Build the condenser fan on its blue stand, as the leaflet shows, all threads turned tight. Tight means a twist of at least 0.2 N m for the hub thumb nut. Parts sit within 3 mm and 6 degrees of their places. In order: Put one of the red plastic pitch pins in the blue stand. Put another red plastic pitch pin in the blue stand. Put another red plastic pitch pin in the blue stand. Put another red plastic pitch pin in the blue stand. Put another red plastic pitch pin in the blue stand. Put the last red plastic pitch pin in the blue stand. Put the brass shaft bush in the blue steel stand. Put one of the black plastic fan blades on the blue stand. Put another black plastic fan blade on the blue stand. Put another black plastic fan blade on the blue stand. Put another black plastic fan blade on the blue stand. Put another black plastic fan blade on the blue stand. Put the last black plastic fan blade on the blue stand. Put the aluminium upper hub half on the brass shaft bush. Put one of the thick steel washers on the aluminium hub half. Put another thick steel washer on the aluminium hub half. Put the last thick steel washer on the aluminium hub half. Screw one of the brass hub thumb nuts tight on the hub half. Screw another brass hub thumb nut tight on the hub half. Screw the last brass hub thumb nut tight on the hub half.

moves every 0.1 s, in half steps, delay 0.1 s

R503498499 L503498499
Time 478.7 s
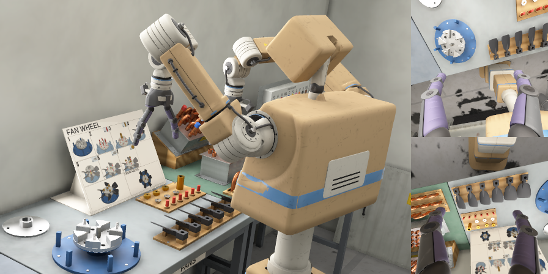C518 R536648725500600500428500431126t500426646i500574647e590568732 L481635664500600500572500569126t500575646i500426647e484556608

B501501503
B502505511
B505510523
L500498496 B507515535
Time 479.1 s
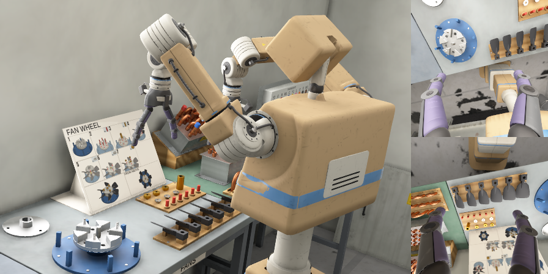C518 R532648723500600500430500429126t500426646i500574647e585568731 L479635660500600500570500572126t500575646i500426647e483556605

B509520546
B511525555
B513529564
B513532571
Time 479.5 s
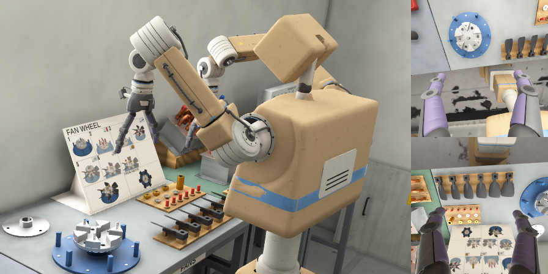C518 R509648709500600500442500419126t500426646i500574647e560568725 L466635639500600500558500581126t500575646i500426647e479556585

B514534577
B515536581
B515537582
B515537581
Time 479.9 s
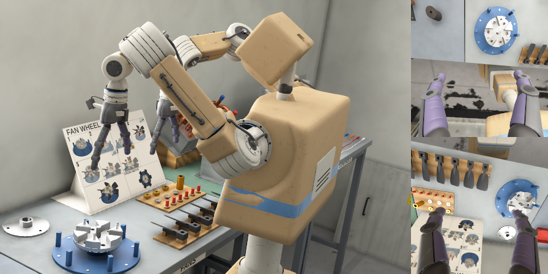C518 R479648683500600500462500408126t500426646i500574647e526568710 L453635605500600500538500593126t500575646i500426647e479556555

B515536580
B514533575
B513531571
B512528563
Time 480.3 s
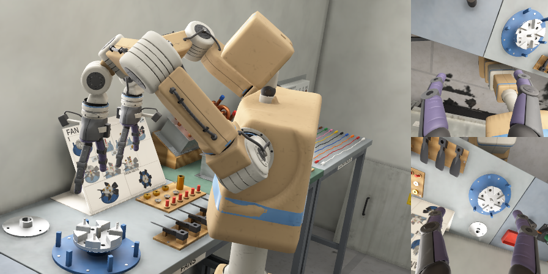C518 R458648651500600500483500401126t500426646i500574647e497568689 L449635569500600500517500599126t500575646i500426647e485556527

B510524554
R505498504 B508519543
B507515534
B505509521
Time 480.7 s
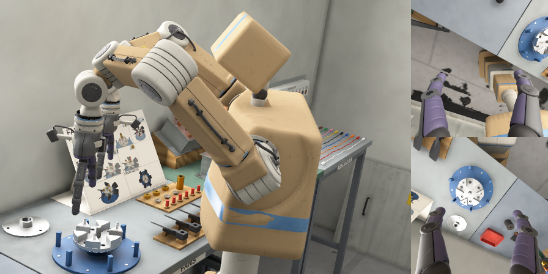C518 R448648631500600500497500400126t500426646i500574647e482568673 L451635548500600500503500600126t500575646i500426647e492555511

B502504510
hold
hold
hold
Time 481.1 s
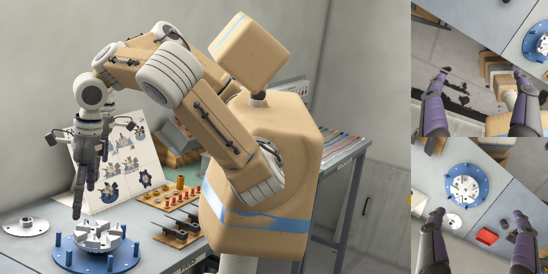C518 R447648628500600500498500400126t500426646i500574647e480568671 L452635546500600500501500600126t500575646i500426647e493556509

hold
R507516512500498500500t500504500i500496500e497504512
R514536527500494500500t500512500i500488500e497506530
R520558545500492500500e491520547
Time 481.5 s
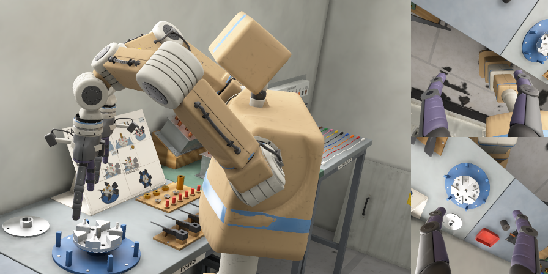C518 R449654632500600500501500400116t500433647i500566647e480568674 L451636546500600500501500600126t500575646i500426647e493556509

R527572560500490500500t500510500i500489500e487532558
R530580568500488500500t500507500i500490500e485546568
R533578569500488500500t500506500i500489500
R536574573500486500500t500505500i500489500
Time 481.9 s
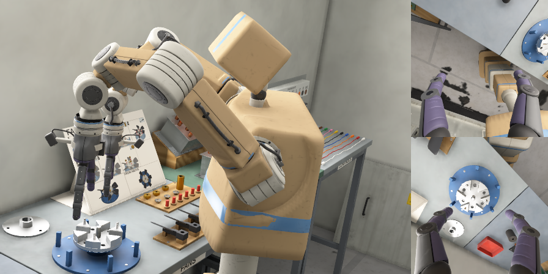C518 R454669644500600500508500400096t500442647i500555647e477576687 L451635546500600500501500600126t500575646i500426647e493556509

R536568577500486500500t500506500i500489500
R535560579500484500500t500507500i500489500
R537558584500484500500t500508500i500489500
R539550585500484500500t500508500i500489500
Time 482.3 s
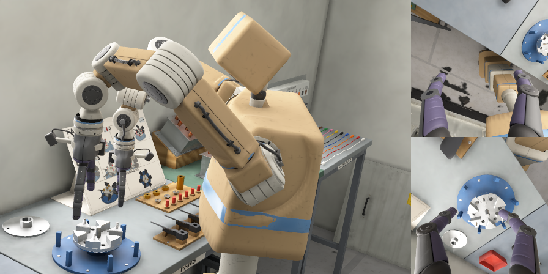C518 R461682660500600500520500402076t500450646i500542647e479585703 L451635546500600500501500600126t500575646i500426647e493556509

R541546589500484500500t500508500i500488500
R541538591500482500500t500508500i500488500e543542581
R542532592500482500500t500507500i500487500e555546584
R542526592502482501500t500511500i500487500e565546582
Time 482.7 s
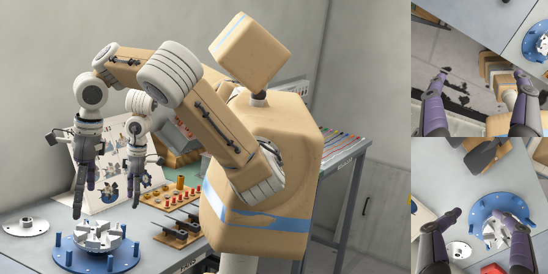C518 R469691679500600499532499405053t500460647i500529647e489593720 L451635546500600500501500600126t500575646i500426647e493556509

R543524594502482501500t500512500i500494500e574544576
R541520593502482501500t500512499i500495499
R541518591500482500500t500513499
R541516591500482500500t500506498i500488496
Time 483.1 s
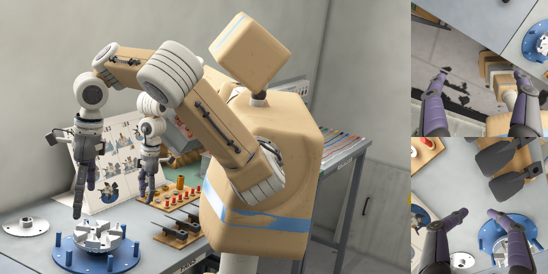C518 R477697699500600499544499410031t500474646i500521647e507601736 L452635546500600500501500600126t500575646i500426647e493556509

R541516593502482501500t500504500i500499500
R540516588502482501500t500505499i500491498
R540516586503482499500t500514496i500483493
R539516581503484499500t500501500i500499500
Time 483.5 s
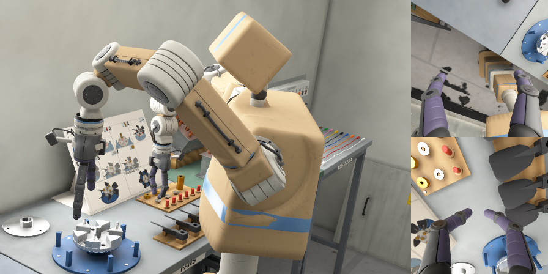C518 R486701719500600499555499417013t500482644i500511644e526606743 L452635546500600500501500600126t500575646i500426647e493556509

R533518574502484501500t500497502i500509503
R529518565502486501500i500514505
R524518552502490501500
R517518533502494501500
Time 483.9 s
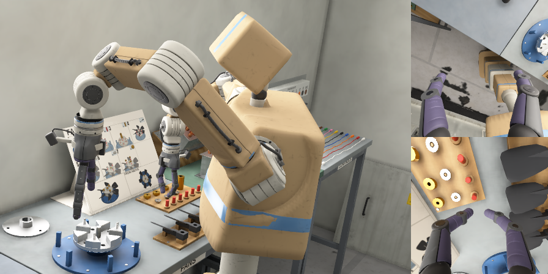C518 R492705733500600499563499422023t500479646i500519646e537610745 L452635546500600500501500600126t500575646i500426647e493556509

R510516516502496501500
R504508506
hold
hold
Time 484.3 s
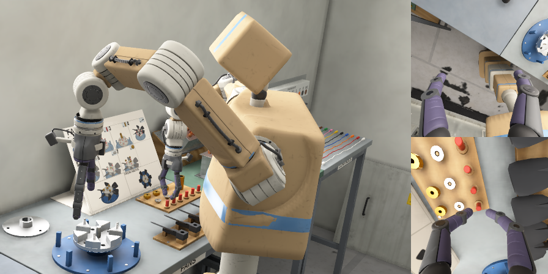C518 R493708736500600500564500423024t500479646i500520647e538611745 L451635546500600500501500600126t500575646i500426647e493556509

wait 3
R503494495
hold
hold
R502496496
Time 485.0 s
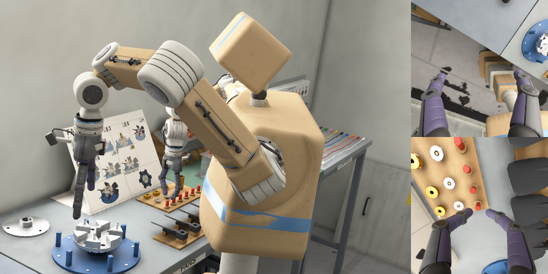C518 R493708735500600500564500423024t500479646i500520647e538611745 L451635546500600500501500600126t500575646i500426647e493556509

hold
hold
R500506500
R499520502
R499526502
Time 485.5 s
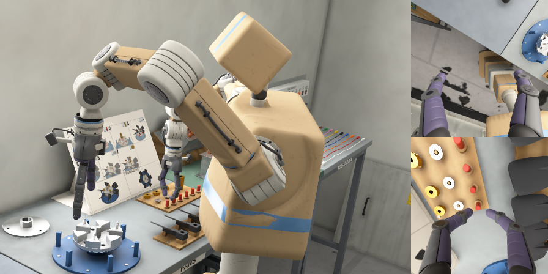C518 R493710735500600500564500423024t500479646i500520647e537610745 L452635546500600500501500600126t500575646i500426647e493556509

R500522500
R501514498500500500500
hold
hold
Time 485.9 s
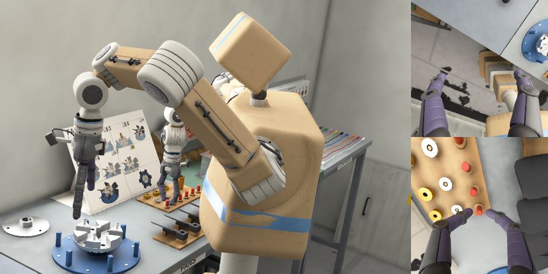C518 R493714735500600500564500423024t500479646i500520647e534610744 L451635546500600500501500600126t500575646i500426647e493556509

Rt500503500i500498500
Rt500506500i500495500
hold
Rt500506500i500495500
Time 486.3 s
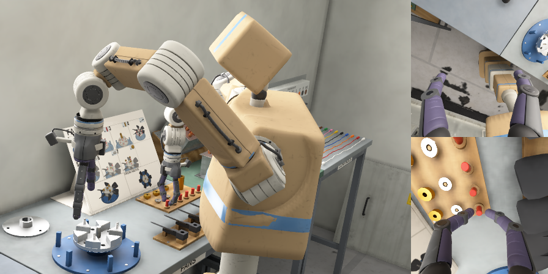C518 R493714735500600500564500423016t500484646i500516647e534610744 L451635546500600500501500600126t500575646i500426647e493556509

Rt500504500i500495500
Rt500504499i500495499
Rt500508496i500488495
Rt500512494i500483492
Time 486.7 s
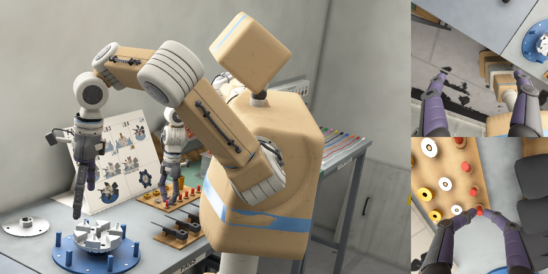C518 R493714735500600500564500423008t500488646i500513646e534610744 L451635546500600500501500600126t500575646i500426647e493556509

Rt500511495i500485493
Ri500484493
Rt500512495i500481492
Ri500481491
R503480499
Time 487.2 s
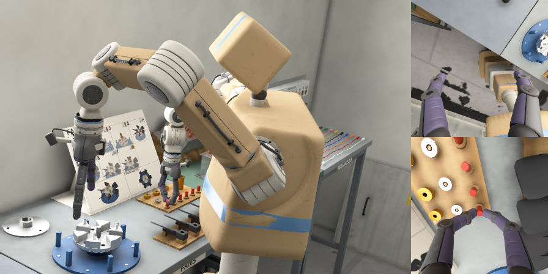C518 R493714735500600500564500423006t500489645i500512646e534610744 L451635546500600500501500600126t500575646i500426647e493556509

R502458496i500482492
R489444477500494500500i500483492
R471442450500488500500
R455450427501482498500t500511495
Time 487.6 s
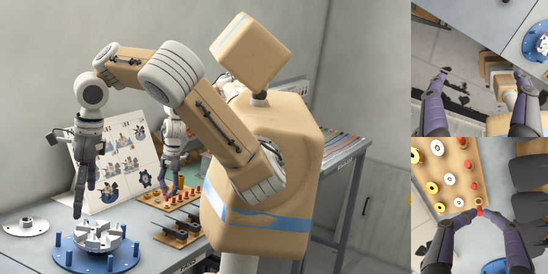C518 R490704731500600500568500426006t500489645i500512646e535609744 L452635546500600500501500600126t500575646i500426647e493556509

R448462415501478498500
R442470408500476500500
R443474406498476499500i500484493
R441474402498474499500
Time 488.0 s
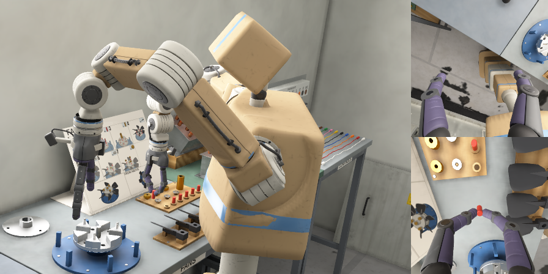C518 R477698713500600500579500438006t500489645i500512646e516604740 L451635546500600500501500600126t500575646i500426647e493556509

R441474402498474499500
R442474405499476502500e405474439
R440474404499476502500
R442474408500476500500
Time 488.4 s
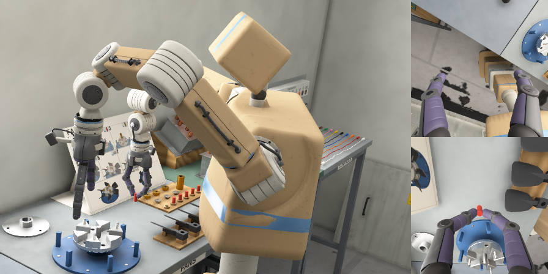C518 R464693693500600501589500454006t500489645i500512646e496599728 L451635546500600500501500600126t500575646i500426647e493556509

R443474406498476499500
R442472405497476501500
R440472404499474502500
R440474404499474502500
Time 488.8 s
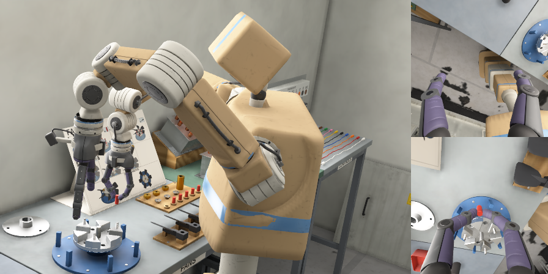C518 R450687671501600500596499473006t500489645i500512646e481596711 L451635546500600500501500600126t500575646i500426647e493556509

R442476405499476502500
R442484408499476502500
R447496412499476502500
R456520430499482502500
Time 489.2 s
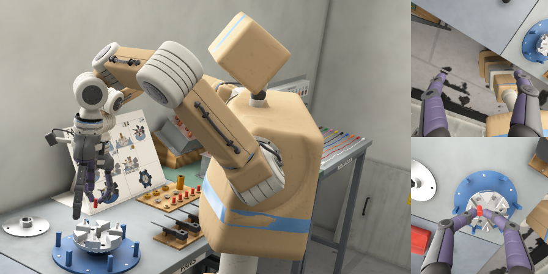C518 R439685654501600500599499488006t500489645i500512646e472595690 L451635546500600500501500600126t500575646i500426647e493556509

R469542449499488502500
R484546474501492503500
R495538491
R502522501
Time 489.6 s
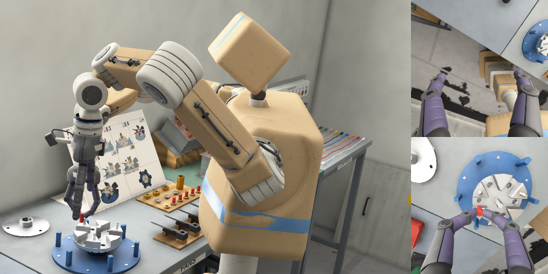C518 R434694646500600500600500495006t500489645i500512646e469601680 L451635546500600500501500600126t500575646i500426647e493556509

hold
hold
hold
hold
hold
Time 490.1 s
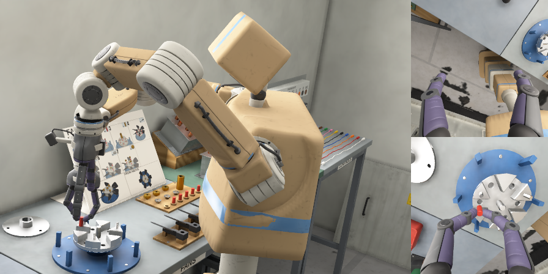C518 R434695646500600500600500494006t500489645i500512646e469602680 L451635546500600500501500600126t500575646i500426647e493556509

hold
R505498504
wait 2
R504500502499500497500
R504512502
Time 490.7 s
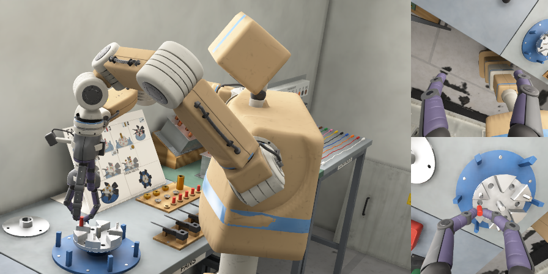C518 R434695647501600500600499494006t500489645i500512646e469602681 L451635546500600500501500600126t500575646i500426647e493556509

R504524502500500496500
R504526502500500496500
R504522502499500497500
R504518502
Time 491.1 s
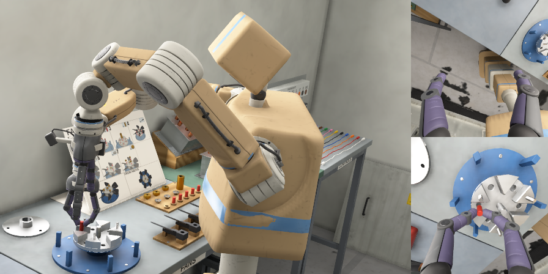C518 R434700647503600500600497494006t500489645i500512646e469606679 L451635546500600500501500600126t500575646i500426647e493556509

R504516502
R502516501500500500500
R502514501
R504508500
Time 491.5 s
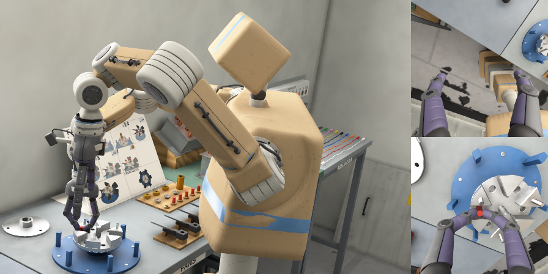C518 R434704647504600500600496494006t500489645i500512646e469609677 L451635546500600500501500600126t500575646i500426647e493556509

hold
R504498502
hold
Rt500508497i500487495
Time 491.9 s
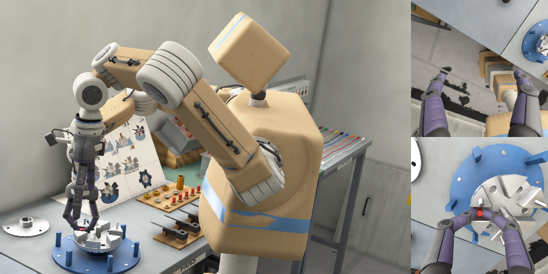C518 R434705647504600500600496494006t500489645i500512646e469609678 L451635546500600500501500600126t500575646i500426647e493556509

Rt500503499i500496498
Rt500499500i500501500
Rt500497500i500503500
Rt500495500i500505500
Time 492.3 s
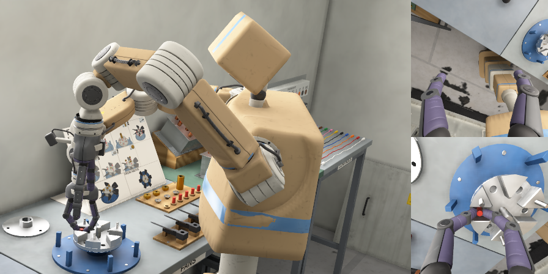C518 R434705647504600500600496494009t500487646i500513646e469609678 L451635546500600500501500600126t500575646i500426647e493556509

Rt500492500i500507500
hold
Rt500496500
R504496500i500504501
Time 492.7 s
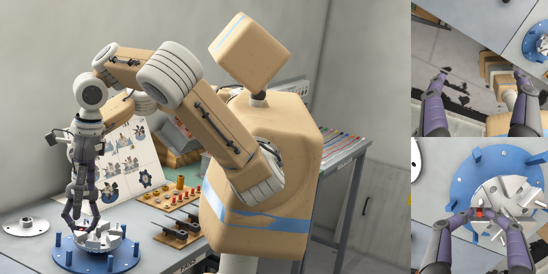C518 R434705647504600500600496494021t500480646i500517646e469609677 L451635546500600500501500600126t500575646i500426647e493556509

R504494500i500504501
R504490500i500505501
R504474500i500505501e502480496
R507454503
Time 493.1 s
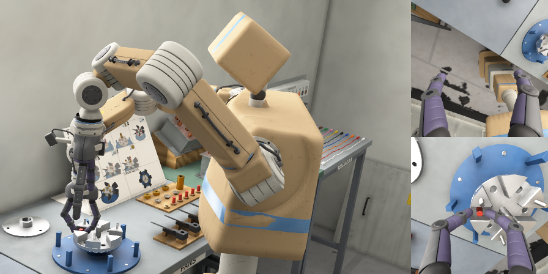C518 R434704647504600500600496494023t500479646i500519646e469607678 L451635546500600500501500600126t500575646i500426647e493556509

R512434517500504500500i500502501
R522428533500510500500i500499500 L504498502
R538444559500518500500i500498500
R553474579502526501500
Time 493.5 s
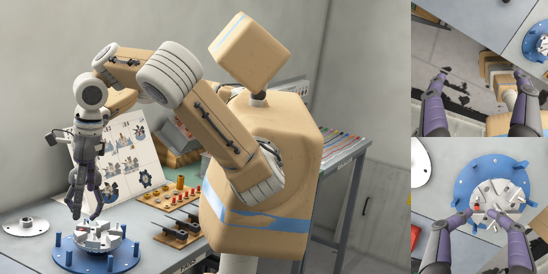C518 R438690653503600499599497488025t500479646i500521647e471598689 L451635546500600500501500600126t500575646i500426647e493556509

R563496590503530499500
R562508592501530498500
R564514593501530498500
R562514592500530500500e554506586
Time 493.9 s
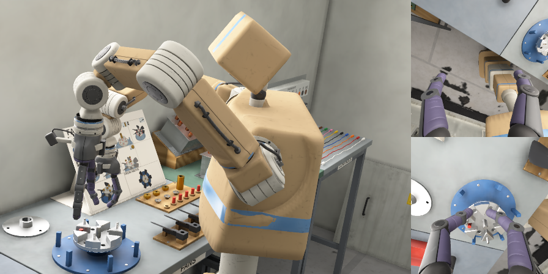C518 R449691670503600499595497469024t500479646i500520647e480599710 L452635546500600500501500600126t500575646i500426647e493556509

R563512590502530501500
R563512590502530501500
R563512590501530498500
R561514590501530498500
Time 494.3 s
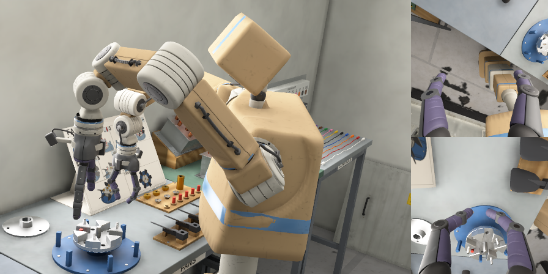C518 R462694689502600499586498449024t500479646i500520647e495601727 L452635546500600500501500600126t500575646i500426647e493556509

R562514592502532501500
R563512590502530501500
R564512589502530501500
R563512590502530501500
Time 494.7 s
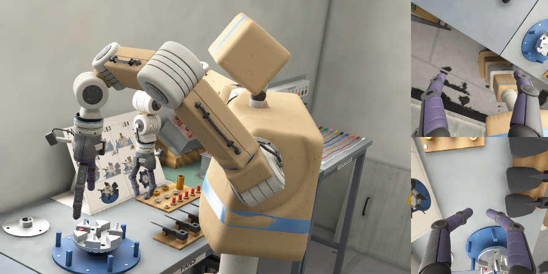C518 R475698709501600499572498431024t500479646i500520647e515605740 L452635546500600500501500600126t500575646i500426647e493556509

R561512590502530501500
R559512589502530501500
R560512587503530499500
R558514582503528499500
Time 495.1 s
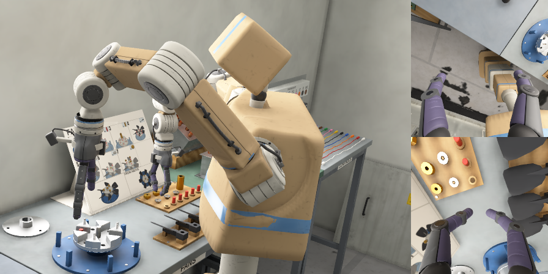C518 R488701728501600499555499417024t500479646i500520647e535610744 L452635546500600500501500600126t500575646i500426647e493556509

R550518571502524501500
R541520558502518501500
R527520535500512500500
R514518518500506500500
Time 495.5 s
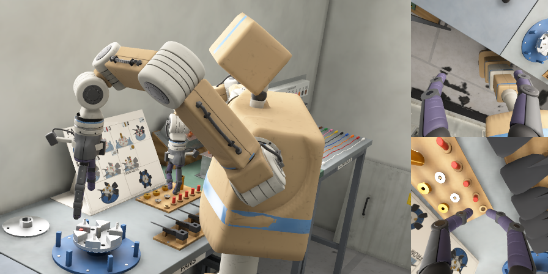C518 R498706743501600499540499408024t500479646i500520647e544612745 L452635546500600500501500600126t500575646i500426647e493556509

R506510505502502501500
hold
hold
hold
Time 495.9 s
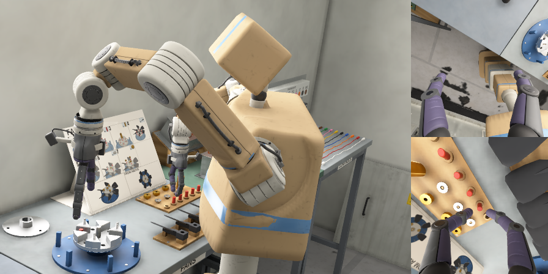C518 R498708744500600500539500408024t500479646i500520647e545612745 L451635546500600500501500600126t500575646i500426647e493556509

hold
R501496498
R499496497
R498496495
R500496496
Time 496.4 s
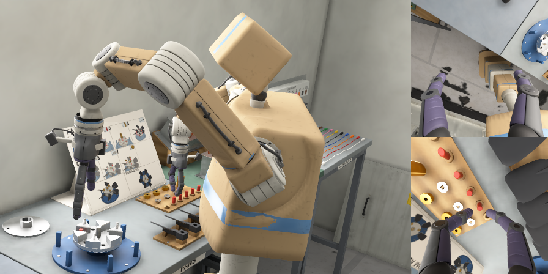C518 R498708744500600500539500408024t500479646i500520647e544612745 L452635546500600500501500600126t500575646i500426647e493556509

hold
hold
R503510499
R503522499
R504526497
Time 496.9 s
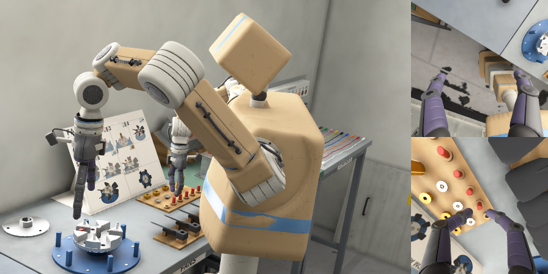C518 R498710744500600500539500408024t500479646i500520647e543612745 L452635546500600500501500600126t500575646i500426647e493556509

R504520497
R503510499
hold
hold
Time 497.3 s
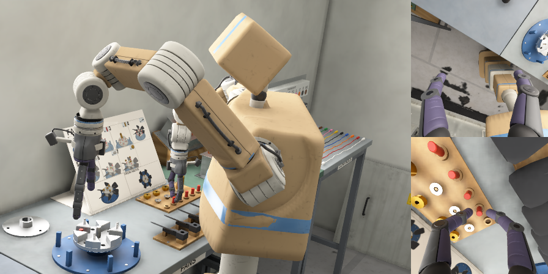C518 R498714744500600500539500408024t500479646i500520647e541612745 L452635546500600500501500600126t500575646i500426647e493556509

Rt500504500i500495500
hold
Rt500504500i500495500
Rt500504501i500494500
Rt500504501
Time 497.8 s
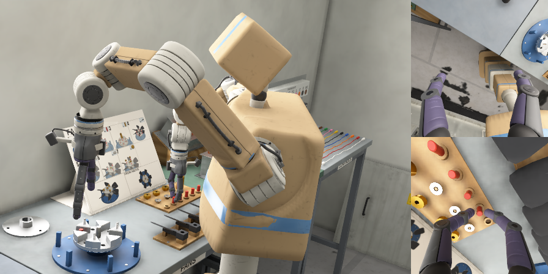C518 R498714744500600500539500408016t500483646i500515647e542612745 L452635546500600500501500600126t500575646i500426647e493556509

Rt500505500
Rt500505498i500493497
Rt500507497i500488495
Ri500487495
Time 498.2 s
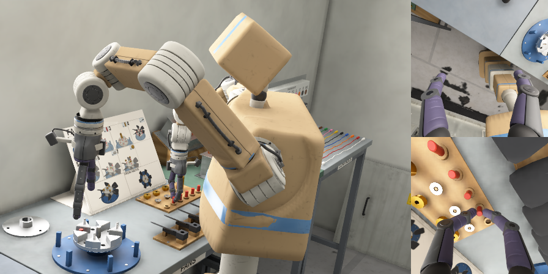C518 R498714744500600500539500408008t500487646i500512647e542612745 L452635546500600500501500600126t500575646i500426647e493556509

hold
Rt500507497
hold
Rt500506497i500490496
R502492496
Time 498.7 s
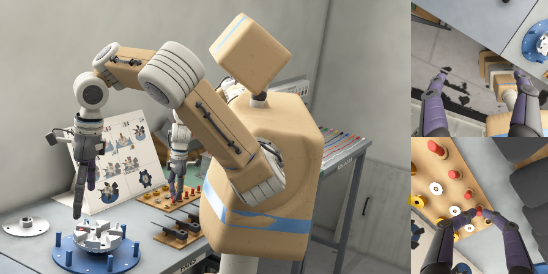C518 R498714744500600500539500408007t500487646i500511646e542612745 L452635546500600500501500600126t500575646i500426647e493556509

R502474496i500491496
R499454493500502500500i500489495
R486444469500508500500t500508497i500487495
R471448441500516500500t500509496i500486494
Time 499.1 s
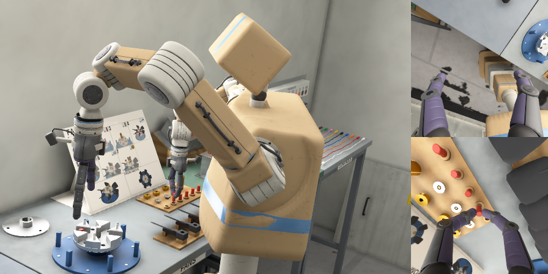C518 R498708743500600500538500408007t500487646i500511646e544611745 L452635546500600500501500600126t500575646i500426647e493556509

R458460417500522500500t500510496
R452474406501524498500
R450480400498524499500
R450482400498526499500e401484483
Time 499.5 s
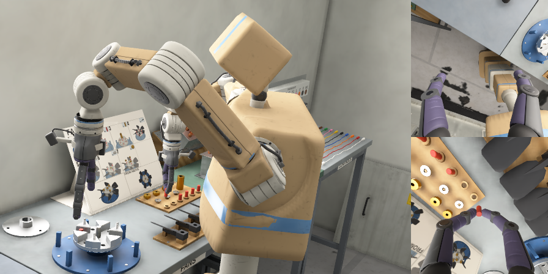C518 R488701726500600501524501403007t500487645i500511646e530609744 L451635546500600500501500600126t500575646i500426647e493556509

R451484399498526499500e399480474
R449484398500526500500
R448484397500528500500
R450484400497528501500
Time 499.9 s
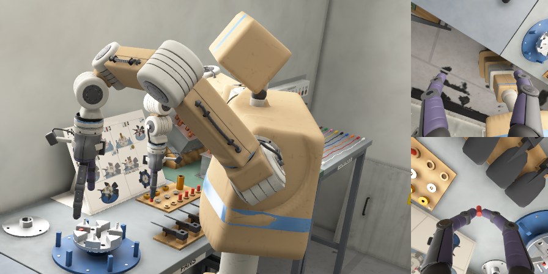C518 R477698705501600501505501400007t500487645i500511646e508606737 L451635546500600500501500600126t500575646i500426647e493556509

R449482400497526501500t500509497i500487494
R450482400500526500500e408480429
R449484398500526500500e410470419
R448482397499526502500t500508497e422478413
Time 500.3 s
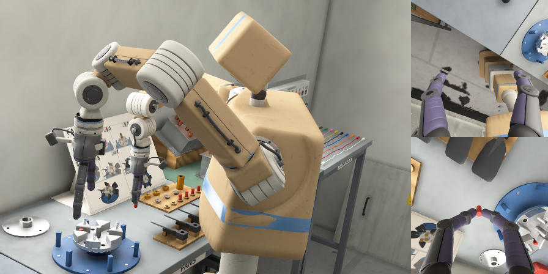C518 R466695684501600500486500401007t500487646i500511646e489602722 L452635546500600500501500600126t500575646i500426647e493556509

R449482400499526502500t500507497i500488495e433482410
R450484400500526500500i500489495e440480404
R450482400500526500500i500490496e449484404
R450484400499526502500t500506497e458496404
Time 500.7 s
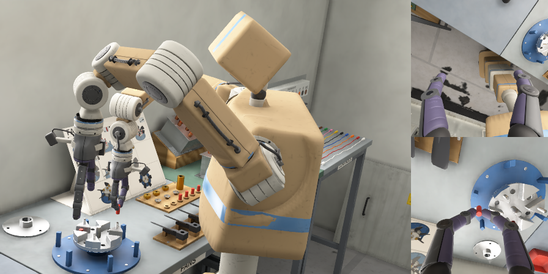C518 R454692663501600500468501405007t500487646i500511646e476598702 L451635546500600500501500600126t500575646i500426647e493556509

R450486402499526502500e465504403
R452492406499524502500e472508402
R461502419499520502500t500508497i500488495e481512406
R469512436499516502500t500509497i500486494
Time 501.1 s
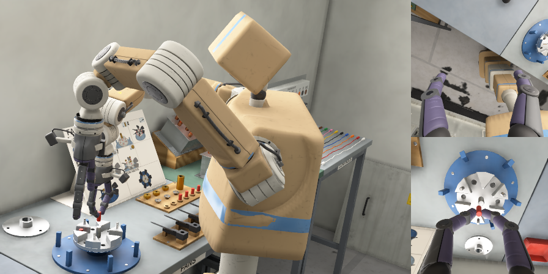C518 R444690643501600500451501413007t500487646i500511646e470599682 L451635546500600500501500600126t500575646i500426647e493556509

R479520461499512502500t500510496
R493522483
R499514497t500509497
Rt500508497i500487494
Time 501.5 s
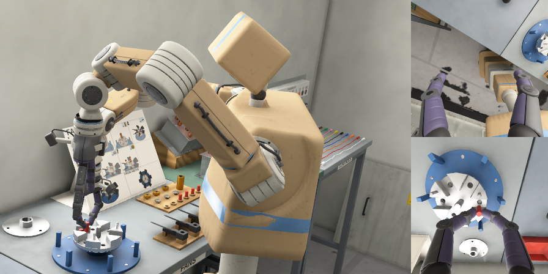C518 R440695635501600500445501416007t500487646i500510646e469603675 L451635546500600500501500600126t500575646i500426647e493556509

hold
Ri500488495
Rt500507497i500489495
hold
R505498504
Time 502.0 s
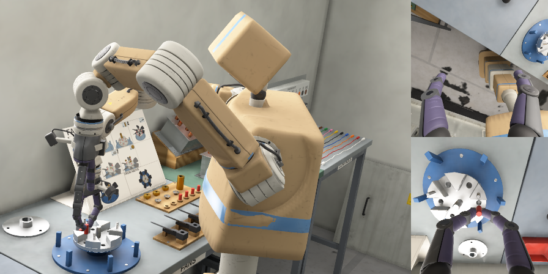C518 R439695635500600500445500416007t500487646i500510646e469603675 L451635546500600500501500600126t500575646i500426647e493556509

R506498505
hold
hold
hold
R503512499
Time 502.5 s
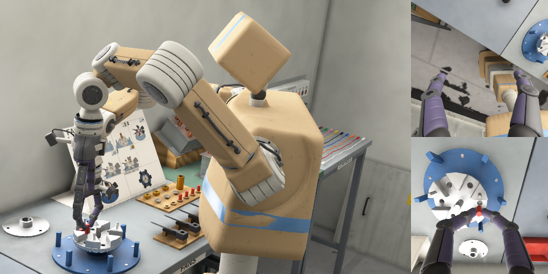C518 R440695636500600500445500416007t500487646i500510646e469603676 L451635546500600500501500600126t500575646i500426647e493556509

R503526499498500499500
R503528499
R502524501
R504520500
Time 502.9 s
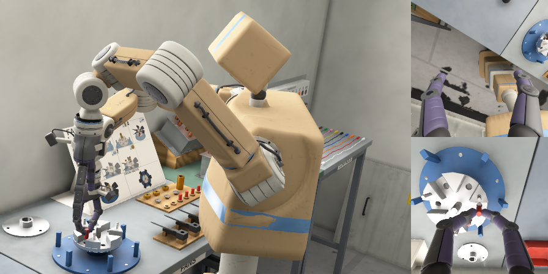C518 R440700636501600499445500416007t500487646i500510646e469607674 L451635546500600500501500600126t500575646i500426647e493556509

R504516502
R504514502
R502514501
R502508501
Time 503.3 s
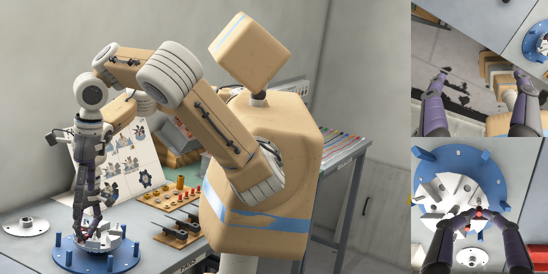C518 R440704636501600499445500416007t500487646i500510646e469610674 L451635546500600500501500600126t500575646i500426647e493556509

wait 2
Rt500504499i500494498
Rt500499500i500499500
Rt500498500i500502500
Rt500496500i500504500
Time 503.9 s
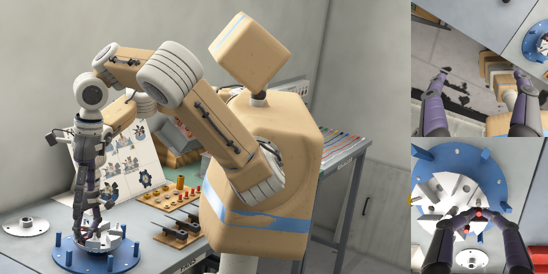C518 R440705635501600499445500416010t500485646i500511646e469610674 L451635546500600500501500600126t500575646i500426647e493556509

Rt500493500i500508500
Ri500508500
Rt500497500
Ri500503500
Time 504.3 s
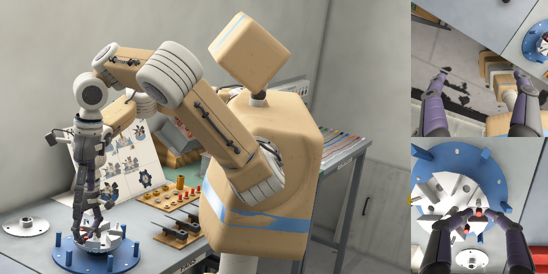C518 R440705635501600499445500416024t500479646i500519646e469610674 L451635546500600500501500600126t500575646i500426647e493556509

R504496502
R504494502
R502482501
R502460501
R506438510
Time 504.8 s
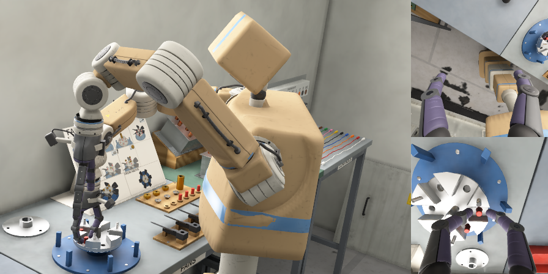C518 R440703635501600499445500416024t500479646i500520646e469608675 L451635546500600500501500600126t500575646i500426647e493556509

R514422522500498500500e505444527
R526428543500494500500e510432547
R541450571501490498500
R553478592501488498500
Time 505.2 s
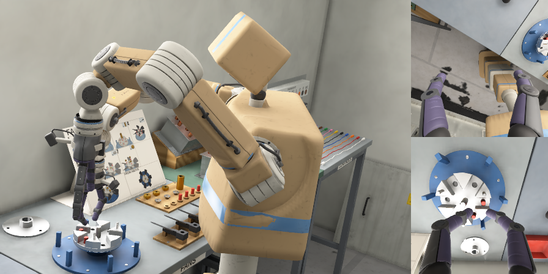C518 R443689641500600499448499415024t500479646i500520646e471596686 L451635546500600500501500600126t500575646i500426647e493556509

R557500603501488498500
R557512603501488498500
R558514601501488498500e543502594
R558514601500486500500e551504591
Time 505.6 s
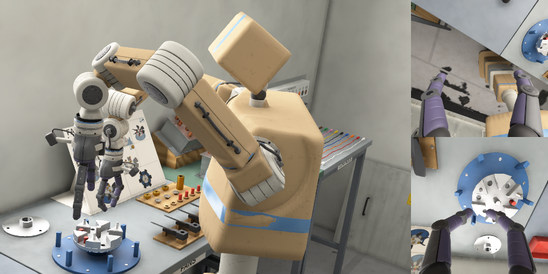C518 R454689663500600499455500410024t500479646i500520646e479595707 L451635546500600500501500600126t500575646i500426647e493556509

R558514601500486500500e559512589
R557514599501488498500e565518582
R558514601501486498500
R557512599502486501500
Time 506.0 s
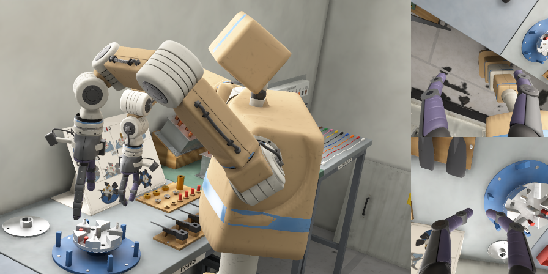C518 R466693684501600499464499407024t500479646i500520646e494598726 L452635546500600500501500600126t500575646i500426647e493556509

R557512599502488501500
R556514600503488499500
R558514601501486498500
R555512598500486500500
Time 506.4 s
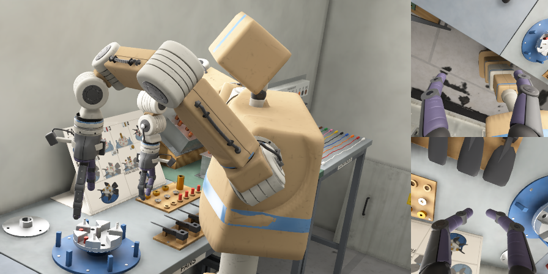C518 R479697708501600499475499403024t500479646i500520646e515603740 L452635546500600500501500600126t500575646i500426647e493556509

R557512599502486501500
R558514597502486501500
R559514599502486501500
R556512600503488499500
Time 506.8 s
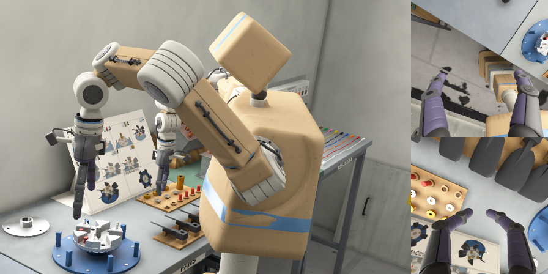C518 R490700726500600499483499401024t500479646i500520646e537610745 L452635546500600500501500600126t500575646i500426647e493556509

R553512597503488499500
R550516589503488499500e549502499
R542518574502488501500
R529520554
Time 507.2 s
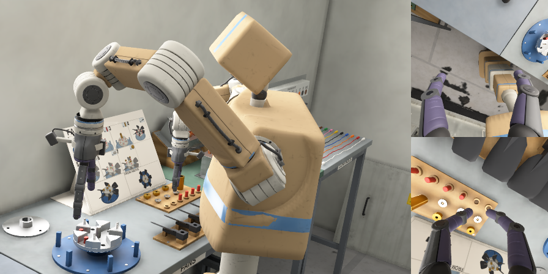C518 R501704746501600499492499400024t500479646i500520646e549611744 L452635546500600500501500600126t500575646i500426647e493556509

R517522533504496502500
R509516513
R505504503502498501500
hold
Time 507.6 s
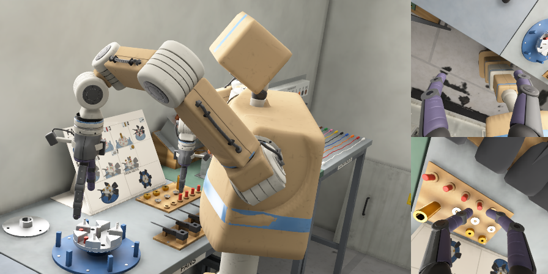C518 R504708753500600500495500400024t500479646i500520646e550611744 L451635546500600500501500600126t500575646i500426647e493556509

hold
hold
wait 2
R499496493
hold
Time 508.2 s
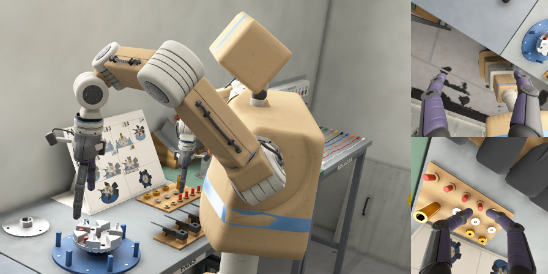C518 R504708752500600500495500400024t500479646i500520646e550611744 L452635546500600500501500600126t500575646i500426647e493556509

hold
hold
R501512498
R500524500
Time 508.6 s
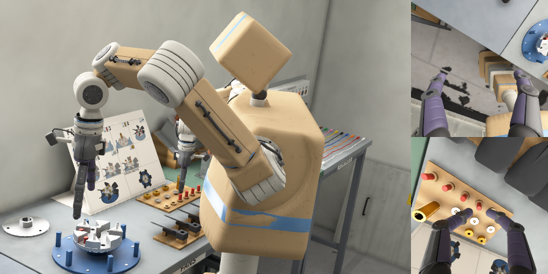C518 R504709752500600500495500400024t500479646i500520646e549611744 L452635546500600500501500600126t500575646i500426647e493556509

R500526500
R503520499
R504510497
R504500497
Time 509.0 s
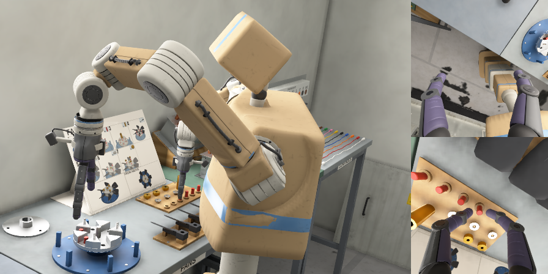C518 R503714752500600500495500400024t500479646i500520646e546611745 L451635546500600500501500600126t500575646i500426647e493556509

hold
Rt500505500i500495500
hold
Rt500505500
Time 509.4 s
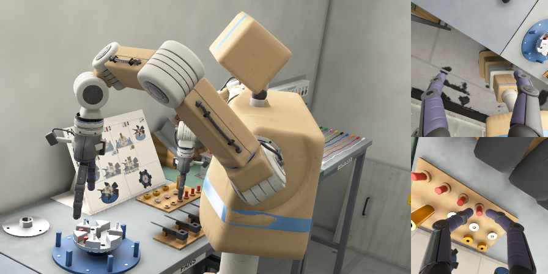C518 R504714752500600500495500400018t500483646i500517646e546611745 L452635546500600500501500600126t500575646i500426647e493556509

Rt500505500i500495500
Rt500504500i500495500
Rt500502499i500498499
Rt500506497i500490496
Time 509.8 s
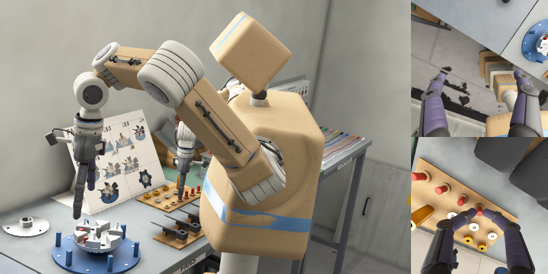C518 R504714752500600500495500400010t500487646i500513647e546611745 L452635546500600500501500600126t500575646i500426647e493556509

Rt500512495i500483493
Rt500514494i500480491
Rt500514494
Ri500480491
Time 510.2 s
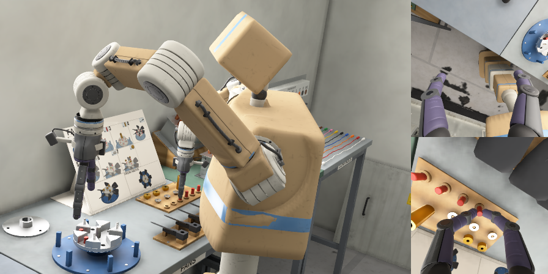C518 R504714752500600500495500400006t500489645i500512646e546611745 L452635546500600500501500600126t500575646i500426647e493556509

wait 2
R501474498
R499452493t500512494i500481491
R483446467500496500500
R464452441501490498500
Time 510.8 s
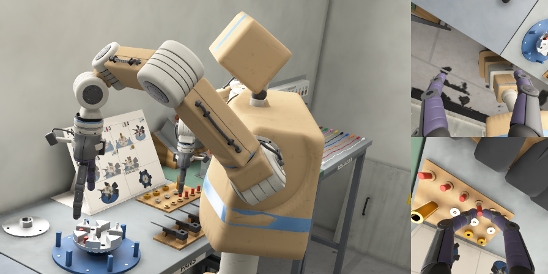C518 R502707750500600500496500400006t500489645i500511646e549611744 L452635546500600500501500600126t500575646i500426647e493556509

R448462419501488498500
R442474410498486499500
R442482405498486499500
R444484404500486500500
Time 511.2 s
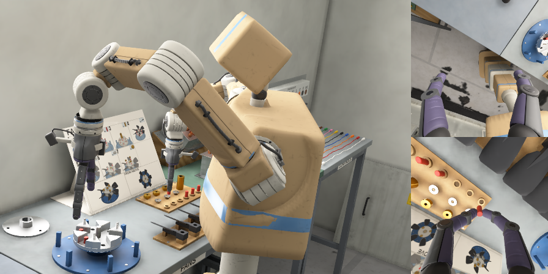C518 R488701730501600500507500400006t500489645i500511646e536609745 L451635546500600500501500600126t500575646i500426647e493556509

R442484403500486500500
R441484402497484501500
R440484404497484501500e399486469
R442484405498486499500e397480459
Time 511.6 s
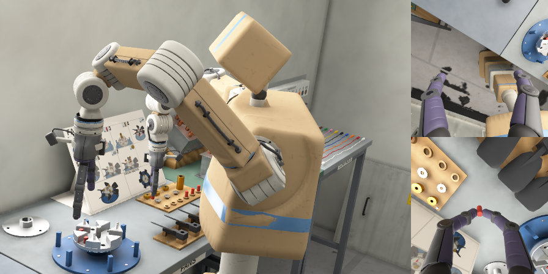C518 R477699712500600500517500401006t500489645i500511646e516607740 L451635546500600500501500600126t500575646i500426647e493556509

R440484404500486500500
R442486405500486500500
R441484402499484502500
R442484403497486501500
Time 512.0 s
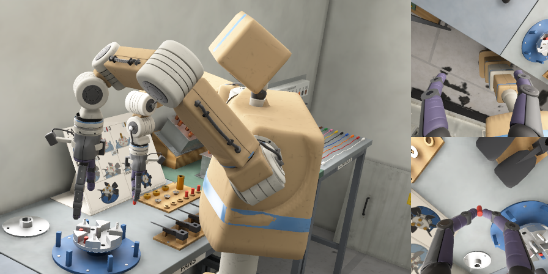C518 R464696692501600500527500404006t500489645i500511646e495605728 L451635546500600500501500600126t500575646i500426647e493556509

R442484403497486501500e422478418
R441484402499484502500e426470409
R442484408499484502500
R443488410500486500500
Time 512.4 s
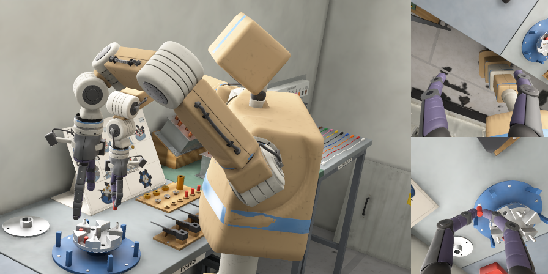C518 R451693672501600500538500407006t500489645i500511646e480600710 L451635546500600500501500600126t500575646i500426647e493556509

R452494421500488500500
R461500434499490502500
R475508455499494502500
R487512476499496502500
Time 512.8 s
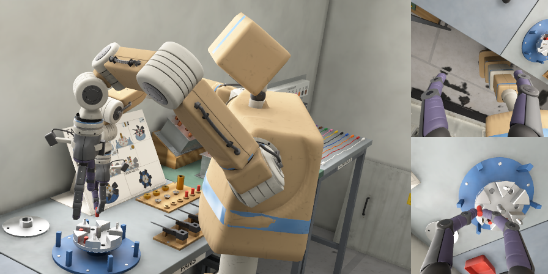C518 R442694658501600500544500410006t500489645i500511646e473601695 L451635546500600500501500600126t500575646i500426647e493556509

R495508491
hold
hold
hold
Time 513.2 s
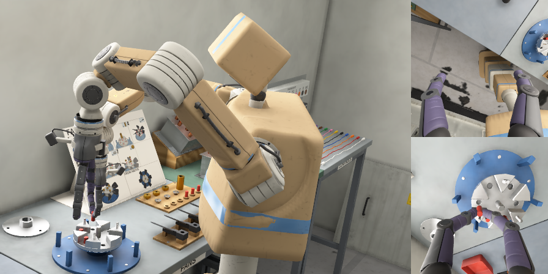C518 R441695657500600500545500411006t500489645i500511646e472602694 L451635546500600500501500600126t500575646i500426647e493556509

hold
R504498502
R505498503
R505498503
hold
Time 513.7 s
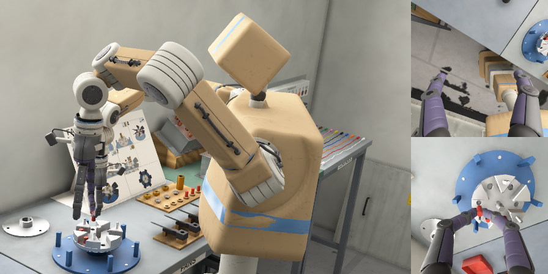C518 R441695657500600500545500411006t500489645i500511646e472602694 L451635546500600500501500600126t500575646i500426647e493556509

hold
R502512501498500499500
R503524504496500498500
R503528504496500498500
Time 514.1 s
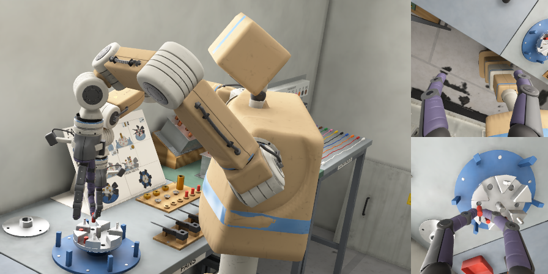C518 R441698658501600498545498411006t500489645i500511646e472604695 L451635546500600500501500600126t500575646i500426647e493556509

R504524502496500500500
R502518501
R503516499
R503514499
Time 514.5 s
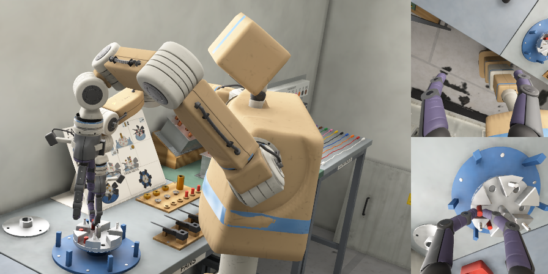C518 R441703658501600496545496411006t500489645i500511646e472608695 L451635546500600500501500600126t500575646i500426647e493556509

R502514501
R502508501
hold
hold
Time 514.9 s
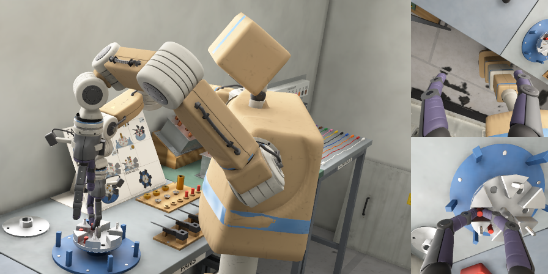C518 R441705658501600497545496411006t500489645i500512646e472609695 L451635546500600500501500600126t500575646i500426647e493556509

Rt500509496i500485493
Rt500503499i500495498
Rt500499500i500501500
Rt500497500i500503500
Rt500495500i500505500
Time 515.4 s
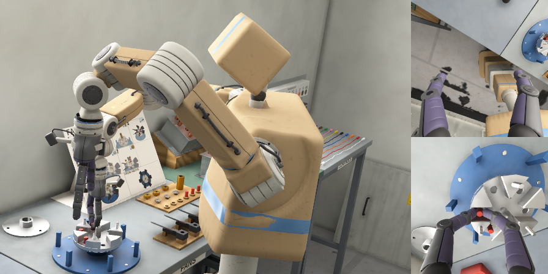C518 R441705658501600497545496411011t500486645i500514646e472609695 L451635546500600500501500600126t500575646i500426647e493556509

Rt500493500i500507500
hold
Rt500496501
R503496499i500502501
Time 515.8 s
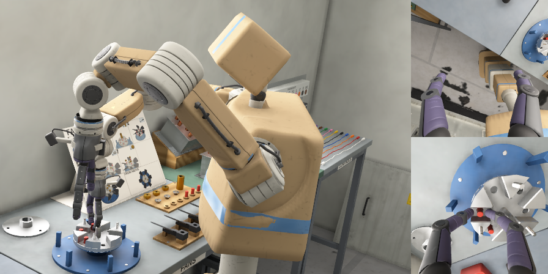C518 R441705658501600497545496411022t500480645i500518646e472609695 L451635546500600500501500600126t500575646i500426647e493556509

R503494499i500502501
R504490497i500502501
R504472500i500502501
R506456505
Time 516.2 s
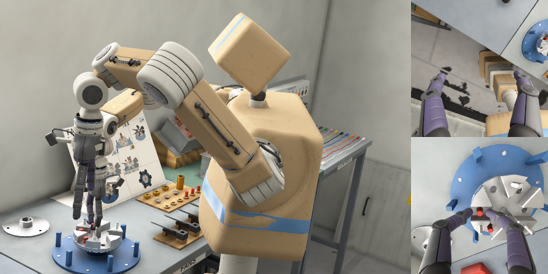C518 R441703658501600496545496411024t500479646i500520647e473608695 L451635546500600500501500600126t500575646i500426647e493556509

R521452530i500501500
R539460557
R554478577501502498500e537482576
R561494590e546488580
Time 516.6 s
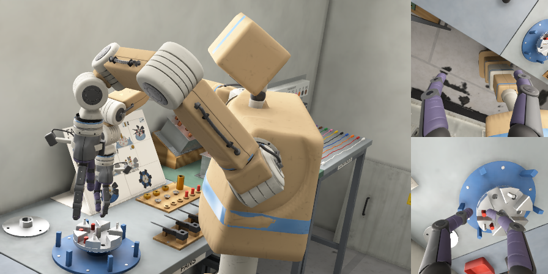C518 R448695668501600497545497411025t500479646i500521647e478602707 L452635546500600500501500600126t500575646i500426647e493556509

R564504593501502498500i500499500
R566508594502502501500
R563506595502502501500
R564506593
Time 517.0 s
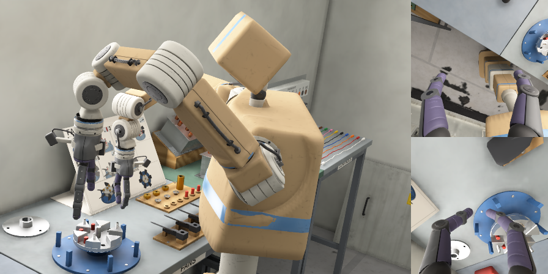C518 R461697688500600497543497410024t500479646i500520647e492603725 L452635546500600500501500600126t500575646i500426647e493556509

R563506590501502498500
R565506591503502499500
R564506593
R562506592502502501500
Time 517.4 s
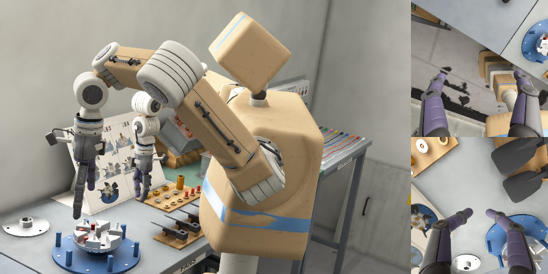C518 R474699707501600498542498409024t500479646i500520647e511605738 L452635546500600500501500600126t500575646i500426647e493556509

R564506593
R565506591503502499500
R563504590503502499500
R563504590
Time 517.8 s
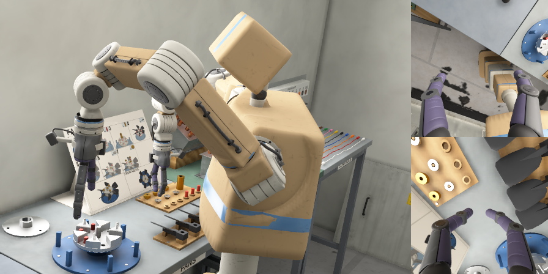C518 R487701727501600498541498409024t500479646i500520647e532609744 L452635546500600500501500600126t500575646i500426647e493556509

R563506590502502501500
R563506590
R563506590504502500500
R558508586
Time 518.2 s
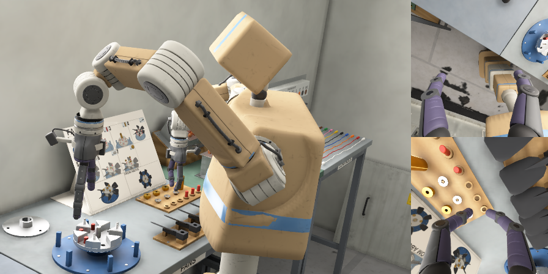C518 R501703749500600499540499408024t500479646i500520647e548611744 L452635546500600500501500600126t500575646i500426647e493556509

R552512576
R544514561
R528516538e508508497
R515516519502502501500
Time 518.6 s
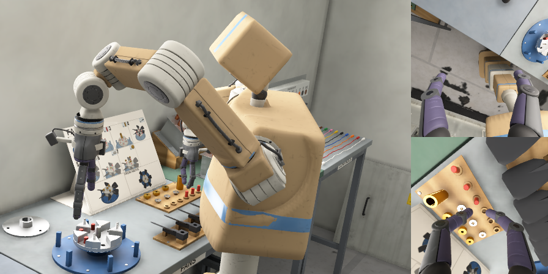C518 R509706760501600499540499408024t500479646i500520647e553612744 L452635546500600500501500600126t500575646i500426647e493556509

R505510507
hold
hold
hold
hold
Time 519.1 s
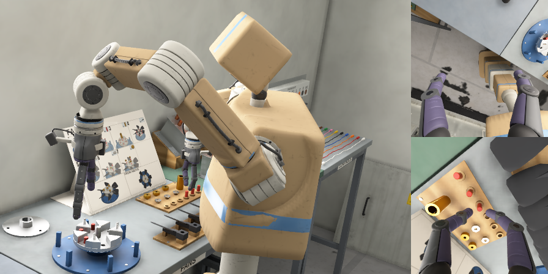C518 R509708761500600500539500408024t500479646i500520647e553612744 L452635546500600500501500600126t500575646i500426647e493556509

hold
R502496496
hold
R502496496
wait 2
R499510497
R499522497
R499524497
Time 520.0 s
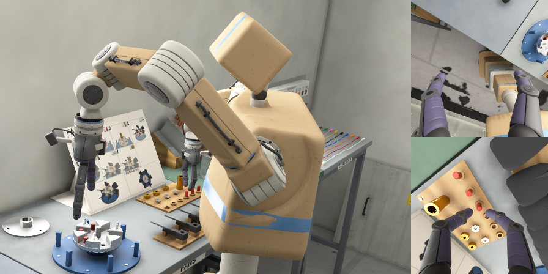C518 R509710761500600500539500408024t500479646i500520647e551612744 L452635546500600500501500600126t500575646i500426647e493556509

R501520498
R504510497
hold
hold
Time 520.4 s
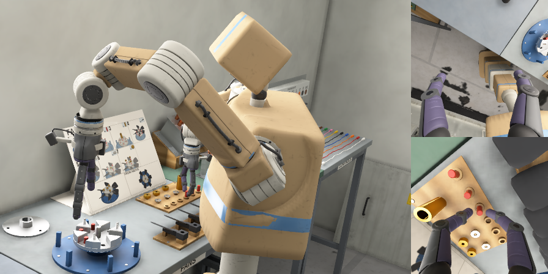C518 R509714761500600500539500408024t500479646i500520647e550612744 L451635546500600500501500600126t500575646i500426647e493556509

Rt500506500i500495500
hold
Ri500495500
Rt500505500i500494500
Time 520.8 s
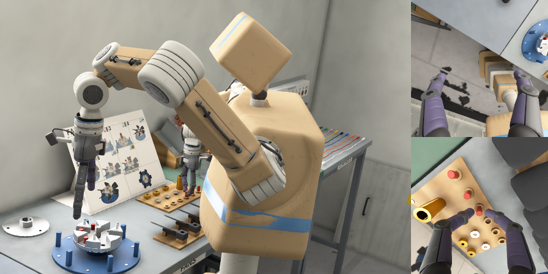C518 R509714761500600500539500408015t500484646i500516647e550612744 L452635546500600500501500600126t500575646i500426647e493556509

Rt500503499i500495499
Rt500508497i500489496
Rt500504499i500495498
Rt500508497i500489495
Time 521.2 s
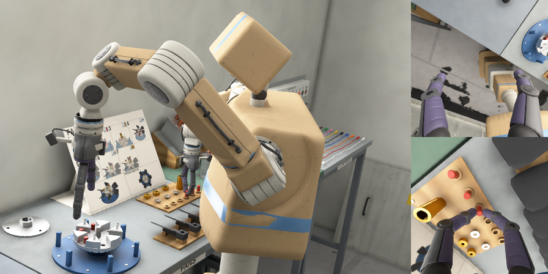C518 R509714761500600500539500408008t500488646i500512646e550612744 L452635546500600500501500600126t500575646i500426647e493556509

Rt500511495i500483492
Ri500484493
Rt500510496
hold
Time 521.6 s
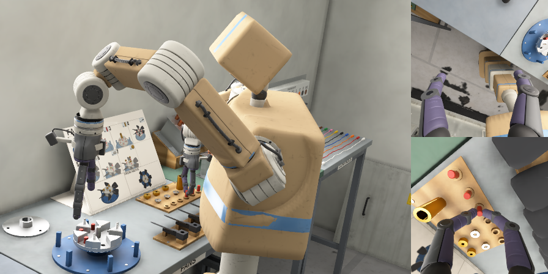C518 R509714761500600500539500408006t500489645i500512646e550612744 L452635546500600500501500600126t500575646i500426647e493556509

hold
R501476498
R499456493
R490444471
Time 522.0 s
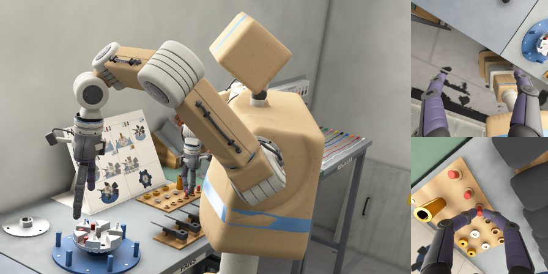C518 R509711761500600500539500408007t500488646i500512646e552612744 L451635546500600500501500600126t500575646i500426647e493556509

R480444446500498500500
R468456424t500509496i500486494
R461472410
R457480401
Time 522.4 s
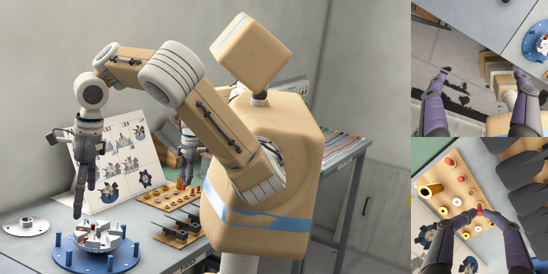C518 R503701749500600500540500408007t500488646i500512646e551611744 L452635546500600500501500600126t500575646i500426647e493556509

R458484399498498499500
R459484400
R460484399498498499500
R458484398
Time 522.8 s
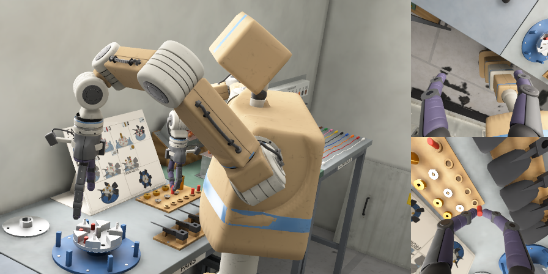C518 R494698728500600500541500409007t500488646i500512646e537609745 L451635546500600500501500600126t500575646i500426647e493556509

R457486397
R458484399499498502500
R459484400e397486470
R458484398498498499500e390478456
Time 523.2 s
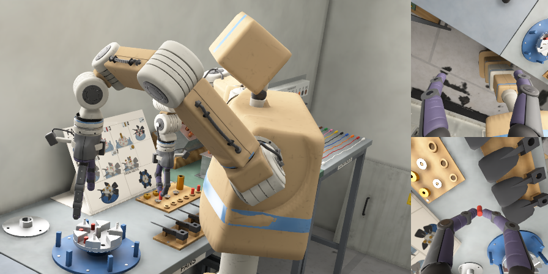C518 R484696705500600501542501409007t500488646i500512646e516607740 L451635546500600500501500600126t500575646i500426647e493556509

R458484398e389470444
R458484402e399468438
R458484399e404474427
R459484400500498500500e413482422
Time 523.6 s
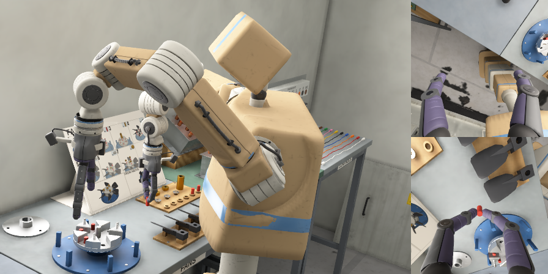C518 R475693687501600500542500409007t500488646i500512646e494601727 L451635546500600500501500600126t500575646i500426647e493556509

R459484400e421488415
R458484398e429480408
R459486400497498501500e442474408
R458484402e452480406
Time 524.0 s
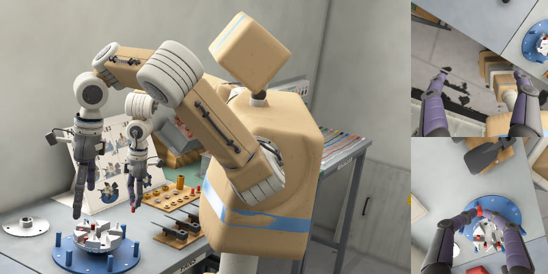C518 R466691666501600501543500410007t500488646i500512646e479597708 L451635546500600500501500600126t500575646i500426647e493556509

R458486402499498502500
R461492406
R463498411
R469510427
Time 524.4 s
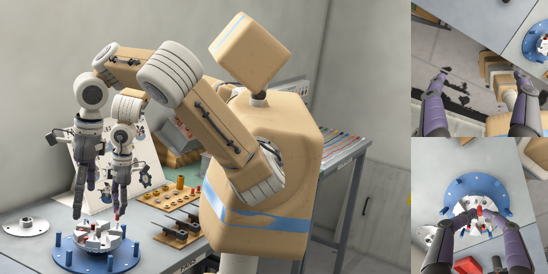C518 R457689645501600500544500410007t500488646i500512646e471596688 L451635546500600500501500600126t500575646i500426647e493556509

R477522442499498502500
R489528468
R497526488
R500514500
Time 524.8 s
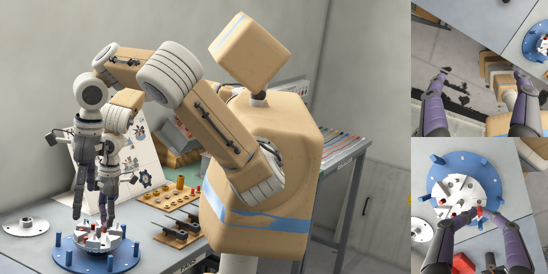C518 R452694635501600500545500411007t500488646i500512646e469600679 L451635546500600500501500600126t500575646i500426647e493556509

hold
hold
hold
hold
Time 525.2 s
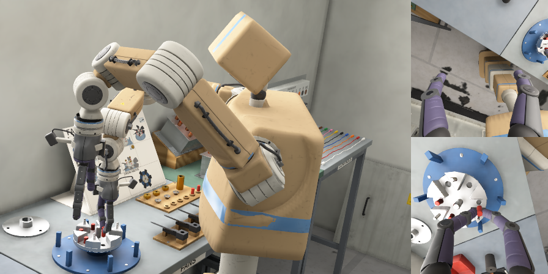C518 R452695635500600500545500411007t500488646i500512646e469601679 L451635546500600500501500600126t500575646i500426647e493556509

hold
R504498502
R505498504
hold
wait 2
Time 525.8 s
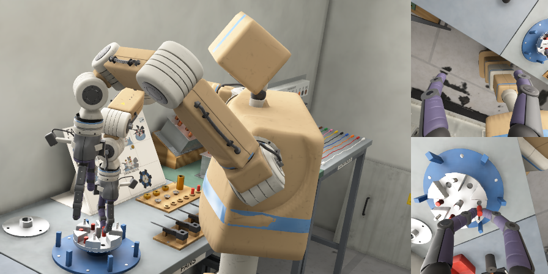C518 R452695635500600500545500411007t500488646i500512646e469601679 L451635546500600500501500600126t500575646i500426647e493556509

R502512501498500499500
R504526502
R504528502499500497500
R502524501
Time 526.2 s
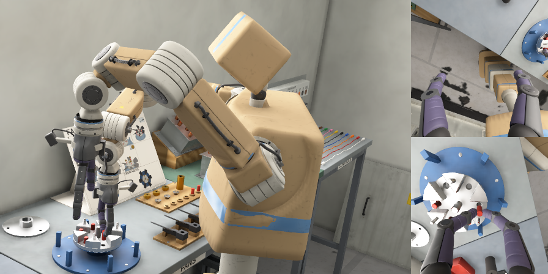C518 R452700635501600499545499411007t500488646i500512646e469604679 L451635546500600500501500600126t500575646i500426647e493556509

R502518501
R504516502
R504516502
R502514501
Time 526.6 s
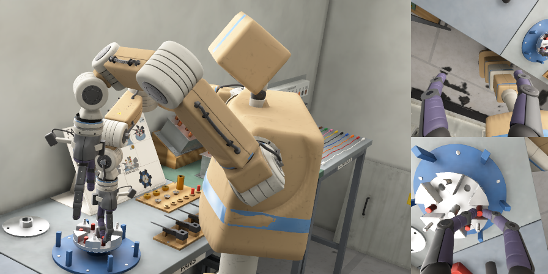C518 R452704635502600499545499411007t500488646i500512646e469607679 L451635546500600500501500600126t500575646i500426647e493556509

R502508501
hold
hold
Rt500505498i500493497
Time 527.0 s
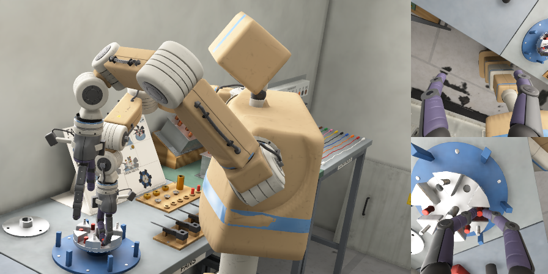C518 R452705635502600499545499411009t500487646i500513646e469608678 L451635546500600500501500600126t500575646i500426647e493556509

Rt500500501i500499500
Rt500498500i500502500
Rt500496500i500504500
Rt500493499i500507500
Rt500493500i500507500
Ri500505500
Ri500502500
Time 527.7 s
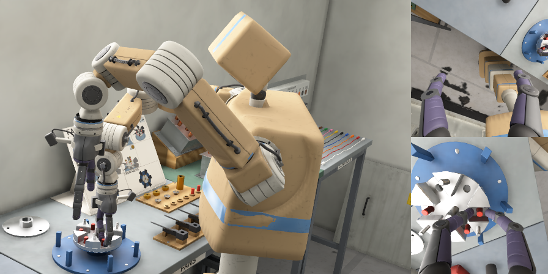C518 R452705635502600499545499411023t500480646i500520646e469608678 L451635546500600500501500600126t500575646i500426647e493556509

R502496501
R502494501
R504482502
R504464502e498472504
R505442507e503456508
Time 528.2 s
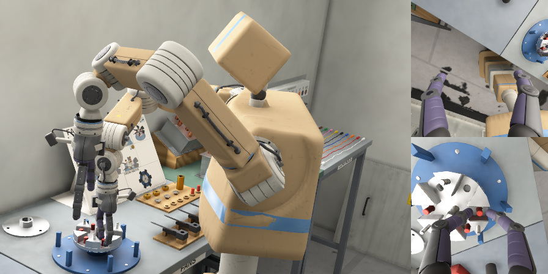C518 R452703635502600499545499411024t500479646i500520646e469605679 L451635546500600500501500600126t500575646i500426647e493556509

R509424518500502500500
R519426538500504500500
R532446567500508500500
R540474586500510500500
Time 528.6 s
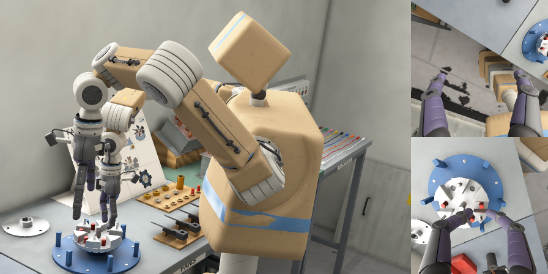C518 R455689641501600499543499410024t500479646i500520646e472596689 L451635546500600500501500600126t500575646i500426647e493556509

R545496595501510498500
R548506599501510498500
R549510601501512498500
R550512600501512498500e553508588
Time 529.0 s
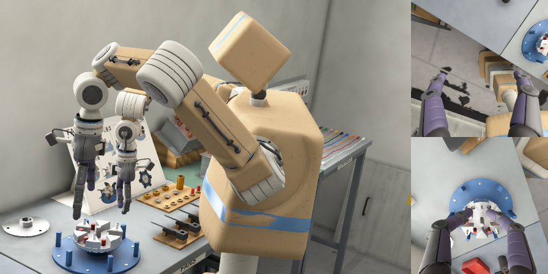C518 R464689661501600499536499407024t500479646i500520646e480597710 L451635546500600500501500600126t500575646i500426647e493556509

R550512600501510498500e562506583
R548512599502510501500
R548512599502510501500
R548510599502512501500
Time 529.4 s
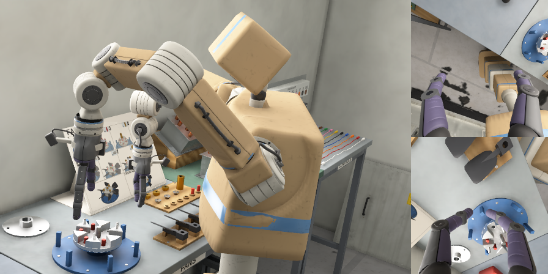C518 R474692682501600499529499404024t500479646i500520646e495599728 L452635546500600500501500600126t500575646i500426647e493556509

R550510600501512498500
R548512599501510498500
R547512596502510501500
R549510597502512501500
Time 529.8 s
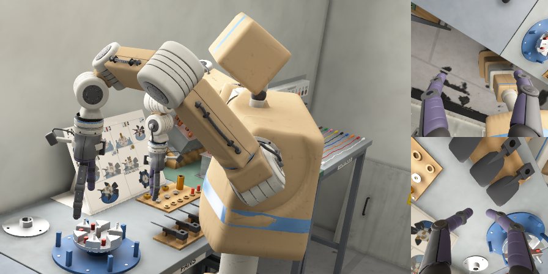C518 R484695703501600499521498402024t500479646i500520646e518604741 L452635546500600500501500600126t500575646i500426647e493556509

R548510599502512501500
R547510596503510499500
R549512597503510499500
R547510596502512501500
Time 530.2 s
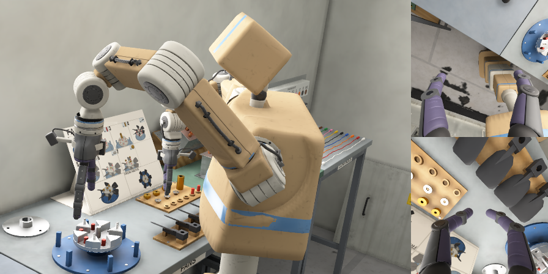C518 R493698724501600499513499401024t500479646i500520646e540610745 L452635546500600500501500600126t500575646i500426647e493556509

R546510598502512501500e567502499
R547510596503510499500e547488498
R546510598504510500500e540486495
R545510595504510502500
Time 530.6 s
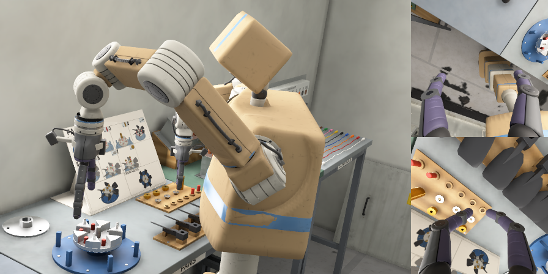C518 R503700744501600499505499400024t500479646i500520646e552610744 L452635546500600500501500600126t500575646i500426647e493556509

R545512595502510501500
R541514584502510501500
R533516569502508501500
R525518550503506499500
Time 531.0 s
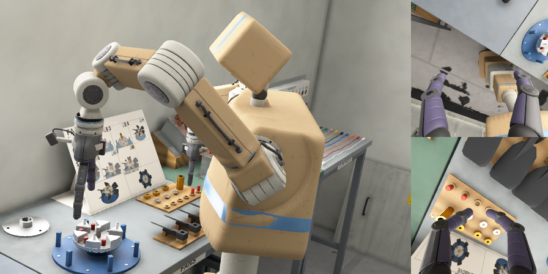C518 R513704765500600499497499400024t500479646i500520646e555609744 L452635546500600500501500600126t500575646i500426647e493556509

R514520527
R506514512502502501500
hold
R504498497
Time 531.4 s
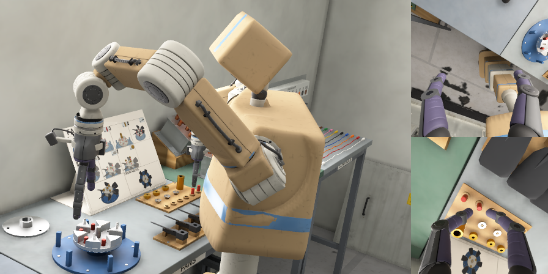C518 R515708770500600499495499400024t500479646i500520646e553609744 L451635546500600500501500600126t500575646i500426647e493556509

hold
hold
hold
hold
R500496496
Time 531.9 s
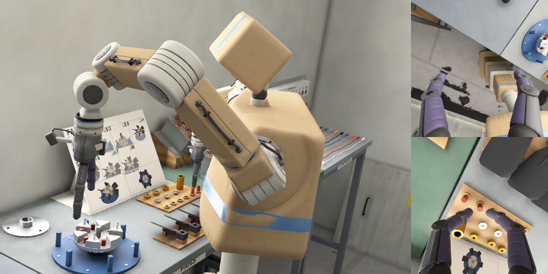C518 R515708769500600500495500400024t500479646i500520646e553609744 L452635546500600500501500600126t500575646i500426647e493556509

hold
hold
hold
R501510498
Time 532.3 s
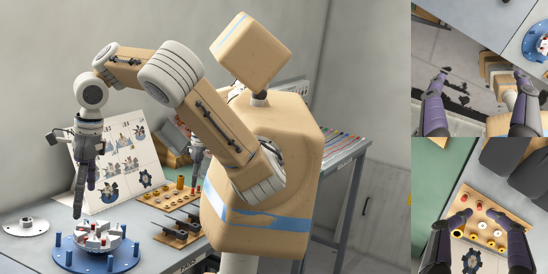C518 R515708769500600500495500400024t500479646i500520646e553609744 L452635546500600500501500600126t500575646i500426647e493556509

R499524497
R499526497
R501520498
hold
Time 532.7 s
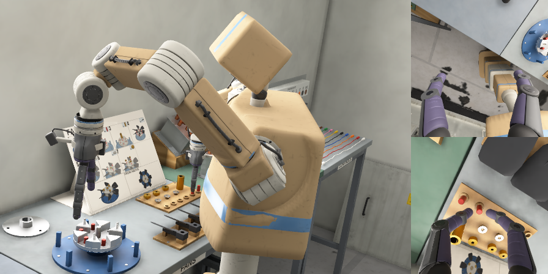C518 R514713769500600499495500400024t500479646i500520646e550610744 L451635546500600500501500600126t500575646i500426647e493556509

R504500497
hold
Rt500505500i500496500
hold
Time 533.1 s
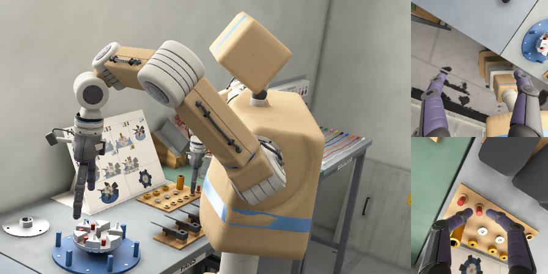C518 R514714769500600500495500400023t500480646i500520646e550610744 L452635546500600500501500600126t500575646i500426647e493556509

Ri500496500
Rt500505500i500496500
Ri500496500
Rt500504500i500496500
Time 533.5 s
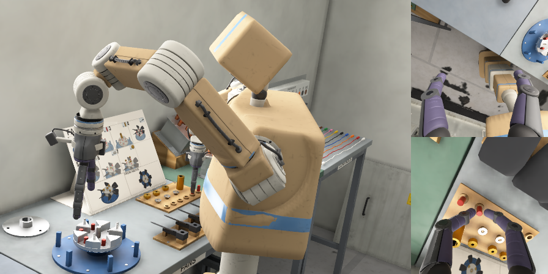C518 R514714769500600500495500400011t500487646i500515646e550610744 L452635546500600500501500600126t500575646i500426647e493556509

Rt500501500i500499500
Rt500506497i500491496
Rt500512494i500483492
Rt500514493i500480490
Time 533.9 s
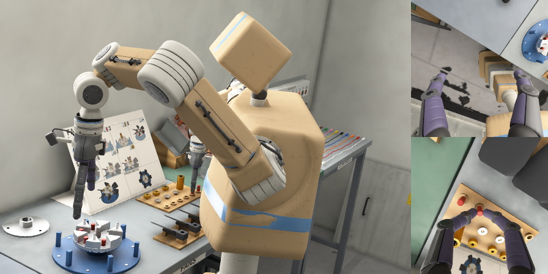C518 R514714769500600500495500400007t500489645i500513646e550610744 L452635546500600500501500600126t500575646i500426647e493556509

Rt500513494i500480491
hold
hold
R501474498
R497452492
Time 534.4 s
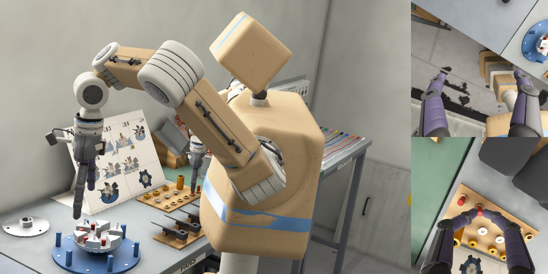C518 R514712769500600500495500400006t500489645i500512645e550610744 L451635546500600500501500600126t500575646i500426647e493556509

R485444466500504500500
R470452434500508500500e512504499
R456464412500512500500
R450476402500514500500
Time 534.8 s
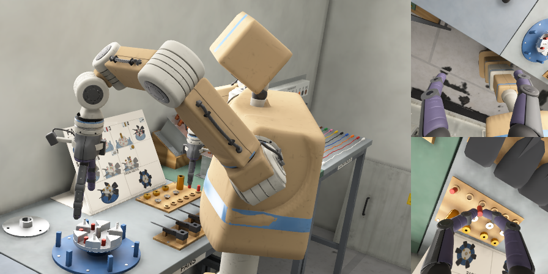C518 R508703758500600500490500400006t500489645i500512645e554610744 L452635546500600500501500600126t500575646i500426647e493556509

R448484397498514499500
R446486396498514499500
R447486394498514499500
R449486395498514499500
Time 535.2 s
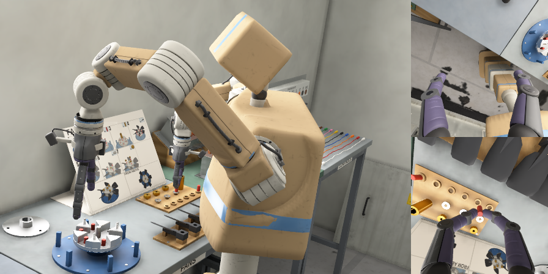C518 R496700737500600501480501402006t500489645i500512645e544609745 L451635546500600500501500600126t500575646i500426647e493556509

R450486396498514499500
R449486395497514501500
R448486397497514501500
R449486398500514500500e393490473
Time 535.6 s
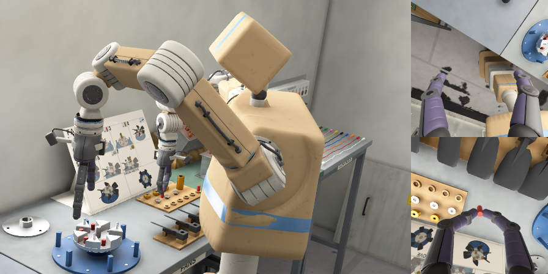C518 R485698716500600500471500404006t500489645i500512645e525609743 L451635546500600500501500600126t500575646i500426647e493556509

R449486395500514500500e386484460 Le496498503
R448486397499514502500e391478450 Le498502504
R448486397498514499500e392476439
R449484398498514499500e399472429
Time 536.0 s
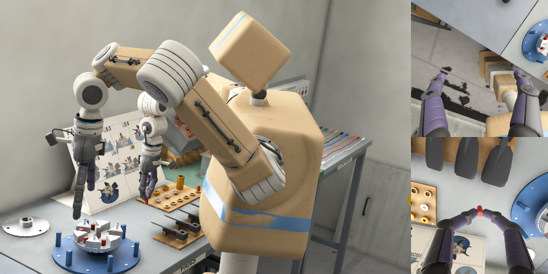C518 R474696694500600500462501408006t500489645i500512645e502605733 L451635546500600500501500600126t500575646i500426647e493556509

R448484397500516500500e404474423
R448486397499516502500
R449488398499514502500
R450488400499512502500e435484404
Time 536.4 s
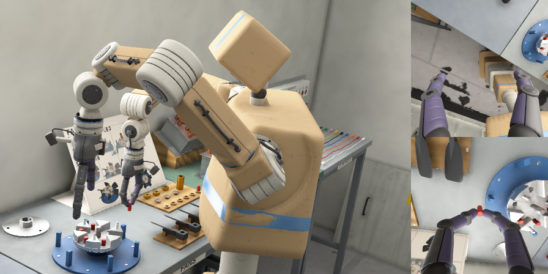C518 R462693673500600500452501412006t500489645i500512645e483601715 L451635546500600500501500600126t500575646i500426647e493555509

R459494416498510499500e451482414
R465500430499510502500
R477508451499508502500
R490512475
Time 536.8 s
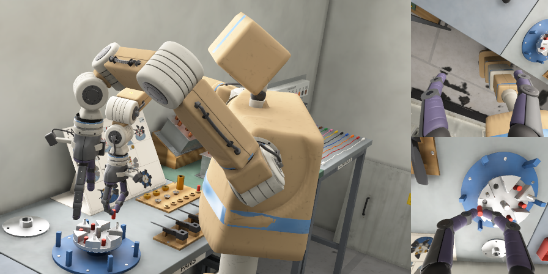C518 R454694658500600501446501416006t500489645i500512645e475600700 L451635546500600500501500600126t500575646i500426647e493556509

R497510492
R500502500
R502498501
hold
hold
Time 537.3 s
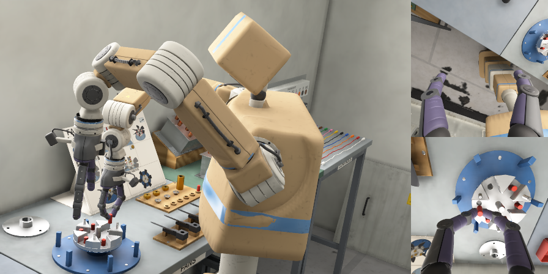C518 R453695656500600500445500416006t500489645i500512645e474601699 L451635546500600500501500600126t500575646i500426647e493556509

hold
R504498502
hold
R504498502
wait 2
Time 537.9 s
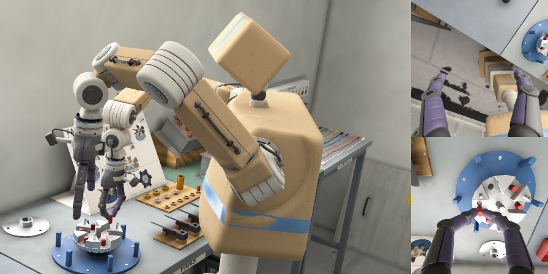C518 R453695657500600500445500416006t500489645i500512645e474601699 L451635546500600500501500600126t500575646i500426647e493556509

hold
R502510501497500501500
R504524502496500503500
R504528502496500503500
R504524502
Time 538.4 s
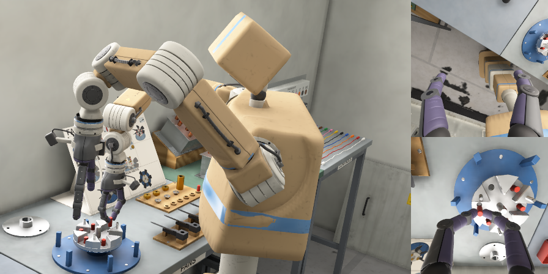C518 R453700657499600498445498416006t500489645i500512645e475604700 L451635546500600500501500600126t500575646i500426647e493556509

R504518500
R503516499
R503514499
R503514499
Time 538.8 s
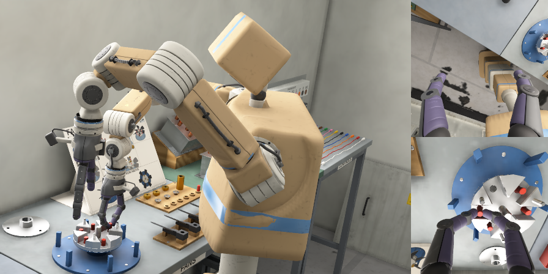C518 R454704657499600498445498416006t500489645i500512645e474607700 L451635546500600500501500600126t500575646i500426647e493556509

R503508499
hold
hold
Rt500509496i500485494
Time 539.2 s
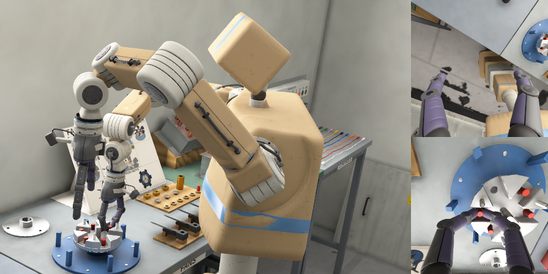C518 R454705657499600498445498416006t500489645i500512645e474608700 L451635546500600500501500600126t500575646i500426647e493556509

Rt500503499i500495498
Rt500499500i500501500
Rt500497500i500503500
Rt500495500i500505500
Rt500492500i500506500
Rt500494501i500505501
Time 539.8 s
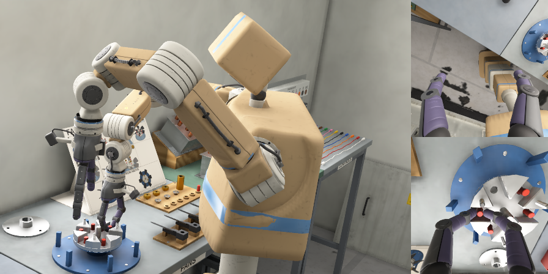C518 R454705657499600498445498416014t500485645i500516646e474608700 L451635546500600500501500600126t500575646i500426647e493556509

hold
Ri500503501
R501494498i500503501
R501490498i500503501
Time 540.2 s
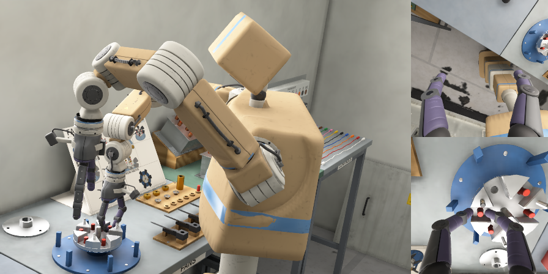C518 R454705657499600498445498416022t500480646i500518646e474608700 L452635546500600500501500600126t500575646i500426647e493556509

R503474499i500504501
R504454502
R510434516500498500500i500501500
R520426532500494500500t500499500i500499500e521446535
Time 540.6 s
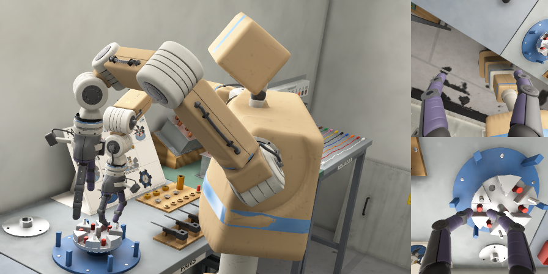C518 R454697658498600498446497416025t500480646i500521647e476603703 L451635546500600500501500600126t500575646i500426647e493556509

R533444556500488500500
R545472577501484498500
R551494591501482498500
R553504597501482498500
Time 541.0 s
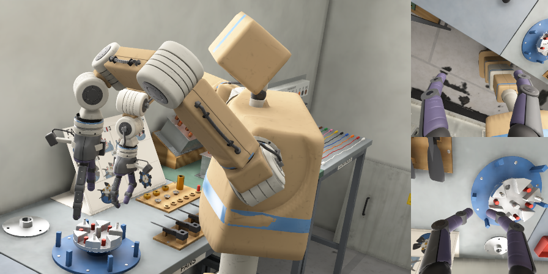C518 R462690673499600498455497411025t500479646i500520647e485597717 L452635546500600500501500600126t500575646i500426647e493556509

R554510595501482498500
R556512596503480499500
R553510592502480501500
R554510595502482501500
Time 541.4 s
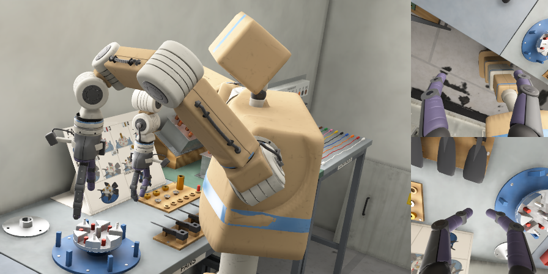C518 R473692693499600498468498405025t500479646i500520647e503600733 L452635546500600500501500600126t500575646i500426647e493556509

R556510596503482499500
R555510593503480499500
R552510594502480501500
R552510594502482501500
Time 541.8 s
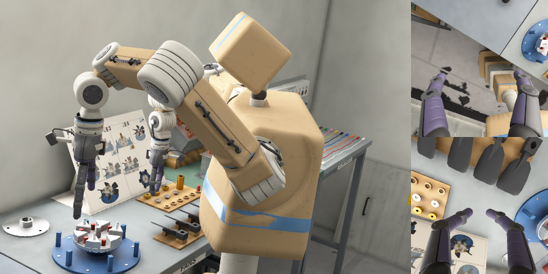C518 R484695713499600498481498402025t500479646i500520647e525606743 L452635546500600500501500600126t500575646i500426647e493556509

R555510593503480499500
R555510593503480499500
R555512593503480499500
R553510592503480499500e563504499
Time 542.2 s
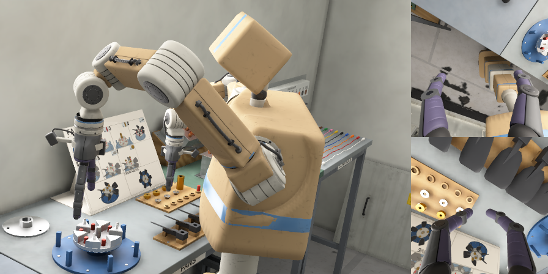C518 R496698733500600498495498400025t500479646i500520647e544611745 L452635546500600500501500600126t500575646i500426647e493556509

R554510595502480501500e555494498
R554510595502480501500e541486498
R554510595504480500500e531494495
R551508591504480500500
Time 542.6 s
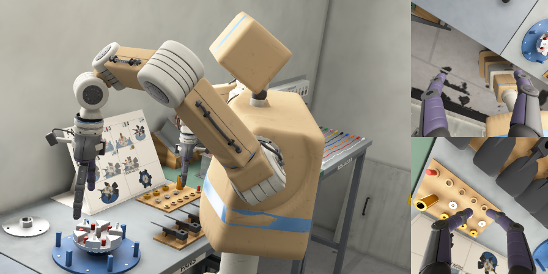C518 R507701754500600498509498400025t500479646i500520647e554609744 L452635546500600500501500600126t500575646i500426647e493556509

R549510591502480501500
R550512589503482499500
R542514574504484500500
R532518558504486502500
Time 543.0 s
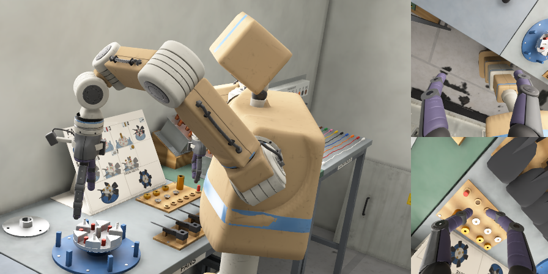C518 R518705774500600499523499403025t500479646i500520647e555609744 L452635546500600500501500600126t500575646i500426647e493556509

R522520537502492501500
R514518518503496499500
R506510505
hold
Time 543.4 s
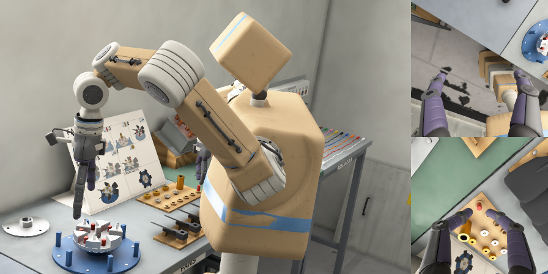C518 R520708778500600500526500403025t500479646i500520647e552609744 L451635546500600500501500600126t500575646i500426647e493556509

R502496496500500500500
hold
R501496498
hold
R501500498
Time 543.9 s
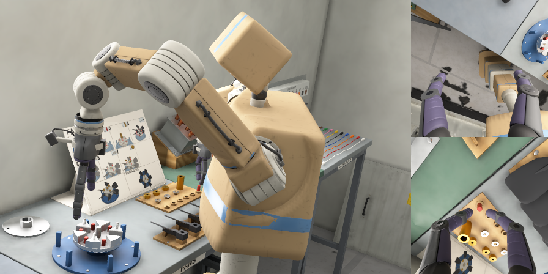C518 R520708778501600500526500403025t500479646i500520647e552609744 L452635546500600500501500600126t500575646i500426647e493556509

R500510496
R500522496
R500524496
R501518498
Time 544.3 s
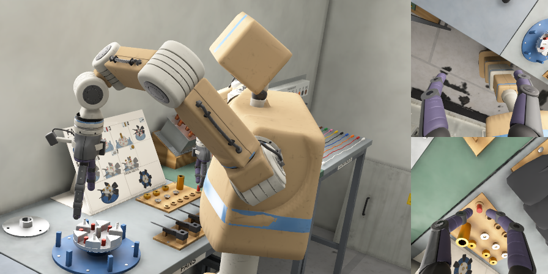C518 R520712778501600500526500403025t500479646i500520647e549610744 L452635546500600500501500600126t500575646i500426647e493556509

R503508499
hold
hold
Rt500505500i500494500
hold
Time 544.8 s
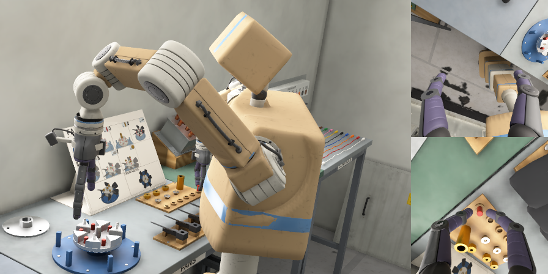C518 R520714778501600500526500403024t500479646i500520647e548610744 L452635546500600500501500600126t500575646i500426647e493556509

Rt500505500i500494500
Rt500505500i500494500
Rt500501500i500498499
Rt500505498i500492497
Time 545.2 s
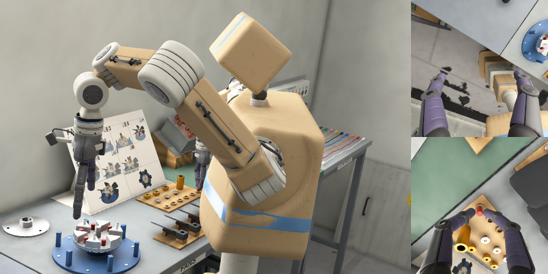C518 R520714778501600500526500403011t500486646i500513647e548610744 L452635546500600500501500600126t500575646i500426647e493556509

Rt500510496i500484493
Rt500515494i500478490
Rt500514494
Rt500514494
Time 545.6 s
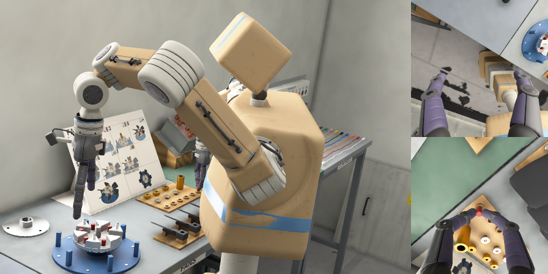C518 R520714778501600500526500403006t500487645i500510646e548610744 L452635546500600500501500600126t500575646i500426647e493556509

Rt500513494i500481491
Ri500482491
Rt500512495i500482492
hold
Ri500483492
R500496496t500511495
hold
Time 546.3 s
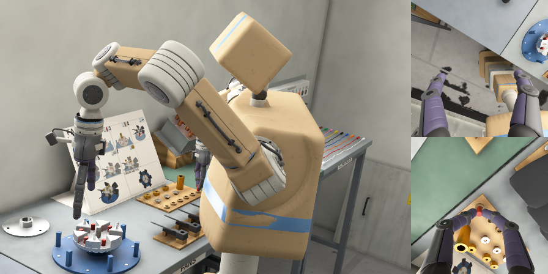C518 R520714778501600500526500403006t500488645i500511646e548610744 L452635546500600500501500600126t500575646i500426647e493556509

R500496496
hold
hold
hold
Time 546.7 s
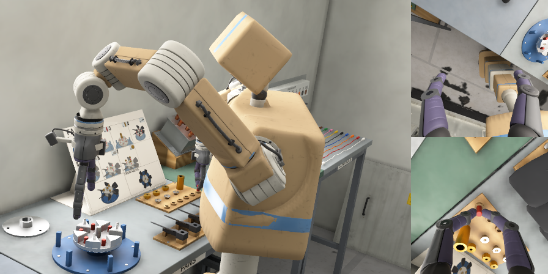C518 R519714777501600500526500403006t500488645i500511646e548610744 L452635546500600500501500600126t500575646i500426647e493556509

R501474498
R499452493
R489446463499492502500e535498497
R475450432500482500500
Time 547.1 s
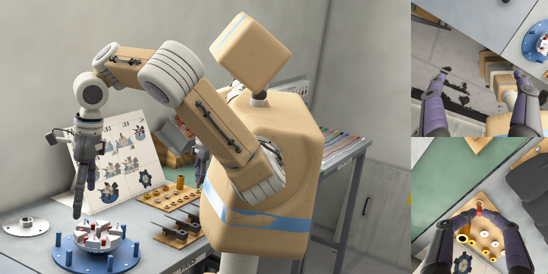C518 R517705773500600500529500404006t500488645i500511646e554609744 L452635546500600500501500600126t500575646i500426647e493556509

R463462411500476500500
R457474401500472500500
R455482396498472499500
R454484393498472499500
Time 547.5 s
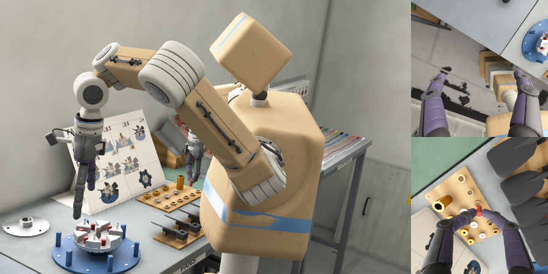C518 R509701755500600501545501411006t500488645i500511646e556608743 L452635546500600500501500600126t500575646i500426647e493556509

R454486393498472499500
R455486391497470501500
R455484391497472501500
R455484391498472499500
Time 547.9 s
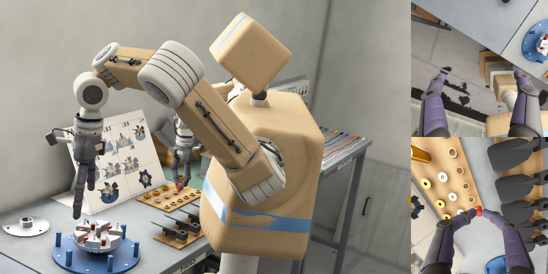C518 R499698733500600501563501422006t500488645i500511646e546608745 L452635546500600500501500600126t500575646i500426647e493556509

R455484391498472499500
R454484393498470499500
R455482396498472499500e394496484
R455480391497472501500e384486473
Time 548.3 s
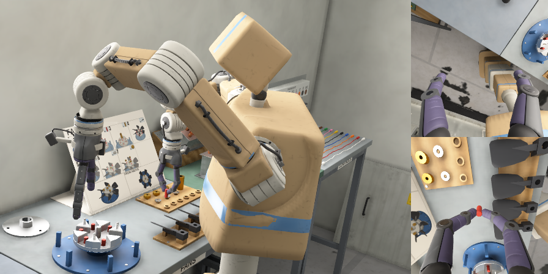C518 R489695711500600500578500437006t500488645i500511646e525609743 L451635546500600500501500600126t500575646i500426647e493556509

R456478394497472501500e382472459 Le498498504
R457478395498472499500e382462445
R456476394500472500500e381446429
R457474397500472500500e394448420
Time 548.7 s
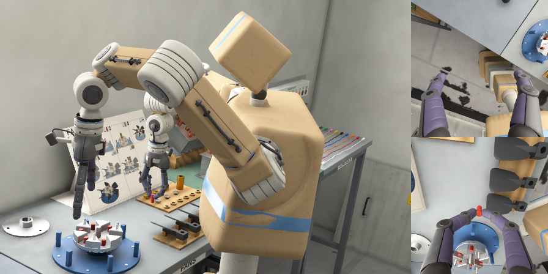C518 R479691689500600500589500454006t500488645i500511646e501601732 L451635546500600500501500600126t500575646i500426647e493555509

R456472394500470500500e405458412
R456474394498470499500e418472407
R455476396497472501500
R456476394497472501500
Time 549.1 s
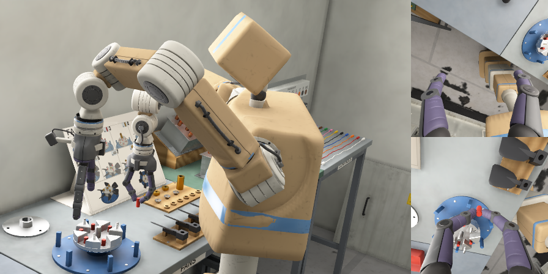C518 R469686668500600500597500474006t500488645i500511646e483594713 L451635546500600500501500600126t500575646i500426647e493555509

R459488400500474500500
R461502406500474500500
R470528425499480502500
R481544453497486501500
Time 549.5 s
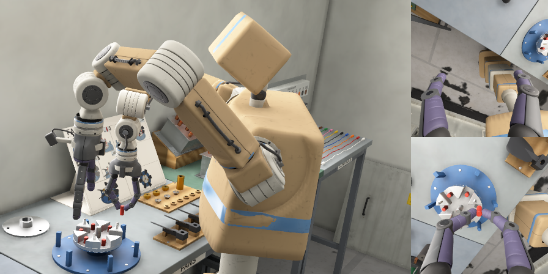C518 R460688648501600501600499491006t500488645i500511646e473595694 L451635546500600500501500600126t500575646i500426647e493555509

R491544478
R497536492
R502518501
hold
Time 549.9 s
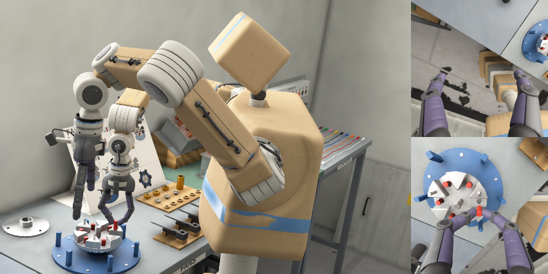C518 R459695645501600500600499494006t500488645i500511646e471600690 L451635546500600500501500600126t500575646i500426647e493555509

hold
hold
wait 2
R505498503
hold
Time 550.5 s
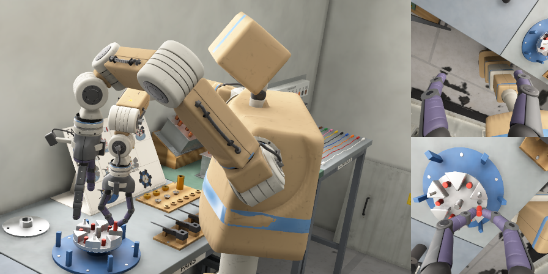C518 R459695645501600500600499494006t500488645i500511646e471600691 L451635546500600500501500600126t500575646i500426647e493555509

R504498502
hold
hold
R504510502501500503500
R504524502
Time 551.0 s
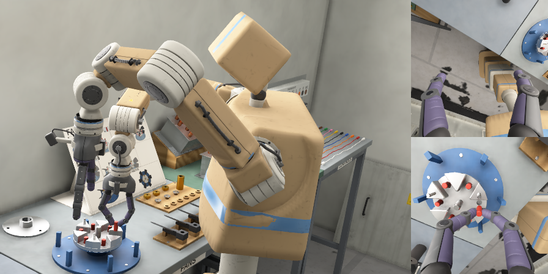C518 R459696646500600500600500494006t500488645i500511646e471601691 L451635546500600500501500600126t500575646i500426647e493555509

R504528502
R503524504
R502518501
R502516501
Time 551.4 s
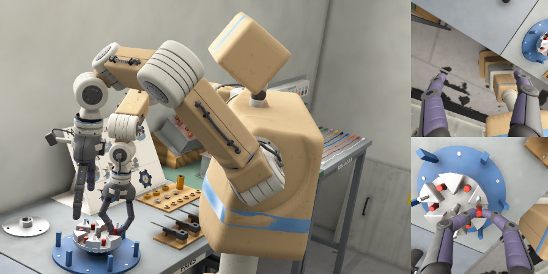C518 R459702646500600500600500494006t500488645i500511646e471605690 L451635546500600500501500600126t500575646i500426647e493555509

R502514501
R502514501e500508496
R502508501e498504495
Re499502497
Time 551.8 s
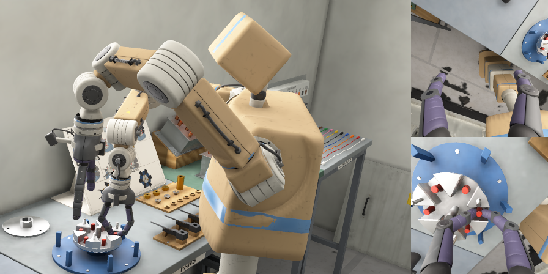C518 R459705646500600500600500494006t500488645i500511646e471607689 L451635546500600500501500600126t500575646i500426647e493555509

R503498499
hold
hold
hold
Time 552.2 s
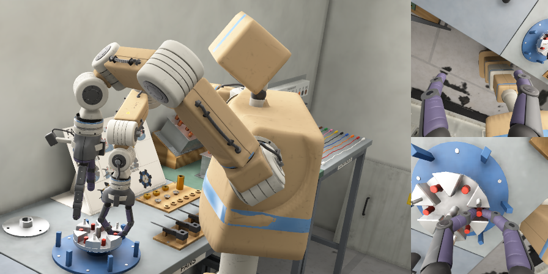C518 R459705646500600500600500494006t500488645i500511646e471607689 L451635546500600500501500600126t500575646i500426647e493555509

Rt500505498i500491497
Rt500501500i500499500
Rt500498500i500502500
Rt500496500i500504500
Rt500493500i500508500
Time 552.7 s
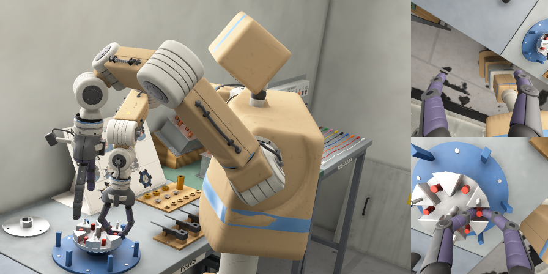C518 R459705646500600500600500494011t500485646i500513646e471607689 L451635546500600500501500600126t500575646i500426647e493555509

Rt500493500i500508500
Rt500496500i500506500
Ri500502500
R502496501
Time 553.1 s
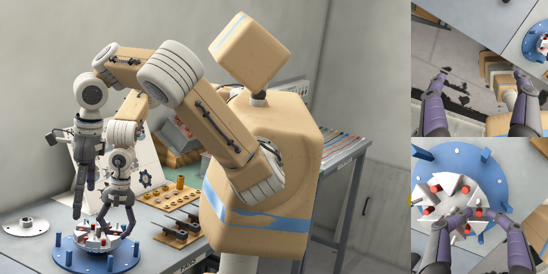C518 R459705646500600500600500494024t500479646i500520646e471607689 L451635546500600500501500600126t500575646i500426647e493555509

R502494501
R504482502
R504462502
R506444512
R511430528500502500500
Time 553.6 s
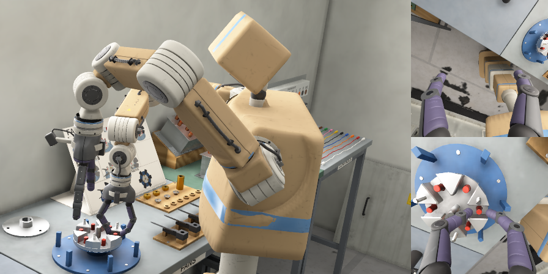C518 R459700646499600500600501494024t500479646i500520646e472602692 L451635546500600500501500600126t500575646i500426647e493555509

R519436552500506500500t500492500i500508500
R528458580500508500500e535464575
R531484597500508500500e544486588
R534498603501510498500e551502591
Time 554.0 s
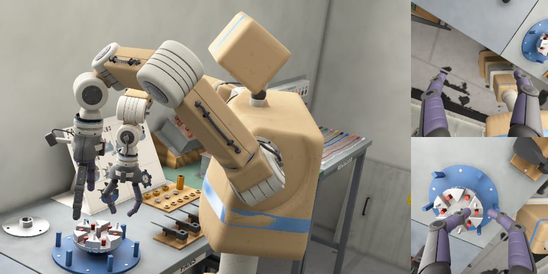C518 R463690659499600500599501490037t500472646i500526646e479595707 L452635546500600500501500600126t500575646i500426647e493555509

R535506606501512498500e559508589
R537508607501512498500
R535506606500510500500
R537506607500510500500
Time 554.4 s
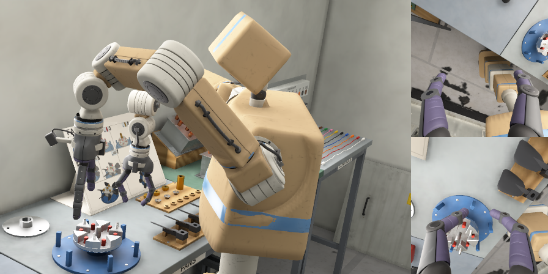C518 R470691681499600499598501482040t500471646i500528646e494598726 L451635546500600500501500600126t500575646i500426647e493555509

R536508604503510499500
R536506604503510499500
R535506606501510498500
R535506606500512500500
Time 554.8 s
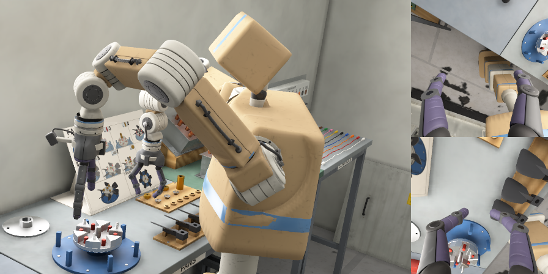C518 R478693704500600499597500475040t500471646i500528646e514602739 L452635546500600500501500600126t500575646i500426647e493555509

R535506606502512501500
R534504603502510501500
R534502603503510499500
R534504603503510499500
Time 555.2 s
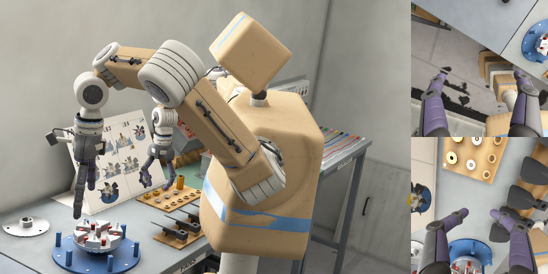C518 R485695726500600499595500467040t500471646i500528646e533608744 L452635546500600500501500600126t500575646i500426647e493555509

R534504605503512499500
R534504605502510501500
R535502606502510501500
R535502606504510500500
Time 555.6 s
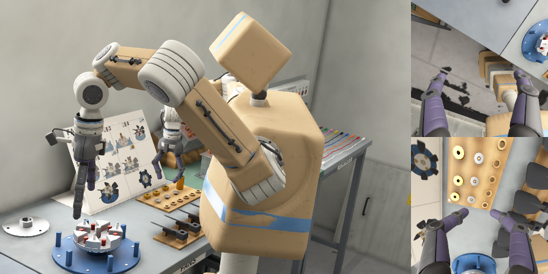C518 R492696749500600498592499460040t500471646i500528646e542610745 L451635546500600500501500600126t500575646i500426647e493556509

R532504604504510500500
R529504601503510499500
R528506594503510499500
R523510580504508502500
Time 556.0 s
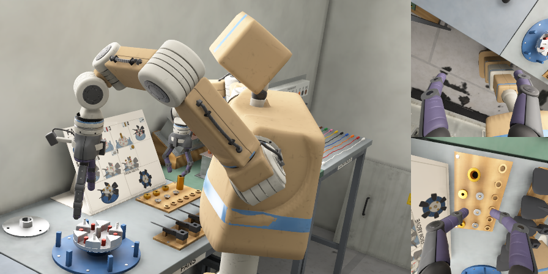C518 R499698770500600498588499453040t500471646i500528646e540610745 L452635546500600500501500600126t500575646i500426647e493556509

R517514557504506502500
R510516534
R504512515503502499500
hold
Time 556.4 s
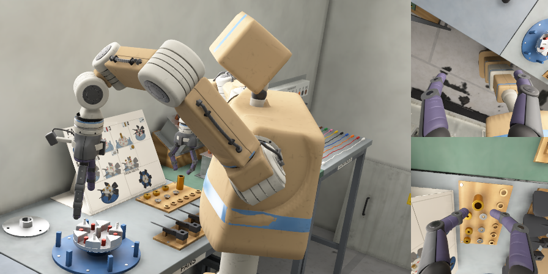C518 R503702781500600499587500450040t500471646i500528646e535610744 L452635546500600500501500600126t500575646i500426647e493556509

R501498498
hold
hold
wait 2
R501496494
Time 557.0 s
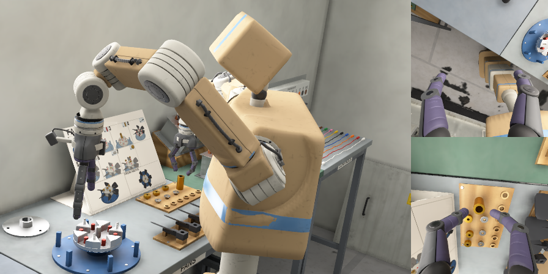C518 R503702782500600500586500449040t500471646i500528646e534610744 L452635546500600500501500600126t500575646i500426647e493556509

hold
hold
hold
R502512496
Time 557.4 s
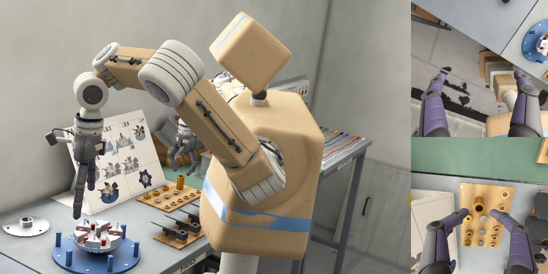C518 R502702781500600500586500449040t500471646i500528646e535610744 L452635546500600500501500600126t500575646i500426647e493556509

R502526496
R502530496
R501522498
R504512497
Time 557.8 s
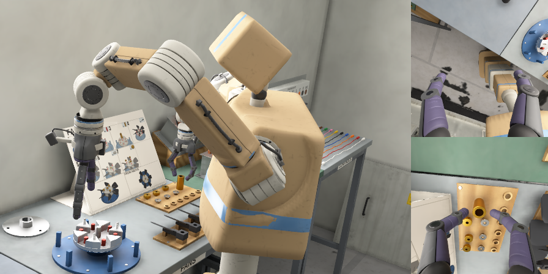C518 R502709781501600500586499449040t500471646i500528646e532611744 L451635546500600500501500600126t500575646i500426647e493556509

hold
hold
Rt500505500i500494500
Rt500511500i500489500
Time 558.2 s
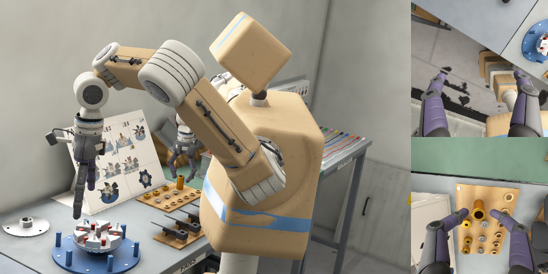C518 R502709781500600500586500449038t500472646i500527646e532611744 L452635546500600500501500600126t500575646i500426647e493556509

R501496498t500508500i500492500
Rt500505499i500492498
Rt500510496i500484494
Rt500517493i500475488
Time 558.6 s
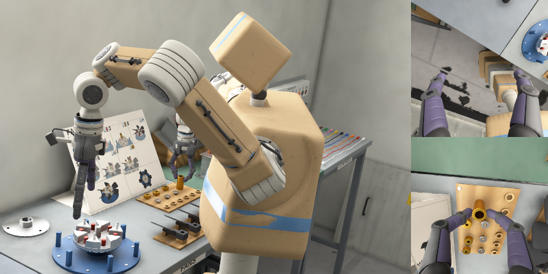C518 R502709781500600500586500449022t500480645i500518646e532611744 L451635546500600500501500600126t500575646i500426647e493556509

Rt500517493i500475489
Rt500518493i500475489
hold
R502494496
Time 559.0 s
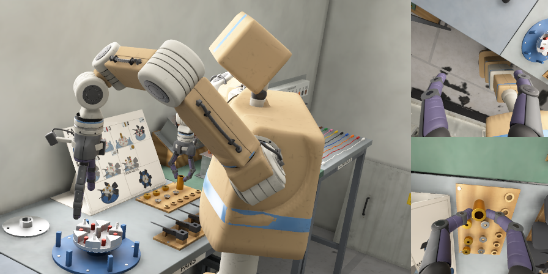C518 R502709781500600500586500449019t500481645i500517645e532611744 L452635546500600500501500600126t500575646i500426647e493556509

hold
R502492496
R501476494
R496458485
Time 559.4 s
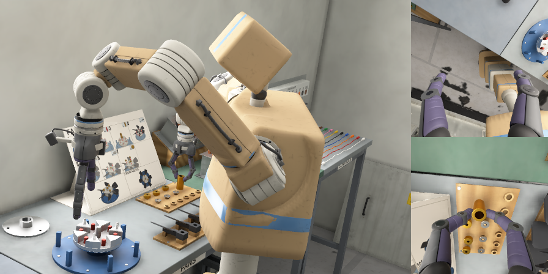C518 R502708781500600500586500449019t500481645i500517645e533611744 L451635546500600500501500600126t500575646i500426647e493556509

R486454455
R474460425
R466468406500498500500
R462476399
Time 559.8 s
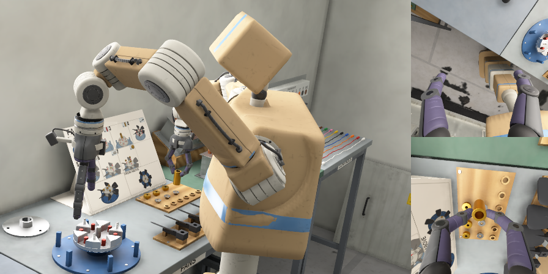C518 R497700768500600501587500450019t500481645i500517645e540610745 L452635546500600500501500600126t500575646i500426647e493556509

R459482396
R459484396
R460486394
R464484396
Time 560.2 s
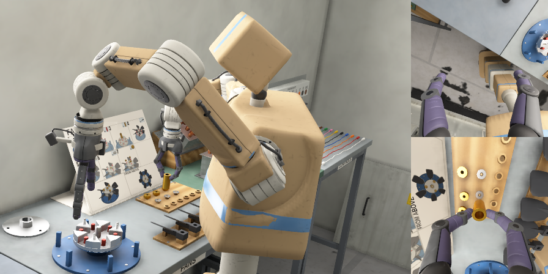C518 R488697747500600501587500450019t500481645i500517645e537609745 L451635546500600500501500600126t500575646i500426647e493556509

R462484395497498501500
R461484397
R461484397
R461482397e419484479 Le497500505
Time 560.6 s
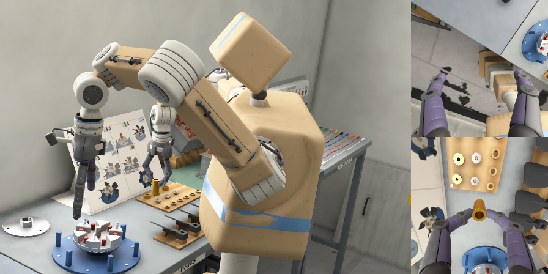C518 R479695726500600501587501451019t500481645i500517645e526607743 L452635546500600500501500600126t500575646i500426647e493555509

R460482394e414478472
R462480395498498499500e412472466
R464480396e409474454
R462480399e412468448
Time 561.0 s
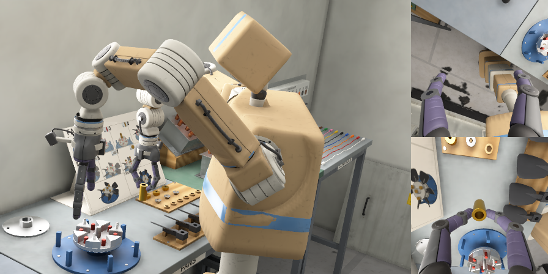C518 R470692704500600500588500452019t500481645i500517645e507602736 L451635546500600500501500600126t500575646i500426647e493555509

R461480397e412468438
R461478397
R463480398e425474426
R461478397e426474413
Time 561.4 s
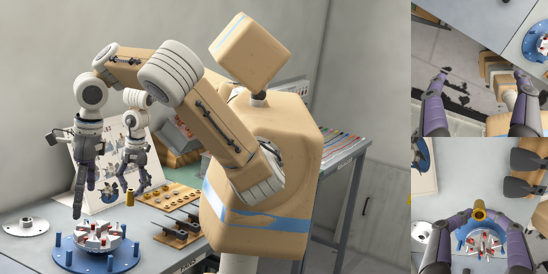C518 R462688683500600500588500452019t500481645i500517645e490596722 L451635546500600500501500600126t500575646i500426647e493555509

R460478399500498500500e435478413
R461480397e443488412
R462482399e451492409
R464484405e460496414
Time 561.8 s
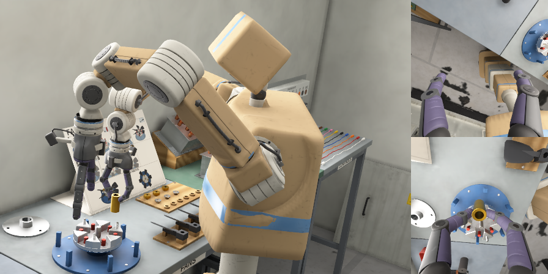C518 R453685662501600500588499453019t500481645i500517645e477593703 L451635546500600500501500600126t500575646i500426647e493555509

R469488416e469498418
R475496432
R483506456
R493512477
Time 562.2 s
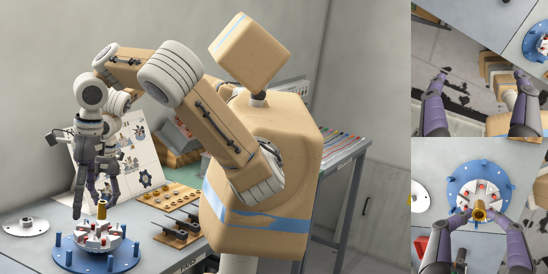C518 R447684647501600500588499452019t500481645i500517645e472593689 L451635546500600500501500600126t500575646i500426647e493555509

R499508493
R501500498
R502496501499498502500
hold
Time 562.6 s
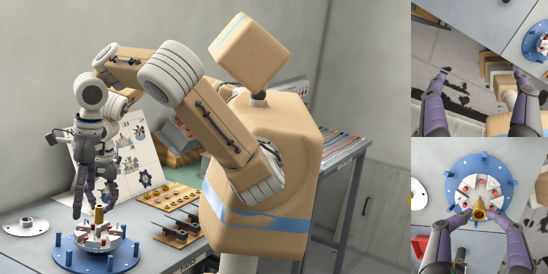C518 R446686646500600500588500453019t500481645i500517645e472594688 L451635546500600500501500600126t500575646i500426647e493555509

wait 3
R504498502
R505498504
hold
hold
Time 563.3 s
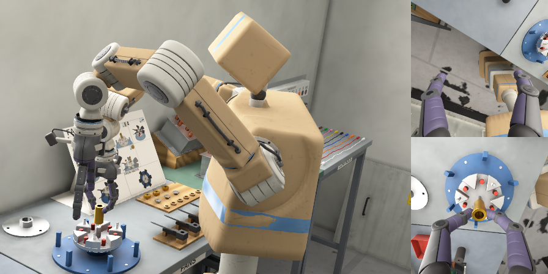C518 R446686646500600500588500453019t500481645i500517645e472594688 L451635546500600500501500600126t500575646i500426647e493555509

hold
R504510500
R504522500
R504524500
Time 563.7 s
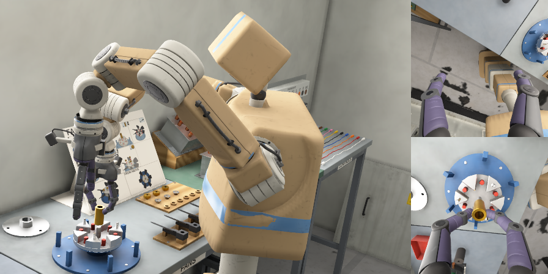C518 R447689646500600500588500453019t500481645i500517645e471596688 L451635546500600500501500600126t500575646i500426647e493555509

R502520501
R504524502
R504526502
R503526499
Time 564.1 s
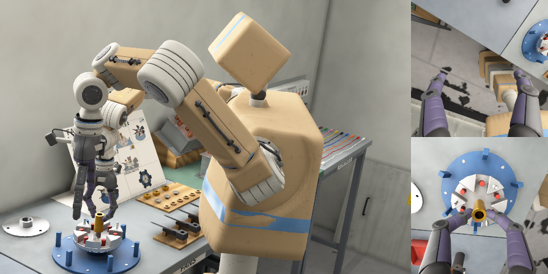C518 R447695646500600500588500453019t500481645i500517645e471600688 L451635546500600500501500600126t500575646i500426647e493555509

R503522499
R502512501
hold
hold
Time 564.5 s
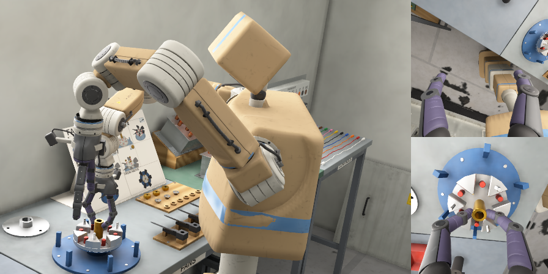C518 R447698646500600500588500453020t500481645i500518646e470602687 L451635546500600500501500600126t500575646i500426647e493555509

hold
Rt500509497i500487496
Rt500499500i500499500
Rt500498500i500502500
Rt500496500i500504500
Rt500493500i500508500
Rt500492500i500509500
Rt500495500i500506500
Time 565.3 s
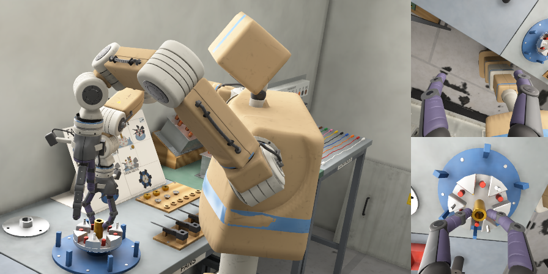C518 R447698646500600500588500453031t500475645i500523646e470602687 L451635546500600500501500600126t500575646i500426647e493555509

Rt500498501
hold
R504494500i500501501
R504482502
R504462502
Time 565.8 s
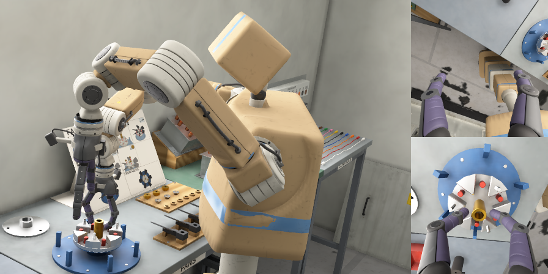C518 R447697646500600500588500453040t500472646i500528646e471601687 L451635546500600500501500600126t500575646i500426647e493555509

R518454518498502499500t500488500i500512500
R540460546t500476500i500523500
R559476571500502500500t500465500i500534500e529480578
R567492581t500463499i500533500e535488579
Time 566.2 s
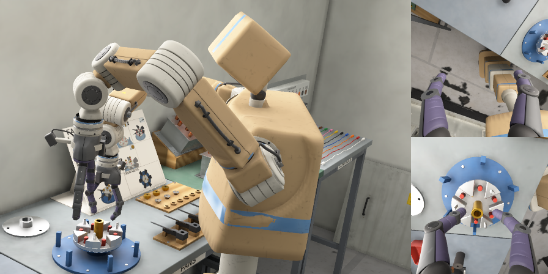C518 R452689652500600499588500452070t500456647i500542647e475596698 L451635546500600500501500600126t500575646i500426647e493555509

R574502587501502498500t500476499i500525499
R574508585t500489499i500515498
R573508584501502498500t500497500
R572510586t500499500
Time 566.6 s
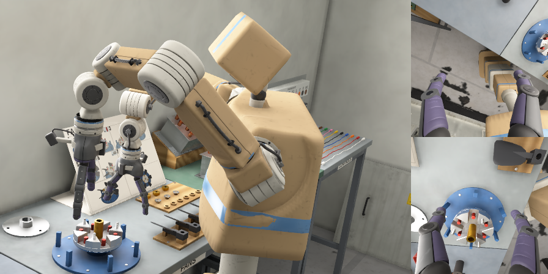C518 R467690670500600499587500451126t500426646i500573647e485597717 L452635546500600500501500600126t500575646i500426647e493555509

R572510586500502500500i500501500
R573510584500502500500
R574508585
R574508587503502499500
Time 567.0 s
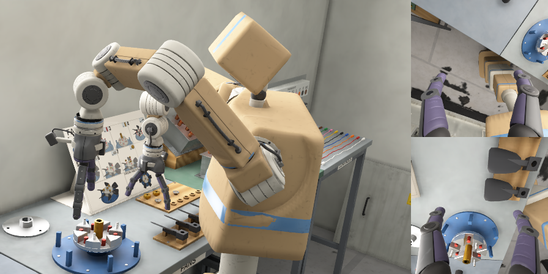C518 R482693688499600499587500450126t500425646i500574646e505601734 L452635546500600500501500600126t500575646i500426647e493555509

R574508585
R575508583501502498500
R574508580501504498500
R577508580
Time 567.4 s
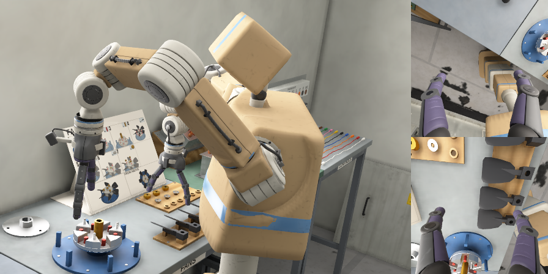C518 R497695706500600499586499449126t500425646i500574646e533608744 L452635546500600500501500600126t500575646i500426647e493555509

R580506579502502501500e640528499
R582506578502502501500e633504487
R582504578e615482478
R581504577503502499500e599466475
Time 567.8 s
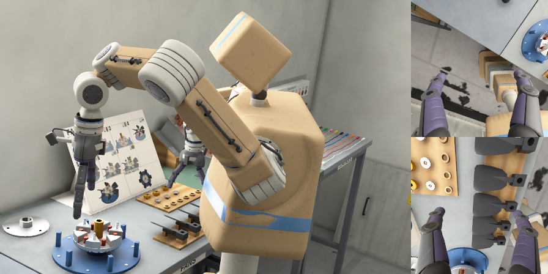C518 R514697723500600499585500447126t500425646i500574646e562610742 L452635546500600500501500600126t500575646i500426647e493555509

R581504577e584454469
R582504579502502501500e567452468
R580502579502502501500
R578504573502502501500
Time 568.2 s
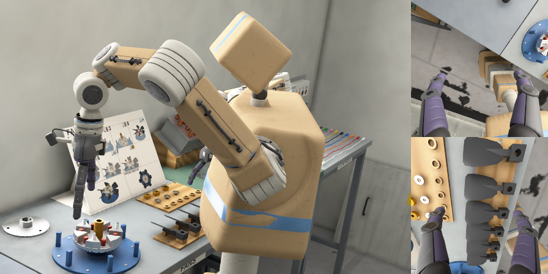C518 R530699740500600499584499446126t500425646i500574646e578602735 L452635546500600500501500600126t500575646i500426647e493556510

R574508567
R562512556
R546514542
R529518523503502499500e505512498
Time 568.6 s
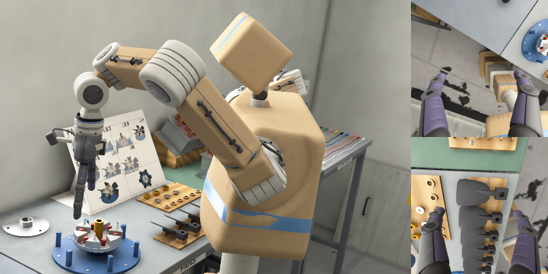C518 R545701754500600499584500446126t500425646i500574646e583600732 L452635546500600500501500600126t500575646i500426647e493556510

R514514509
hold
hold
R501498498
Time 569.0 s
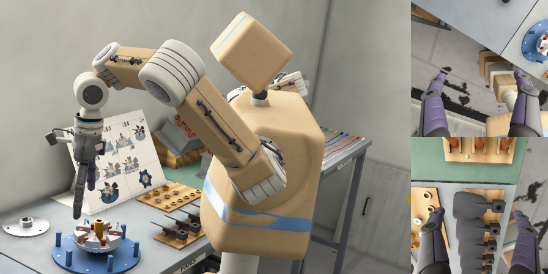C518 R547704756500600500583500445126t500425646i500574646e583602732 L452635546500600500501500600126t500575646i500426647e493555509

hold
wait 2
R502496496
R498496495
hold
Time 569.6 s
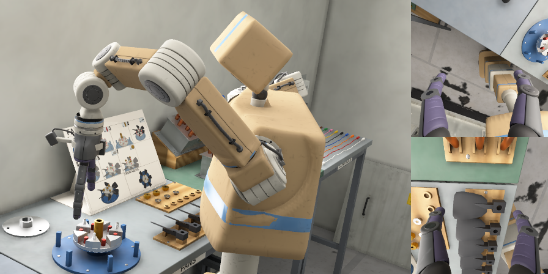C518 R547704756500600500583500445126t500425646i500574646e583602732 L452635546500600500501500600126t500575646i500426647e493555509

hold
hold
R501510498
R503524499499498502500
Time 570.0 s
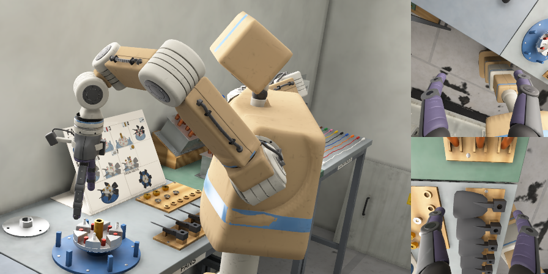C518 R547704756500600500583500445126t500425646i500574646e583602732 L452635546500600500501500600126t500575646i500426647e493555509

R503532499
R501530498
R501524498
R503518499
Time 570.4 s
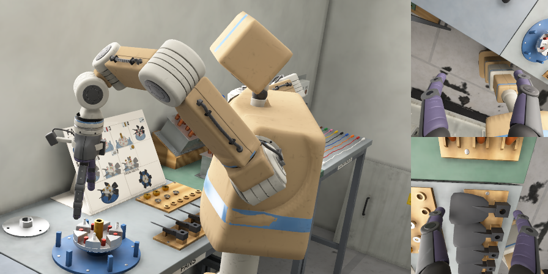C518 R546712756500600500584500446126t500425646i500574646e581605734 L452635546500600500501500600126t500575646i500426647e493555509

hold
R504500497
hold
Rt500506500i500494500
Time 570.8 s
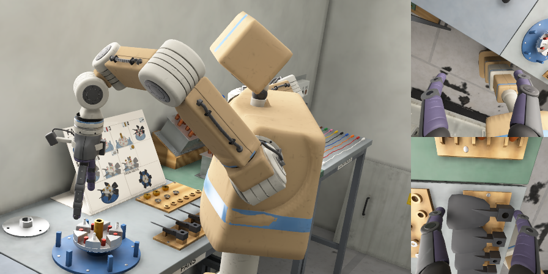C518 R547713756500600500584500446126t500425646i500574646e581606734 L452635546500600500501500600126t500575646i500426647e493555509

R501498498
hold
Rt500504500i500496500
Rt500505502i500490503
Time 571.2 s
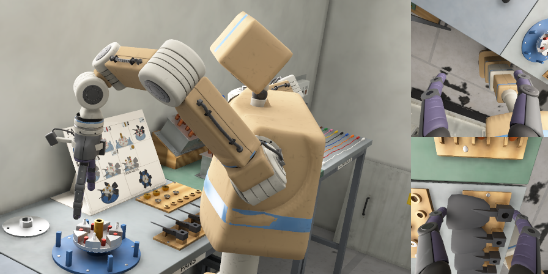C518 R547713756500600500584500446121t500431646i500569646e580606734 L452635546500600500501500600126t500575646i500426647e493555509

Rt500512504i500479505
Rt500518504i500470504
Ri500472504
Rt500519503i500472503
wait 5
R503498499
hold
hold
hold
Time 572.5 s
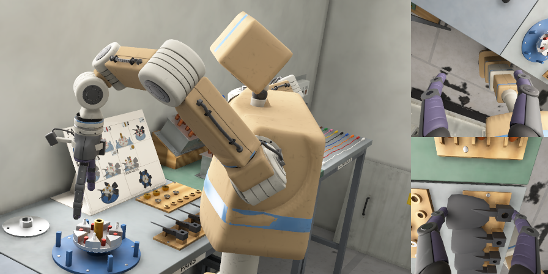C518 R547713756500600500584500446118t500432647i500566647e580606734 L452635546500600500501500600126t500575646i500426647e493555509

R504476497e507492495
R500452496e513480491
R487432485500498500500e511470492
R470424470500496500500e505470494
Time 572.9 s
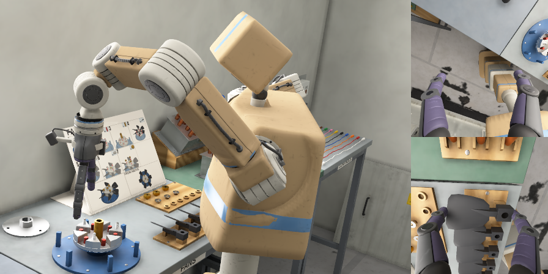C518 R545705755500600500584500446118t500432647i500566647e583602732 L452635546500600500501500600126t500575646i500426647e493555509

R448440451500494500500e487486505
R431462436500492500500
R420480426498490499500
R415488423498490499500
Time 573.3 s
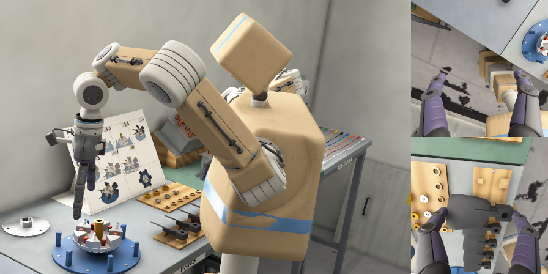C518 R532696743500600500587500451118t500432647i500566647e578600735 L452635546500600500501500600126t500575646i500426647e493556510

R417492424500490500500e416502540
R416494421500488500500
R417494420497488501500
R418492422497490501500
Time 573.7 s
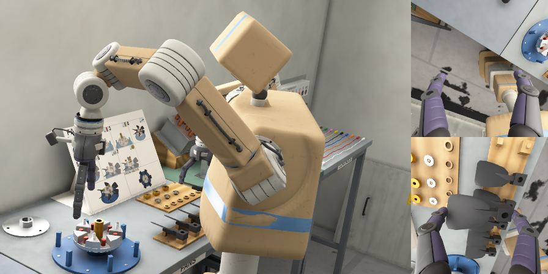C518 R514695727500600500591500458118t500432647i500566647e558603743 L451635546500600500501500600126t500575646i500426647e493555509

R418492422499490502500
R417492424500490500500
R417492424500490500500
R416490421500490500500
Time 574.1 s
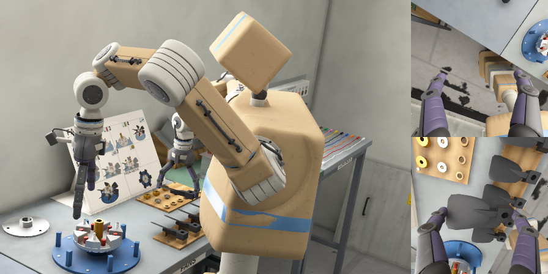C518 R493694710500600500594500466118t500432647i500566647e532609744 L451635546500600500501500600126t500575646i500426647e493555509

R418490422499490502500e373506469
R418488422499490502500e376484458
R419484425500490500500e383472448
R419484423500490500500e392466439
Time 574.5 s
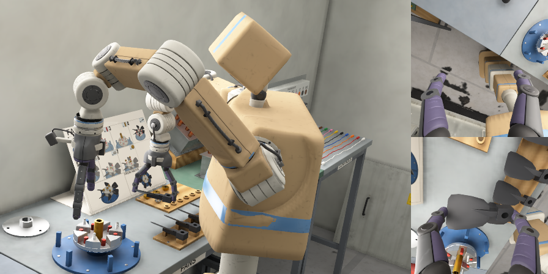C518 R478693696500600500596500472118t500432647i500566647e506608736 L451635546500600500501500600126t500575646i500426647e493555509

R419484425500490500500e401454430
R417482424499490502500e411448422
R417480424499490502500e421448415
R419480425499488502500e430468411
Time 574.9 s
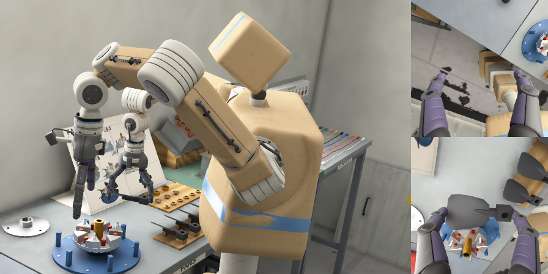C518 R460690680501600500598499479118t500432647i500566647e487598720 L451635546500600500501500600126t500575646i500426647e493555509

R419480425499488502500e439480410
R420482426499490502500e445494407
R417482424499490502500e449498398
R419482423499490502500
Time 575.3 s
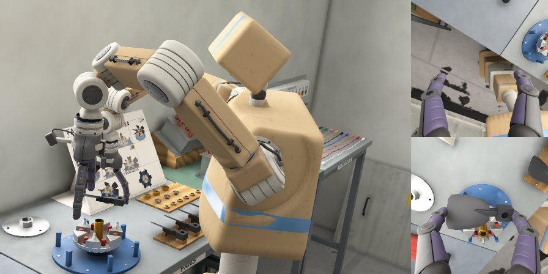C518 R442686665501600500599499487118t500432647i500566647e476595700 L451635546500600500501500600126t500575646i500426647e493555509

R420488426501490503500
R425496430501490503500
R438514444499492502500
R452530457499494502500
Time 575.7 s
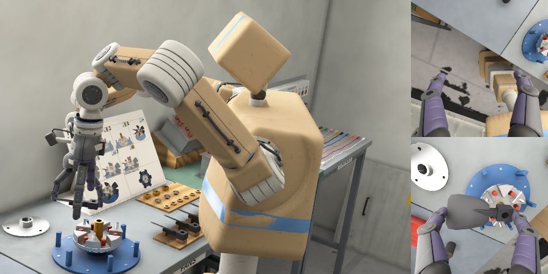C518 R426686650501600500600499494118t500432647i500566647e469598677 L451635546500600500501500600126t500575646i500426647e493555509

R475534479
R490530493
R501516503
hold
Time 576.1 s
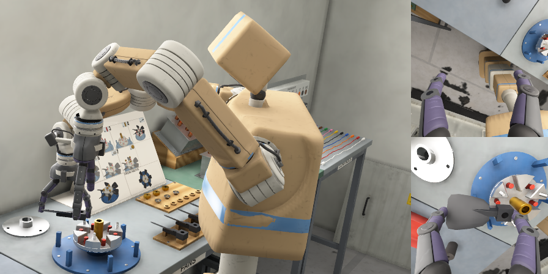C518 R422693647501600500600499495118t500432647i500566647e469603668 L451635546500600500501500600126t500575646i500426647e493555509

hold
hold
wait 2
R507496503
R508496506
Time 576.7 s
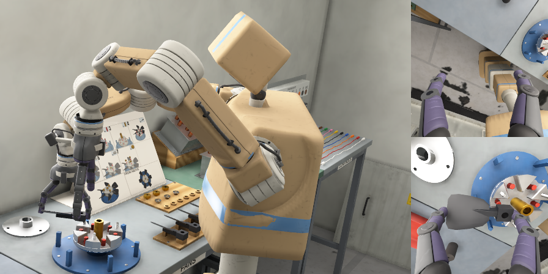C518 R422693647500600500600500495118t500432647i500566647e469603669 L451635546500600500501500600126t500575646i500426647e493555509

hold
hold
hold
R504514500
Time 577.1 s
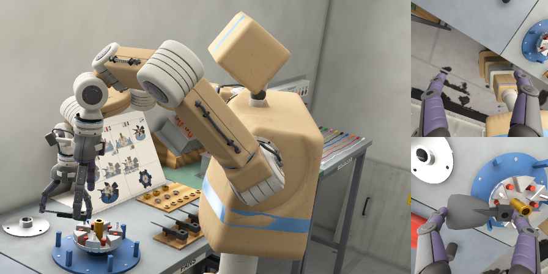C518 R422693648500600500600500495118t500432647i500566647e469603670 L451635546500600500501500600126t500575646i500426647e493555509

R506528501497500501500
R506534501
R505528503
R505522503
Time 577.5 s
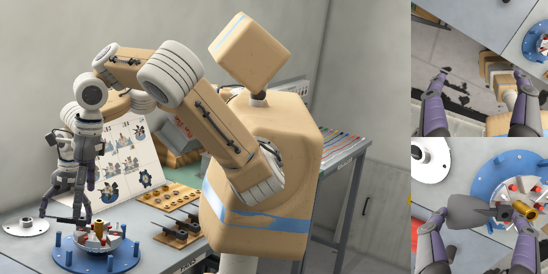C518 R422699647500600499600500495118t500432647i500566647e469607670 L451635546500600500501500600126t500575646i500426647e493555509

R504516502
R504508500
hold
hold
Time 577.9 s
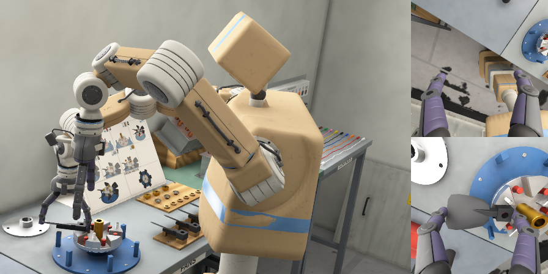C518 R422702647500600499600500495118t500432647i500566647e469609669 L451635546500600500501500600126t500575646i500426647e493555509

hold
hold
R504504502
R504512502
R505516503
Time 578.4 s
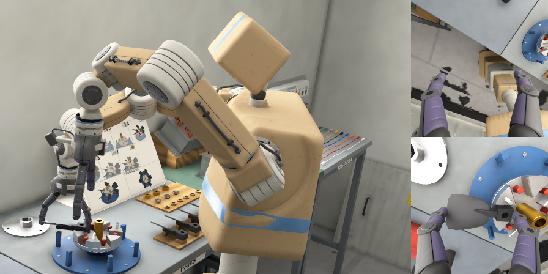C518 R422703647500600499600500495118t500432647i500566647e469611669 L451635546500600500501500600126t500575646i500426647e493555509

R506512501
hold
hold
R504498502
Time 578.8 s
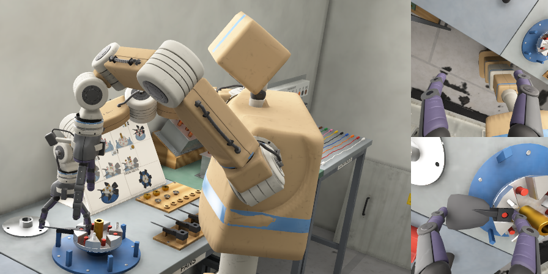C518 R422705647500600499600500495118t500432647i500566647e469612668 L452635546500600500501500600126t500575646i500426647e493555509

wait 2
Rt500514503i500479503
Rt500505501i500493501
Rt500499500i500501500
Rt500497500i500503500
Rt500495500i500504501
hold
Rt500497500
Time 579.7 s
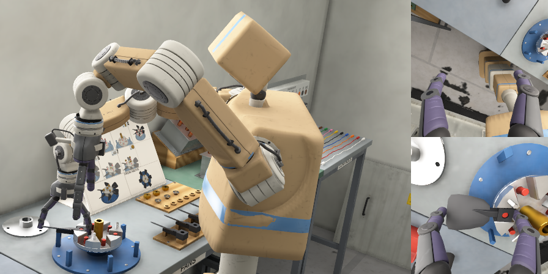C518 R422706647500600499600500495126t500426646i500572647e469612668 L451635546500600500501500600126t500575646i500426647e493555509

Ri500501500
hold
R505494503i500501500
R505490503i500501499
R504472502
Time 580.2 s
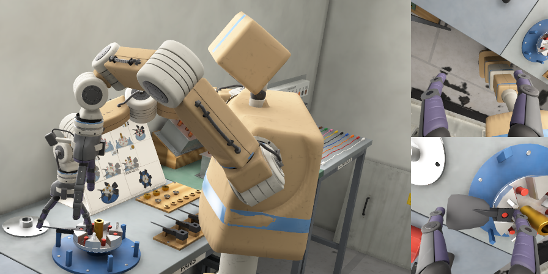C518 R422704648500600499600500495126t500425646i500573647e469611669 L451635546500600500501500600126t500575646i500426647e493555509

R506452501
R511432505i500501500
R520424514500502500500
R544436533500506500500
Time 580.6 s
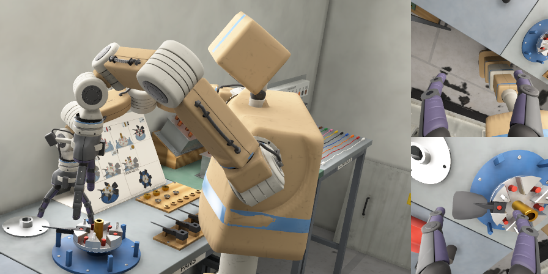C518 R424692648499600499600501494126t500425646i500574647e469602675 L451635546500600500501500600126t500575646i500426647e493555509

R568462553501508498500
R581484566499510497500
R586500570499510497500e531486602
R589508572501512498500e537486593
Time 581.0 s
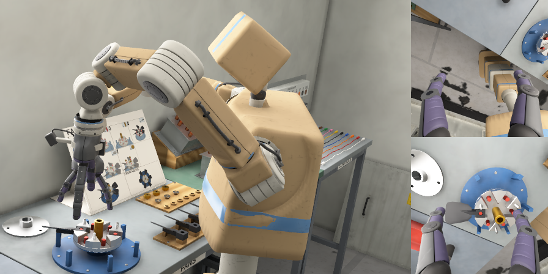C518 R438688661499600499599501488126t500425646i500574647e474597697 L452635546500600500501500600126t500575646i500426647e493555509

R592508571501512498500
R589508568499512497500
R590510570499512497500
R588510571501510498500
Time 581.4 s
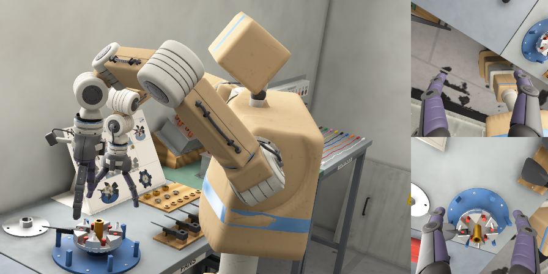C518 R457690675499600498598501479126t500425646i500574647e485597716 L452635546500600500501500600126t500575646i500426647e493555509

R588508571501510498500
R589506570501512498500
R588506567501512498500
R589508570501512498500
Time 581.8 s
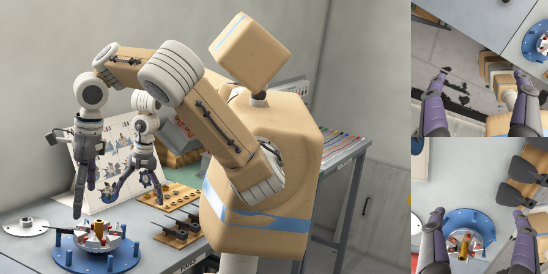C518 R475692690499600499596501471126t500425646i500574647e501600732 L452635546500600500501500600126t500575646i500426647e493555509

R586508566501510498500
R588508567501510498500
R588508567501512498500
R585506568503512499500
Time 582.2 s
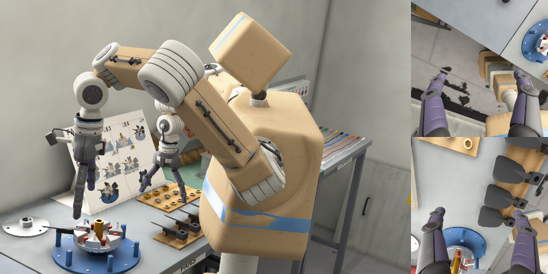C518 R493695705499600499593500463126t500425646i500574647e525606743 L452635546500600500501500600126t500575646i500426647e493555509

R587506569503512499500
R586508566501510498500e632526502
R587508564501512498500e630508489
R589508570503512499500e623484480
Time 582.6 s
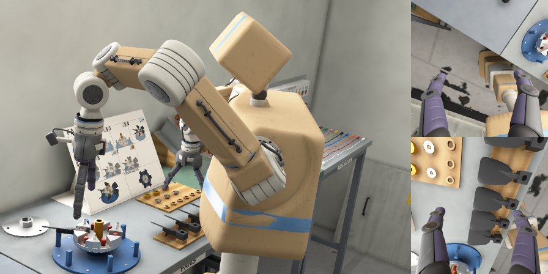C518 R511697719500600499590499456126t500425646i500574647e555611743 L452635546500600500501500600126t500575646i500426647e493555509

R585508568502512501500e611470472
R585508568502512501500e594456466
R580508563502510501500
R571510556503508499500
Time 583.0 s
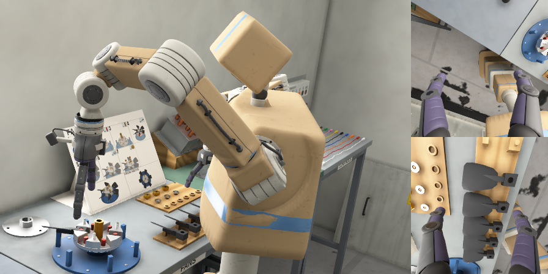C518 R529699734500600499586500448126t500425646i500574647e576604736 L452635546500600500501500600126t500575646i500426647e493555509

R557514543503506499500
R537518529502504501500
R522518515500504500500
R509510504
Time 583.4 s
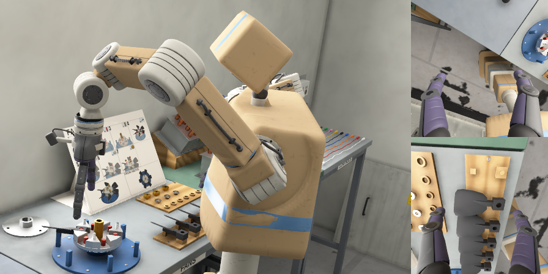C518 R537703741500600500584500445126t500425646i500574647e581604733 L452635546500600500501500600126t500575646i500426647e493555509

hold
R502498496
hold
hold
hold
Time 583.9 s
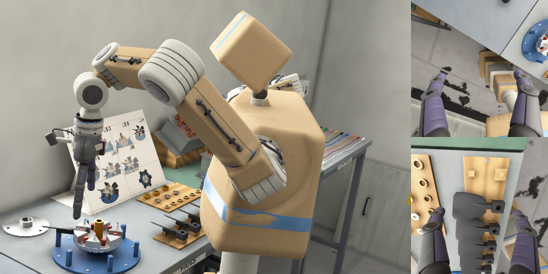C518 R538704741500600500583500445126t500425646i500574647e581604733 L452635546500600500501500600126t500575646i500426647e493555509

R499496497
R498496495
hold
hold
R501512498
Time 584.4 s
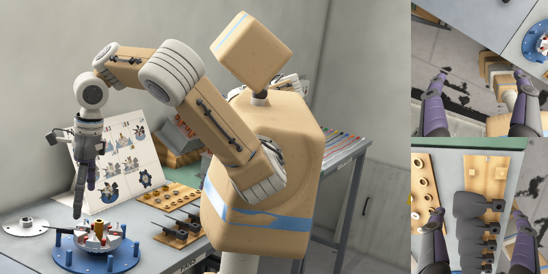C518 R537704740500600500584500445126t500425646i500574647e581604733 L452635546500600500501500600126t500575646i500426647e493555509

R500526500500498500500
R500532500
R500530500e492520507
R501524498
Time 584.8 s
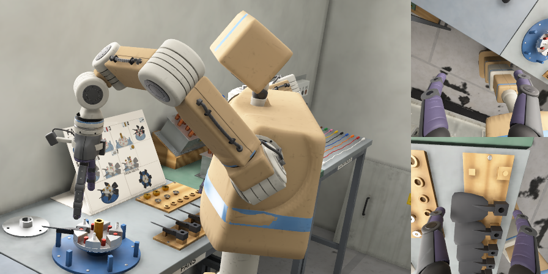C518 R537709741501600499584499446126t500425646i500574647e579607735 L452635546500600500501500600126t500575646i500426647e493555509

R502518496502500501500
R502508496
hold
hold
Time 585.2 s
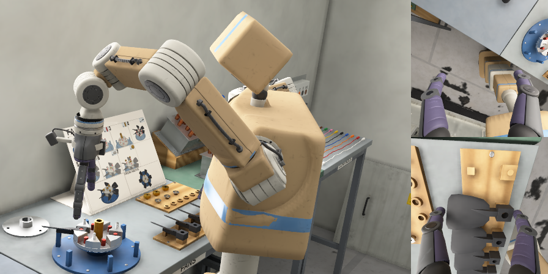C518 R537713741500600500584500446126t500425646i500574647e578608735 L452635546500600500501500600126t500575646i500426647e493555509

Rt500505500i500495500
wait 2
Rt500503499i500496499
Rt500499500i500499500
Rt500506502i500489503
Rt500514504i500479505
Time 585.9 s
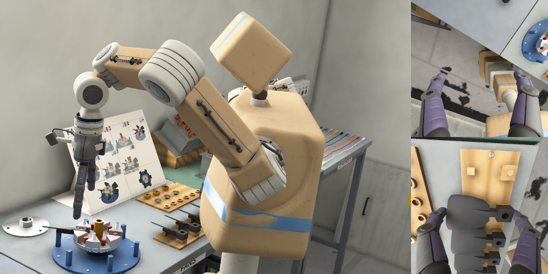C518 R537713741500600500584500446122t500430646i500568647e578608735 L452635546500600500501500600126t500575646i500426647e493555509

Rt500519504i500472504
Ri500474504
Rt500520503i500473503
hold
Rt500519503i500472503
hold
R501494498
R501476498
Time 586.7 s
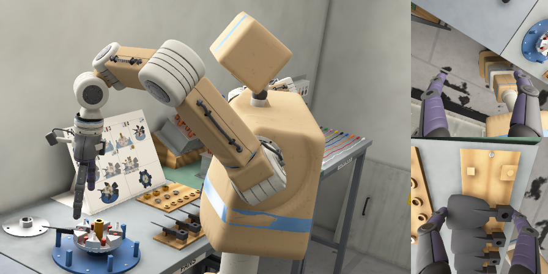C518 R537713741500600500584500446118t500432647i500567647e578608735 L452635546500600500501500600126t500575646i500426647e493555509

R499454497
R489434490500496500500
R476424480500492500500
R455436465500484500500
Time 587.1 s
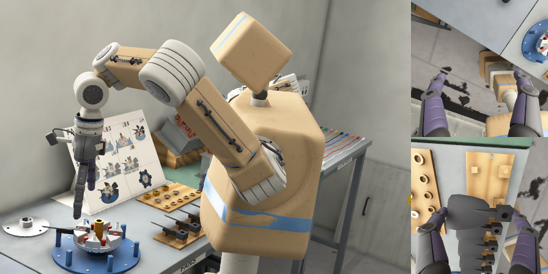C518 R534701739500600500585500448118t500432647i500567647e579603734 L452635546500600500501500600126t500575646i500426647e493555509

R433454450500476500500e439484530
R418478440498470499500e409502541
R413492436498470499500e400522541
R412498433500470500500e388530535
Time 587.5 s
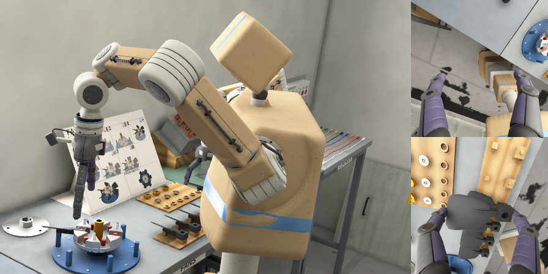C518 R518695728500600500594500465118t500432647i500567647e563603741 L451635546500600500501500600126t500575646i500426647e493556510

R415498432499468502500
R417496429499468502500
R420492426500468500500
R423490420500468500500
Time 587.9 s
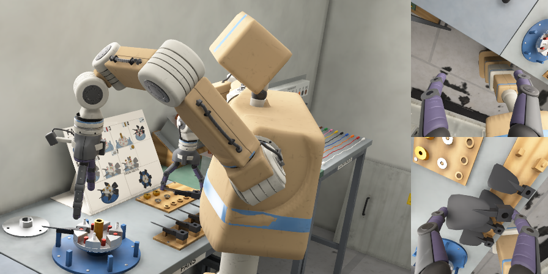C518 R500695714500600500599500488118t500432647i500566647e538608745 L452635546500600500501500600126t500575646i500426647e493555509

R426490415499468502500
R433488414499468502500e374498466
R435484413500468500500e376478453 Le496502503
R437482414500468500500e381464443 Le496502505
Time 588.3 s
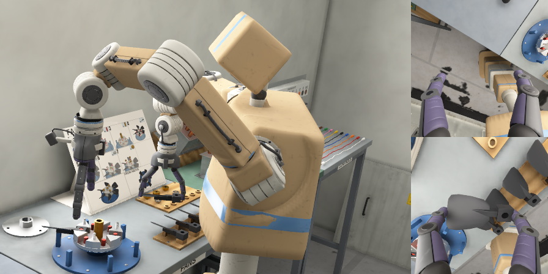C518 R484693696500600500599500512118t500432647i500566647e510609738 L451635546500600500501500600126t500575646i500426647e493555509

R439482410500470500500e390454433
R439482410499470502500e401446421
R441482411499468502500e413448413
R439482410499468502500e425460411
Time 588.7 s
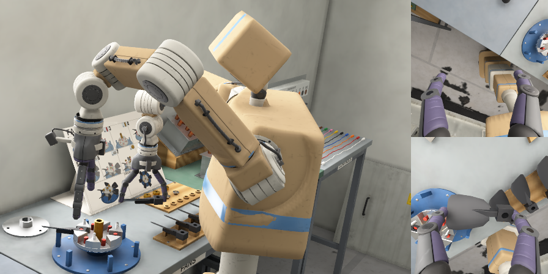C518 R471690678500600500594500533118t500432647i500566647e489598722 L451635546500600500501500600126t500575646i500426647e493555509

R439482410500468500500
R439482410500468500500
R439482410497468501500
R441482411497468501500
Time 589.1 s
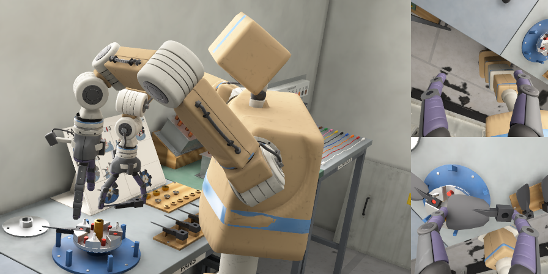C518 R457687659500600500584500554118t500432647i500566647e477594703 L451635546500600500501500600126t500575646i500426647e493556509

R439482410499468502500
R439482410499468502500
R440486413499470502500
R443492417499470502500
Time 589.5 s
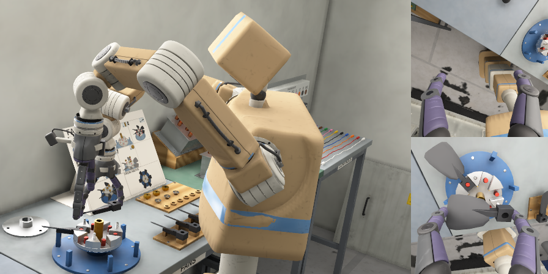C518 R444684640501600500569499572118t500432647i500566647e471593682 L451635546500600500501500600126t500575646i500426647e493556509

R445502420499472502500
R457520437499478502500
R468534456498484504500
R484536479498492504500
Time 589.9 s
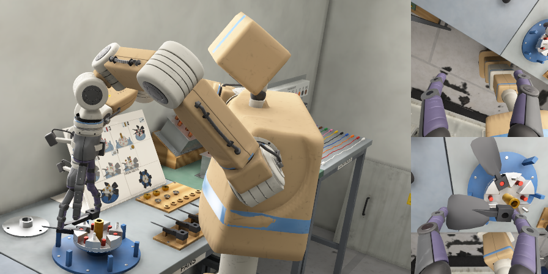C518 R434688626501600500555500583118t500432647i500566647e470598662 L451635546500600500501500600126t500575646i500426647e493556509

R495528496
R501516503
hold
hold
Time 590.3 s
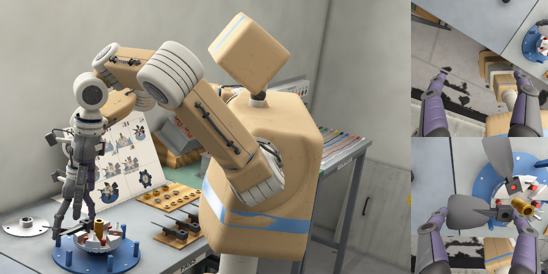C518 R433693625500600499555501584118t500432647i500566647e470601660 L451635546500600500501500600126t500575646i500426647e493556509

R504496502502500501500
hold
hold
R505498504
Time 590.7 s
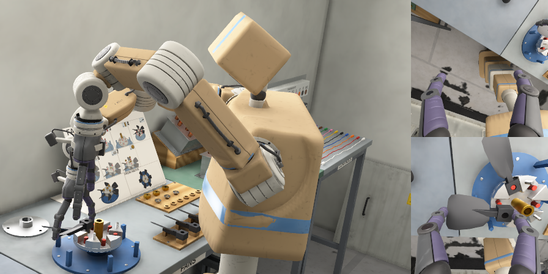C518 R433693625500600500555500584118t500432647i500566647e470601660 L451635546500600500501500600126t500575646i500426647e493556509

hold
R505506504
R505520504499500497500
R504530506499498497500
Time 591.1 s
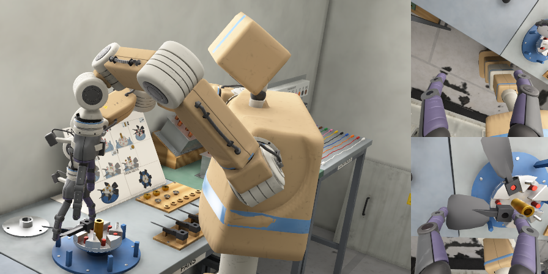C518 R433695625500600500555500584118t500432647i500566647e470602660 L452635546500600500501500600126t500575646i500426647e493556509

R504532506
R505526504
R505522503
R503512504
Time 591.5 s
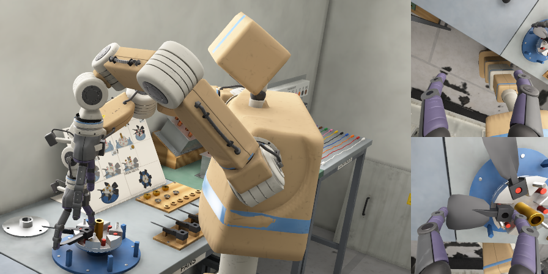C518 R433701626501600500554499584118t500432647i500566647e470606659 L451635546500600500501500600126t500575646i500426647e493556509

R503504504
hold
hold
hold
hold
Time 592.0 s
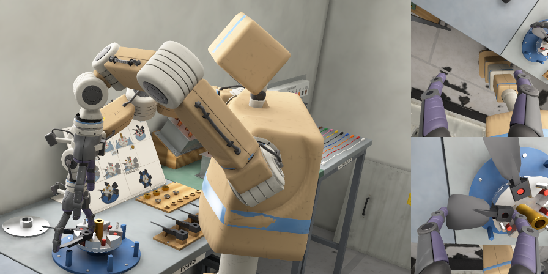C518 R433702626501600500554500584118t500432647i500566647e470607659 L451635546500600500501500600126t500575646i500426647e493556509

hold
R506498505
hold
hold
hold
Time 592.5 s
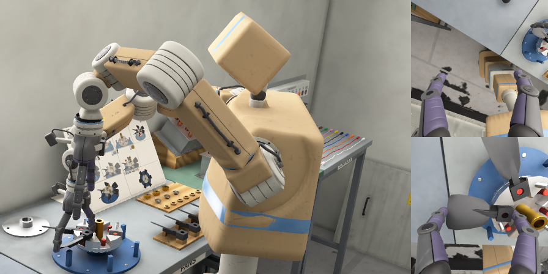C518 R434702626501600500554500584118t500432647i500566647e470607660 L451635546500600500501500600126t500575646i500426647e493556509

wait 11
R503504504
R503512504
R505514503
R505510503
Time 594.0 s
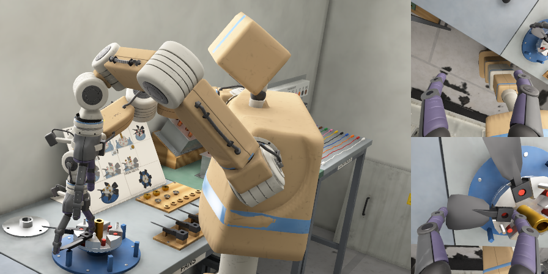C518 R434705626501600500554500584118t500431647i500566647e470609659 L451635546500600500501500600126t500575646i500426647e493556509

R505506504
hold
hold
Rt500510502i500487502
Rt500501500i500501500
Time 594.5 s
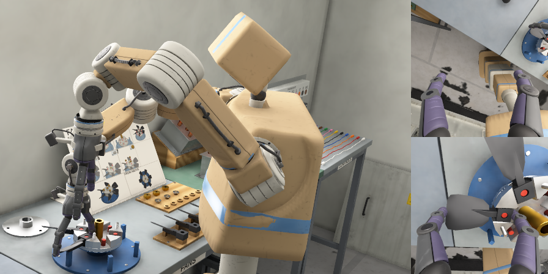C518 R434706626501600500554499584122t500428646i500567647e470609659 L451635546500600500501500600126t500575646i500426647e493556509

Rt500498500i500502500
Rt500497500i500504500
Rt500496500i500505500
R504496502i500505500
hold
Rt500500501i500502500
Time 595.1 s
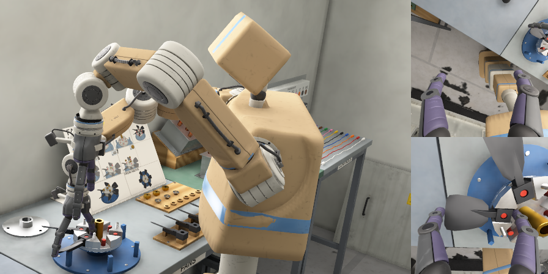C518 R434706627501600500554500584126t500424646i500573647e470609659 L451635546500600500501500600126t500575646i500426647e493556509

hold
R504494502t500501500
Rt500501500
hold
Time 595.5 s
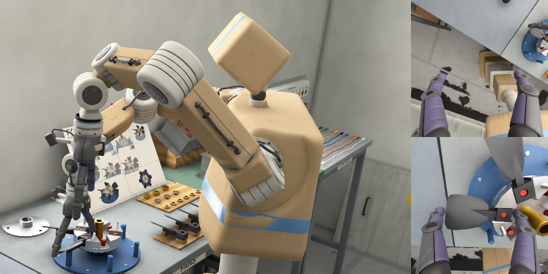C518 R434705626501600500554500584126t500425646i500574647e470609659 L451635546500600500501500600126t500575646i500426647e493556509

hold
R503492504e501500494 L504494502e490502502
R503482504e503490495 L504482502e486496498
R504466502e503474495 L504466502e484486497
R504452502e502462496 L504452502e485476499
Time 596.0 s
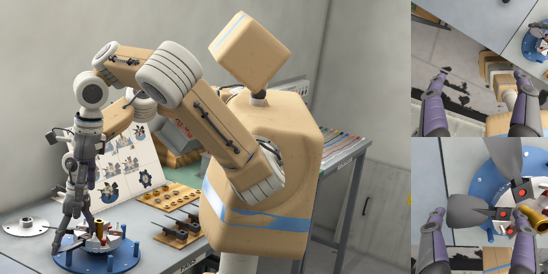C518 R434703626501600500554500584126t500425646i500574647e470606659 L452633546500600500501500600126t500575646i500426647e492554508

R504444502e501454498 L504444502e488470503
R503446504e502456496 L503448504e488470503
R505456503e501462494 L503456504e486472502
R505458503e501464494 L504458502e486470502
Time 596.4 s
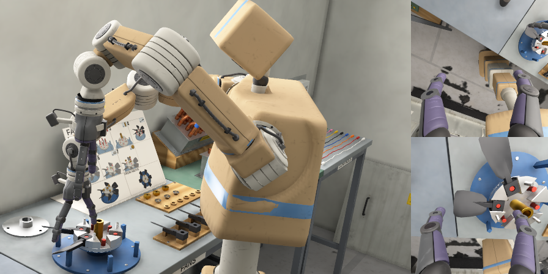C518 R434692627501600500554500584126t500425646i500574647e470596659 L452623546500600500501500600126t500575646i500426647e490548507

R504452502e501460494 L504452502e488468501
R504452502e501460494 L504454502e489466504
R505458503e501464494 L504458502e491464505
R505464503e502468492 L503464504e492464503
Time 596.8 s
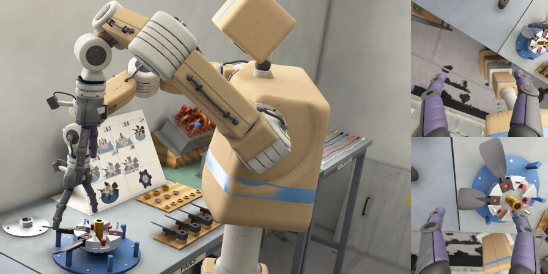C518 R434683626501600500554500584126t500425646i500574647e470587659 L451614546500600500501500600126t500575646i500426647e489540507

R503478504e503482490 L504478502e493476501
L504492502
hold
hold
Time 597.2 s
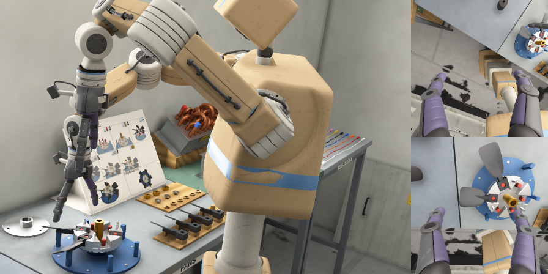C518 R434680626501600500554499584126t500425646i500574647e470585659 L451610546500600500501500600126t500575646i500426647e488537506

hold
R508496506500502500500
R520500519500508500500
R533504534500514500500
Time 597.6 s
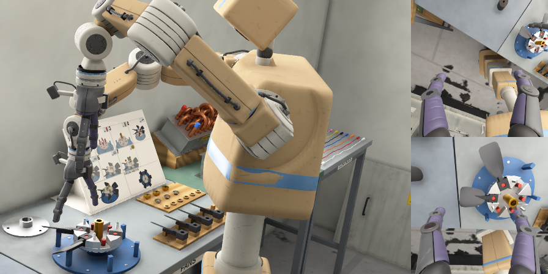C518 R434680627501600500555499584126t500425646i500574647e470585661 L451610546500600500501500600126t500575646i500426647e488537506

R552508554500522500500
R568510571500530500500
R573512578498534499500
R577512580498536499500
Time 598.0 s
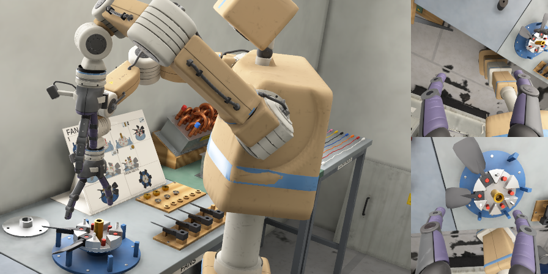C518 R445682639500600500569500572126t500425646i500574647e470586682 L451610546500600500501500600126t500575646i500426647e488537506

R576512577501536498500
R577514580501536498500
R577514580501536498500
R574512576501534498500
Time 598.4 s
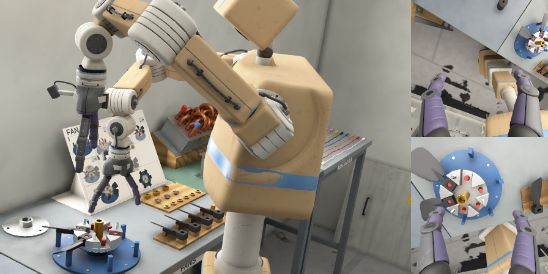C518 R460686655500600499585500552126t500425646i500574647e476589701 L451610546500600500501500600126t500575646i500426647e488537506

R578514578501536498500e541506575
R576512577501534498500
R577512580501536498500
R574514576501534498500
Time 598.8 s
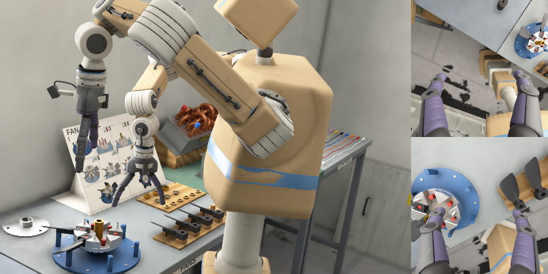C518 R476689672501600499596500528126t500425646i500574647e486590718 L451610546500600500501500600126t500575646i500426647e488537506

R574514576500534500500
R574512576500536500500
R576512577503536499500
R576514577503536499500
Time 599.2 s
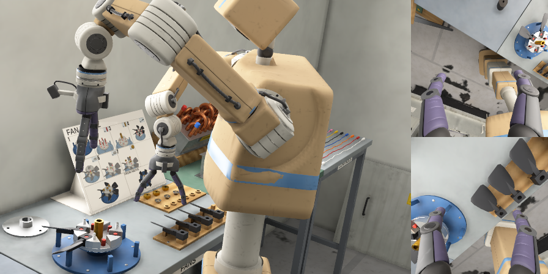C518 R492692688501600499600500502126t500425646i500574647e505592734 L451610546500600500501500600126t500575646i500426647e488537506

R574514576500534500500
R574514576500536500500
R574512576500536500500
R576512577500536500500
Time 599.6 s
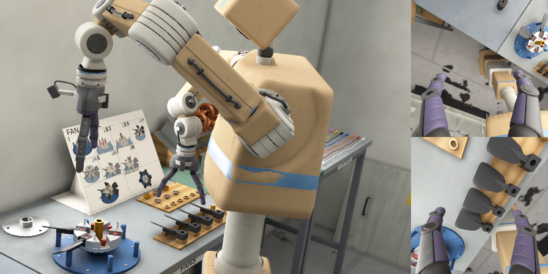C518 R507696704501600499597499476126t500425646i500574647e529590743 L452610546500600500501500600126t500575646i500426647e488537507

R573512573502534501500
R569514569502532501500
R562518561500528500500
R548520548500522500500
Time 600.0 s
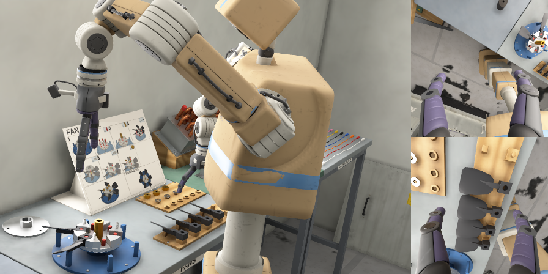C518 R522699720501600500589499454126t500425646i500574647e547585745 L452610546500600500501500600126t500575646i500426647e488537507

R532520531502516501500
R517518515
R506510505500504500500
hold
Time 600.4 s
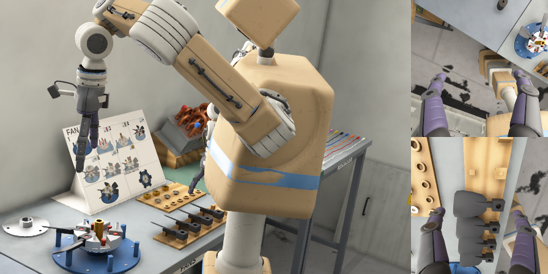C518 R528704726501600500584499445126t500425646i500574647e548584745 L451610546500600500501500600126t500575646i500426647e488537507

hold
hold
hold
R502496496
R501496494
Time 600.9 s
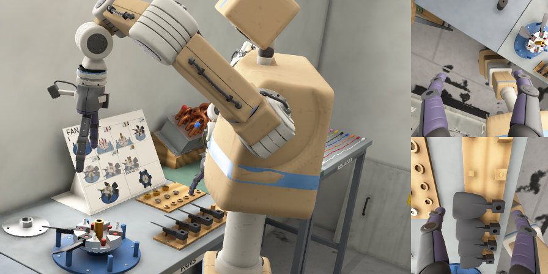C518 R528704726501600500583499445126t500425646i500574647e548584745 L452610546500600500501500600126t500575646i500426647e488537507

hold
R500498496
hold
hold
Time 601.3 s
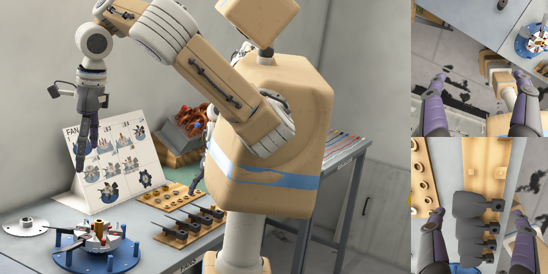C518 R527704725501600499583499445126t500425646i500574647e548585745 L451610546500600500501500600126t500575646i500426647e488537507

R502510501501498503500
R501524503
R499532502
R500532500
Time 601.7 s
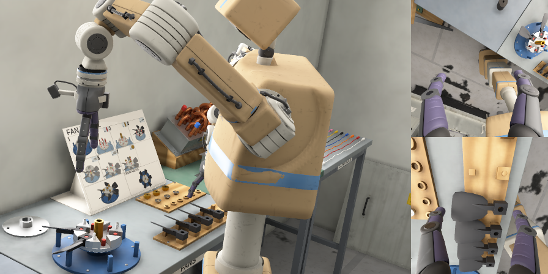C518 R527708726500600500584500446126t500425646i500574647e543587745 L452610546500600500501500600126t500575646i500426647e488537507

R501526498
R502518496
R504508497e492508498
Re501504498
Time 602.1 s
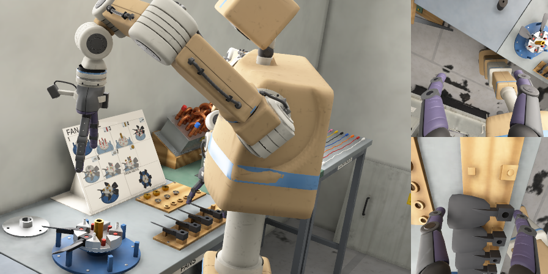C518 R527713726500600500584500446126t500425646i500574647e538590744 L451610546500600500501500600126t500575646i500426647e488537507

hold
Rt500505500i500495500
hold
hold
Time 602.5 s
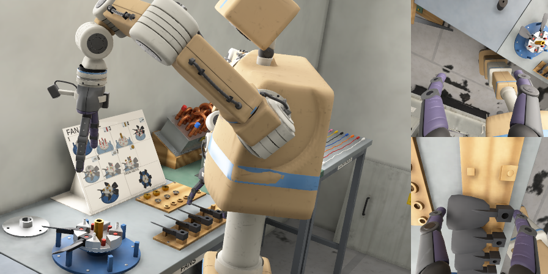C518 R527713726500600500584500446124t500429646i500570647e539590744 L451610546500600500501500600126t500575646i500426647e488537507

Rt500504500i500497499
Rt500503501i500496501
Rt500509503i500485504
Rt500516504i500473505
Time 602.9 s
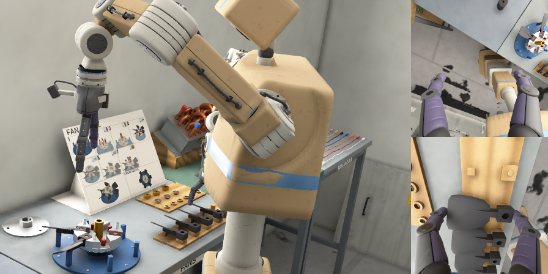C518 R527713726500600500584500446121t500431646i500568647e539590744 L451610546500600500501500600126t500575646i500426647e488537507

Rt500518504i500472505
Rt500519503i500472503
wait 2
R501476498
R500452496
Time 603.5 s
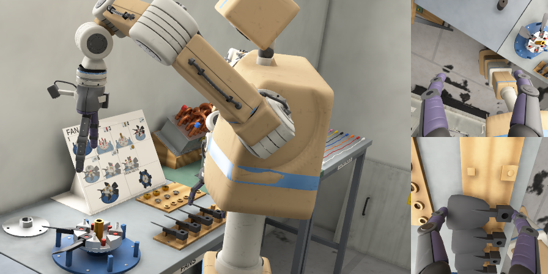C518 R527712726500600500584500446118t500432647i500567647e540589744 L451610546500600500501500600126t500575646i500426647e488537507

R491432487500508500500
R478426476500518500500
R462442464500526500500
R451462454501534498500
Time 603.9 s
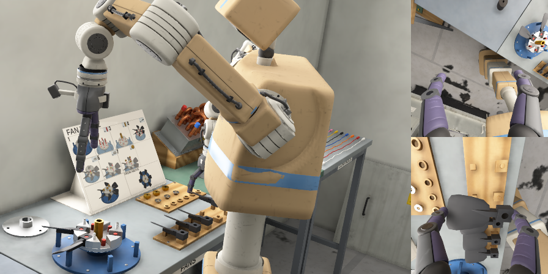C518 R522698722499600500577501436118t500432647i500567647e547583745 L452610546500600500501500600126t500575646i500426647e488537507

R447480450499536497500
R443486448500538500500
R446490447500538500500
R447490448500538500500
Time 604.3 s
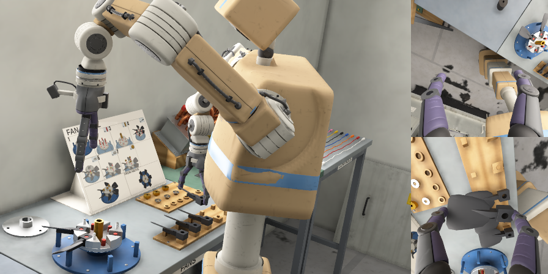C518 R510696712500600500558500418118t500432647i500567647e536589744 L451610546500600500501500600126t500575646i500426647e488537507

R446488447500540500500
R447488448500538500500
R447490448500538500500
R446490447500538500500
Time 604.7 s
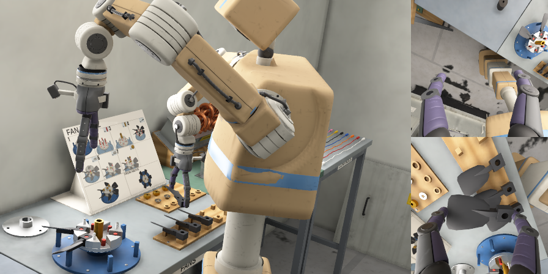C518 R499694701500600500533500406118t500432647i500567647e520594740 L451610546500600500501500600126t500575646i500426647e488537507

R445488449500540500500
R447488450500538500500
R447490448500538500500
R447490448500538500500e431504455
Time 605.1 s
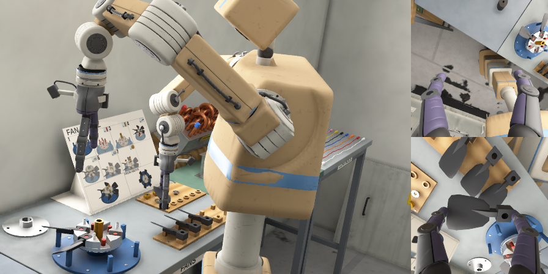C518 R487692691500600500506500400118t500432647i500567647e505597733 L451610546500600500501500600126t500575646i500426647e488537507

R446488447500540500500
R447488450500538500500
R447488448500538500500
R447490450500538500500
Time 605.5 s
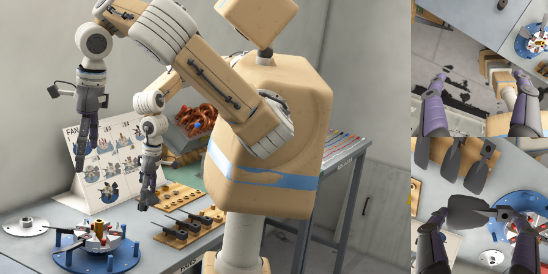C518 R475691680500600500478500403118t500432647i500567647e493597723 L451610546500600500501500600126t500575646i500426647e488537507

R447490450499538502500e452498448
R450492451499536502500e456492450
R458496458499530502500
R466502466500524500500
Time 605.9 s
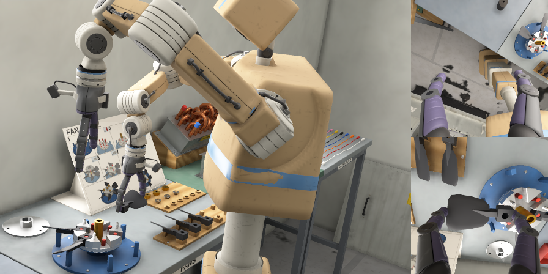C518 R464690670500600500453500412118t500432647i500567647e484597713 L451610546500600500501500600126t500575646i500426647e488537507

R477510478500518500500
R488516488500510500500
hold
R501502498
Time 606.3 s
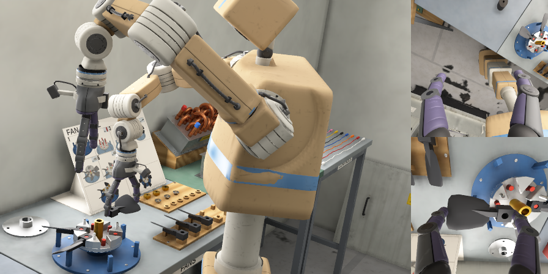C518 R460692667501600500446500416118t500432647i500567647e481599709 L451610546500600500501500600126t500575646i500426647e488537506

hold
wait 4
R504496502
hold
hold
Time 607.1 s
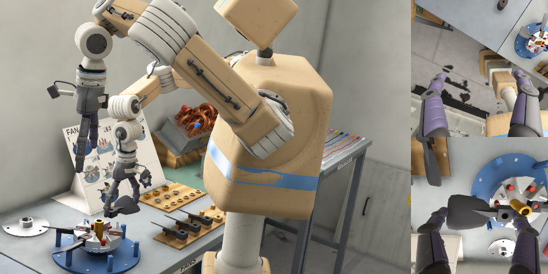C518 R460693667500600500446500416118t500432647i500567647e482599709 L451610546500600500501500600126t500575646i500426647e488537507

R503498499
hold
R504506497502502501500
R502520496
R502530496
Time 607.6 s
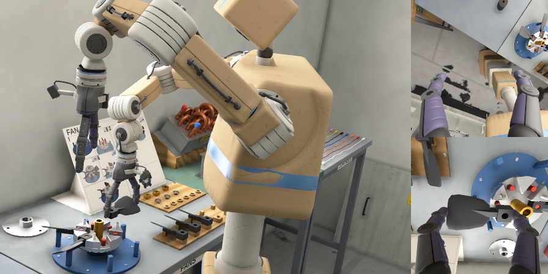C518 R460695667500600500445501416118t500432647i500567647e481600708 L451610546500600500501500600126t500575646i500426647e488537507

R501530498502500501500
R503528499
R501520498
R503512499
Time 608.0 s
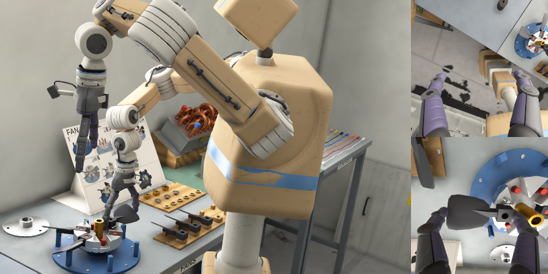C518 R460701666500600501445501416118t500432647i500567647e481604706 L451610546500600500501500600126t500575646i500426647e488537507

R503504499
hold
hold
R503504499
R503512499
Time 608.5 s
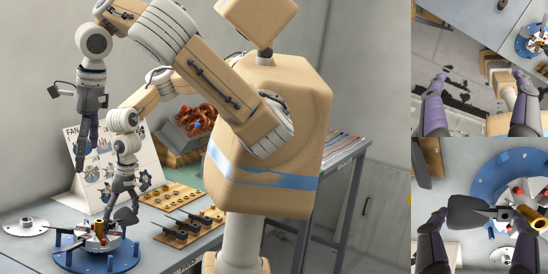C518 R460702666500600501445501416118t500432647i500566647e482605706 L451610546500600500501500600126t500575646i500426647e488537507

R503514499
R503512499
hold
hold
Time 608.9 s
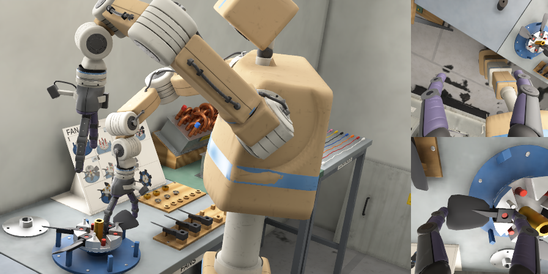C518 R460705666500600501445501416118t500432647i500566647e482607705 L451610546500600500501500600126t500575646i500426647e488537507

hold
Rt500514503i500479504
Rt500505501i500493502
Rt500499500i500501500
Rt500497500i500503500
Rt500495500i500504500
hold
Ri500502500
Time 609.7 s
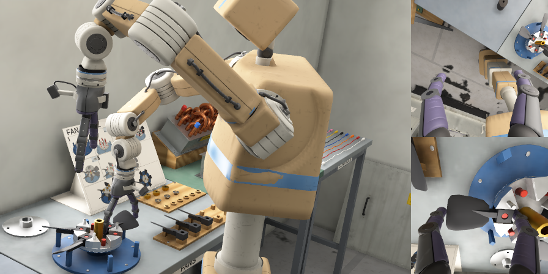C518 R460706666500600501445501416126t500425646i500572647e482607705 L451610546500600500501500600126t500575646i500426647e488537507

Ri500502500
hold
R502496501
R502490501i500501500
R502472501
R504452500
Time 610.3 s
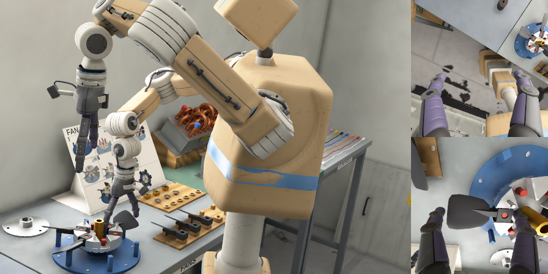C518 R460703666500600501445501416126t500425646i500574647e482605706 L451610546500600500501500600126t500575646i500426647e488537507

R511434505502506501500
R517428511502512501500e497450521
R530450521500522500500e506456529
R542480532498532499500e518480536
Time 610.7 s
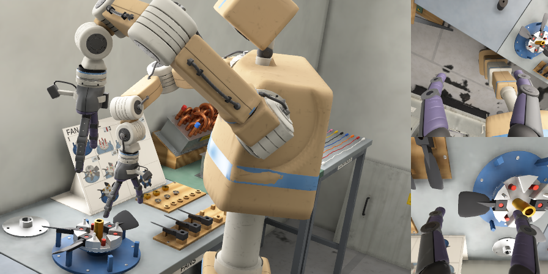C518 R463691669499600501438500421126t500425646i500574647e482597711 L451610546500600500501500600126t500575646i500426647e488537506

R551498538498538499500
R551504538500538500500
R551506538500538500500
R551506536500538500500
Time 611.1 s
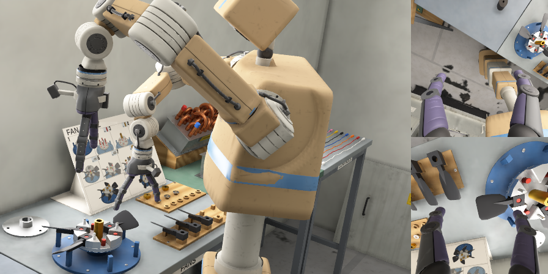C518 R473692677499600501419500441126t500425646i500574647e489598720 L451610546500600500501500600126t500575646i500426647e488537507

R553506537500538500500
R551506536500538500500
R551506536500538500500
R549506537498540499500
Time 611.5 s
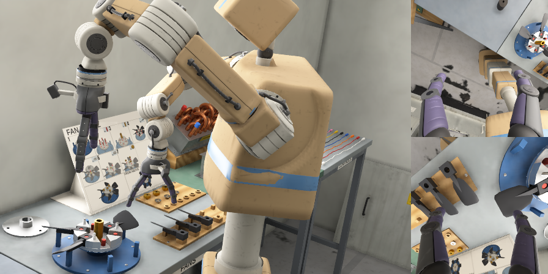C518 R484694685499600501406499466126t500425646i500574647e499599728 L451610546500600500501500600126t500575646i500426647e488537507

R551506538498540499500
R551506538500538500500
R553506537500538500500
R551506536500538500500
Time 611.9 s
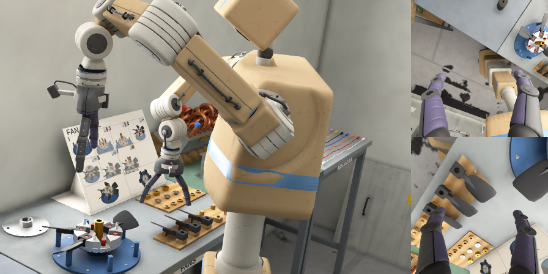C518 R495696694500600500400500498126t500425646i500574647e510598736 L451610546500600500501500600126t500575646i500426647e488537507

R551506536500538500500
R551506536500540500500
R551506536500538500500
R551506536500538500500
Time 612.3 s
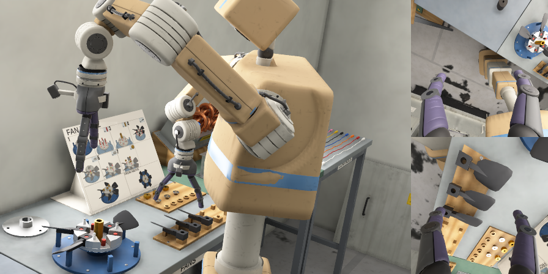C518 R506698702500600501403500526126t500425646i500574647e523595741 L452610546500600500501500600126t500575646i500426647e488537507

R548506534498538499500
R550508535500538500500
R543512530500532500500
R537514525500526500500
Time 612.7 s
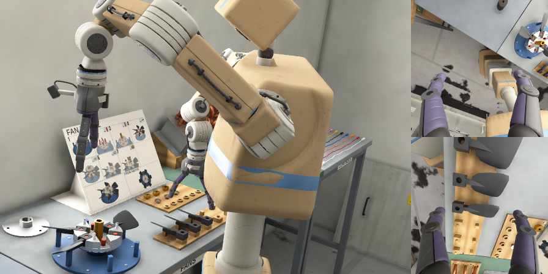C518 R514700708500600500412500547126t500425646i500574647e534592744 L452610546500600500501500600126t500575646i500426647e488537507

R523518516499518502500
R514518507499510502500
R508512502
hold
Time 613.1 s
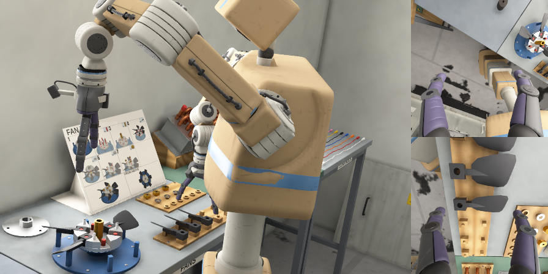C518 R517704711500600500417500555126t500425646i500574647e536591744 L451610546500600500501500600126t500575646i500426647e488537507

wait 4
R502496496
hold
hold
hold
R501512498
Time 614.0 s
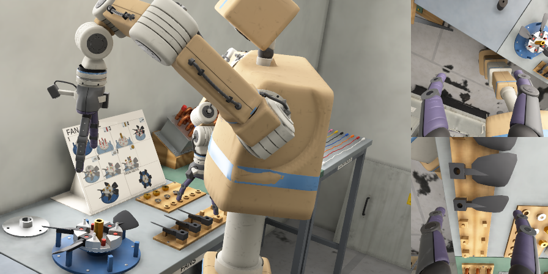C518 R518704710500600500416500555126t500425646i500574647e536591744 L451610546500600500501500600126t500575646i500426647e488537507

R498526499
R500532500
R500530500
R501526498
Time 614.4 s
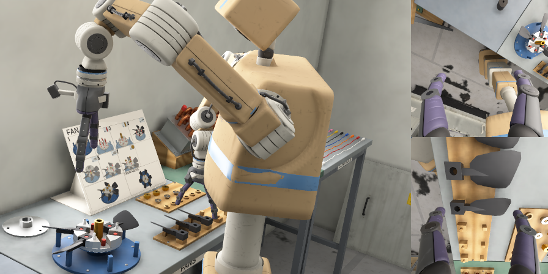C518 R517709711500600500416500555126t500425646i500574647e532596743 L451610546500600500501500600126t500575646i500426647e488537507

R501520498
R504510497
hold
hold
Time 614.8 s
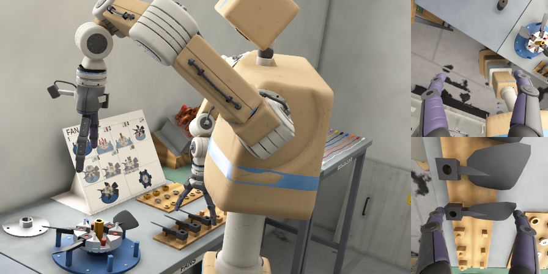C518 R517713711500600500416500555126t500425646i500574647e531598742 L451610546500600500501500600126t500575646i500426647e488537507

Rt500505500i500495500
hold
hold
Rt500504499i500497499
Rt500499500i500496500
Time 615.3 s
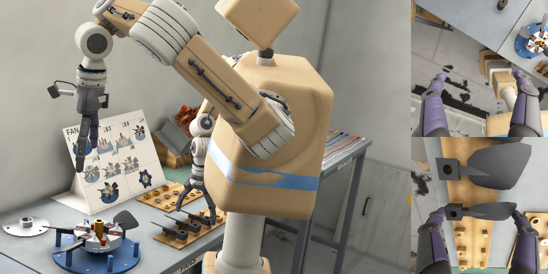C518 R517713711500600500416500555123t500430646i500569647e531598742 L451610546500600500501500600126t500575646i500426647e488537507

Rt500502501i500496501
Rt500509503i500485504
Rt500518504i500476505
Rt500519504i500473505
Rt500520503i500472503
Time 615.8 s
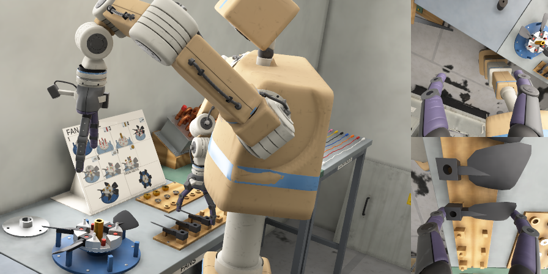C518 R517713711500600500416500555119t500432647i500567648e531598742 L451610546500600500501500600126t500575646i500426647e488537507

hold
Ri500471503
Rt500518503
R501494498
R501474498
R502452496500496500500
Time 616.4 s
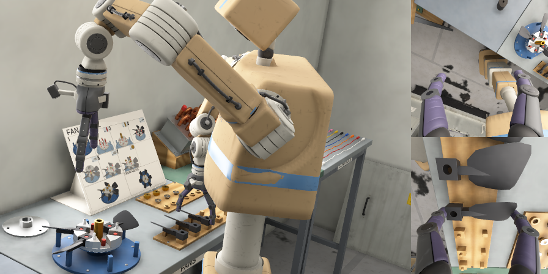C518 R517712711500600500416500555118t500433647i500567647e532596743 L451610546500600500501500600126t500575646i500426647e488537507

R495434487501482498500
R485426475500464500500
R477444465500446500500
R473466456500432500500
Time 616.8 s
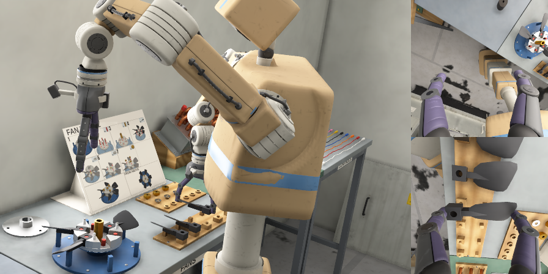C518 R515699707500600500408500539118t500433647i500567647e534591744 L452610546500600500501500600126t500575646i500426647e488537507

R470482452502426501500
R470488452502424501500e433524479
R470490452501426498500
R470490452501426498500
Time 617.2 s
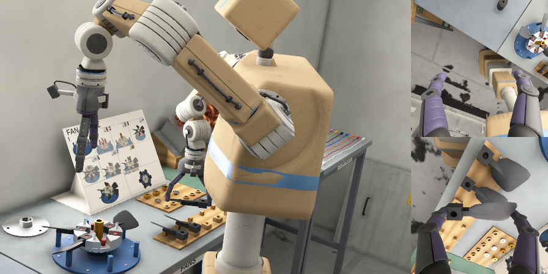C518 R508696698499600500401499486118t500433647i500567647e521596740 L451610546500600500501500600126t500575646i500426647e488537507

R471492450500426500500
R469492449500426500500
R468490451500424500500
R470490452500426500500
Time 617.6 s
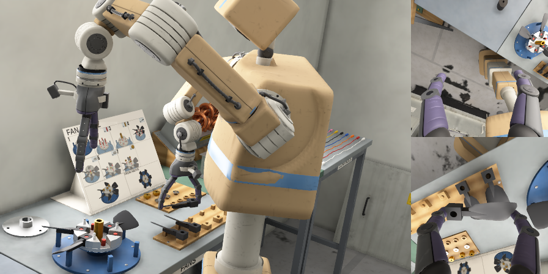C518 R500695687500600500427500431118t500433647i500567647e508601734 L451610546500600500501500600126t500575646i500426647e488537507

R470490452500426500500e438506459
R471490450500426500500e438502454
R472490453500426500500e446502456
R471492450500426500500e446500452
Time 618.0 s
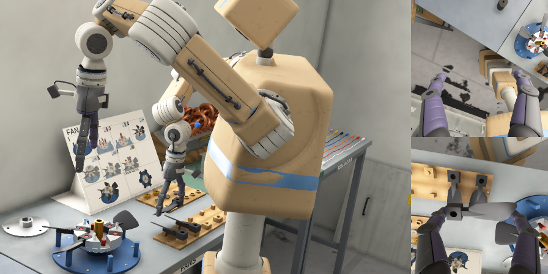C518 R494693678500600500467500406118t500433647i500567647e496602725 L451610546500600500501500600126t500575646i500426647e488537507

R471492450500426500500e441486447
R470490452499426502500e447482448
R469490454499424502500
R470490452500426500500
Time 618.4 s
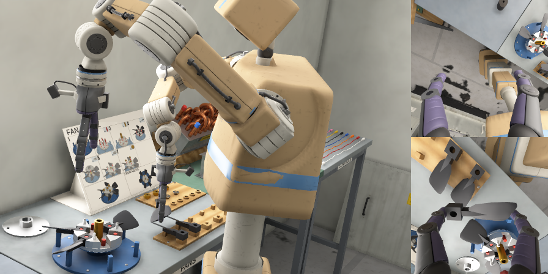C518 R487692668500600500521500402118t500433647i500567647e485599715 L451610546500600500501500600126t500575646i500426647e488537507

R470490452500426500500
R470490452500426500500
R470490452499426502500
R472490453499426502500
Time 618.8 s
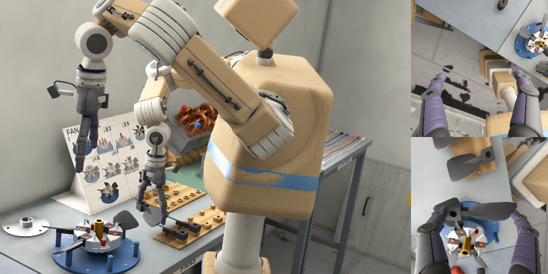C518 R480691658500600500569500427118t500433647i500567647e479598704 L451610546500600500501500600126t500575646i500426647e488537507

R471492455499426502500e475484450
R472494457500430500500
R474498461500436500500
R481502466499448502500
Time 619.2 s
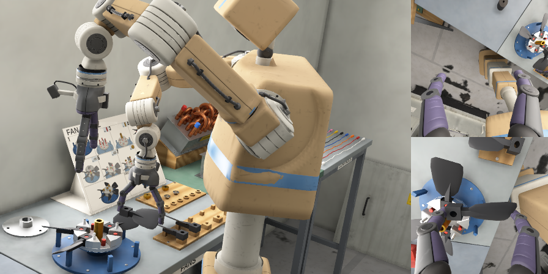C518 R474690649501600500596499472118t500433647i500567647e474596694 L451610546500600500501500600126t500575646i500426647e488537507

R488510479499466502500
R494516488499480502500
R499512497
hold
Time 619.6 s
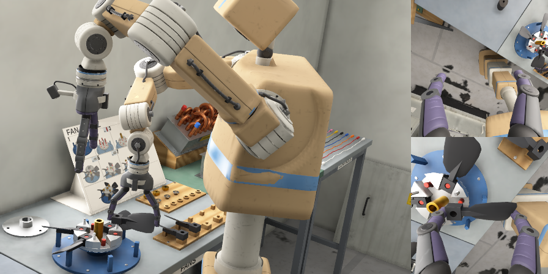C518 R471693644500600500600500494118t500433647i500567647e473597691 L451610546500600500501500600126t500575646i500426647e488537506

R504498502500500500500
hold
R502500501
R502512501
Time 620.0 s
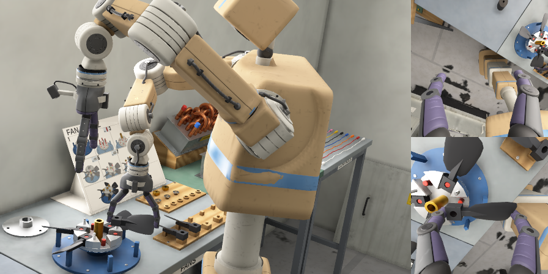C518 R471693645500600500600500495118t500433647i500567647e473597691 L451610546500600500501500600126t500575646i500426647e488537506

R504526502
R503532504
R501528503499502502500
R502522501
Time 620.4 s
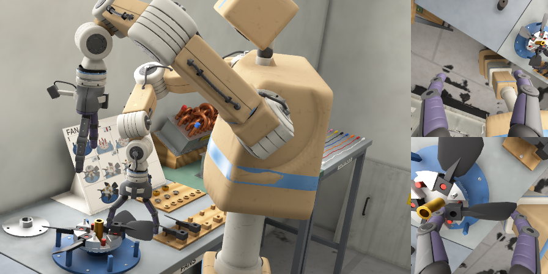C518 R471700645500600500600500494118t500433647i500567647e474601690 L451610546500600500501500600126t500575646i500426647e488537506

R502516501
R502508501
hold
hold
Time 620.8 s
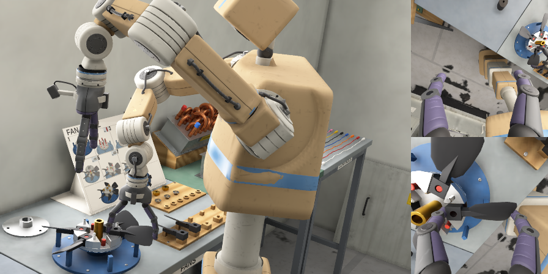C518 R471702645500600500600500494118t500433647i500567647e475603690 L451610546500600500501500600126t500575646i500426647e488537506

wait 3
R504498502
hold
hold
R502496501
hold
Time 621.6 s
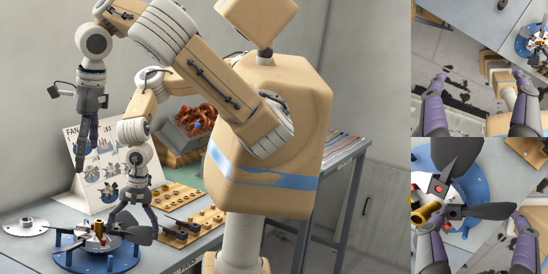C518 R471702645500600500600500494118t500433647i500567647e475603690 L451610546500600500501500600126t500575646i500426647e488537506

R502498501
R502506501
R502512501
R502514501
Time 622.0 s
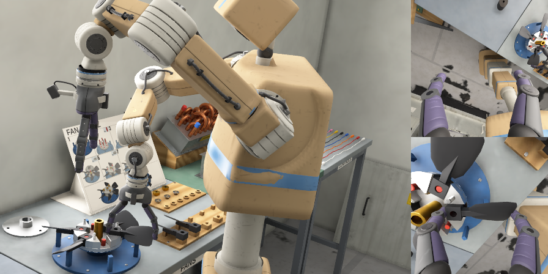C518 R471703645500600500600500494118t500433647i500567647e475604690 L451610546500600500501500600126t500575646i500426647e488537506

R504512502
hold
hold
hold
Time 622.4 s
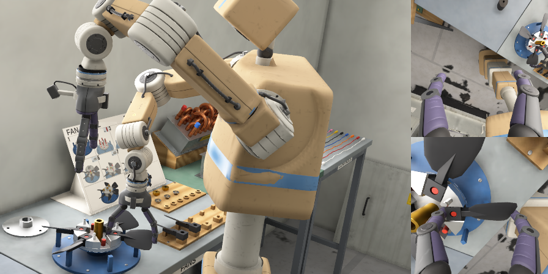C518 R471705645500600500600500494121t500431646i500568647e475605690 L451610546500600500501500600126t500575646i500426647e488537506

Rt500513503i500477504
Rt500504501i500492502
Rt500499500i500501500
Rt500497500i500503500
Rt500496500i500504500
hold
Rt500497500
Ri500501500
Ri500501500
R503496499i500501500
R503490499
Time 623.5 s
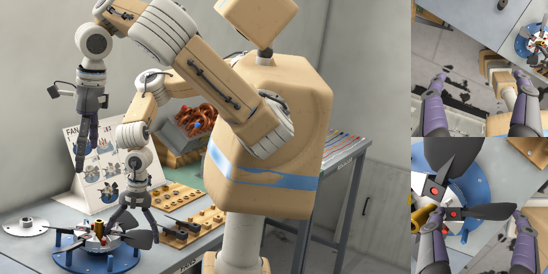C518 R471705645500600500600500494126t500426646i500573647e475605690 L451610546500600500501500600126t500575646i500426647e488537507

R503476499
R502458501
R504438502
R507426508500502500500
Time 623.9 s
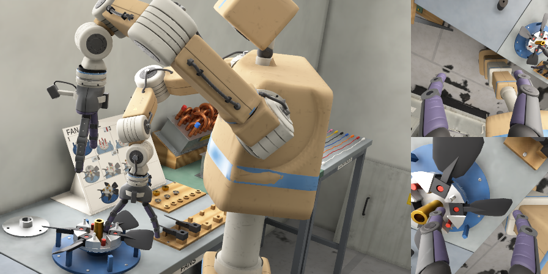C518 R471698645499600499600501494126t500426646i500574647e474601691 L451610546500600500501500600126t500575646i500426647e488537506

R524438529500512500500e500458531
R543462554501522498500
R556488572501530498500
R561508581501534498500
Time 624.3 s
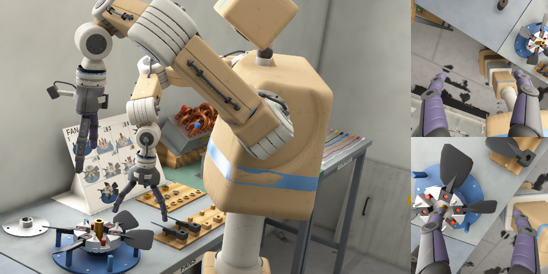C518 R478689655499600499598501480126t500426646i500574647e477595702 L451610546500600500501500600126t500575646i500426647e488537507

R563520581501534498500
R562522579501534498500
R559524575501532498500
R555528569500530500500
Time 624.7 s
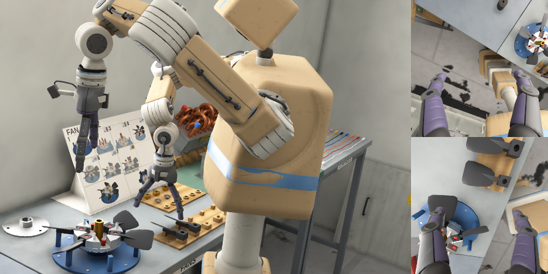C518 R491694671500600500590500456126t500426646i500574647e488599718 L451610546500600500501500600126t500575646i500426647e488537507

R544534552500522500500
R533538538500516500500
R518532522502510501500
R509524509
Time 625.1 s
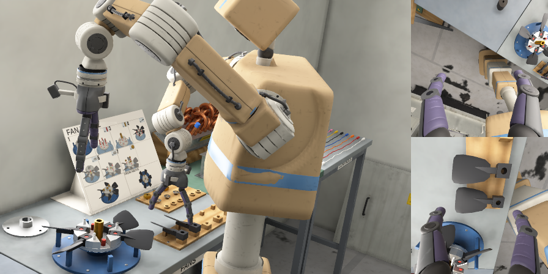C518 R497702680500600500584500445126t500426646i500574647e498603726 L452610546500600500501500600126t500575646i500426647e488537507

R502512501500500500500
hold
hold
hold
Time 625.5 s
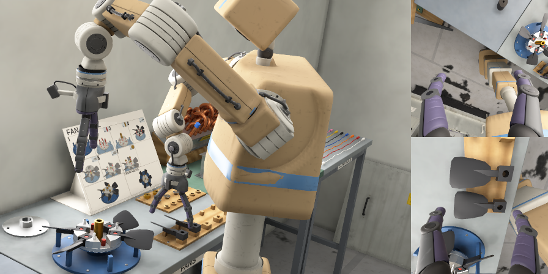C518 R498704681500600500584500445126t500426646i500574647e499604727 L451610546500600500501500600126t500575646i500426647e488537507

hold
hold
R503498495
hold
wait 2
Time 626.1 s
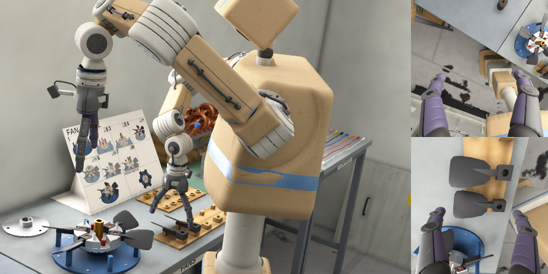C518 R498704680500600500584500445126t500426646i500574647e498604726 L451610546500600500501500600126t500575646i500426647e488537507

R503512499
R502526501e497510492
R500532500
R501530498
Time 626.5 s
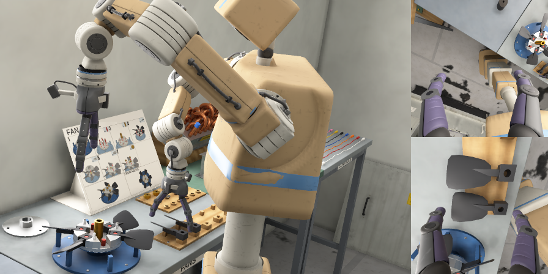C518 R497708680500600500584500445126t500426646i500574647e498606725 L451610546500600500501500600126t500575646i500426647e488537507

R503526499
R503518499
R501510498500498500500
hold
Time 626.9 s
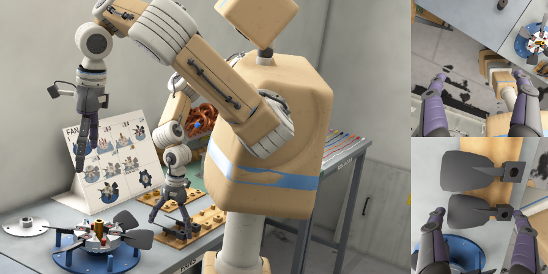C518 R497713680500600500584500446126t500426646i500574647e499609724 L451610546500600500501500600126t500575646i500426647e488537507

hold
R503496499t500505500i500495500
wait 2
Rt500503499i500496499
Rt500505502i500491503
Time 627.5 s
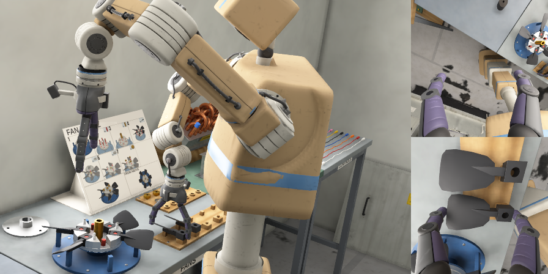C518 R497713680500600500584500446122t500430646i500569646e499609724 L451610546500600500501500600126t500575646i500426647e488537507

Rt500512504i500481505
Rt500518505i500472505
hold
Rt500519503i500473503
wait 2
R503476499
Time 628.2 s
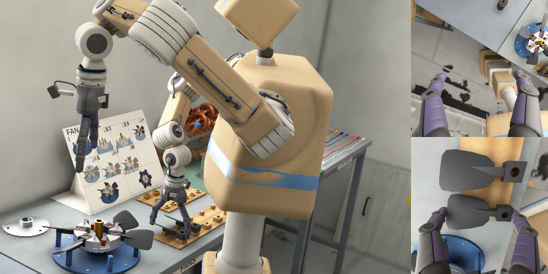C518 R497713680500600500584500446118t500432647i500567648e499609724 L451610546500600500501500600126t500575646i500426647e488537507

R501452498
R495430497500502500500
R487416496500504500500
R464418492500510500500
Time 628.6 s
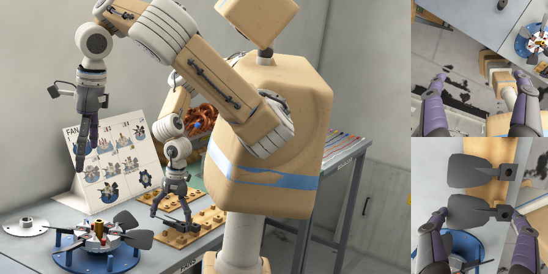C518 R497702680500600500584500445118t500432647i500567648e498602726 L451610546500600500501500600126t500575646i500426647e488537507

R440428486500516500500
R417450482503520499500e455462469
R404470478503524499500e450470460
R396484476500526500500e454482453
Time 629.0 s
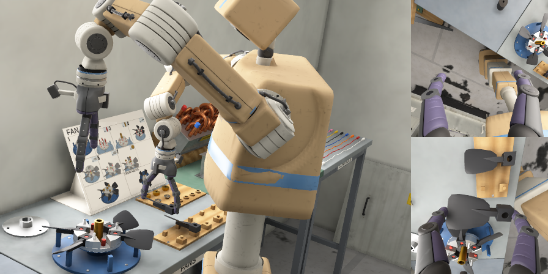C518 R482690678500600500576500436118t500432647i500567648e490593722 L451610546500600500501500600126t500575646i500426647e488537507

R396490476500526500500
R395492478500526500500
R393494477501526503500
R398496477501526503500
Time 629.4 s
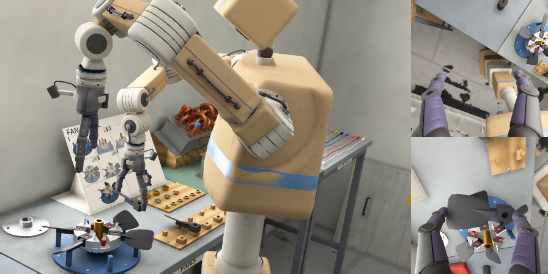C518 R457688672501600500561500421118t500432647i500567648e481592711 L451610546500600500501500600126t500575646i500426647e488537507

R400498478501524503500
R414504481499520502500
R432510485501518503500
R460516492501512503500
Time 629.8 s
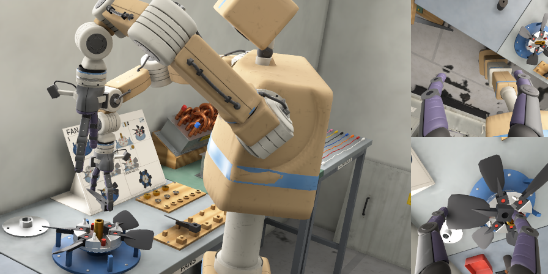C518 R440689669501600500549499413118t500432647i500567648e475594698 L451610546500600500501500600126t500575646i500426647e488537506

R479518497
R496512500
hold
hold
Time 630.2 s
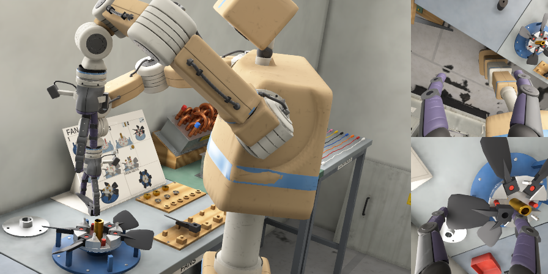C518 R435693668501600500546500411118t500432647i500567648e474596694 L451610546500600500501500600126t500575646i500426647e488537506

hold
hold
hold
R505498503
hold
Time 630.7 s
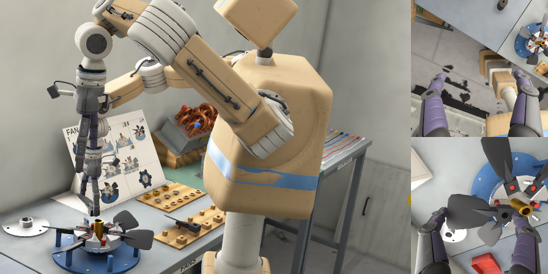C518 R435693668500600500546500411118t500432647i500567648e474596694 L451610546500600500501500600126t500575646i500426647e488537506

hold
hold
R503510499
R504526497
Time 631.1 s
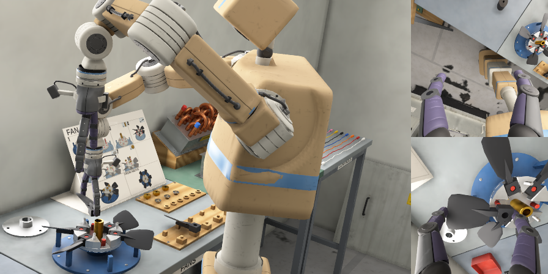C518 R435694668500600500546500411118t500432647i500567648e474597694 L451610546500600500501500600126t500575646i500426647e488537506

R504532497501500498500
R504526497
R503520499
R503514499
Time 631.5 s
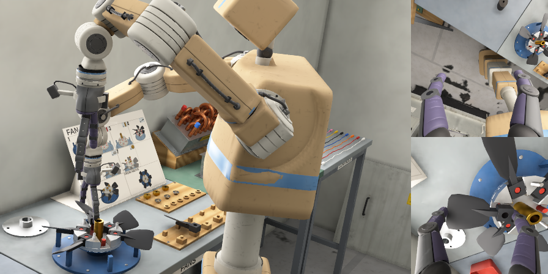C518 R435700668501600500546500411118t500432647i500567648e474601691 L451610546500600500501500600126t500575646i500426647e488537506

R503508499
hold
hold
hold
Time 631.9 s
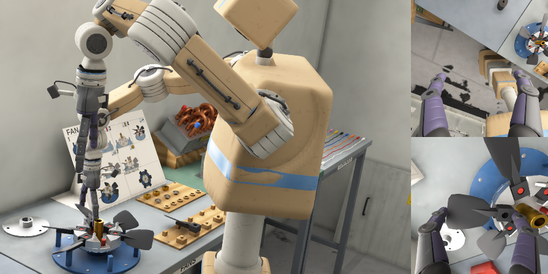C518 R435702668501600500546500411118t500432647i500567648e474602690 L451610546500600500501500600126t500575646i500426647e488537506

R504504500
R504512500
R504514500
R502510501
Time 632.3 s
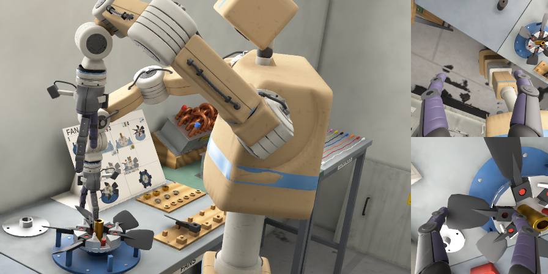C518 R435705668501600500546500411118t500432647i500567648e474603689 L451610546500600500501500600126t500575646i500426647e488537506

R503504499
R504500500
hold
hold
Rt500509502i500486503
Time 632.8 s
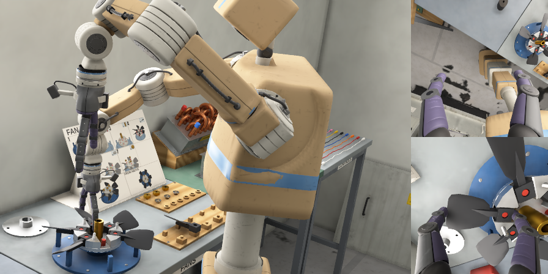C518 R435705668501600500546500411123t500429647i500569647e474604688 L451610546500600500501500600126t500575646i500426647e488537506

Rt500499500i500500501
R504496500t500498500i500502500
Rt500496500i500504500
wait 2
Rt500498500i500501500
Ri500502500
hold
R502494501
R502482501
R504462500t500500499i500500499
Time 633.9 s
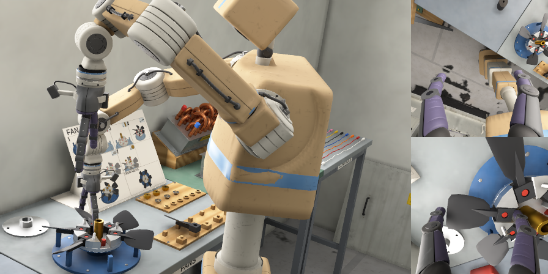C518 R435705668501600500546500411126t500425647i500574647e474603689 L451610546500600500501500600126t500575646i500426647e488537506

R508442502
R515426505502498501500e498450532
R536434513500492500500i500501500e504452546
R569460527500486500500
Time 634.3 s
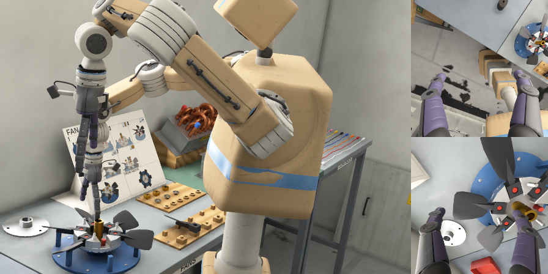C518 R437693668500600501547501412126t500426646i500574646e475594698 L451610546500600500501500600126t500575646i500426647e488537506

R593486536499482497500
R602502538499480497500
R605512540499480497500
R602514538500480500500
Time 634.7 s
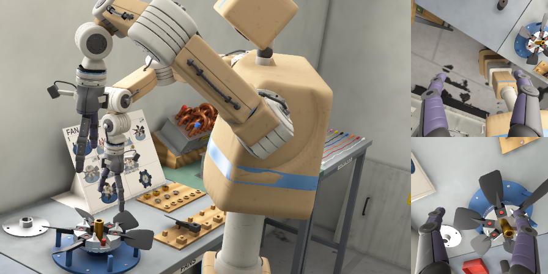C518 R456691676500600501558501419126t500426646i500574647e484593714 L452610546500600500501500600126t500575646i500426647e488537506

R602514536500480500500
R604514537498478499500
R606514538499478497500
R605512540501478498500e557502548
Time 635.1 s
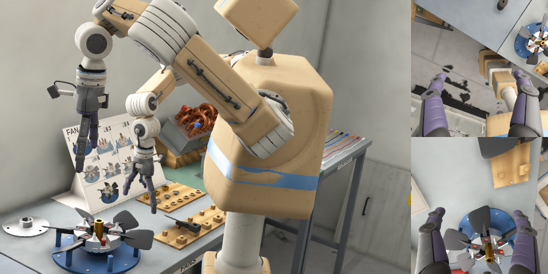C518 R477694684500600500570500428126t500426646i500574647e496595727 L451610546500600500501500600126t500575646i500426647e488537506

R602514536500480500500e561502545
R601516535500480500500
R591518533498482499500
R574520527500486500500
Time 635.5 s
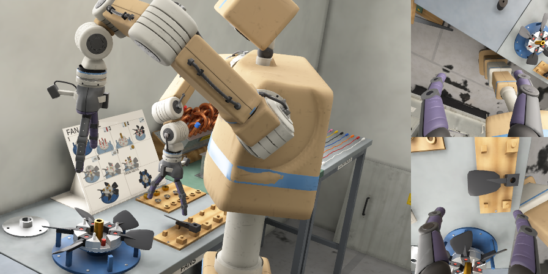C518 R498698692500600500580500440126t500426646i500574647e510596736 L451610546500600500501500600126t500575646i500426647e488537507

R553524519500490500500
R531524509500494500500
R514518502
hold
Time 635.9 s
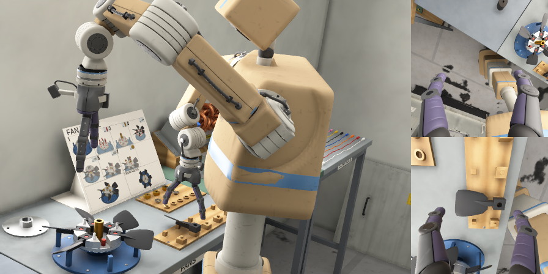C518 R508703695500600500584500445126t500426646i500574647e516598738 L452610546500600500501500600126t500575646i500426647e488537507

hold
hold
hold
hold
hold
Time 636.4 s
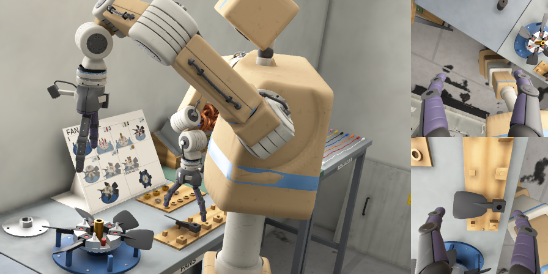C518 R508704695500600500583500445126t500426646i500574647e516598738 L451610546500600500501500600126t500575646i500426647e488537507

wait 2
R499512497500498500500
R499526497
R501532498
R501530498
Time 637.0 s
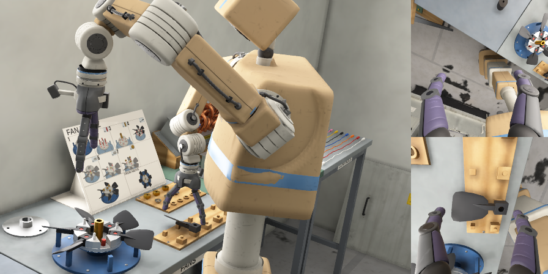C518 R507708695500600500584500446126t500426646i500574647e515601737 L451610546500600500501500600126t500575646i500426647e488537507

R501524498
R501518498
R503510499
hold
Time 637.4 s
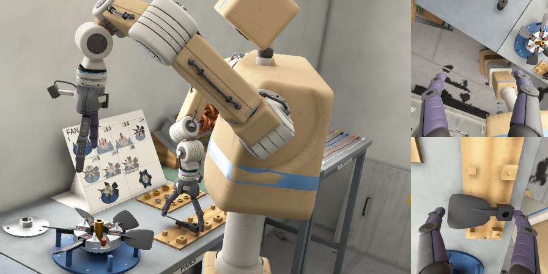C518 R507713695500600500584500446126t500426646i500574647e514604736 L451610546500600500501500600126t500575646i500426647e488537507

hold
Rt500505501i500495500
Rt500506500
hold
Rt500504500i500496500
Rt500502502i500494502
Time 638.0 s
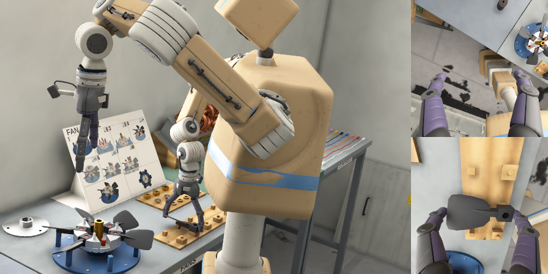C518 R507713695500600500584500446122t500431646i500570647e514604736 L451610546500600500501500600126t500575646i500426647e488537507

Rt500509503i500483504
Rt500516504i500473505
Rt500519503i500473504
Rt500519503i500472503
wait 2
R501476498
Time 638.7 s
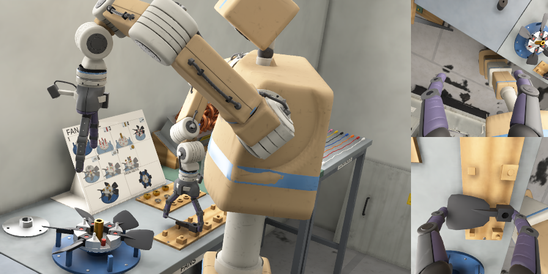C518 R507713695500600500584500446118t500432647i500567647e514604736 L451610546500600500501500600126t500575646i500426647e488537507

R500452496500498500500
R495432487500488500500
R486422473500474500500e475468497
R473430456500456500500e442476477
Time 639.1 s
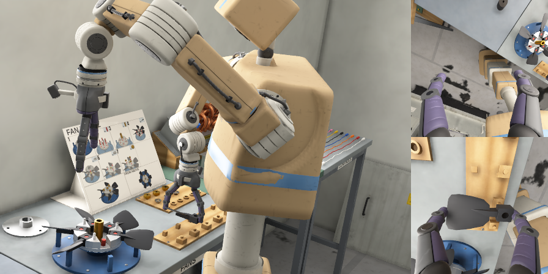C518 R505701693500600500589500454118t500432647i500567647e514598737 L452610546500600500501500600126t500575646i500426647e488537507

R462450441501440498500
R455468432503430499500
R454478429502426501500
R454484429500428500500
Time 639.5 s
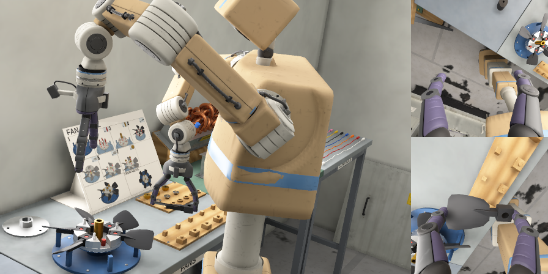C518 R496693680500600500600500500118t500432647i500567647e496597726 L451610546500600500501500600126t500575646i500426647e488537507

R456484430500428500500
R454482429500426500500e432486425
R456482430500428500500
R454482429500428500500
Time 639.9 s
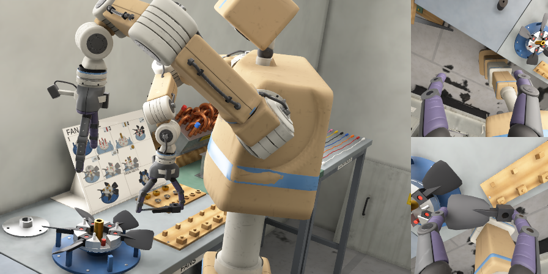C518 R486690666500600500587500550118t500432647i500567647e482595711 L451610546500600500501500600126t500575646i500426647e488537507

R454484429499428502500
R455484432499430502500
R453482431499428502500
R454482429500426500500
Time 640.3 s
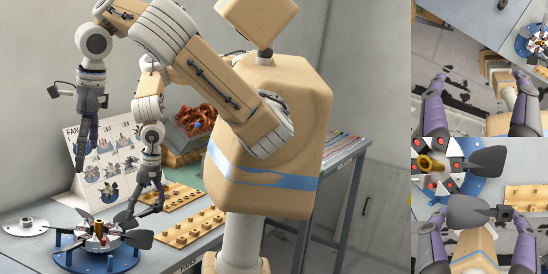C518 R476687651500600500550500587118t500432647i500567647e474592697 L451610546500600500501500600126t500575646i500426647e488537507

R454484429500426500500
R455484432498426499500e480474426
R455484432497426501500e485474430
R456490434499428502500
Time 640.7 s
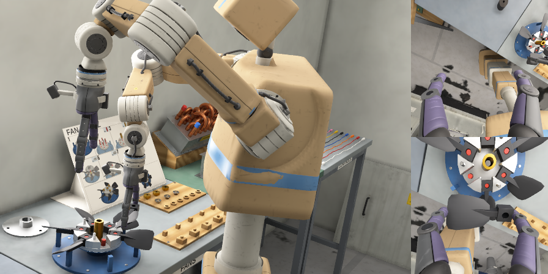C518 R466685636500600500498500600118t500432647i500567647e470587681 L451610546500600500501500600126t500575646i500426647e488537507

R461500439499434502500
R465518448499444502500
R475534464499460502500
R487538480499476502500
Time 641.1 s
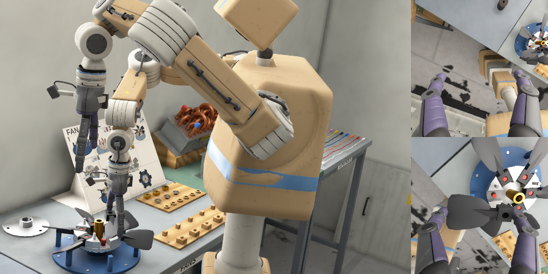C518 R458688625500600501459500591118t500432647i500567647e469588668 L451610546500600500501500600126t500575646i500426647e488537507

R496530494499490502500
R502514501
hold
R503498504
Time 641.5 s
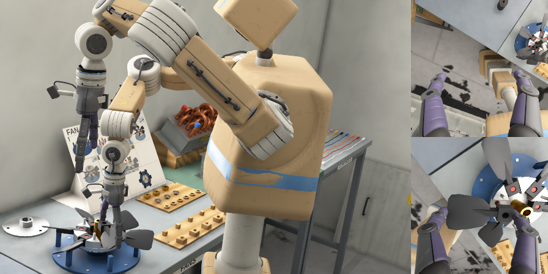C518 R457693624500600500455500589118t500432647i500567647e470591666 L451610546500600500501500600126t500575646i500426647e488537507

hold
hold
hold
R505496504
hold
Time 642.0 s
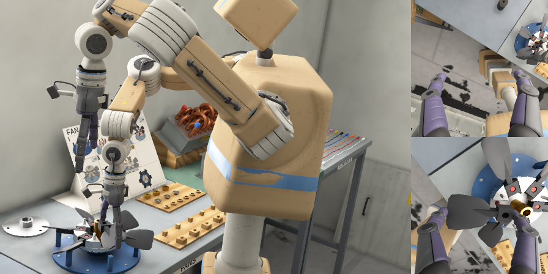C518 R458693624500600500455500589118t500432647i500567647e470591666 L451610546500600500501500600126t500575646i500426647e488537507

hold
R503498504
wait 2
R504512502498500499500
R503528504497500501500
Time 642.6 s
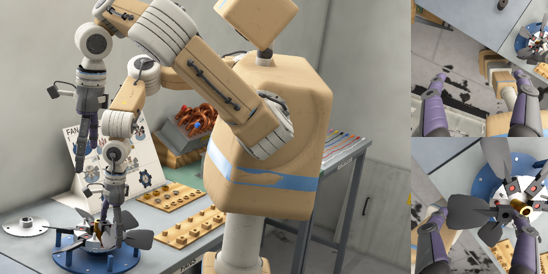C518 R458693624500600500455500589118t500432647i500567647e470592667 L451610546500600500501500600126t500575646i500426647e488537507

R503534504
R503530504
R504522502499500502500
R502516501
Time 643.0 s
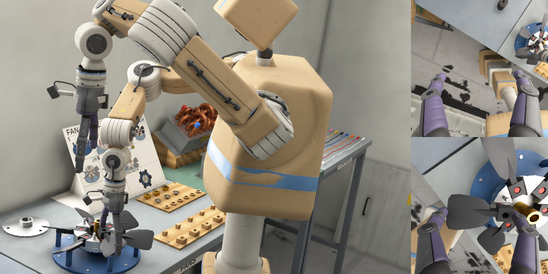C518 R458700625500600499455500589118t500432647i500567647e471597666 L451610546500600500501500600126t500575646i500426647e488537507

R504508502
R504502502
hold
hold
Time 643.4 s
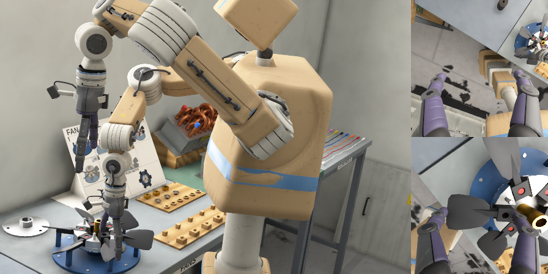C518 R458702625499600499455500589118t500432647i500567647e471598666 L451610546500600500501500600126t500575646i500426647e488537507

R502504501
R502512501
R504514502
R504512502
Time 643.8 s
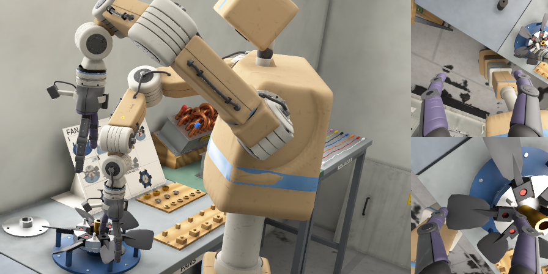C518 R458705625499600499455501589118t500432647i500567647e471600665 L451610546500600500501500600126t500575646i500426647e488537507

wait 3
Rt500514503i500479504
Rt500505501i500493502
Rt500499500i500501500
Rt500497500i500503500
Rt500495500i500504500
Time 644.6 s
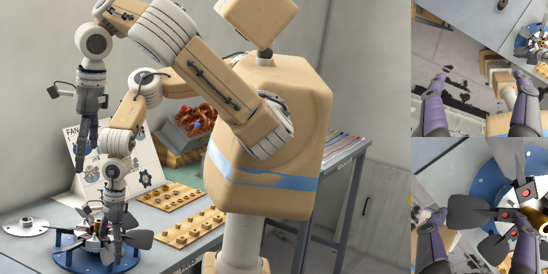C518 R458706625499600499455500589126t500427646i500572647e471600665 L451610546500600500501500600126t500575646i500426647e488537507

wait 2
Rt500499500i500501500
Ri500501500
R503496504i500501500
R503492504i500501500
R502478501
R502462501
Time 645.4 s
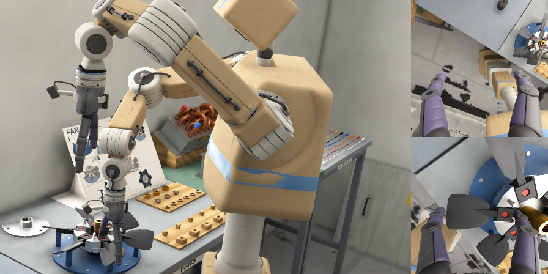C518 R458705625499600499455501589126t500425646i500574647e471599665 L451610546500600500501500600126t500575646i500426647e488537507

R504444502
R503434504
R502434501
R502444501
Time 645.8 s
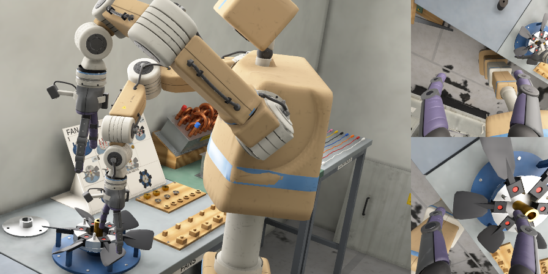C518 R458693625498600499455500589126t500425646i500574647e469591668 L451610546500600500501500600126t500575646i500426647e488537507

R502458501
R504472502
R504484502
hold
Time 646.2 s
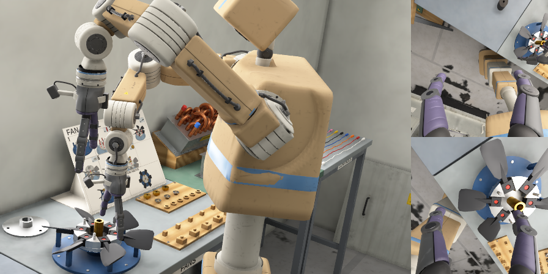C518 R458686625499600499455501589126t500425646i500574647e469586670 L451610546500600500501500600126t500575646i500426647e488537507

hold
hold
B499497505
B498489518
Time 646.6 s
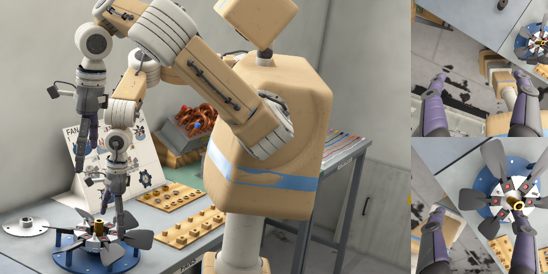C518 R458686624499600499454500589126t500425646i500574647e469586669 L452610545500600500501500600126t500575646i500426647e489537507

B496477536
B494466552
B492460560
B492459562
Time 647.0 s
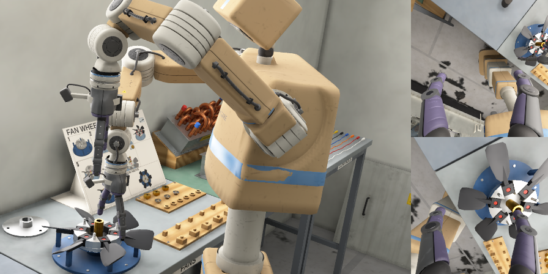C518 R458686625499600499443501582126t500425646i500574647e463586672 L462610547500600500488500599126t500575646i500426647e504537513

R502498501 B493462558
B495469547
B496480530
hold
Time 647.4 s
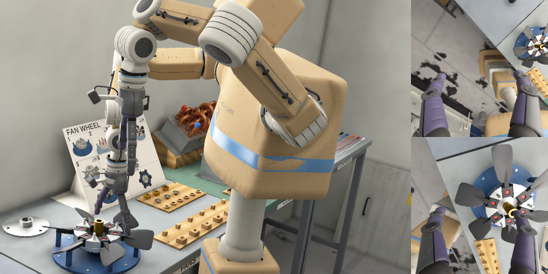C518 R457686627499600498432501574126t500425646i500574647e456586672 L473610549500600500474500597126t500575646i500426647e519537521

hold
hold
hold
hold
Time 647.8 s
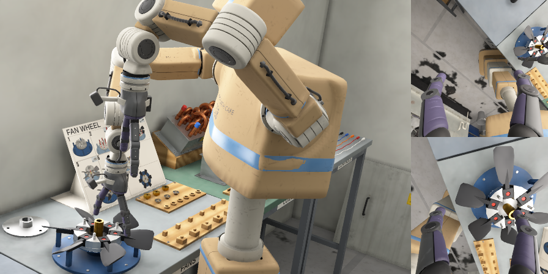C518 R458686625499600499432500573126t500425646i500574647e456586672 L473610548500600500474500597126t500575646i500426647e519537521

hold
hold
hold
hold
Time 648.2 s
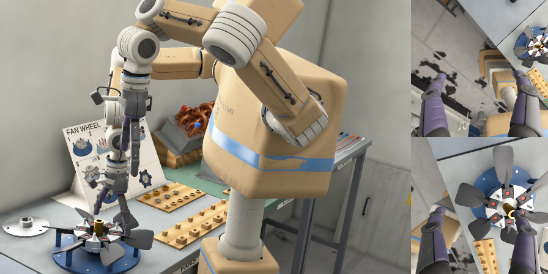C518 R458686626499600499432501573126t500425646i500574647e456586672 L473610548500600500474500597126t500575646i500426647e519537521

R487494514501506503500t500509500i500490500
R469492527501514507500t500512500i500488500
R447490541502524510500
R433488552503532512500t500508499i500490499
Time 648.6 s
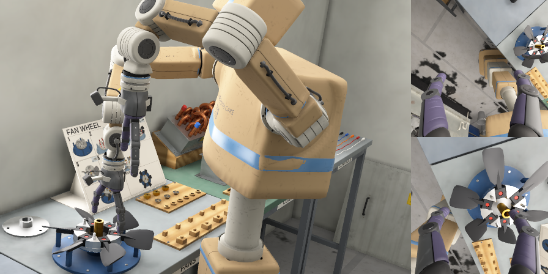C518 R451685630495600500440497580110t500436647i500563647e455585676 L473610548500600500474500597126t500575646i500426647e519537521

R426486557504534515500t500506499i500490499
R423486558503534517500t500506500i500489500
R422486560500534518500t500506500i500488500
R423486558498534517500t500507500i500488500
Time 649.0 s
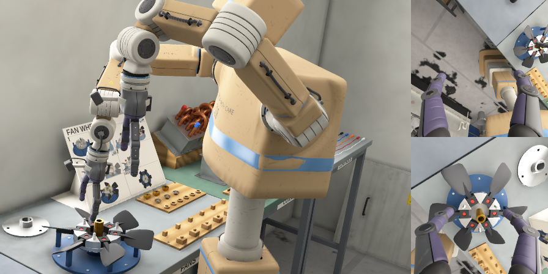C518 R434682642484599504462490592091t500444646i500551647e453583684 L473610548500600500474500597126t500575646i500426647e519537521

R423486558498534517500t500507500i500488500
R423486558498534519500t500508500i500488500
R426486557498534519500t500508500i500495500
R424486556498534519500t500508500i500495500
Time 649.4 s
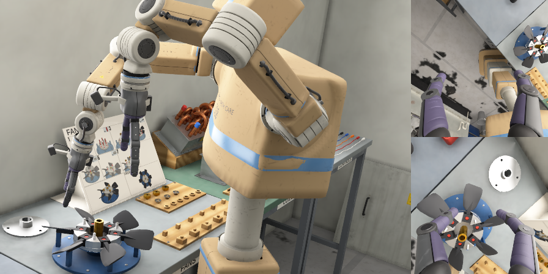C518 R417680655474596507488489599068t500453646i500538647e453583691 L473610548500600500474500597126t500575646i500426647e519537521

R424486556495532520500t500508500i500497500
R425486555495532520500t500509500
R427488554493532519500t500505500
R427490554493530519500t500501500
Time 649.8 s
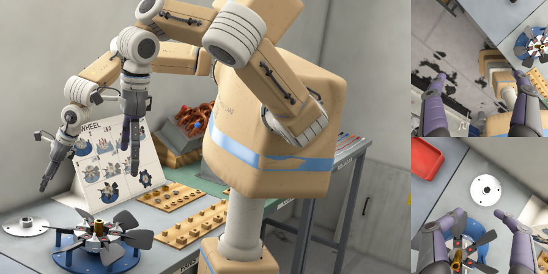C518 R400677667464592512513493599056t500463646i500535647e453584696 L473610549500600500474500597126t500575646i500426647e519537521

R439494548493526519500t500503499i500493499
R450498540494522517500t500501500i500499500
R466508528495514511500t500505499i500494499
R484514515497508505500t500501500i500503500
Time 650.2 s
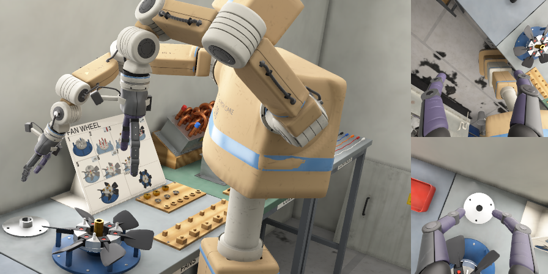C518 R389678675456589514529499596051t500465646i500532646e453587698 L473610549500600500474500597126t500575646i500426647e519537521

R495508506
R502500501
hold
hold
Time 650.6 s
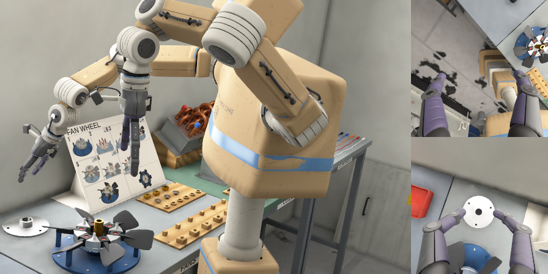C518 R387680676456588514530500595052t500466646i500534646e453588697 L473610549500600500474500597126t500575646i500426647e519537521

hold
hold
hold
R504496497
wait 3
R504500502 L504502502
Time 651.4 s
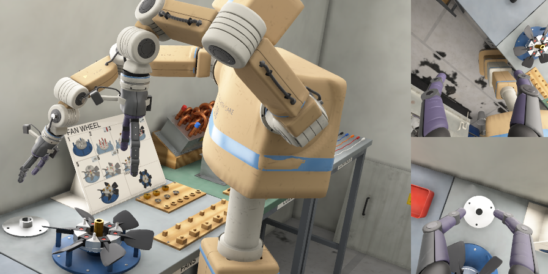C518 R387679675456588514530500595052t500466646i500534646e453588697 L473610549500600500474500597126t500575646i500426647e519537521

R504512502e500518496 L504512502e496514505
R504526500e500536496 L504526500e496530505
R504540500e500550496 L504540500e496544503
R504548502e500558496 L503550499e493550501
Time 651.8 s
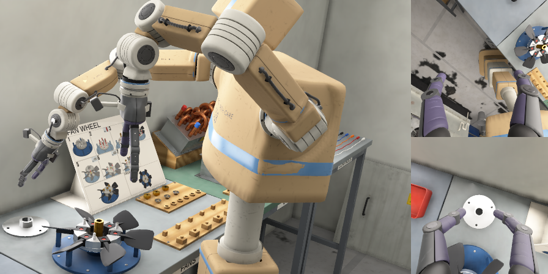C518 R388685675456588514530500595052t500466646i500534646e453594697 L473616549500600500474500597126t500575646i500426647e519542520

R504548502e500556496 L503550499e493550501
R504546502e500552496 L504546502e495548502
R504544500e500552496 L504544502e495548502
R504542500e500552496 L504542500e495546502
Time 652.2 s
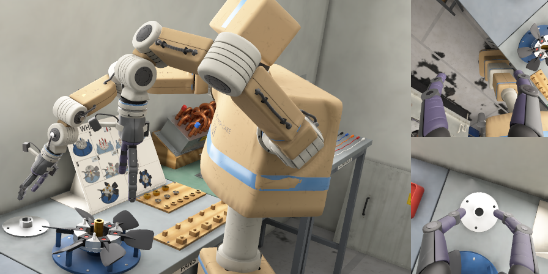C518 R388696675456588514530500595052t500466646i500535646e453605698 L473627549500600500474500597126t500575646i500426647e519552520

R502536501e500548496 L503538499e496544505
R502538501e500548496 L502540501e496544505
R504540500e500550496 L504542502e494546504
R504534500e499546497 L504536502e496542505
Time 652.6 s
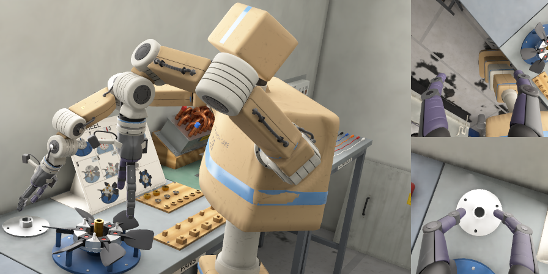C518 R388705675456588514530500595052t500466646i500535646e453615698 L473636549500600500474500597126t500575646i500426647e519562520

R502520501e500534500 L504522500e499532506
hold
hold
hold
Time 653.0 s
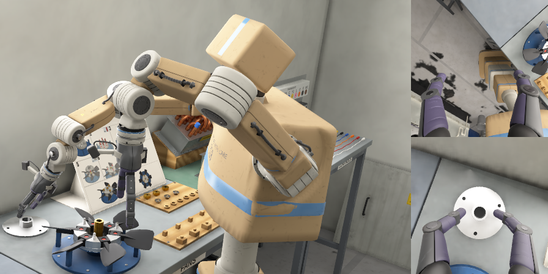C518 R387708675455588514530500595052t500466646i500535646e453619699 L473638549500600500474500597126t500575646i500426647e519565520

hold
R504500500
R504502500
R505514503
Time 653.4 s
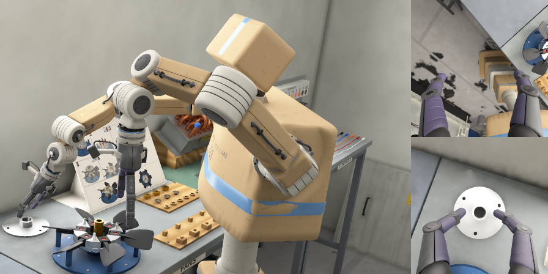C518 R387708675456588514530500595052t500466646i500535646e453619699 L473639549500600500474500597126t500575646i500426647e519565520

R505526503
R504534502
R504532502
R504526500
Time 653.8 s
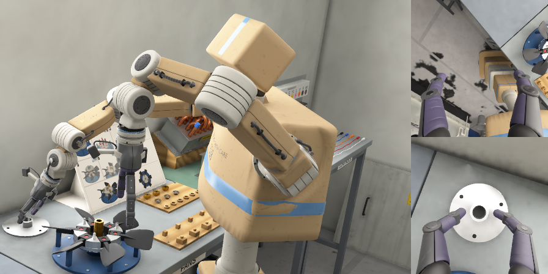C518 R388715676456589514530500595052t500466646i500535646e453623697 L473639549500600500474500597126t500575646i500426647e519565520

R504518500
hold
hold
Rt500502500i500498500
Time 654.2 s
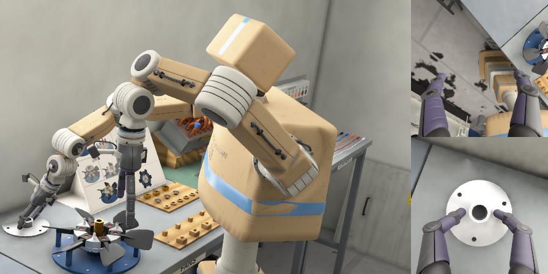C518 R388718676456588514530500595052t500466646i500534646e454625696 L473639549500600500474500597126t500575646i500426647e519565520

Rt500508500i500491500
Rt500508499i500488498
Rt500504500i500495500
Rt500504501i500496501
Rt500503501i500502501
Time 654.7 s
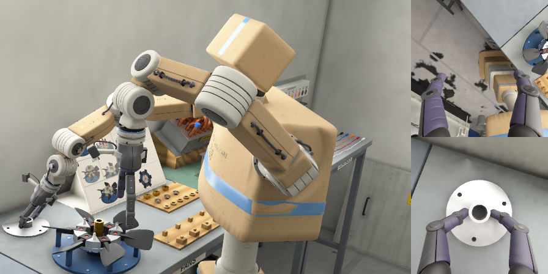C518 R388718676455588514530500595037t500474646i500528647e454625696 L473639549500600500474500597126t500575646i500426647e519565520

Rt500504500
R504498502t500509497i500485495
Rt500518493i500471489
Rt500522491i500465485
Rt500521492i500468487
hold
Rt500520493i500470489
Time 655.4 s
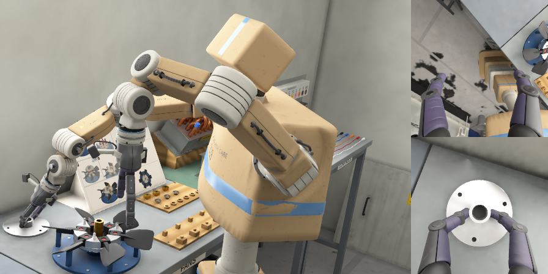C518 R388718676456588514530500595033t500476645i500525646e454625696 L473639549500600500474500597126t500575646i500426647e519565520

Rt500519493i500471489
Ri500472490
Rt500517494i500474490
R503482499
R504460500i500474491
R507434499499498502500
R516414494500494500500
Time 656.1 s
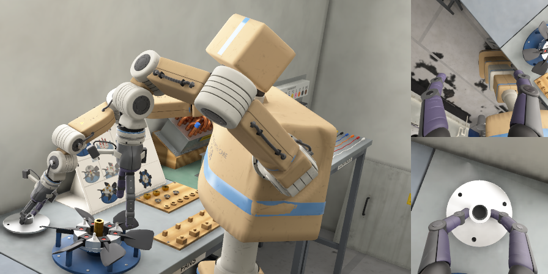C518 R388711676455588514530500595033t500476645i500525646e453621699 L473639549500600500474500597126t500575646i500426647e519565520

R531408486499488497500i500475491
R548412479500480496500t500516494
R562434472501474494500
R573452469501468494500
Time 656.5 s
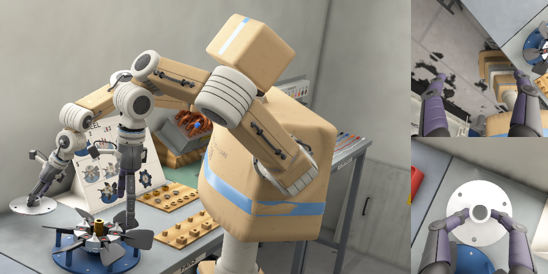C518 R397695671456589508517500599033t500476645i500525646e454609708 L473639549500600500474500597126t500575646i500426647e519565520

R576470466500466496500
R576474466500466496500
R576476466500466496500
R577476464499466497500
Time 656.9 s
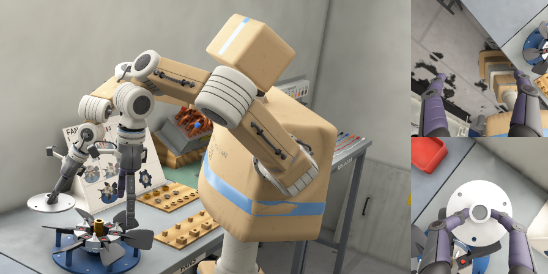C518 R412690664457590497492500600033t500476645i500525646e455605713 L473639549500600500474500597126t500575646i500426647e519566520

R577476464498466499500
R577476464498466499500
R577474464500466500500
R579476465499464502500
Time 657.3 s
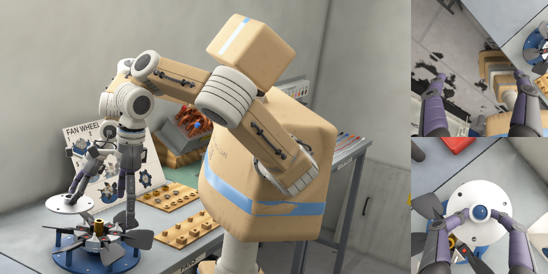C518 R428685657459590486468500595033t500476645i500525646e456603715 L473639549500600500474500597126t500575646i500426647e519566520

R577478464499466502500
R574482467498468504500
R566494470498470504500e496496485
R555508473496476503500e495508487
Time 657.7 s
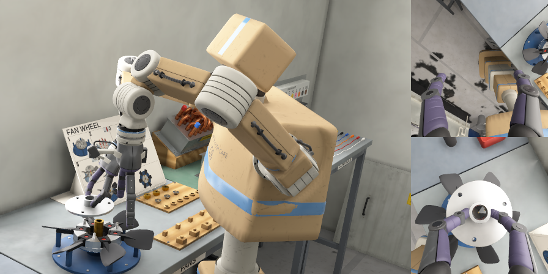C518 R442683649461589476447500585033t500476645i500525646e455601713 L473639549500600500474500597126t500575646i500426647e519565520

R539518483497484501500e494518488
R521522493500492500500e496520494
R510516498
hold
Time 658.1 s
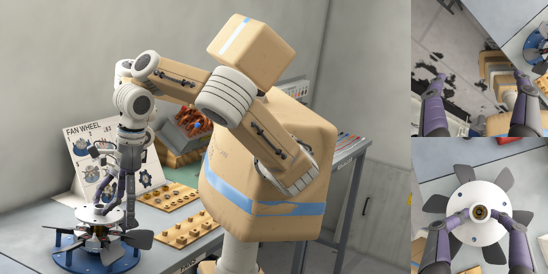C518 R447687647462588472441500580033t500476645i500525646e454604711 L473639549500600500474500597126t500575646i500426647e519565520

hold
hold
R502506501499500502500
R502518501498500504500
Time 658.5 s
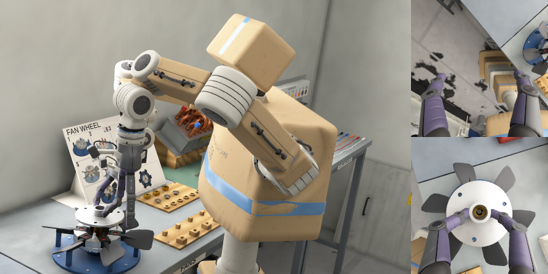C518 R447688647462588472441500580033t500476645i500525646e454605711 L473639549500600500474500597126t500575646i500426647e519565520

R502520501
R502516501
R503514499
R504514500
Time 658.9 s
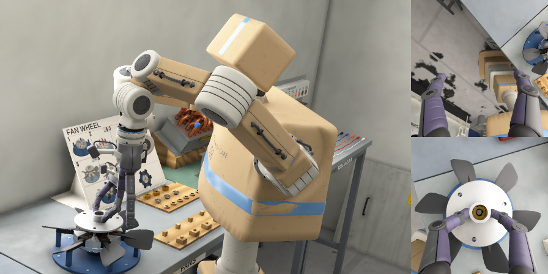C518 R447693647461588472441500580033t500476645i500525646e454610711 L473639549500600500474500597126t500575646i500426647e519565520

R504516500
R502516501
R502518501
R504516502
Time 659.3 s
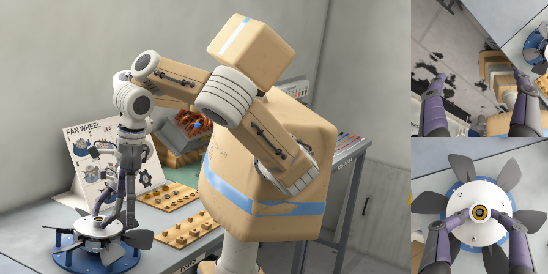C518 R447697647461588472441499580033t500476645i500525646e454613712 L473639549500600500474500597126t500575646i500426647e519565520

R504510500
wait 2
R503498499t500508498i500487497
Rt500499500i500499500
Rt500498500i500502500
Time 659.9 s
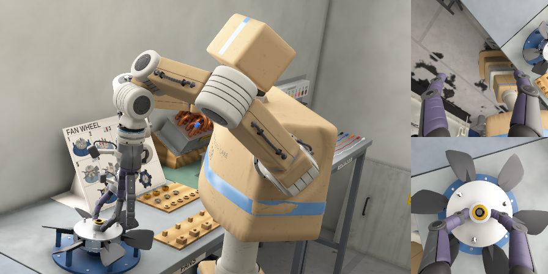C518 R447699647461588472441499580034t500475646i500526647e455615712 L473639549500600500474500597126t500575646i500426647e519565520

Rt500496500i500504500
Rt500492500i500508500
Rt500490500i500509500
Rt500491500i500509500
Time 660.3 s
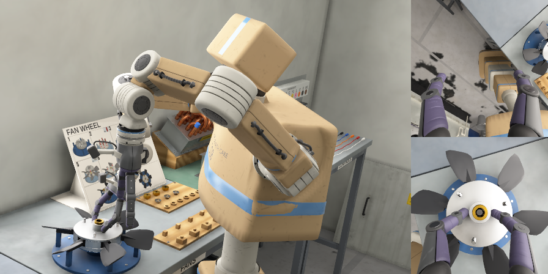C518 R447699647461588472441500580048t500467646i500532646e455615712 L473639549500600500474500597126t500575646i500426647e519565520

Rt500497500i500507500
R502496501i500505500
Rt500502500
Ri500501500
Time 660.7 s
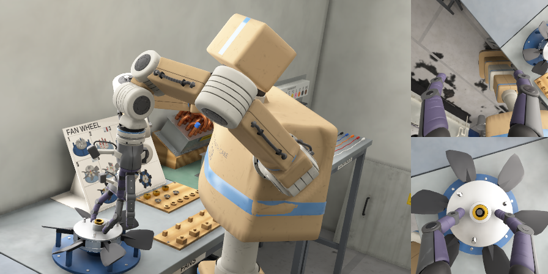C518 R447699647461588472441499580057t500464646i500538646e455615712 L473639549500600500474500597126t500575646i500426647e519565520

R503494499i500497500
R504486500
R504474502
R502468501i500498500
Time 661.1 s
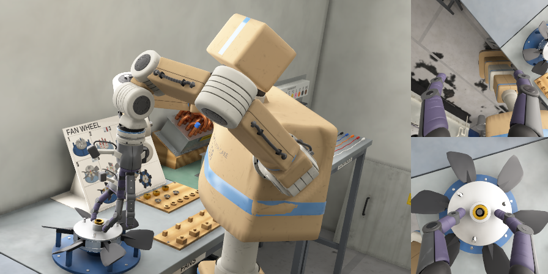C518 R447697647461588472441500580054t500465646i500536646e455613712 L473639549500600500474500597126t500575646i500426647e519565520

R502468501
R503478499502500501500
R503488499
hold
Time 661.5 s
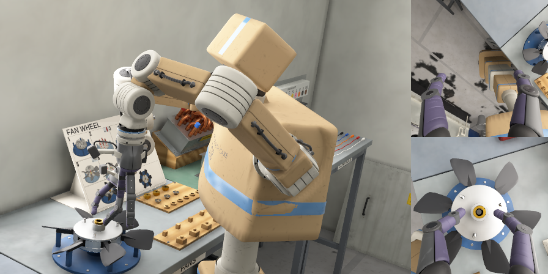C518 R447692647461588472440499580053t500465646i500535646e454609711 L473639549500600500474500597126t500575646i500426647e519565520

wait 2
Rt500498501i500502501
Rt500488503i500511503
Rt500478504i500525503
Rt500468500i500530500
Rt500472497i500529497
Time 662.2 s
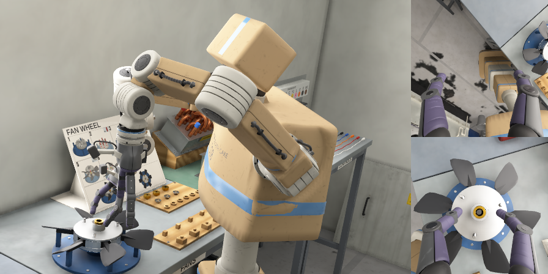C518 R447692647461588472441499580085t500449649i500551650e454609711 L473639549500600500474500597126t500575646i500426647e519565520

hold
Rt500492498
hold
hold
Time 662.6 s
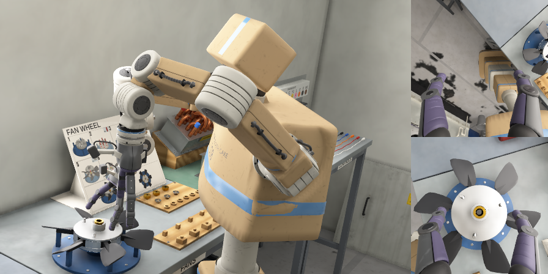C518 R447692647461588472441499580126t500426646i500573647e454609711 L473639549500600500474500597126t500575646i500426647e519565520

hold
R506486512499504497500t500512500i500488500
R507476526496510494500t500513500
R509480546494518488500t500512500i500489500
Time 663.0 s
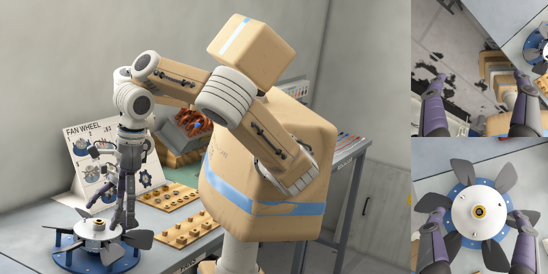C518 R448691648461588472442500582119t500432647i500568647e455608713 L473639548500600500474500597126t500575646i500426647e519565520

R512492563494526486500t500508500i500489500
R513504573494530484500t500506500i500489500
R514510576495532482500t500505500i500489500
R514512576495532482500t500505500i500489500e539504575
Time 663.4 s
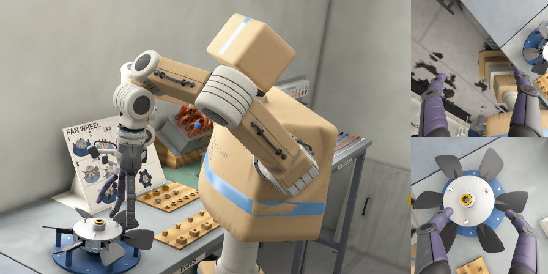C518 R450690662466591475459509591094t500443646i500554647e461608729 L473639549500600500474500597126t500575646i500426647e519565520

R514512576497532483500t500506500i500489496
R512510577497534483500t500507499i500489492
R512510577496534485500t500508499i500488486
R514512578496534485500t500508497i500488487
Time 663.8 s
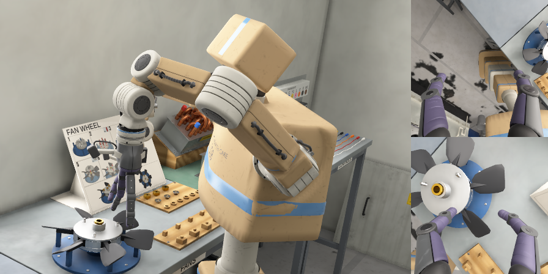C518 R452693678472594480483516597073t500450646i500540642e472609744 L473639549500600500474500597126t500575646i500426647e519566521

R514512576498534486500t500508494i500489491
R513510573499534484500t500508492i500491496
R513510573499534484500t500511488i500497499
R513510575500534487500t500511490i500496500
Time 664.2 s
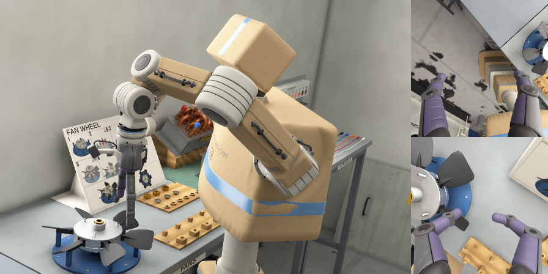C518 R455696694478596484510519598049t500461639i500527631e485611755 L473639549500600500474500597126t500575646i500426647e519566521

R514512576500534487500t500509493i500498500
R518512573502534487500t500506497
R521510570502534487500t500503501
R527510569502534487500t500498503i500492497
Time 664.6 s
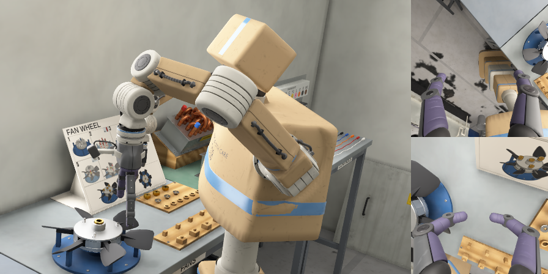C518 R458699710484598488535517592036t500472630i500525631e497613762 L473639549500600500474500597126t500575646i500426647e519566521

R534512568503536488500t500502500i500499500
R541512567503536488500t500503498i500501500
R546510562503534488500
R551510560503534488500e553508510
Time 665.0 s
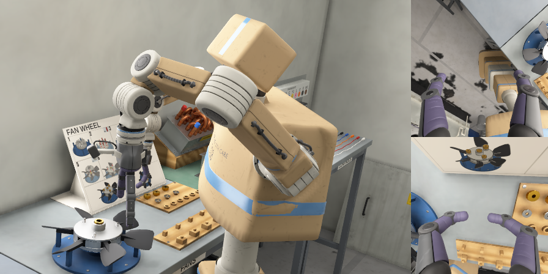C518 R465702725490599492559512580032t500474631i500523630e509613765 L473639549500600500474500597126t500575646i500426647e519566521

R556512558505536489500
R558514555504534491500
R559516553506534492500
R551520547506528492500e533490505
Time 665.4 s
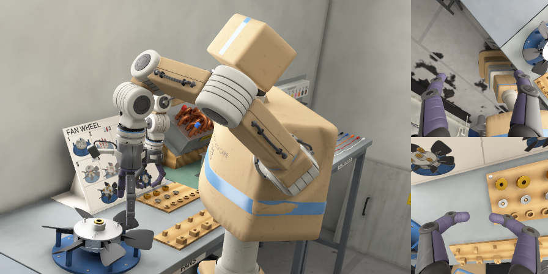C518 R477706737496600497578505562033t500475630i500524630e521615767 L473639549500600500474500597126t500575646i500426647e519566521

R540526537505522494500
R525526521504514497500
R514522509501508498500
R506512501
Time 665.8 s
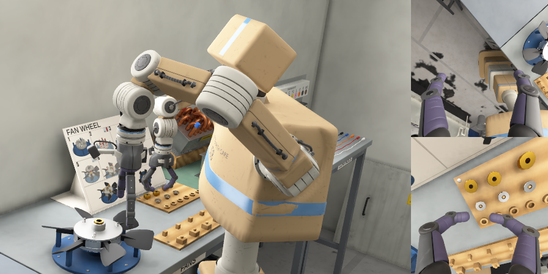C518 R484711744500600500586500551033t500475630i500524630e523614767 L473639549500600500474500597126t500575646i500426647e519566521

R503504499
hold
hold
hold
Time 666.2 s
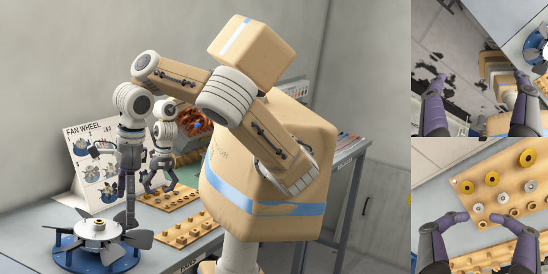C518 R485713744500600500587500550033t500475630i500524630e523614767 L473639549500600500474500597126t500575646i500426647e519566521

hold
R501496498
R499496497
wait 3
R503514499502500501500
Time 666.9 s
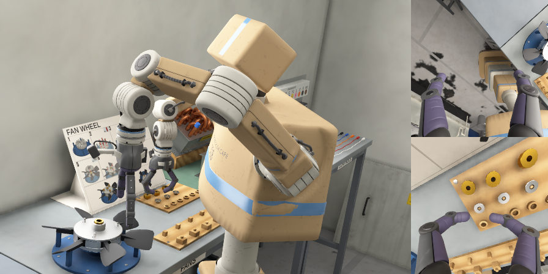C518 R484713744500600499587500550033t500475630i500524630e523614767 L473639549500600500474500597126t500575646i500426647e519566521

R503528499
R501530498
R501524498
R503512499
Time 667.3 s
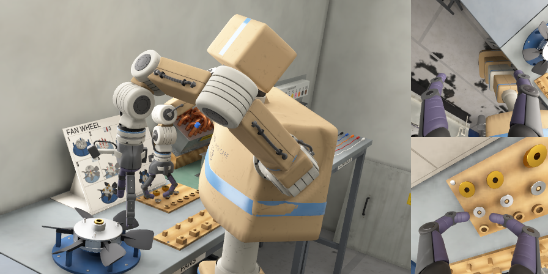C518 R484719744500600500587500550033t500475630i500524630e519614767 L473639549500600500474500597126t500575646i500426647e519566521

R503502499
hold
Rt500505500i500494500
Rt500511500i500489500
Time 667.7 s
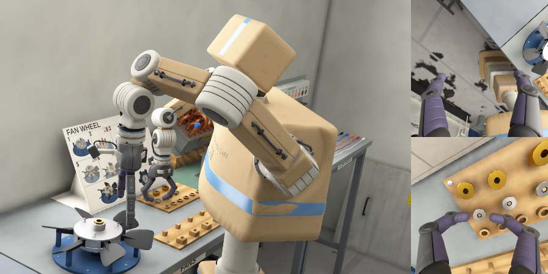C518 R484720744500600500587500550033t500475630i500524630e518614767 L473639549500600500474500597126t500575646i500426647e519566521

Rt500508500i500492500
Rt500500499i500498499
Rt500495500i500499500
Rt500498499i500496499
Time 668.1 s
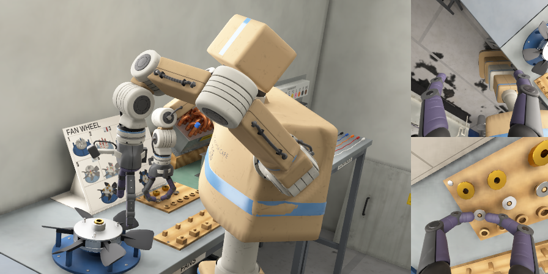C518 R484720744500600500587500550019t500482630i500517630e518614767 L473639549500600500474500597126t500575646i500426647e519566521

Rt500502499i500493498
Rt500505500i500497500
Rt500505501i500501501
Rt500501500i500499500
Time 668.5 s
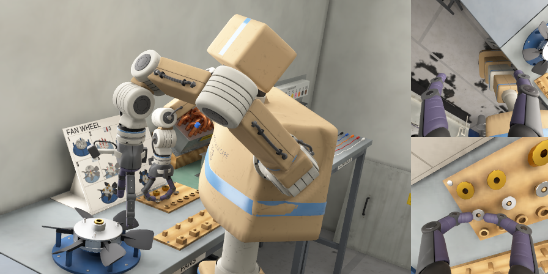C518 R484720744500600500587500550017t500482630i500515630e518614767 L473639549500600500474500597126t500575646i500426647e519566521

Rt500502498i500495497
Rt500503497i500491495 L503498499
R503498499
Rt500505498i500491496
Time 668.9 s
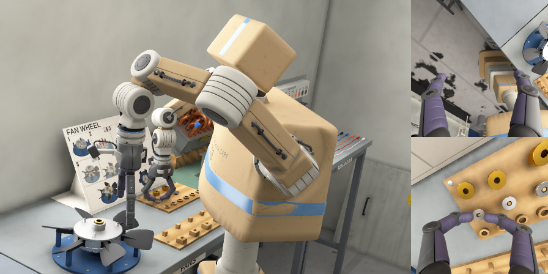C518 R484720744500600500587500550016t500482630i500515630e518614767 L473639549500600500474500597126t500575646i500426647e519566521

hold
hold
R501476494
R494456484500498500500
R480452459500494500500
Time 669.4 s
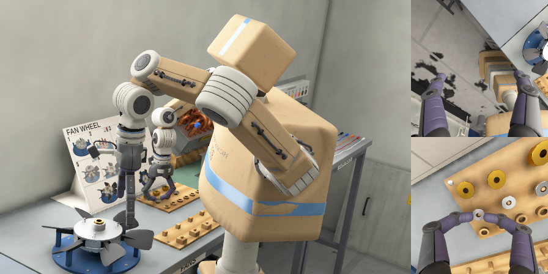C518 R483716743500600500586500551016t500481630i500514630e520614767 L473639549500600500474500597126t500575646i500426647e519566521

R465456430500490500500
R454464411500486500500
R451470403500484500500
R451474403501486498500
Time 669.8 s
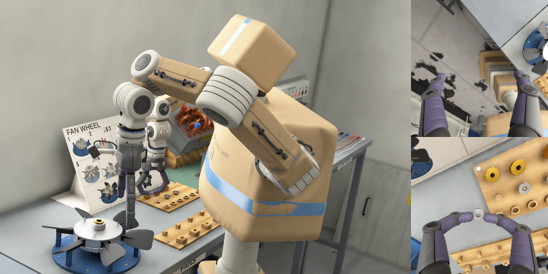C518 R476709729499600500582500557016t500481630i500514630e503614764 L473639549500600500474500597126t500575646i500426647e519566521

R450474400500486500500
R449474400500486500500e385492435
R451474399498484499500e393484426
R450474400498486499500e401476416
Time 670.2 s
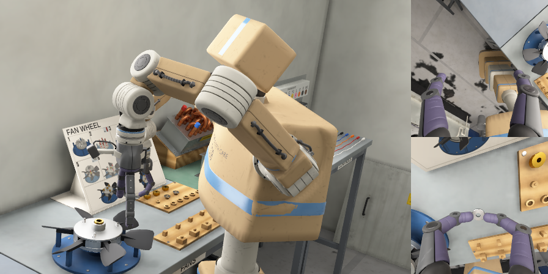C518 R463704706500600500575500566016t500481630i500514630e479613751 L473639549500600500474500597126t500575646i500426647e519566521

R449474400500486500500e411472408
R450474400500486500500e423470407
R451474399499484502500e434464402
R450474400499484502500e446468401
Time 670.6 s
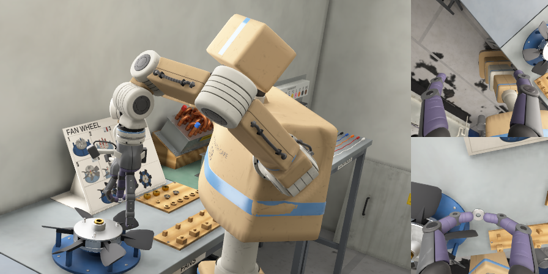C518 R453699687500600500569500573016t500481630i500514630e462606731 L473639549500600500474500597126t500575646i500426647e519565521

R450474402499486502500
R450476402498486499500
R451478408497486501500i500494498
R459484416499488502500t500504498i500496499
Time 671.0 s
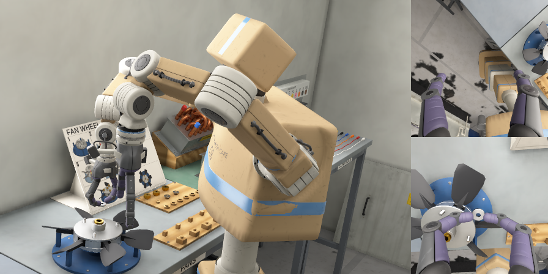C518 R442695667501600500560499580016t500481630i500514630e455602711 L473639549500600500474500597126t500575646i500426647e519565521

R467490431499490502500i500497499
R480502455499492502500t500503498i500496498
R487510476
R495510491
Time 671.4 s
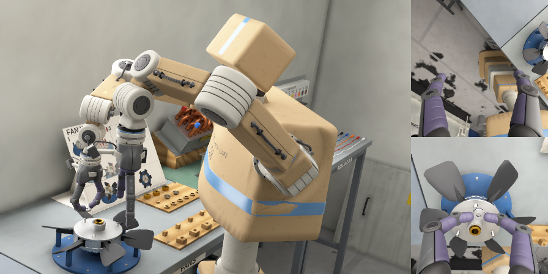C518 R435695654500600500555500584016t500482630i500515631e453603699 L473639548500600500474500597126t500575646i500426647e519565520

hold
hold
hold
hold
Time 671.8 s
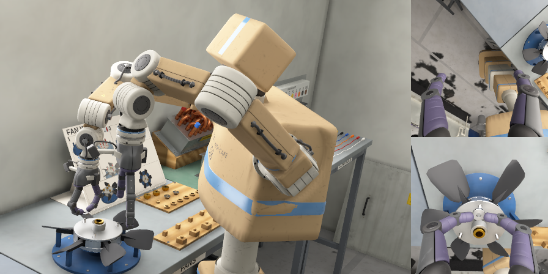C518 R435696653500600500555500584016t500482630i500515631e453603699 L473639549500600500474500597126t500575646i500426647e519565520

hold
R503498504
hold
R503498504
hold
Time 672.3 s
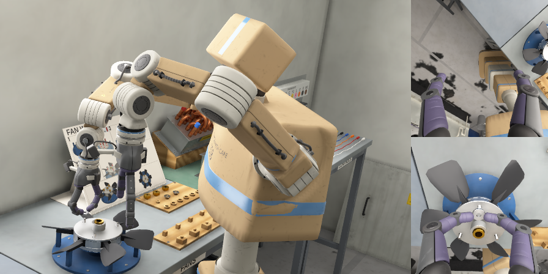C518 R435696654500600500555500584016t500482630i500515631e453604699 L473639549500600500474500597126t500575646i500426647e519565520

hold
R504510502
R503522504
R503524504
R502520501
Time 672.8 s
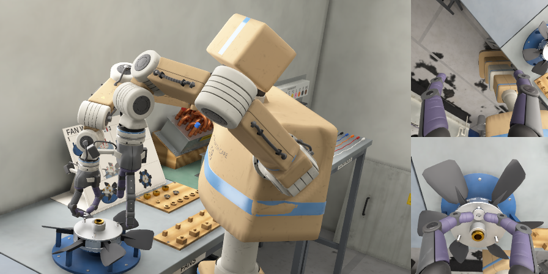C518 R435700654500600500555500584016t500482630i500515631e453606699 L473639549500600500474500597126t500575646i500426647e519565520

R503516499
R503516499
R504510502
hold
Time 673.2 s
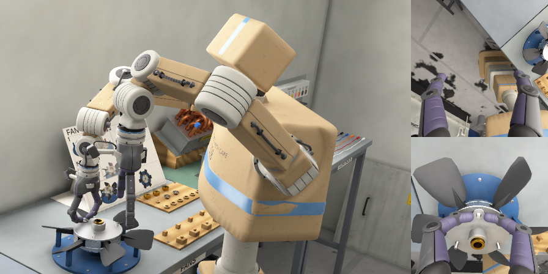C518 R435703654500600500555500584016t500482630i500515631e452608699 L473639549500600500474500597126t500575646i500426647e519565520

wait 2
Rt500501499i500498499
Rt500501500i500499500
Rt500498500i500502500
Rt500495500i500505500
Rt500491501i500511500
Rt500494500i500509500
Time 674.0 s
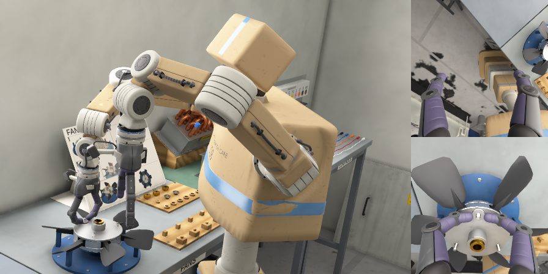C518 R435703654500600500555500584022t500479630i500517630e453608699 L473639549500600500474500597126t500575646i500426647e519565520

R503496499t500498500i500506500
hold
hold
hold
hold
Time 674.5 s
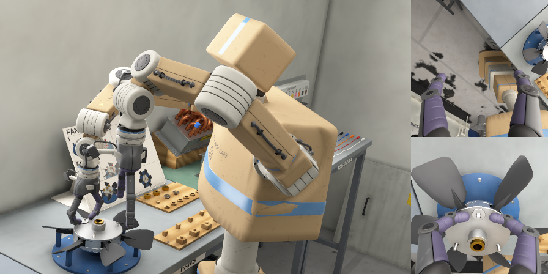C518 R435703654500600500555500584033t500475630i500525631e453608699 L473639549500600500474500597126t500575646i500426647e519565520

R502496501
hold
R502494501
R504484502
R504464502
R506442510
R515424525501502498500e509442522
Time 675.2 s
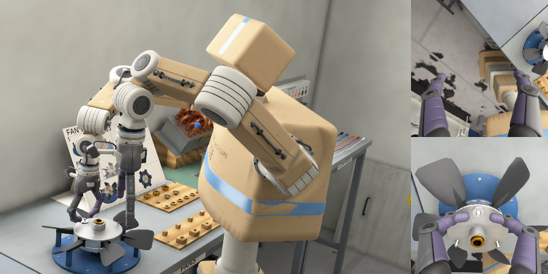C518 R435698654500600500555501584033t500475630i500525631e453604701 L473639549500600500474500597126t500575646i500426647e519565520

R528434547501506498500e515440543
R543462572501512498500e519464571
R551492587501514498500
R555512598501514498500
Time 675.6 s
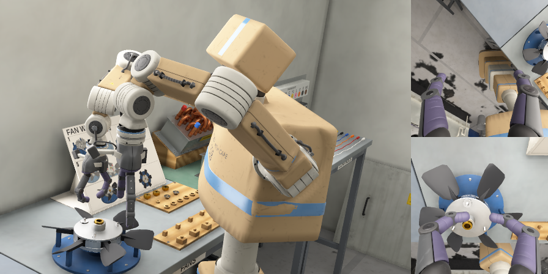C518 R442688666500600500560500580033t500475630i500525631e457596715 L473639548500600500474500597126t500575646i500426647e519566521

R555522598500512500500
R556524596500512500500
R555524593501514498500
R556524596503514499500
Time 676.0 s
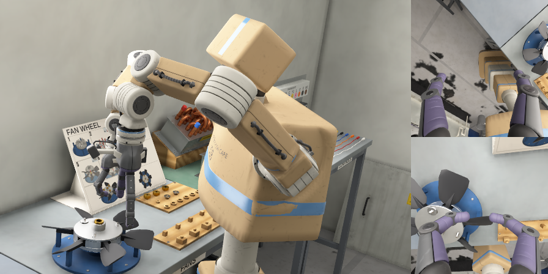C518 R453692686499600499567501574033t500475630i500525631e466601735 L473639549500600500474500597126t500575646i500426647e519566521

R556524596503514499500
R557522594500514500500
R556520596500514500500
R556520596502514501500
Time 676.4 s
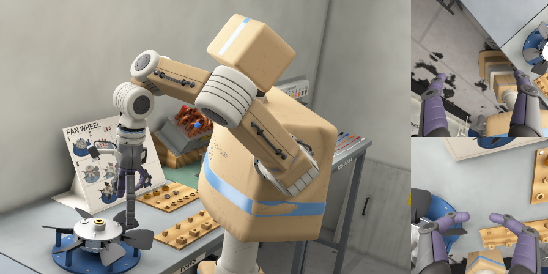C518 R464698706500600499574501567033t500475630i500525631e483608754 L473639549500600500474500597126t500575646i500426647e519566521

R556518596503514499500
R557518594501514498500
R557518594500514500500
R556518596502514501500e620510527
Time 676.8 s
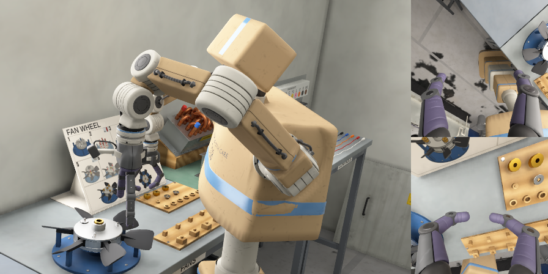C518 R475702726500600499580500559033t500475630i500525631e510616765 L473639549500600500474500597126t500575646i500426647e519566521

R556518596502514501500e602482514
R554518595503514499500e586470506
R549518586502512501500e575478501
R541520571502510501500e558490499
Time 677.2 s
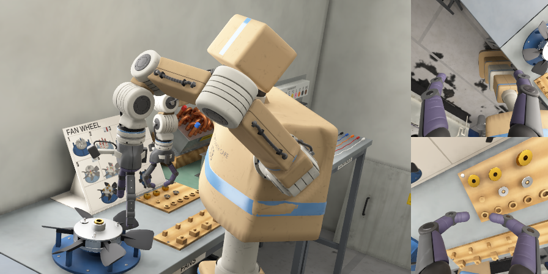C518 R487707746501600500586500551033t500475630i500525631e530612767 L473639549500600500474500597126t500575646i500426647e519566521

R529522550502508501500
R516522528
R510518511
R505506503
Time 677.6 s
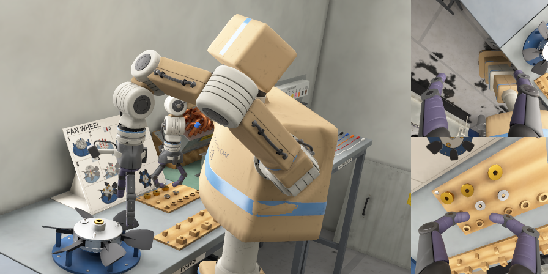C518 R492712756500600500588500547033t500475630i500525631e534612767 L473639549500600500474500597126t500575646i500426647e519566521

hold
hold
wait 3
R502498496
hold
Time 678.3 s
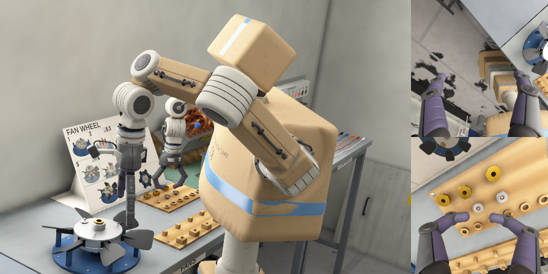C518 R492713756500600500588500547033t500475630i500525631e535612767 L473639549500600500474500597126t500575646i500426647e519566521

hold
hold
R499514497
R499530497
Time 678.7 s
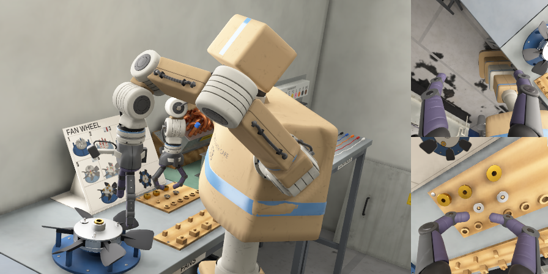C518 R492714756500600500588500547033t500475630i500525631e534612767 L473639549500600500474500597126t500575646i500426647e519566521

R501532498
R501524498
R503512499
R503502499
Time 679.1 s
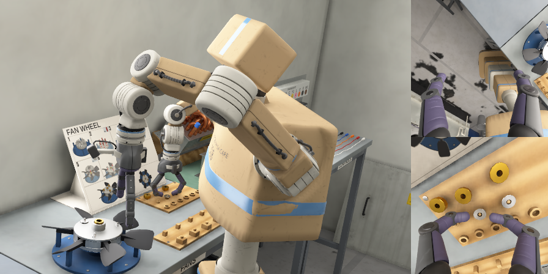C518 R491720756500600500588500547033t500475630i500525631e530613767 L473639549500600500474500597126t500575646i500426647e519566521

hold
Rt500506500i500494500
Rt500501500i500499500
Rt500503499i500496499
Rt500508500i500495500
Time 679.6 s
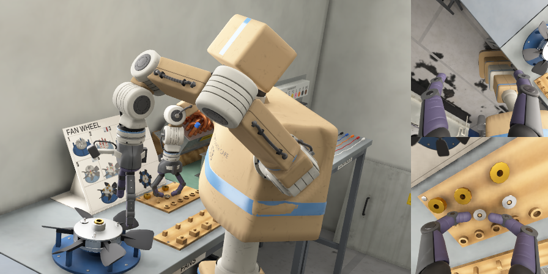C518 R491720756500600500588500547027t500478630i500522631e530613767 L473639549500600500474500597126t500575646i500426647e519566521

Ri500495500
Rt500502500i500496500
Rt500501500i500495500
Rt500498499i500498499
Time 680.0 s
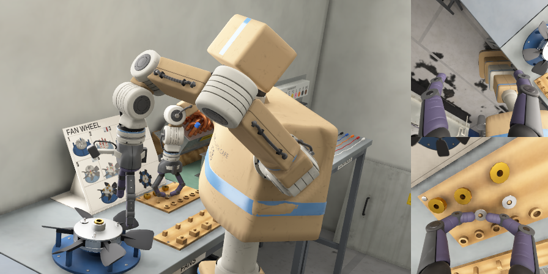C518 R491720756500600500588500547018t500484630i500518630e530613767 L473639549500600500474500597126t500575646i500426647e519566521

Rt500501499i500495498
Rt500503498i500494497
Rt500505498i500493497
Ri500492497
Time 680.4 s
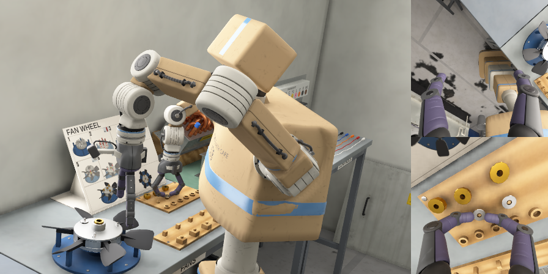C518 R491720756500600500588500547016t500483630i500516630e530613767 L473639549500600500474500597126t500575646i500426647e519566521

hold
hold
R501478494i500492496
R497458488500502500500
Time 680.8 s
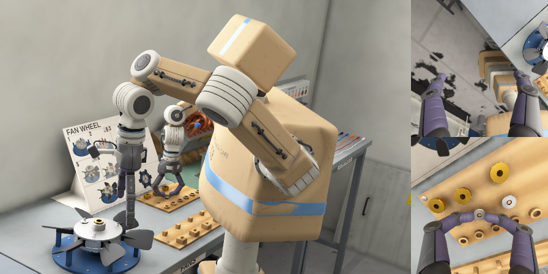C518 R491719755500600500588500547016t500483630i500516630e531613767 L473639549500600500474500597126t500575646i500426647e519566521

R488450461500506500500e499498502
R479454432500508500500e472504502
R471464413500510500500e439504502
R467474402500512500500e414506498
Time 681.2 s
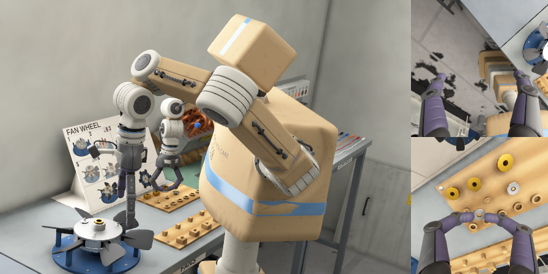C518 R487710743500600500591500542016t500483630i500516630e526613767 L473639549500600500474500597126t500575646i500426647e519566521

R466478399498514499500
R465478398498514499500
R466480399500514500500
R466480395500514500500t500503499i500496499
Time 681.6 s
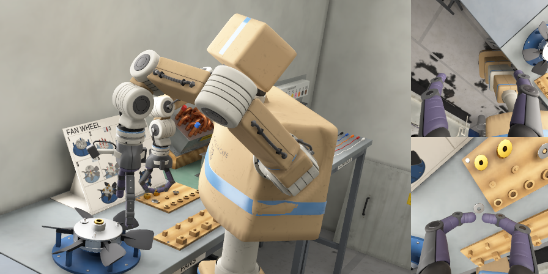C518 R480706725500600500594500535005t500487628i500509627e502614763 L473639549500600500474500597126t500575646i500426647e519566521

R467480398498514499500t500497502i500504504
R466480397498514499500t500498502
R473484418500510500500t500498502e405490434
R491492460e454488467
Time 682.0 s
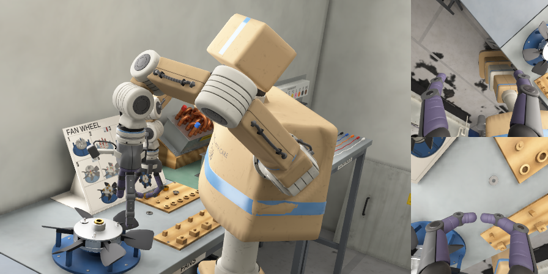C518 R472703704500600500597500526009t500486629i500511630e478613750 L473639549500600500474500597126t500575646i500426647e519566521

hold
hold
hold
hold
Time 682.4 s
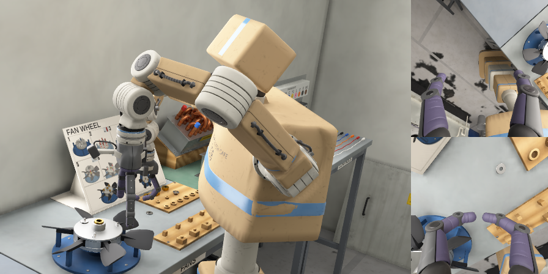C518 R472702701500600500597500525010t500486630i500512631e477612749 L473639549500600500474500597126t500575646i500426647e519566521

R502478501500502500500
R504462506500506500500t500495500i500506500e508474506 Le497502501
R510476520500516500500t500489500i500512500e523482518
R514500536500528500500
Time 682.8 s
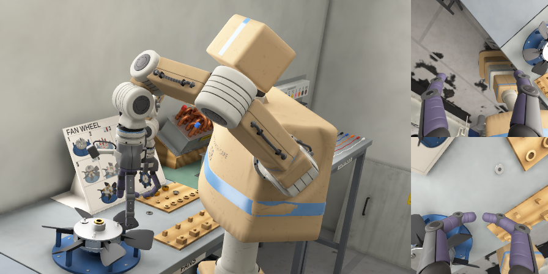C518 R472698702500600500598500522014t500484630i500515631e479609751 L473639549500600500474500597126t500575646i500426647e519566521

R517520544500536500500
R517528548500538500500
R517532548500536500500 L503498499
R516532545502536501500
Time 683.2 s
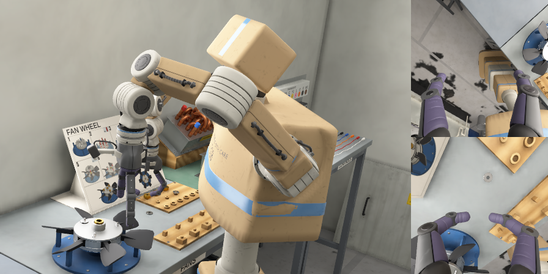C518 R475703712500600500600500496032t500475630i500524631e491613758 L473639549500600500474500597126t500575646i500426647e519566521

R515530543502536501500
R516528541500534500500
R514528536500530500500
R512530530500524500500
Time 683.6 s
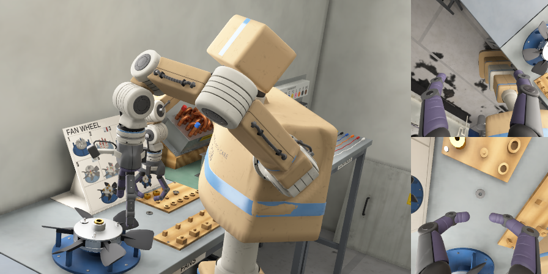C518 R478710721500600500596499471033t500475630i500524631e500615762 L473639549500600500474500597126t500575646i500426647e519566521

R508528520500516500500
R505524509
R504514502502502501500
R503502499
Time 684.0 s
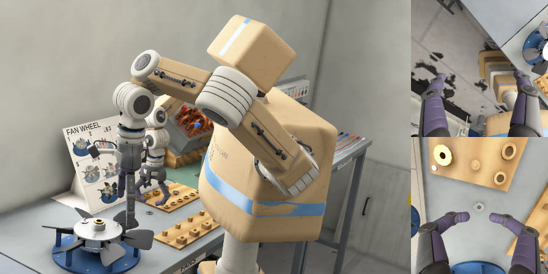C518 R479716725501600500593499462033t500475630i500524631e500616763 L473639549500600500474500597126t500575646i500426647e519566521

hold
R501496498499500502500
hold
hold
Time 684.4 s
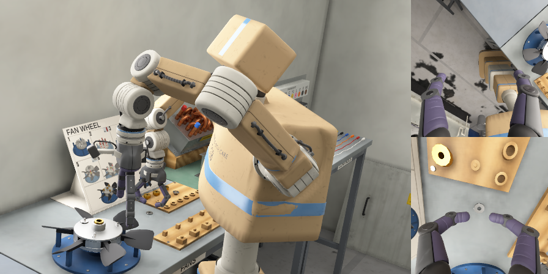C518 R478716725500600500592500462033t500475630i500524631e501616763 L473639549500600500474500597126t500575646i500426647e519566521

R503514499
R504530497
R503534499
R503526499
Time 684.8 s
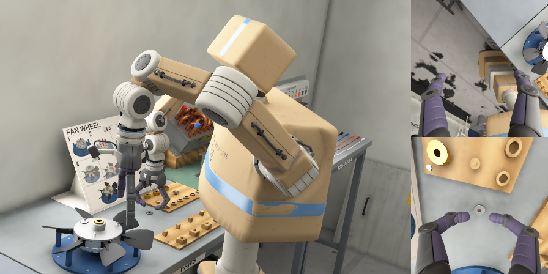C518 R479721724500600500593500462033t500475630i500524631e498617762 L473639549500600500474500597126t500575646i500426647e519566521

R503514499
hold
hold
Rt500507500i500494500
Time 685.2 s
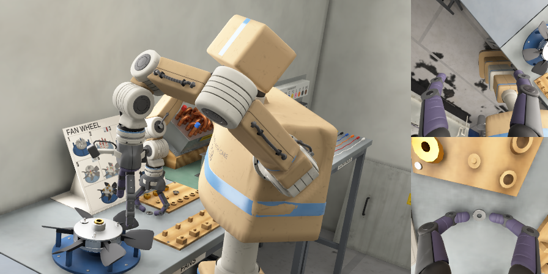C518 R479724725500600500592500462033t500475630i500524631e497617761 L473639549500600500474500597126t500575646i500426647e519566521

Ri500489500
hold
Ri500495500
Rt500497500i500499499
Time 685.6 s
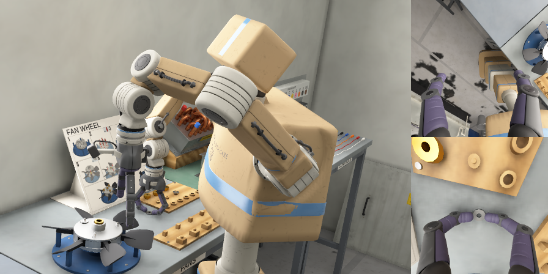C518 R479724724500600500592500462018t500481630i500516631e497617761 L473639549500600500474500597126t500575646i500426647e519566521

Rt500499499i500497498
Rt500503498i500492496
Rt500505498i500491496
Rt500505498
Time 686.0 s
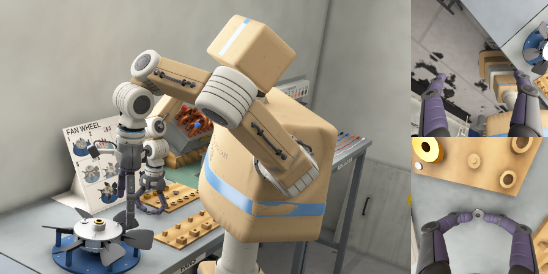C518 R479724724500600500592500462017t500480630i500514630e497617761 L473639549500600500474500597126t500575646i500426647e519566521

Rt500506498i500492497
hold
hold
R504478497
R501456494
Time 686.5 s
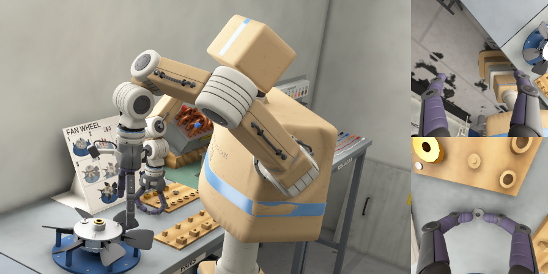C518 R479722724500600500592500462016t500481630i500514630e498617762 L473639549500600500474500597126t500575646i500426647e519566521

R495436478500498500500
R489430459500496500500
R480434437501494498500
R474448421501492498500
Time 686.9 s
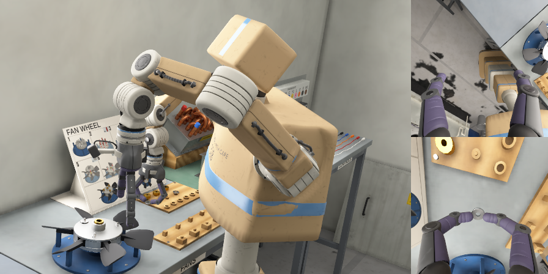C518 R476709717500600500593500464016t500481630i500514631e494615760 L473639549500600500474500597126t500575646i500426647e519566521

R469460407501490498500
R469470403500490500500
R470474401500490500500e400480412
R469474398500490500500e407474402
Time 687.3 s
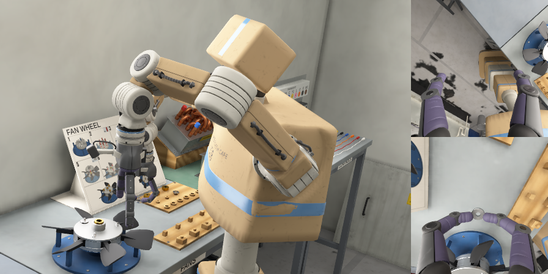C518 R469703697500600500596500471016t500481630i500514631e473612745 L473639549500600500474500597126t500575646i500426647e519566521

R467472398500490500500e422464395
R467472398500488500500e435456395
R468472400500488500500e449462398
R468472400498490499500
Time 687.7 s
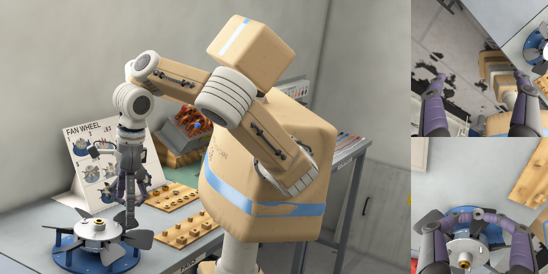C518 R461697676500600501598500479016t500481630i500514631e458604722 L473639549500600500474500597126t500575646i500426647e519566521

R469474403497490501500
R468474400499490502500e479472405
R468474400499490502500e488468396
R468474405500490500500e495476404
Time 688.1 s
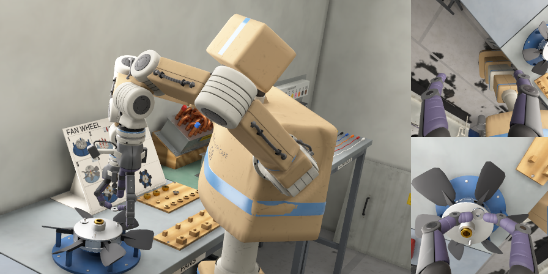C518 R454693655500600501599500486016t500481630i500514631e454598702 L473639549500600500474500597126t500575646i500426647e519566521

R467478406500490500500e500486409
R470488410497490501500
R476504426497492501500
R483518443499494502500
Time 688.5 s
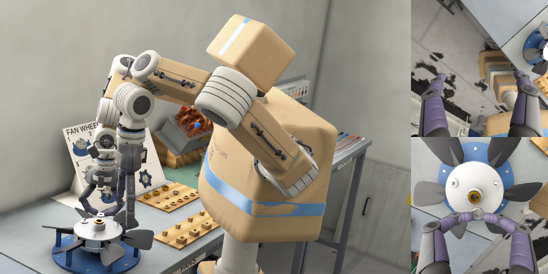C518 R447691637501600500600499493016t500481630i500514631e454597684 L473639548500600500474500597126t500575646i500426647e519566521

R491524469499496502500
R497524488
R500514500
hold
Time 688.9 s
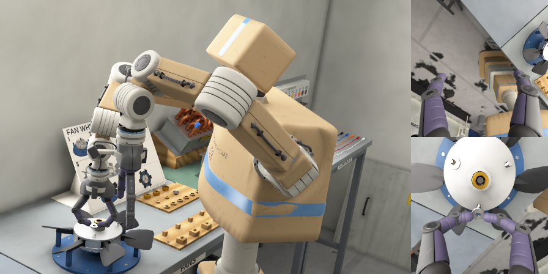C518 R446695632500600500600500494016t500481630i500514631e455601679 L473639548500600500474500597126t500575646i500426647e519566521

hold
hold
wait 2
R503498504
R502498505
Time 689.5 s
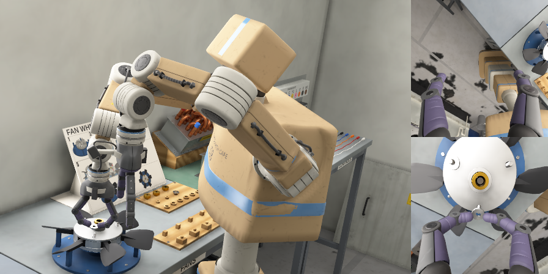C518 R446696632500600500600500494016t500481630i500514631e455601679 L473639548500600500474500597126t500575646i500426647e519566521

hold
hold
hold
R504510500
R506522496
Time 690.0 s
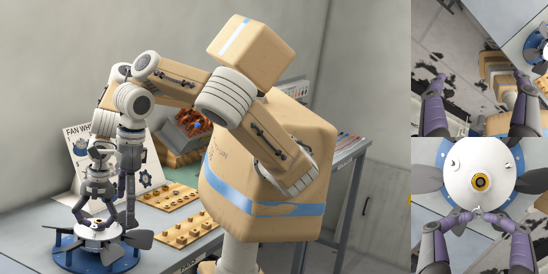C518 R446696632500600500600500494016t500481630i500514631e454602679 L473639548500600500474500597126t500575646i500426647e519566521

R505524498
R504520500
R503518504
R501516503
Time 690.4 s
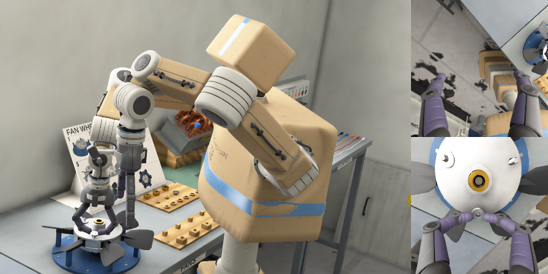C518 R446702632500600500600500494016t500481630i500514631e454605678 L473639548500600500474500597126t500575646i500426647e519566521

R503510504
R504502502
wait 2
Rt500503499i500495498
R502498501t500500499i500499500
Rt500498500i500502500
Rt500495500i500505500
Rt500491501i500512500
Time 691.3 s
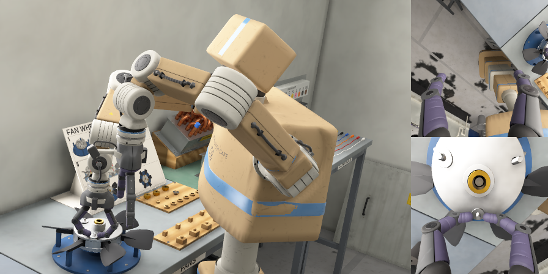C518 R446703632500600500600500494018t500480630i500514631e454606678 L473639548500600500474500597126t500575646i500426647e519566521

R504496502t500495500i500510500
Rt500498500
hold
Rt500501500
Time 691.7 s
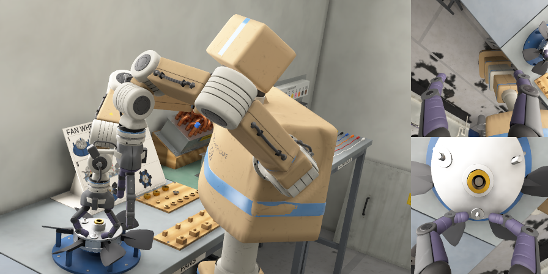C518 R447703632500600500600500494034t500474630i500525631e454606678 L473639548500600500474500597126t500575646i500426647e519566521

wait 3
R502496501
R502494501
R501484503
R503464504
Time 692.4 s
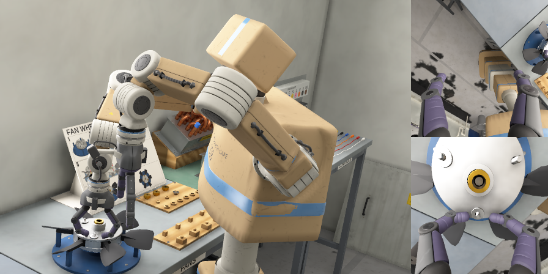C518 R446702632500600500600500494034t500475630i500525631e454605678 L473639548500600500474500597126t500575646i500426647e519566521

R505442509
R507422517500504500500
R512422539500508500500e502448541
R520442565500514500500e501456567
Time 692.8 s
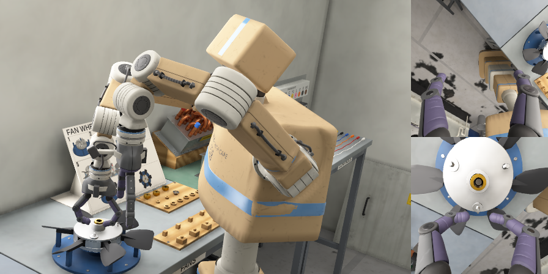C518 R447690634500600500600500493034t500475630i500525631e455596684 L473639548500600500474500597126t500575646i500426647e519566521

R526468588501520498500e502466583
R531496602501524498500e504482589
R532516604501524498500e506500589
R532522604501524498500
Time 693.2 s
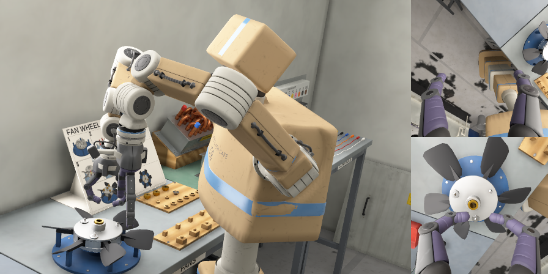C518 R452685652500600500598500478034t500475630i500525631e455592703 L473639549500600500474500597126t500575646i500426647e519566521

R532524604501526498500
R532524604500526500500
R534524605502524501500
R534522605503524499500
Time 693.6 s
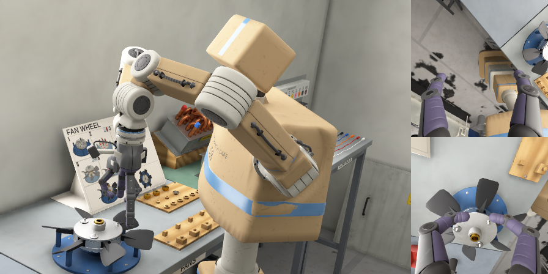C518 R459691674500600499592500461034t500475630i500525631e460597724 L473639549500600500474500597126t500575646i500426647e519566521

R532522604501524498500
R532522604500524500500
R534522601502524501500
R534522603502526501500
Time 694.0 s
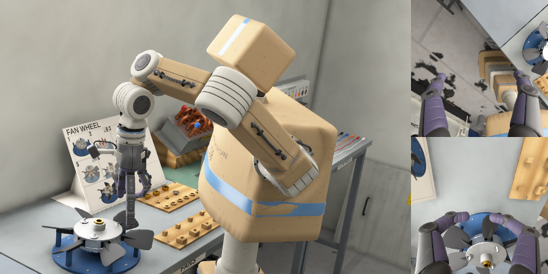C518 R465696696500600499584500445034t500475630i500525631e474604746 L473639549500600500474500597126t500575646i500426647e519566521

R539520603503526499500
R542518602500526500500
R544516597500524500500
R547514596502524501500e626538548
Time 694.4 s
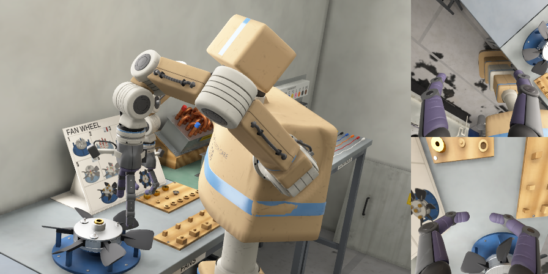C518 R473701718500600499572499431034t500475630i500525631e500613763 L473639549500600500474500597126t500575646i500426647e519566521

R551512596503524499500e622520532
R553510597503526499500e615496520
R555510598502526501500e607478509
R554510595502524501500e590464502
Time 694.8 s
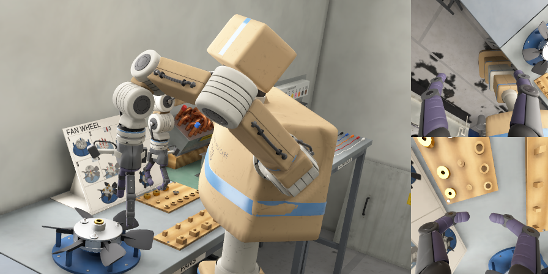C518 R484704738501600499558499419034t500475630i500525631e525614767 L473639549500600500474500597126t500575646i500426647e519566521

R551510596502524501500e576464495
R550512593502524501500
R548516585502522501500
R539518570502520501500
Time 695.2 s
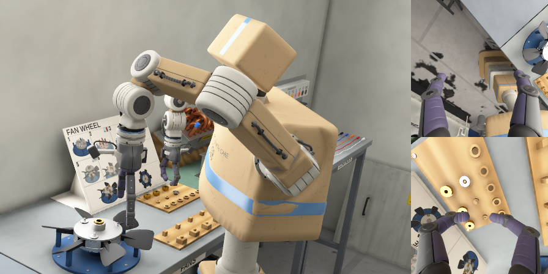C518 R494707758500600499544499410034t500475630i500525631e540608766 L473639549500600500474500597126t500575646i500426647e519566521

R530520548502514501500
R517522524
R509516509502502501500
R504506502
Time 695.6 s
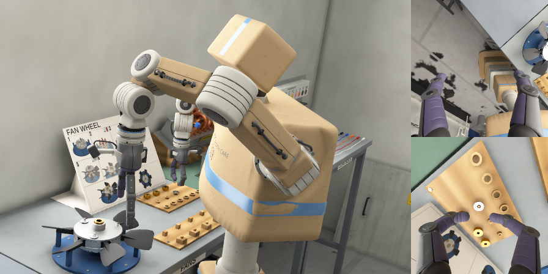C518 R499712767500600500536500407034t500475630i500525631e542609765 L473639549500600500474500597126t500575646i500426647e519566521

hold
hold
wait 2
R502498496
hold
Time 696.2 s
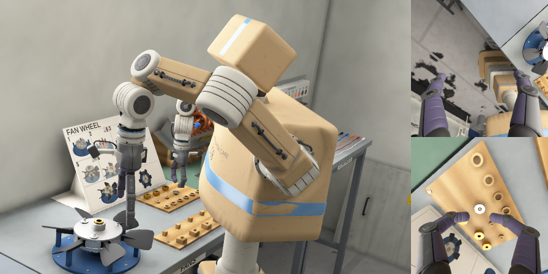C518 R499713767500600500536500407034t500475630i500525631e542609765 L473639549500600500474500597126t500575646i500426647e519566521

R502496496
hold
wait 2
R501502498500506500500
R501508498500512500500
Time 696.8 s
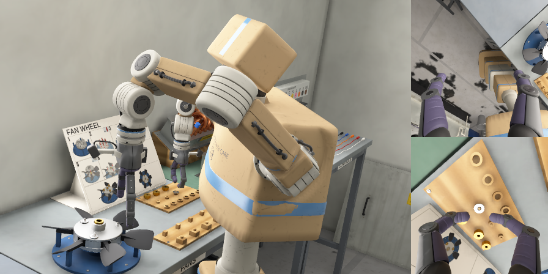C518 R499712767500600500536500407034t500475630i500525631e542609765 L473639549500600500474500597126t500575646i500426647e519566521

R501518498500514500500
R501526498500510500500e491518505
R503528499500506500500
R503522499
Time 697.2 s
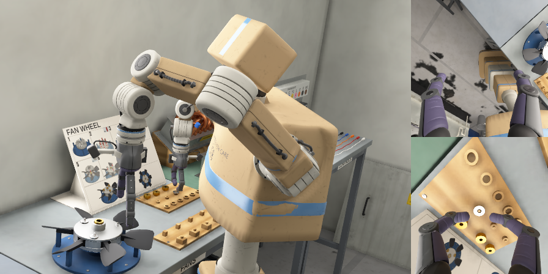C518 R499717767500600500528500404034t500475630i500525631e540612766 L473639549500600500474500597126t500575646i500426647e519566521

R503510499
hold
hold
Rt500506500i500494500
Rt500502500i500499500
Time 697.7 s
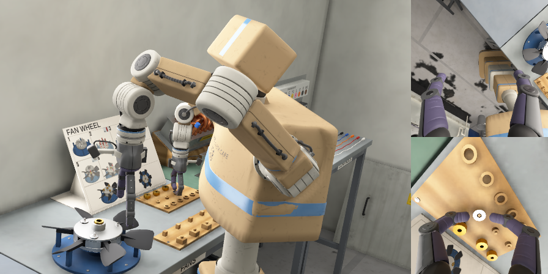C518 R499720767500600500527500404033t500475630i500525631e539613766 L473639549500600500474500597126t500575646i500426647e519566521

Rt500502499i500496498
Rt500508500i500495500
hold
Rt500505500
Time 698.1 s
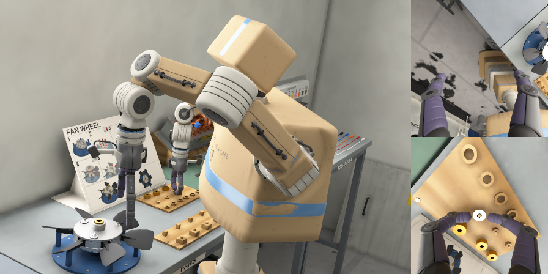C518 R499720767500600500527500404022t500481630i500520630e539613766 L473639549500600500474500597126t500575646i500426647e519566521

Rt500498500
Rt500498499i500497499
Rt500500498i500495497
Rt500503498i500494497
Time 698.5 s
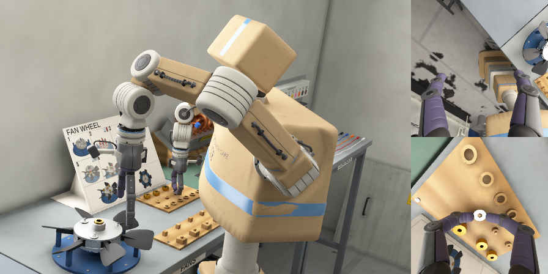C518 R499720767500600500527500404018t500482630i500517630e539613766 L473639549500600500474500597126t500575646i500426647e519566521

Ri500494498
Rt500505499i500494498
Rt500505498i500493497
R501494498t500506498i500492497
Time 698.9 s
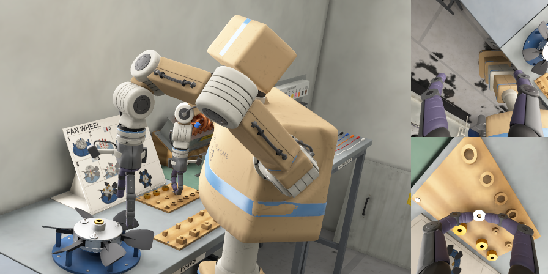C518 R499720767500600500527500404018t500482630i500517630e539613766 L473639549500600500474500597126t500575646i500426647e519566521

R500478496
R496460485
R484454459500498500500
R471458431500496500500
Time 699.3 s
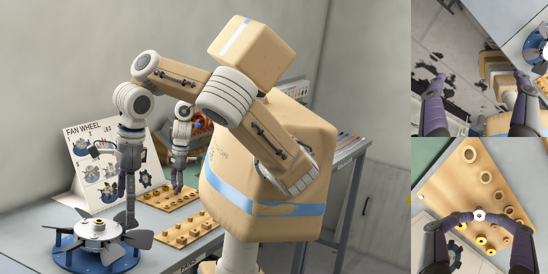C518 R498715765500600500527500404018t500483630i500517631e540611766 L473639549500600500474500597126t500575646i500426647e519566521

R459466411500494500500
R455474405e438512508
R454478402498496499500
R456478403498494499500
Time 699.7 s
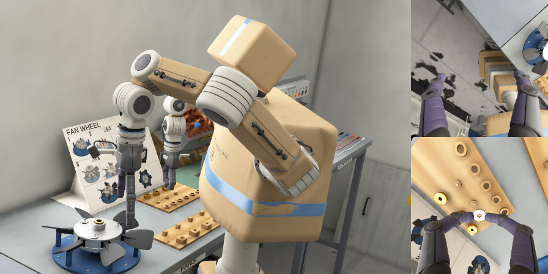C518 R489709747500600501530501405018t500483630i500517631e528612767 L473639549500600500474500597126t500575646i500426647e519566521

R456480403
R456478399500496500500
R459478400500496500500
R461478397498494499500
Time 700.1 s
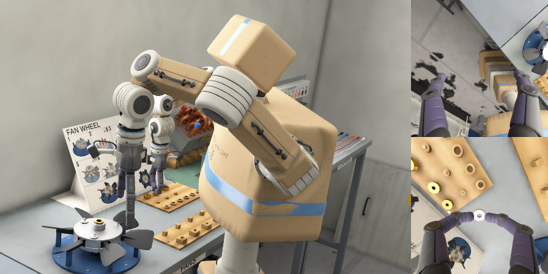C518 R479705727500600501534501406017t500483630i500517631e504613764 L473639549500600500474500597126t500575646i500426647e519566521

R464478396
R468478396497496501500e380490431
R473480396499496502500e383476417
R474478394500494500500e390460402 Le497502501
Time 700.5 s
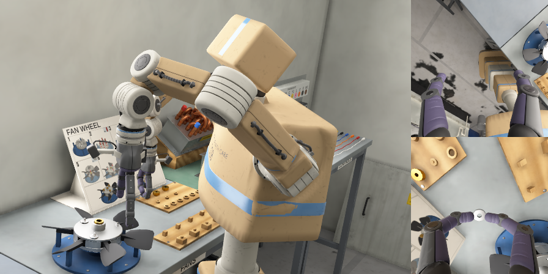C518 R471701705500600500537500407017t500483630i500517631e478612750 L473639549500600500474500597126t500575646i500426647e519566521

R477478396e407460395
R478478394500496500500e420464390
R481478393500494500500e435472386
R481478393498494499500e450466392
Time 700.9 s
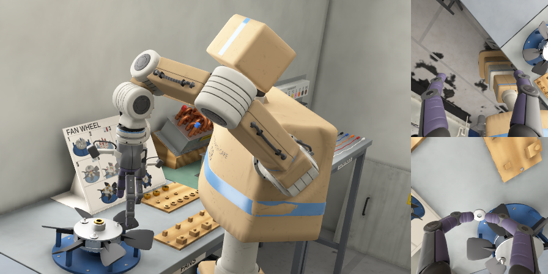C518 R466697683500600501540501408017t500483630i500517631e460604727 L473639549500600500474500597126t500575646i500426647e519566521

R480480395497494501500e464468391
R480482399
R485490413500496500500
R489496430498496499500
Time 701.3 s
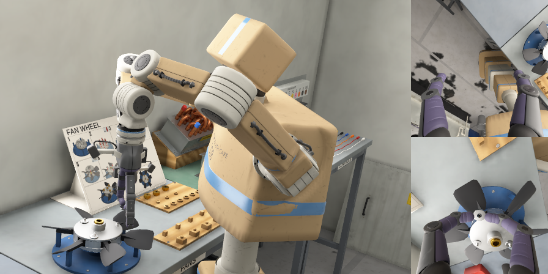C518 R461693661500600500543500410017t500483630i500517631e454599706 L473639549500600500474500597126t500575646i500426647e519566520

R494506453
R496512476
R500508491
hold
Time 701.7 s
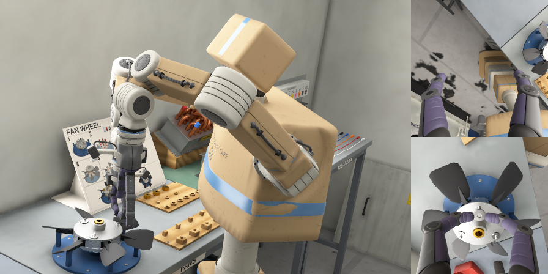C518 R459695652501600500545500411017t500483630i500517631e453601699 L473639548500600500474500597126t500575646i500426647e519566520

R502498501
hold
R501500503
R503510504
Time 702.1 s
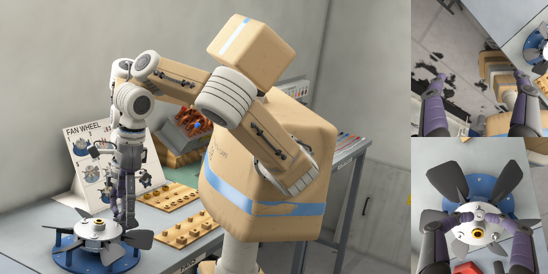C518 R459696652501600500545499411017t500483630i500517631e453601699 L473639548500600500474500597126t500575646i500426647e519566520

R503522504
R503524504
R502520501
R502518501
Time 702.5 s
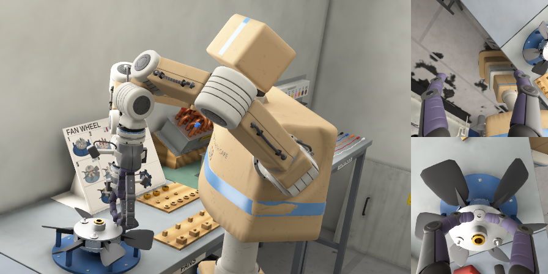C518 R459701653501600500545499411017t500483630i500517631e453605699 L473639549500600500474500597126t500575646i500426647e519566520

R502516501
R502510501
hold
hold
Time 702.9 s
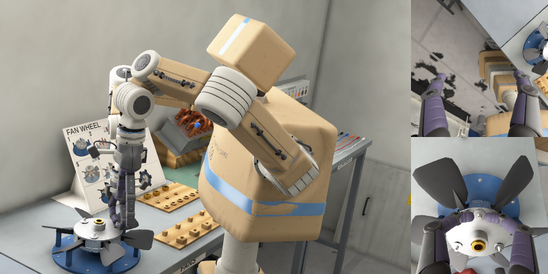C518 R459703653500600500545499411017t500483630i500517631e453607699 L473639549500600500474500597126t500575646i500426647e519566520

Rt500503498i500496498
Rt500501500i500499500
R502498501t500498500i500502500
Rt500495500i500505500
Rt500491500i500508500
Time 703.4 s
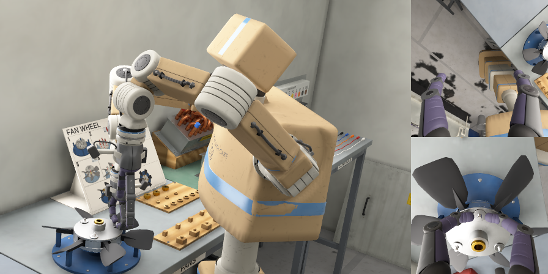C518 R459703653500600500545499411020t500481630i500518631e453607699 L473639549500600500474500597126t500575646i500426647e519566520

Rt500494500
Ri500504500
hold
hold
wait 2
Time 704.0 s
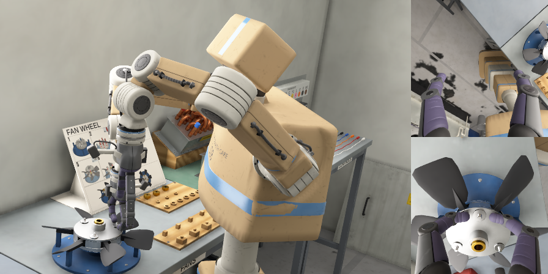C518 R459703653500600500545499411033t500475630i500524631e453607699 L473639549500600500474500597126t500575646i500426647e519566520

R502496501
hold
R504494502
R504488502
R502474501
R502462501
R502456501
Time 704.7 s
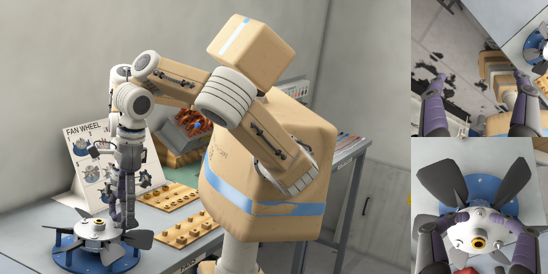C518 R459700653500600500545499411033t500475630i500524631e453604700 L473639549500600500474500597126t500575646i500426647e519566520

R502458501e505468498
R502468501
R503480499
hold
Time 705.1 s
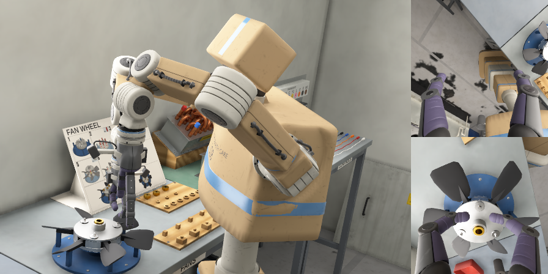C518 R459692653500600499545499411033t500475630i500524631e454598700 L473639549500600500474500597126t500575646i500426647e519566520

R504496502
hold
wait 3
R503500504
hold
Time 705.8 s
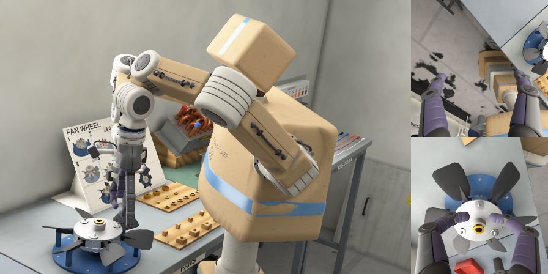C518 R459692653500600500545499411033t500475630i500524631e454598700 L473639549500600500474500597126t500575646i500426647e519566520

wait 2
Rt500498502i500502502
Rt500488510i500512510
Rt500470517i500530517
Rt500460514i500538514
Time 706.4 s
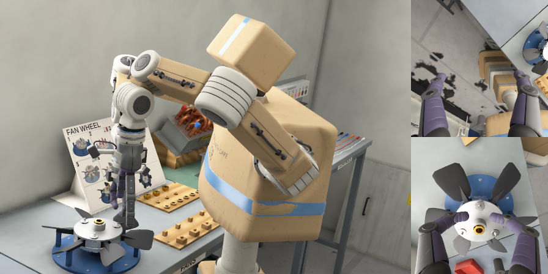C518 R459692653500600500545499411046t500468636i500531637e454599701 L473639549500600500474500597126t500575646i500426647e519566520

Rt500468507i500533507
Rt500479499i500522500
Rt500489498i500512498
Ri500506499
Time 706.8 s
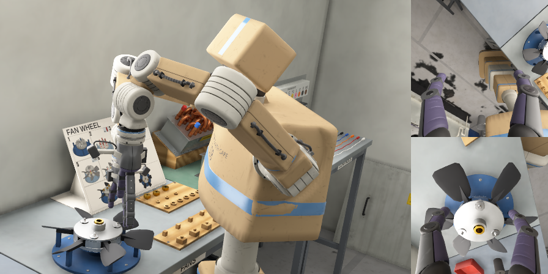C518 R459692653500600500545499411124t500429647i500570647e454599700 L473639549500600500474500597126t500575646i500426647e519566520

hold
hold
R505496518502492501500t500513500i500488500
R509496542502484501500
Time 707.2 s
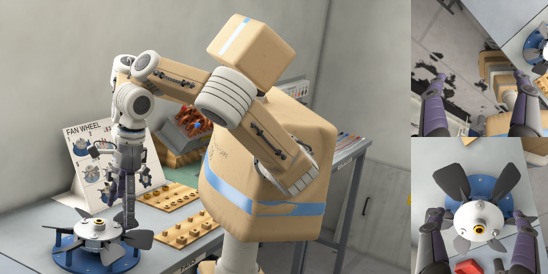C518 R459692653500600500545500411126t500425646i500574647e454598701 L473639549500600500474500597126t500575646i500426647e519566520

R512500568500476500500t500512500i500489500
R515506585498470499500t500507499i500490499
R515510594500466500500t500506500i500489500
R516512599500466500500t500505500i500489500
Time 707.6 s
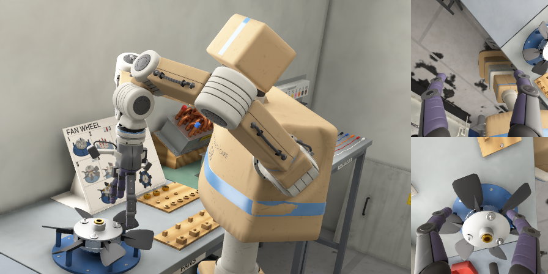C518 R461693668500600500561499421101t500441646i500558647e457600718 L473639549500600500474500597126t500575646i500426647e519566520

R517514597500464500500t500506500i500488500
R518514595502464501500t500507500i500488500e547514592
R517514597502464501500t500508500i500489500e557516588
R516512595502466501500t500508500i500488500e566520588
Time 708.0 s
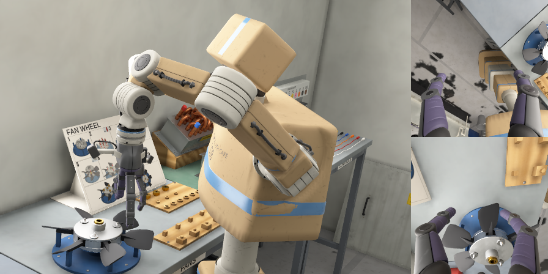C518 R464696689500600500580500439080t500448646i500544647e468603738 L473639549500600500474500597126t500575646i500426647e519566521

R516512595500466500500t500508500i500488500e578524587
R516512595502466501500t500508500i500488500e581524575
R516512592502466501500t500508500i500495500e586524566
R516512592502464501500t500511500i500495500
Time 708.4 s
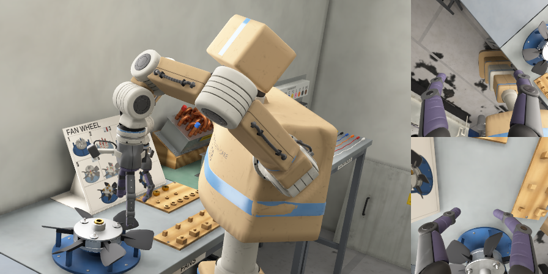C518 R468700709500600499592500461057t500458646i500531647e487609756 L473639549500600500474500597126t500575646i500426647e519566521

R517512588502464501500t500512500
R517512588502466501500t500501500i500496499
R515514587502468501500t500503499i500491498e577520529
R515514589502466501500t500502500i500498500e570508521
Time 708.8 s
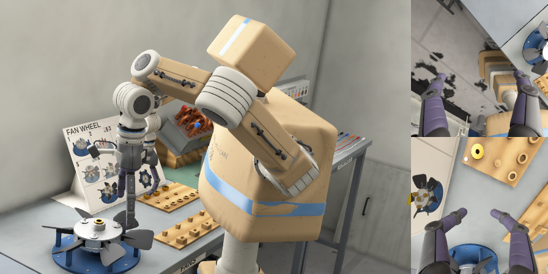C518 R471703728500600499599500485044t500467646i500528646e507615765 L473639549500600500474500597126t500575646i500426647e519566521

R514514582502468501500t500507499i500495499e554496513
R513516575502472501500t500503501i500504501e540492508
R511518561502476501500t500502500
R510520547502482501500
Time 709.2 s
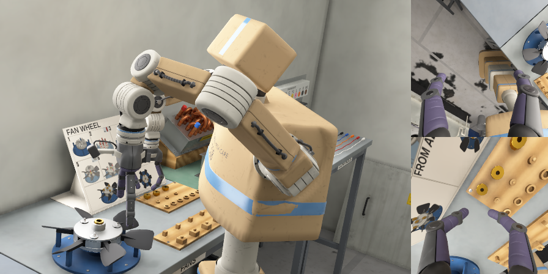C518 R473707747501600499600499508038t500472646i500526646e516614767 L473639549500600500474500597126t500575646i500426647e519566521

R508520530502488501500
R506518516502494501500
hold
R503500499
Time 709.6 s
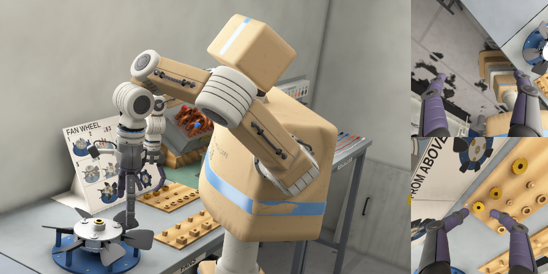C518 R474711751501600500599499513039t500472646i500527647e517614767 L473639549500600500474500597126t500575646i500426647e519566521

R502498496499500502500
hold
hold
hold
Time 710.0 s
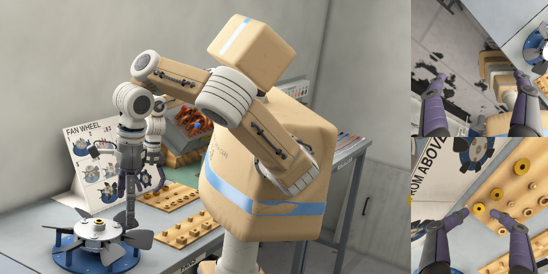C518 R474712751500600500599500513039t500472646i500527647e517614767 L473639549500600500474500597126t500575646i500426647e519566521

hold
R504496497
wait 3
R501510498
R499522497
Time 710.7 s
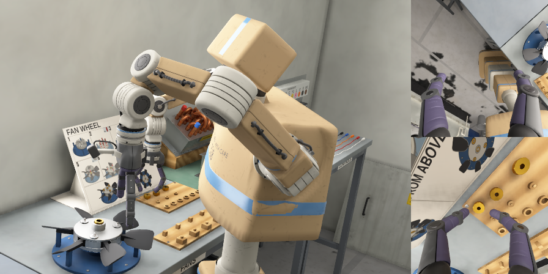C518 R474712751500600500599500513039t500472646i500527647e517614767 L473639549500600500474500597126t500575646i500426647e519566521

R499524497
R501518498
R503508499
hold
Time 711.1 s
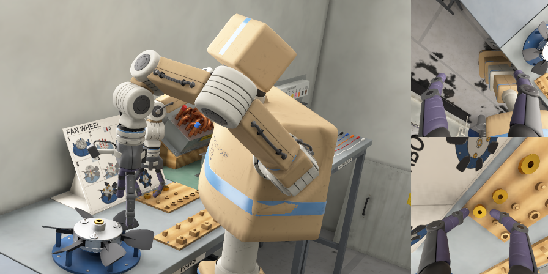C518 R474717751500600500599500513039t500472646i500527647e514614766 L473639549500600500474500597126t500575646i500426647e519566521

R503498499
Rt500505500i500494500
Rt500501500i500498500
Rt500506499i500490498
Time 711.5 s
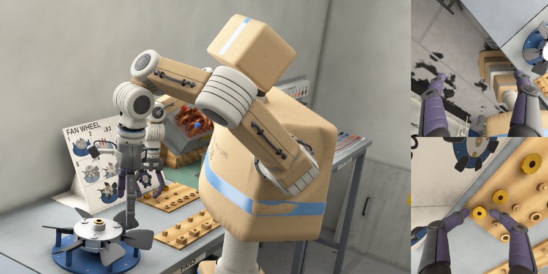C518 R474717751500600500599500513033t500475646i500525647e514614766 L473639549500600500474500597126t500575646i500426647e519566521

Rt500504500i500495500
hold
Rt500503501i500497501
Rt500501500i500496500
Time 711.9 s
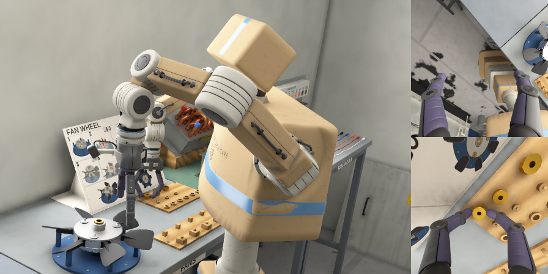C518 R474717751500600500599500513025t500478646i500520647e514614766 L473639549500600500474500597126t500575646i500426647e519566521

Rt500505498i500492497
Rt500510496i500484494
Rt500515494i500479490
Ri500480492
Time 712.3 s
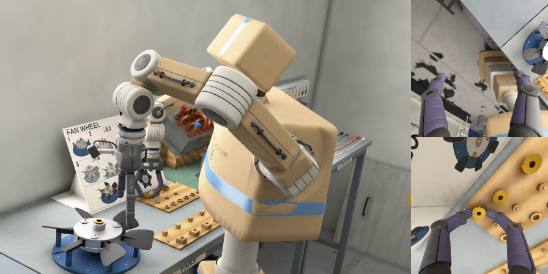C518 R474717751500600500599500513021t500480645i500517646e514614766 L473639549500600500474500597126t500575646i500426647e519566521

Rt500515495i500480492
hold
Rt500514495
hold
R502492496
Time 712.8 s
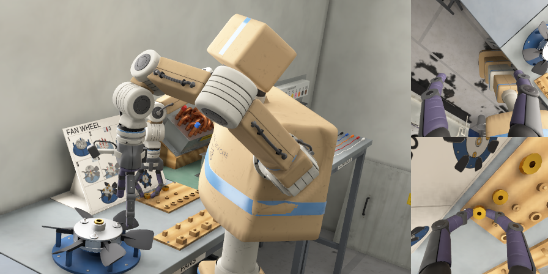C518 R474717751500600500599500513020t500481645i500518646e514614766 L473639549500600500474500597126t500575646i500426647e519566521

R501474494500496500500
R496456485500490500500
R486452455500470500500
R472454424500450500500
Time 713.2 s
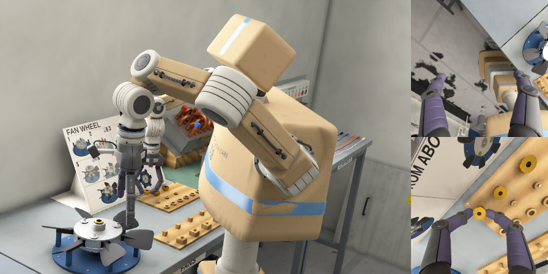C518 R471709744500600500596500528020t500481645i500518646e514614766 L473639549500600500474500597126t500575646i500426647e519566521

R464460405501438498500
R461466397501432498500
R460470394500428500500
R460472394500428500500
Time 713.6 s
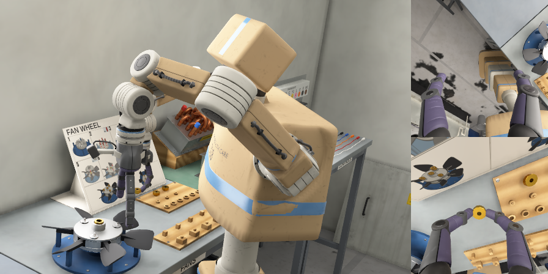C518 R464704726500600500576500566020t500481645i500518646e497613761 L473639549500600500474500597126t500575646i500426647e519566521

R461472392500428500500
R463472393498432499500e402478432 Le498500504
R463472393498430499500e405464421
R461470397500430500500e412456411
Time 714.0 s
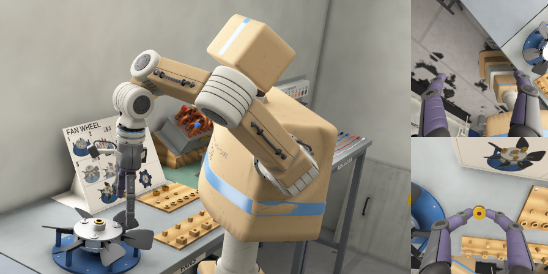C518 R455698704500600500533500594020t500481645i500518646e475609747 L473639549500600500474500597126t500575646i500426647e519566521

R461472397500430500500e424462410
R460472394497430501500e436468407
R463470393497430501500e446462401
R462470395498430499500e454462393
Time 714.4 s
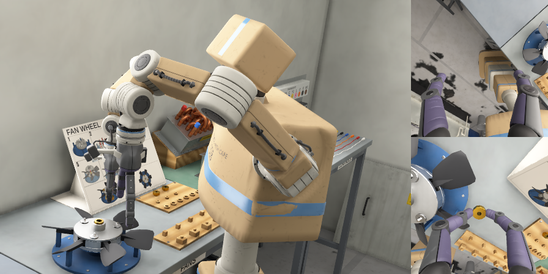C518 R446693682500600500482500598020t500481645i500518646e461601727 L473639549500600500474500597126t500575646i500426647e519566521

R461472397500430500500e463470393
R462476399499432502500e473482400
R468482411497440501500e482488409
R473490427497450501500
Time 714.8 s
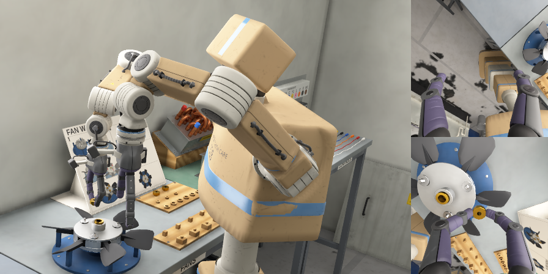C518 R438689661501600500438500579020t500481645i500518646e455596706 L473639548500600500474500597126t500575646i500426647e519566521

R482502449499466502500
R493510474499482502500
R498508490499492502500
hold
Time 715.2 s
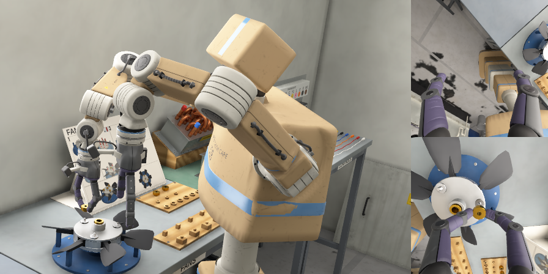C518 R435690654500600500426500567020t500481645i500518646e454596698 L473639548500600500474500597126t500575646i500426647e519566521

hold
hold
R502496501500500500500
R502498501
R502502501500494500500
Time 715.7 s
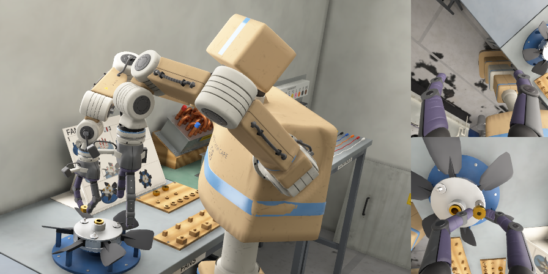C518 R435690654500600500425500567020t500481645i500518646e454596698 L473639549500600500474500597126t500575646i500426647e519566520

R504506502500490500500
R504508502500486500500
R502508501500484500500
R502508501500484500500
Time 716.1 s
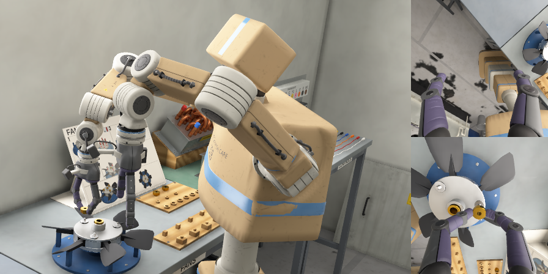C518 R435692654500600500420500561020t500481645i500518646e454597698 L473639549500600500474500597126t500575646i500426647e519566520

R504510502500486500500
R503510504500488500500
R502510501500488500500
R502512501
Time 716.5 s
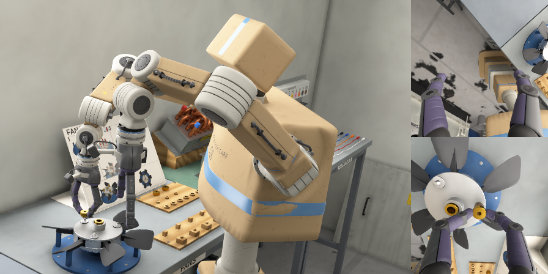C518 R435695654500600500415500552020t500481645i500518646e453599697 L473639549500600500474500597126t500575646i500426647e519566520

R502512501
hold
R502500501
hold
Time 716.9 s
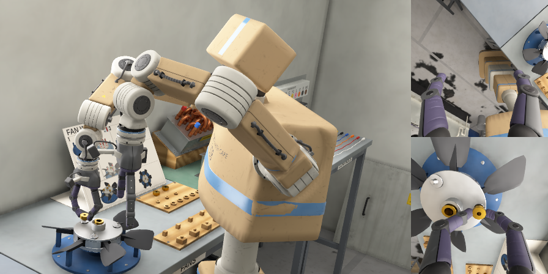C518 R435697654500600500414500550020t500481645i500517646e453600697 L473639549500600500474500597126t500575646i500426647e519566521

hold
R502500501499544502500
R502500501499588502500
R502500501500608500500
R502500501500610500500
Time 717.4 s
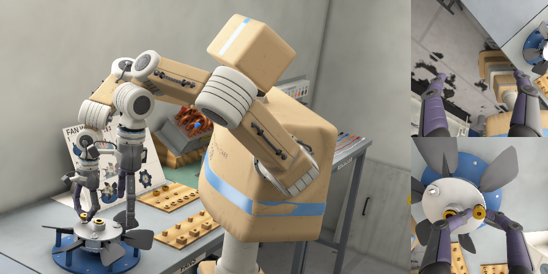C518 R435697654500600500440500580020t500481645i500517646e453602698 L473639549500600500474500597126t500575646i500426647e519566521

R502500501500610500500
R502500501500612500500e500506496
R500500500500614500500
R500498500500610500500e500500496
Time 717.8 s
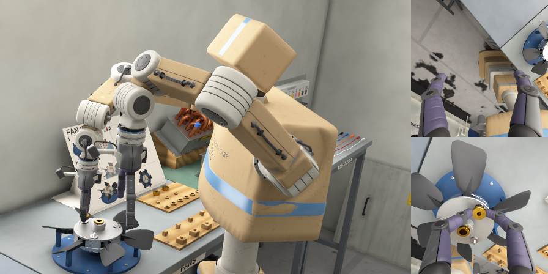C518 R435697654500600500515500599020t500481645i500517646e453604699 L473639549500600500474500597126t500575646i500426647e519566521

R502498501500612500500
R500498500500614500500e499502497
R499500502500612500500e500498496
R501498503502610501500
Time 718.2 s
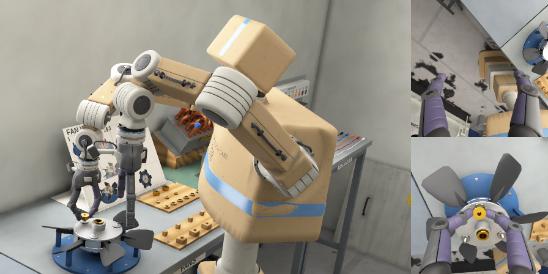C518 R435697654501600500581500559020t500481645i500518646e453604699 L473639549500600500474500597126t500575646i500426647e519566521

R502498501502612501500e499498497
R501500503500610500500
R501498503500612500500e500498496
R501498503500614500500
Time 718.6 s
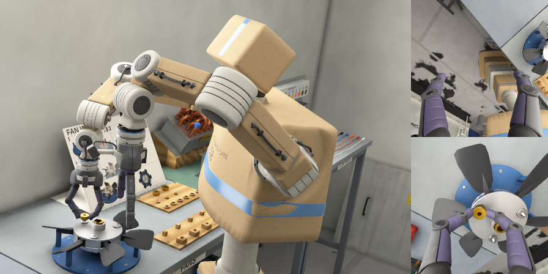C518 R435697654501600500599499483020t500481645i500518646e453605699 L473639548500600500474500597126t500575646i500426647e519566521

R501498503500612500500e501498494
R501498503500610500500
R501498503502610501500e499500497
R501498503500608500500e500498496
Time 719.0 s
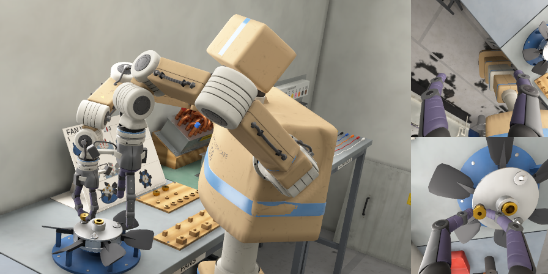C518 R435697654500600500556500417020t500482645i500518646e453605699 L473639548500600500474500597126t500575646i500426647e519566521

R501498503500608500500
R501498503500610500500e501502494
R501498503500610500500
R502498501502610501500e500496491
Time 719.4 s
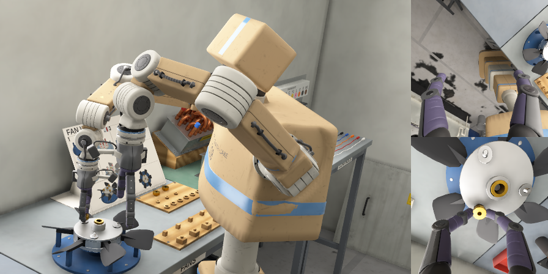C518 R435697654500600500480500402020t500481645i500518646e453605699 L473639549500600500474500597126t500575646i500426647e519566521

R502498501500610500500
R502498501500610500500e500504496
R501498503500610500500e500498496
R502498501500600500500t500510496i500484494
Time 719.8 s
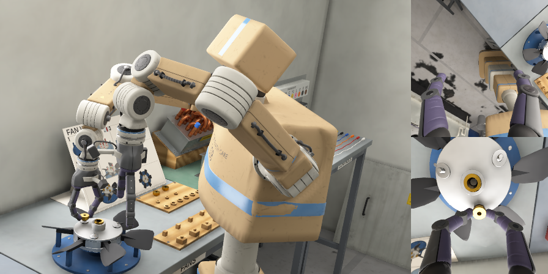C518 R435697654500600500416500445020t500481645i500517646e453605699 L473639549500600500474500597126t500575646i500426647e519566521

R502496501t500504499i500495499
R504494502500500500500t500499500i500501500
R504492502500442500500t500497500i500503500
R504494502500404500500t500496500i500505500e502482487
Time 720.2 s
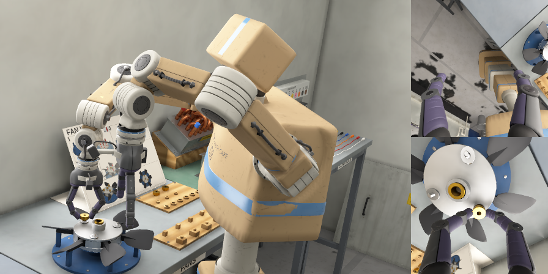C518 R435697654500600500405500468023t500479646i500519647e453605699 L473639549500600500474500597126t500575646i500426647e519566521

R502496501500388500500t500495500i500506500
R503496499499386502500i500506500
R503498499499384502500t500498500i500503500e502480486
R504498500500386500500
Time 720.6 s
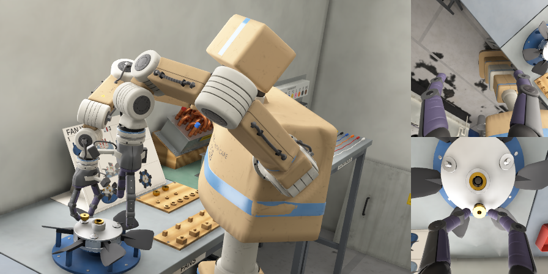C518 R434696654500600500456500410035t500474646i500525647e453600698 L473639549500600500474500597126t500575646i500426647e519566521

R502496501500384500500
R504496502500386500500
R504498502500384500500
R502498501500384500500
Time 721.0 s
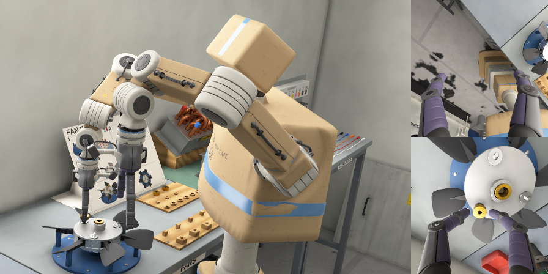C518 R435696654500600500538500407035t500474646i500526647e454596696 L473639549500600500474500597126t500575646i500426647e519566521

R502496501500384500500e499504497
R502498501500384500500
R504498502500386500500e499504497
R502496501500384500500
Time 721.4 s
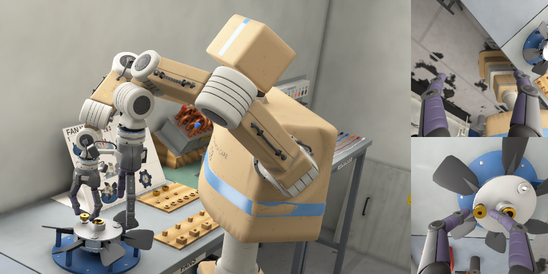C518 R435696654500600500594500465035t500474646i500526647e454596696 L473639549500600500474500597126t500575646i500426647e519566521

R504498502500384500500e499504497
R502498501499382502500
R502498501499386502500e499504497
R502496501500384500500e498508499
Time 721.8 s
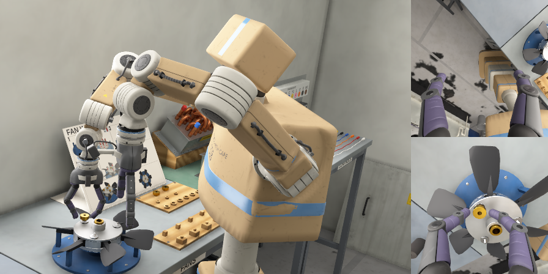C518 R435696654500600500588500547035t500474646i500526647e454596696 L473639549500600500474500597126t500575646i500426647e519566521

R504498502500384500500
R504498502500386500500e499504497
R502496501500386500500
R502498501500384500500e499504497
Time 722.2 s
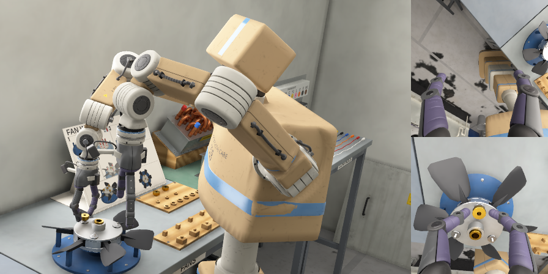C518 R435696654500600500514500599035t500474646i500526647e454596696 L473639549500600500474500597126t500575646i500426647e519566521

R502498501500386500500
R504498502500384500500e498508499
R502496501500382500500
R504498502500388500500t500505500i500495500
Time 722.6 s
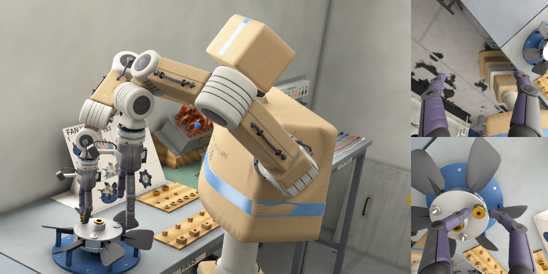C518 R435696654500600500445500583035t500474646i500526647e454596695 L473639548500600500474500597126t500575646i500426647e519566521

R502498501500416500500t500509500
R503500499498448499500t500504500i500495500
R503500499497474501500t500504500i500495500
Rt500498500i500495500
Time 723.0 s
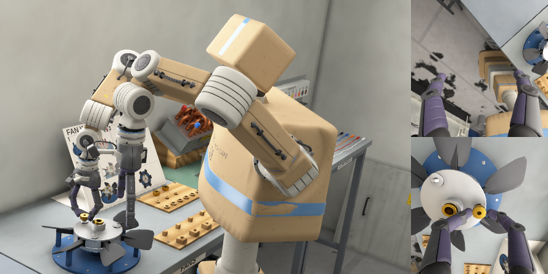C518 R435697654500600500410500543025t500479646i500521647e454594694 L473639548500600500474500597126t500575646i500426647e519566521

R501498503t500502499i500497499
Rt500508497i500489496
R504498502500508500500t500515495i500482493
R504498502500546500500t500516494i500480491
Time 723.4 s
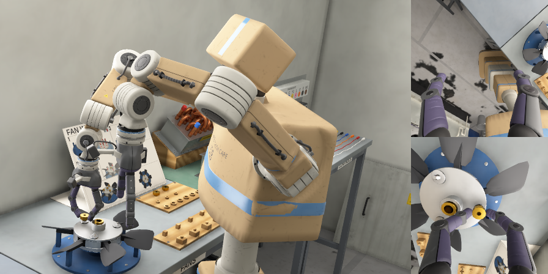C518 R435697654500600500409500542022t500480645i500518646e454594695 L473639549500600500474500597126t500575646i500426647e519566521

R502496501500586500500i500479491
R502496501500606500500t500515494
R502496501500610500500
R502496501500610500500
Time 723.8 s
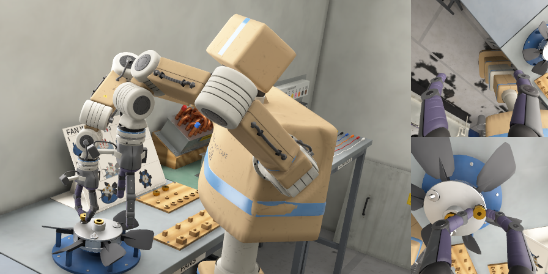C518 R435697654500600500450500586020t500481645i500518646e453598697 L473639549500600500474500597126t500575646i500426647e519566521

R502496501500610500500
R502496501500612500500
R502496501500610500500
R502496501500610500500
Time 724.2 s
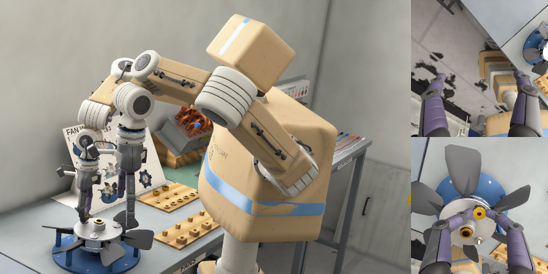C518 R435697654500600500527500596020t500481645i500518646e453603699 L473639549500600500474500597126t500575646i500426647e519566521

R502496501500610500500
R502496501500610500500e500500496
R502496501500610500500
R502496501500610500500e501498494
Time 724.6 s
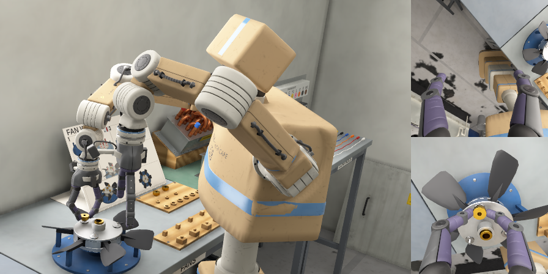C518 R435697654500600500588500548020t500482645i500518646e453605699 L473639549500600500474500597126t500575646i500426647e519566521

R502496501500610500500e500498496
R502496501501612498500
R502496501501612498500e499502493
R502496501500610500500e500498496
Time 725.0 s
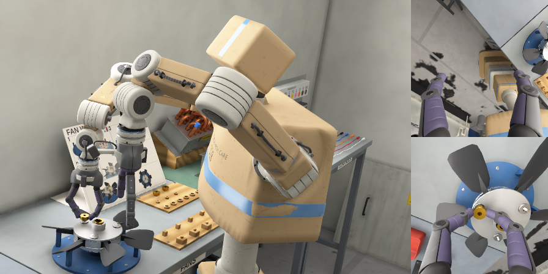C518 R435697654501600500596499471020t500482645i500518646e453605699 L473639549500600500474500597126t500575646i500426647e519566521

R502496501500610500500e500492496
R502496501500612500500
R502496501500612500500e500498496
R502496501500612500500
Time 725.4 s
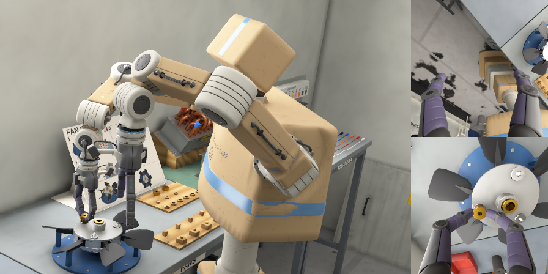C518 R435697654500600500545500411020t500482645i500518646e453604699 L473639549500600500474500597126t500575646i500426647e519566521

R502496501500608500500e500498496
R502496501500608500500
R502496501500610500500e501502494
R502496501500612500500e501494494
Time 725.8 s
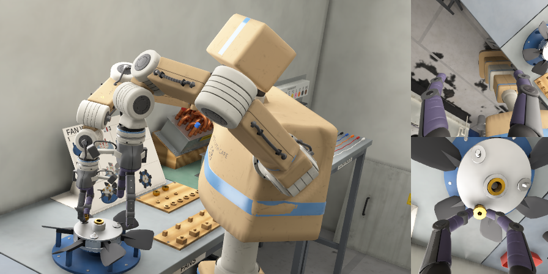C518 R435697654500600500469500405020t500482645i500518646e453605699 L473639549500600500474500597126t500575646i500426647e519566520

R502494501500610500500
R502494501500610500500e500506496
R502496501500600500500t500511496i500484494e499500497
Rt500504499i500494498
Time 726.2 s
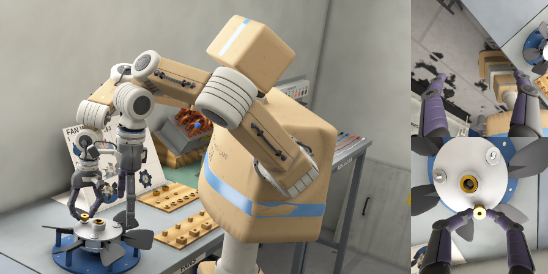C518 R435697654500600500410500457020t500482645i500518646e453605699 L473638549500600500474500597126t500575646i500426647e519565520

R502494501500498500500t500499500i500501500
R502494501500444500500t500497500i500503500
R502496501500406500500t500496499i500505500
R504496502500386500500e502476486
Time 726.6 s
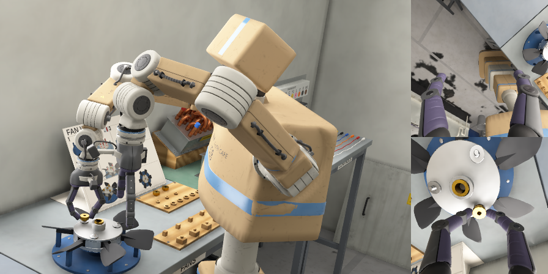C518 R435697654500600500416500446026t500478646i500520646e453603699 L473639549500600500474500597126t500575646i500426647e519566521

R504496502500384500500
R504496502500382500500t500498500i500502500
R502498501500384500500t500498501i500502500
R504498502500384500500
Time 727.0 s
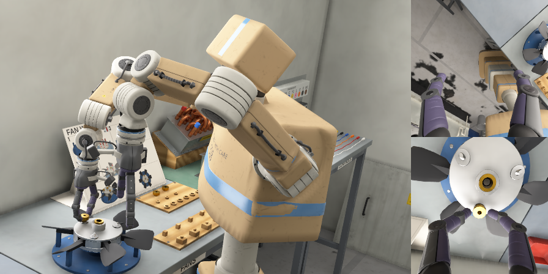C518 R435697654500600500483500402032t500476645i500524646e453599697 L473639548500600500474500597126t500575646i500426647e519566521

R503496499499384502500
R503498499500384500500
R504498502500384500500e500500491
R502496501500384500500
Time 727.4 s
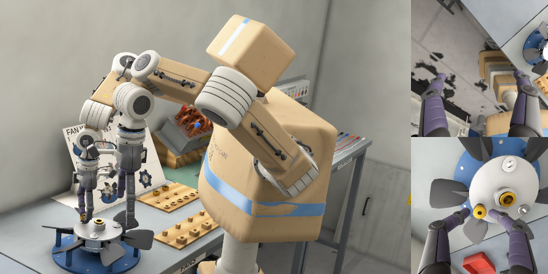C518 R435697654500600500562500421034t500474646i500525646e454596695 L473639549500600500474500597126t500575646i500426647e519566521

R504498502500386500500e499504497
R504498502500384500500
R504498502500384500500e498508504
R502496501500386500500
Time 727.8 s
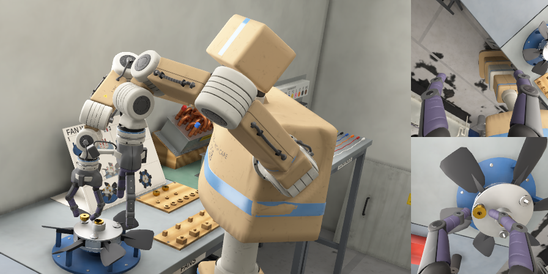C518 R435697654500600500600500493034t500474646i500525646e454596696 L473639549500600500474500597126t500575646i500426647e519566521

R502498501500384500500e498508499
R502496501500384500500
R504498502500384500500e499504497
R502496501499384502500
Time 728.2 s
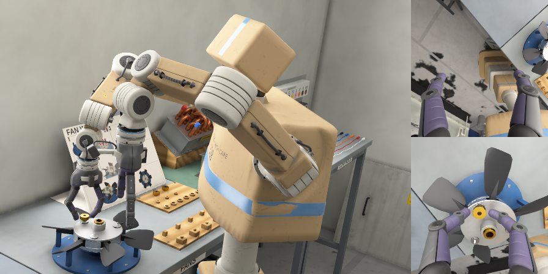C518 R435697654500600500572500569034t500474646i500525646e454596695 L473639549500600500474500597126t500575646i500426647e519566521

R502498501500386500500e499504497
R502496501500386500500
R504498502500386500500e499504502
R502498501500382500500
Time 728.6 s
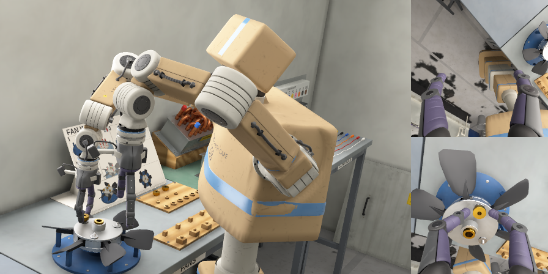C518 R435696654500600500498500600034t500474646i500525646e454596696 L473639549500600500474500597126t500575646i500426647e519566521

R504498502500384500500e499504497
R502496501500384500500
R504498502500390500500t500505500i500496500
R502500501500416500500
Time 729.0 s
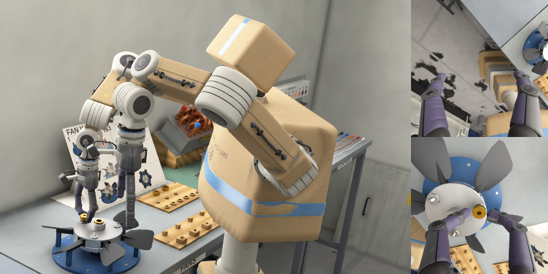C518 R435697654500600500425500566034t500474646i500525646e454595695 L473639549500600500474500597126t500575646i500426647e519566521

R502500501500444500500t500505500
R502500501500474500500t500505500i500496500
Rt500501500i500496500
Rt500499500
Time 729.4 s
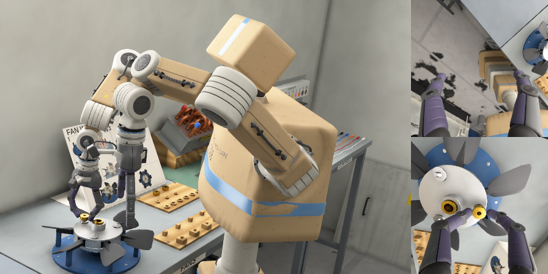C518 R435697654500600500407500536024t500480646i500521646e454594694 L473639548500600500474500597126t500575646i500426647e519566521

Rt500502499i500499500
Rt500509497i500492497
Rt500515495i500484494
R503498504t500517493i500479491
Rt500516494
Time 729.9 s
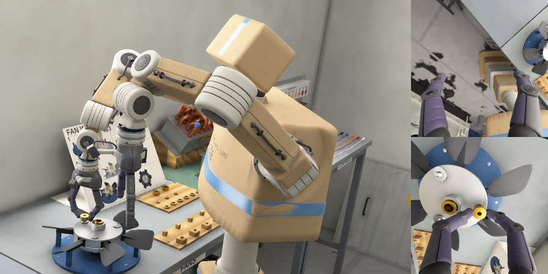C518 R435697654500600500407500536020t500481646i500518646e454594694 L473639548500600500474500597126t500575646i500426647e519566521

hold
hold
R501498503500544500500
R501498503500588500500
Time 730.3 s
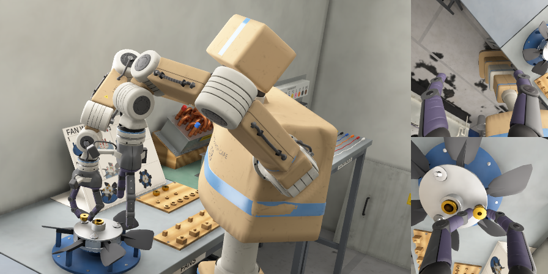C518 R435697654500600500416500554020t500482646i500518646e454595694 L473639548500600500474500597126t500575646i500426647e519566521

R500498504500610500500
R502498505500612500500
R503496504500614500500
R503498504502614501500
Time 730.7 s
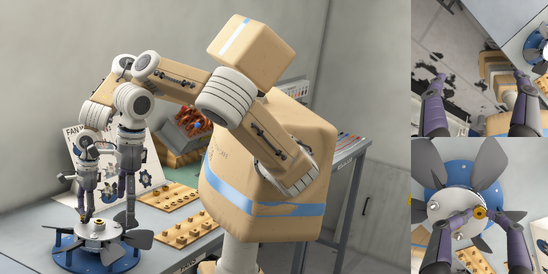C518 R435697654501600500471501596020t500481646i500518645e453599697 L473639548500600500474500597126t500575646i500426647e519566521

R503498504502612501500
R503496504500612500500
R503496504500612500500
R501498503502612501500e497514501
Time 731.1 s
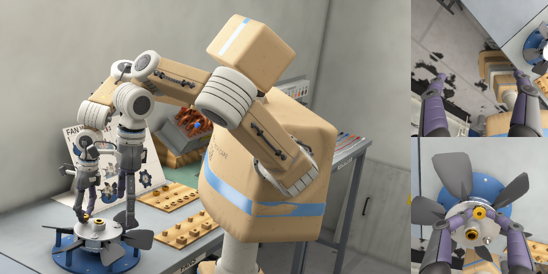C518 R435697654500600500549500587020t500481646i500518645e453604699 L473639548500600500474500597126t500575646i500426647e519566521

R503498504502612501500
R503496504500612500500e501500494
R503496504500610500500
R503496504500610500500e501500494
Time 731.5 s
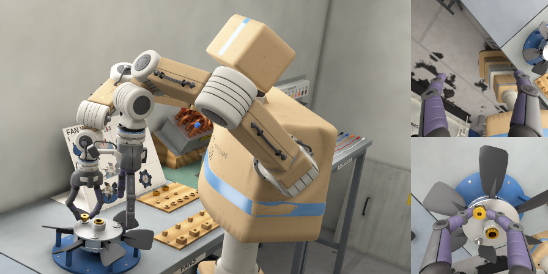C518 R435697654500600500597500525020t500482646i500518646e453605699 L473639548500600500474500597126t500575646i500426647e519566521

R503498504500612500500
R503496504500614500500e500498496
R503496504500612500500
R503496504500612500500e500496496
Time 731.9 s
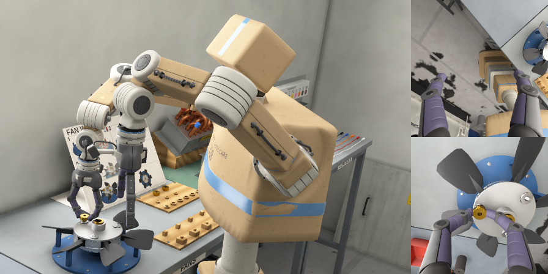C518 R435697654500600500585500448020t500482646i500518646e453605699 L473639548500600500474500597126t500575646i500426647e519565520

R503496504500612500500e500496496
R503496504501610498500e500498496
R504496502500614500500e500502496
R502496501500610500500
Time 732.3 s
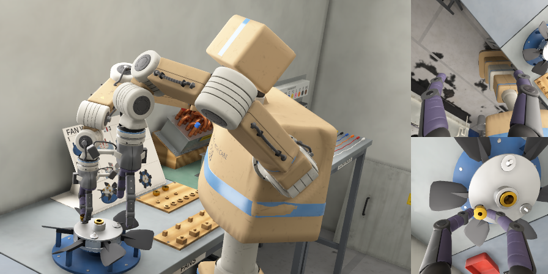C518 R435697654500600500520500402020t500483646i500519646e453605699 L473639548500600500474500597126t500575646i500426647e519566521

R502496501500610500500e499496497
R502496501500612500500
R502496501500612500500e500492496
R501496503500614500500
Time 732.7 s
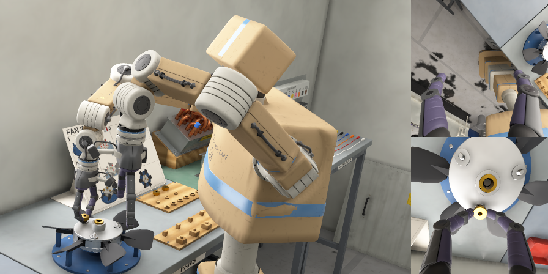C518 R435697654500600500444500417020t500483646i500519646e453605699 L473639548500600500474500597126t500575646i500426647e519566521

R501496503500614500500
R501496503500604500500t500510496i500483494e499516502
Rt500504499i500494499
R501494503500498500500t500499500i500501500
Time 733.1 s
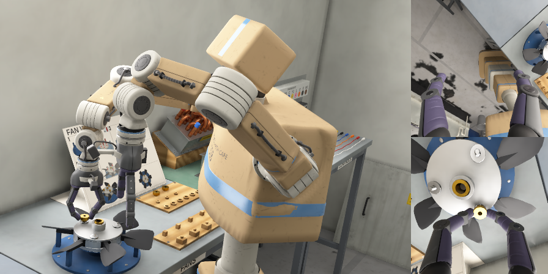C518 R435697654501600500405501469020t500482646i500519646e453607700 L473639548500600500474500597126t500575646i500426647e519566521

R501494503499442502500t500497500i500503500
R502496501499404502500t500496500i500505500e501482494
R502496501500386500500t500494500i500506500
R504496500500384500500
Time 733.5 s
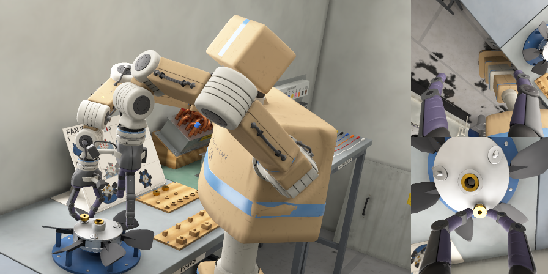C518 R435697654500600500438500422030t500477646i500524646e453604699 L473639549500600500474500597126t500575646i500426647e519566521

R504498502500384500500i500502500e502480487
R502498501500384500500
R503496499500384500500
R503496499500386500500
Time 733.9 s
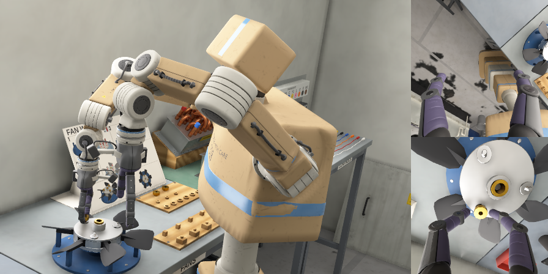C518 R435697654500600500516500401035t500474646i500526646e453600697 L473639549500600500474500597126t500575646i500426647e519566521

R502498501500384500500e502480486
R502498501500384500500e501490494
R504498502500384500500
R504498502500384500500e500502496
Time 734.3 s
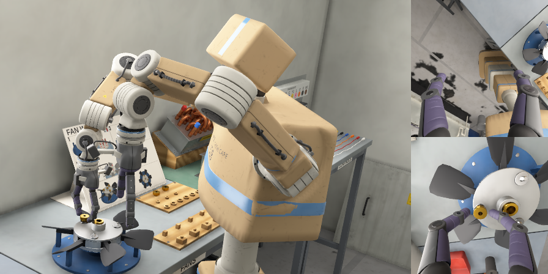C518 R435697654500600500583500445034t500474646i500525646e454597696 L473639549500600500474500597126t500575646i500426647e519566521

R504496502500382500500
R502496501500386500500e499504497
R502496501500386500500
R504498502500384500500e499504497
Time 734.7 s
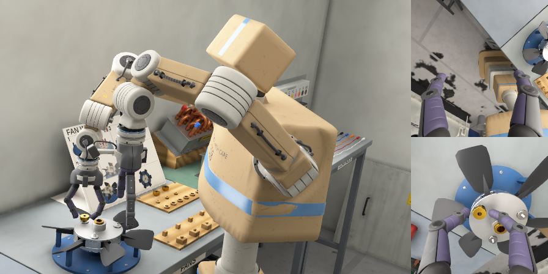C518 R435697654500600500597499525035t500474646i500525646e454597696 L473639549500600500474500597126t500575646i500426647e519566521

R502498501497384501500
R502498501498384499500e499504502
R502496501500384500500
R504498500500382500500e499504497
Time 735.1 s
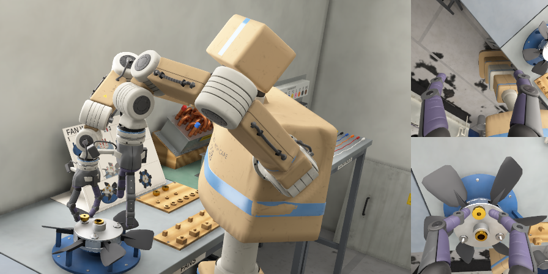C518 R435697654501600500537500593035t500474646i500525646e454596696 L473639549500600500474500597126t500575646i500426647e519566521

R502498501499384502500
R502498501499384502500e499504497
R502496501500384500500e498508499
R504498502500384500500
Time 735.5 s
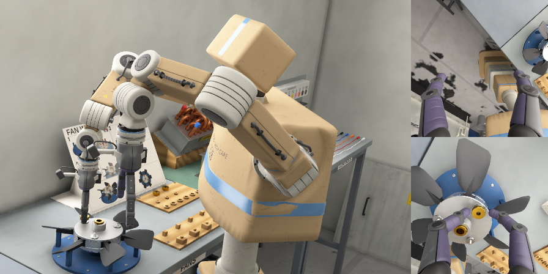C518 R435697654500600500465500594035t500474646i500525646e454597696 L473639549500600500474500597126t500575646i500426647e519566521

R504498502500384500500
R502496501500390500500t500505500i500495500
R502498501500416500500i500491500
R502500501500444500500t500505500i500496500
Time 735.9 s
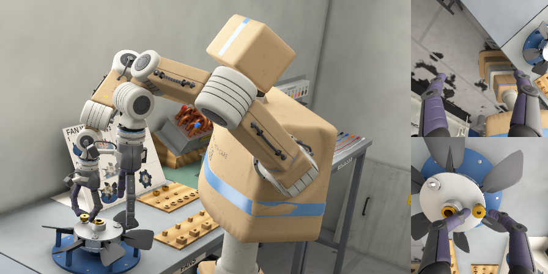C518 R435697654500600500410500545028t500477646i500522646e454594694 L473639549500600500474500597126t500575646i500426647e519566521

R502500501500474500500t500505500i500496500
R502500501t500503499i500497499
Rt500509497i500488496
Rt500514494i500481492
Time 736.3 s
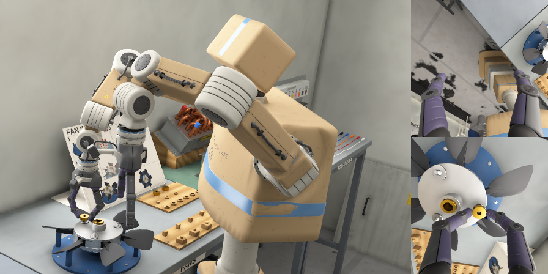C518 R435697654500600500406500534022t500480646i500519646e454594693 L473639548500600500474500597126t500575646i500426647e519566521

R501498503500508500500t500515494i500479491
R502498501500544500500t500516494i500479492
R502496501500586500500t500515494
R502496501499608502500i500480492
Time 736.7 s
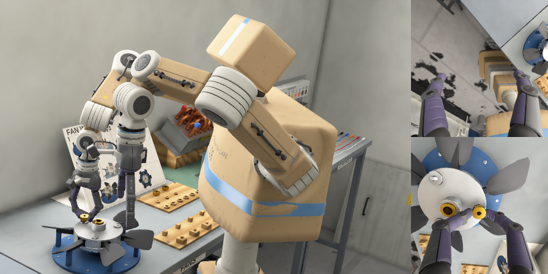C518 R435698654501600500420500560020t500481646i500517646e454595695 L473639548500600500474500597126t500575646i500426647e519566521

R502498501499612502500
R502496501500612500500
R501496503500612500500
R501496503500612500500
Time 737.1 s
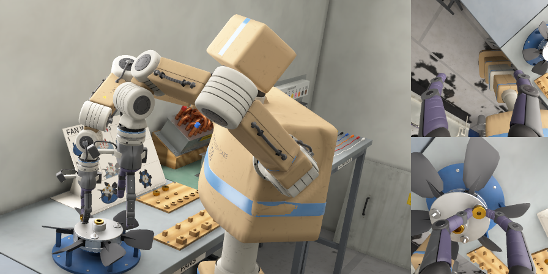C518 R435698654500600500489500599020t500481646i500517646e453600697 L473639548500600500474500597126t500575646i500426647e519566521

R501498503500614500500
R501498503502612501500
R501496503502610501500
R501496503500614500500e499512502
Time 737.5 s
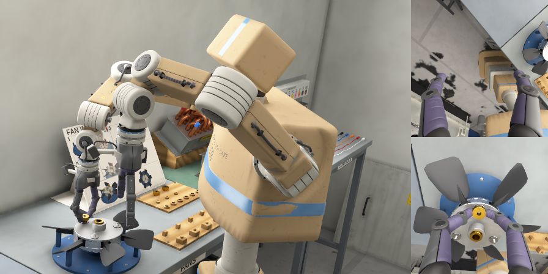C518 R435698654500600500564500576020t500481646i500517646e453605699 L473639548500600500474500597126t500575646i500426647e519566521

R501496503500612500500e500498496
R500496504502610501500
R500496504502614501500e499498497
R500498504500614500500
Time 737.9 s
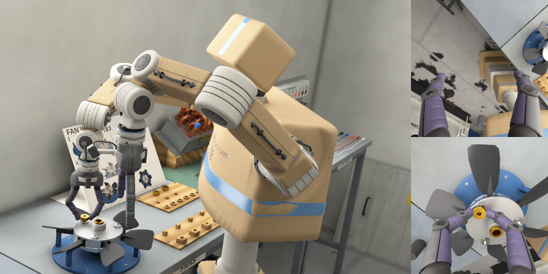C518 R435698654500600500600500506020t500481645i500517646e453605699 L473639548500600500474500597126t500575646i500426647e519566520

R500496504500612500500e501496494
R502496505500610500500
R502496505500612500500e501498498
R503496504500612500500e500498496
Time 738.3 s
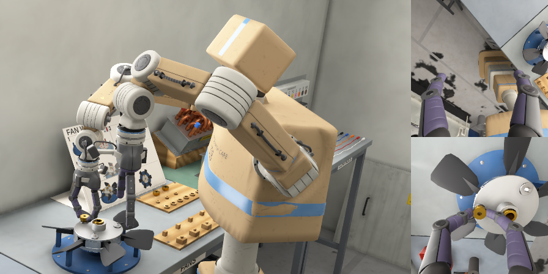C518 R435698654500600499573499431020t500482645i500518646e453605699 L473639548500600500474500597126t500575646i500426647e519566521

R503496504502612501500
R503496504500612500500t500513495i500478490e500498496
R503496504500612500500
R503496504500610500500e501498494
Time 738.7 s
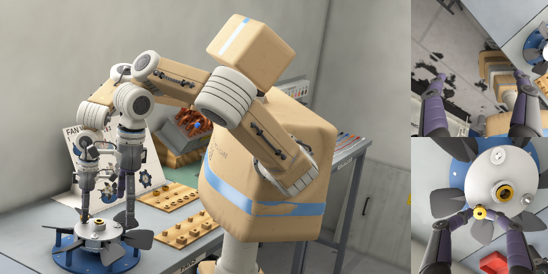C518 R435698654500600500491500400019t500482645i500518646e453605699 L473639548500600500474500597126t500575646i500426647e519566521

R503496504500610500500
R503496504500614500500e500494496
R503496504500612500500
R503496504500612500500
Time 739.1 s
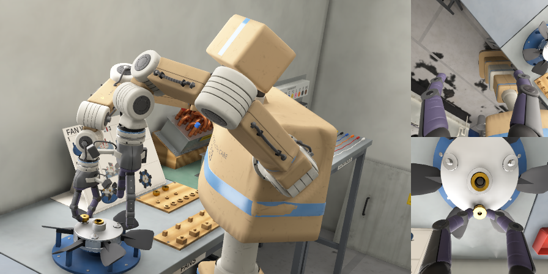C518 R435698654500600500428500430019t500482645i500518646e453605699 L473639548500600500474500597126t500575646i500426647e519566521

R503496504500604500500t500510496i500483493e500516500
R503496504500554500500t500503499i500494498
R503494504500498500500t500499500i500501500
R501494503500442500500t500497500i500503500
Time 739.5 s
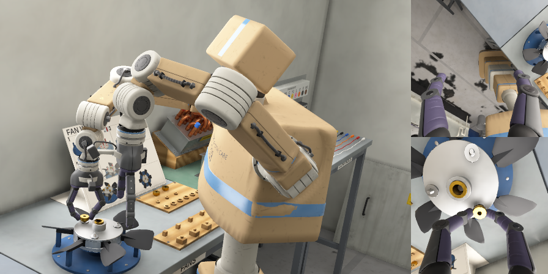C518 R435698654500600500406500466022t500481646i500519646e453607700 L473639548500600500474500597126t500575646i500426647e519566521

R502496501500404500500t500495500i500505500
R503496499500388500500t500494500i500506500e501478485
R504498500500382500500i500506500
R503496499500386500500t500498500i500503500
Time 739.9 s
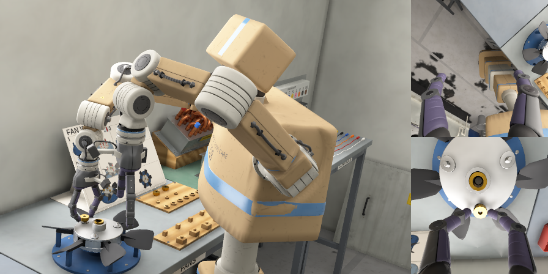C518 R435697654500600500454500411034t500474646i500525646e453603699 L473639549500600500474500597126t500575646i500426647e519565520

R504498500500384500500
R502496501500382500500i500499500e502480486
R502498501500384500500
R502496501500386500500
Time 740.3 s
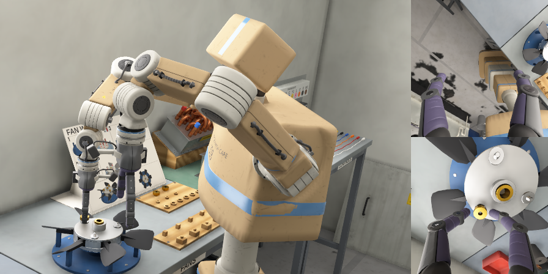C518 R435697654500600500536500407035t500474646i500526646e453599697 L473639549500600500474500597126t500575646i500426647e519566521

R504496502500384500500
R502496501500384500500
R502498501500386500500e499504497
R504498502500384500500
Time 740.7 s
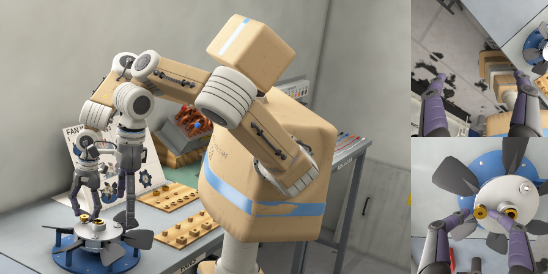C518 R435697654500600500593500464034t500474646i500525646e454597696 L473639548500600500474500597126t500575646i500426647e519566521

R504498502500384500500e499506497
R502498501500384500500
R502498501500384500500e499504497
R502496501500384500500
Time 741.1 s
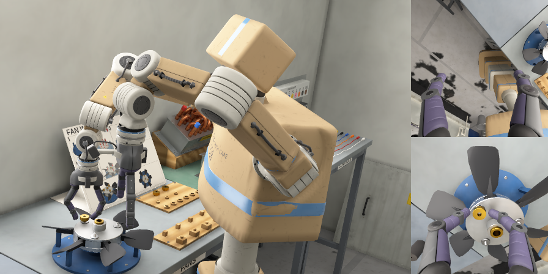C518 R435697654500600500589500545034t500474646i500525646e454597696 L473639549500600500474500597126t500575646i500426647e519566521

R504498502500384500500e499504502
R504496502500384500500
R504498502500386500500e499504502
R502496501500384500500
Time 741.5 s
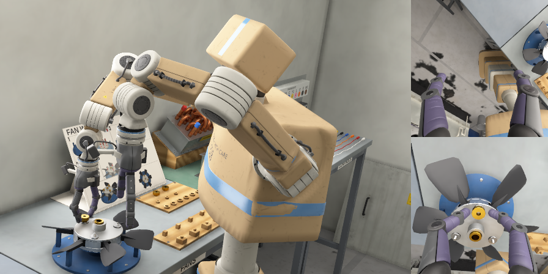C518 R435697654500600500517500599034t500474646i500525646e454597696 L473639549500600500474500597126t500575646i500426647e519566521

R502498501500386500500e499504497
R502496501498384499500
R504498502498384499500e499504502
R502498501500384500500
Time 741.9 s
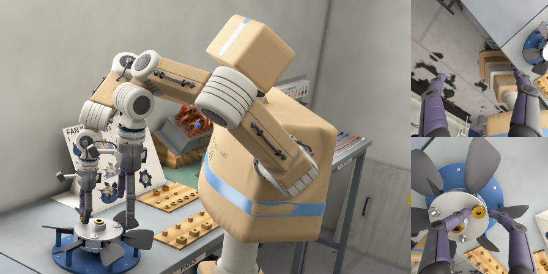C518 R435697654500600500447500585034t500474646i500525646e454596696 L473639549500600500474500597126t500575646i500426647e519566521

R502498501500390500500t500505500i500495500
R502498501499416502500t500509500
R504500500499446502500t500504500
R502500501500474500500t500504500i500495500
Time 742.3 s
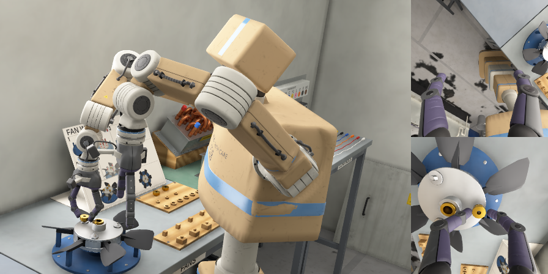C518 R435698654500600500408500538025t500479646i500521646e454594694 L473639548500600500474500597126t500575646i500426647e519566521

Rt500499500i500496500
Rt500504499i500496499
Rt500510497i500488496
R504498502500508500500t500517494i500480491
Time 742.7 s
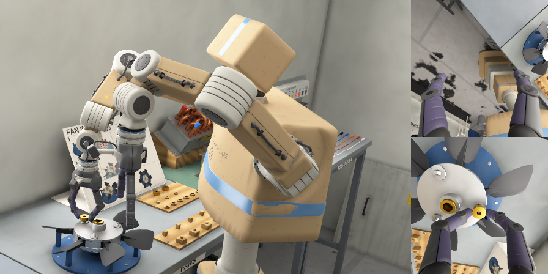C518 R435698654500600500406500534022t500479646i500518646e454594694 L473639548500600500474500597126t500575646i500426647e519566521

R502498501500542500500t500525488i500468483
R502498501500582500500t500527487i500465480
R501498503500604500500t500527486i500463479
R501496503500606500500
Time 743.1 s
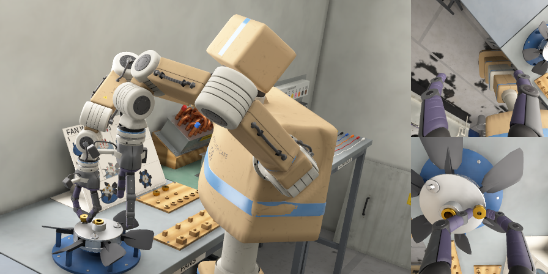C518 R435698654501600500432501574019t500482645i500517645e454597696 L473639548500600500474500597126t500575646i500426647e519566521

R501496503502608501500i500464480
R501496503502606501500
R501496503499608502500
R501496503499608502500
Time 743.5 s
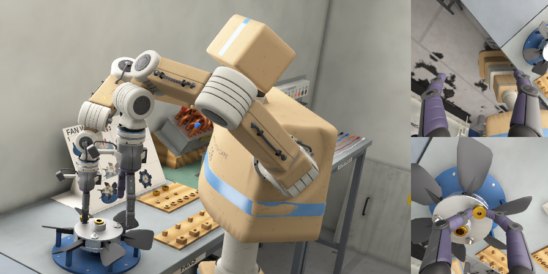C518 R435698654500600500503500600018t500482645i500517645e453602698 L473639548500600500474500597126t500575646i500426647e519566521

R501496503500606500500
R500496504502606501500
R500496504502606501500e499512497
R500496504500608500500e501500494
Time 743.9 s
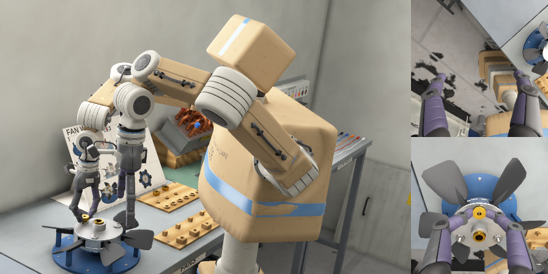C518 R435698654500600500572500570018t500482645i500517646e453605699 L473639548500600500474500597126t500575646i500426647e519566521

R500496504500608500500
R500496504500608500500e500502496
R502496505500606500500e501498498
R502496505500606500500
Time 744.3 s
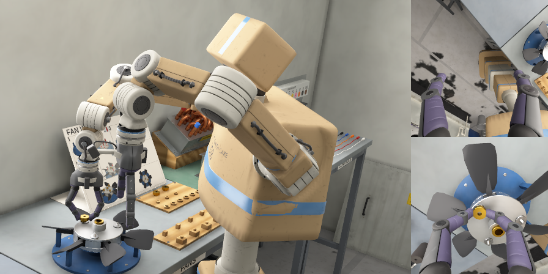C518 R435698654500600500600500500018t500482645i500517646e453605699 L473639548500600500474500597126t500575646i500426647e519566520

R502496505500608500500e501500498
R502496505501606498500
R503496504503606499500e498496490
R503496504502606501500e499500493
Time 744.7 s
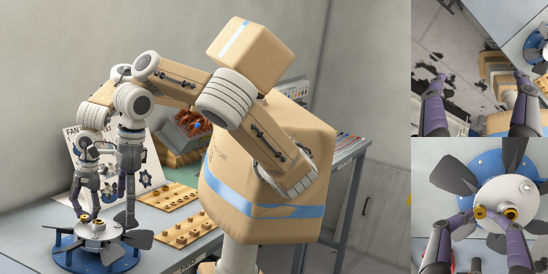C518 R435698654501600500572499431018t500482645i500517646e453606699 L473639548500600500474500597126t500575646i500426647e519566521

R503496504502608501500e498498499
R503496504500606500500e500496500
R503496504500606500500
R503496504500604500500e500498496
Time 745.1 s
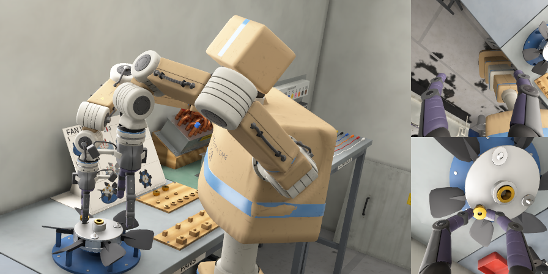C518 R435698654500600500504500400018t500483645i500518646e453605699 L473639548500600500474500597126t500575646i500426647e519566521

R503496504500588500500
R503496504500570500500t500525488i500463478
R504496502500558500500
R504496502500556500500e500496496
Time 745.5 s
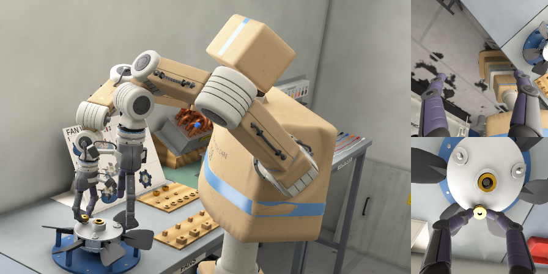C518 R435698654500600500451500413018t500483645i500518646e453606700 L473639548500600500474500597126t500575646i500426647e519566521

R503496504500556500500
R503496504500556500500e501496494
R504496502500556500500
R504496502500554500500
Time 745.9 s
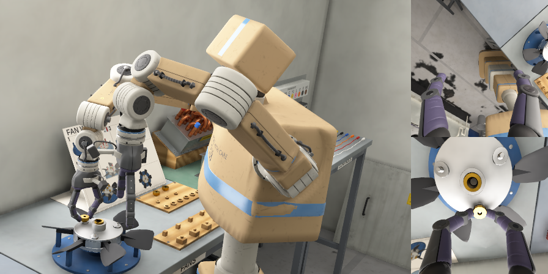C518 R435698654500600500422500438019t500483645i500518646e453605700 L473639548500600500474500597126t500575646i500426647e519566521

R504496502500536500500
hold
hold
R502496501500516500500
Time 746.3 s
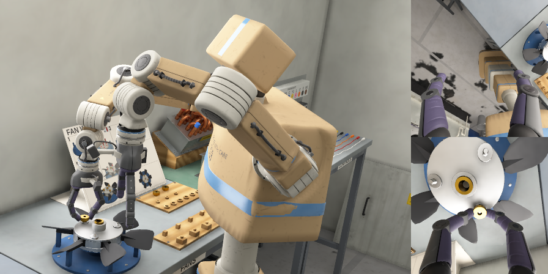C518 R435698654500600500413500450019t500483645i500518646e453606700 L473639548500600500474500597126t500575646i500426647e519566521

R502496501500532500500
R501496503500542500500
R504496497500540500500
R505496494500524500500
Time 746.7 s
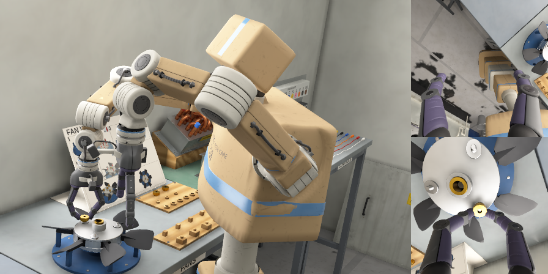C518 R434698655500600500404500473016t500483645i500516645e453608700 L473639549500600500474500597126t500575646i500426647e519566521

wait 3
Rt500513495i500480492
Rt500499500i500499500
Rt500498500i500502500
Rt500496500i500504500
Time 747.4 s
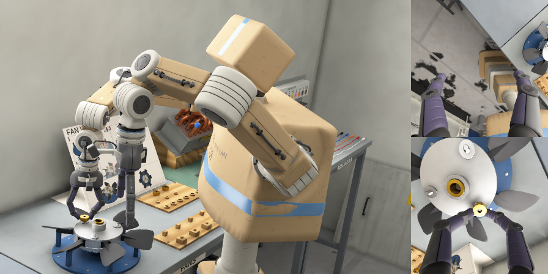C518 R434698655500600500403500477019t500482645i500518646e453608700 L473639549500600500474500597126t500575646i500426647e519566521

Rt500492500i500508500
R504496497t500491500i500509500
hold
Rt500498501i500503501
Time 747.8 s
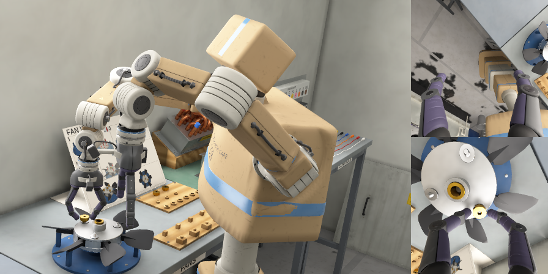C518 R435698654500600500403500477036t500473646i500526646e453608700 L473639548500600500474500597126t500575646i500426647e519566521

hold
R502496501
hold
R503494499e498490495
R504482502e502474492
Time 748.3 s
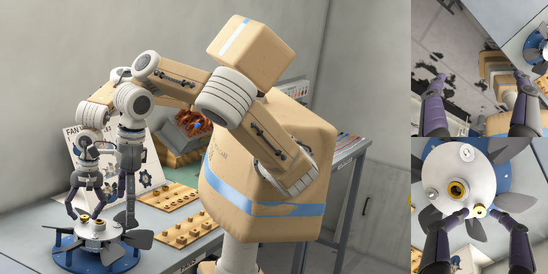C518 R435698654500600500403500477038t500472646i500527647e453607700 L473639549500600500474500597126t500575646i500426647e519566520

R505462504500498500500e504462497
R515458525500486500500
R528464558500464500500
R540484588500446500500
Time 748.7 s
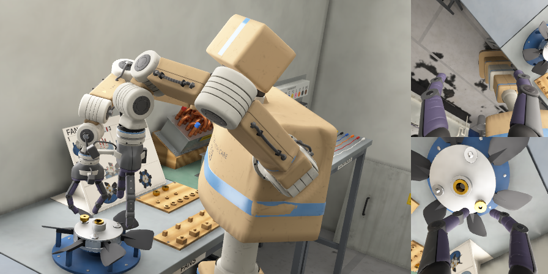C518 R436691658500600500405500470038t500472646i500527647e454600706 L473639548500600500474500597126t500575646i500426647e519566521

R546502602500438500500
R549514606501436498500
R548516603501436498500
R548518603501434498500
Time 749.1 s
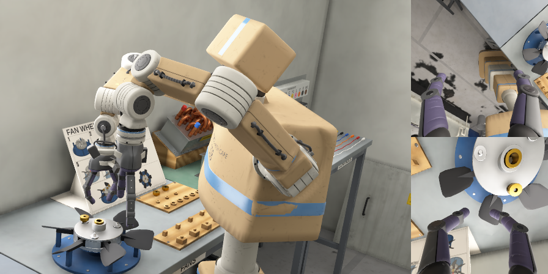C518 R446692679500600500427500431038t500472646i500527647e461601728 L473639549500600500474500597126t500575646i500426647e519566521

R549518606501434498500e556512587
R549518606500434500500e566512588
R548516603500434500500e577526588
R547516600502434501500
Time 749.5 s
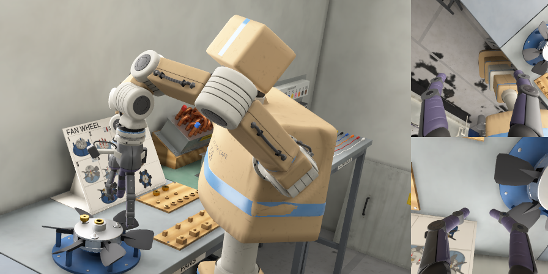C518 R455696701500600499467499406038t500472646i500527647e476605748 L473639549500600500474500597126t500575646i500426647e519566521

R548518603503434499500
R548516603502434501500
R549516601502434501500
R550516600502434501500e604532542
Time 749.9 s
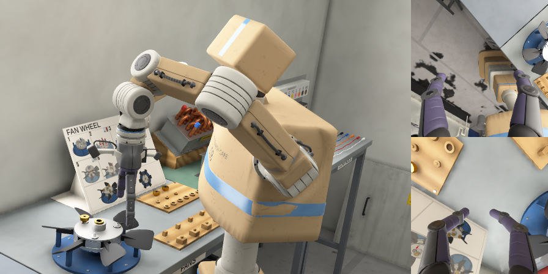C518 R465701722500600499514499401038t500472646i500527647e499613762 L473639549500600500474500597126t500575646i500426647e519566521

R547516600502434501500e601514531
R547518600502436501500e591498519
R548518603502434501500e578484513
R541518591502440501500
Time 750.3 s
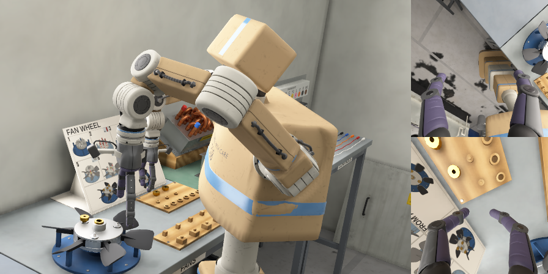C518 R475705744500600499557499418038t500472646i500527647e520614767 L473639549500600500474500597126t500575646i500426647e519566521

R535520579502448501500
R528522558502462501500
R518520531502478501500
R511516514502488501500
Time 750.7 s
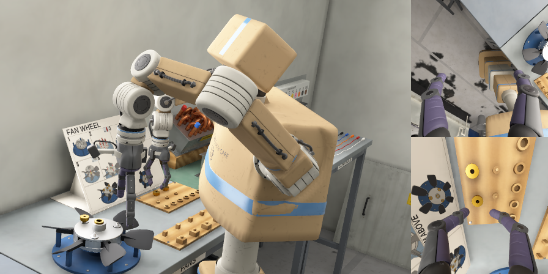C518 R481710759501600499580499440038t500472646i500527647e526612767 L473639549500600500474500597126t500575646i500426647e519566521

R505506504
hold
hold
hold
hold
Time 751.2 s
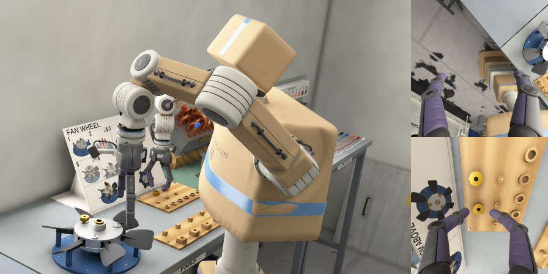C518 R482712760500600500582500443038t500472646i500527647e526612767 L473639549500600500474500597126t500575646i500426647e519566521

R502496496
R500496496
hold
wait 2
R501510498
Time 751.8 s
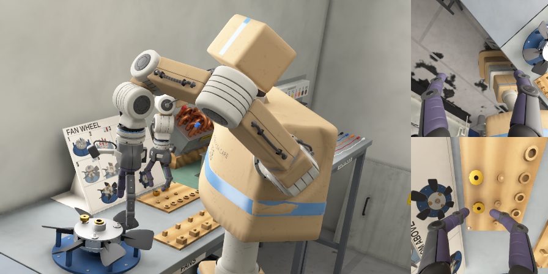C518 R482711760500600500582500443038t500472646i500527647e526612767 L473639549500600500474500597126t500575646i500426647e519566521

R501524498
R501526498
R501518498
R503508499
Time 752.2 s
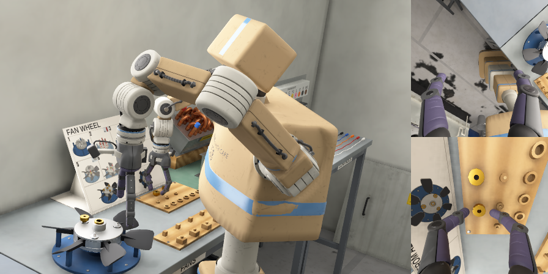C518 R481716760500600500582500443038t500472646i500527647e523613767 L473639549500600500474500597126t500575646i500426647e519566521

hold
hold
Rt500507500i500494500
Rt500502499i500497499
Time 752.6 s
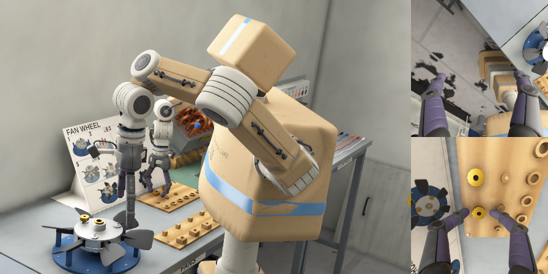C518 R482717760500600500582500443038t500473646i500527647e523613767 L473639549500600500474500597126t500575646i500426647e519566521

Rt500507498i500490498
Rt500506500i500495500
Rt500504501
Rt500499500
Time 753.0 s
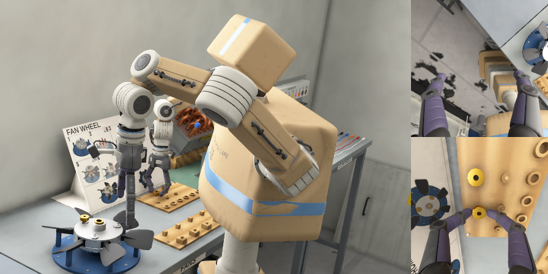C518 R481717760500600500582500443024t500479646i500520646e523613767 L473639549500600500474500597126t500575646i500426647e519566521

Rt500504497i500490496
Rt500510495i500482492
Rt500514495i500479491
Ri500482492
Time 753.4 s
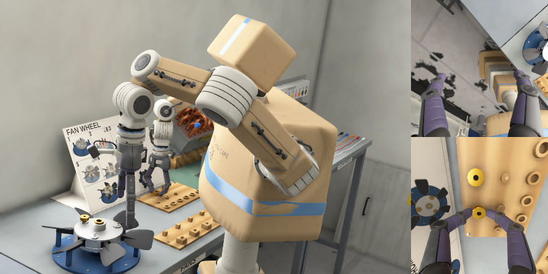C518 R481717760500600500582500443022t500480645i500518645e523613767 L473639549500600500474500597126t500575646i500426647e519566521

Rt500514495i500482493
hold
hold
R501476494500496500500
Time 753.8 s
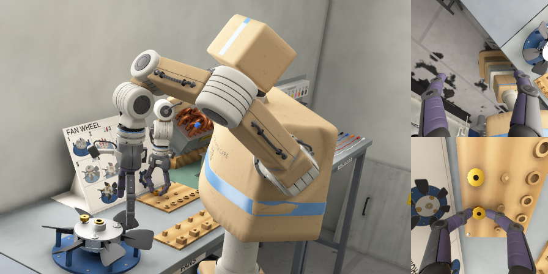C518 R481717760500600500582500443021t500480645i500518645e523613767 L473639549500600500474500597126t500575646i500426647e519566521

R497454483500490500500
R490448453500468500500
R481454424500444500500
R476464406500430500500e452508494
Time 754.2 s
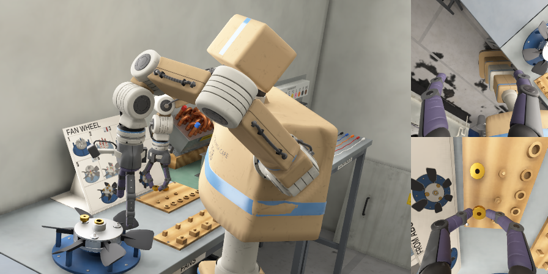C518 R480709753500600500590500457021t500480645i500518645e522611767 L473639549500600500474500597126t500575646i500426647e519566521

R474472398500426500500
R473476396500424500500
R476478397498424499500
R475478397498424499500
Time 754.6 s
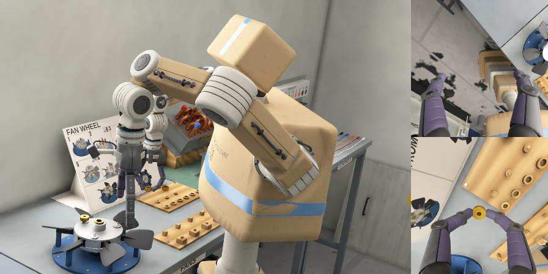C518 R473703730500600500598500518021t500480645i500518645e506613765 L473639549500600500474500597126t500575646i500426647e519566521

R475480397500426500500
R475478397500424500500
R475478395498424499500e393492437
R475478397498426499500e396474425
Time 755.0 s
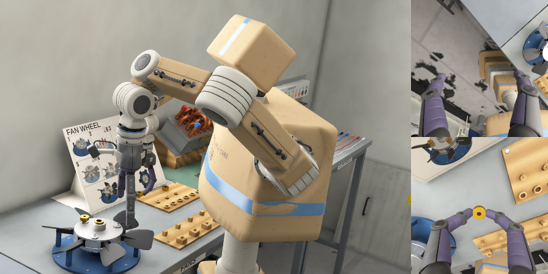C518 R467700711500600500579500561021t500480645i500518645e483613754 L473639549500600500474500597126t500575646i500426647e519566521

R475478397499424502500e401458410 Le496500503
R475478395500422500500e408448400
R475478399500426500500e426450400
R473476396498424499500e440462395
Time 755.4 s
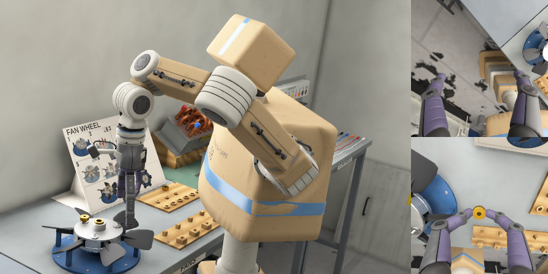C518 R462696689500600501535499594021t500480645i500518645e464604734 L473639549500600500474500597126t500575646i500426647e519566521

R473476396498424499500
R475478397498424499500
R476478397497424501500
R476478397497424501500
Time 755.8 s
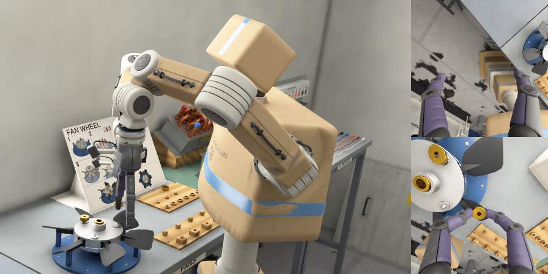C518 R455692668501600501479500598021t500480645i500518645e456599712 L473639549500600500474500597126t500575646i500426647e519566521

R474478398499424502500
R475480401499426502500
R475482404500428500500e501480405
R479488414498434499500
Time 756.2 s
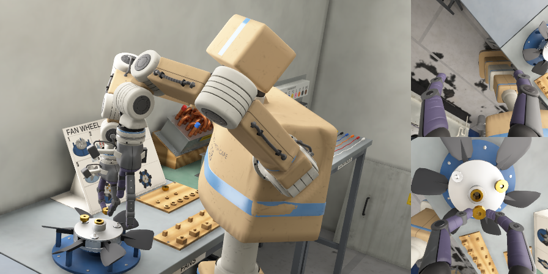C518 R449688646500600500432500573021t500480645i500518645e454596692 L473639548500600500474500597126t500575646i500426647e519566521

R482496427497444501500
R490508453499464502500
R495516478499480502500
R498510495
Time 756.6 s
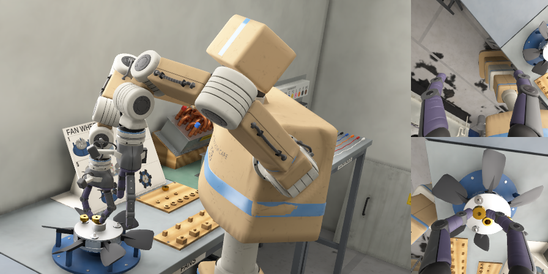C518 R446689633501600501411500546021t500480645i500518645e455596680 L473639548500600500474500597126t500575646i500426647e519566521

R500502500
hold
hold
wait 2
R503498504
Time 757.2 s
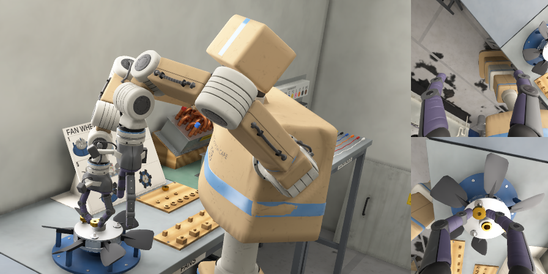C518 R445690632500600500410500544021t500480645i500518645e455596680 L473639548500600500474500597126t500575646i500426647e519566521

R504498506
hold
hold
hold
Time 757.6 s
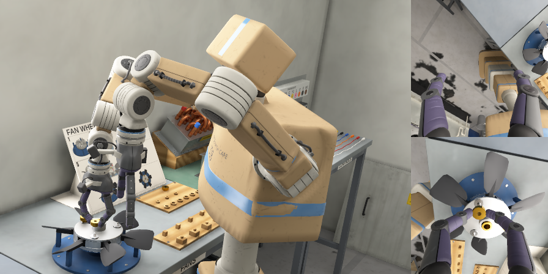C518 R446690633500600500410500544021t500480645i500518645e455596680 L473639548500600500474500597126t500575646i500426647e519566521

R502502501500494500500
R502506501500488500500
R502508501500486500500
R501508503500486500500
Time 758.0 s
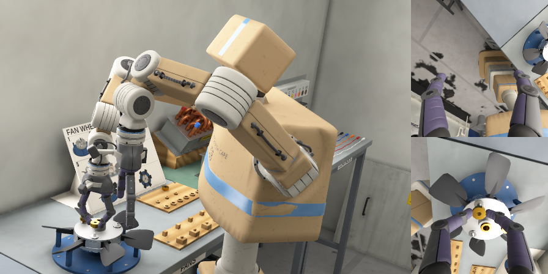C518 R446692632500600500407500538021t500480645i500518645e455597680 L473639548500600500474500597126t500575646i500426647e519566521

R501508503500484500500
R502508501500484500500
R502510501499486502500
R504512502499490502500
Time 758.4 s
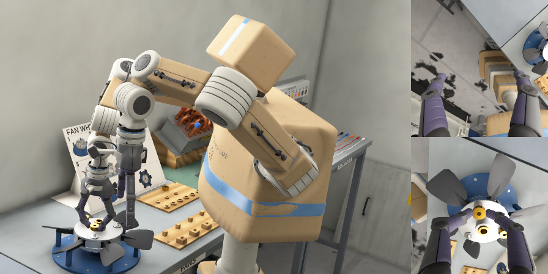C518 R445694632500600500404500527021t500480645i500518645e455598679 L473639548500600500474500597126t500575646i500426647e519566521

R504512502
R504512502500498500500
hold
R501500503
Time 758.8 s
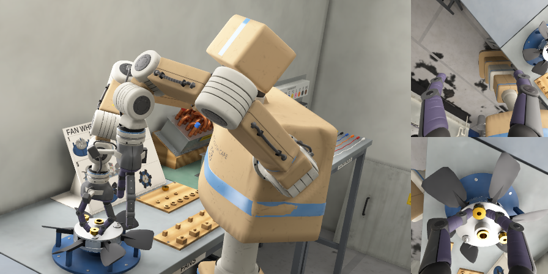C518 R446697632500600500403500525020t500481645i500518645e455600678 L473639548500600500474500597126t500575646i500426647e519566521

hold
hold
R501500503500544500500
R501500503500590500500
R501498503500608500500
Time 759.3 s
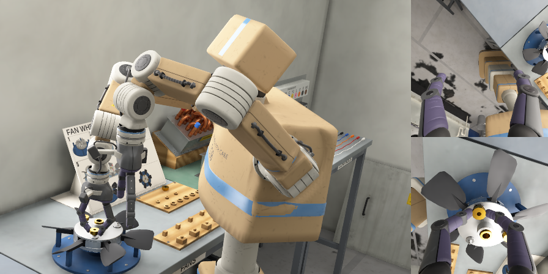C518 R446697632500600500415500553020t500481645i500517645e455601679 L473639548500600500474500597126t500575646i500426647e519566521

R501498503500612500500
R501500503500614500500e499512502
R501500503500612500500
R502498501500612500500e500502496
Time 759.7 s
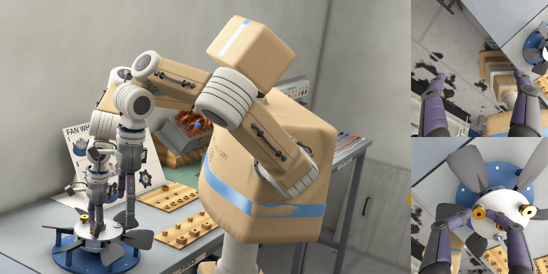C518 R446697632501600500479500598020t500481645i500517645e454605680 L473639548500600500474500597126t500575646i500426647e519566521

R502498501500610500500
R502500501501608503500e500500496
R504498502500612500500e501498498
R502498501500612500500e501494498
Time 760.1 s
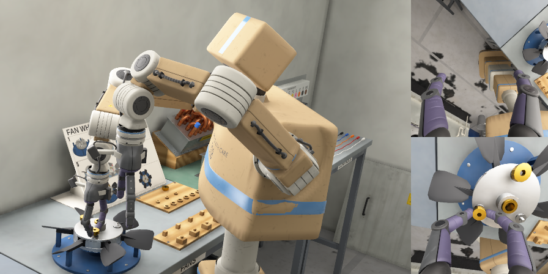C518 R446697632500600500555500583020t500481645i500518645e454604680 L473639548500600500474500597126t500575646i500426647e519566520

R502498501500612500500
R502498501500610500500e502500496
R502498501500612500500
R502498501500612500500e499500497
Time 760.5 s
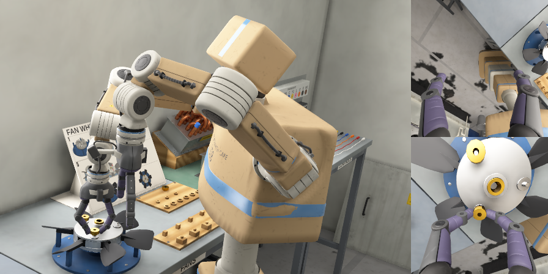C518 R446697632500600500598500518020t500482645i500518645e454604680 L473639548500600500474500597126t500575646i500426647e519566521

R502498501500610500500e499500497
R500498500500610500500e500498496
R502498501500610500500e503504495
R499498502500612500500e501502498
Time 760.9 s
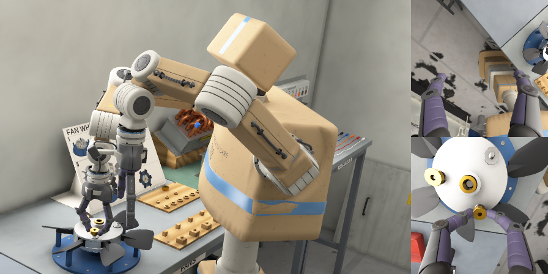C518 R446697632500600500581500442020t500482645i500518645e454604680 L473639548500600500474500597126t500575646i500426647e519565520

R499498502500610500500e501502498
R499498502500610500500e502496496
R499498502500612500500
R499498502500612500500e501500498
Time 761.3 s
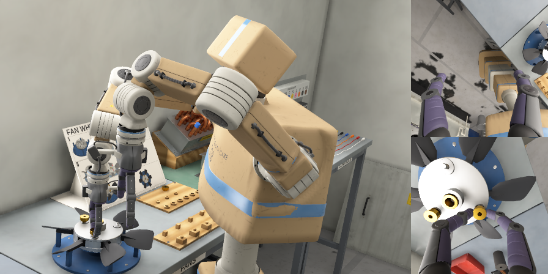C518 R446697632500600500514500401020t500482645i500518645e454605680 L473639548500600500474500597126t500575646i500426647e519566521

R499498502500610500500
R501496503502612501500e500498496
R501498503502612501500e501500494
R501498503500610500500
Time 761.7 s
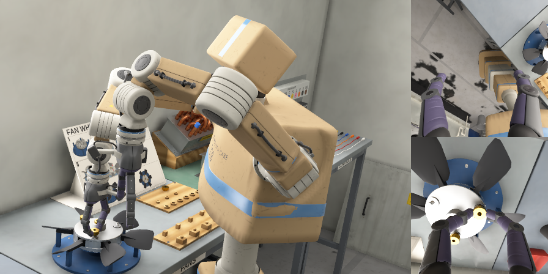C518 R446697632500600500440501420020t500481645i500518645e454604680 L473639548500600500474500597126t500575646i500426647e519566521

R500498504499604502500t500509497i500486495
R500494504t500503499i500495499
R502492505500500500500t500499500i500501500
R503492504500442500500t500497500i500504500e503482495
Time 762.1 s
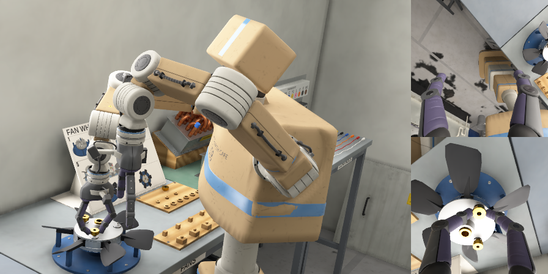C518 R446697632500600500412500452022t500480645i500518646e454607681 L473639548500600500474500597126t500575646i500426647e519566521

R503494504500404500500t500497500i500504500e503472493
R504496502500388500500
R504498502500386500500
R502498501500386500500t500499500i500502500
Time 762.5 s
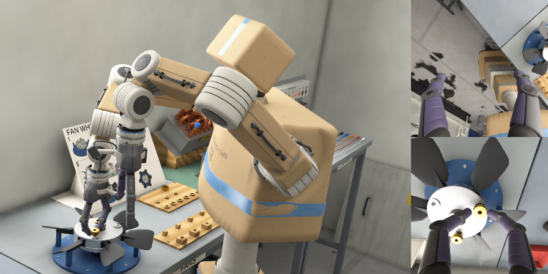C518 R446696633500600500478500402029t500477645i500522646e454602680 L473639548500600500474500597126t500575646i500426647e519566521

R502496501500386500500t500498500i500502500
R503498504500384500500i500503501e507478486
R503498504500384500500t500498501
R502496501500386500500
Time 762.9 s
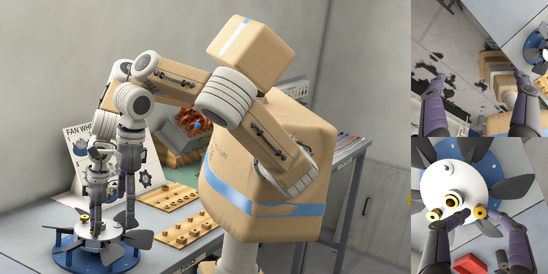C518 R446696633500600500549500413033t500475645i500525646e456597678 L473639548500600500474500597126t500575646i500426647e519566521

R502496501500384500500e510476485
R501498503500384500500
R503498504500384500500e503492493
R504496502498386499500e497508501
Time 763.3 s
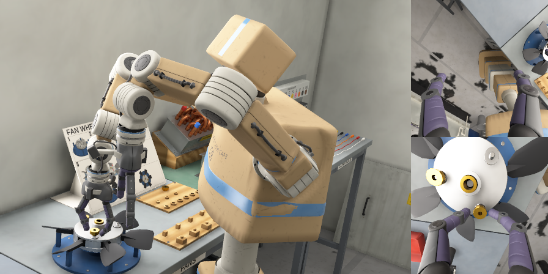C518 R446696632500600500598500478034t500474646i500525647e457593675 L473639548500600500474500597126t500575646i500426647e519566521

R504498502498384499500
R501498503500386500500e500500500
R501498503499386502500e498508499
R502498501500386500500
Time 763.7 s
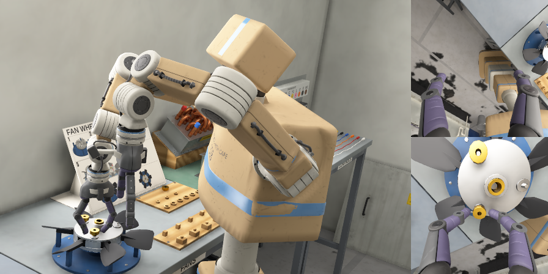C518 R446696632500600500582500558034t500474646i500525647e457593676 L473639548500600500474500597126t500575646i500426647e519566521

R502498501500384500500e501500498
R502496501500384500500e500502500
R503498504500384500500e497508501
R503496504500384500500e498504499
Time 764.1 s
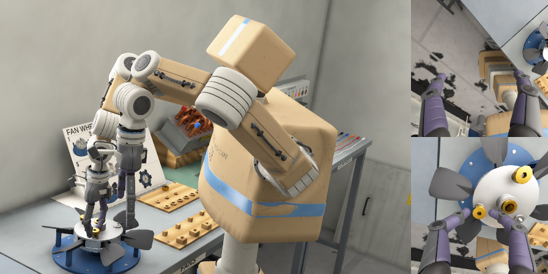C518 R446696632500600500512500599034t500474646i500525647e457593676 L473639548500600500474500597126t500575646i500426647e519566521

R503498504500384500500
R502498501497384501500e501500498
R502498501498384499500e500502500
R502498501500384500500e498508499
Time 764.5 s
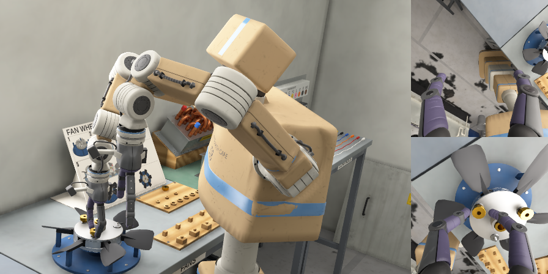C518 R446696632500600500427500568034t500474646i500525647e457593676 L473639548500600500474500597126t500575646i500426647e519566521

R501498503500388500500t500506500i500495500
R503500504500414500500
R504500502500446500500t500506500i500495500
R502498501500474500500t500505500i500495500
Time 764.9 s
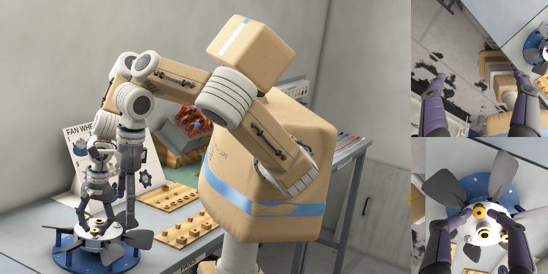C518 R446697632500600500403500523025t500479646i500521647e458592674 L473639548500600500474500597126t500575646i500426647e519566521

R501498503t500502499i500498499
Rt500507498i500491497
Rt500513495i500483493
R501498503499508502500t500516493i500478491
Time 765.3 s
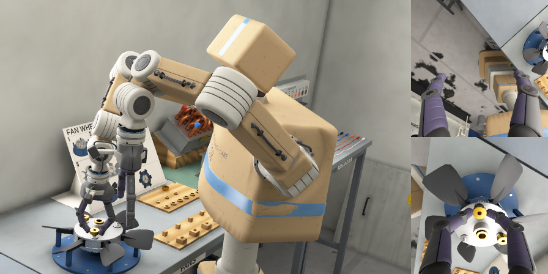C518 R446697632500600500402500519021t500481646i500519646e458592674 L473639548500600500474500597126t500575646i500426647e519566521

R501498503499544502500
R501496503500584500500t500516494
R501496503500606500500t500516494
R501496503500610500500
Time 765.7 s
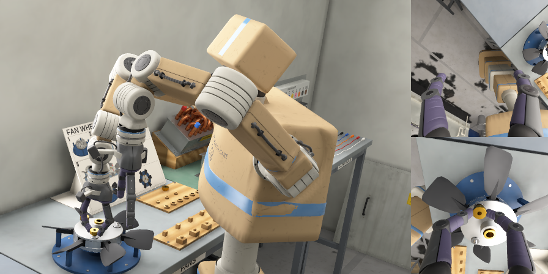C518 R446697632500600500423500564020t500481646i500518646e456595676 L473639548500600500474500597126t500575646i500426647e519566521

R501496503500612500500
R501496503500608500500
R501496503500608500500
R501496503500610500500
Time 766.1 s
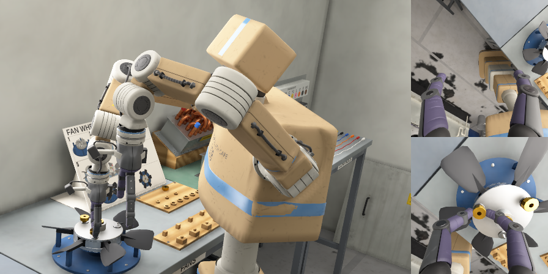C518 R446697632501600500492500600020t500481646i500518646e455600679 L473639548500600500474500597126t500575646i500426647e519566521

R501496503502610501500
R501496503502612501500
R501496503502610501500e497516501
R501496503500612500500e499500502
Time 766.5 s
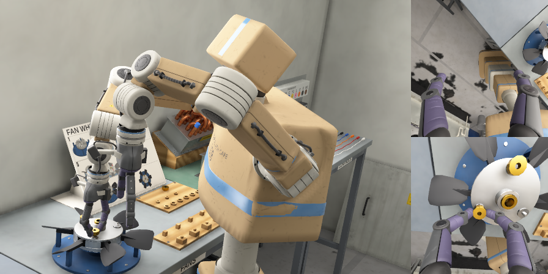C518 R446697632501600500566500575020t500482646i500518646e454604680 L473639548500600500474500597126t500575646i500426647e519566521

R501496503499608502500
R502496505500610500500e501498498
R503496504500610500500
R503496504500612500500e502496496
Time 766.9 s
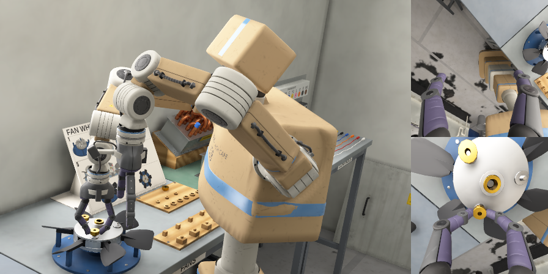C518 R446697632500600500600500505019t500482646i500518646e454604680 L473639548500600500474500597126t500575646i500426647e519566521

R503496504500610500500
R503496504500610500500e502496496
R503496504500610500500
R503496504500610500500e500494496
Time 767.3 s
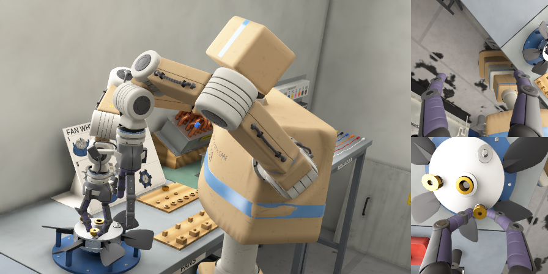C518 R446697632500600500574500433019t500482646i500518646e454604680 L473639548500600500474500597126t500575646i500426647e519566521

R503496504501610498500
R504496502500610500500e500496496
R504496502500612500500
R502496501500608500500e501494498
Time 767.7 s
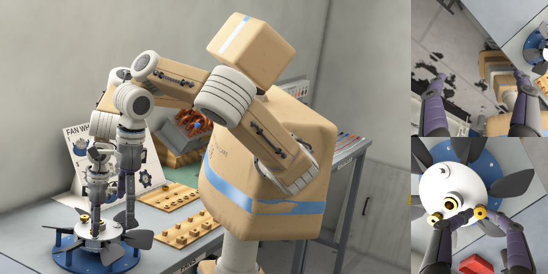C518 R446697632500600500503500400019t500483646i500519646e454605680 L473639548500600500474500597126t500575646i500426647e519565520

R502496501500608500500
R502496501500610500500e501494498
R502496501500610500500
R502496501500602500500t500509497i500486495
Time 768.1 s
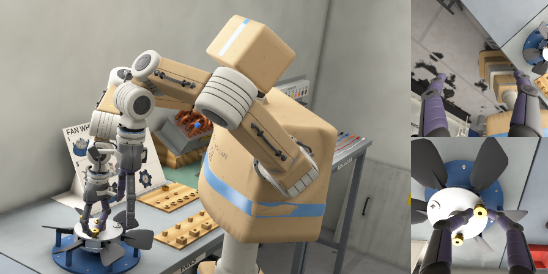C518 R446697632500600500432500427019t500482646i500519646e454604680 L473639548500600500474500597126t500575646i500426647e519566521

Rt500503499i500495499
R501494503499500502500t500499500i500501500
R501494503499444502500t500497500i500503500e503482493
R502496501500404500500t500496500i500505500
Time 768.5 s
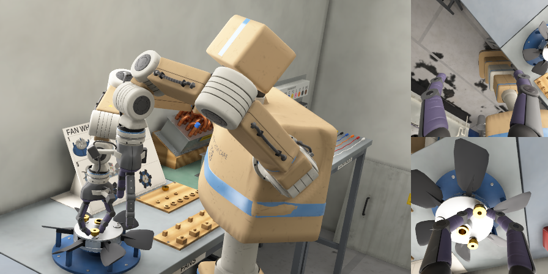C518 R446697632500600500426500433024t500479647i500520647e454604680 L473639548500600500474500597126t500575646i500426647e519566521

R504496502500386500500t500494499i500507499
R504498502500386500500i500505500
R503498504500386500500i500502500e506478487
R501498503500384500500t500499500
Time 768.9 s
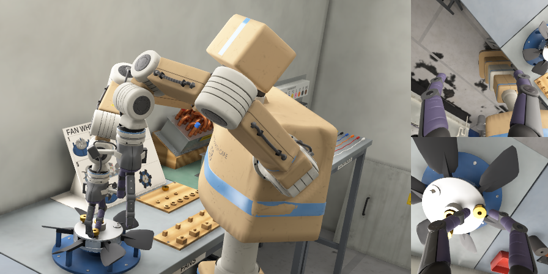C518 R446697632500600500499500400036t500474646i500526646e455600679 L473639548500600500474500597126t500575646i500426647e519566521

R503496504500384500500
R504498502500384500500e508476488
R501498503500384500500
R501498503500384500500
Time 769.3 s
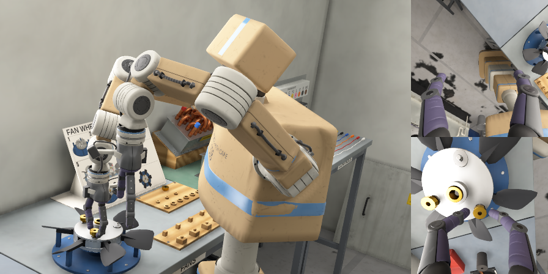C518 R446697632500600500573500432035t500474646i500525646e456595676 L473639548500600500474500597126t500575646i500426647e519566521

R504496502500384500500e503494493
R502496501500386500500e499502502
R501498503500384500500
R501498503500384500500e500500500
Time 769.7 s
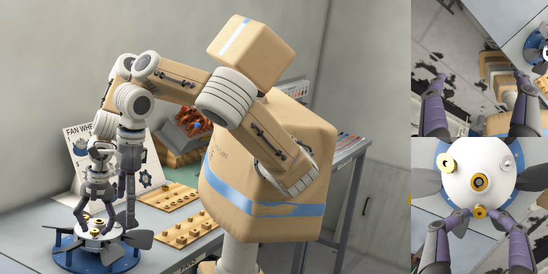C518 R446697632500600500600500510035t500474646i500525646e457593675 L473639548500600500474500597126t500575646i500426647e519566521

R504496502500386500500e497508501
R504498502500384500500
R501498503500384500500e500500500
R502496501500386500500e500500500
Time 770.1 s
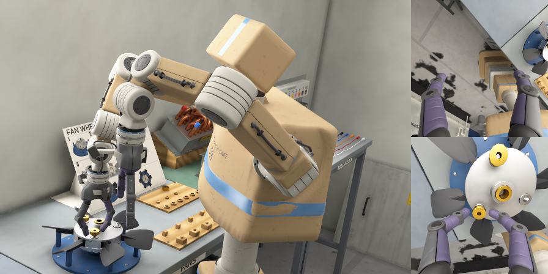C518 R446697632500600500560500580035t500474646i500525646e457593675 L473639548500600500474500597126t500575646i500426647e519566521

R504498502500384500500e499506497
R502498501500384500500e499502502
R501498503498382499500
R501498503498384499500e500500500
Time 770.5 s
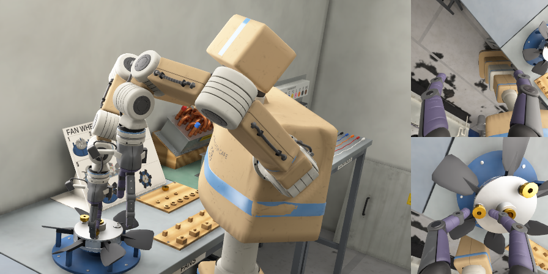C518 R446697632500600500481500598035t500474646i500525646e457593675 L473639548500600500474500597126t500575646i500426647e519566521

R504498502500384500500e496508503
R504498502500384500500
R501496503500386500500
R501496503499388502500t500505500i500495500
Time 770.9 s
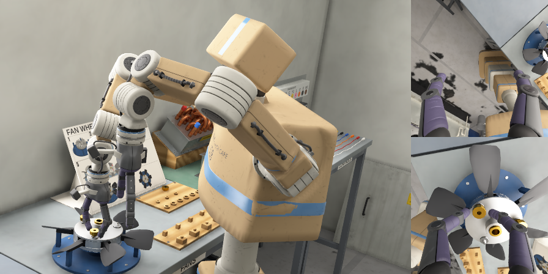C518 R446697632500600500414500551035t500474646i500525646e458592675 L473639548500600500474500597126t500575646i500426647e519566520

R504500502500416500500t500510500
R502502501500444500500t500504500
R502500501498474499500t500504500i500495500
Rt500499500i500495500
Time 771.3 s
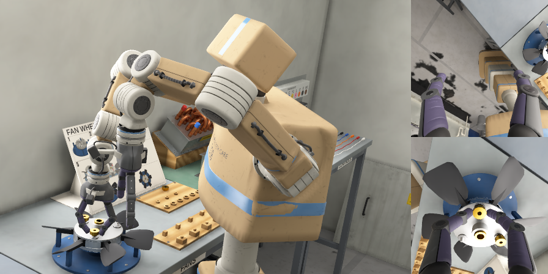C518 R446697632500600500400500510024t500479646i500520646e459590673 L473639548500600500474500597126t500575646i500426647e519566520

R501498503500500500500t500504499i500496499
Rt500510497i500488496
R503498504t500516494i500481492
R503498504500508500500t500516494i500480491
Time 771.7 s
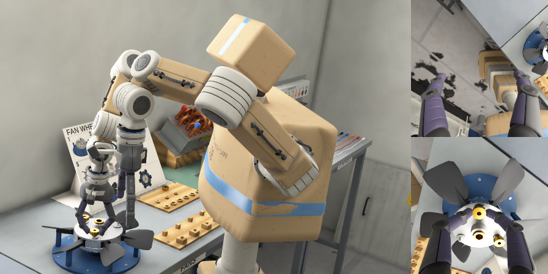C518 R446697632500600500400500510021t500481646i500518646e459590673 L473639548500600500474500597126t500575646i500426647e519566520

R501498503500544500500t500516494i500478491
R501496503500584500500
R501496503499606502500i500479491
R501498503499612502500
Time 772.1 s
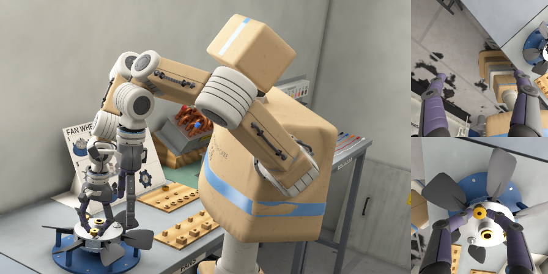C518 R446697632500600500418500557020t500481646i500517646e457593675 L473639548500600500474500597126t500575646i500426647e519566520

R501498503500612500500
R501496503500612500500
R501496503500608500500
R501498503500610500500
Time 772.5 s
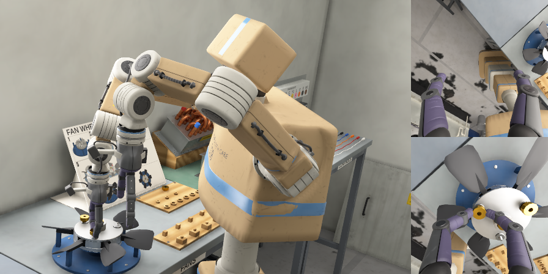C518 R446697632500600500484500599020t500481646i500518646e455598678 L473639548500600500474500597126t500575646i500426647e519566520

R501496503500610500500
R501496503502612501500
R501498503502614501500
R501496503500612500500
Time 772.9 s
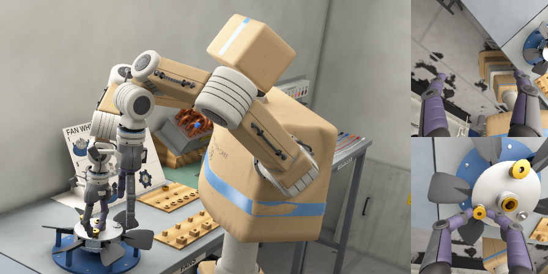C518 R446697632500600500560500580020t500482646i500518646e454603680 L473639548500600500474500597126t500575646i500426647e519566520

R501496503500612500500e498504504
R501496503500612500500
R503496504500610500500e501496498
R503496504500612500500
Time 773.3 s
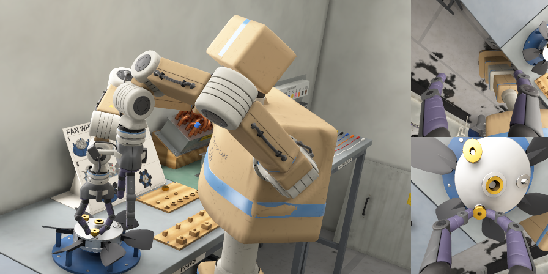C518 R446697632500600500599500512020t500482646i500518646e454605680 L473639548500600500474500597126t500575646i500426647e519566521

R501496503500612500500e502496496
R501496503500612500500
R503496504500612500500e502498496
R503496504500612500500
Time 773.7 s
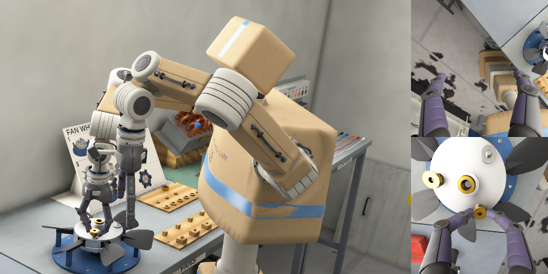C518 R446697632500600500577500436020t500482646i500518646e454605680 L473639548500600500474500597126t500575646i500426647e519566521

R503496504500610500500e501496494
R501496503500612500500
R502496501500610500500e500496496
R504496502500612500500
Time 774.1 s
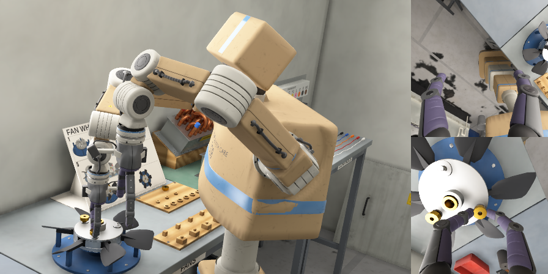C518 R446697632500600500509500400020t500482646i500519646e454605680 L473639548500600500474500597126t500575646i500426647e519565520

R502496501500612500500e503494495
R501496503500612500500
R502496501500612500500e500494500
R502496501500602500500t500511496i500483494
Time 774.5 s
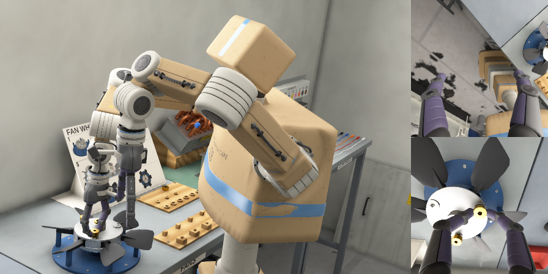C518 R446697632500600500434500425020t500482646i500518646e454605680 L473639548500600500474500597126t500575646i500426647e519566521

R501494503t500504499i500494498
R501494503500500500500t500499500i500501500
R501494503500442500500t500497500i500503500e502482496
R502496501499406502500t500496499i500505500
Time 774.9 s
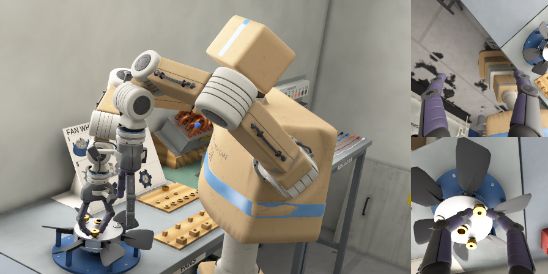C518 R445697633500600500435500424025t500479646i500521647e454604680 L473639548500600500474500597126t500575646i500426647e519566521

R504496502499388502500t500494500i500506500
R504498502500384500500t500495500
R502498501501384498500t500497500i500502500e506476487
R502498501500386500500
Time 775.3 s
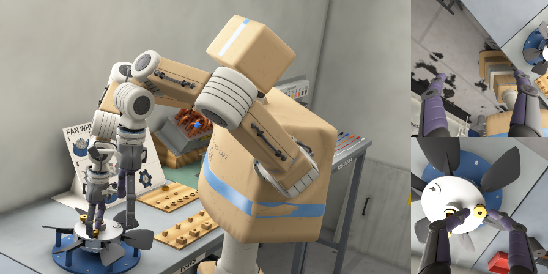C518 R446697632500600500502500400035t500474646i500526647e455599678 L473639548500600500474500597126t500575646i500426647e519566521

R504496502500384500500
R503498504500386500500e508476488
R503498504500384500500
R501496503500386500500e503492493
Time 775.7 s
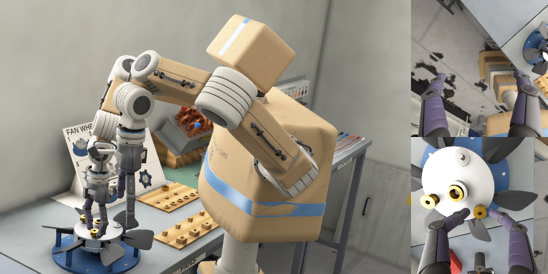C518 R446697632500600500576500435035t500474646i500525647e457594676 L473639548500600500474500597126t500575646i500426647e519566521

R502496501500384500500e498508499
R501498503500384500500
R502498501500384500500e501500498
R504498502500384500500e499502502
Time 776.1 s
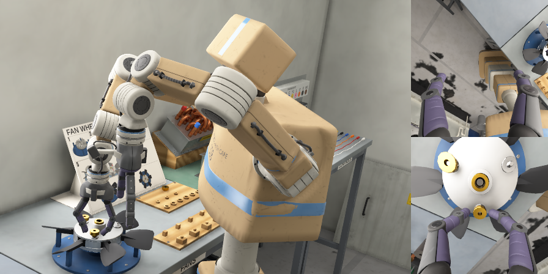C518 R446697632500600500599500513035t500474646i500525647e457594676 L473639548500600500474500597126t500575646i500426647e519566521

R503498504500386500500
R501496503500386500500e499506497
R502496501500386500500
R502498501498382499500e498508499
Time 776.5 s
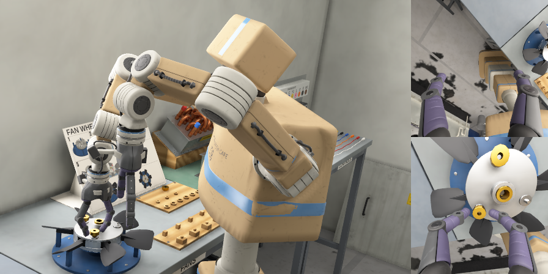C518 R446697632500600500558500582035t500474646i500525647e457594676 L473639548500600500474500597126t500575646i500426647e519566521

R502498501498382499500e499502502
R503498504500384500500e500502500
R503498504499386502500e500502500
R501498503499384502500i500501500e500500500
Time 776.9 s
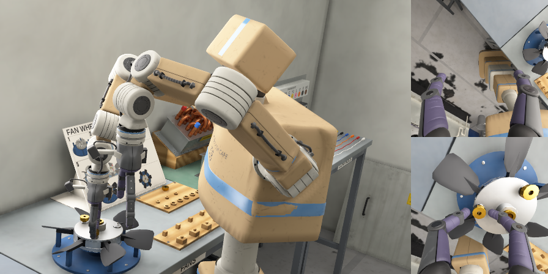C518 R446697632500600500478500598034t500474646i500525646e457594676 L473639548500600500474500597126t500575646i500426647e519566521

R502498501500384500500e499504497
R502496501500384500500
R502498501500386500500
R503498504500388500500t500506500i500495500
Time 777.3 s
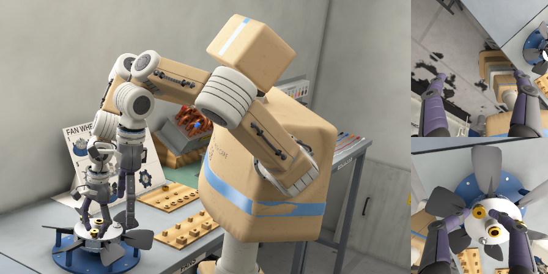C518 R445697632500600500412500548035t500474646i500525646e457592675 L473639548500600500474500597126t500575646i500426647e519566521

R503500504500416500500t500510500
R501500503500446500500t500505500
R504500502500474500500t500502500i500495500
Rt500499500i500495500
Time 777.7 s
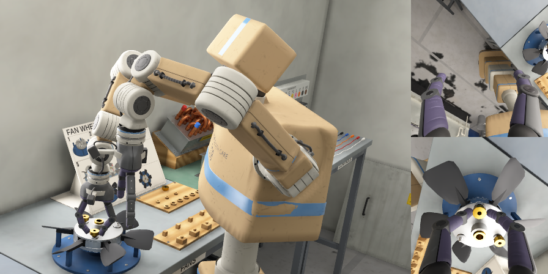C518 R446697632500600500400500507024t500479646i500520646e459590673 L473639548500600500474500597126t500575646i500426647e519566521

R501498503t500503499i500497499
Rt500509497i500489496
R503498504500508500500t500515494i500482492
R503498504500544500500t500517493i500480491
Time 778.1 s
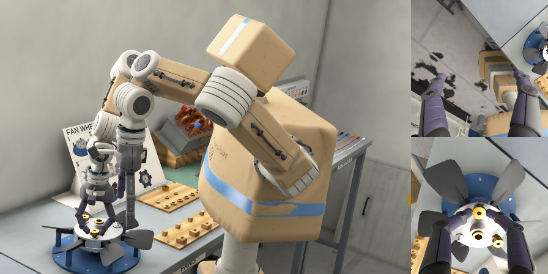C518 R446697632500600500400500508021t500481646i500518646e459590673 L473639548500600500474500597126t500575646i500426647e519566521

R501498503500586500500t500516494i500480492
R501496503500608500500
R501496503499612502500
R501496503499610502500
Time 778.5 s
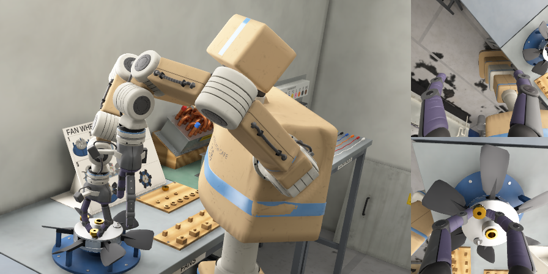C518 R446697632500600500429500571020t500481646i500518646e457595676 L473639548500600500474500597126t500575646i500426647e519566521

R501496503500610500500
R501496503500612500500
R501496503500614500500
R501496503500610500500
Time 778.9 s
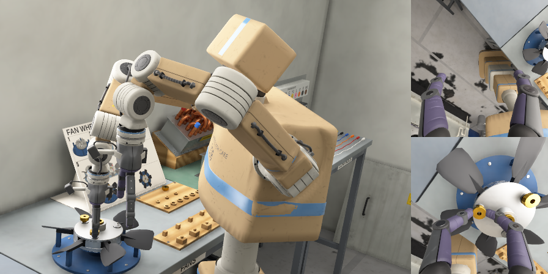C518 R446697632500600500501500600020t500481646i500518646e455600678 L473639548500600500474500597126t500575646i500426647e519566521

R501496503500612500500e497520501
R501496503500612500500
R501496503502612501500
R501496503502612501500e496516503
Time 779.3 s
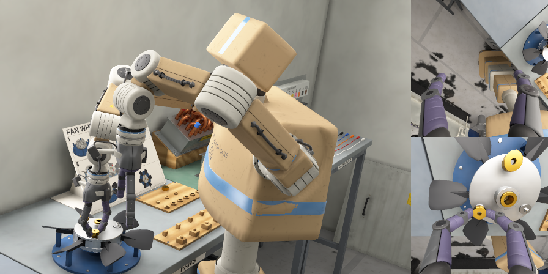C518 R446697632500600500574500568020t500482646i500518646e454604680 L473639548500600500474500597126t500575646i500426647e519565520

R503496504500612500500e499504502
R503496504500610500500e500500500
R503496504500610500500e503500495
R503496504500610500500e501498498
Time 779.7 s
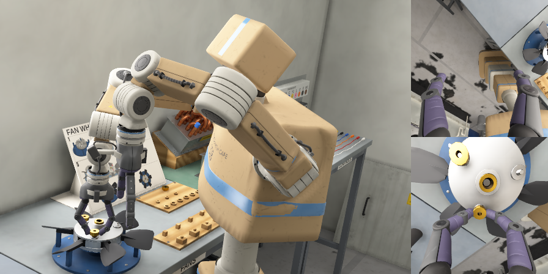C518 R446697632500600500600500494020t500482646i500518646e454605680 L473639548500600500474500597126t500575646i500426647e519566521

R503496504500612500500e502494496
R503496504500612500500e502494496
R503496504500612500500
R503496504500610500500e501502498
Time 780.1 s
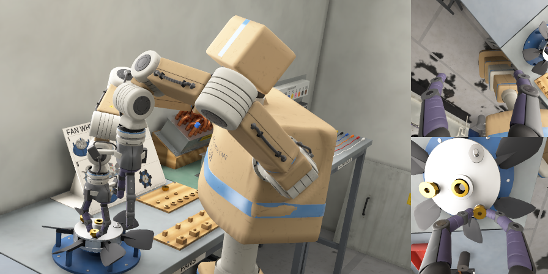C518 R446697632500600500564500423020t500482646i500518646e454605680 L473639548500600500474500597126t500575646i500426647e519566521

R503496504500610500500i500479491e500498496 Le495498502
R504496502500610500500e500498496
R501496503500614500500e499500497
R504496502500612500500e501498498
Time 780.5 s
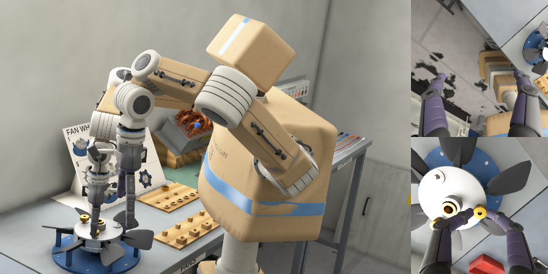C518 R446698632500600500489500401020t500482646i500518646e454604680 L473639548500600500474500597126t500575646i500426647e519565520

R502496501500612500500
R502496501500610500500e497512501
R501496503500606500500t500511496i500484494
R501496503500556500500t500504499i500494499
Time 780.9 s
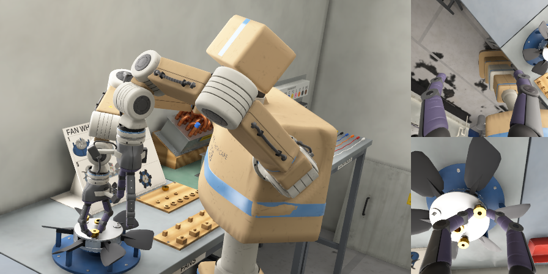C518 R446698632500600500421500438020t500482646i500518646e454606680 L473638548500600500474500597126t500575646i500426647e519565520

R502494501500498500500t500499500i500501500
R502494501500442500500t500497500i500503500
R503496504500406500500t500496499i500505499e503476495
R503498504500388500500t500495499i500506499
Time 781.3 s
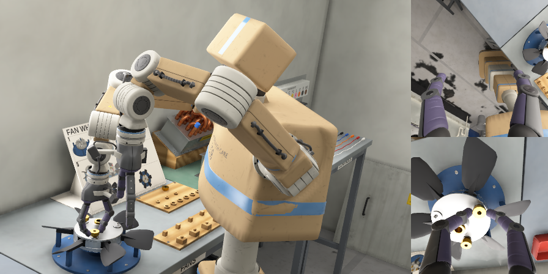C518 R446697632500600500444500417026t500478646i500521646e454604680 L473639548500600500474500597126t500575646i500426647e519566520

R504496502500386500500i500505500
R503496499498382499500t500497500
R502498501498386499500i500501501
R501498503500386500500e507476486
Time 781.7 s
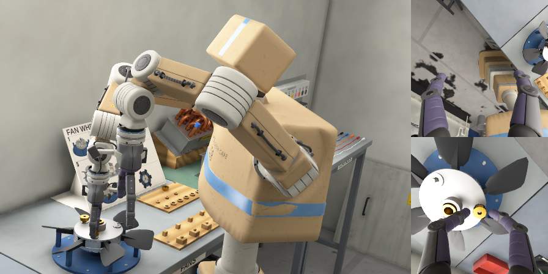C518 R446697632500600500523500403035t500474645i500526646e455600679 L473639548500600500474500597126t500575646i500426647e519566521

R503498504500384500500
R504496502500386500500
R502496501500382500500
R502498501500384500500
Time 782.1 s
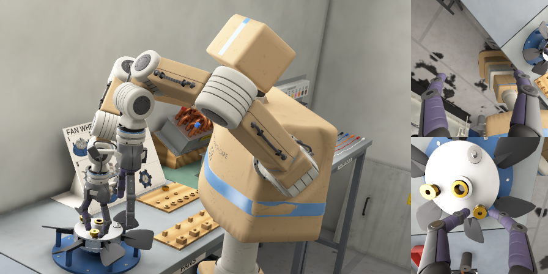C518 R446697632500600500588500452035t500474645i500526647e456595676 L473639548500600500474500597126t500575646i500426647e519566521

R504498502498384499500e503496495
R503498504498386499500e499502502
R501498503499386502500e499502502
R501496503499386502500e500500500
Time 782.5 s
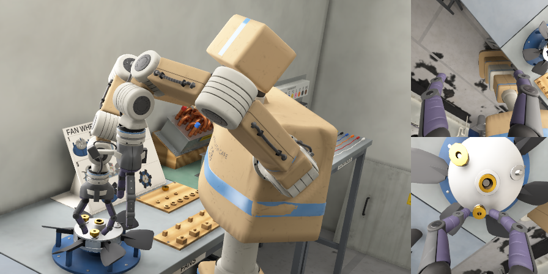C518 R446697632500600500595500533035t500474645i500526647e457594676 L473639548500600500474500597126t500575646i500426647e519566521

R502496501500384500500e499506497
R502496501500384500500
R504498502500386500500e500500500
R503498504500384500500e500502500
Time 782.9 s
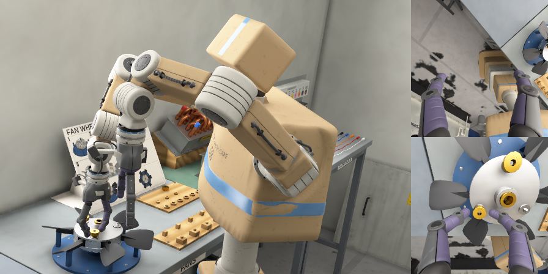C518 R446697632500600500530500596035t500474645i500526647e457594675 L473639548500600500474500597126t500575646i500426647e519566521

R501498503500384500500e499502502
R501498503500384500500e499502502
R501498503500384500500
R501498503498382499500e500500500
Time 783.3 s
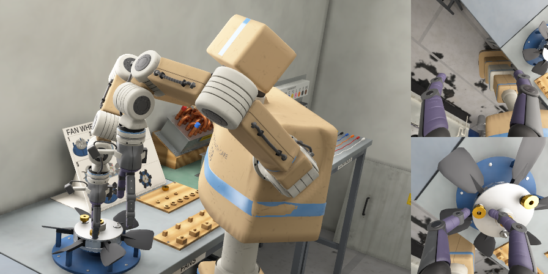C518 R446697632500600501458500591035t500474645i500525647e457594675 L473639548500600500474500597126t500575646i500426647e519566521

R502498501498384499500e497508501
R504498502500386500500
R503498504499390502500t500505501i500495500
R504498502500416500500t500509501
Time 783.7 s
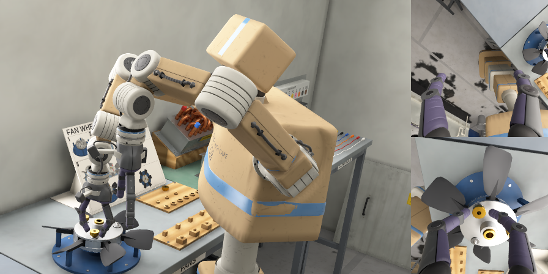C518 R446697632500600500405500531034t500475646i500525647e457592675 L473639548500600500474500597126t500575646i500426647e519566521

R502500501500446500500t500504501i500494500
R501500503500474500500t500505500i500494500
R501500503t500503499i500497499
Rt500508497i500492497
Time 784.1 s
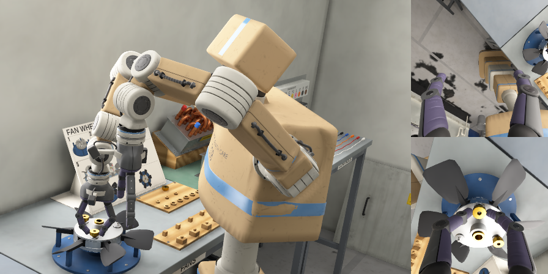C518 R446698632500600500400500506023t500480647i500519647e458591673 L473639548500600500474500597126t500575646i500426647e519566521

Rt500512495i500486494
R501498503500508500500i500485494
R501498503500544500500t500512496i500484494
R501496503499582502500t500512496
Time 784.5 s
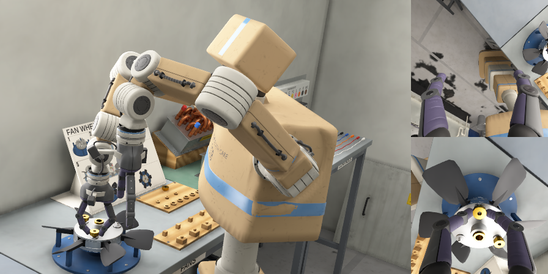C518 R446698632500600501402500519020t500481646i500518646e458592674 L473639548500600500474500597126t500575646i500426647e519566521

R501496503499602502500i500484494
R501498503500608500500t500514495i500483494
R501496503500610500500t500515494i500481492
R501496503500610500500t500516493i500479491
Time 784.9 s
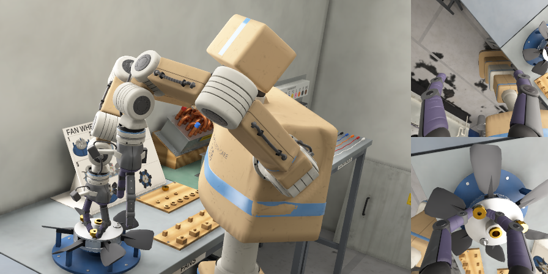C518 R446698632500600500442500581020t500481646i500518646e456597677 L473639548500600500474500597126t500575646i500426647e519566521

R501498503500610500500
R501496503500608500500
R501496503500608500500t500516494
R501496503502610501500
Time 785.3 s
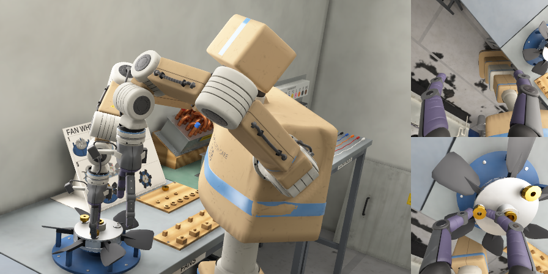C518 R446698632501600500517500598020t500482646i500518646e454602679 L473639548500600500474500597126t500575646i500426647e519566521

R501496503502606501500
R501496503500606500500e500514500
R501496503499608502500e500504500
R503496504500608500500e501496498
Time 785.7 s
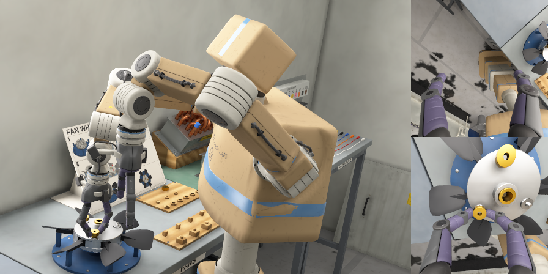C518 R446698632500600500581500558020t500482646i500518646e454605680 L473639548500600500474500597126t500575646i500426647e519566521

R503496504500610500500
R503496504500600500500t500512496i500484494e502504496
Rt500504499i500494499
R503494504500500500500t500499500i500501500
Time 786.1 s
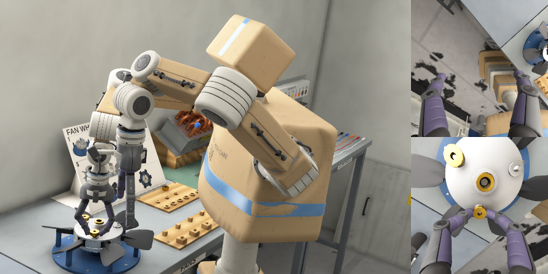C518 R446698632500600500600500498020t500482646i500519646e454605680 L473639548500600500474500597126t500575646i500426647e519566521

R503494504500446500500t500497500i500503500
R503496504500412500500t500495499i500504499
R502496501500396500500t500494499i500506499e505472489
R502496501500396500500t500495500i500504500
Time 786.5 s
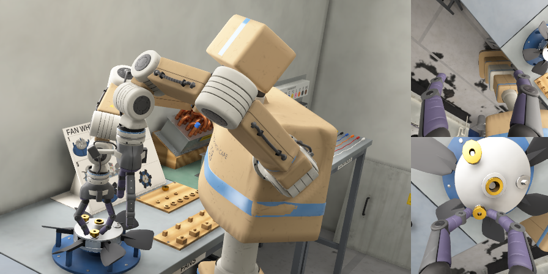C518 R446697632500600500587500549030t500476646i500523646e455601679 L473639548500600500474500597126t500575646i500426647e519566521

R502496501500394500500
R504498502500398500500
R504498502500396500500
R501498503500396500500
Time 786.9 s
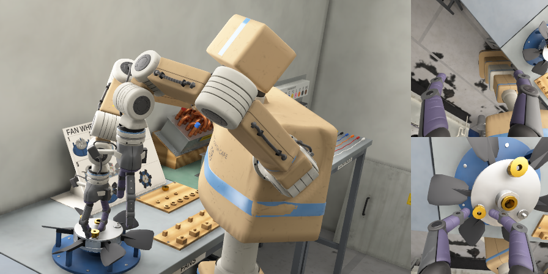C518 R446697632500600500530500595035t500473646i500525646e456597677 L473639548500600500474500597126t500575646i500426647e519566521

R501498503500394500500
R500498504498394499500i500502501
R503498504498394499500e501496498
R503496504497396501500e498504504
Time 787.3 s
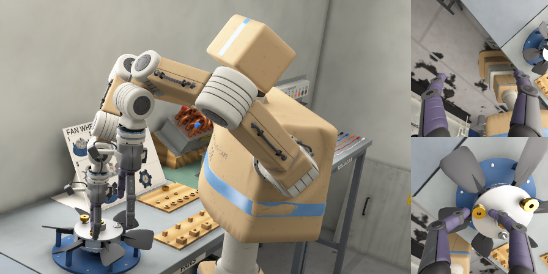C518 R446697632500600500455500589035t500473646i500525647e457594675 L473639548500600500474500597126t500575646i500426647e519566521

R502498501499396502500
R502498501500400500500t500505500i500494500
R502498501500422500500
R504500502500448500500t500505500
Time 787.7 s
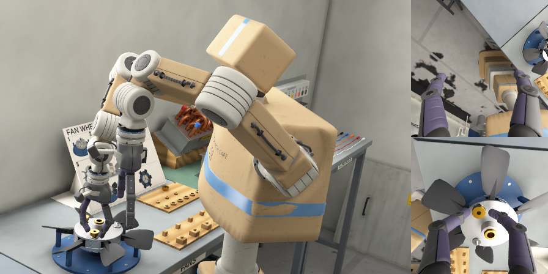C518 R446697632500600500409500541029t500477646i500522647e458592674 L473639548500600500474500597126t500575646i500426647e519566521

R501500503500476500500t500505500i500494500
R501500503500492500500t500505500
Rt500504499i500493498
Rt500509496i500486494
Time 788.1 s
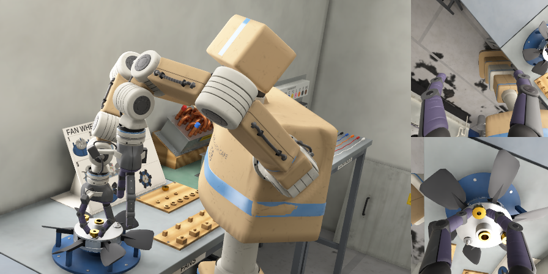C518 R446698632500600500405500530021t500480646i500518647e458592674 L473639548500600500474500597126t500575646i500426647e519566521

Rt500514494i500479491
Ri500481492
R504496502500506500500t500517493i500476489
R504496502500538500500t500525488i500465480
R501496503500572500500t500526487i500463479
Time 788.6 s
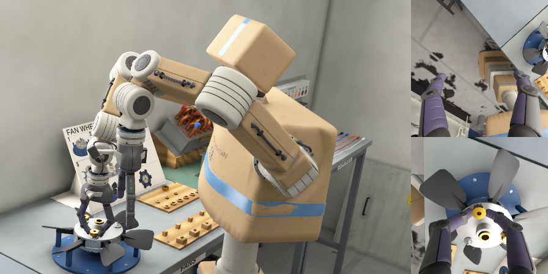C518 R446698632500600500408500540019t500482645i500517646e458592674 L473639548500600500474500597126t500575646i500426647e519566521

R501496503500592500500t500526487i500462478
R501496503500594500500
R501496503499594502500
R501496503499594502500
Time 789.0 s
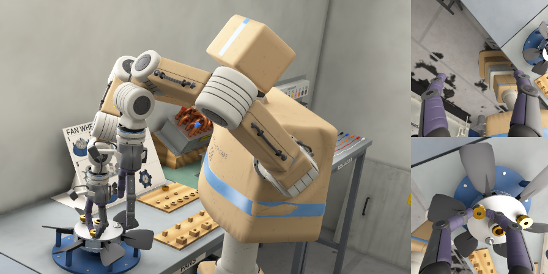C518 R446698632500600500453500588018t500482645i500517646e456597677 L473639548500600500474500597126t500575646i500426647e519566521

R501496503500592500500
R501496503500594500500
R501496503500596500500
R501496503500592500500
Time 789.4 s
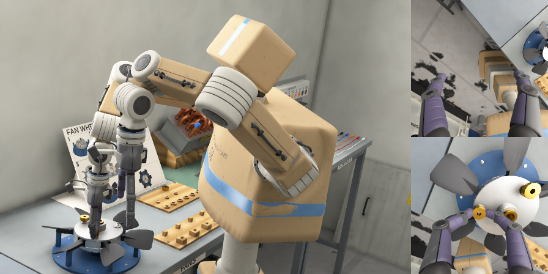C518 R446698632500600500518500598019t500482645i500517646e455601679 L473639548500600500474500597126t500575646i500426647e519566521

R501496503500578500500
R501496503500564500500
R501496503500558500500
R501496503500556500500
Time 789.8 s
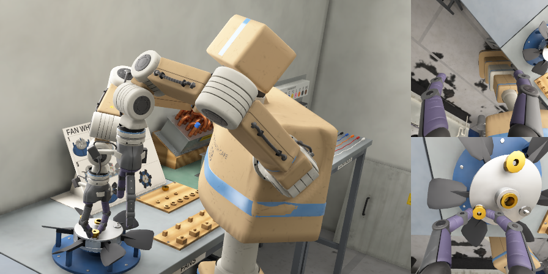C518 R446698632501600500563500577019t500481645i500517646e454604680 L473639548500600500474500597126t500575646i500426647e519566521

R501496503502556501500
R501496503502556501500
R501496503500558500500e501500498
R501496503500554500500e501488498
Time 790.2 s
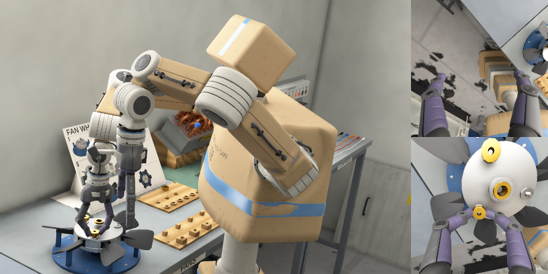C518 R446698632501600500588500547019t500482645i500517646e454606680 L473639548500600500474500597126t500575646i500426647e519566521

R499496506500536500500
hold
Ri500464479
hold
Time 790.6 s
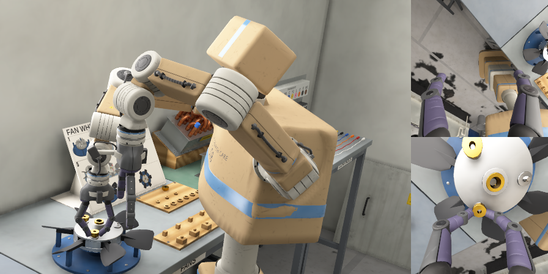C518 R446698631501600499594499533017t500482645i500516646e454605680 L473639548500600500474500597126t500575646i500426647e519566521

R498496513501504503500t500524488i500465480
R498496513501516503500
R498496513502530501500
R498496513502538501500
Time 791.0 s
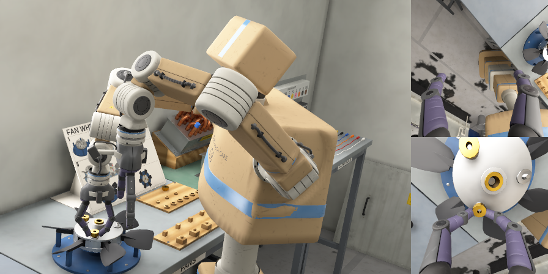C518 R446698631500600499597500523018t500482645i500516646e454605680 L473639548500600500474500597126t500575646i500426647e519566521

R498496513502538501500
R499496511502524501500
hold
hold
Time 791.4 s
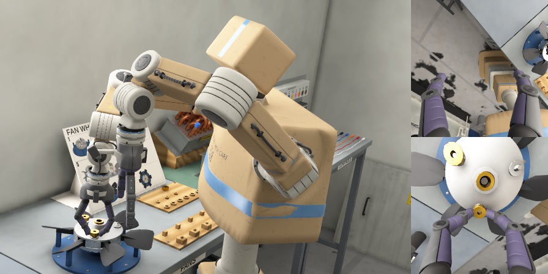C518 R446698632500600499600500506018t500482645i500517646e454606681 L473639548500600500474500597126t500575646i500426647e519566521

Rt500519492i500472486
Rt500507498i500490497
Rt500499500i500501500
Rt500497500i500503500
Rt500495500i500504500
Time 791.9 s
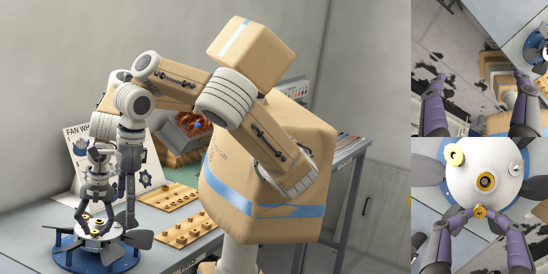C518 R446698632500600500600500505023t500480646i500520647e454606681 L473639548500600500474500597126t500575646i500426647e519566521

Rt500490500i500509499
Rt500493500
Ri500505500
hold
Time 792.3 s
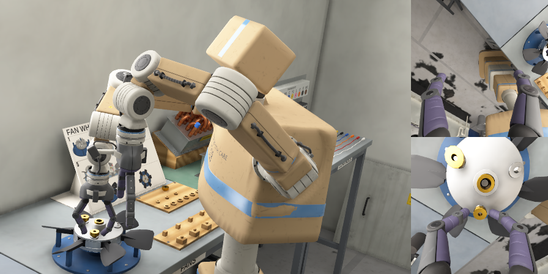C518 R445698632500600500600500505039t500472646i500528646e454606681 L473639548500600500474500597126t500575646i500426647e519566521

R504496502e500490496
Re503488495
R502496501
R504494502e502490496
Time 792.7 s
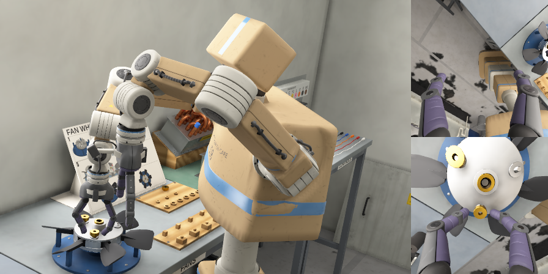C518 R446698632500600500600500506039t500472645i500528647e454605680 L473639548500600500474500597126t500575646i500426647e519567521

R501468503
R506456510
R515452538500502500500
R522458569500504500500e500458564
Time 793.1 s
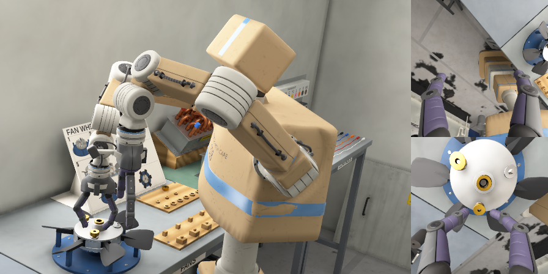C518 R447690635500600500600500505039t500472645i500528647e454598684 L473639548500600500474500597126t500575646i500426647e519566521

R529480592501506498500e500466582
R534502605501506498500e501488594
R535514610501506498500
R534518608501506498500
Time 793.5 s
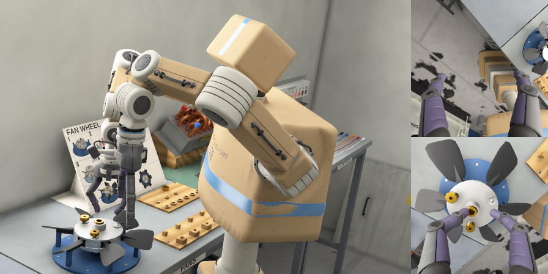C518 R453689656500600500600500501039t500472645i500528647e455595703 L473639549500600500474500597126t500575646i500426647e519566521

R536520609501506498500
R536520609500506500500
R534520608500506500500
R536520609503506499500
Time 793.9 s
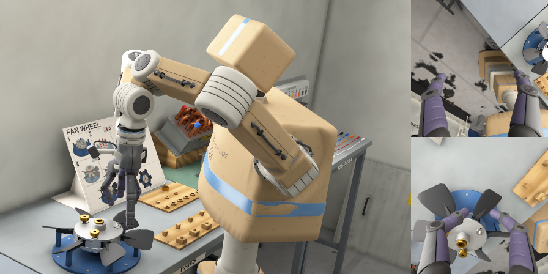C518 R460694679500600499600500496039t500472645i500528647e461599726 L473639549500600500474500597126t500575646i500426647e519566521

R535518606503506499500
R534516608502508501500
R534514608500508500500
R534512608500506500500
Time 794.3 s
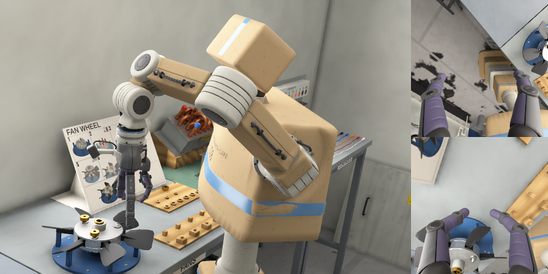C518 R467698701500600499600500491039t500472645i500528647e477605748 L473639549500600500474500597126t500575646i500426647e519566521

R534512608502506501500
R535512606502506501500
R536510604503506499500
R535508606503506499500e619528538
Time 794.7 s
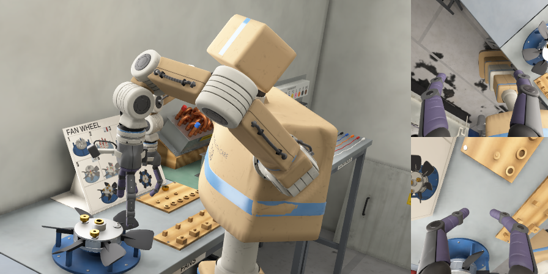C518 R474701724500600499599500487039t500472645i500528647e503614764 L473639549500600500474500597126t500575646i500426647e519566521

R537508607502506501500e610506525
R536508609502508501500e599486515
R535506610502508501500e581474508
R534506610502506501500e564462500
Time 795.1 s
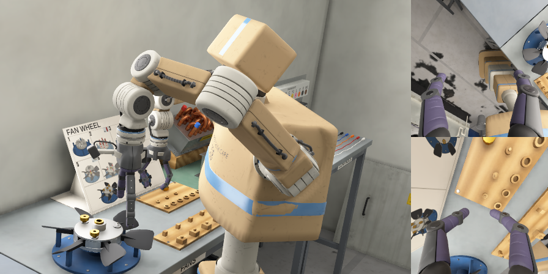C518 R481703747500600499598499482039t500472645i500528647e525613767 L473639549500600500474500597126t500575646i500426647e519566521

R534510608502504501500
R532512600502506501500
R530516585
R525522568502504501500
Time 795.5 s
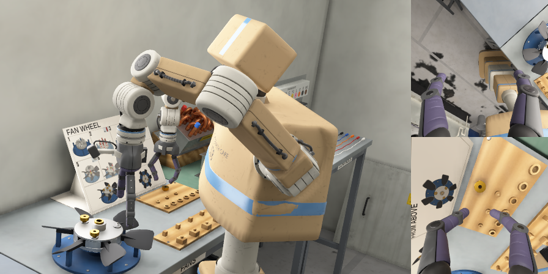C518 R488707768501600499598499478039t500472645i500528647e533609767 L473639549500600500474500597126t500575646i500426647e519566521

R517524544
R508522520
R504512506
R503502499
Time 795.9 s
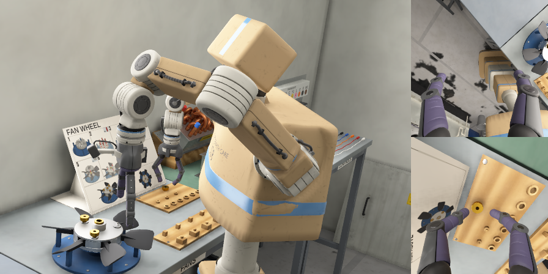C518 R490712774500600499597499477039t500472645i500528647e533609767 L473639549500600500474500597126t500575646i500426647e519566521

hold
hold
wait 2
R502496496
hold
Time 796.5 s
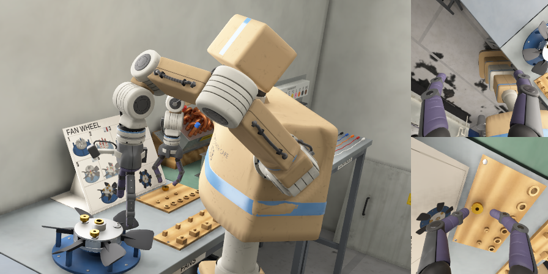C518 R490712774500600500597500477039t500472645i500528647e533609767 L473639549500600500474500597126t500575646i500426647e519566521

R502496496
hold
hold
hold
R498510499
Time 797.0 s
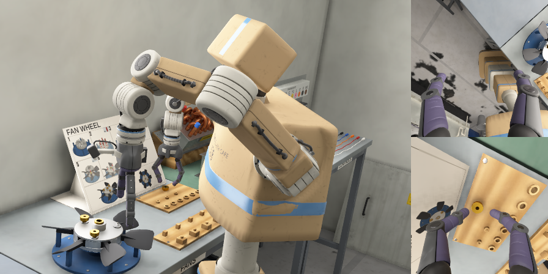C518 R490711774500600500597500477039t500472645i500528647e533609767 L473639549500600500474500597126t500575646i500426647e519566521

R496524500
R496526500e481516502
R500520500
R503510499502500501500
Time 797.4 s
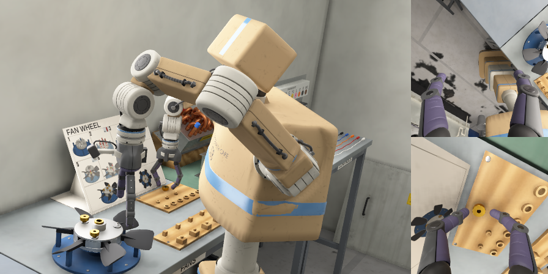C518 R489716774500600499597499477039t500472645i500528647e530612767 L473639549500600500474500597126t500575646i500426647e519566521

hold
hold
Rt500505501i500494500
Rt500511501i500488500
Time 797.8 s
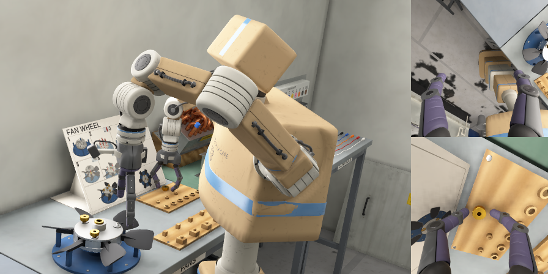C518 R489717774500600500597500477037t500473646i500527647e530612767 L473639549500600500474500597126t500575646i500426647e519566521

Rt500506500i500495500
Rt500505499i500492498
Rt500510496i500484494
Rt500516494i500476491
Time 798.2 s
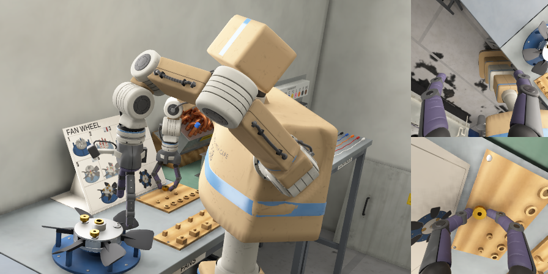C518 R489717774500600500597500477023t500480646i500519646e530612767 L473639549500600500474500597126t500575646i500426647e519566521

hold
Ri500480492
hold
hold
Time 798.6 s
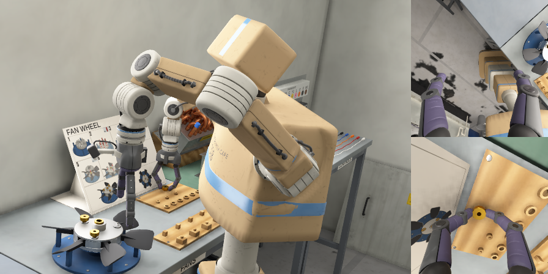C518 R489717774500600500597500477019t500481646i500517646e530612767 L473639549500600500474500597126t500575646i500426647e519566521

R502476492500498500500
R498456481500490500500
R490450453500468500500
R479458423500446500500
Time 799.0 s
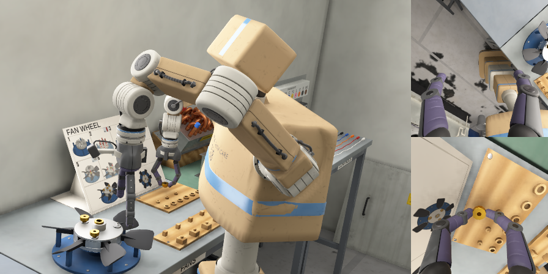C518 R488711769500600500599500488019t500481646i500517646e532609767 L473639549500600500474500597126t500575646i500426647e519566521

R473470405500432500500e470502501
R471476395498426499500
R470480392498424499500
R472482393500426500500
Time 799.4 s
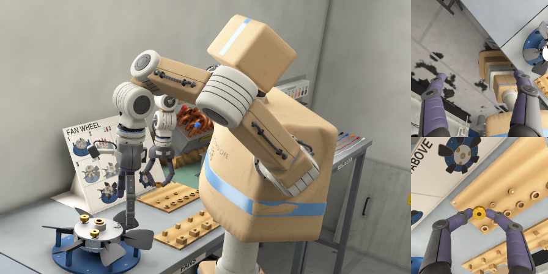C518 R481706749500600500593500538019t500481646i500517646e523610767 L473639549500600500474500597126t500575646i500426647e519566521

R472480393500426500500
R470480392498424499500
R472480393498424499500
R473480396498426499500
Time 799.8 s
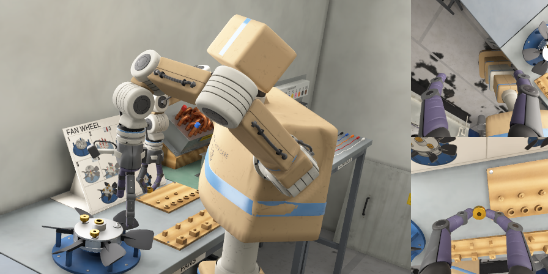C518 R474702727500600500559500581019t500481646i500517646e504613764 L473639549500600500474500597126t500575646i500426647e519566521

R473478391500426500500
R477478391500426500500e383502439
R478476389498426499500e385484425
R479474392498426499500e392466410 Le496500503
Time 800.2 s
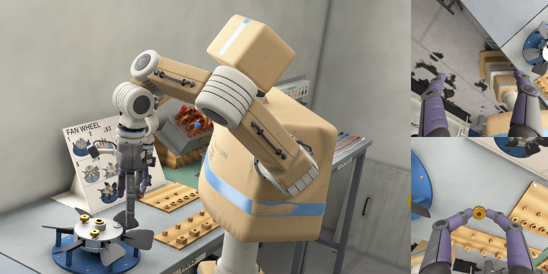C518 R468698704500600500509500600019t500481646i500517646e480613751 L473639549500600500474500597126t500575646i500426647e519566521

R482474391500426500500e399452400
R482472391500426500500e414442389
R484470390498424499500e432436383
R485470393498426499500e450442383
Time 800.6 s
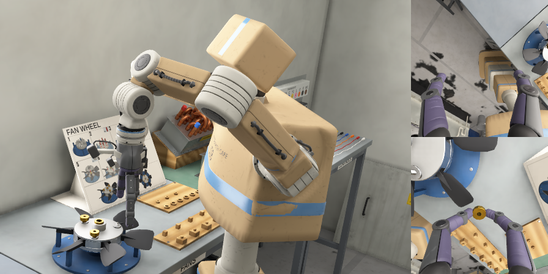C518 R464693681500600501455500589019t500481646i500517646e462602728 L473639549500600500474500597126t500575646i500426647e519566521

R484472395499428502500e462458390
R484476395497428501500e474474394
R487482407498436499500e483488412
R490490424498448499500e489498426
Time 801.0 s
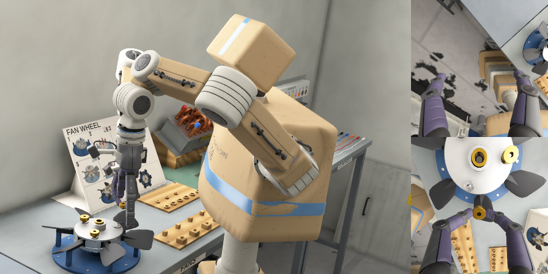C518 R460689660500600501417500556019t500481646i500517646e455595706 L473639549500600500474500597126t500575646i500426647e519566521

R495502451498466499500e493506450
R498510472497480501500
R501508489
R501500498499498502500
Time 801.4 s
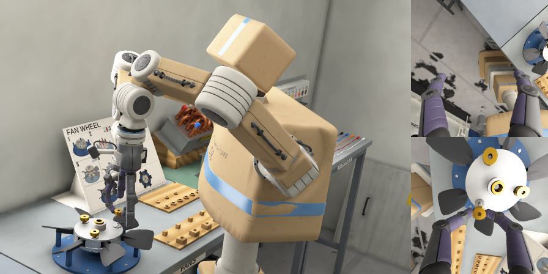C518 R459690652500600500409500541019t500481646i500517646e454596699 L473639548500600500474500597126t500575646i500426647e519566521

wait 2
R502498501
hold
R503498504
R503498504
hold
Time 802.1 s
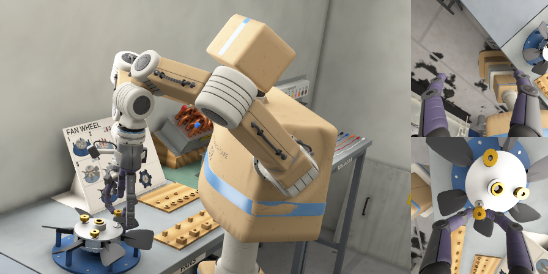C518 R459690653500600500409500541019t500481646i500517646e454596699 L473639548500600500474500597126t500575646i500426647e519566521

hold
R502502501500494500500
R502506501500490500500
R502508501500486500500
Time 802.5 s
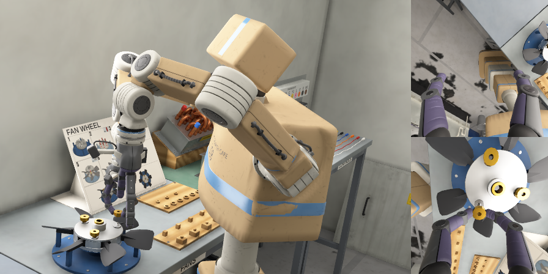C518 R459691653500600500407500537019t500481646i500517646e454597699 L473639549500600500474500597126t500575646i500426647e519566521

R502508501500484500500
R502510501500484500500
R502510501500484500500
R502510501500486500500
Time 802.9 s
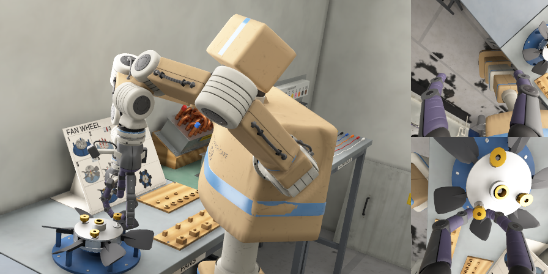C518 R459694653500600500404500527019t500481646i500517646e454598699 L473639549500600500474500597126t500575646i500426647e519566521

R502510501500490500500
R502512501
R503512499500498500500
hold
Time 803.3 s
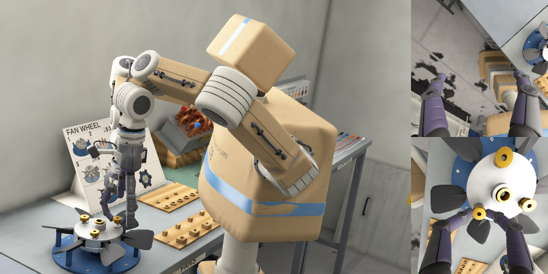C518 R459697653500600500402500522019t500481646i500517646e453600698 L473639549500600500474500597126t500575646i500426647e519566521

R502500501
hold
hold
R502500501499544502500
R502500501499588502500
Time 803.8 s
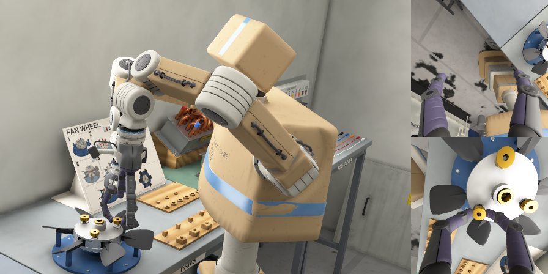C518 R459697652500600500405500533019t500481646i500517646e453601698 L473639548500600500474500597126t500575646i500426647e519566521

R502500501500606500500
R502500501500608500500
R502500501500610500500e499508502
R502500501500612500500
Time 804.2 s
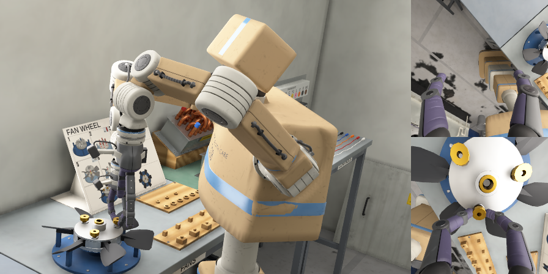C518 R459697653500600500454500589019t500481645i500517646e453603699 L473639549500600500474500597126t500575646i500426647e519566521

R502500501500612500500
R502500501500612500500e500498500
R502498501500610500500
R502498501502610501500e499500497
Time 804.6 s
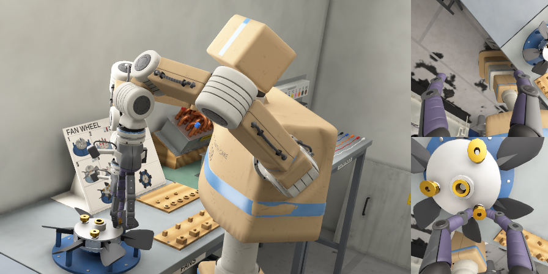C518 R459697653500600500531500595019t500482645i500517646e453603700 L473639549500600500474500597126t500575646i500426647e519566521

R502500501500610500500
R502500501500610500500e501496494
R502498501500608500500
R500498500502610501500e499500497
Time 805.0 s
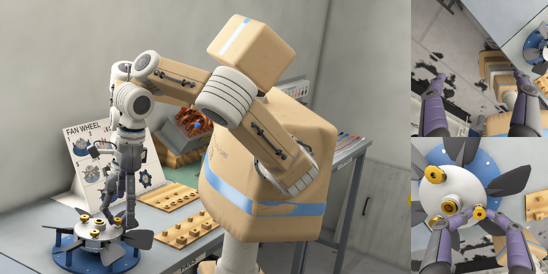C518 R459697653500600500589500545019t500482645i500518646e453603699 L473639549500600500474500597126t500575646i500426647e519565521

R502500501500610500500
R502498501500608500500
R502498501500608500500e501494494
R502500501502608501500
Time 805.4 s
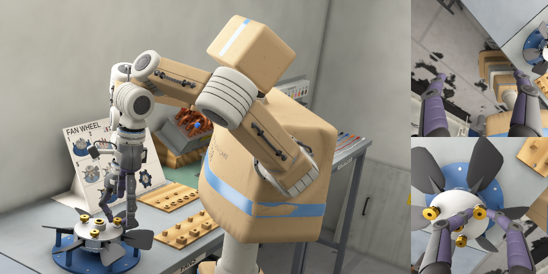C518 R459697653500600500595500467019t500482645i500518646e453604700 L473639549500600500474500597126t500575646i500426647e519566521

R502498501500606500500e501498498
R502498501500608500500
R502498501500608500500e500500500
R500498500500610500500e501494494
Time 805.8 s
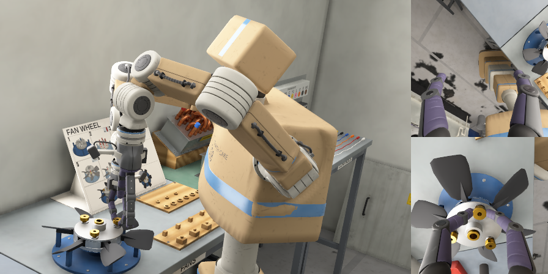C518 R459697653500600500545500411019t500482645i500518646e453604699 L473639549500600500474500597126t500575646i500426647e519566521

R500498500500608500500
R502498501500610500500
R502498501500610500500e500510500
R500498500500610500500e501490494
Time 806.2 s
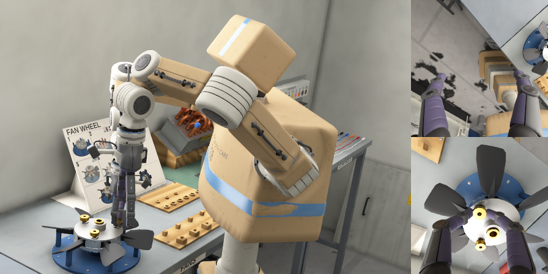C518 R459697653500600500468500405019t500482645i500518646e453604700 L473639549500600500474500597126t500575646i500426647e519566521

R502498501500608500500
R502498501500598500500t500511496i500484494
R501496503t500504499i500495499
R501492503500498500500t500499500i500501500
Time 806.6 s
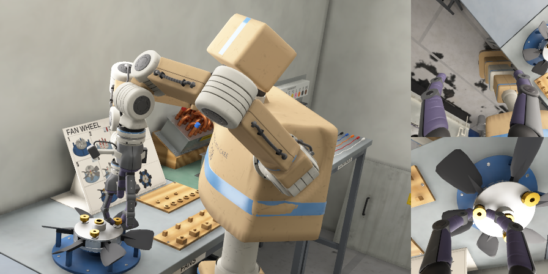C518 R459697653501600500418500442020t500481646i500518646e453604700 L473639548500600500474500597126t500575646i500426647e519565521

R504492502499442502500t500497500i500503500e502484496
R504494502499404502500t500495499i500505499e503482495
R504496502500388500500t500494500i500506500
R502498501500386500500i500506500
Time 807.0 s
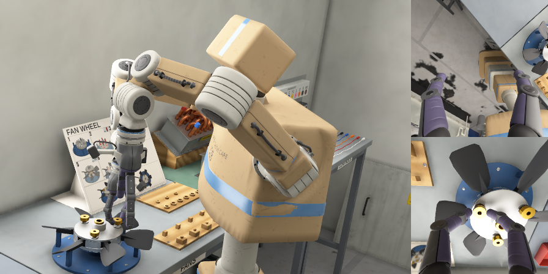C518 R459696653500600500463500407030t500476645i500523646e453601699 L473639548500600500474500597126t500575646i500426647e519566521

R502498501500384500500i500503500e501488494
R502498501500384500500i500501500
R503498499500386500500
R503498499500386500500e501486494
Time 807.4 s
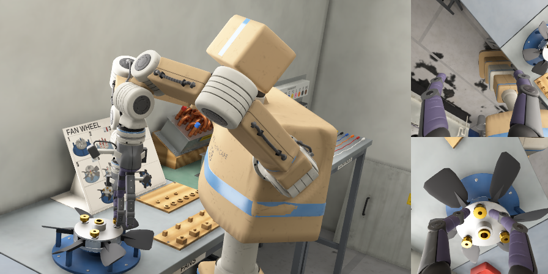C518 R459697653500600500553500415035t500474646i500526646e453599698 L473639549500600500474500597126t500575646i500426647e519566521

R502496501500386500500
R502496501500384500500
R504498502500384500500
R504498502500384500500e502486492
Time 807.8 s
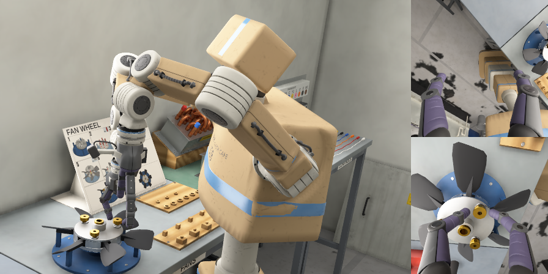C518 R459696653500600500599500483035t500474646i500526646e454597697 L473639549500600500474500597126t500575646i500426647e519566521

R502498501499386502500
R502498501499386502500
R504498502500386500500e503486493
R502498501500386500500
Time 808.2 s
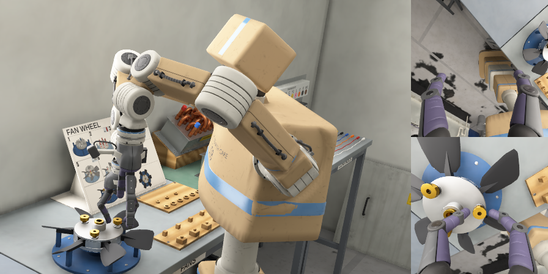C518 R459697653500600500585500552035t500474646i500526646e454594695 L473639549500600500474500597126t500575646i500426647e519566521

R502496501500384500500
R502496501500384500500
R502498501500384500500
R502498501500386500500e499502497
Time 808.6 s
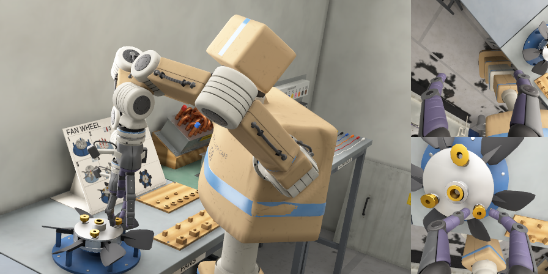C518 R459696653500600500519500598035t500474646i500526646e455591694 L473639548500600500474500597126t500575646i500426647e519566521

R502498501500384500500
R504498502500386500500
R502498501500382500500e498506504
R502496501498384499500
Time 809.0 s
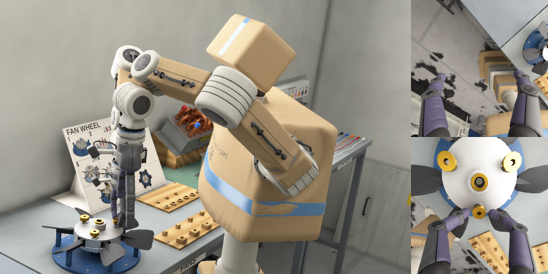C518 R459696653500600500438500579035t500474646i500526646e455591694 L473639548500600500474500597126t500575646i500426647e519566521

R502498501498386499500
R502498501500390500500t500506500i500495500
R504500502500414500500t500502500i500498500
R502500501500446500500t500506498i500491498
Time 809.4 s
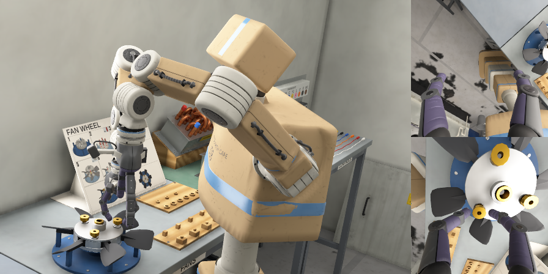C518 R459697653500600500401500516029t500477646i500523646e455591693 L473639549500600500474500597126t500575646i500426647e519566521

R502500501500474500500t500505500i500496500
Rt500504501
Rt500498501i500502501
Rt500503498i500492497
R502498501500508500500t500509495i500484494
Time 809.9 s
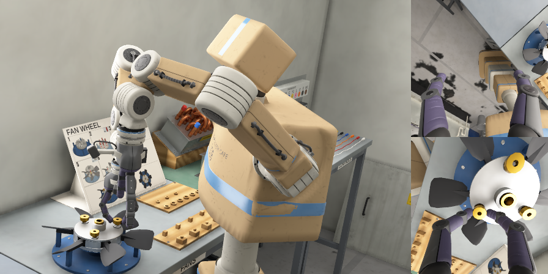C518 R459697653500600500400500505024t500479646i500520646e455591693 L473639548500600500474500597126t500575646i500426647e519566521

R502498501500544500500t500516494i500477491
R504496502500584500500i500479492e498506504
R504496502499608502500
R502496501500610500500
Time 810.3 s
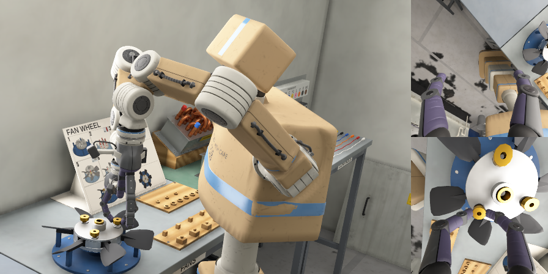C518 R459697653500600500410500544019t500481645i500517645e455592694 L473639549500600500474500597126t500575646i500426647e519566521

R502498501500610500500
R502498501500612500500
R502496501502610501500e497508505
R502496501500612500500
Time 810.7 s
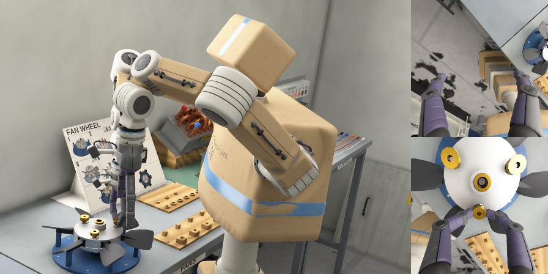C518 R459697653500600500469500595019t500481645i500517645e454595696 L473639549500600500474500597126t500575646i500426647e519566521

R502496501500612500500
R502498501500612500500
R502498501502612501500e496510503
R502496501502610501500
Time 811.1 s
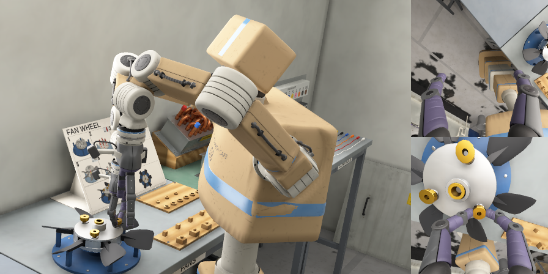C518 R459697653500600500556500583019t500481645i500517646e454598697 L473639549500600500474500597126t500575646i500426647e519566521

R502496501500610500500
R501496503500612500500
R501498503500610500500e499508502
R502496501500610500500
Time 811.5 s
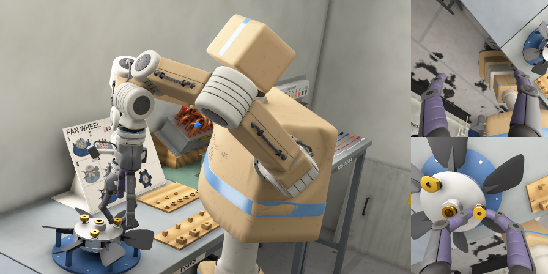C518 R459697653500600500596500527019t500482645i500517646e453600698 L473639548500600500474500597126t500575646i500426647e519566521

R502496501502610501500
R501496503500612500500
R503496504500610500500
R503496504500610500500e500508504
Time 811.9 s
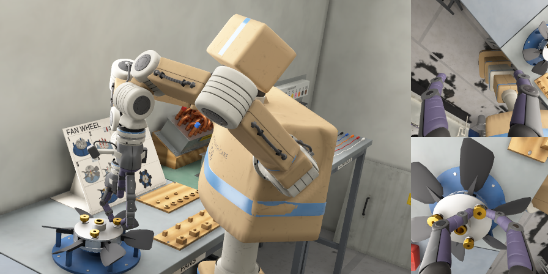C518 R459697653500600500587500450019t500482645i500518646e453603700 L473639548500600500474500597126t500575646i500426647e519566521

R502496501500612500500
R504496502500612500500e499504502
R504496502500610500500e501490494
R502496501500610500500
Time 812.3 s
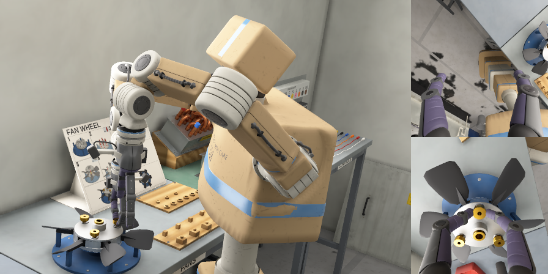C518 R459697653500600500523500403019t500482645i500518646e453603699 L473639549500600500474500597126t500575646i500426647e519566521

R504496502500610500500
R504496502500612500500e500510500
R502496501500610500500
R502496501500604500500t500510497i500484494
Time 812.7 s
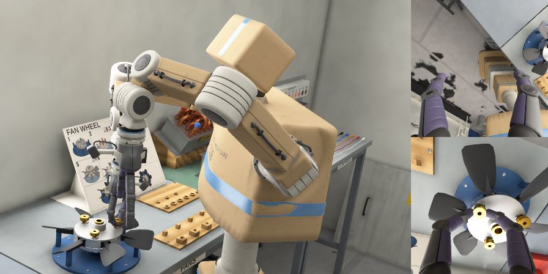C518 R459697653500600500448500415019t500482645i500518646e453605700 L473639549500600500474500597126t500575646i500426647e519566521

Rt500503499i500494498
R504494502500498500500t500499500i500501500
R504494502500442500500t500497500i500503500
R502496501500406500500t500495500i500505500e502484492
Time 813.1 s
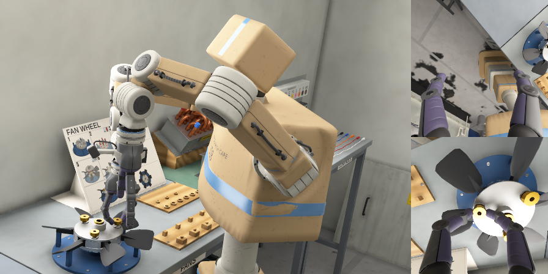C518 R459697653500600500427500432023t500480646i500519646e453605700 L473639549500600500474500597126t500575646i500426647e519566521

R502498501500386500500t500494500i500506500
R502498501500386500500t500496500i500505500
R504498502500386500500i500503500
R502498501500386500500i500501500
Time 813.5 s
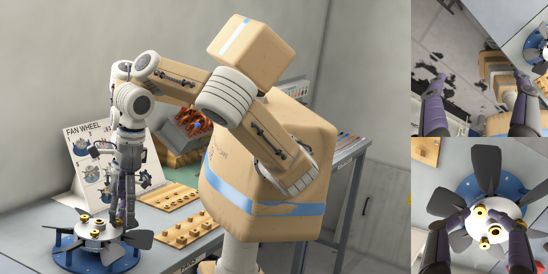C518 R459697653500600500498500400034t500474646i500525646e453602699 L473639549500600500474500597126t500575646i500426647e519566521

R502496501500384500500e503484490
R502496501500386500500
R504498500500384500500
R503498499500384500500
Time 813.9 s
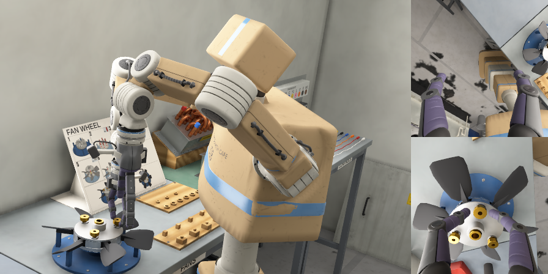C518 R459697653500600500573500432035t500474646i500526646e453600698 L473639548500600500474500597126t500575646i500426647e519566521

R502498501500386500500e502486492
R501496503500386500500
R502496501500386500500
R502498501500384500500
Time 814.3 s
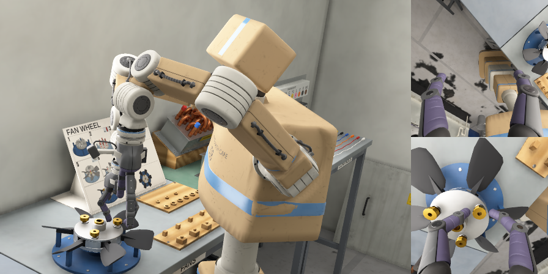C518 R459697653500600500600500508035t500474646i500526646e454597697 L473639549500600500474500597126t500575646i500426647e519566521

R502498501498382499500e503486493
R502498501498384499500
R504496502499384502500
R504496502499384502500
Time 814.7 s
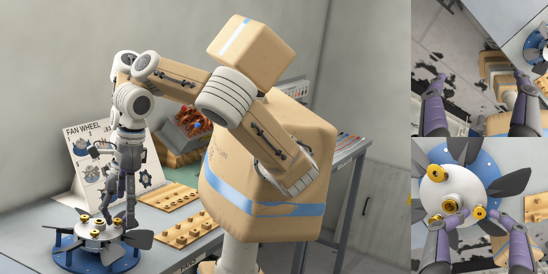C518 R459697653501600500561500579035t500474646i500526646e454594696 L473639549500600500474500597126t500575646i500426647e519566521

R502498501500384500500
R502498501500386500500e503486488
R502498501500386500500
R502498501500386500500e499500502
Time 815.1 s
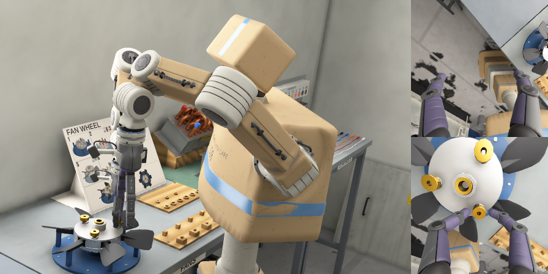C518 R459697653500600500481500598035t500474646i500526646e455591694 L473639549500600500474500597126t500575646i500426647e519566521

R502498501500386500500
R502498501500386500500
R502496501500386500500
R504498502498390499500t500504500i500495500
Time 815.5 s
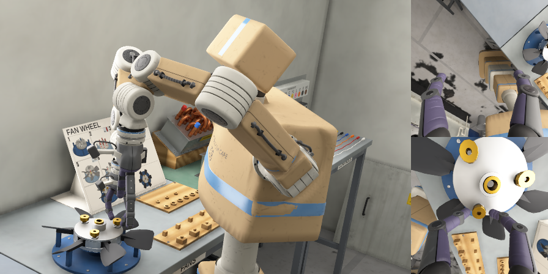C518 R459697653500600500415500553035t500474646i500526646e455591693 L473639549500600500474500597126t500575646i500426647e519566521

R504500502498414499500i500490500
R502500501500446500500t500504500i500496500
R502500501500474500500t500504500i500495500
Rt500504500i500501500
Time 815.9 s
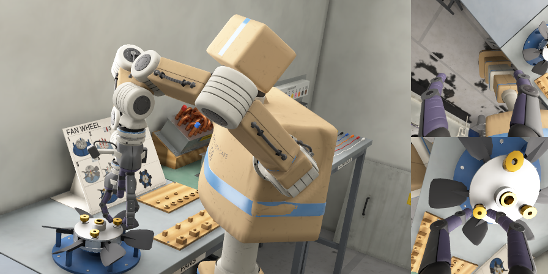C518 R459697653500600500400500502025t500478646i500520647e455590693 L473639549500600500474500597126t500575646i500426647e519566521

R502498501t500504500i500499500
Rt500502499i500494498
R502498501500508500500t500507497i500485495
R502498501500544500500t500513495i500478491
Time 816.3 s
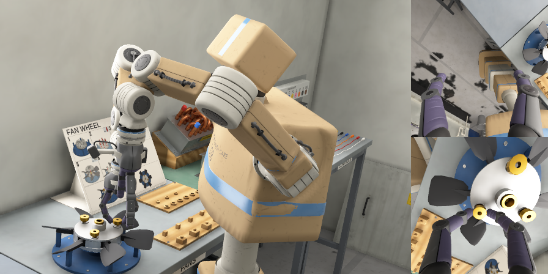C518 R459697653500600500400500501022t500480646i500519646e455590693 L473639549500600500474500597126t500575646i500426647e519566521

R502498501500586500500t500514495i500478491
R502496501500606500500t500515494e497510505
R502496501502612501500
R502496501502612501500
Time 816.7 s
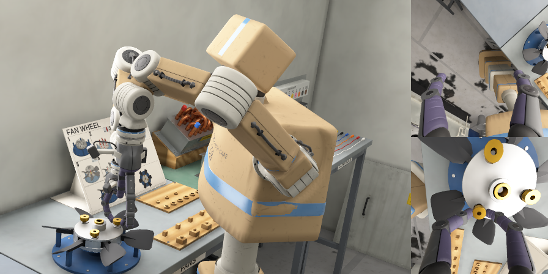C518 R459697653501600500418501557019t500481645i500517646e455592694 L473639549500600500474500597126t500575646i500426647e519566521

R502496501499614502500
R502498501499610502500
R502496501500612500500e498508504
R502496501500614500500
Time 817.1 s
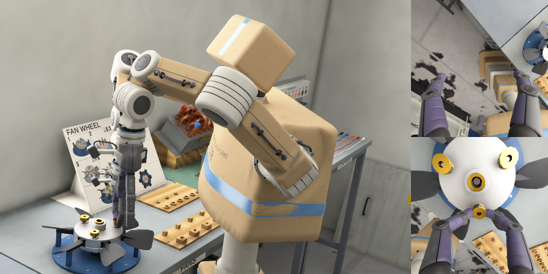C518 R459697653500600500484500599019t500481645i500517646e454595696 L473639549500600500474500597126t500575646i500426647e519566521

R502496501502612501500
R502496501502614501500
R502496501500612500500
R501496503500610500500e498508508
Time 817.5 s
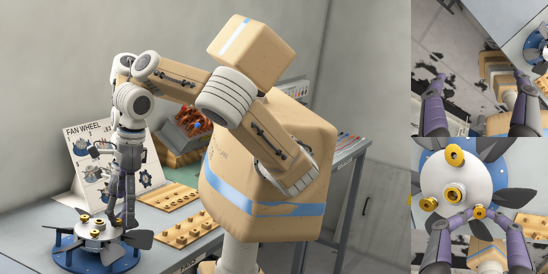C518 R459697653500600500562500579019t500481645i500517646e453598697 L473639548500600500474500597126t500575646i500426647e519566521

R501496503500612500500
R501496503500614500500
R501496503500610500500
R501496503500612500500e499508502
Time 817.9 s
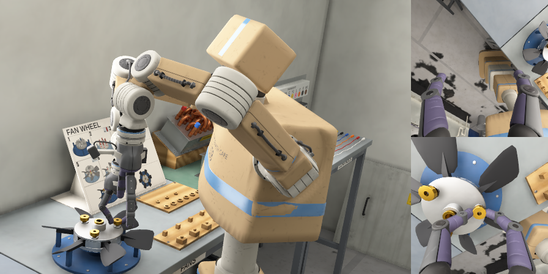C518 R459697652500600500600500510019t500481645i500517646e453601699 L473639548500600500474500597126t500575646i500426647e519566521

R501496503502610501500
R503496504500612500500
R503496504500612500500
R503496504500614500500
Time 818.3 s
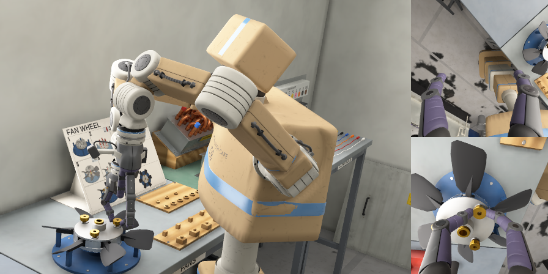C518 R459697652500600500576500435019t500482645i500518646e453603699 L473639548500600500474500597126t500575646i500426647e519566521

R503496504501612498500e501510498
R504496502500614500500e500494500
R504496502500610500500e501488498
R504496502500610500500
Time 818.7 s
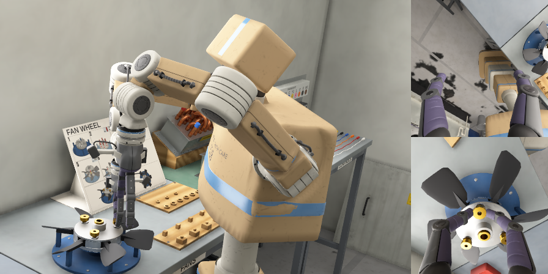C518 R459697653500600500505500400019t500482645i500518646e453603699 L473639548500600500474500597126t500575646i500426647e519566521

R504496502500610500500
R504496502500614500500e499508502
R504496502500604500500t500510496i500483493
Rt500504499i500494498
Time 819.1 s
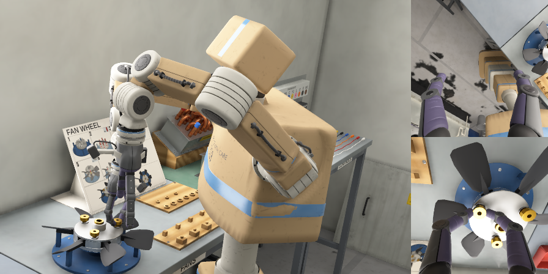C518 R459697653500600500432500426019t500482645i500518646e453605700 L473639549500600500474500597126t500575646i500426647e519566521

R504494502500500500500t500499500i500501500
R502494501500444500500t500497500i500503500
R502496501500406500500t500495500i500504500
R503496499500386500500t500493500i500506500e500486496
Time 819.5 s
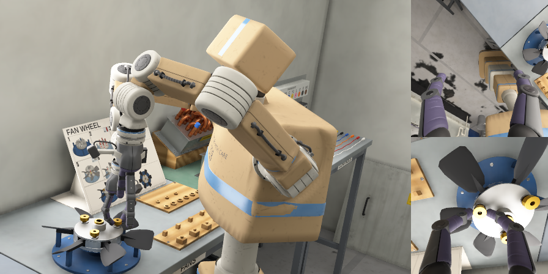C518 R459697653500600500449500414026t500478646i500521647e453604700 L473639549500600500474500597126t500575646i500426647e519566521

R503496499500384500500t500495500i500506499
R502498501500386500500t500498500i500503500
R502498501500384500500e502488492
R502498501500384500500
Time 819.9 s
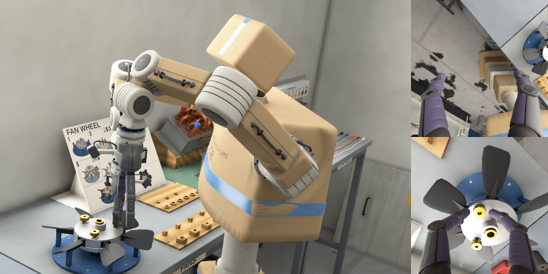C518 R459697653500600500520500402036t500474646i500526646e453601699 L473639548500600500474500597126t500575646i500426647e519566521

R502498501500386500500
R504498502500384500500
R504496502500386500500e503486490
R502496501500382500500
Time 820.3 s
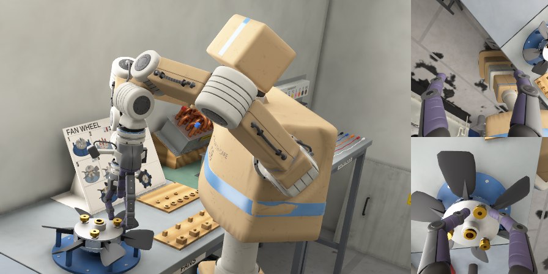C518 R459697653500600500586500448035t500474646i500526647e453599698 L473639549500600500474500597126t500575646i500426647e519566521

R502498501500384500500
R502498501500384500500e502484496
R502498501500386500500
R502496501500386500500
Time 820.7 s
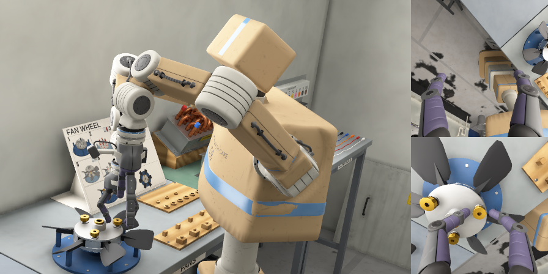C518 R459697653500600501592500539035t500474646i500526647e454596696 L473639549500600500474500597126t500575646i500426647e519566521

R502496501498384499500
R504498502498386499500e503486493
R502498501500384500500
R502496501499384502500
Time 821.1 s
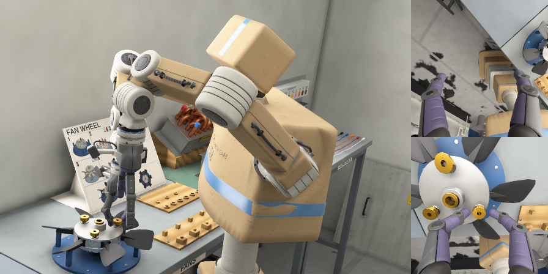C518 R459697653501600500542500591035t500474646i500526647e455593695 L473639549500600500474500597126t500575646i500426647e519566521

R502498501499386502500
R502498501500384500500
R502498501500386500500e499504497
R502496501498386499500
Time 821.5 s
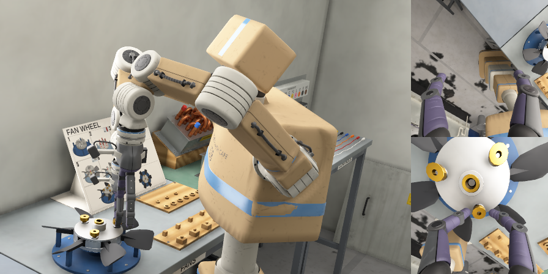C518 R459697653500600500461500592035t500474646i500526647e455592694 L473639549500600500474500597126t500575646i500426647e519566521

R504498502500386500500
R502498501500386500500
R502498501500390500500t500505500i500495500
R502498501500416500500t500509500
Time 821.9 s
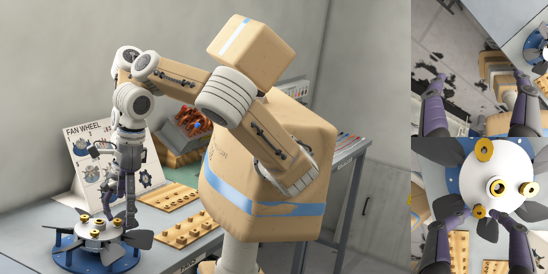C518 R459697653500600500406500534035t500475646i500526647e455590693 L473639549500600500474500597126t500575646i500426647e519566521

R502500501500446500500t500504500i500495500
R502500501500474500500t500504500i500495500
Rt500499500i500495500
Rt500501500i500498500
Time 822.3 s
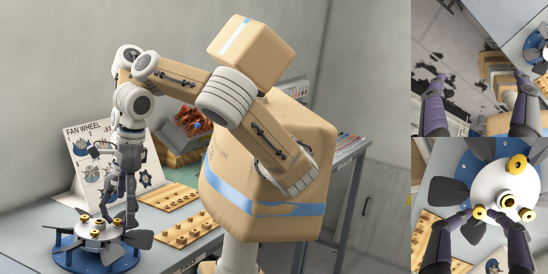C518 R459697653500600500400500500024t500480646i500520647e455590692 L473639548500600500474500597126t500575646i500426647e519566521

Rt500507498i500491497
R504498502500508500500t500513495i500483493
R504498502500544500500t500516494i500479491e499502502
R502498501500586500500
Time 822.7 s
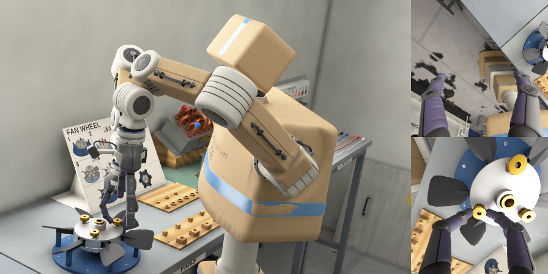C518 R459697653500600500400500505020t500481645i500518646e455590692 L473639548500600500474500597126t500575646i500426647e519566521

R502498501500606500500t500515494i500479491
R502498501499610502500
R501498503499612502500e497512507
R501496503500614500500
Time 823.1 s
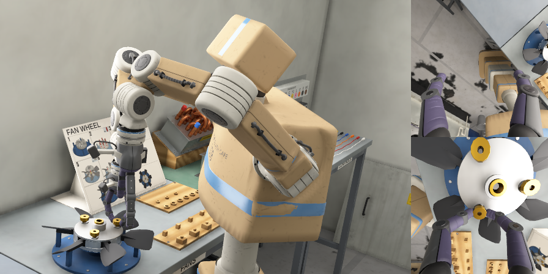C518 R459698653500600500431500572019t500482645i500518646e455593694 L473639548500600500474500597126t500575646i500426647e519566521

R502498501500612500500
R502498501500610500500
R501496503500612500500
R501496503500610500500e499512502
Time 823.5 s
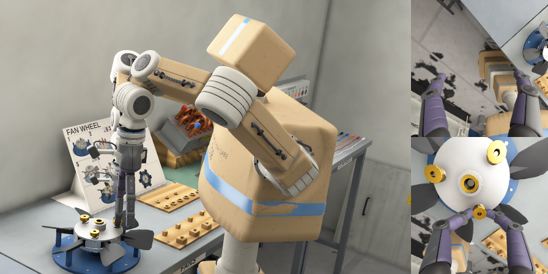C518 R459698653500600500505500600019t500482645i500518646e454596696 L473639548500600500474500597126t500575646i500426647e519566521

R502496501502612501500
R502496501502614501500
R501498503500614500500
R501496503500612500500e498506508
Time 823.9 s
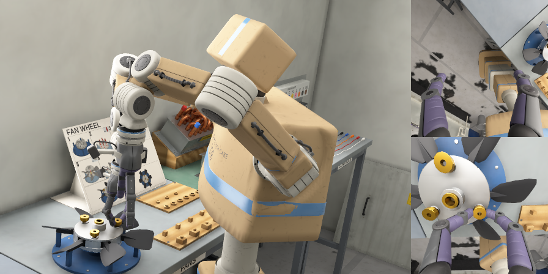C518 R459698653500600500576500565019t500482645i500518646e453599697 L473639548500600500474500597126t500575646i500426647e519566521

R503496504500612500500
R504496502500610500500
R502496501500610500500
R501496503500612500500
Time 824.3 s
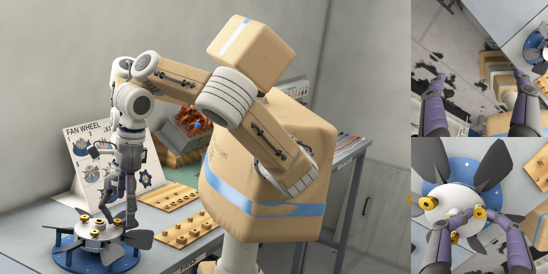C518 R459698653500600500600500490019t500482645i500518646e453601699 L473639548500600500474500597126t500575646i500426647e519566521

R504496502500612500500e499508502
R504496502500614500500
R502496501500612500500
R502496501500612500500
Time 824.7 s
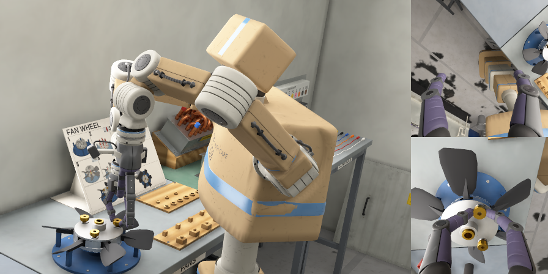C518 R459698653500600500562500422019t500482645i500518646e453604700 L473639548500600500474500597126t500575646i500426647e519566521

R504496502500614500500e500504500
R504496502500612500500e502488492
R502496501501612498500
R502496501500612500500
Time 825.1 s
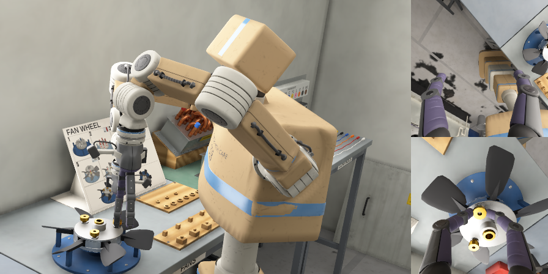C518 R459698653500600500486500401019t500482645i500518646e453603699 L473639549500600500474500597126t500575646i500426647e519565521

R504496502500614500500e499510506
R502496501500600500500t500511496i500484494
R502494501t500504499i500494498
R502494501500500500500t500499500i500501500
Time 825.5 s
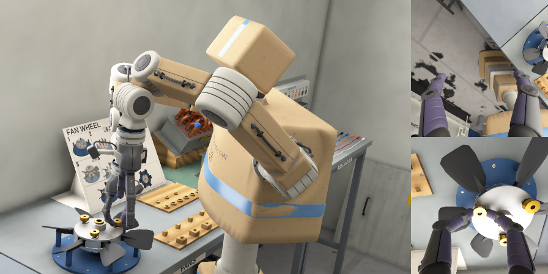C518 R459698653500600500423500437020t500482645i500518646e453605700 L473639549500600500474500597126t500575646i500426647e519566521

R502496501500444500500t500497500i500503500
R502496501500406500500t500495500i500505500e499486497
R502496501499388502500t500494500i500506500
R502498501499384502500
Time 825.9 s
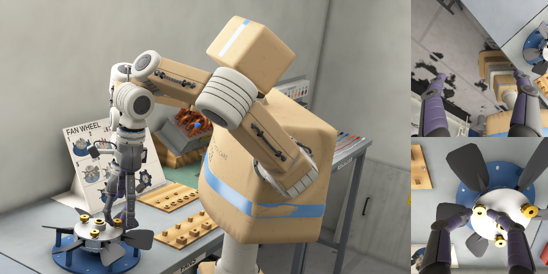C518 R459697653500600500459500409028t500477646i500522647e453603699 L473639549500600500474500597126t500575646i500426647e519566521

R504500502500386500500
R504496502500384500500i500501500e502484496
R502496501500384500500
R502498501500382500500
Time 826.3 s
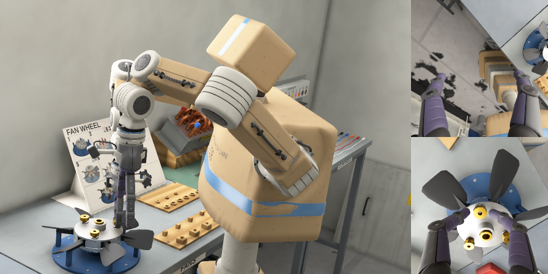C518 R459697653500600500539500408036t500474646i500526647e453601699 L473639549500600500474500597126t500575646i500426647e519566521

R503498499500384500500
R502496501500386500500e503484490
R502496501500384500500
R504498502500384500500
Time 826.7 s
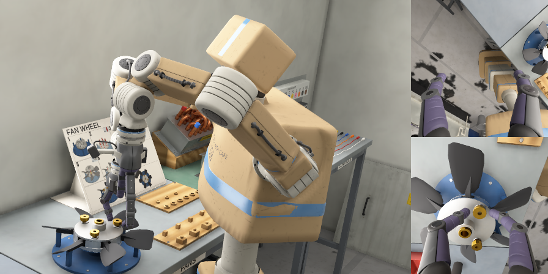C518 R459697653500600500595500468036t500474646i500526647e454598697 L473639549500600500474500597126t500575646i500426647e519566521

R504498502500386500500
R502498501500384500500e502486492
R502498501500386500500
R503496499499388502500
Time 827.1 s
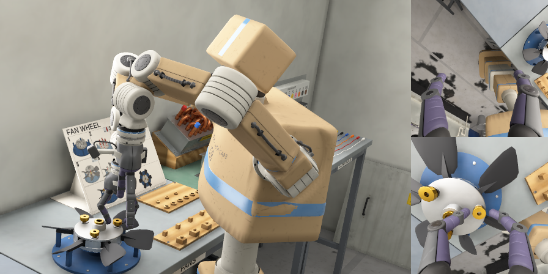C518 R459697653500600500587499549035t500475646i500526647e454595696 L473639549500600500474500597126t500575646i500426647e519566521

R502498501500386500500e503486488
R502498501500384500500
R502498501500386500500
R504498502500386500500
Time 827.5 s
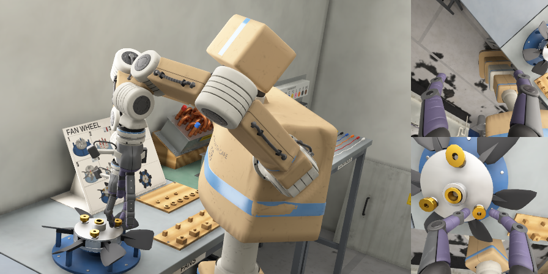C518 R459697653500600500523500597036t500474646i500526647e455593694 L473639548500600500474500597126t500575646i500426647e519566521

R502496501498384499500e499502506
R502496501498384499500
R502498501500382500500
R502498501500384500500e499500497
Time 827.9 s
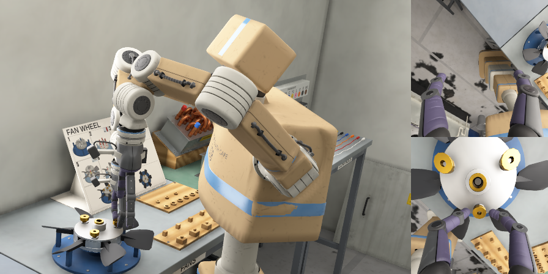C518 R459697653500600500444500583036t500474646i500526647e455592694 L473639549500600500474500597126t500575646i500426647e519566521

R502498501500386500500
R502498501500390500500t500506500i500495500
R502498501499416502500t500510500
R502500501498448499500t500505500i500495500
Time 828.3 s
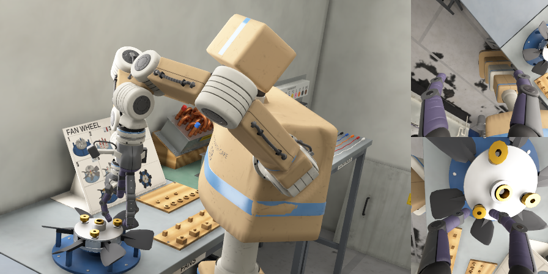C518 R459697653500600500402500517031t500477646i500524647e455591693 L473639549500600500474500597126t500575646i500426647e519566521

R504500502500474500500t500505500i500495500
Rt500499500i500495500
R501498503500498500500t500501500i500499500
Rt500507498i500491497
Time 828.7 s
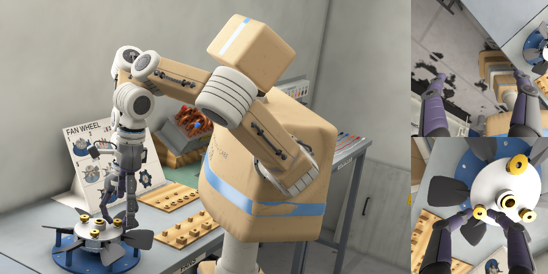C518 R459698653500600500400500500023t500480646i500520647e455591693 L473639548500600500474500597126t500575646i500426647e519566521

Rt500514495i500483493
R502498501500508500500t500519492i500475489
R502498501500546500500t500526487i500465481
R502498501500586500500t500527486i500464480
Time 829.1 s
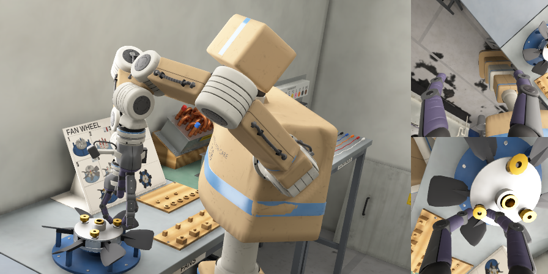C518 R459698653500600500400500505020t500482646i500518646e455592693 L473639548500600500474500597126t500575646i500426647e519566521

R502498501500608500500t500528486i500463479
R502496501499610502500t500527486
R502496501502614501500
R501496503500614500500
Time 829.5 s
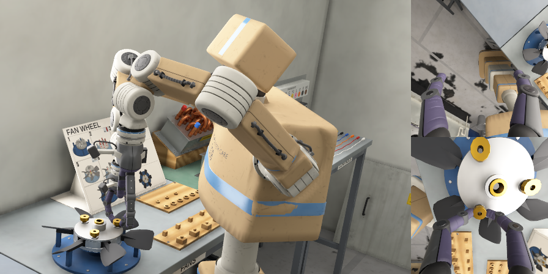C518 R459698653500600500431500572018t500482645i500517646e454595695 L473639548500600500474500597126t500575646i500426647e519566521

R501496503500612500500
R501496503500610500500e499512502
R501496503502610501500
R501496503502612501500
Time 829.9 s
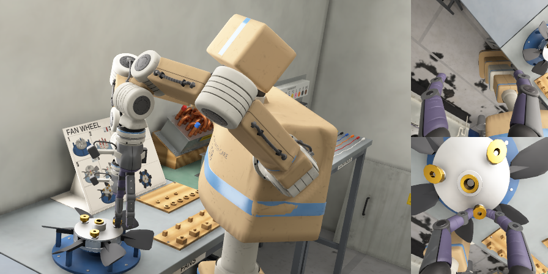C518 R459698653501600500505500600018t500482645i500517646e453598697 L473639548500600500474500597126t500575646i500426647e519565521

R501496503500614500500
R501496503500612500500e499510506
R501496503500612500500
R503496504502612501500
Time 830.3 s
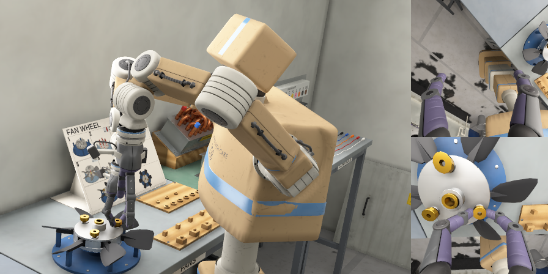C518 R459698652501600500576500564018t500483645i500518646e453601698 L473639548500600500474500597126t500575646i500426647e519566521

R503496504502610501500
R503496504500612500500e500506500
R503496504500612500500
R503496504500610500500
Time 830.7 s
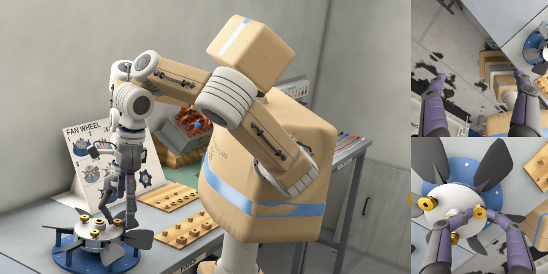C518 R459698653500600500599500490018t500483645i500518646e453603699 L473639548500600500474500597126t500575646i500426647e519565520

R504496502500612500500
R504496502500612500500e501508498
R504496502500612500500e501490498
R504496502500608500500
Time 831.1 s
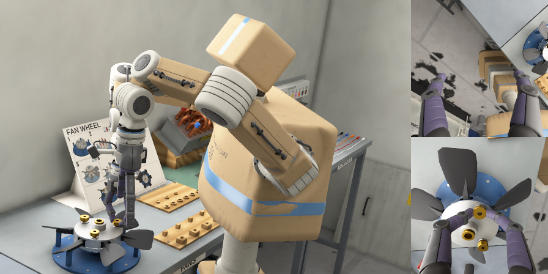C518 R459698653500600500562500422018t500483645i500518646e453604699 L473639549500600500474500597126t500575646i500426647e519566521

R504496502500590500500
R504496502500568500500
R502496501500560500500
R502496501500556500500e500498496
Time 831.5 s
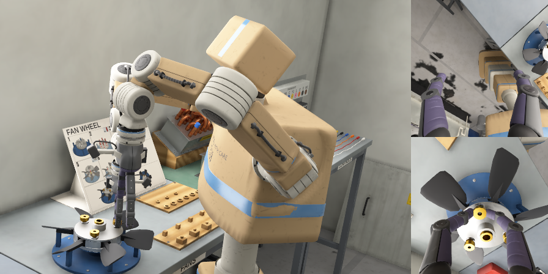C518 R459698653500600500506500400018t500483645i500518646e453605700 L473639549500600500474500597126t500575646i500426647e519566521

R502496501500556500500
R502496501500556500500e502488492
R502496501500556500500
R502496501500552500500
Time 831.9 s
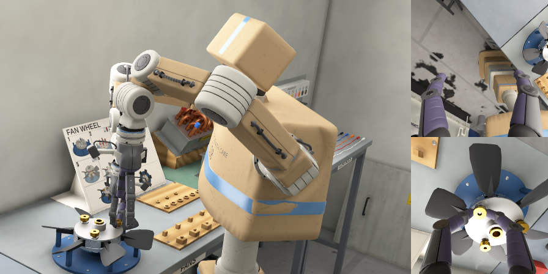C518 R459698653500600500467500405018t500483645i500518646e453604699 L473639549500600500474500597126t500575646i500426647e519566521

R502496501500536500500
hold
hold
hold
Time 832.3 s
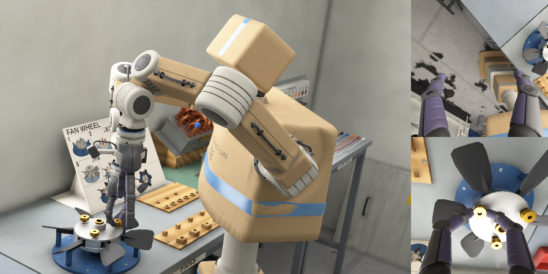C518 R459698653500600500450500414019t500483645i500518646e453604699 L473639549500600500474500597126t500575646i500426647e519566521

hold
hold
R504494502
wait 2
R502494501500518500500e500494500
R502494501500534500500
R502496501500540500500
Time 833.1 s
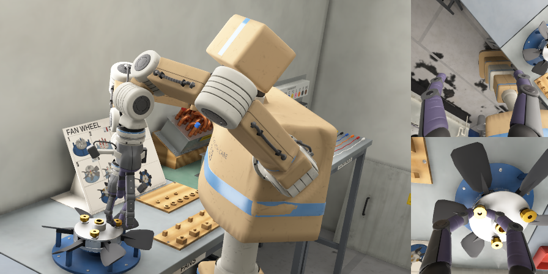C518 R459698653500600500441500419019t500483645i500518646e453604699 L473639549500600500474500597126t500575646i500426647e519566521

R502496501500538500500
R502496501500526500500
hold
hold
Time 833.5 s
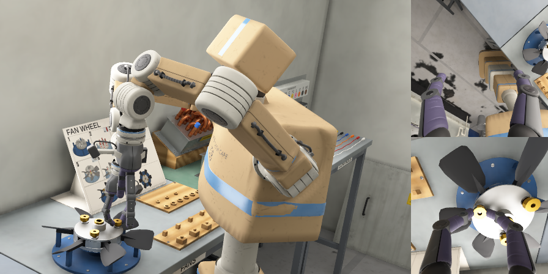C518 R459698653500600500428500430019t500482645i500518646e453605700 L473639549500600500474500597126t500575646i500426647e519566521

R502496501500518500500
R502496501500534500500
R503496499500542500500
R507494495500538500500
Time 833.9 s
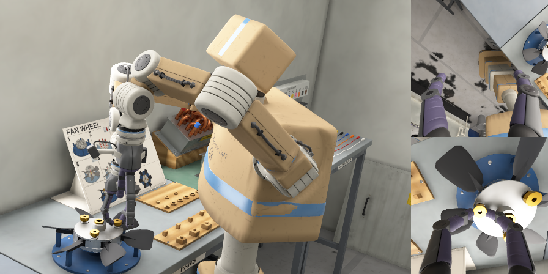C518 R458698654500600500419500442017t500483645i500517646e453605700 L473639549500600500474500597126t500575646i500426647e519566521

R508494493500524500500
hold
Rt500525487
R506496492498502499500
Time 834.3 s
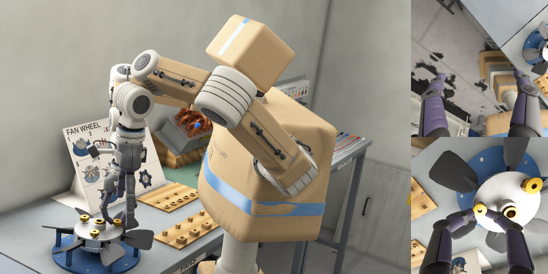C518 R458698654500600501411500454017t500483645i500517646e453606700 L473639549500600500474500597126t500575646i500426647e519566521

hold
hold
Rt500519492i500472487
R507494490t500507498i500490497
Rt500499500i500501500
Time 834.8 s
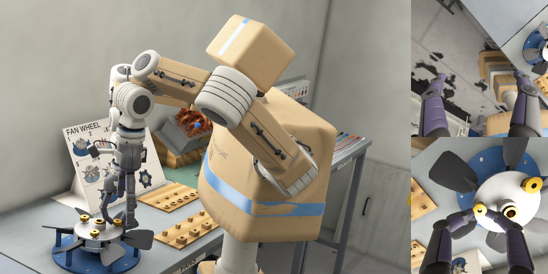C518 R458698654500600500411500454018t500483645i500517646e453606700 L473639549500600500474500597126t500575646i500426647e519566521

Rt500497500i500503500
Rt500496499i500504499
Rt500492500i500509500
Rt500491500i500509500
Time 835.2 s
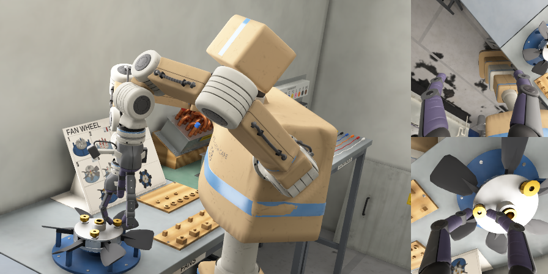C518 R459697653500600500411500455027t500477645i500521646e453605700 L473639548500600500474500597126t500575646i500426647e519566521

Rt500494501i500510501
Rt500498500i500510501
Ri500510501
Rt500501500i500510502
R500498500i500511502
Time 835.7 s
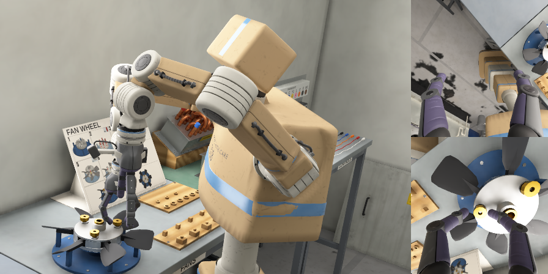C518 R459697653500600500411500455036t500472646i500524645e453605700 L473639549500600500474500597126t500575646i500426647e519566521

hold
R500496500i500512502
R500492500i500512502e501488498
R500476500i500512502e503466499
R500458504i500511502e507452499
R500442527e511448528
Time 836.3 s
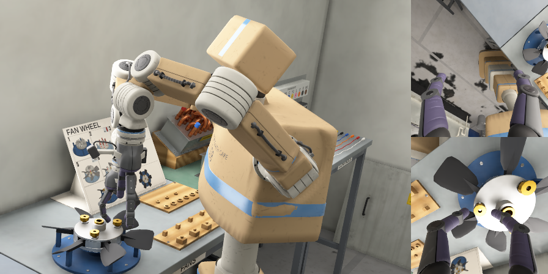C518 R459693653500600500411500455046t500472646i500535648e453599700 L473639549500600500474500597126t500575646i500426647e519566521

R504436555i500496500
R506448580i500492499e526458584
R504462593i500491499e534462590
R505474587e534478581
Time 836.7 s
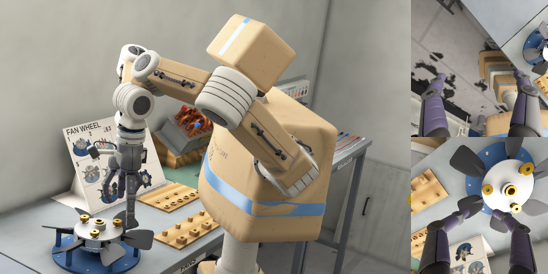C518 R459682668500600499411499454041t500472646i500530647e459590716 L473639549500600500474500597126t500575646i500426647e519566521

R505480573e531492568
R502486555
R502490537
R503494517
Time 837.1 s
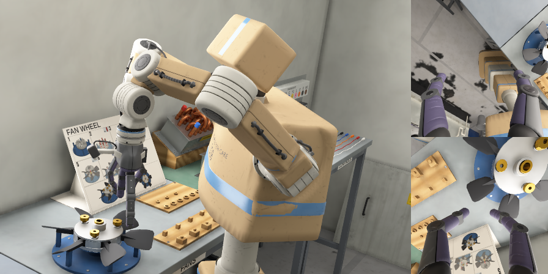C518 R460680680500600499411500454039t500472646i500528647e465589729 L473639549500600500474500597126t500575646i500426647e519566521

hold
hold
hold
hold
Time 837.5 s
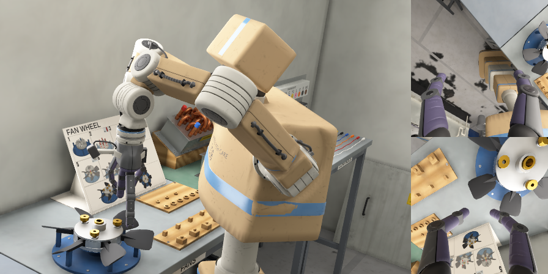C518 R460679680500600500411500454039t500472646i500528647e465589729 L473639549500600500474500597126t500575646i500426647e519566521

hold
R503498499
hold
hold
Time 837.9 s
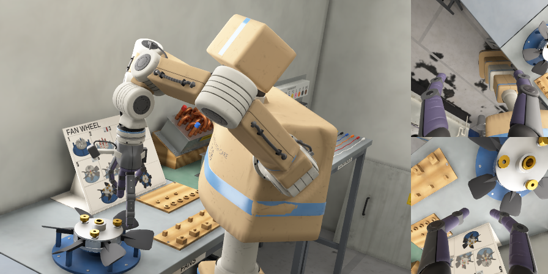C518 R460679680500600500411500455039t500472646i500528647e465589729 L473639549500600500474500597126t500575646i500426647e519566521

hold
R504498500
hold
hold
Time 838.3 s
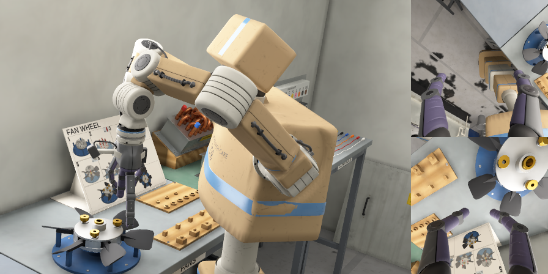C518 R460680680500600500411500454039t500472646i500528647e465589729 L473639549500600500474500597126t500575646i500426647e519566521

done
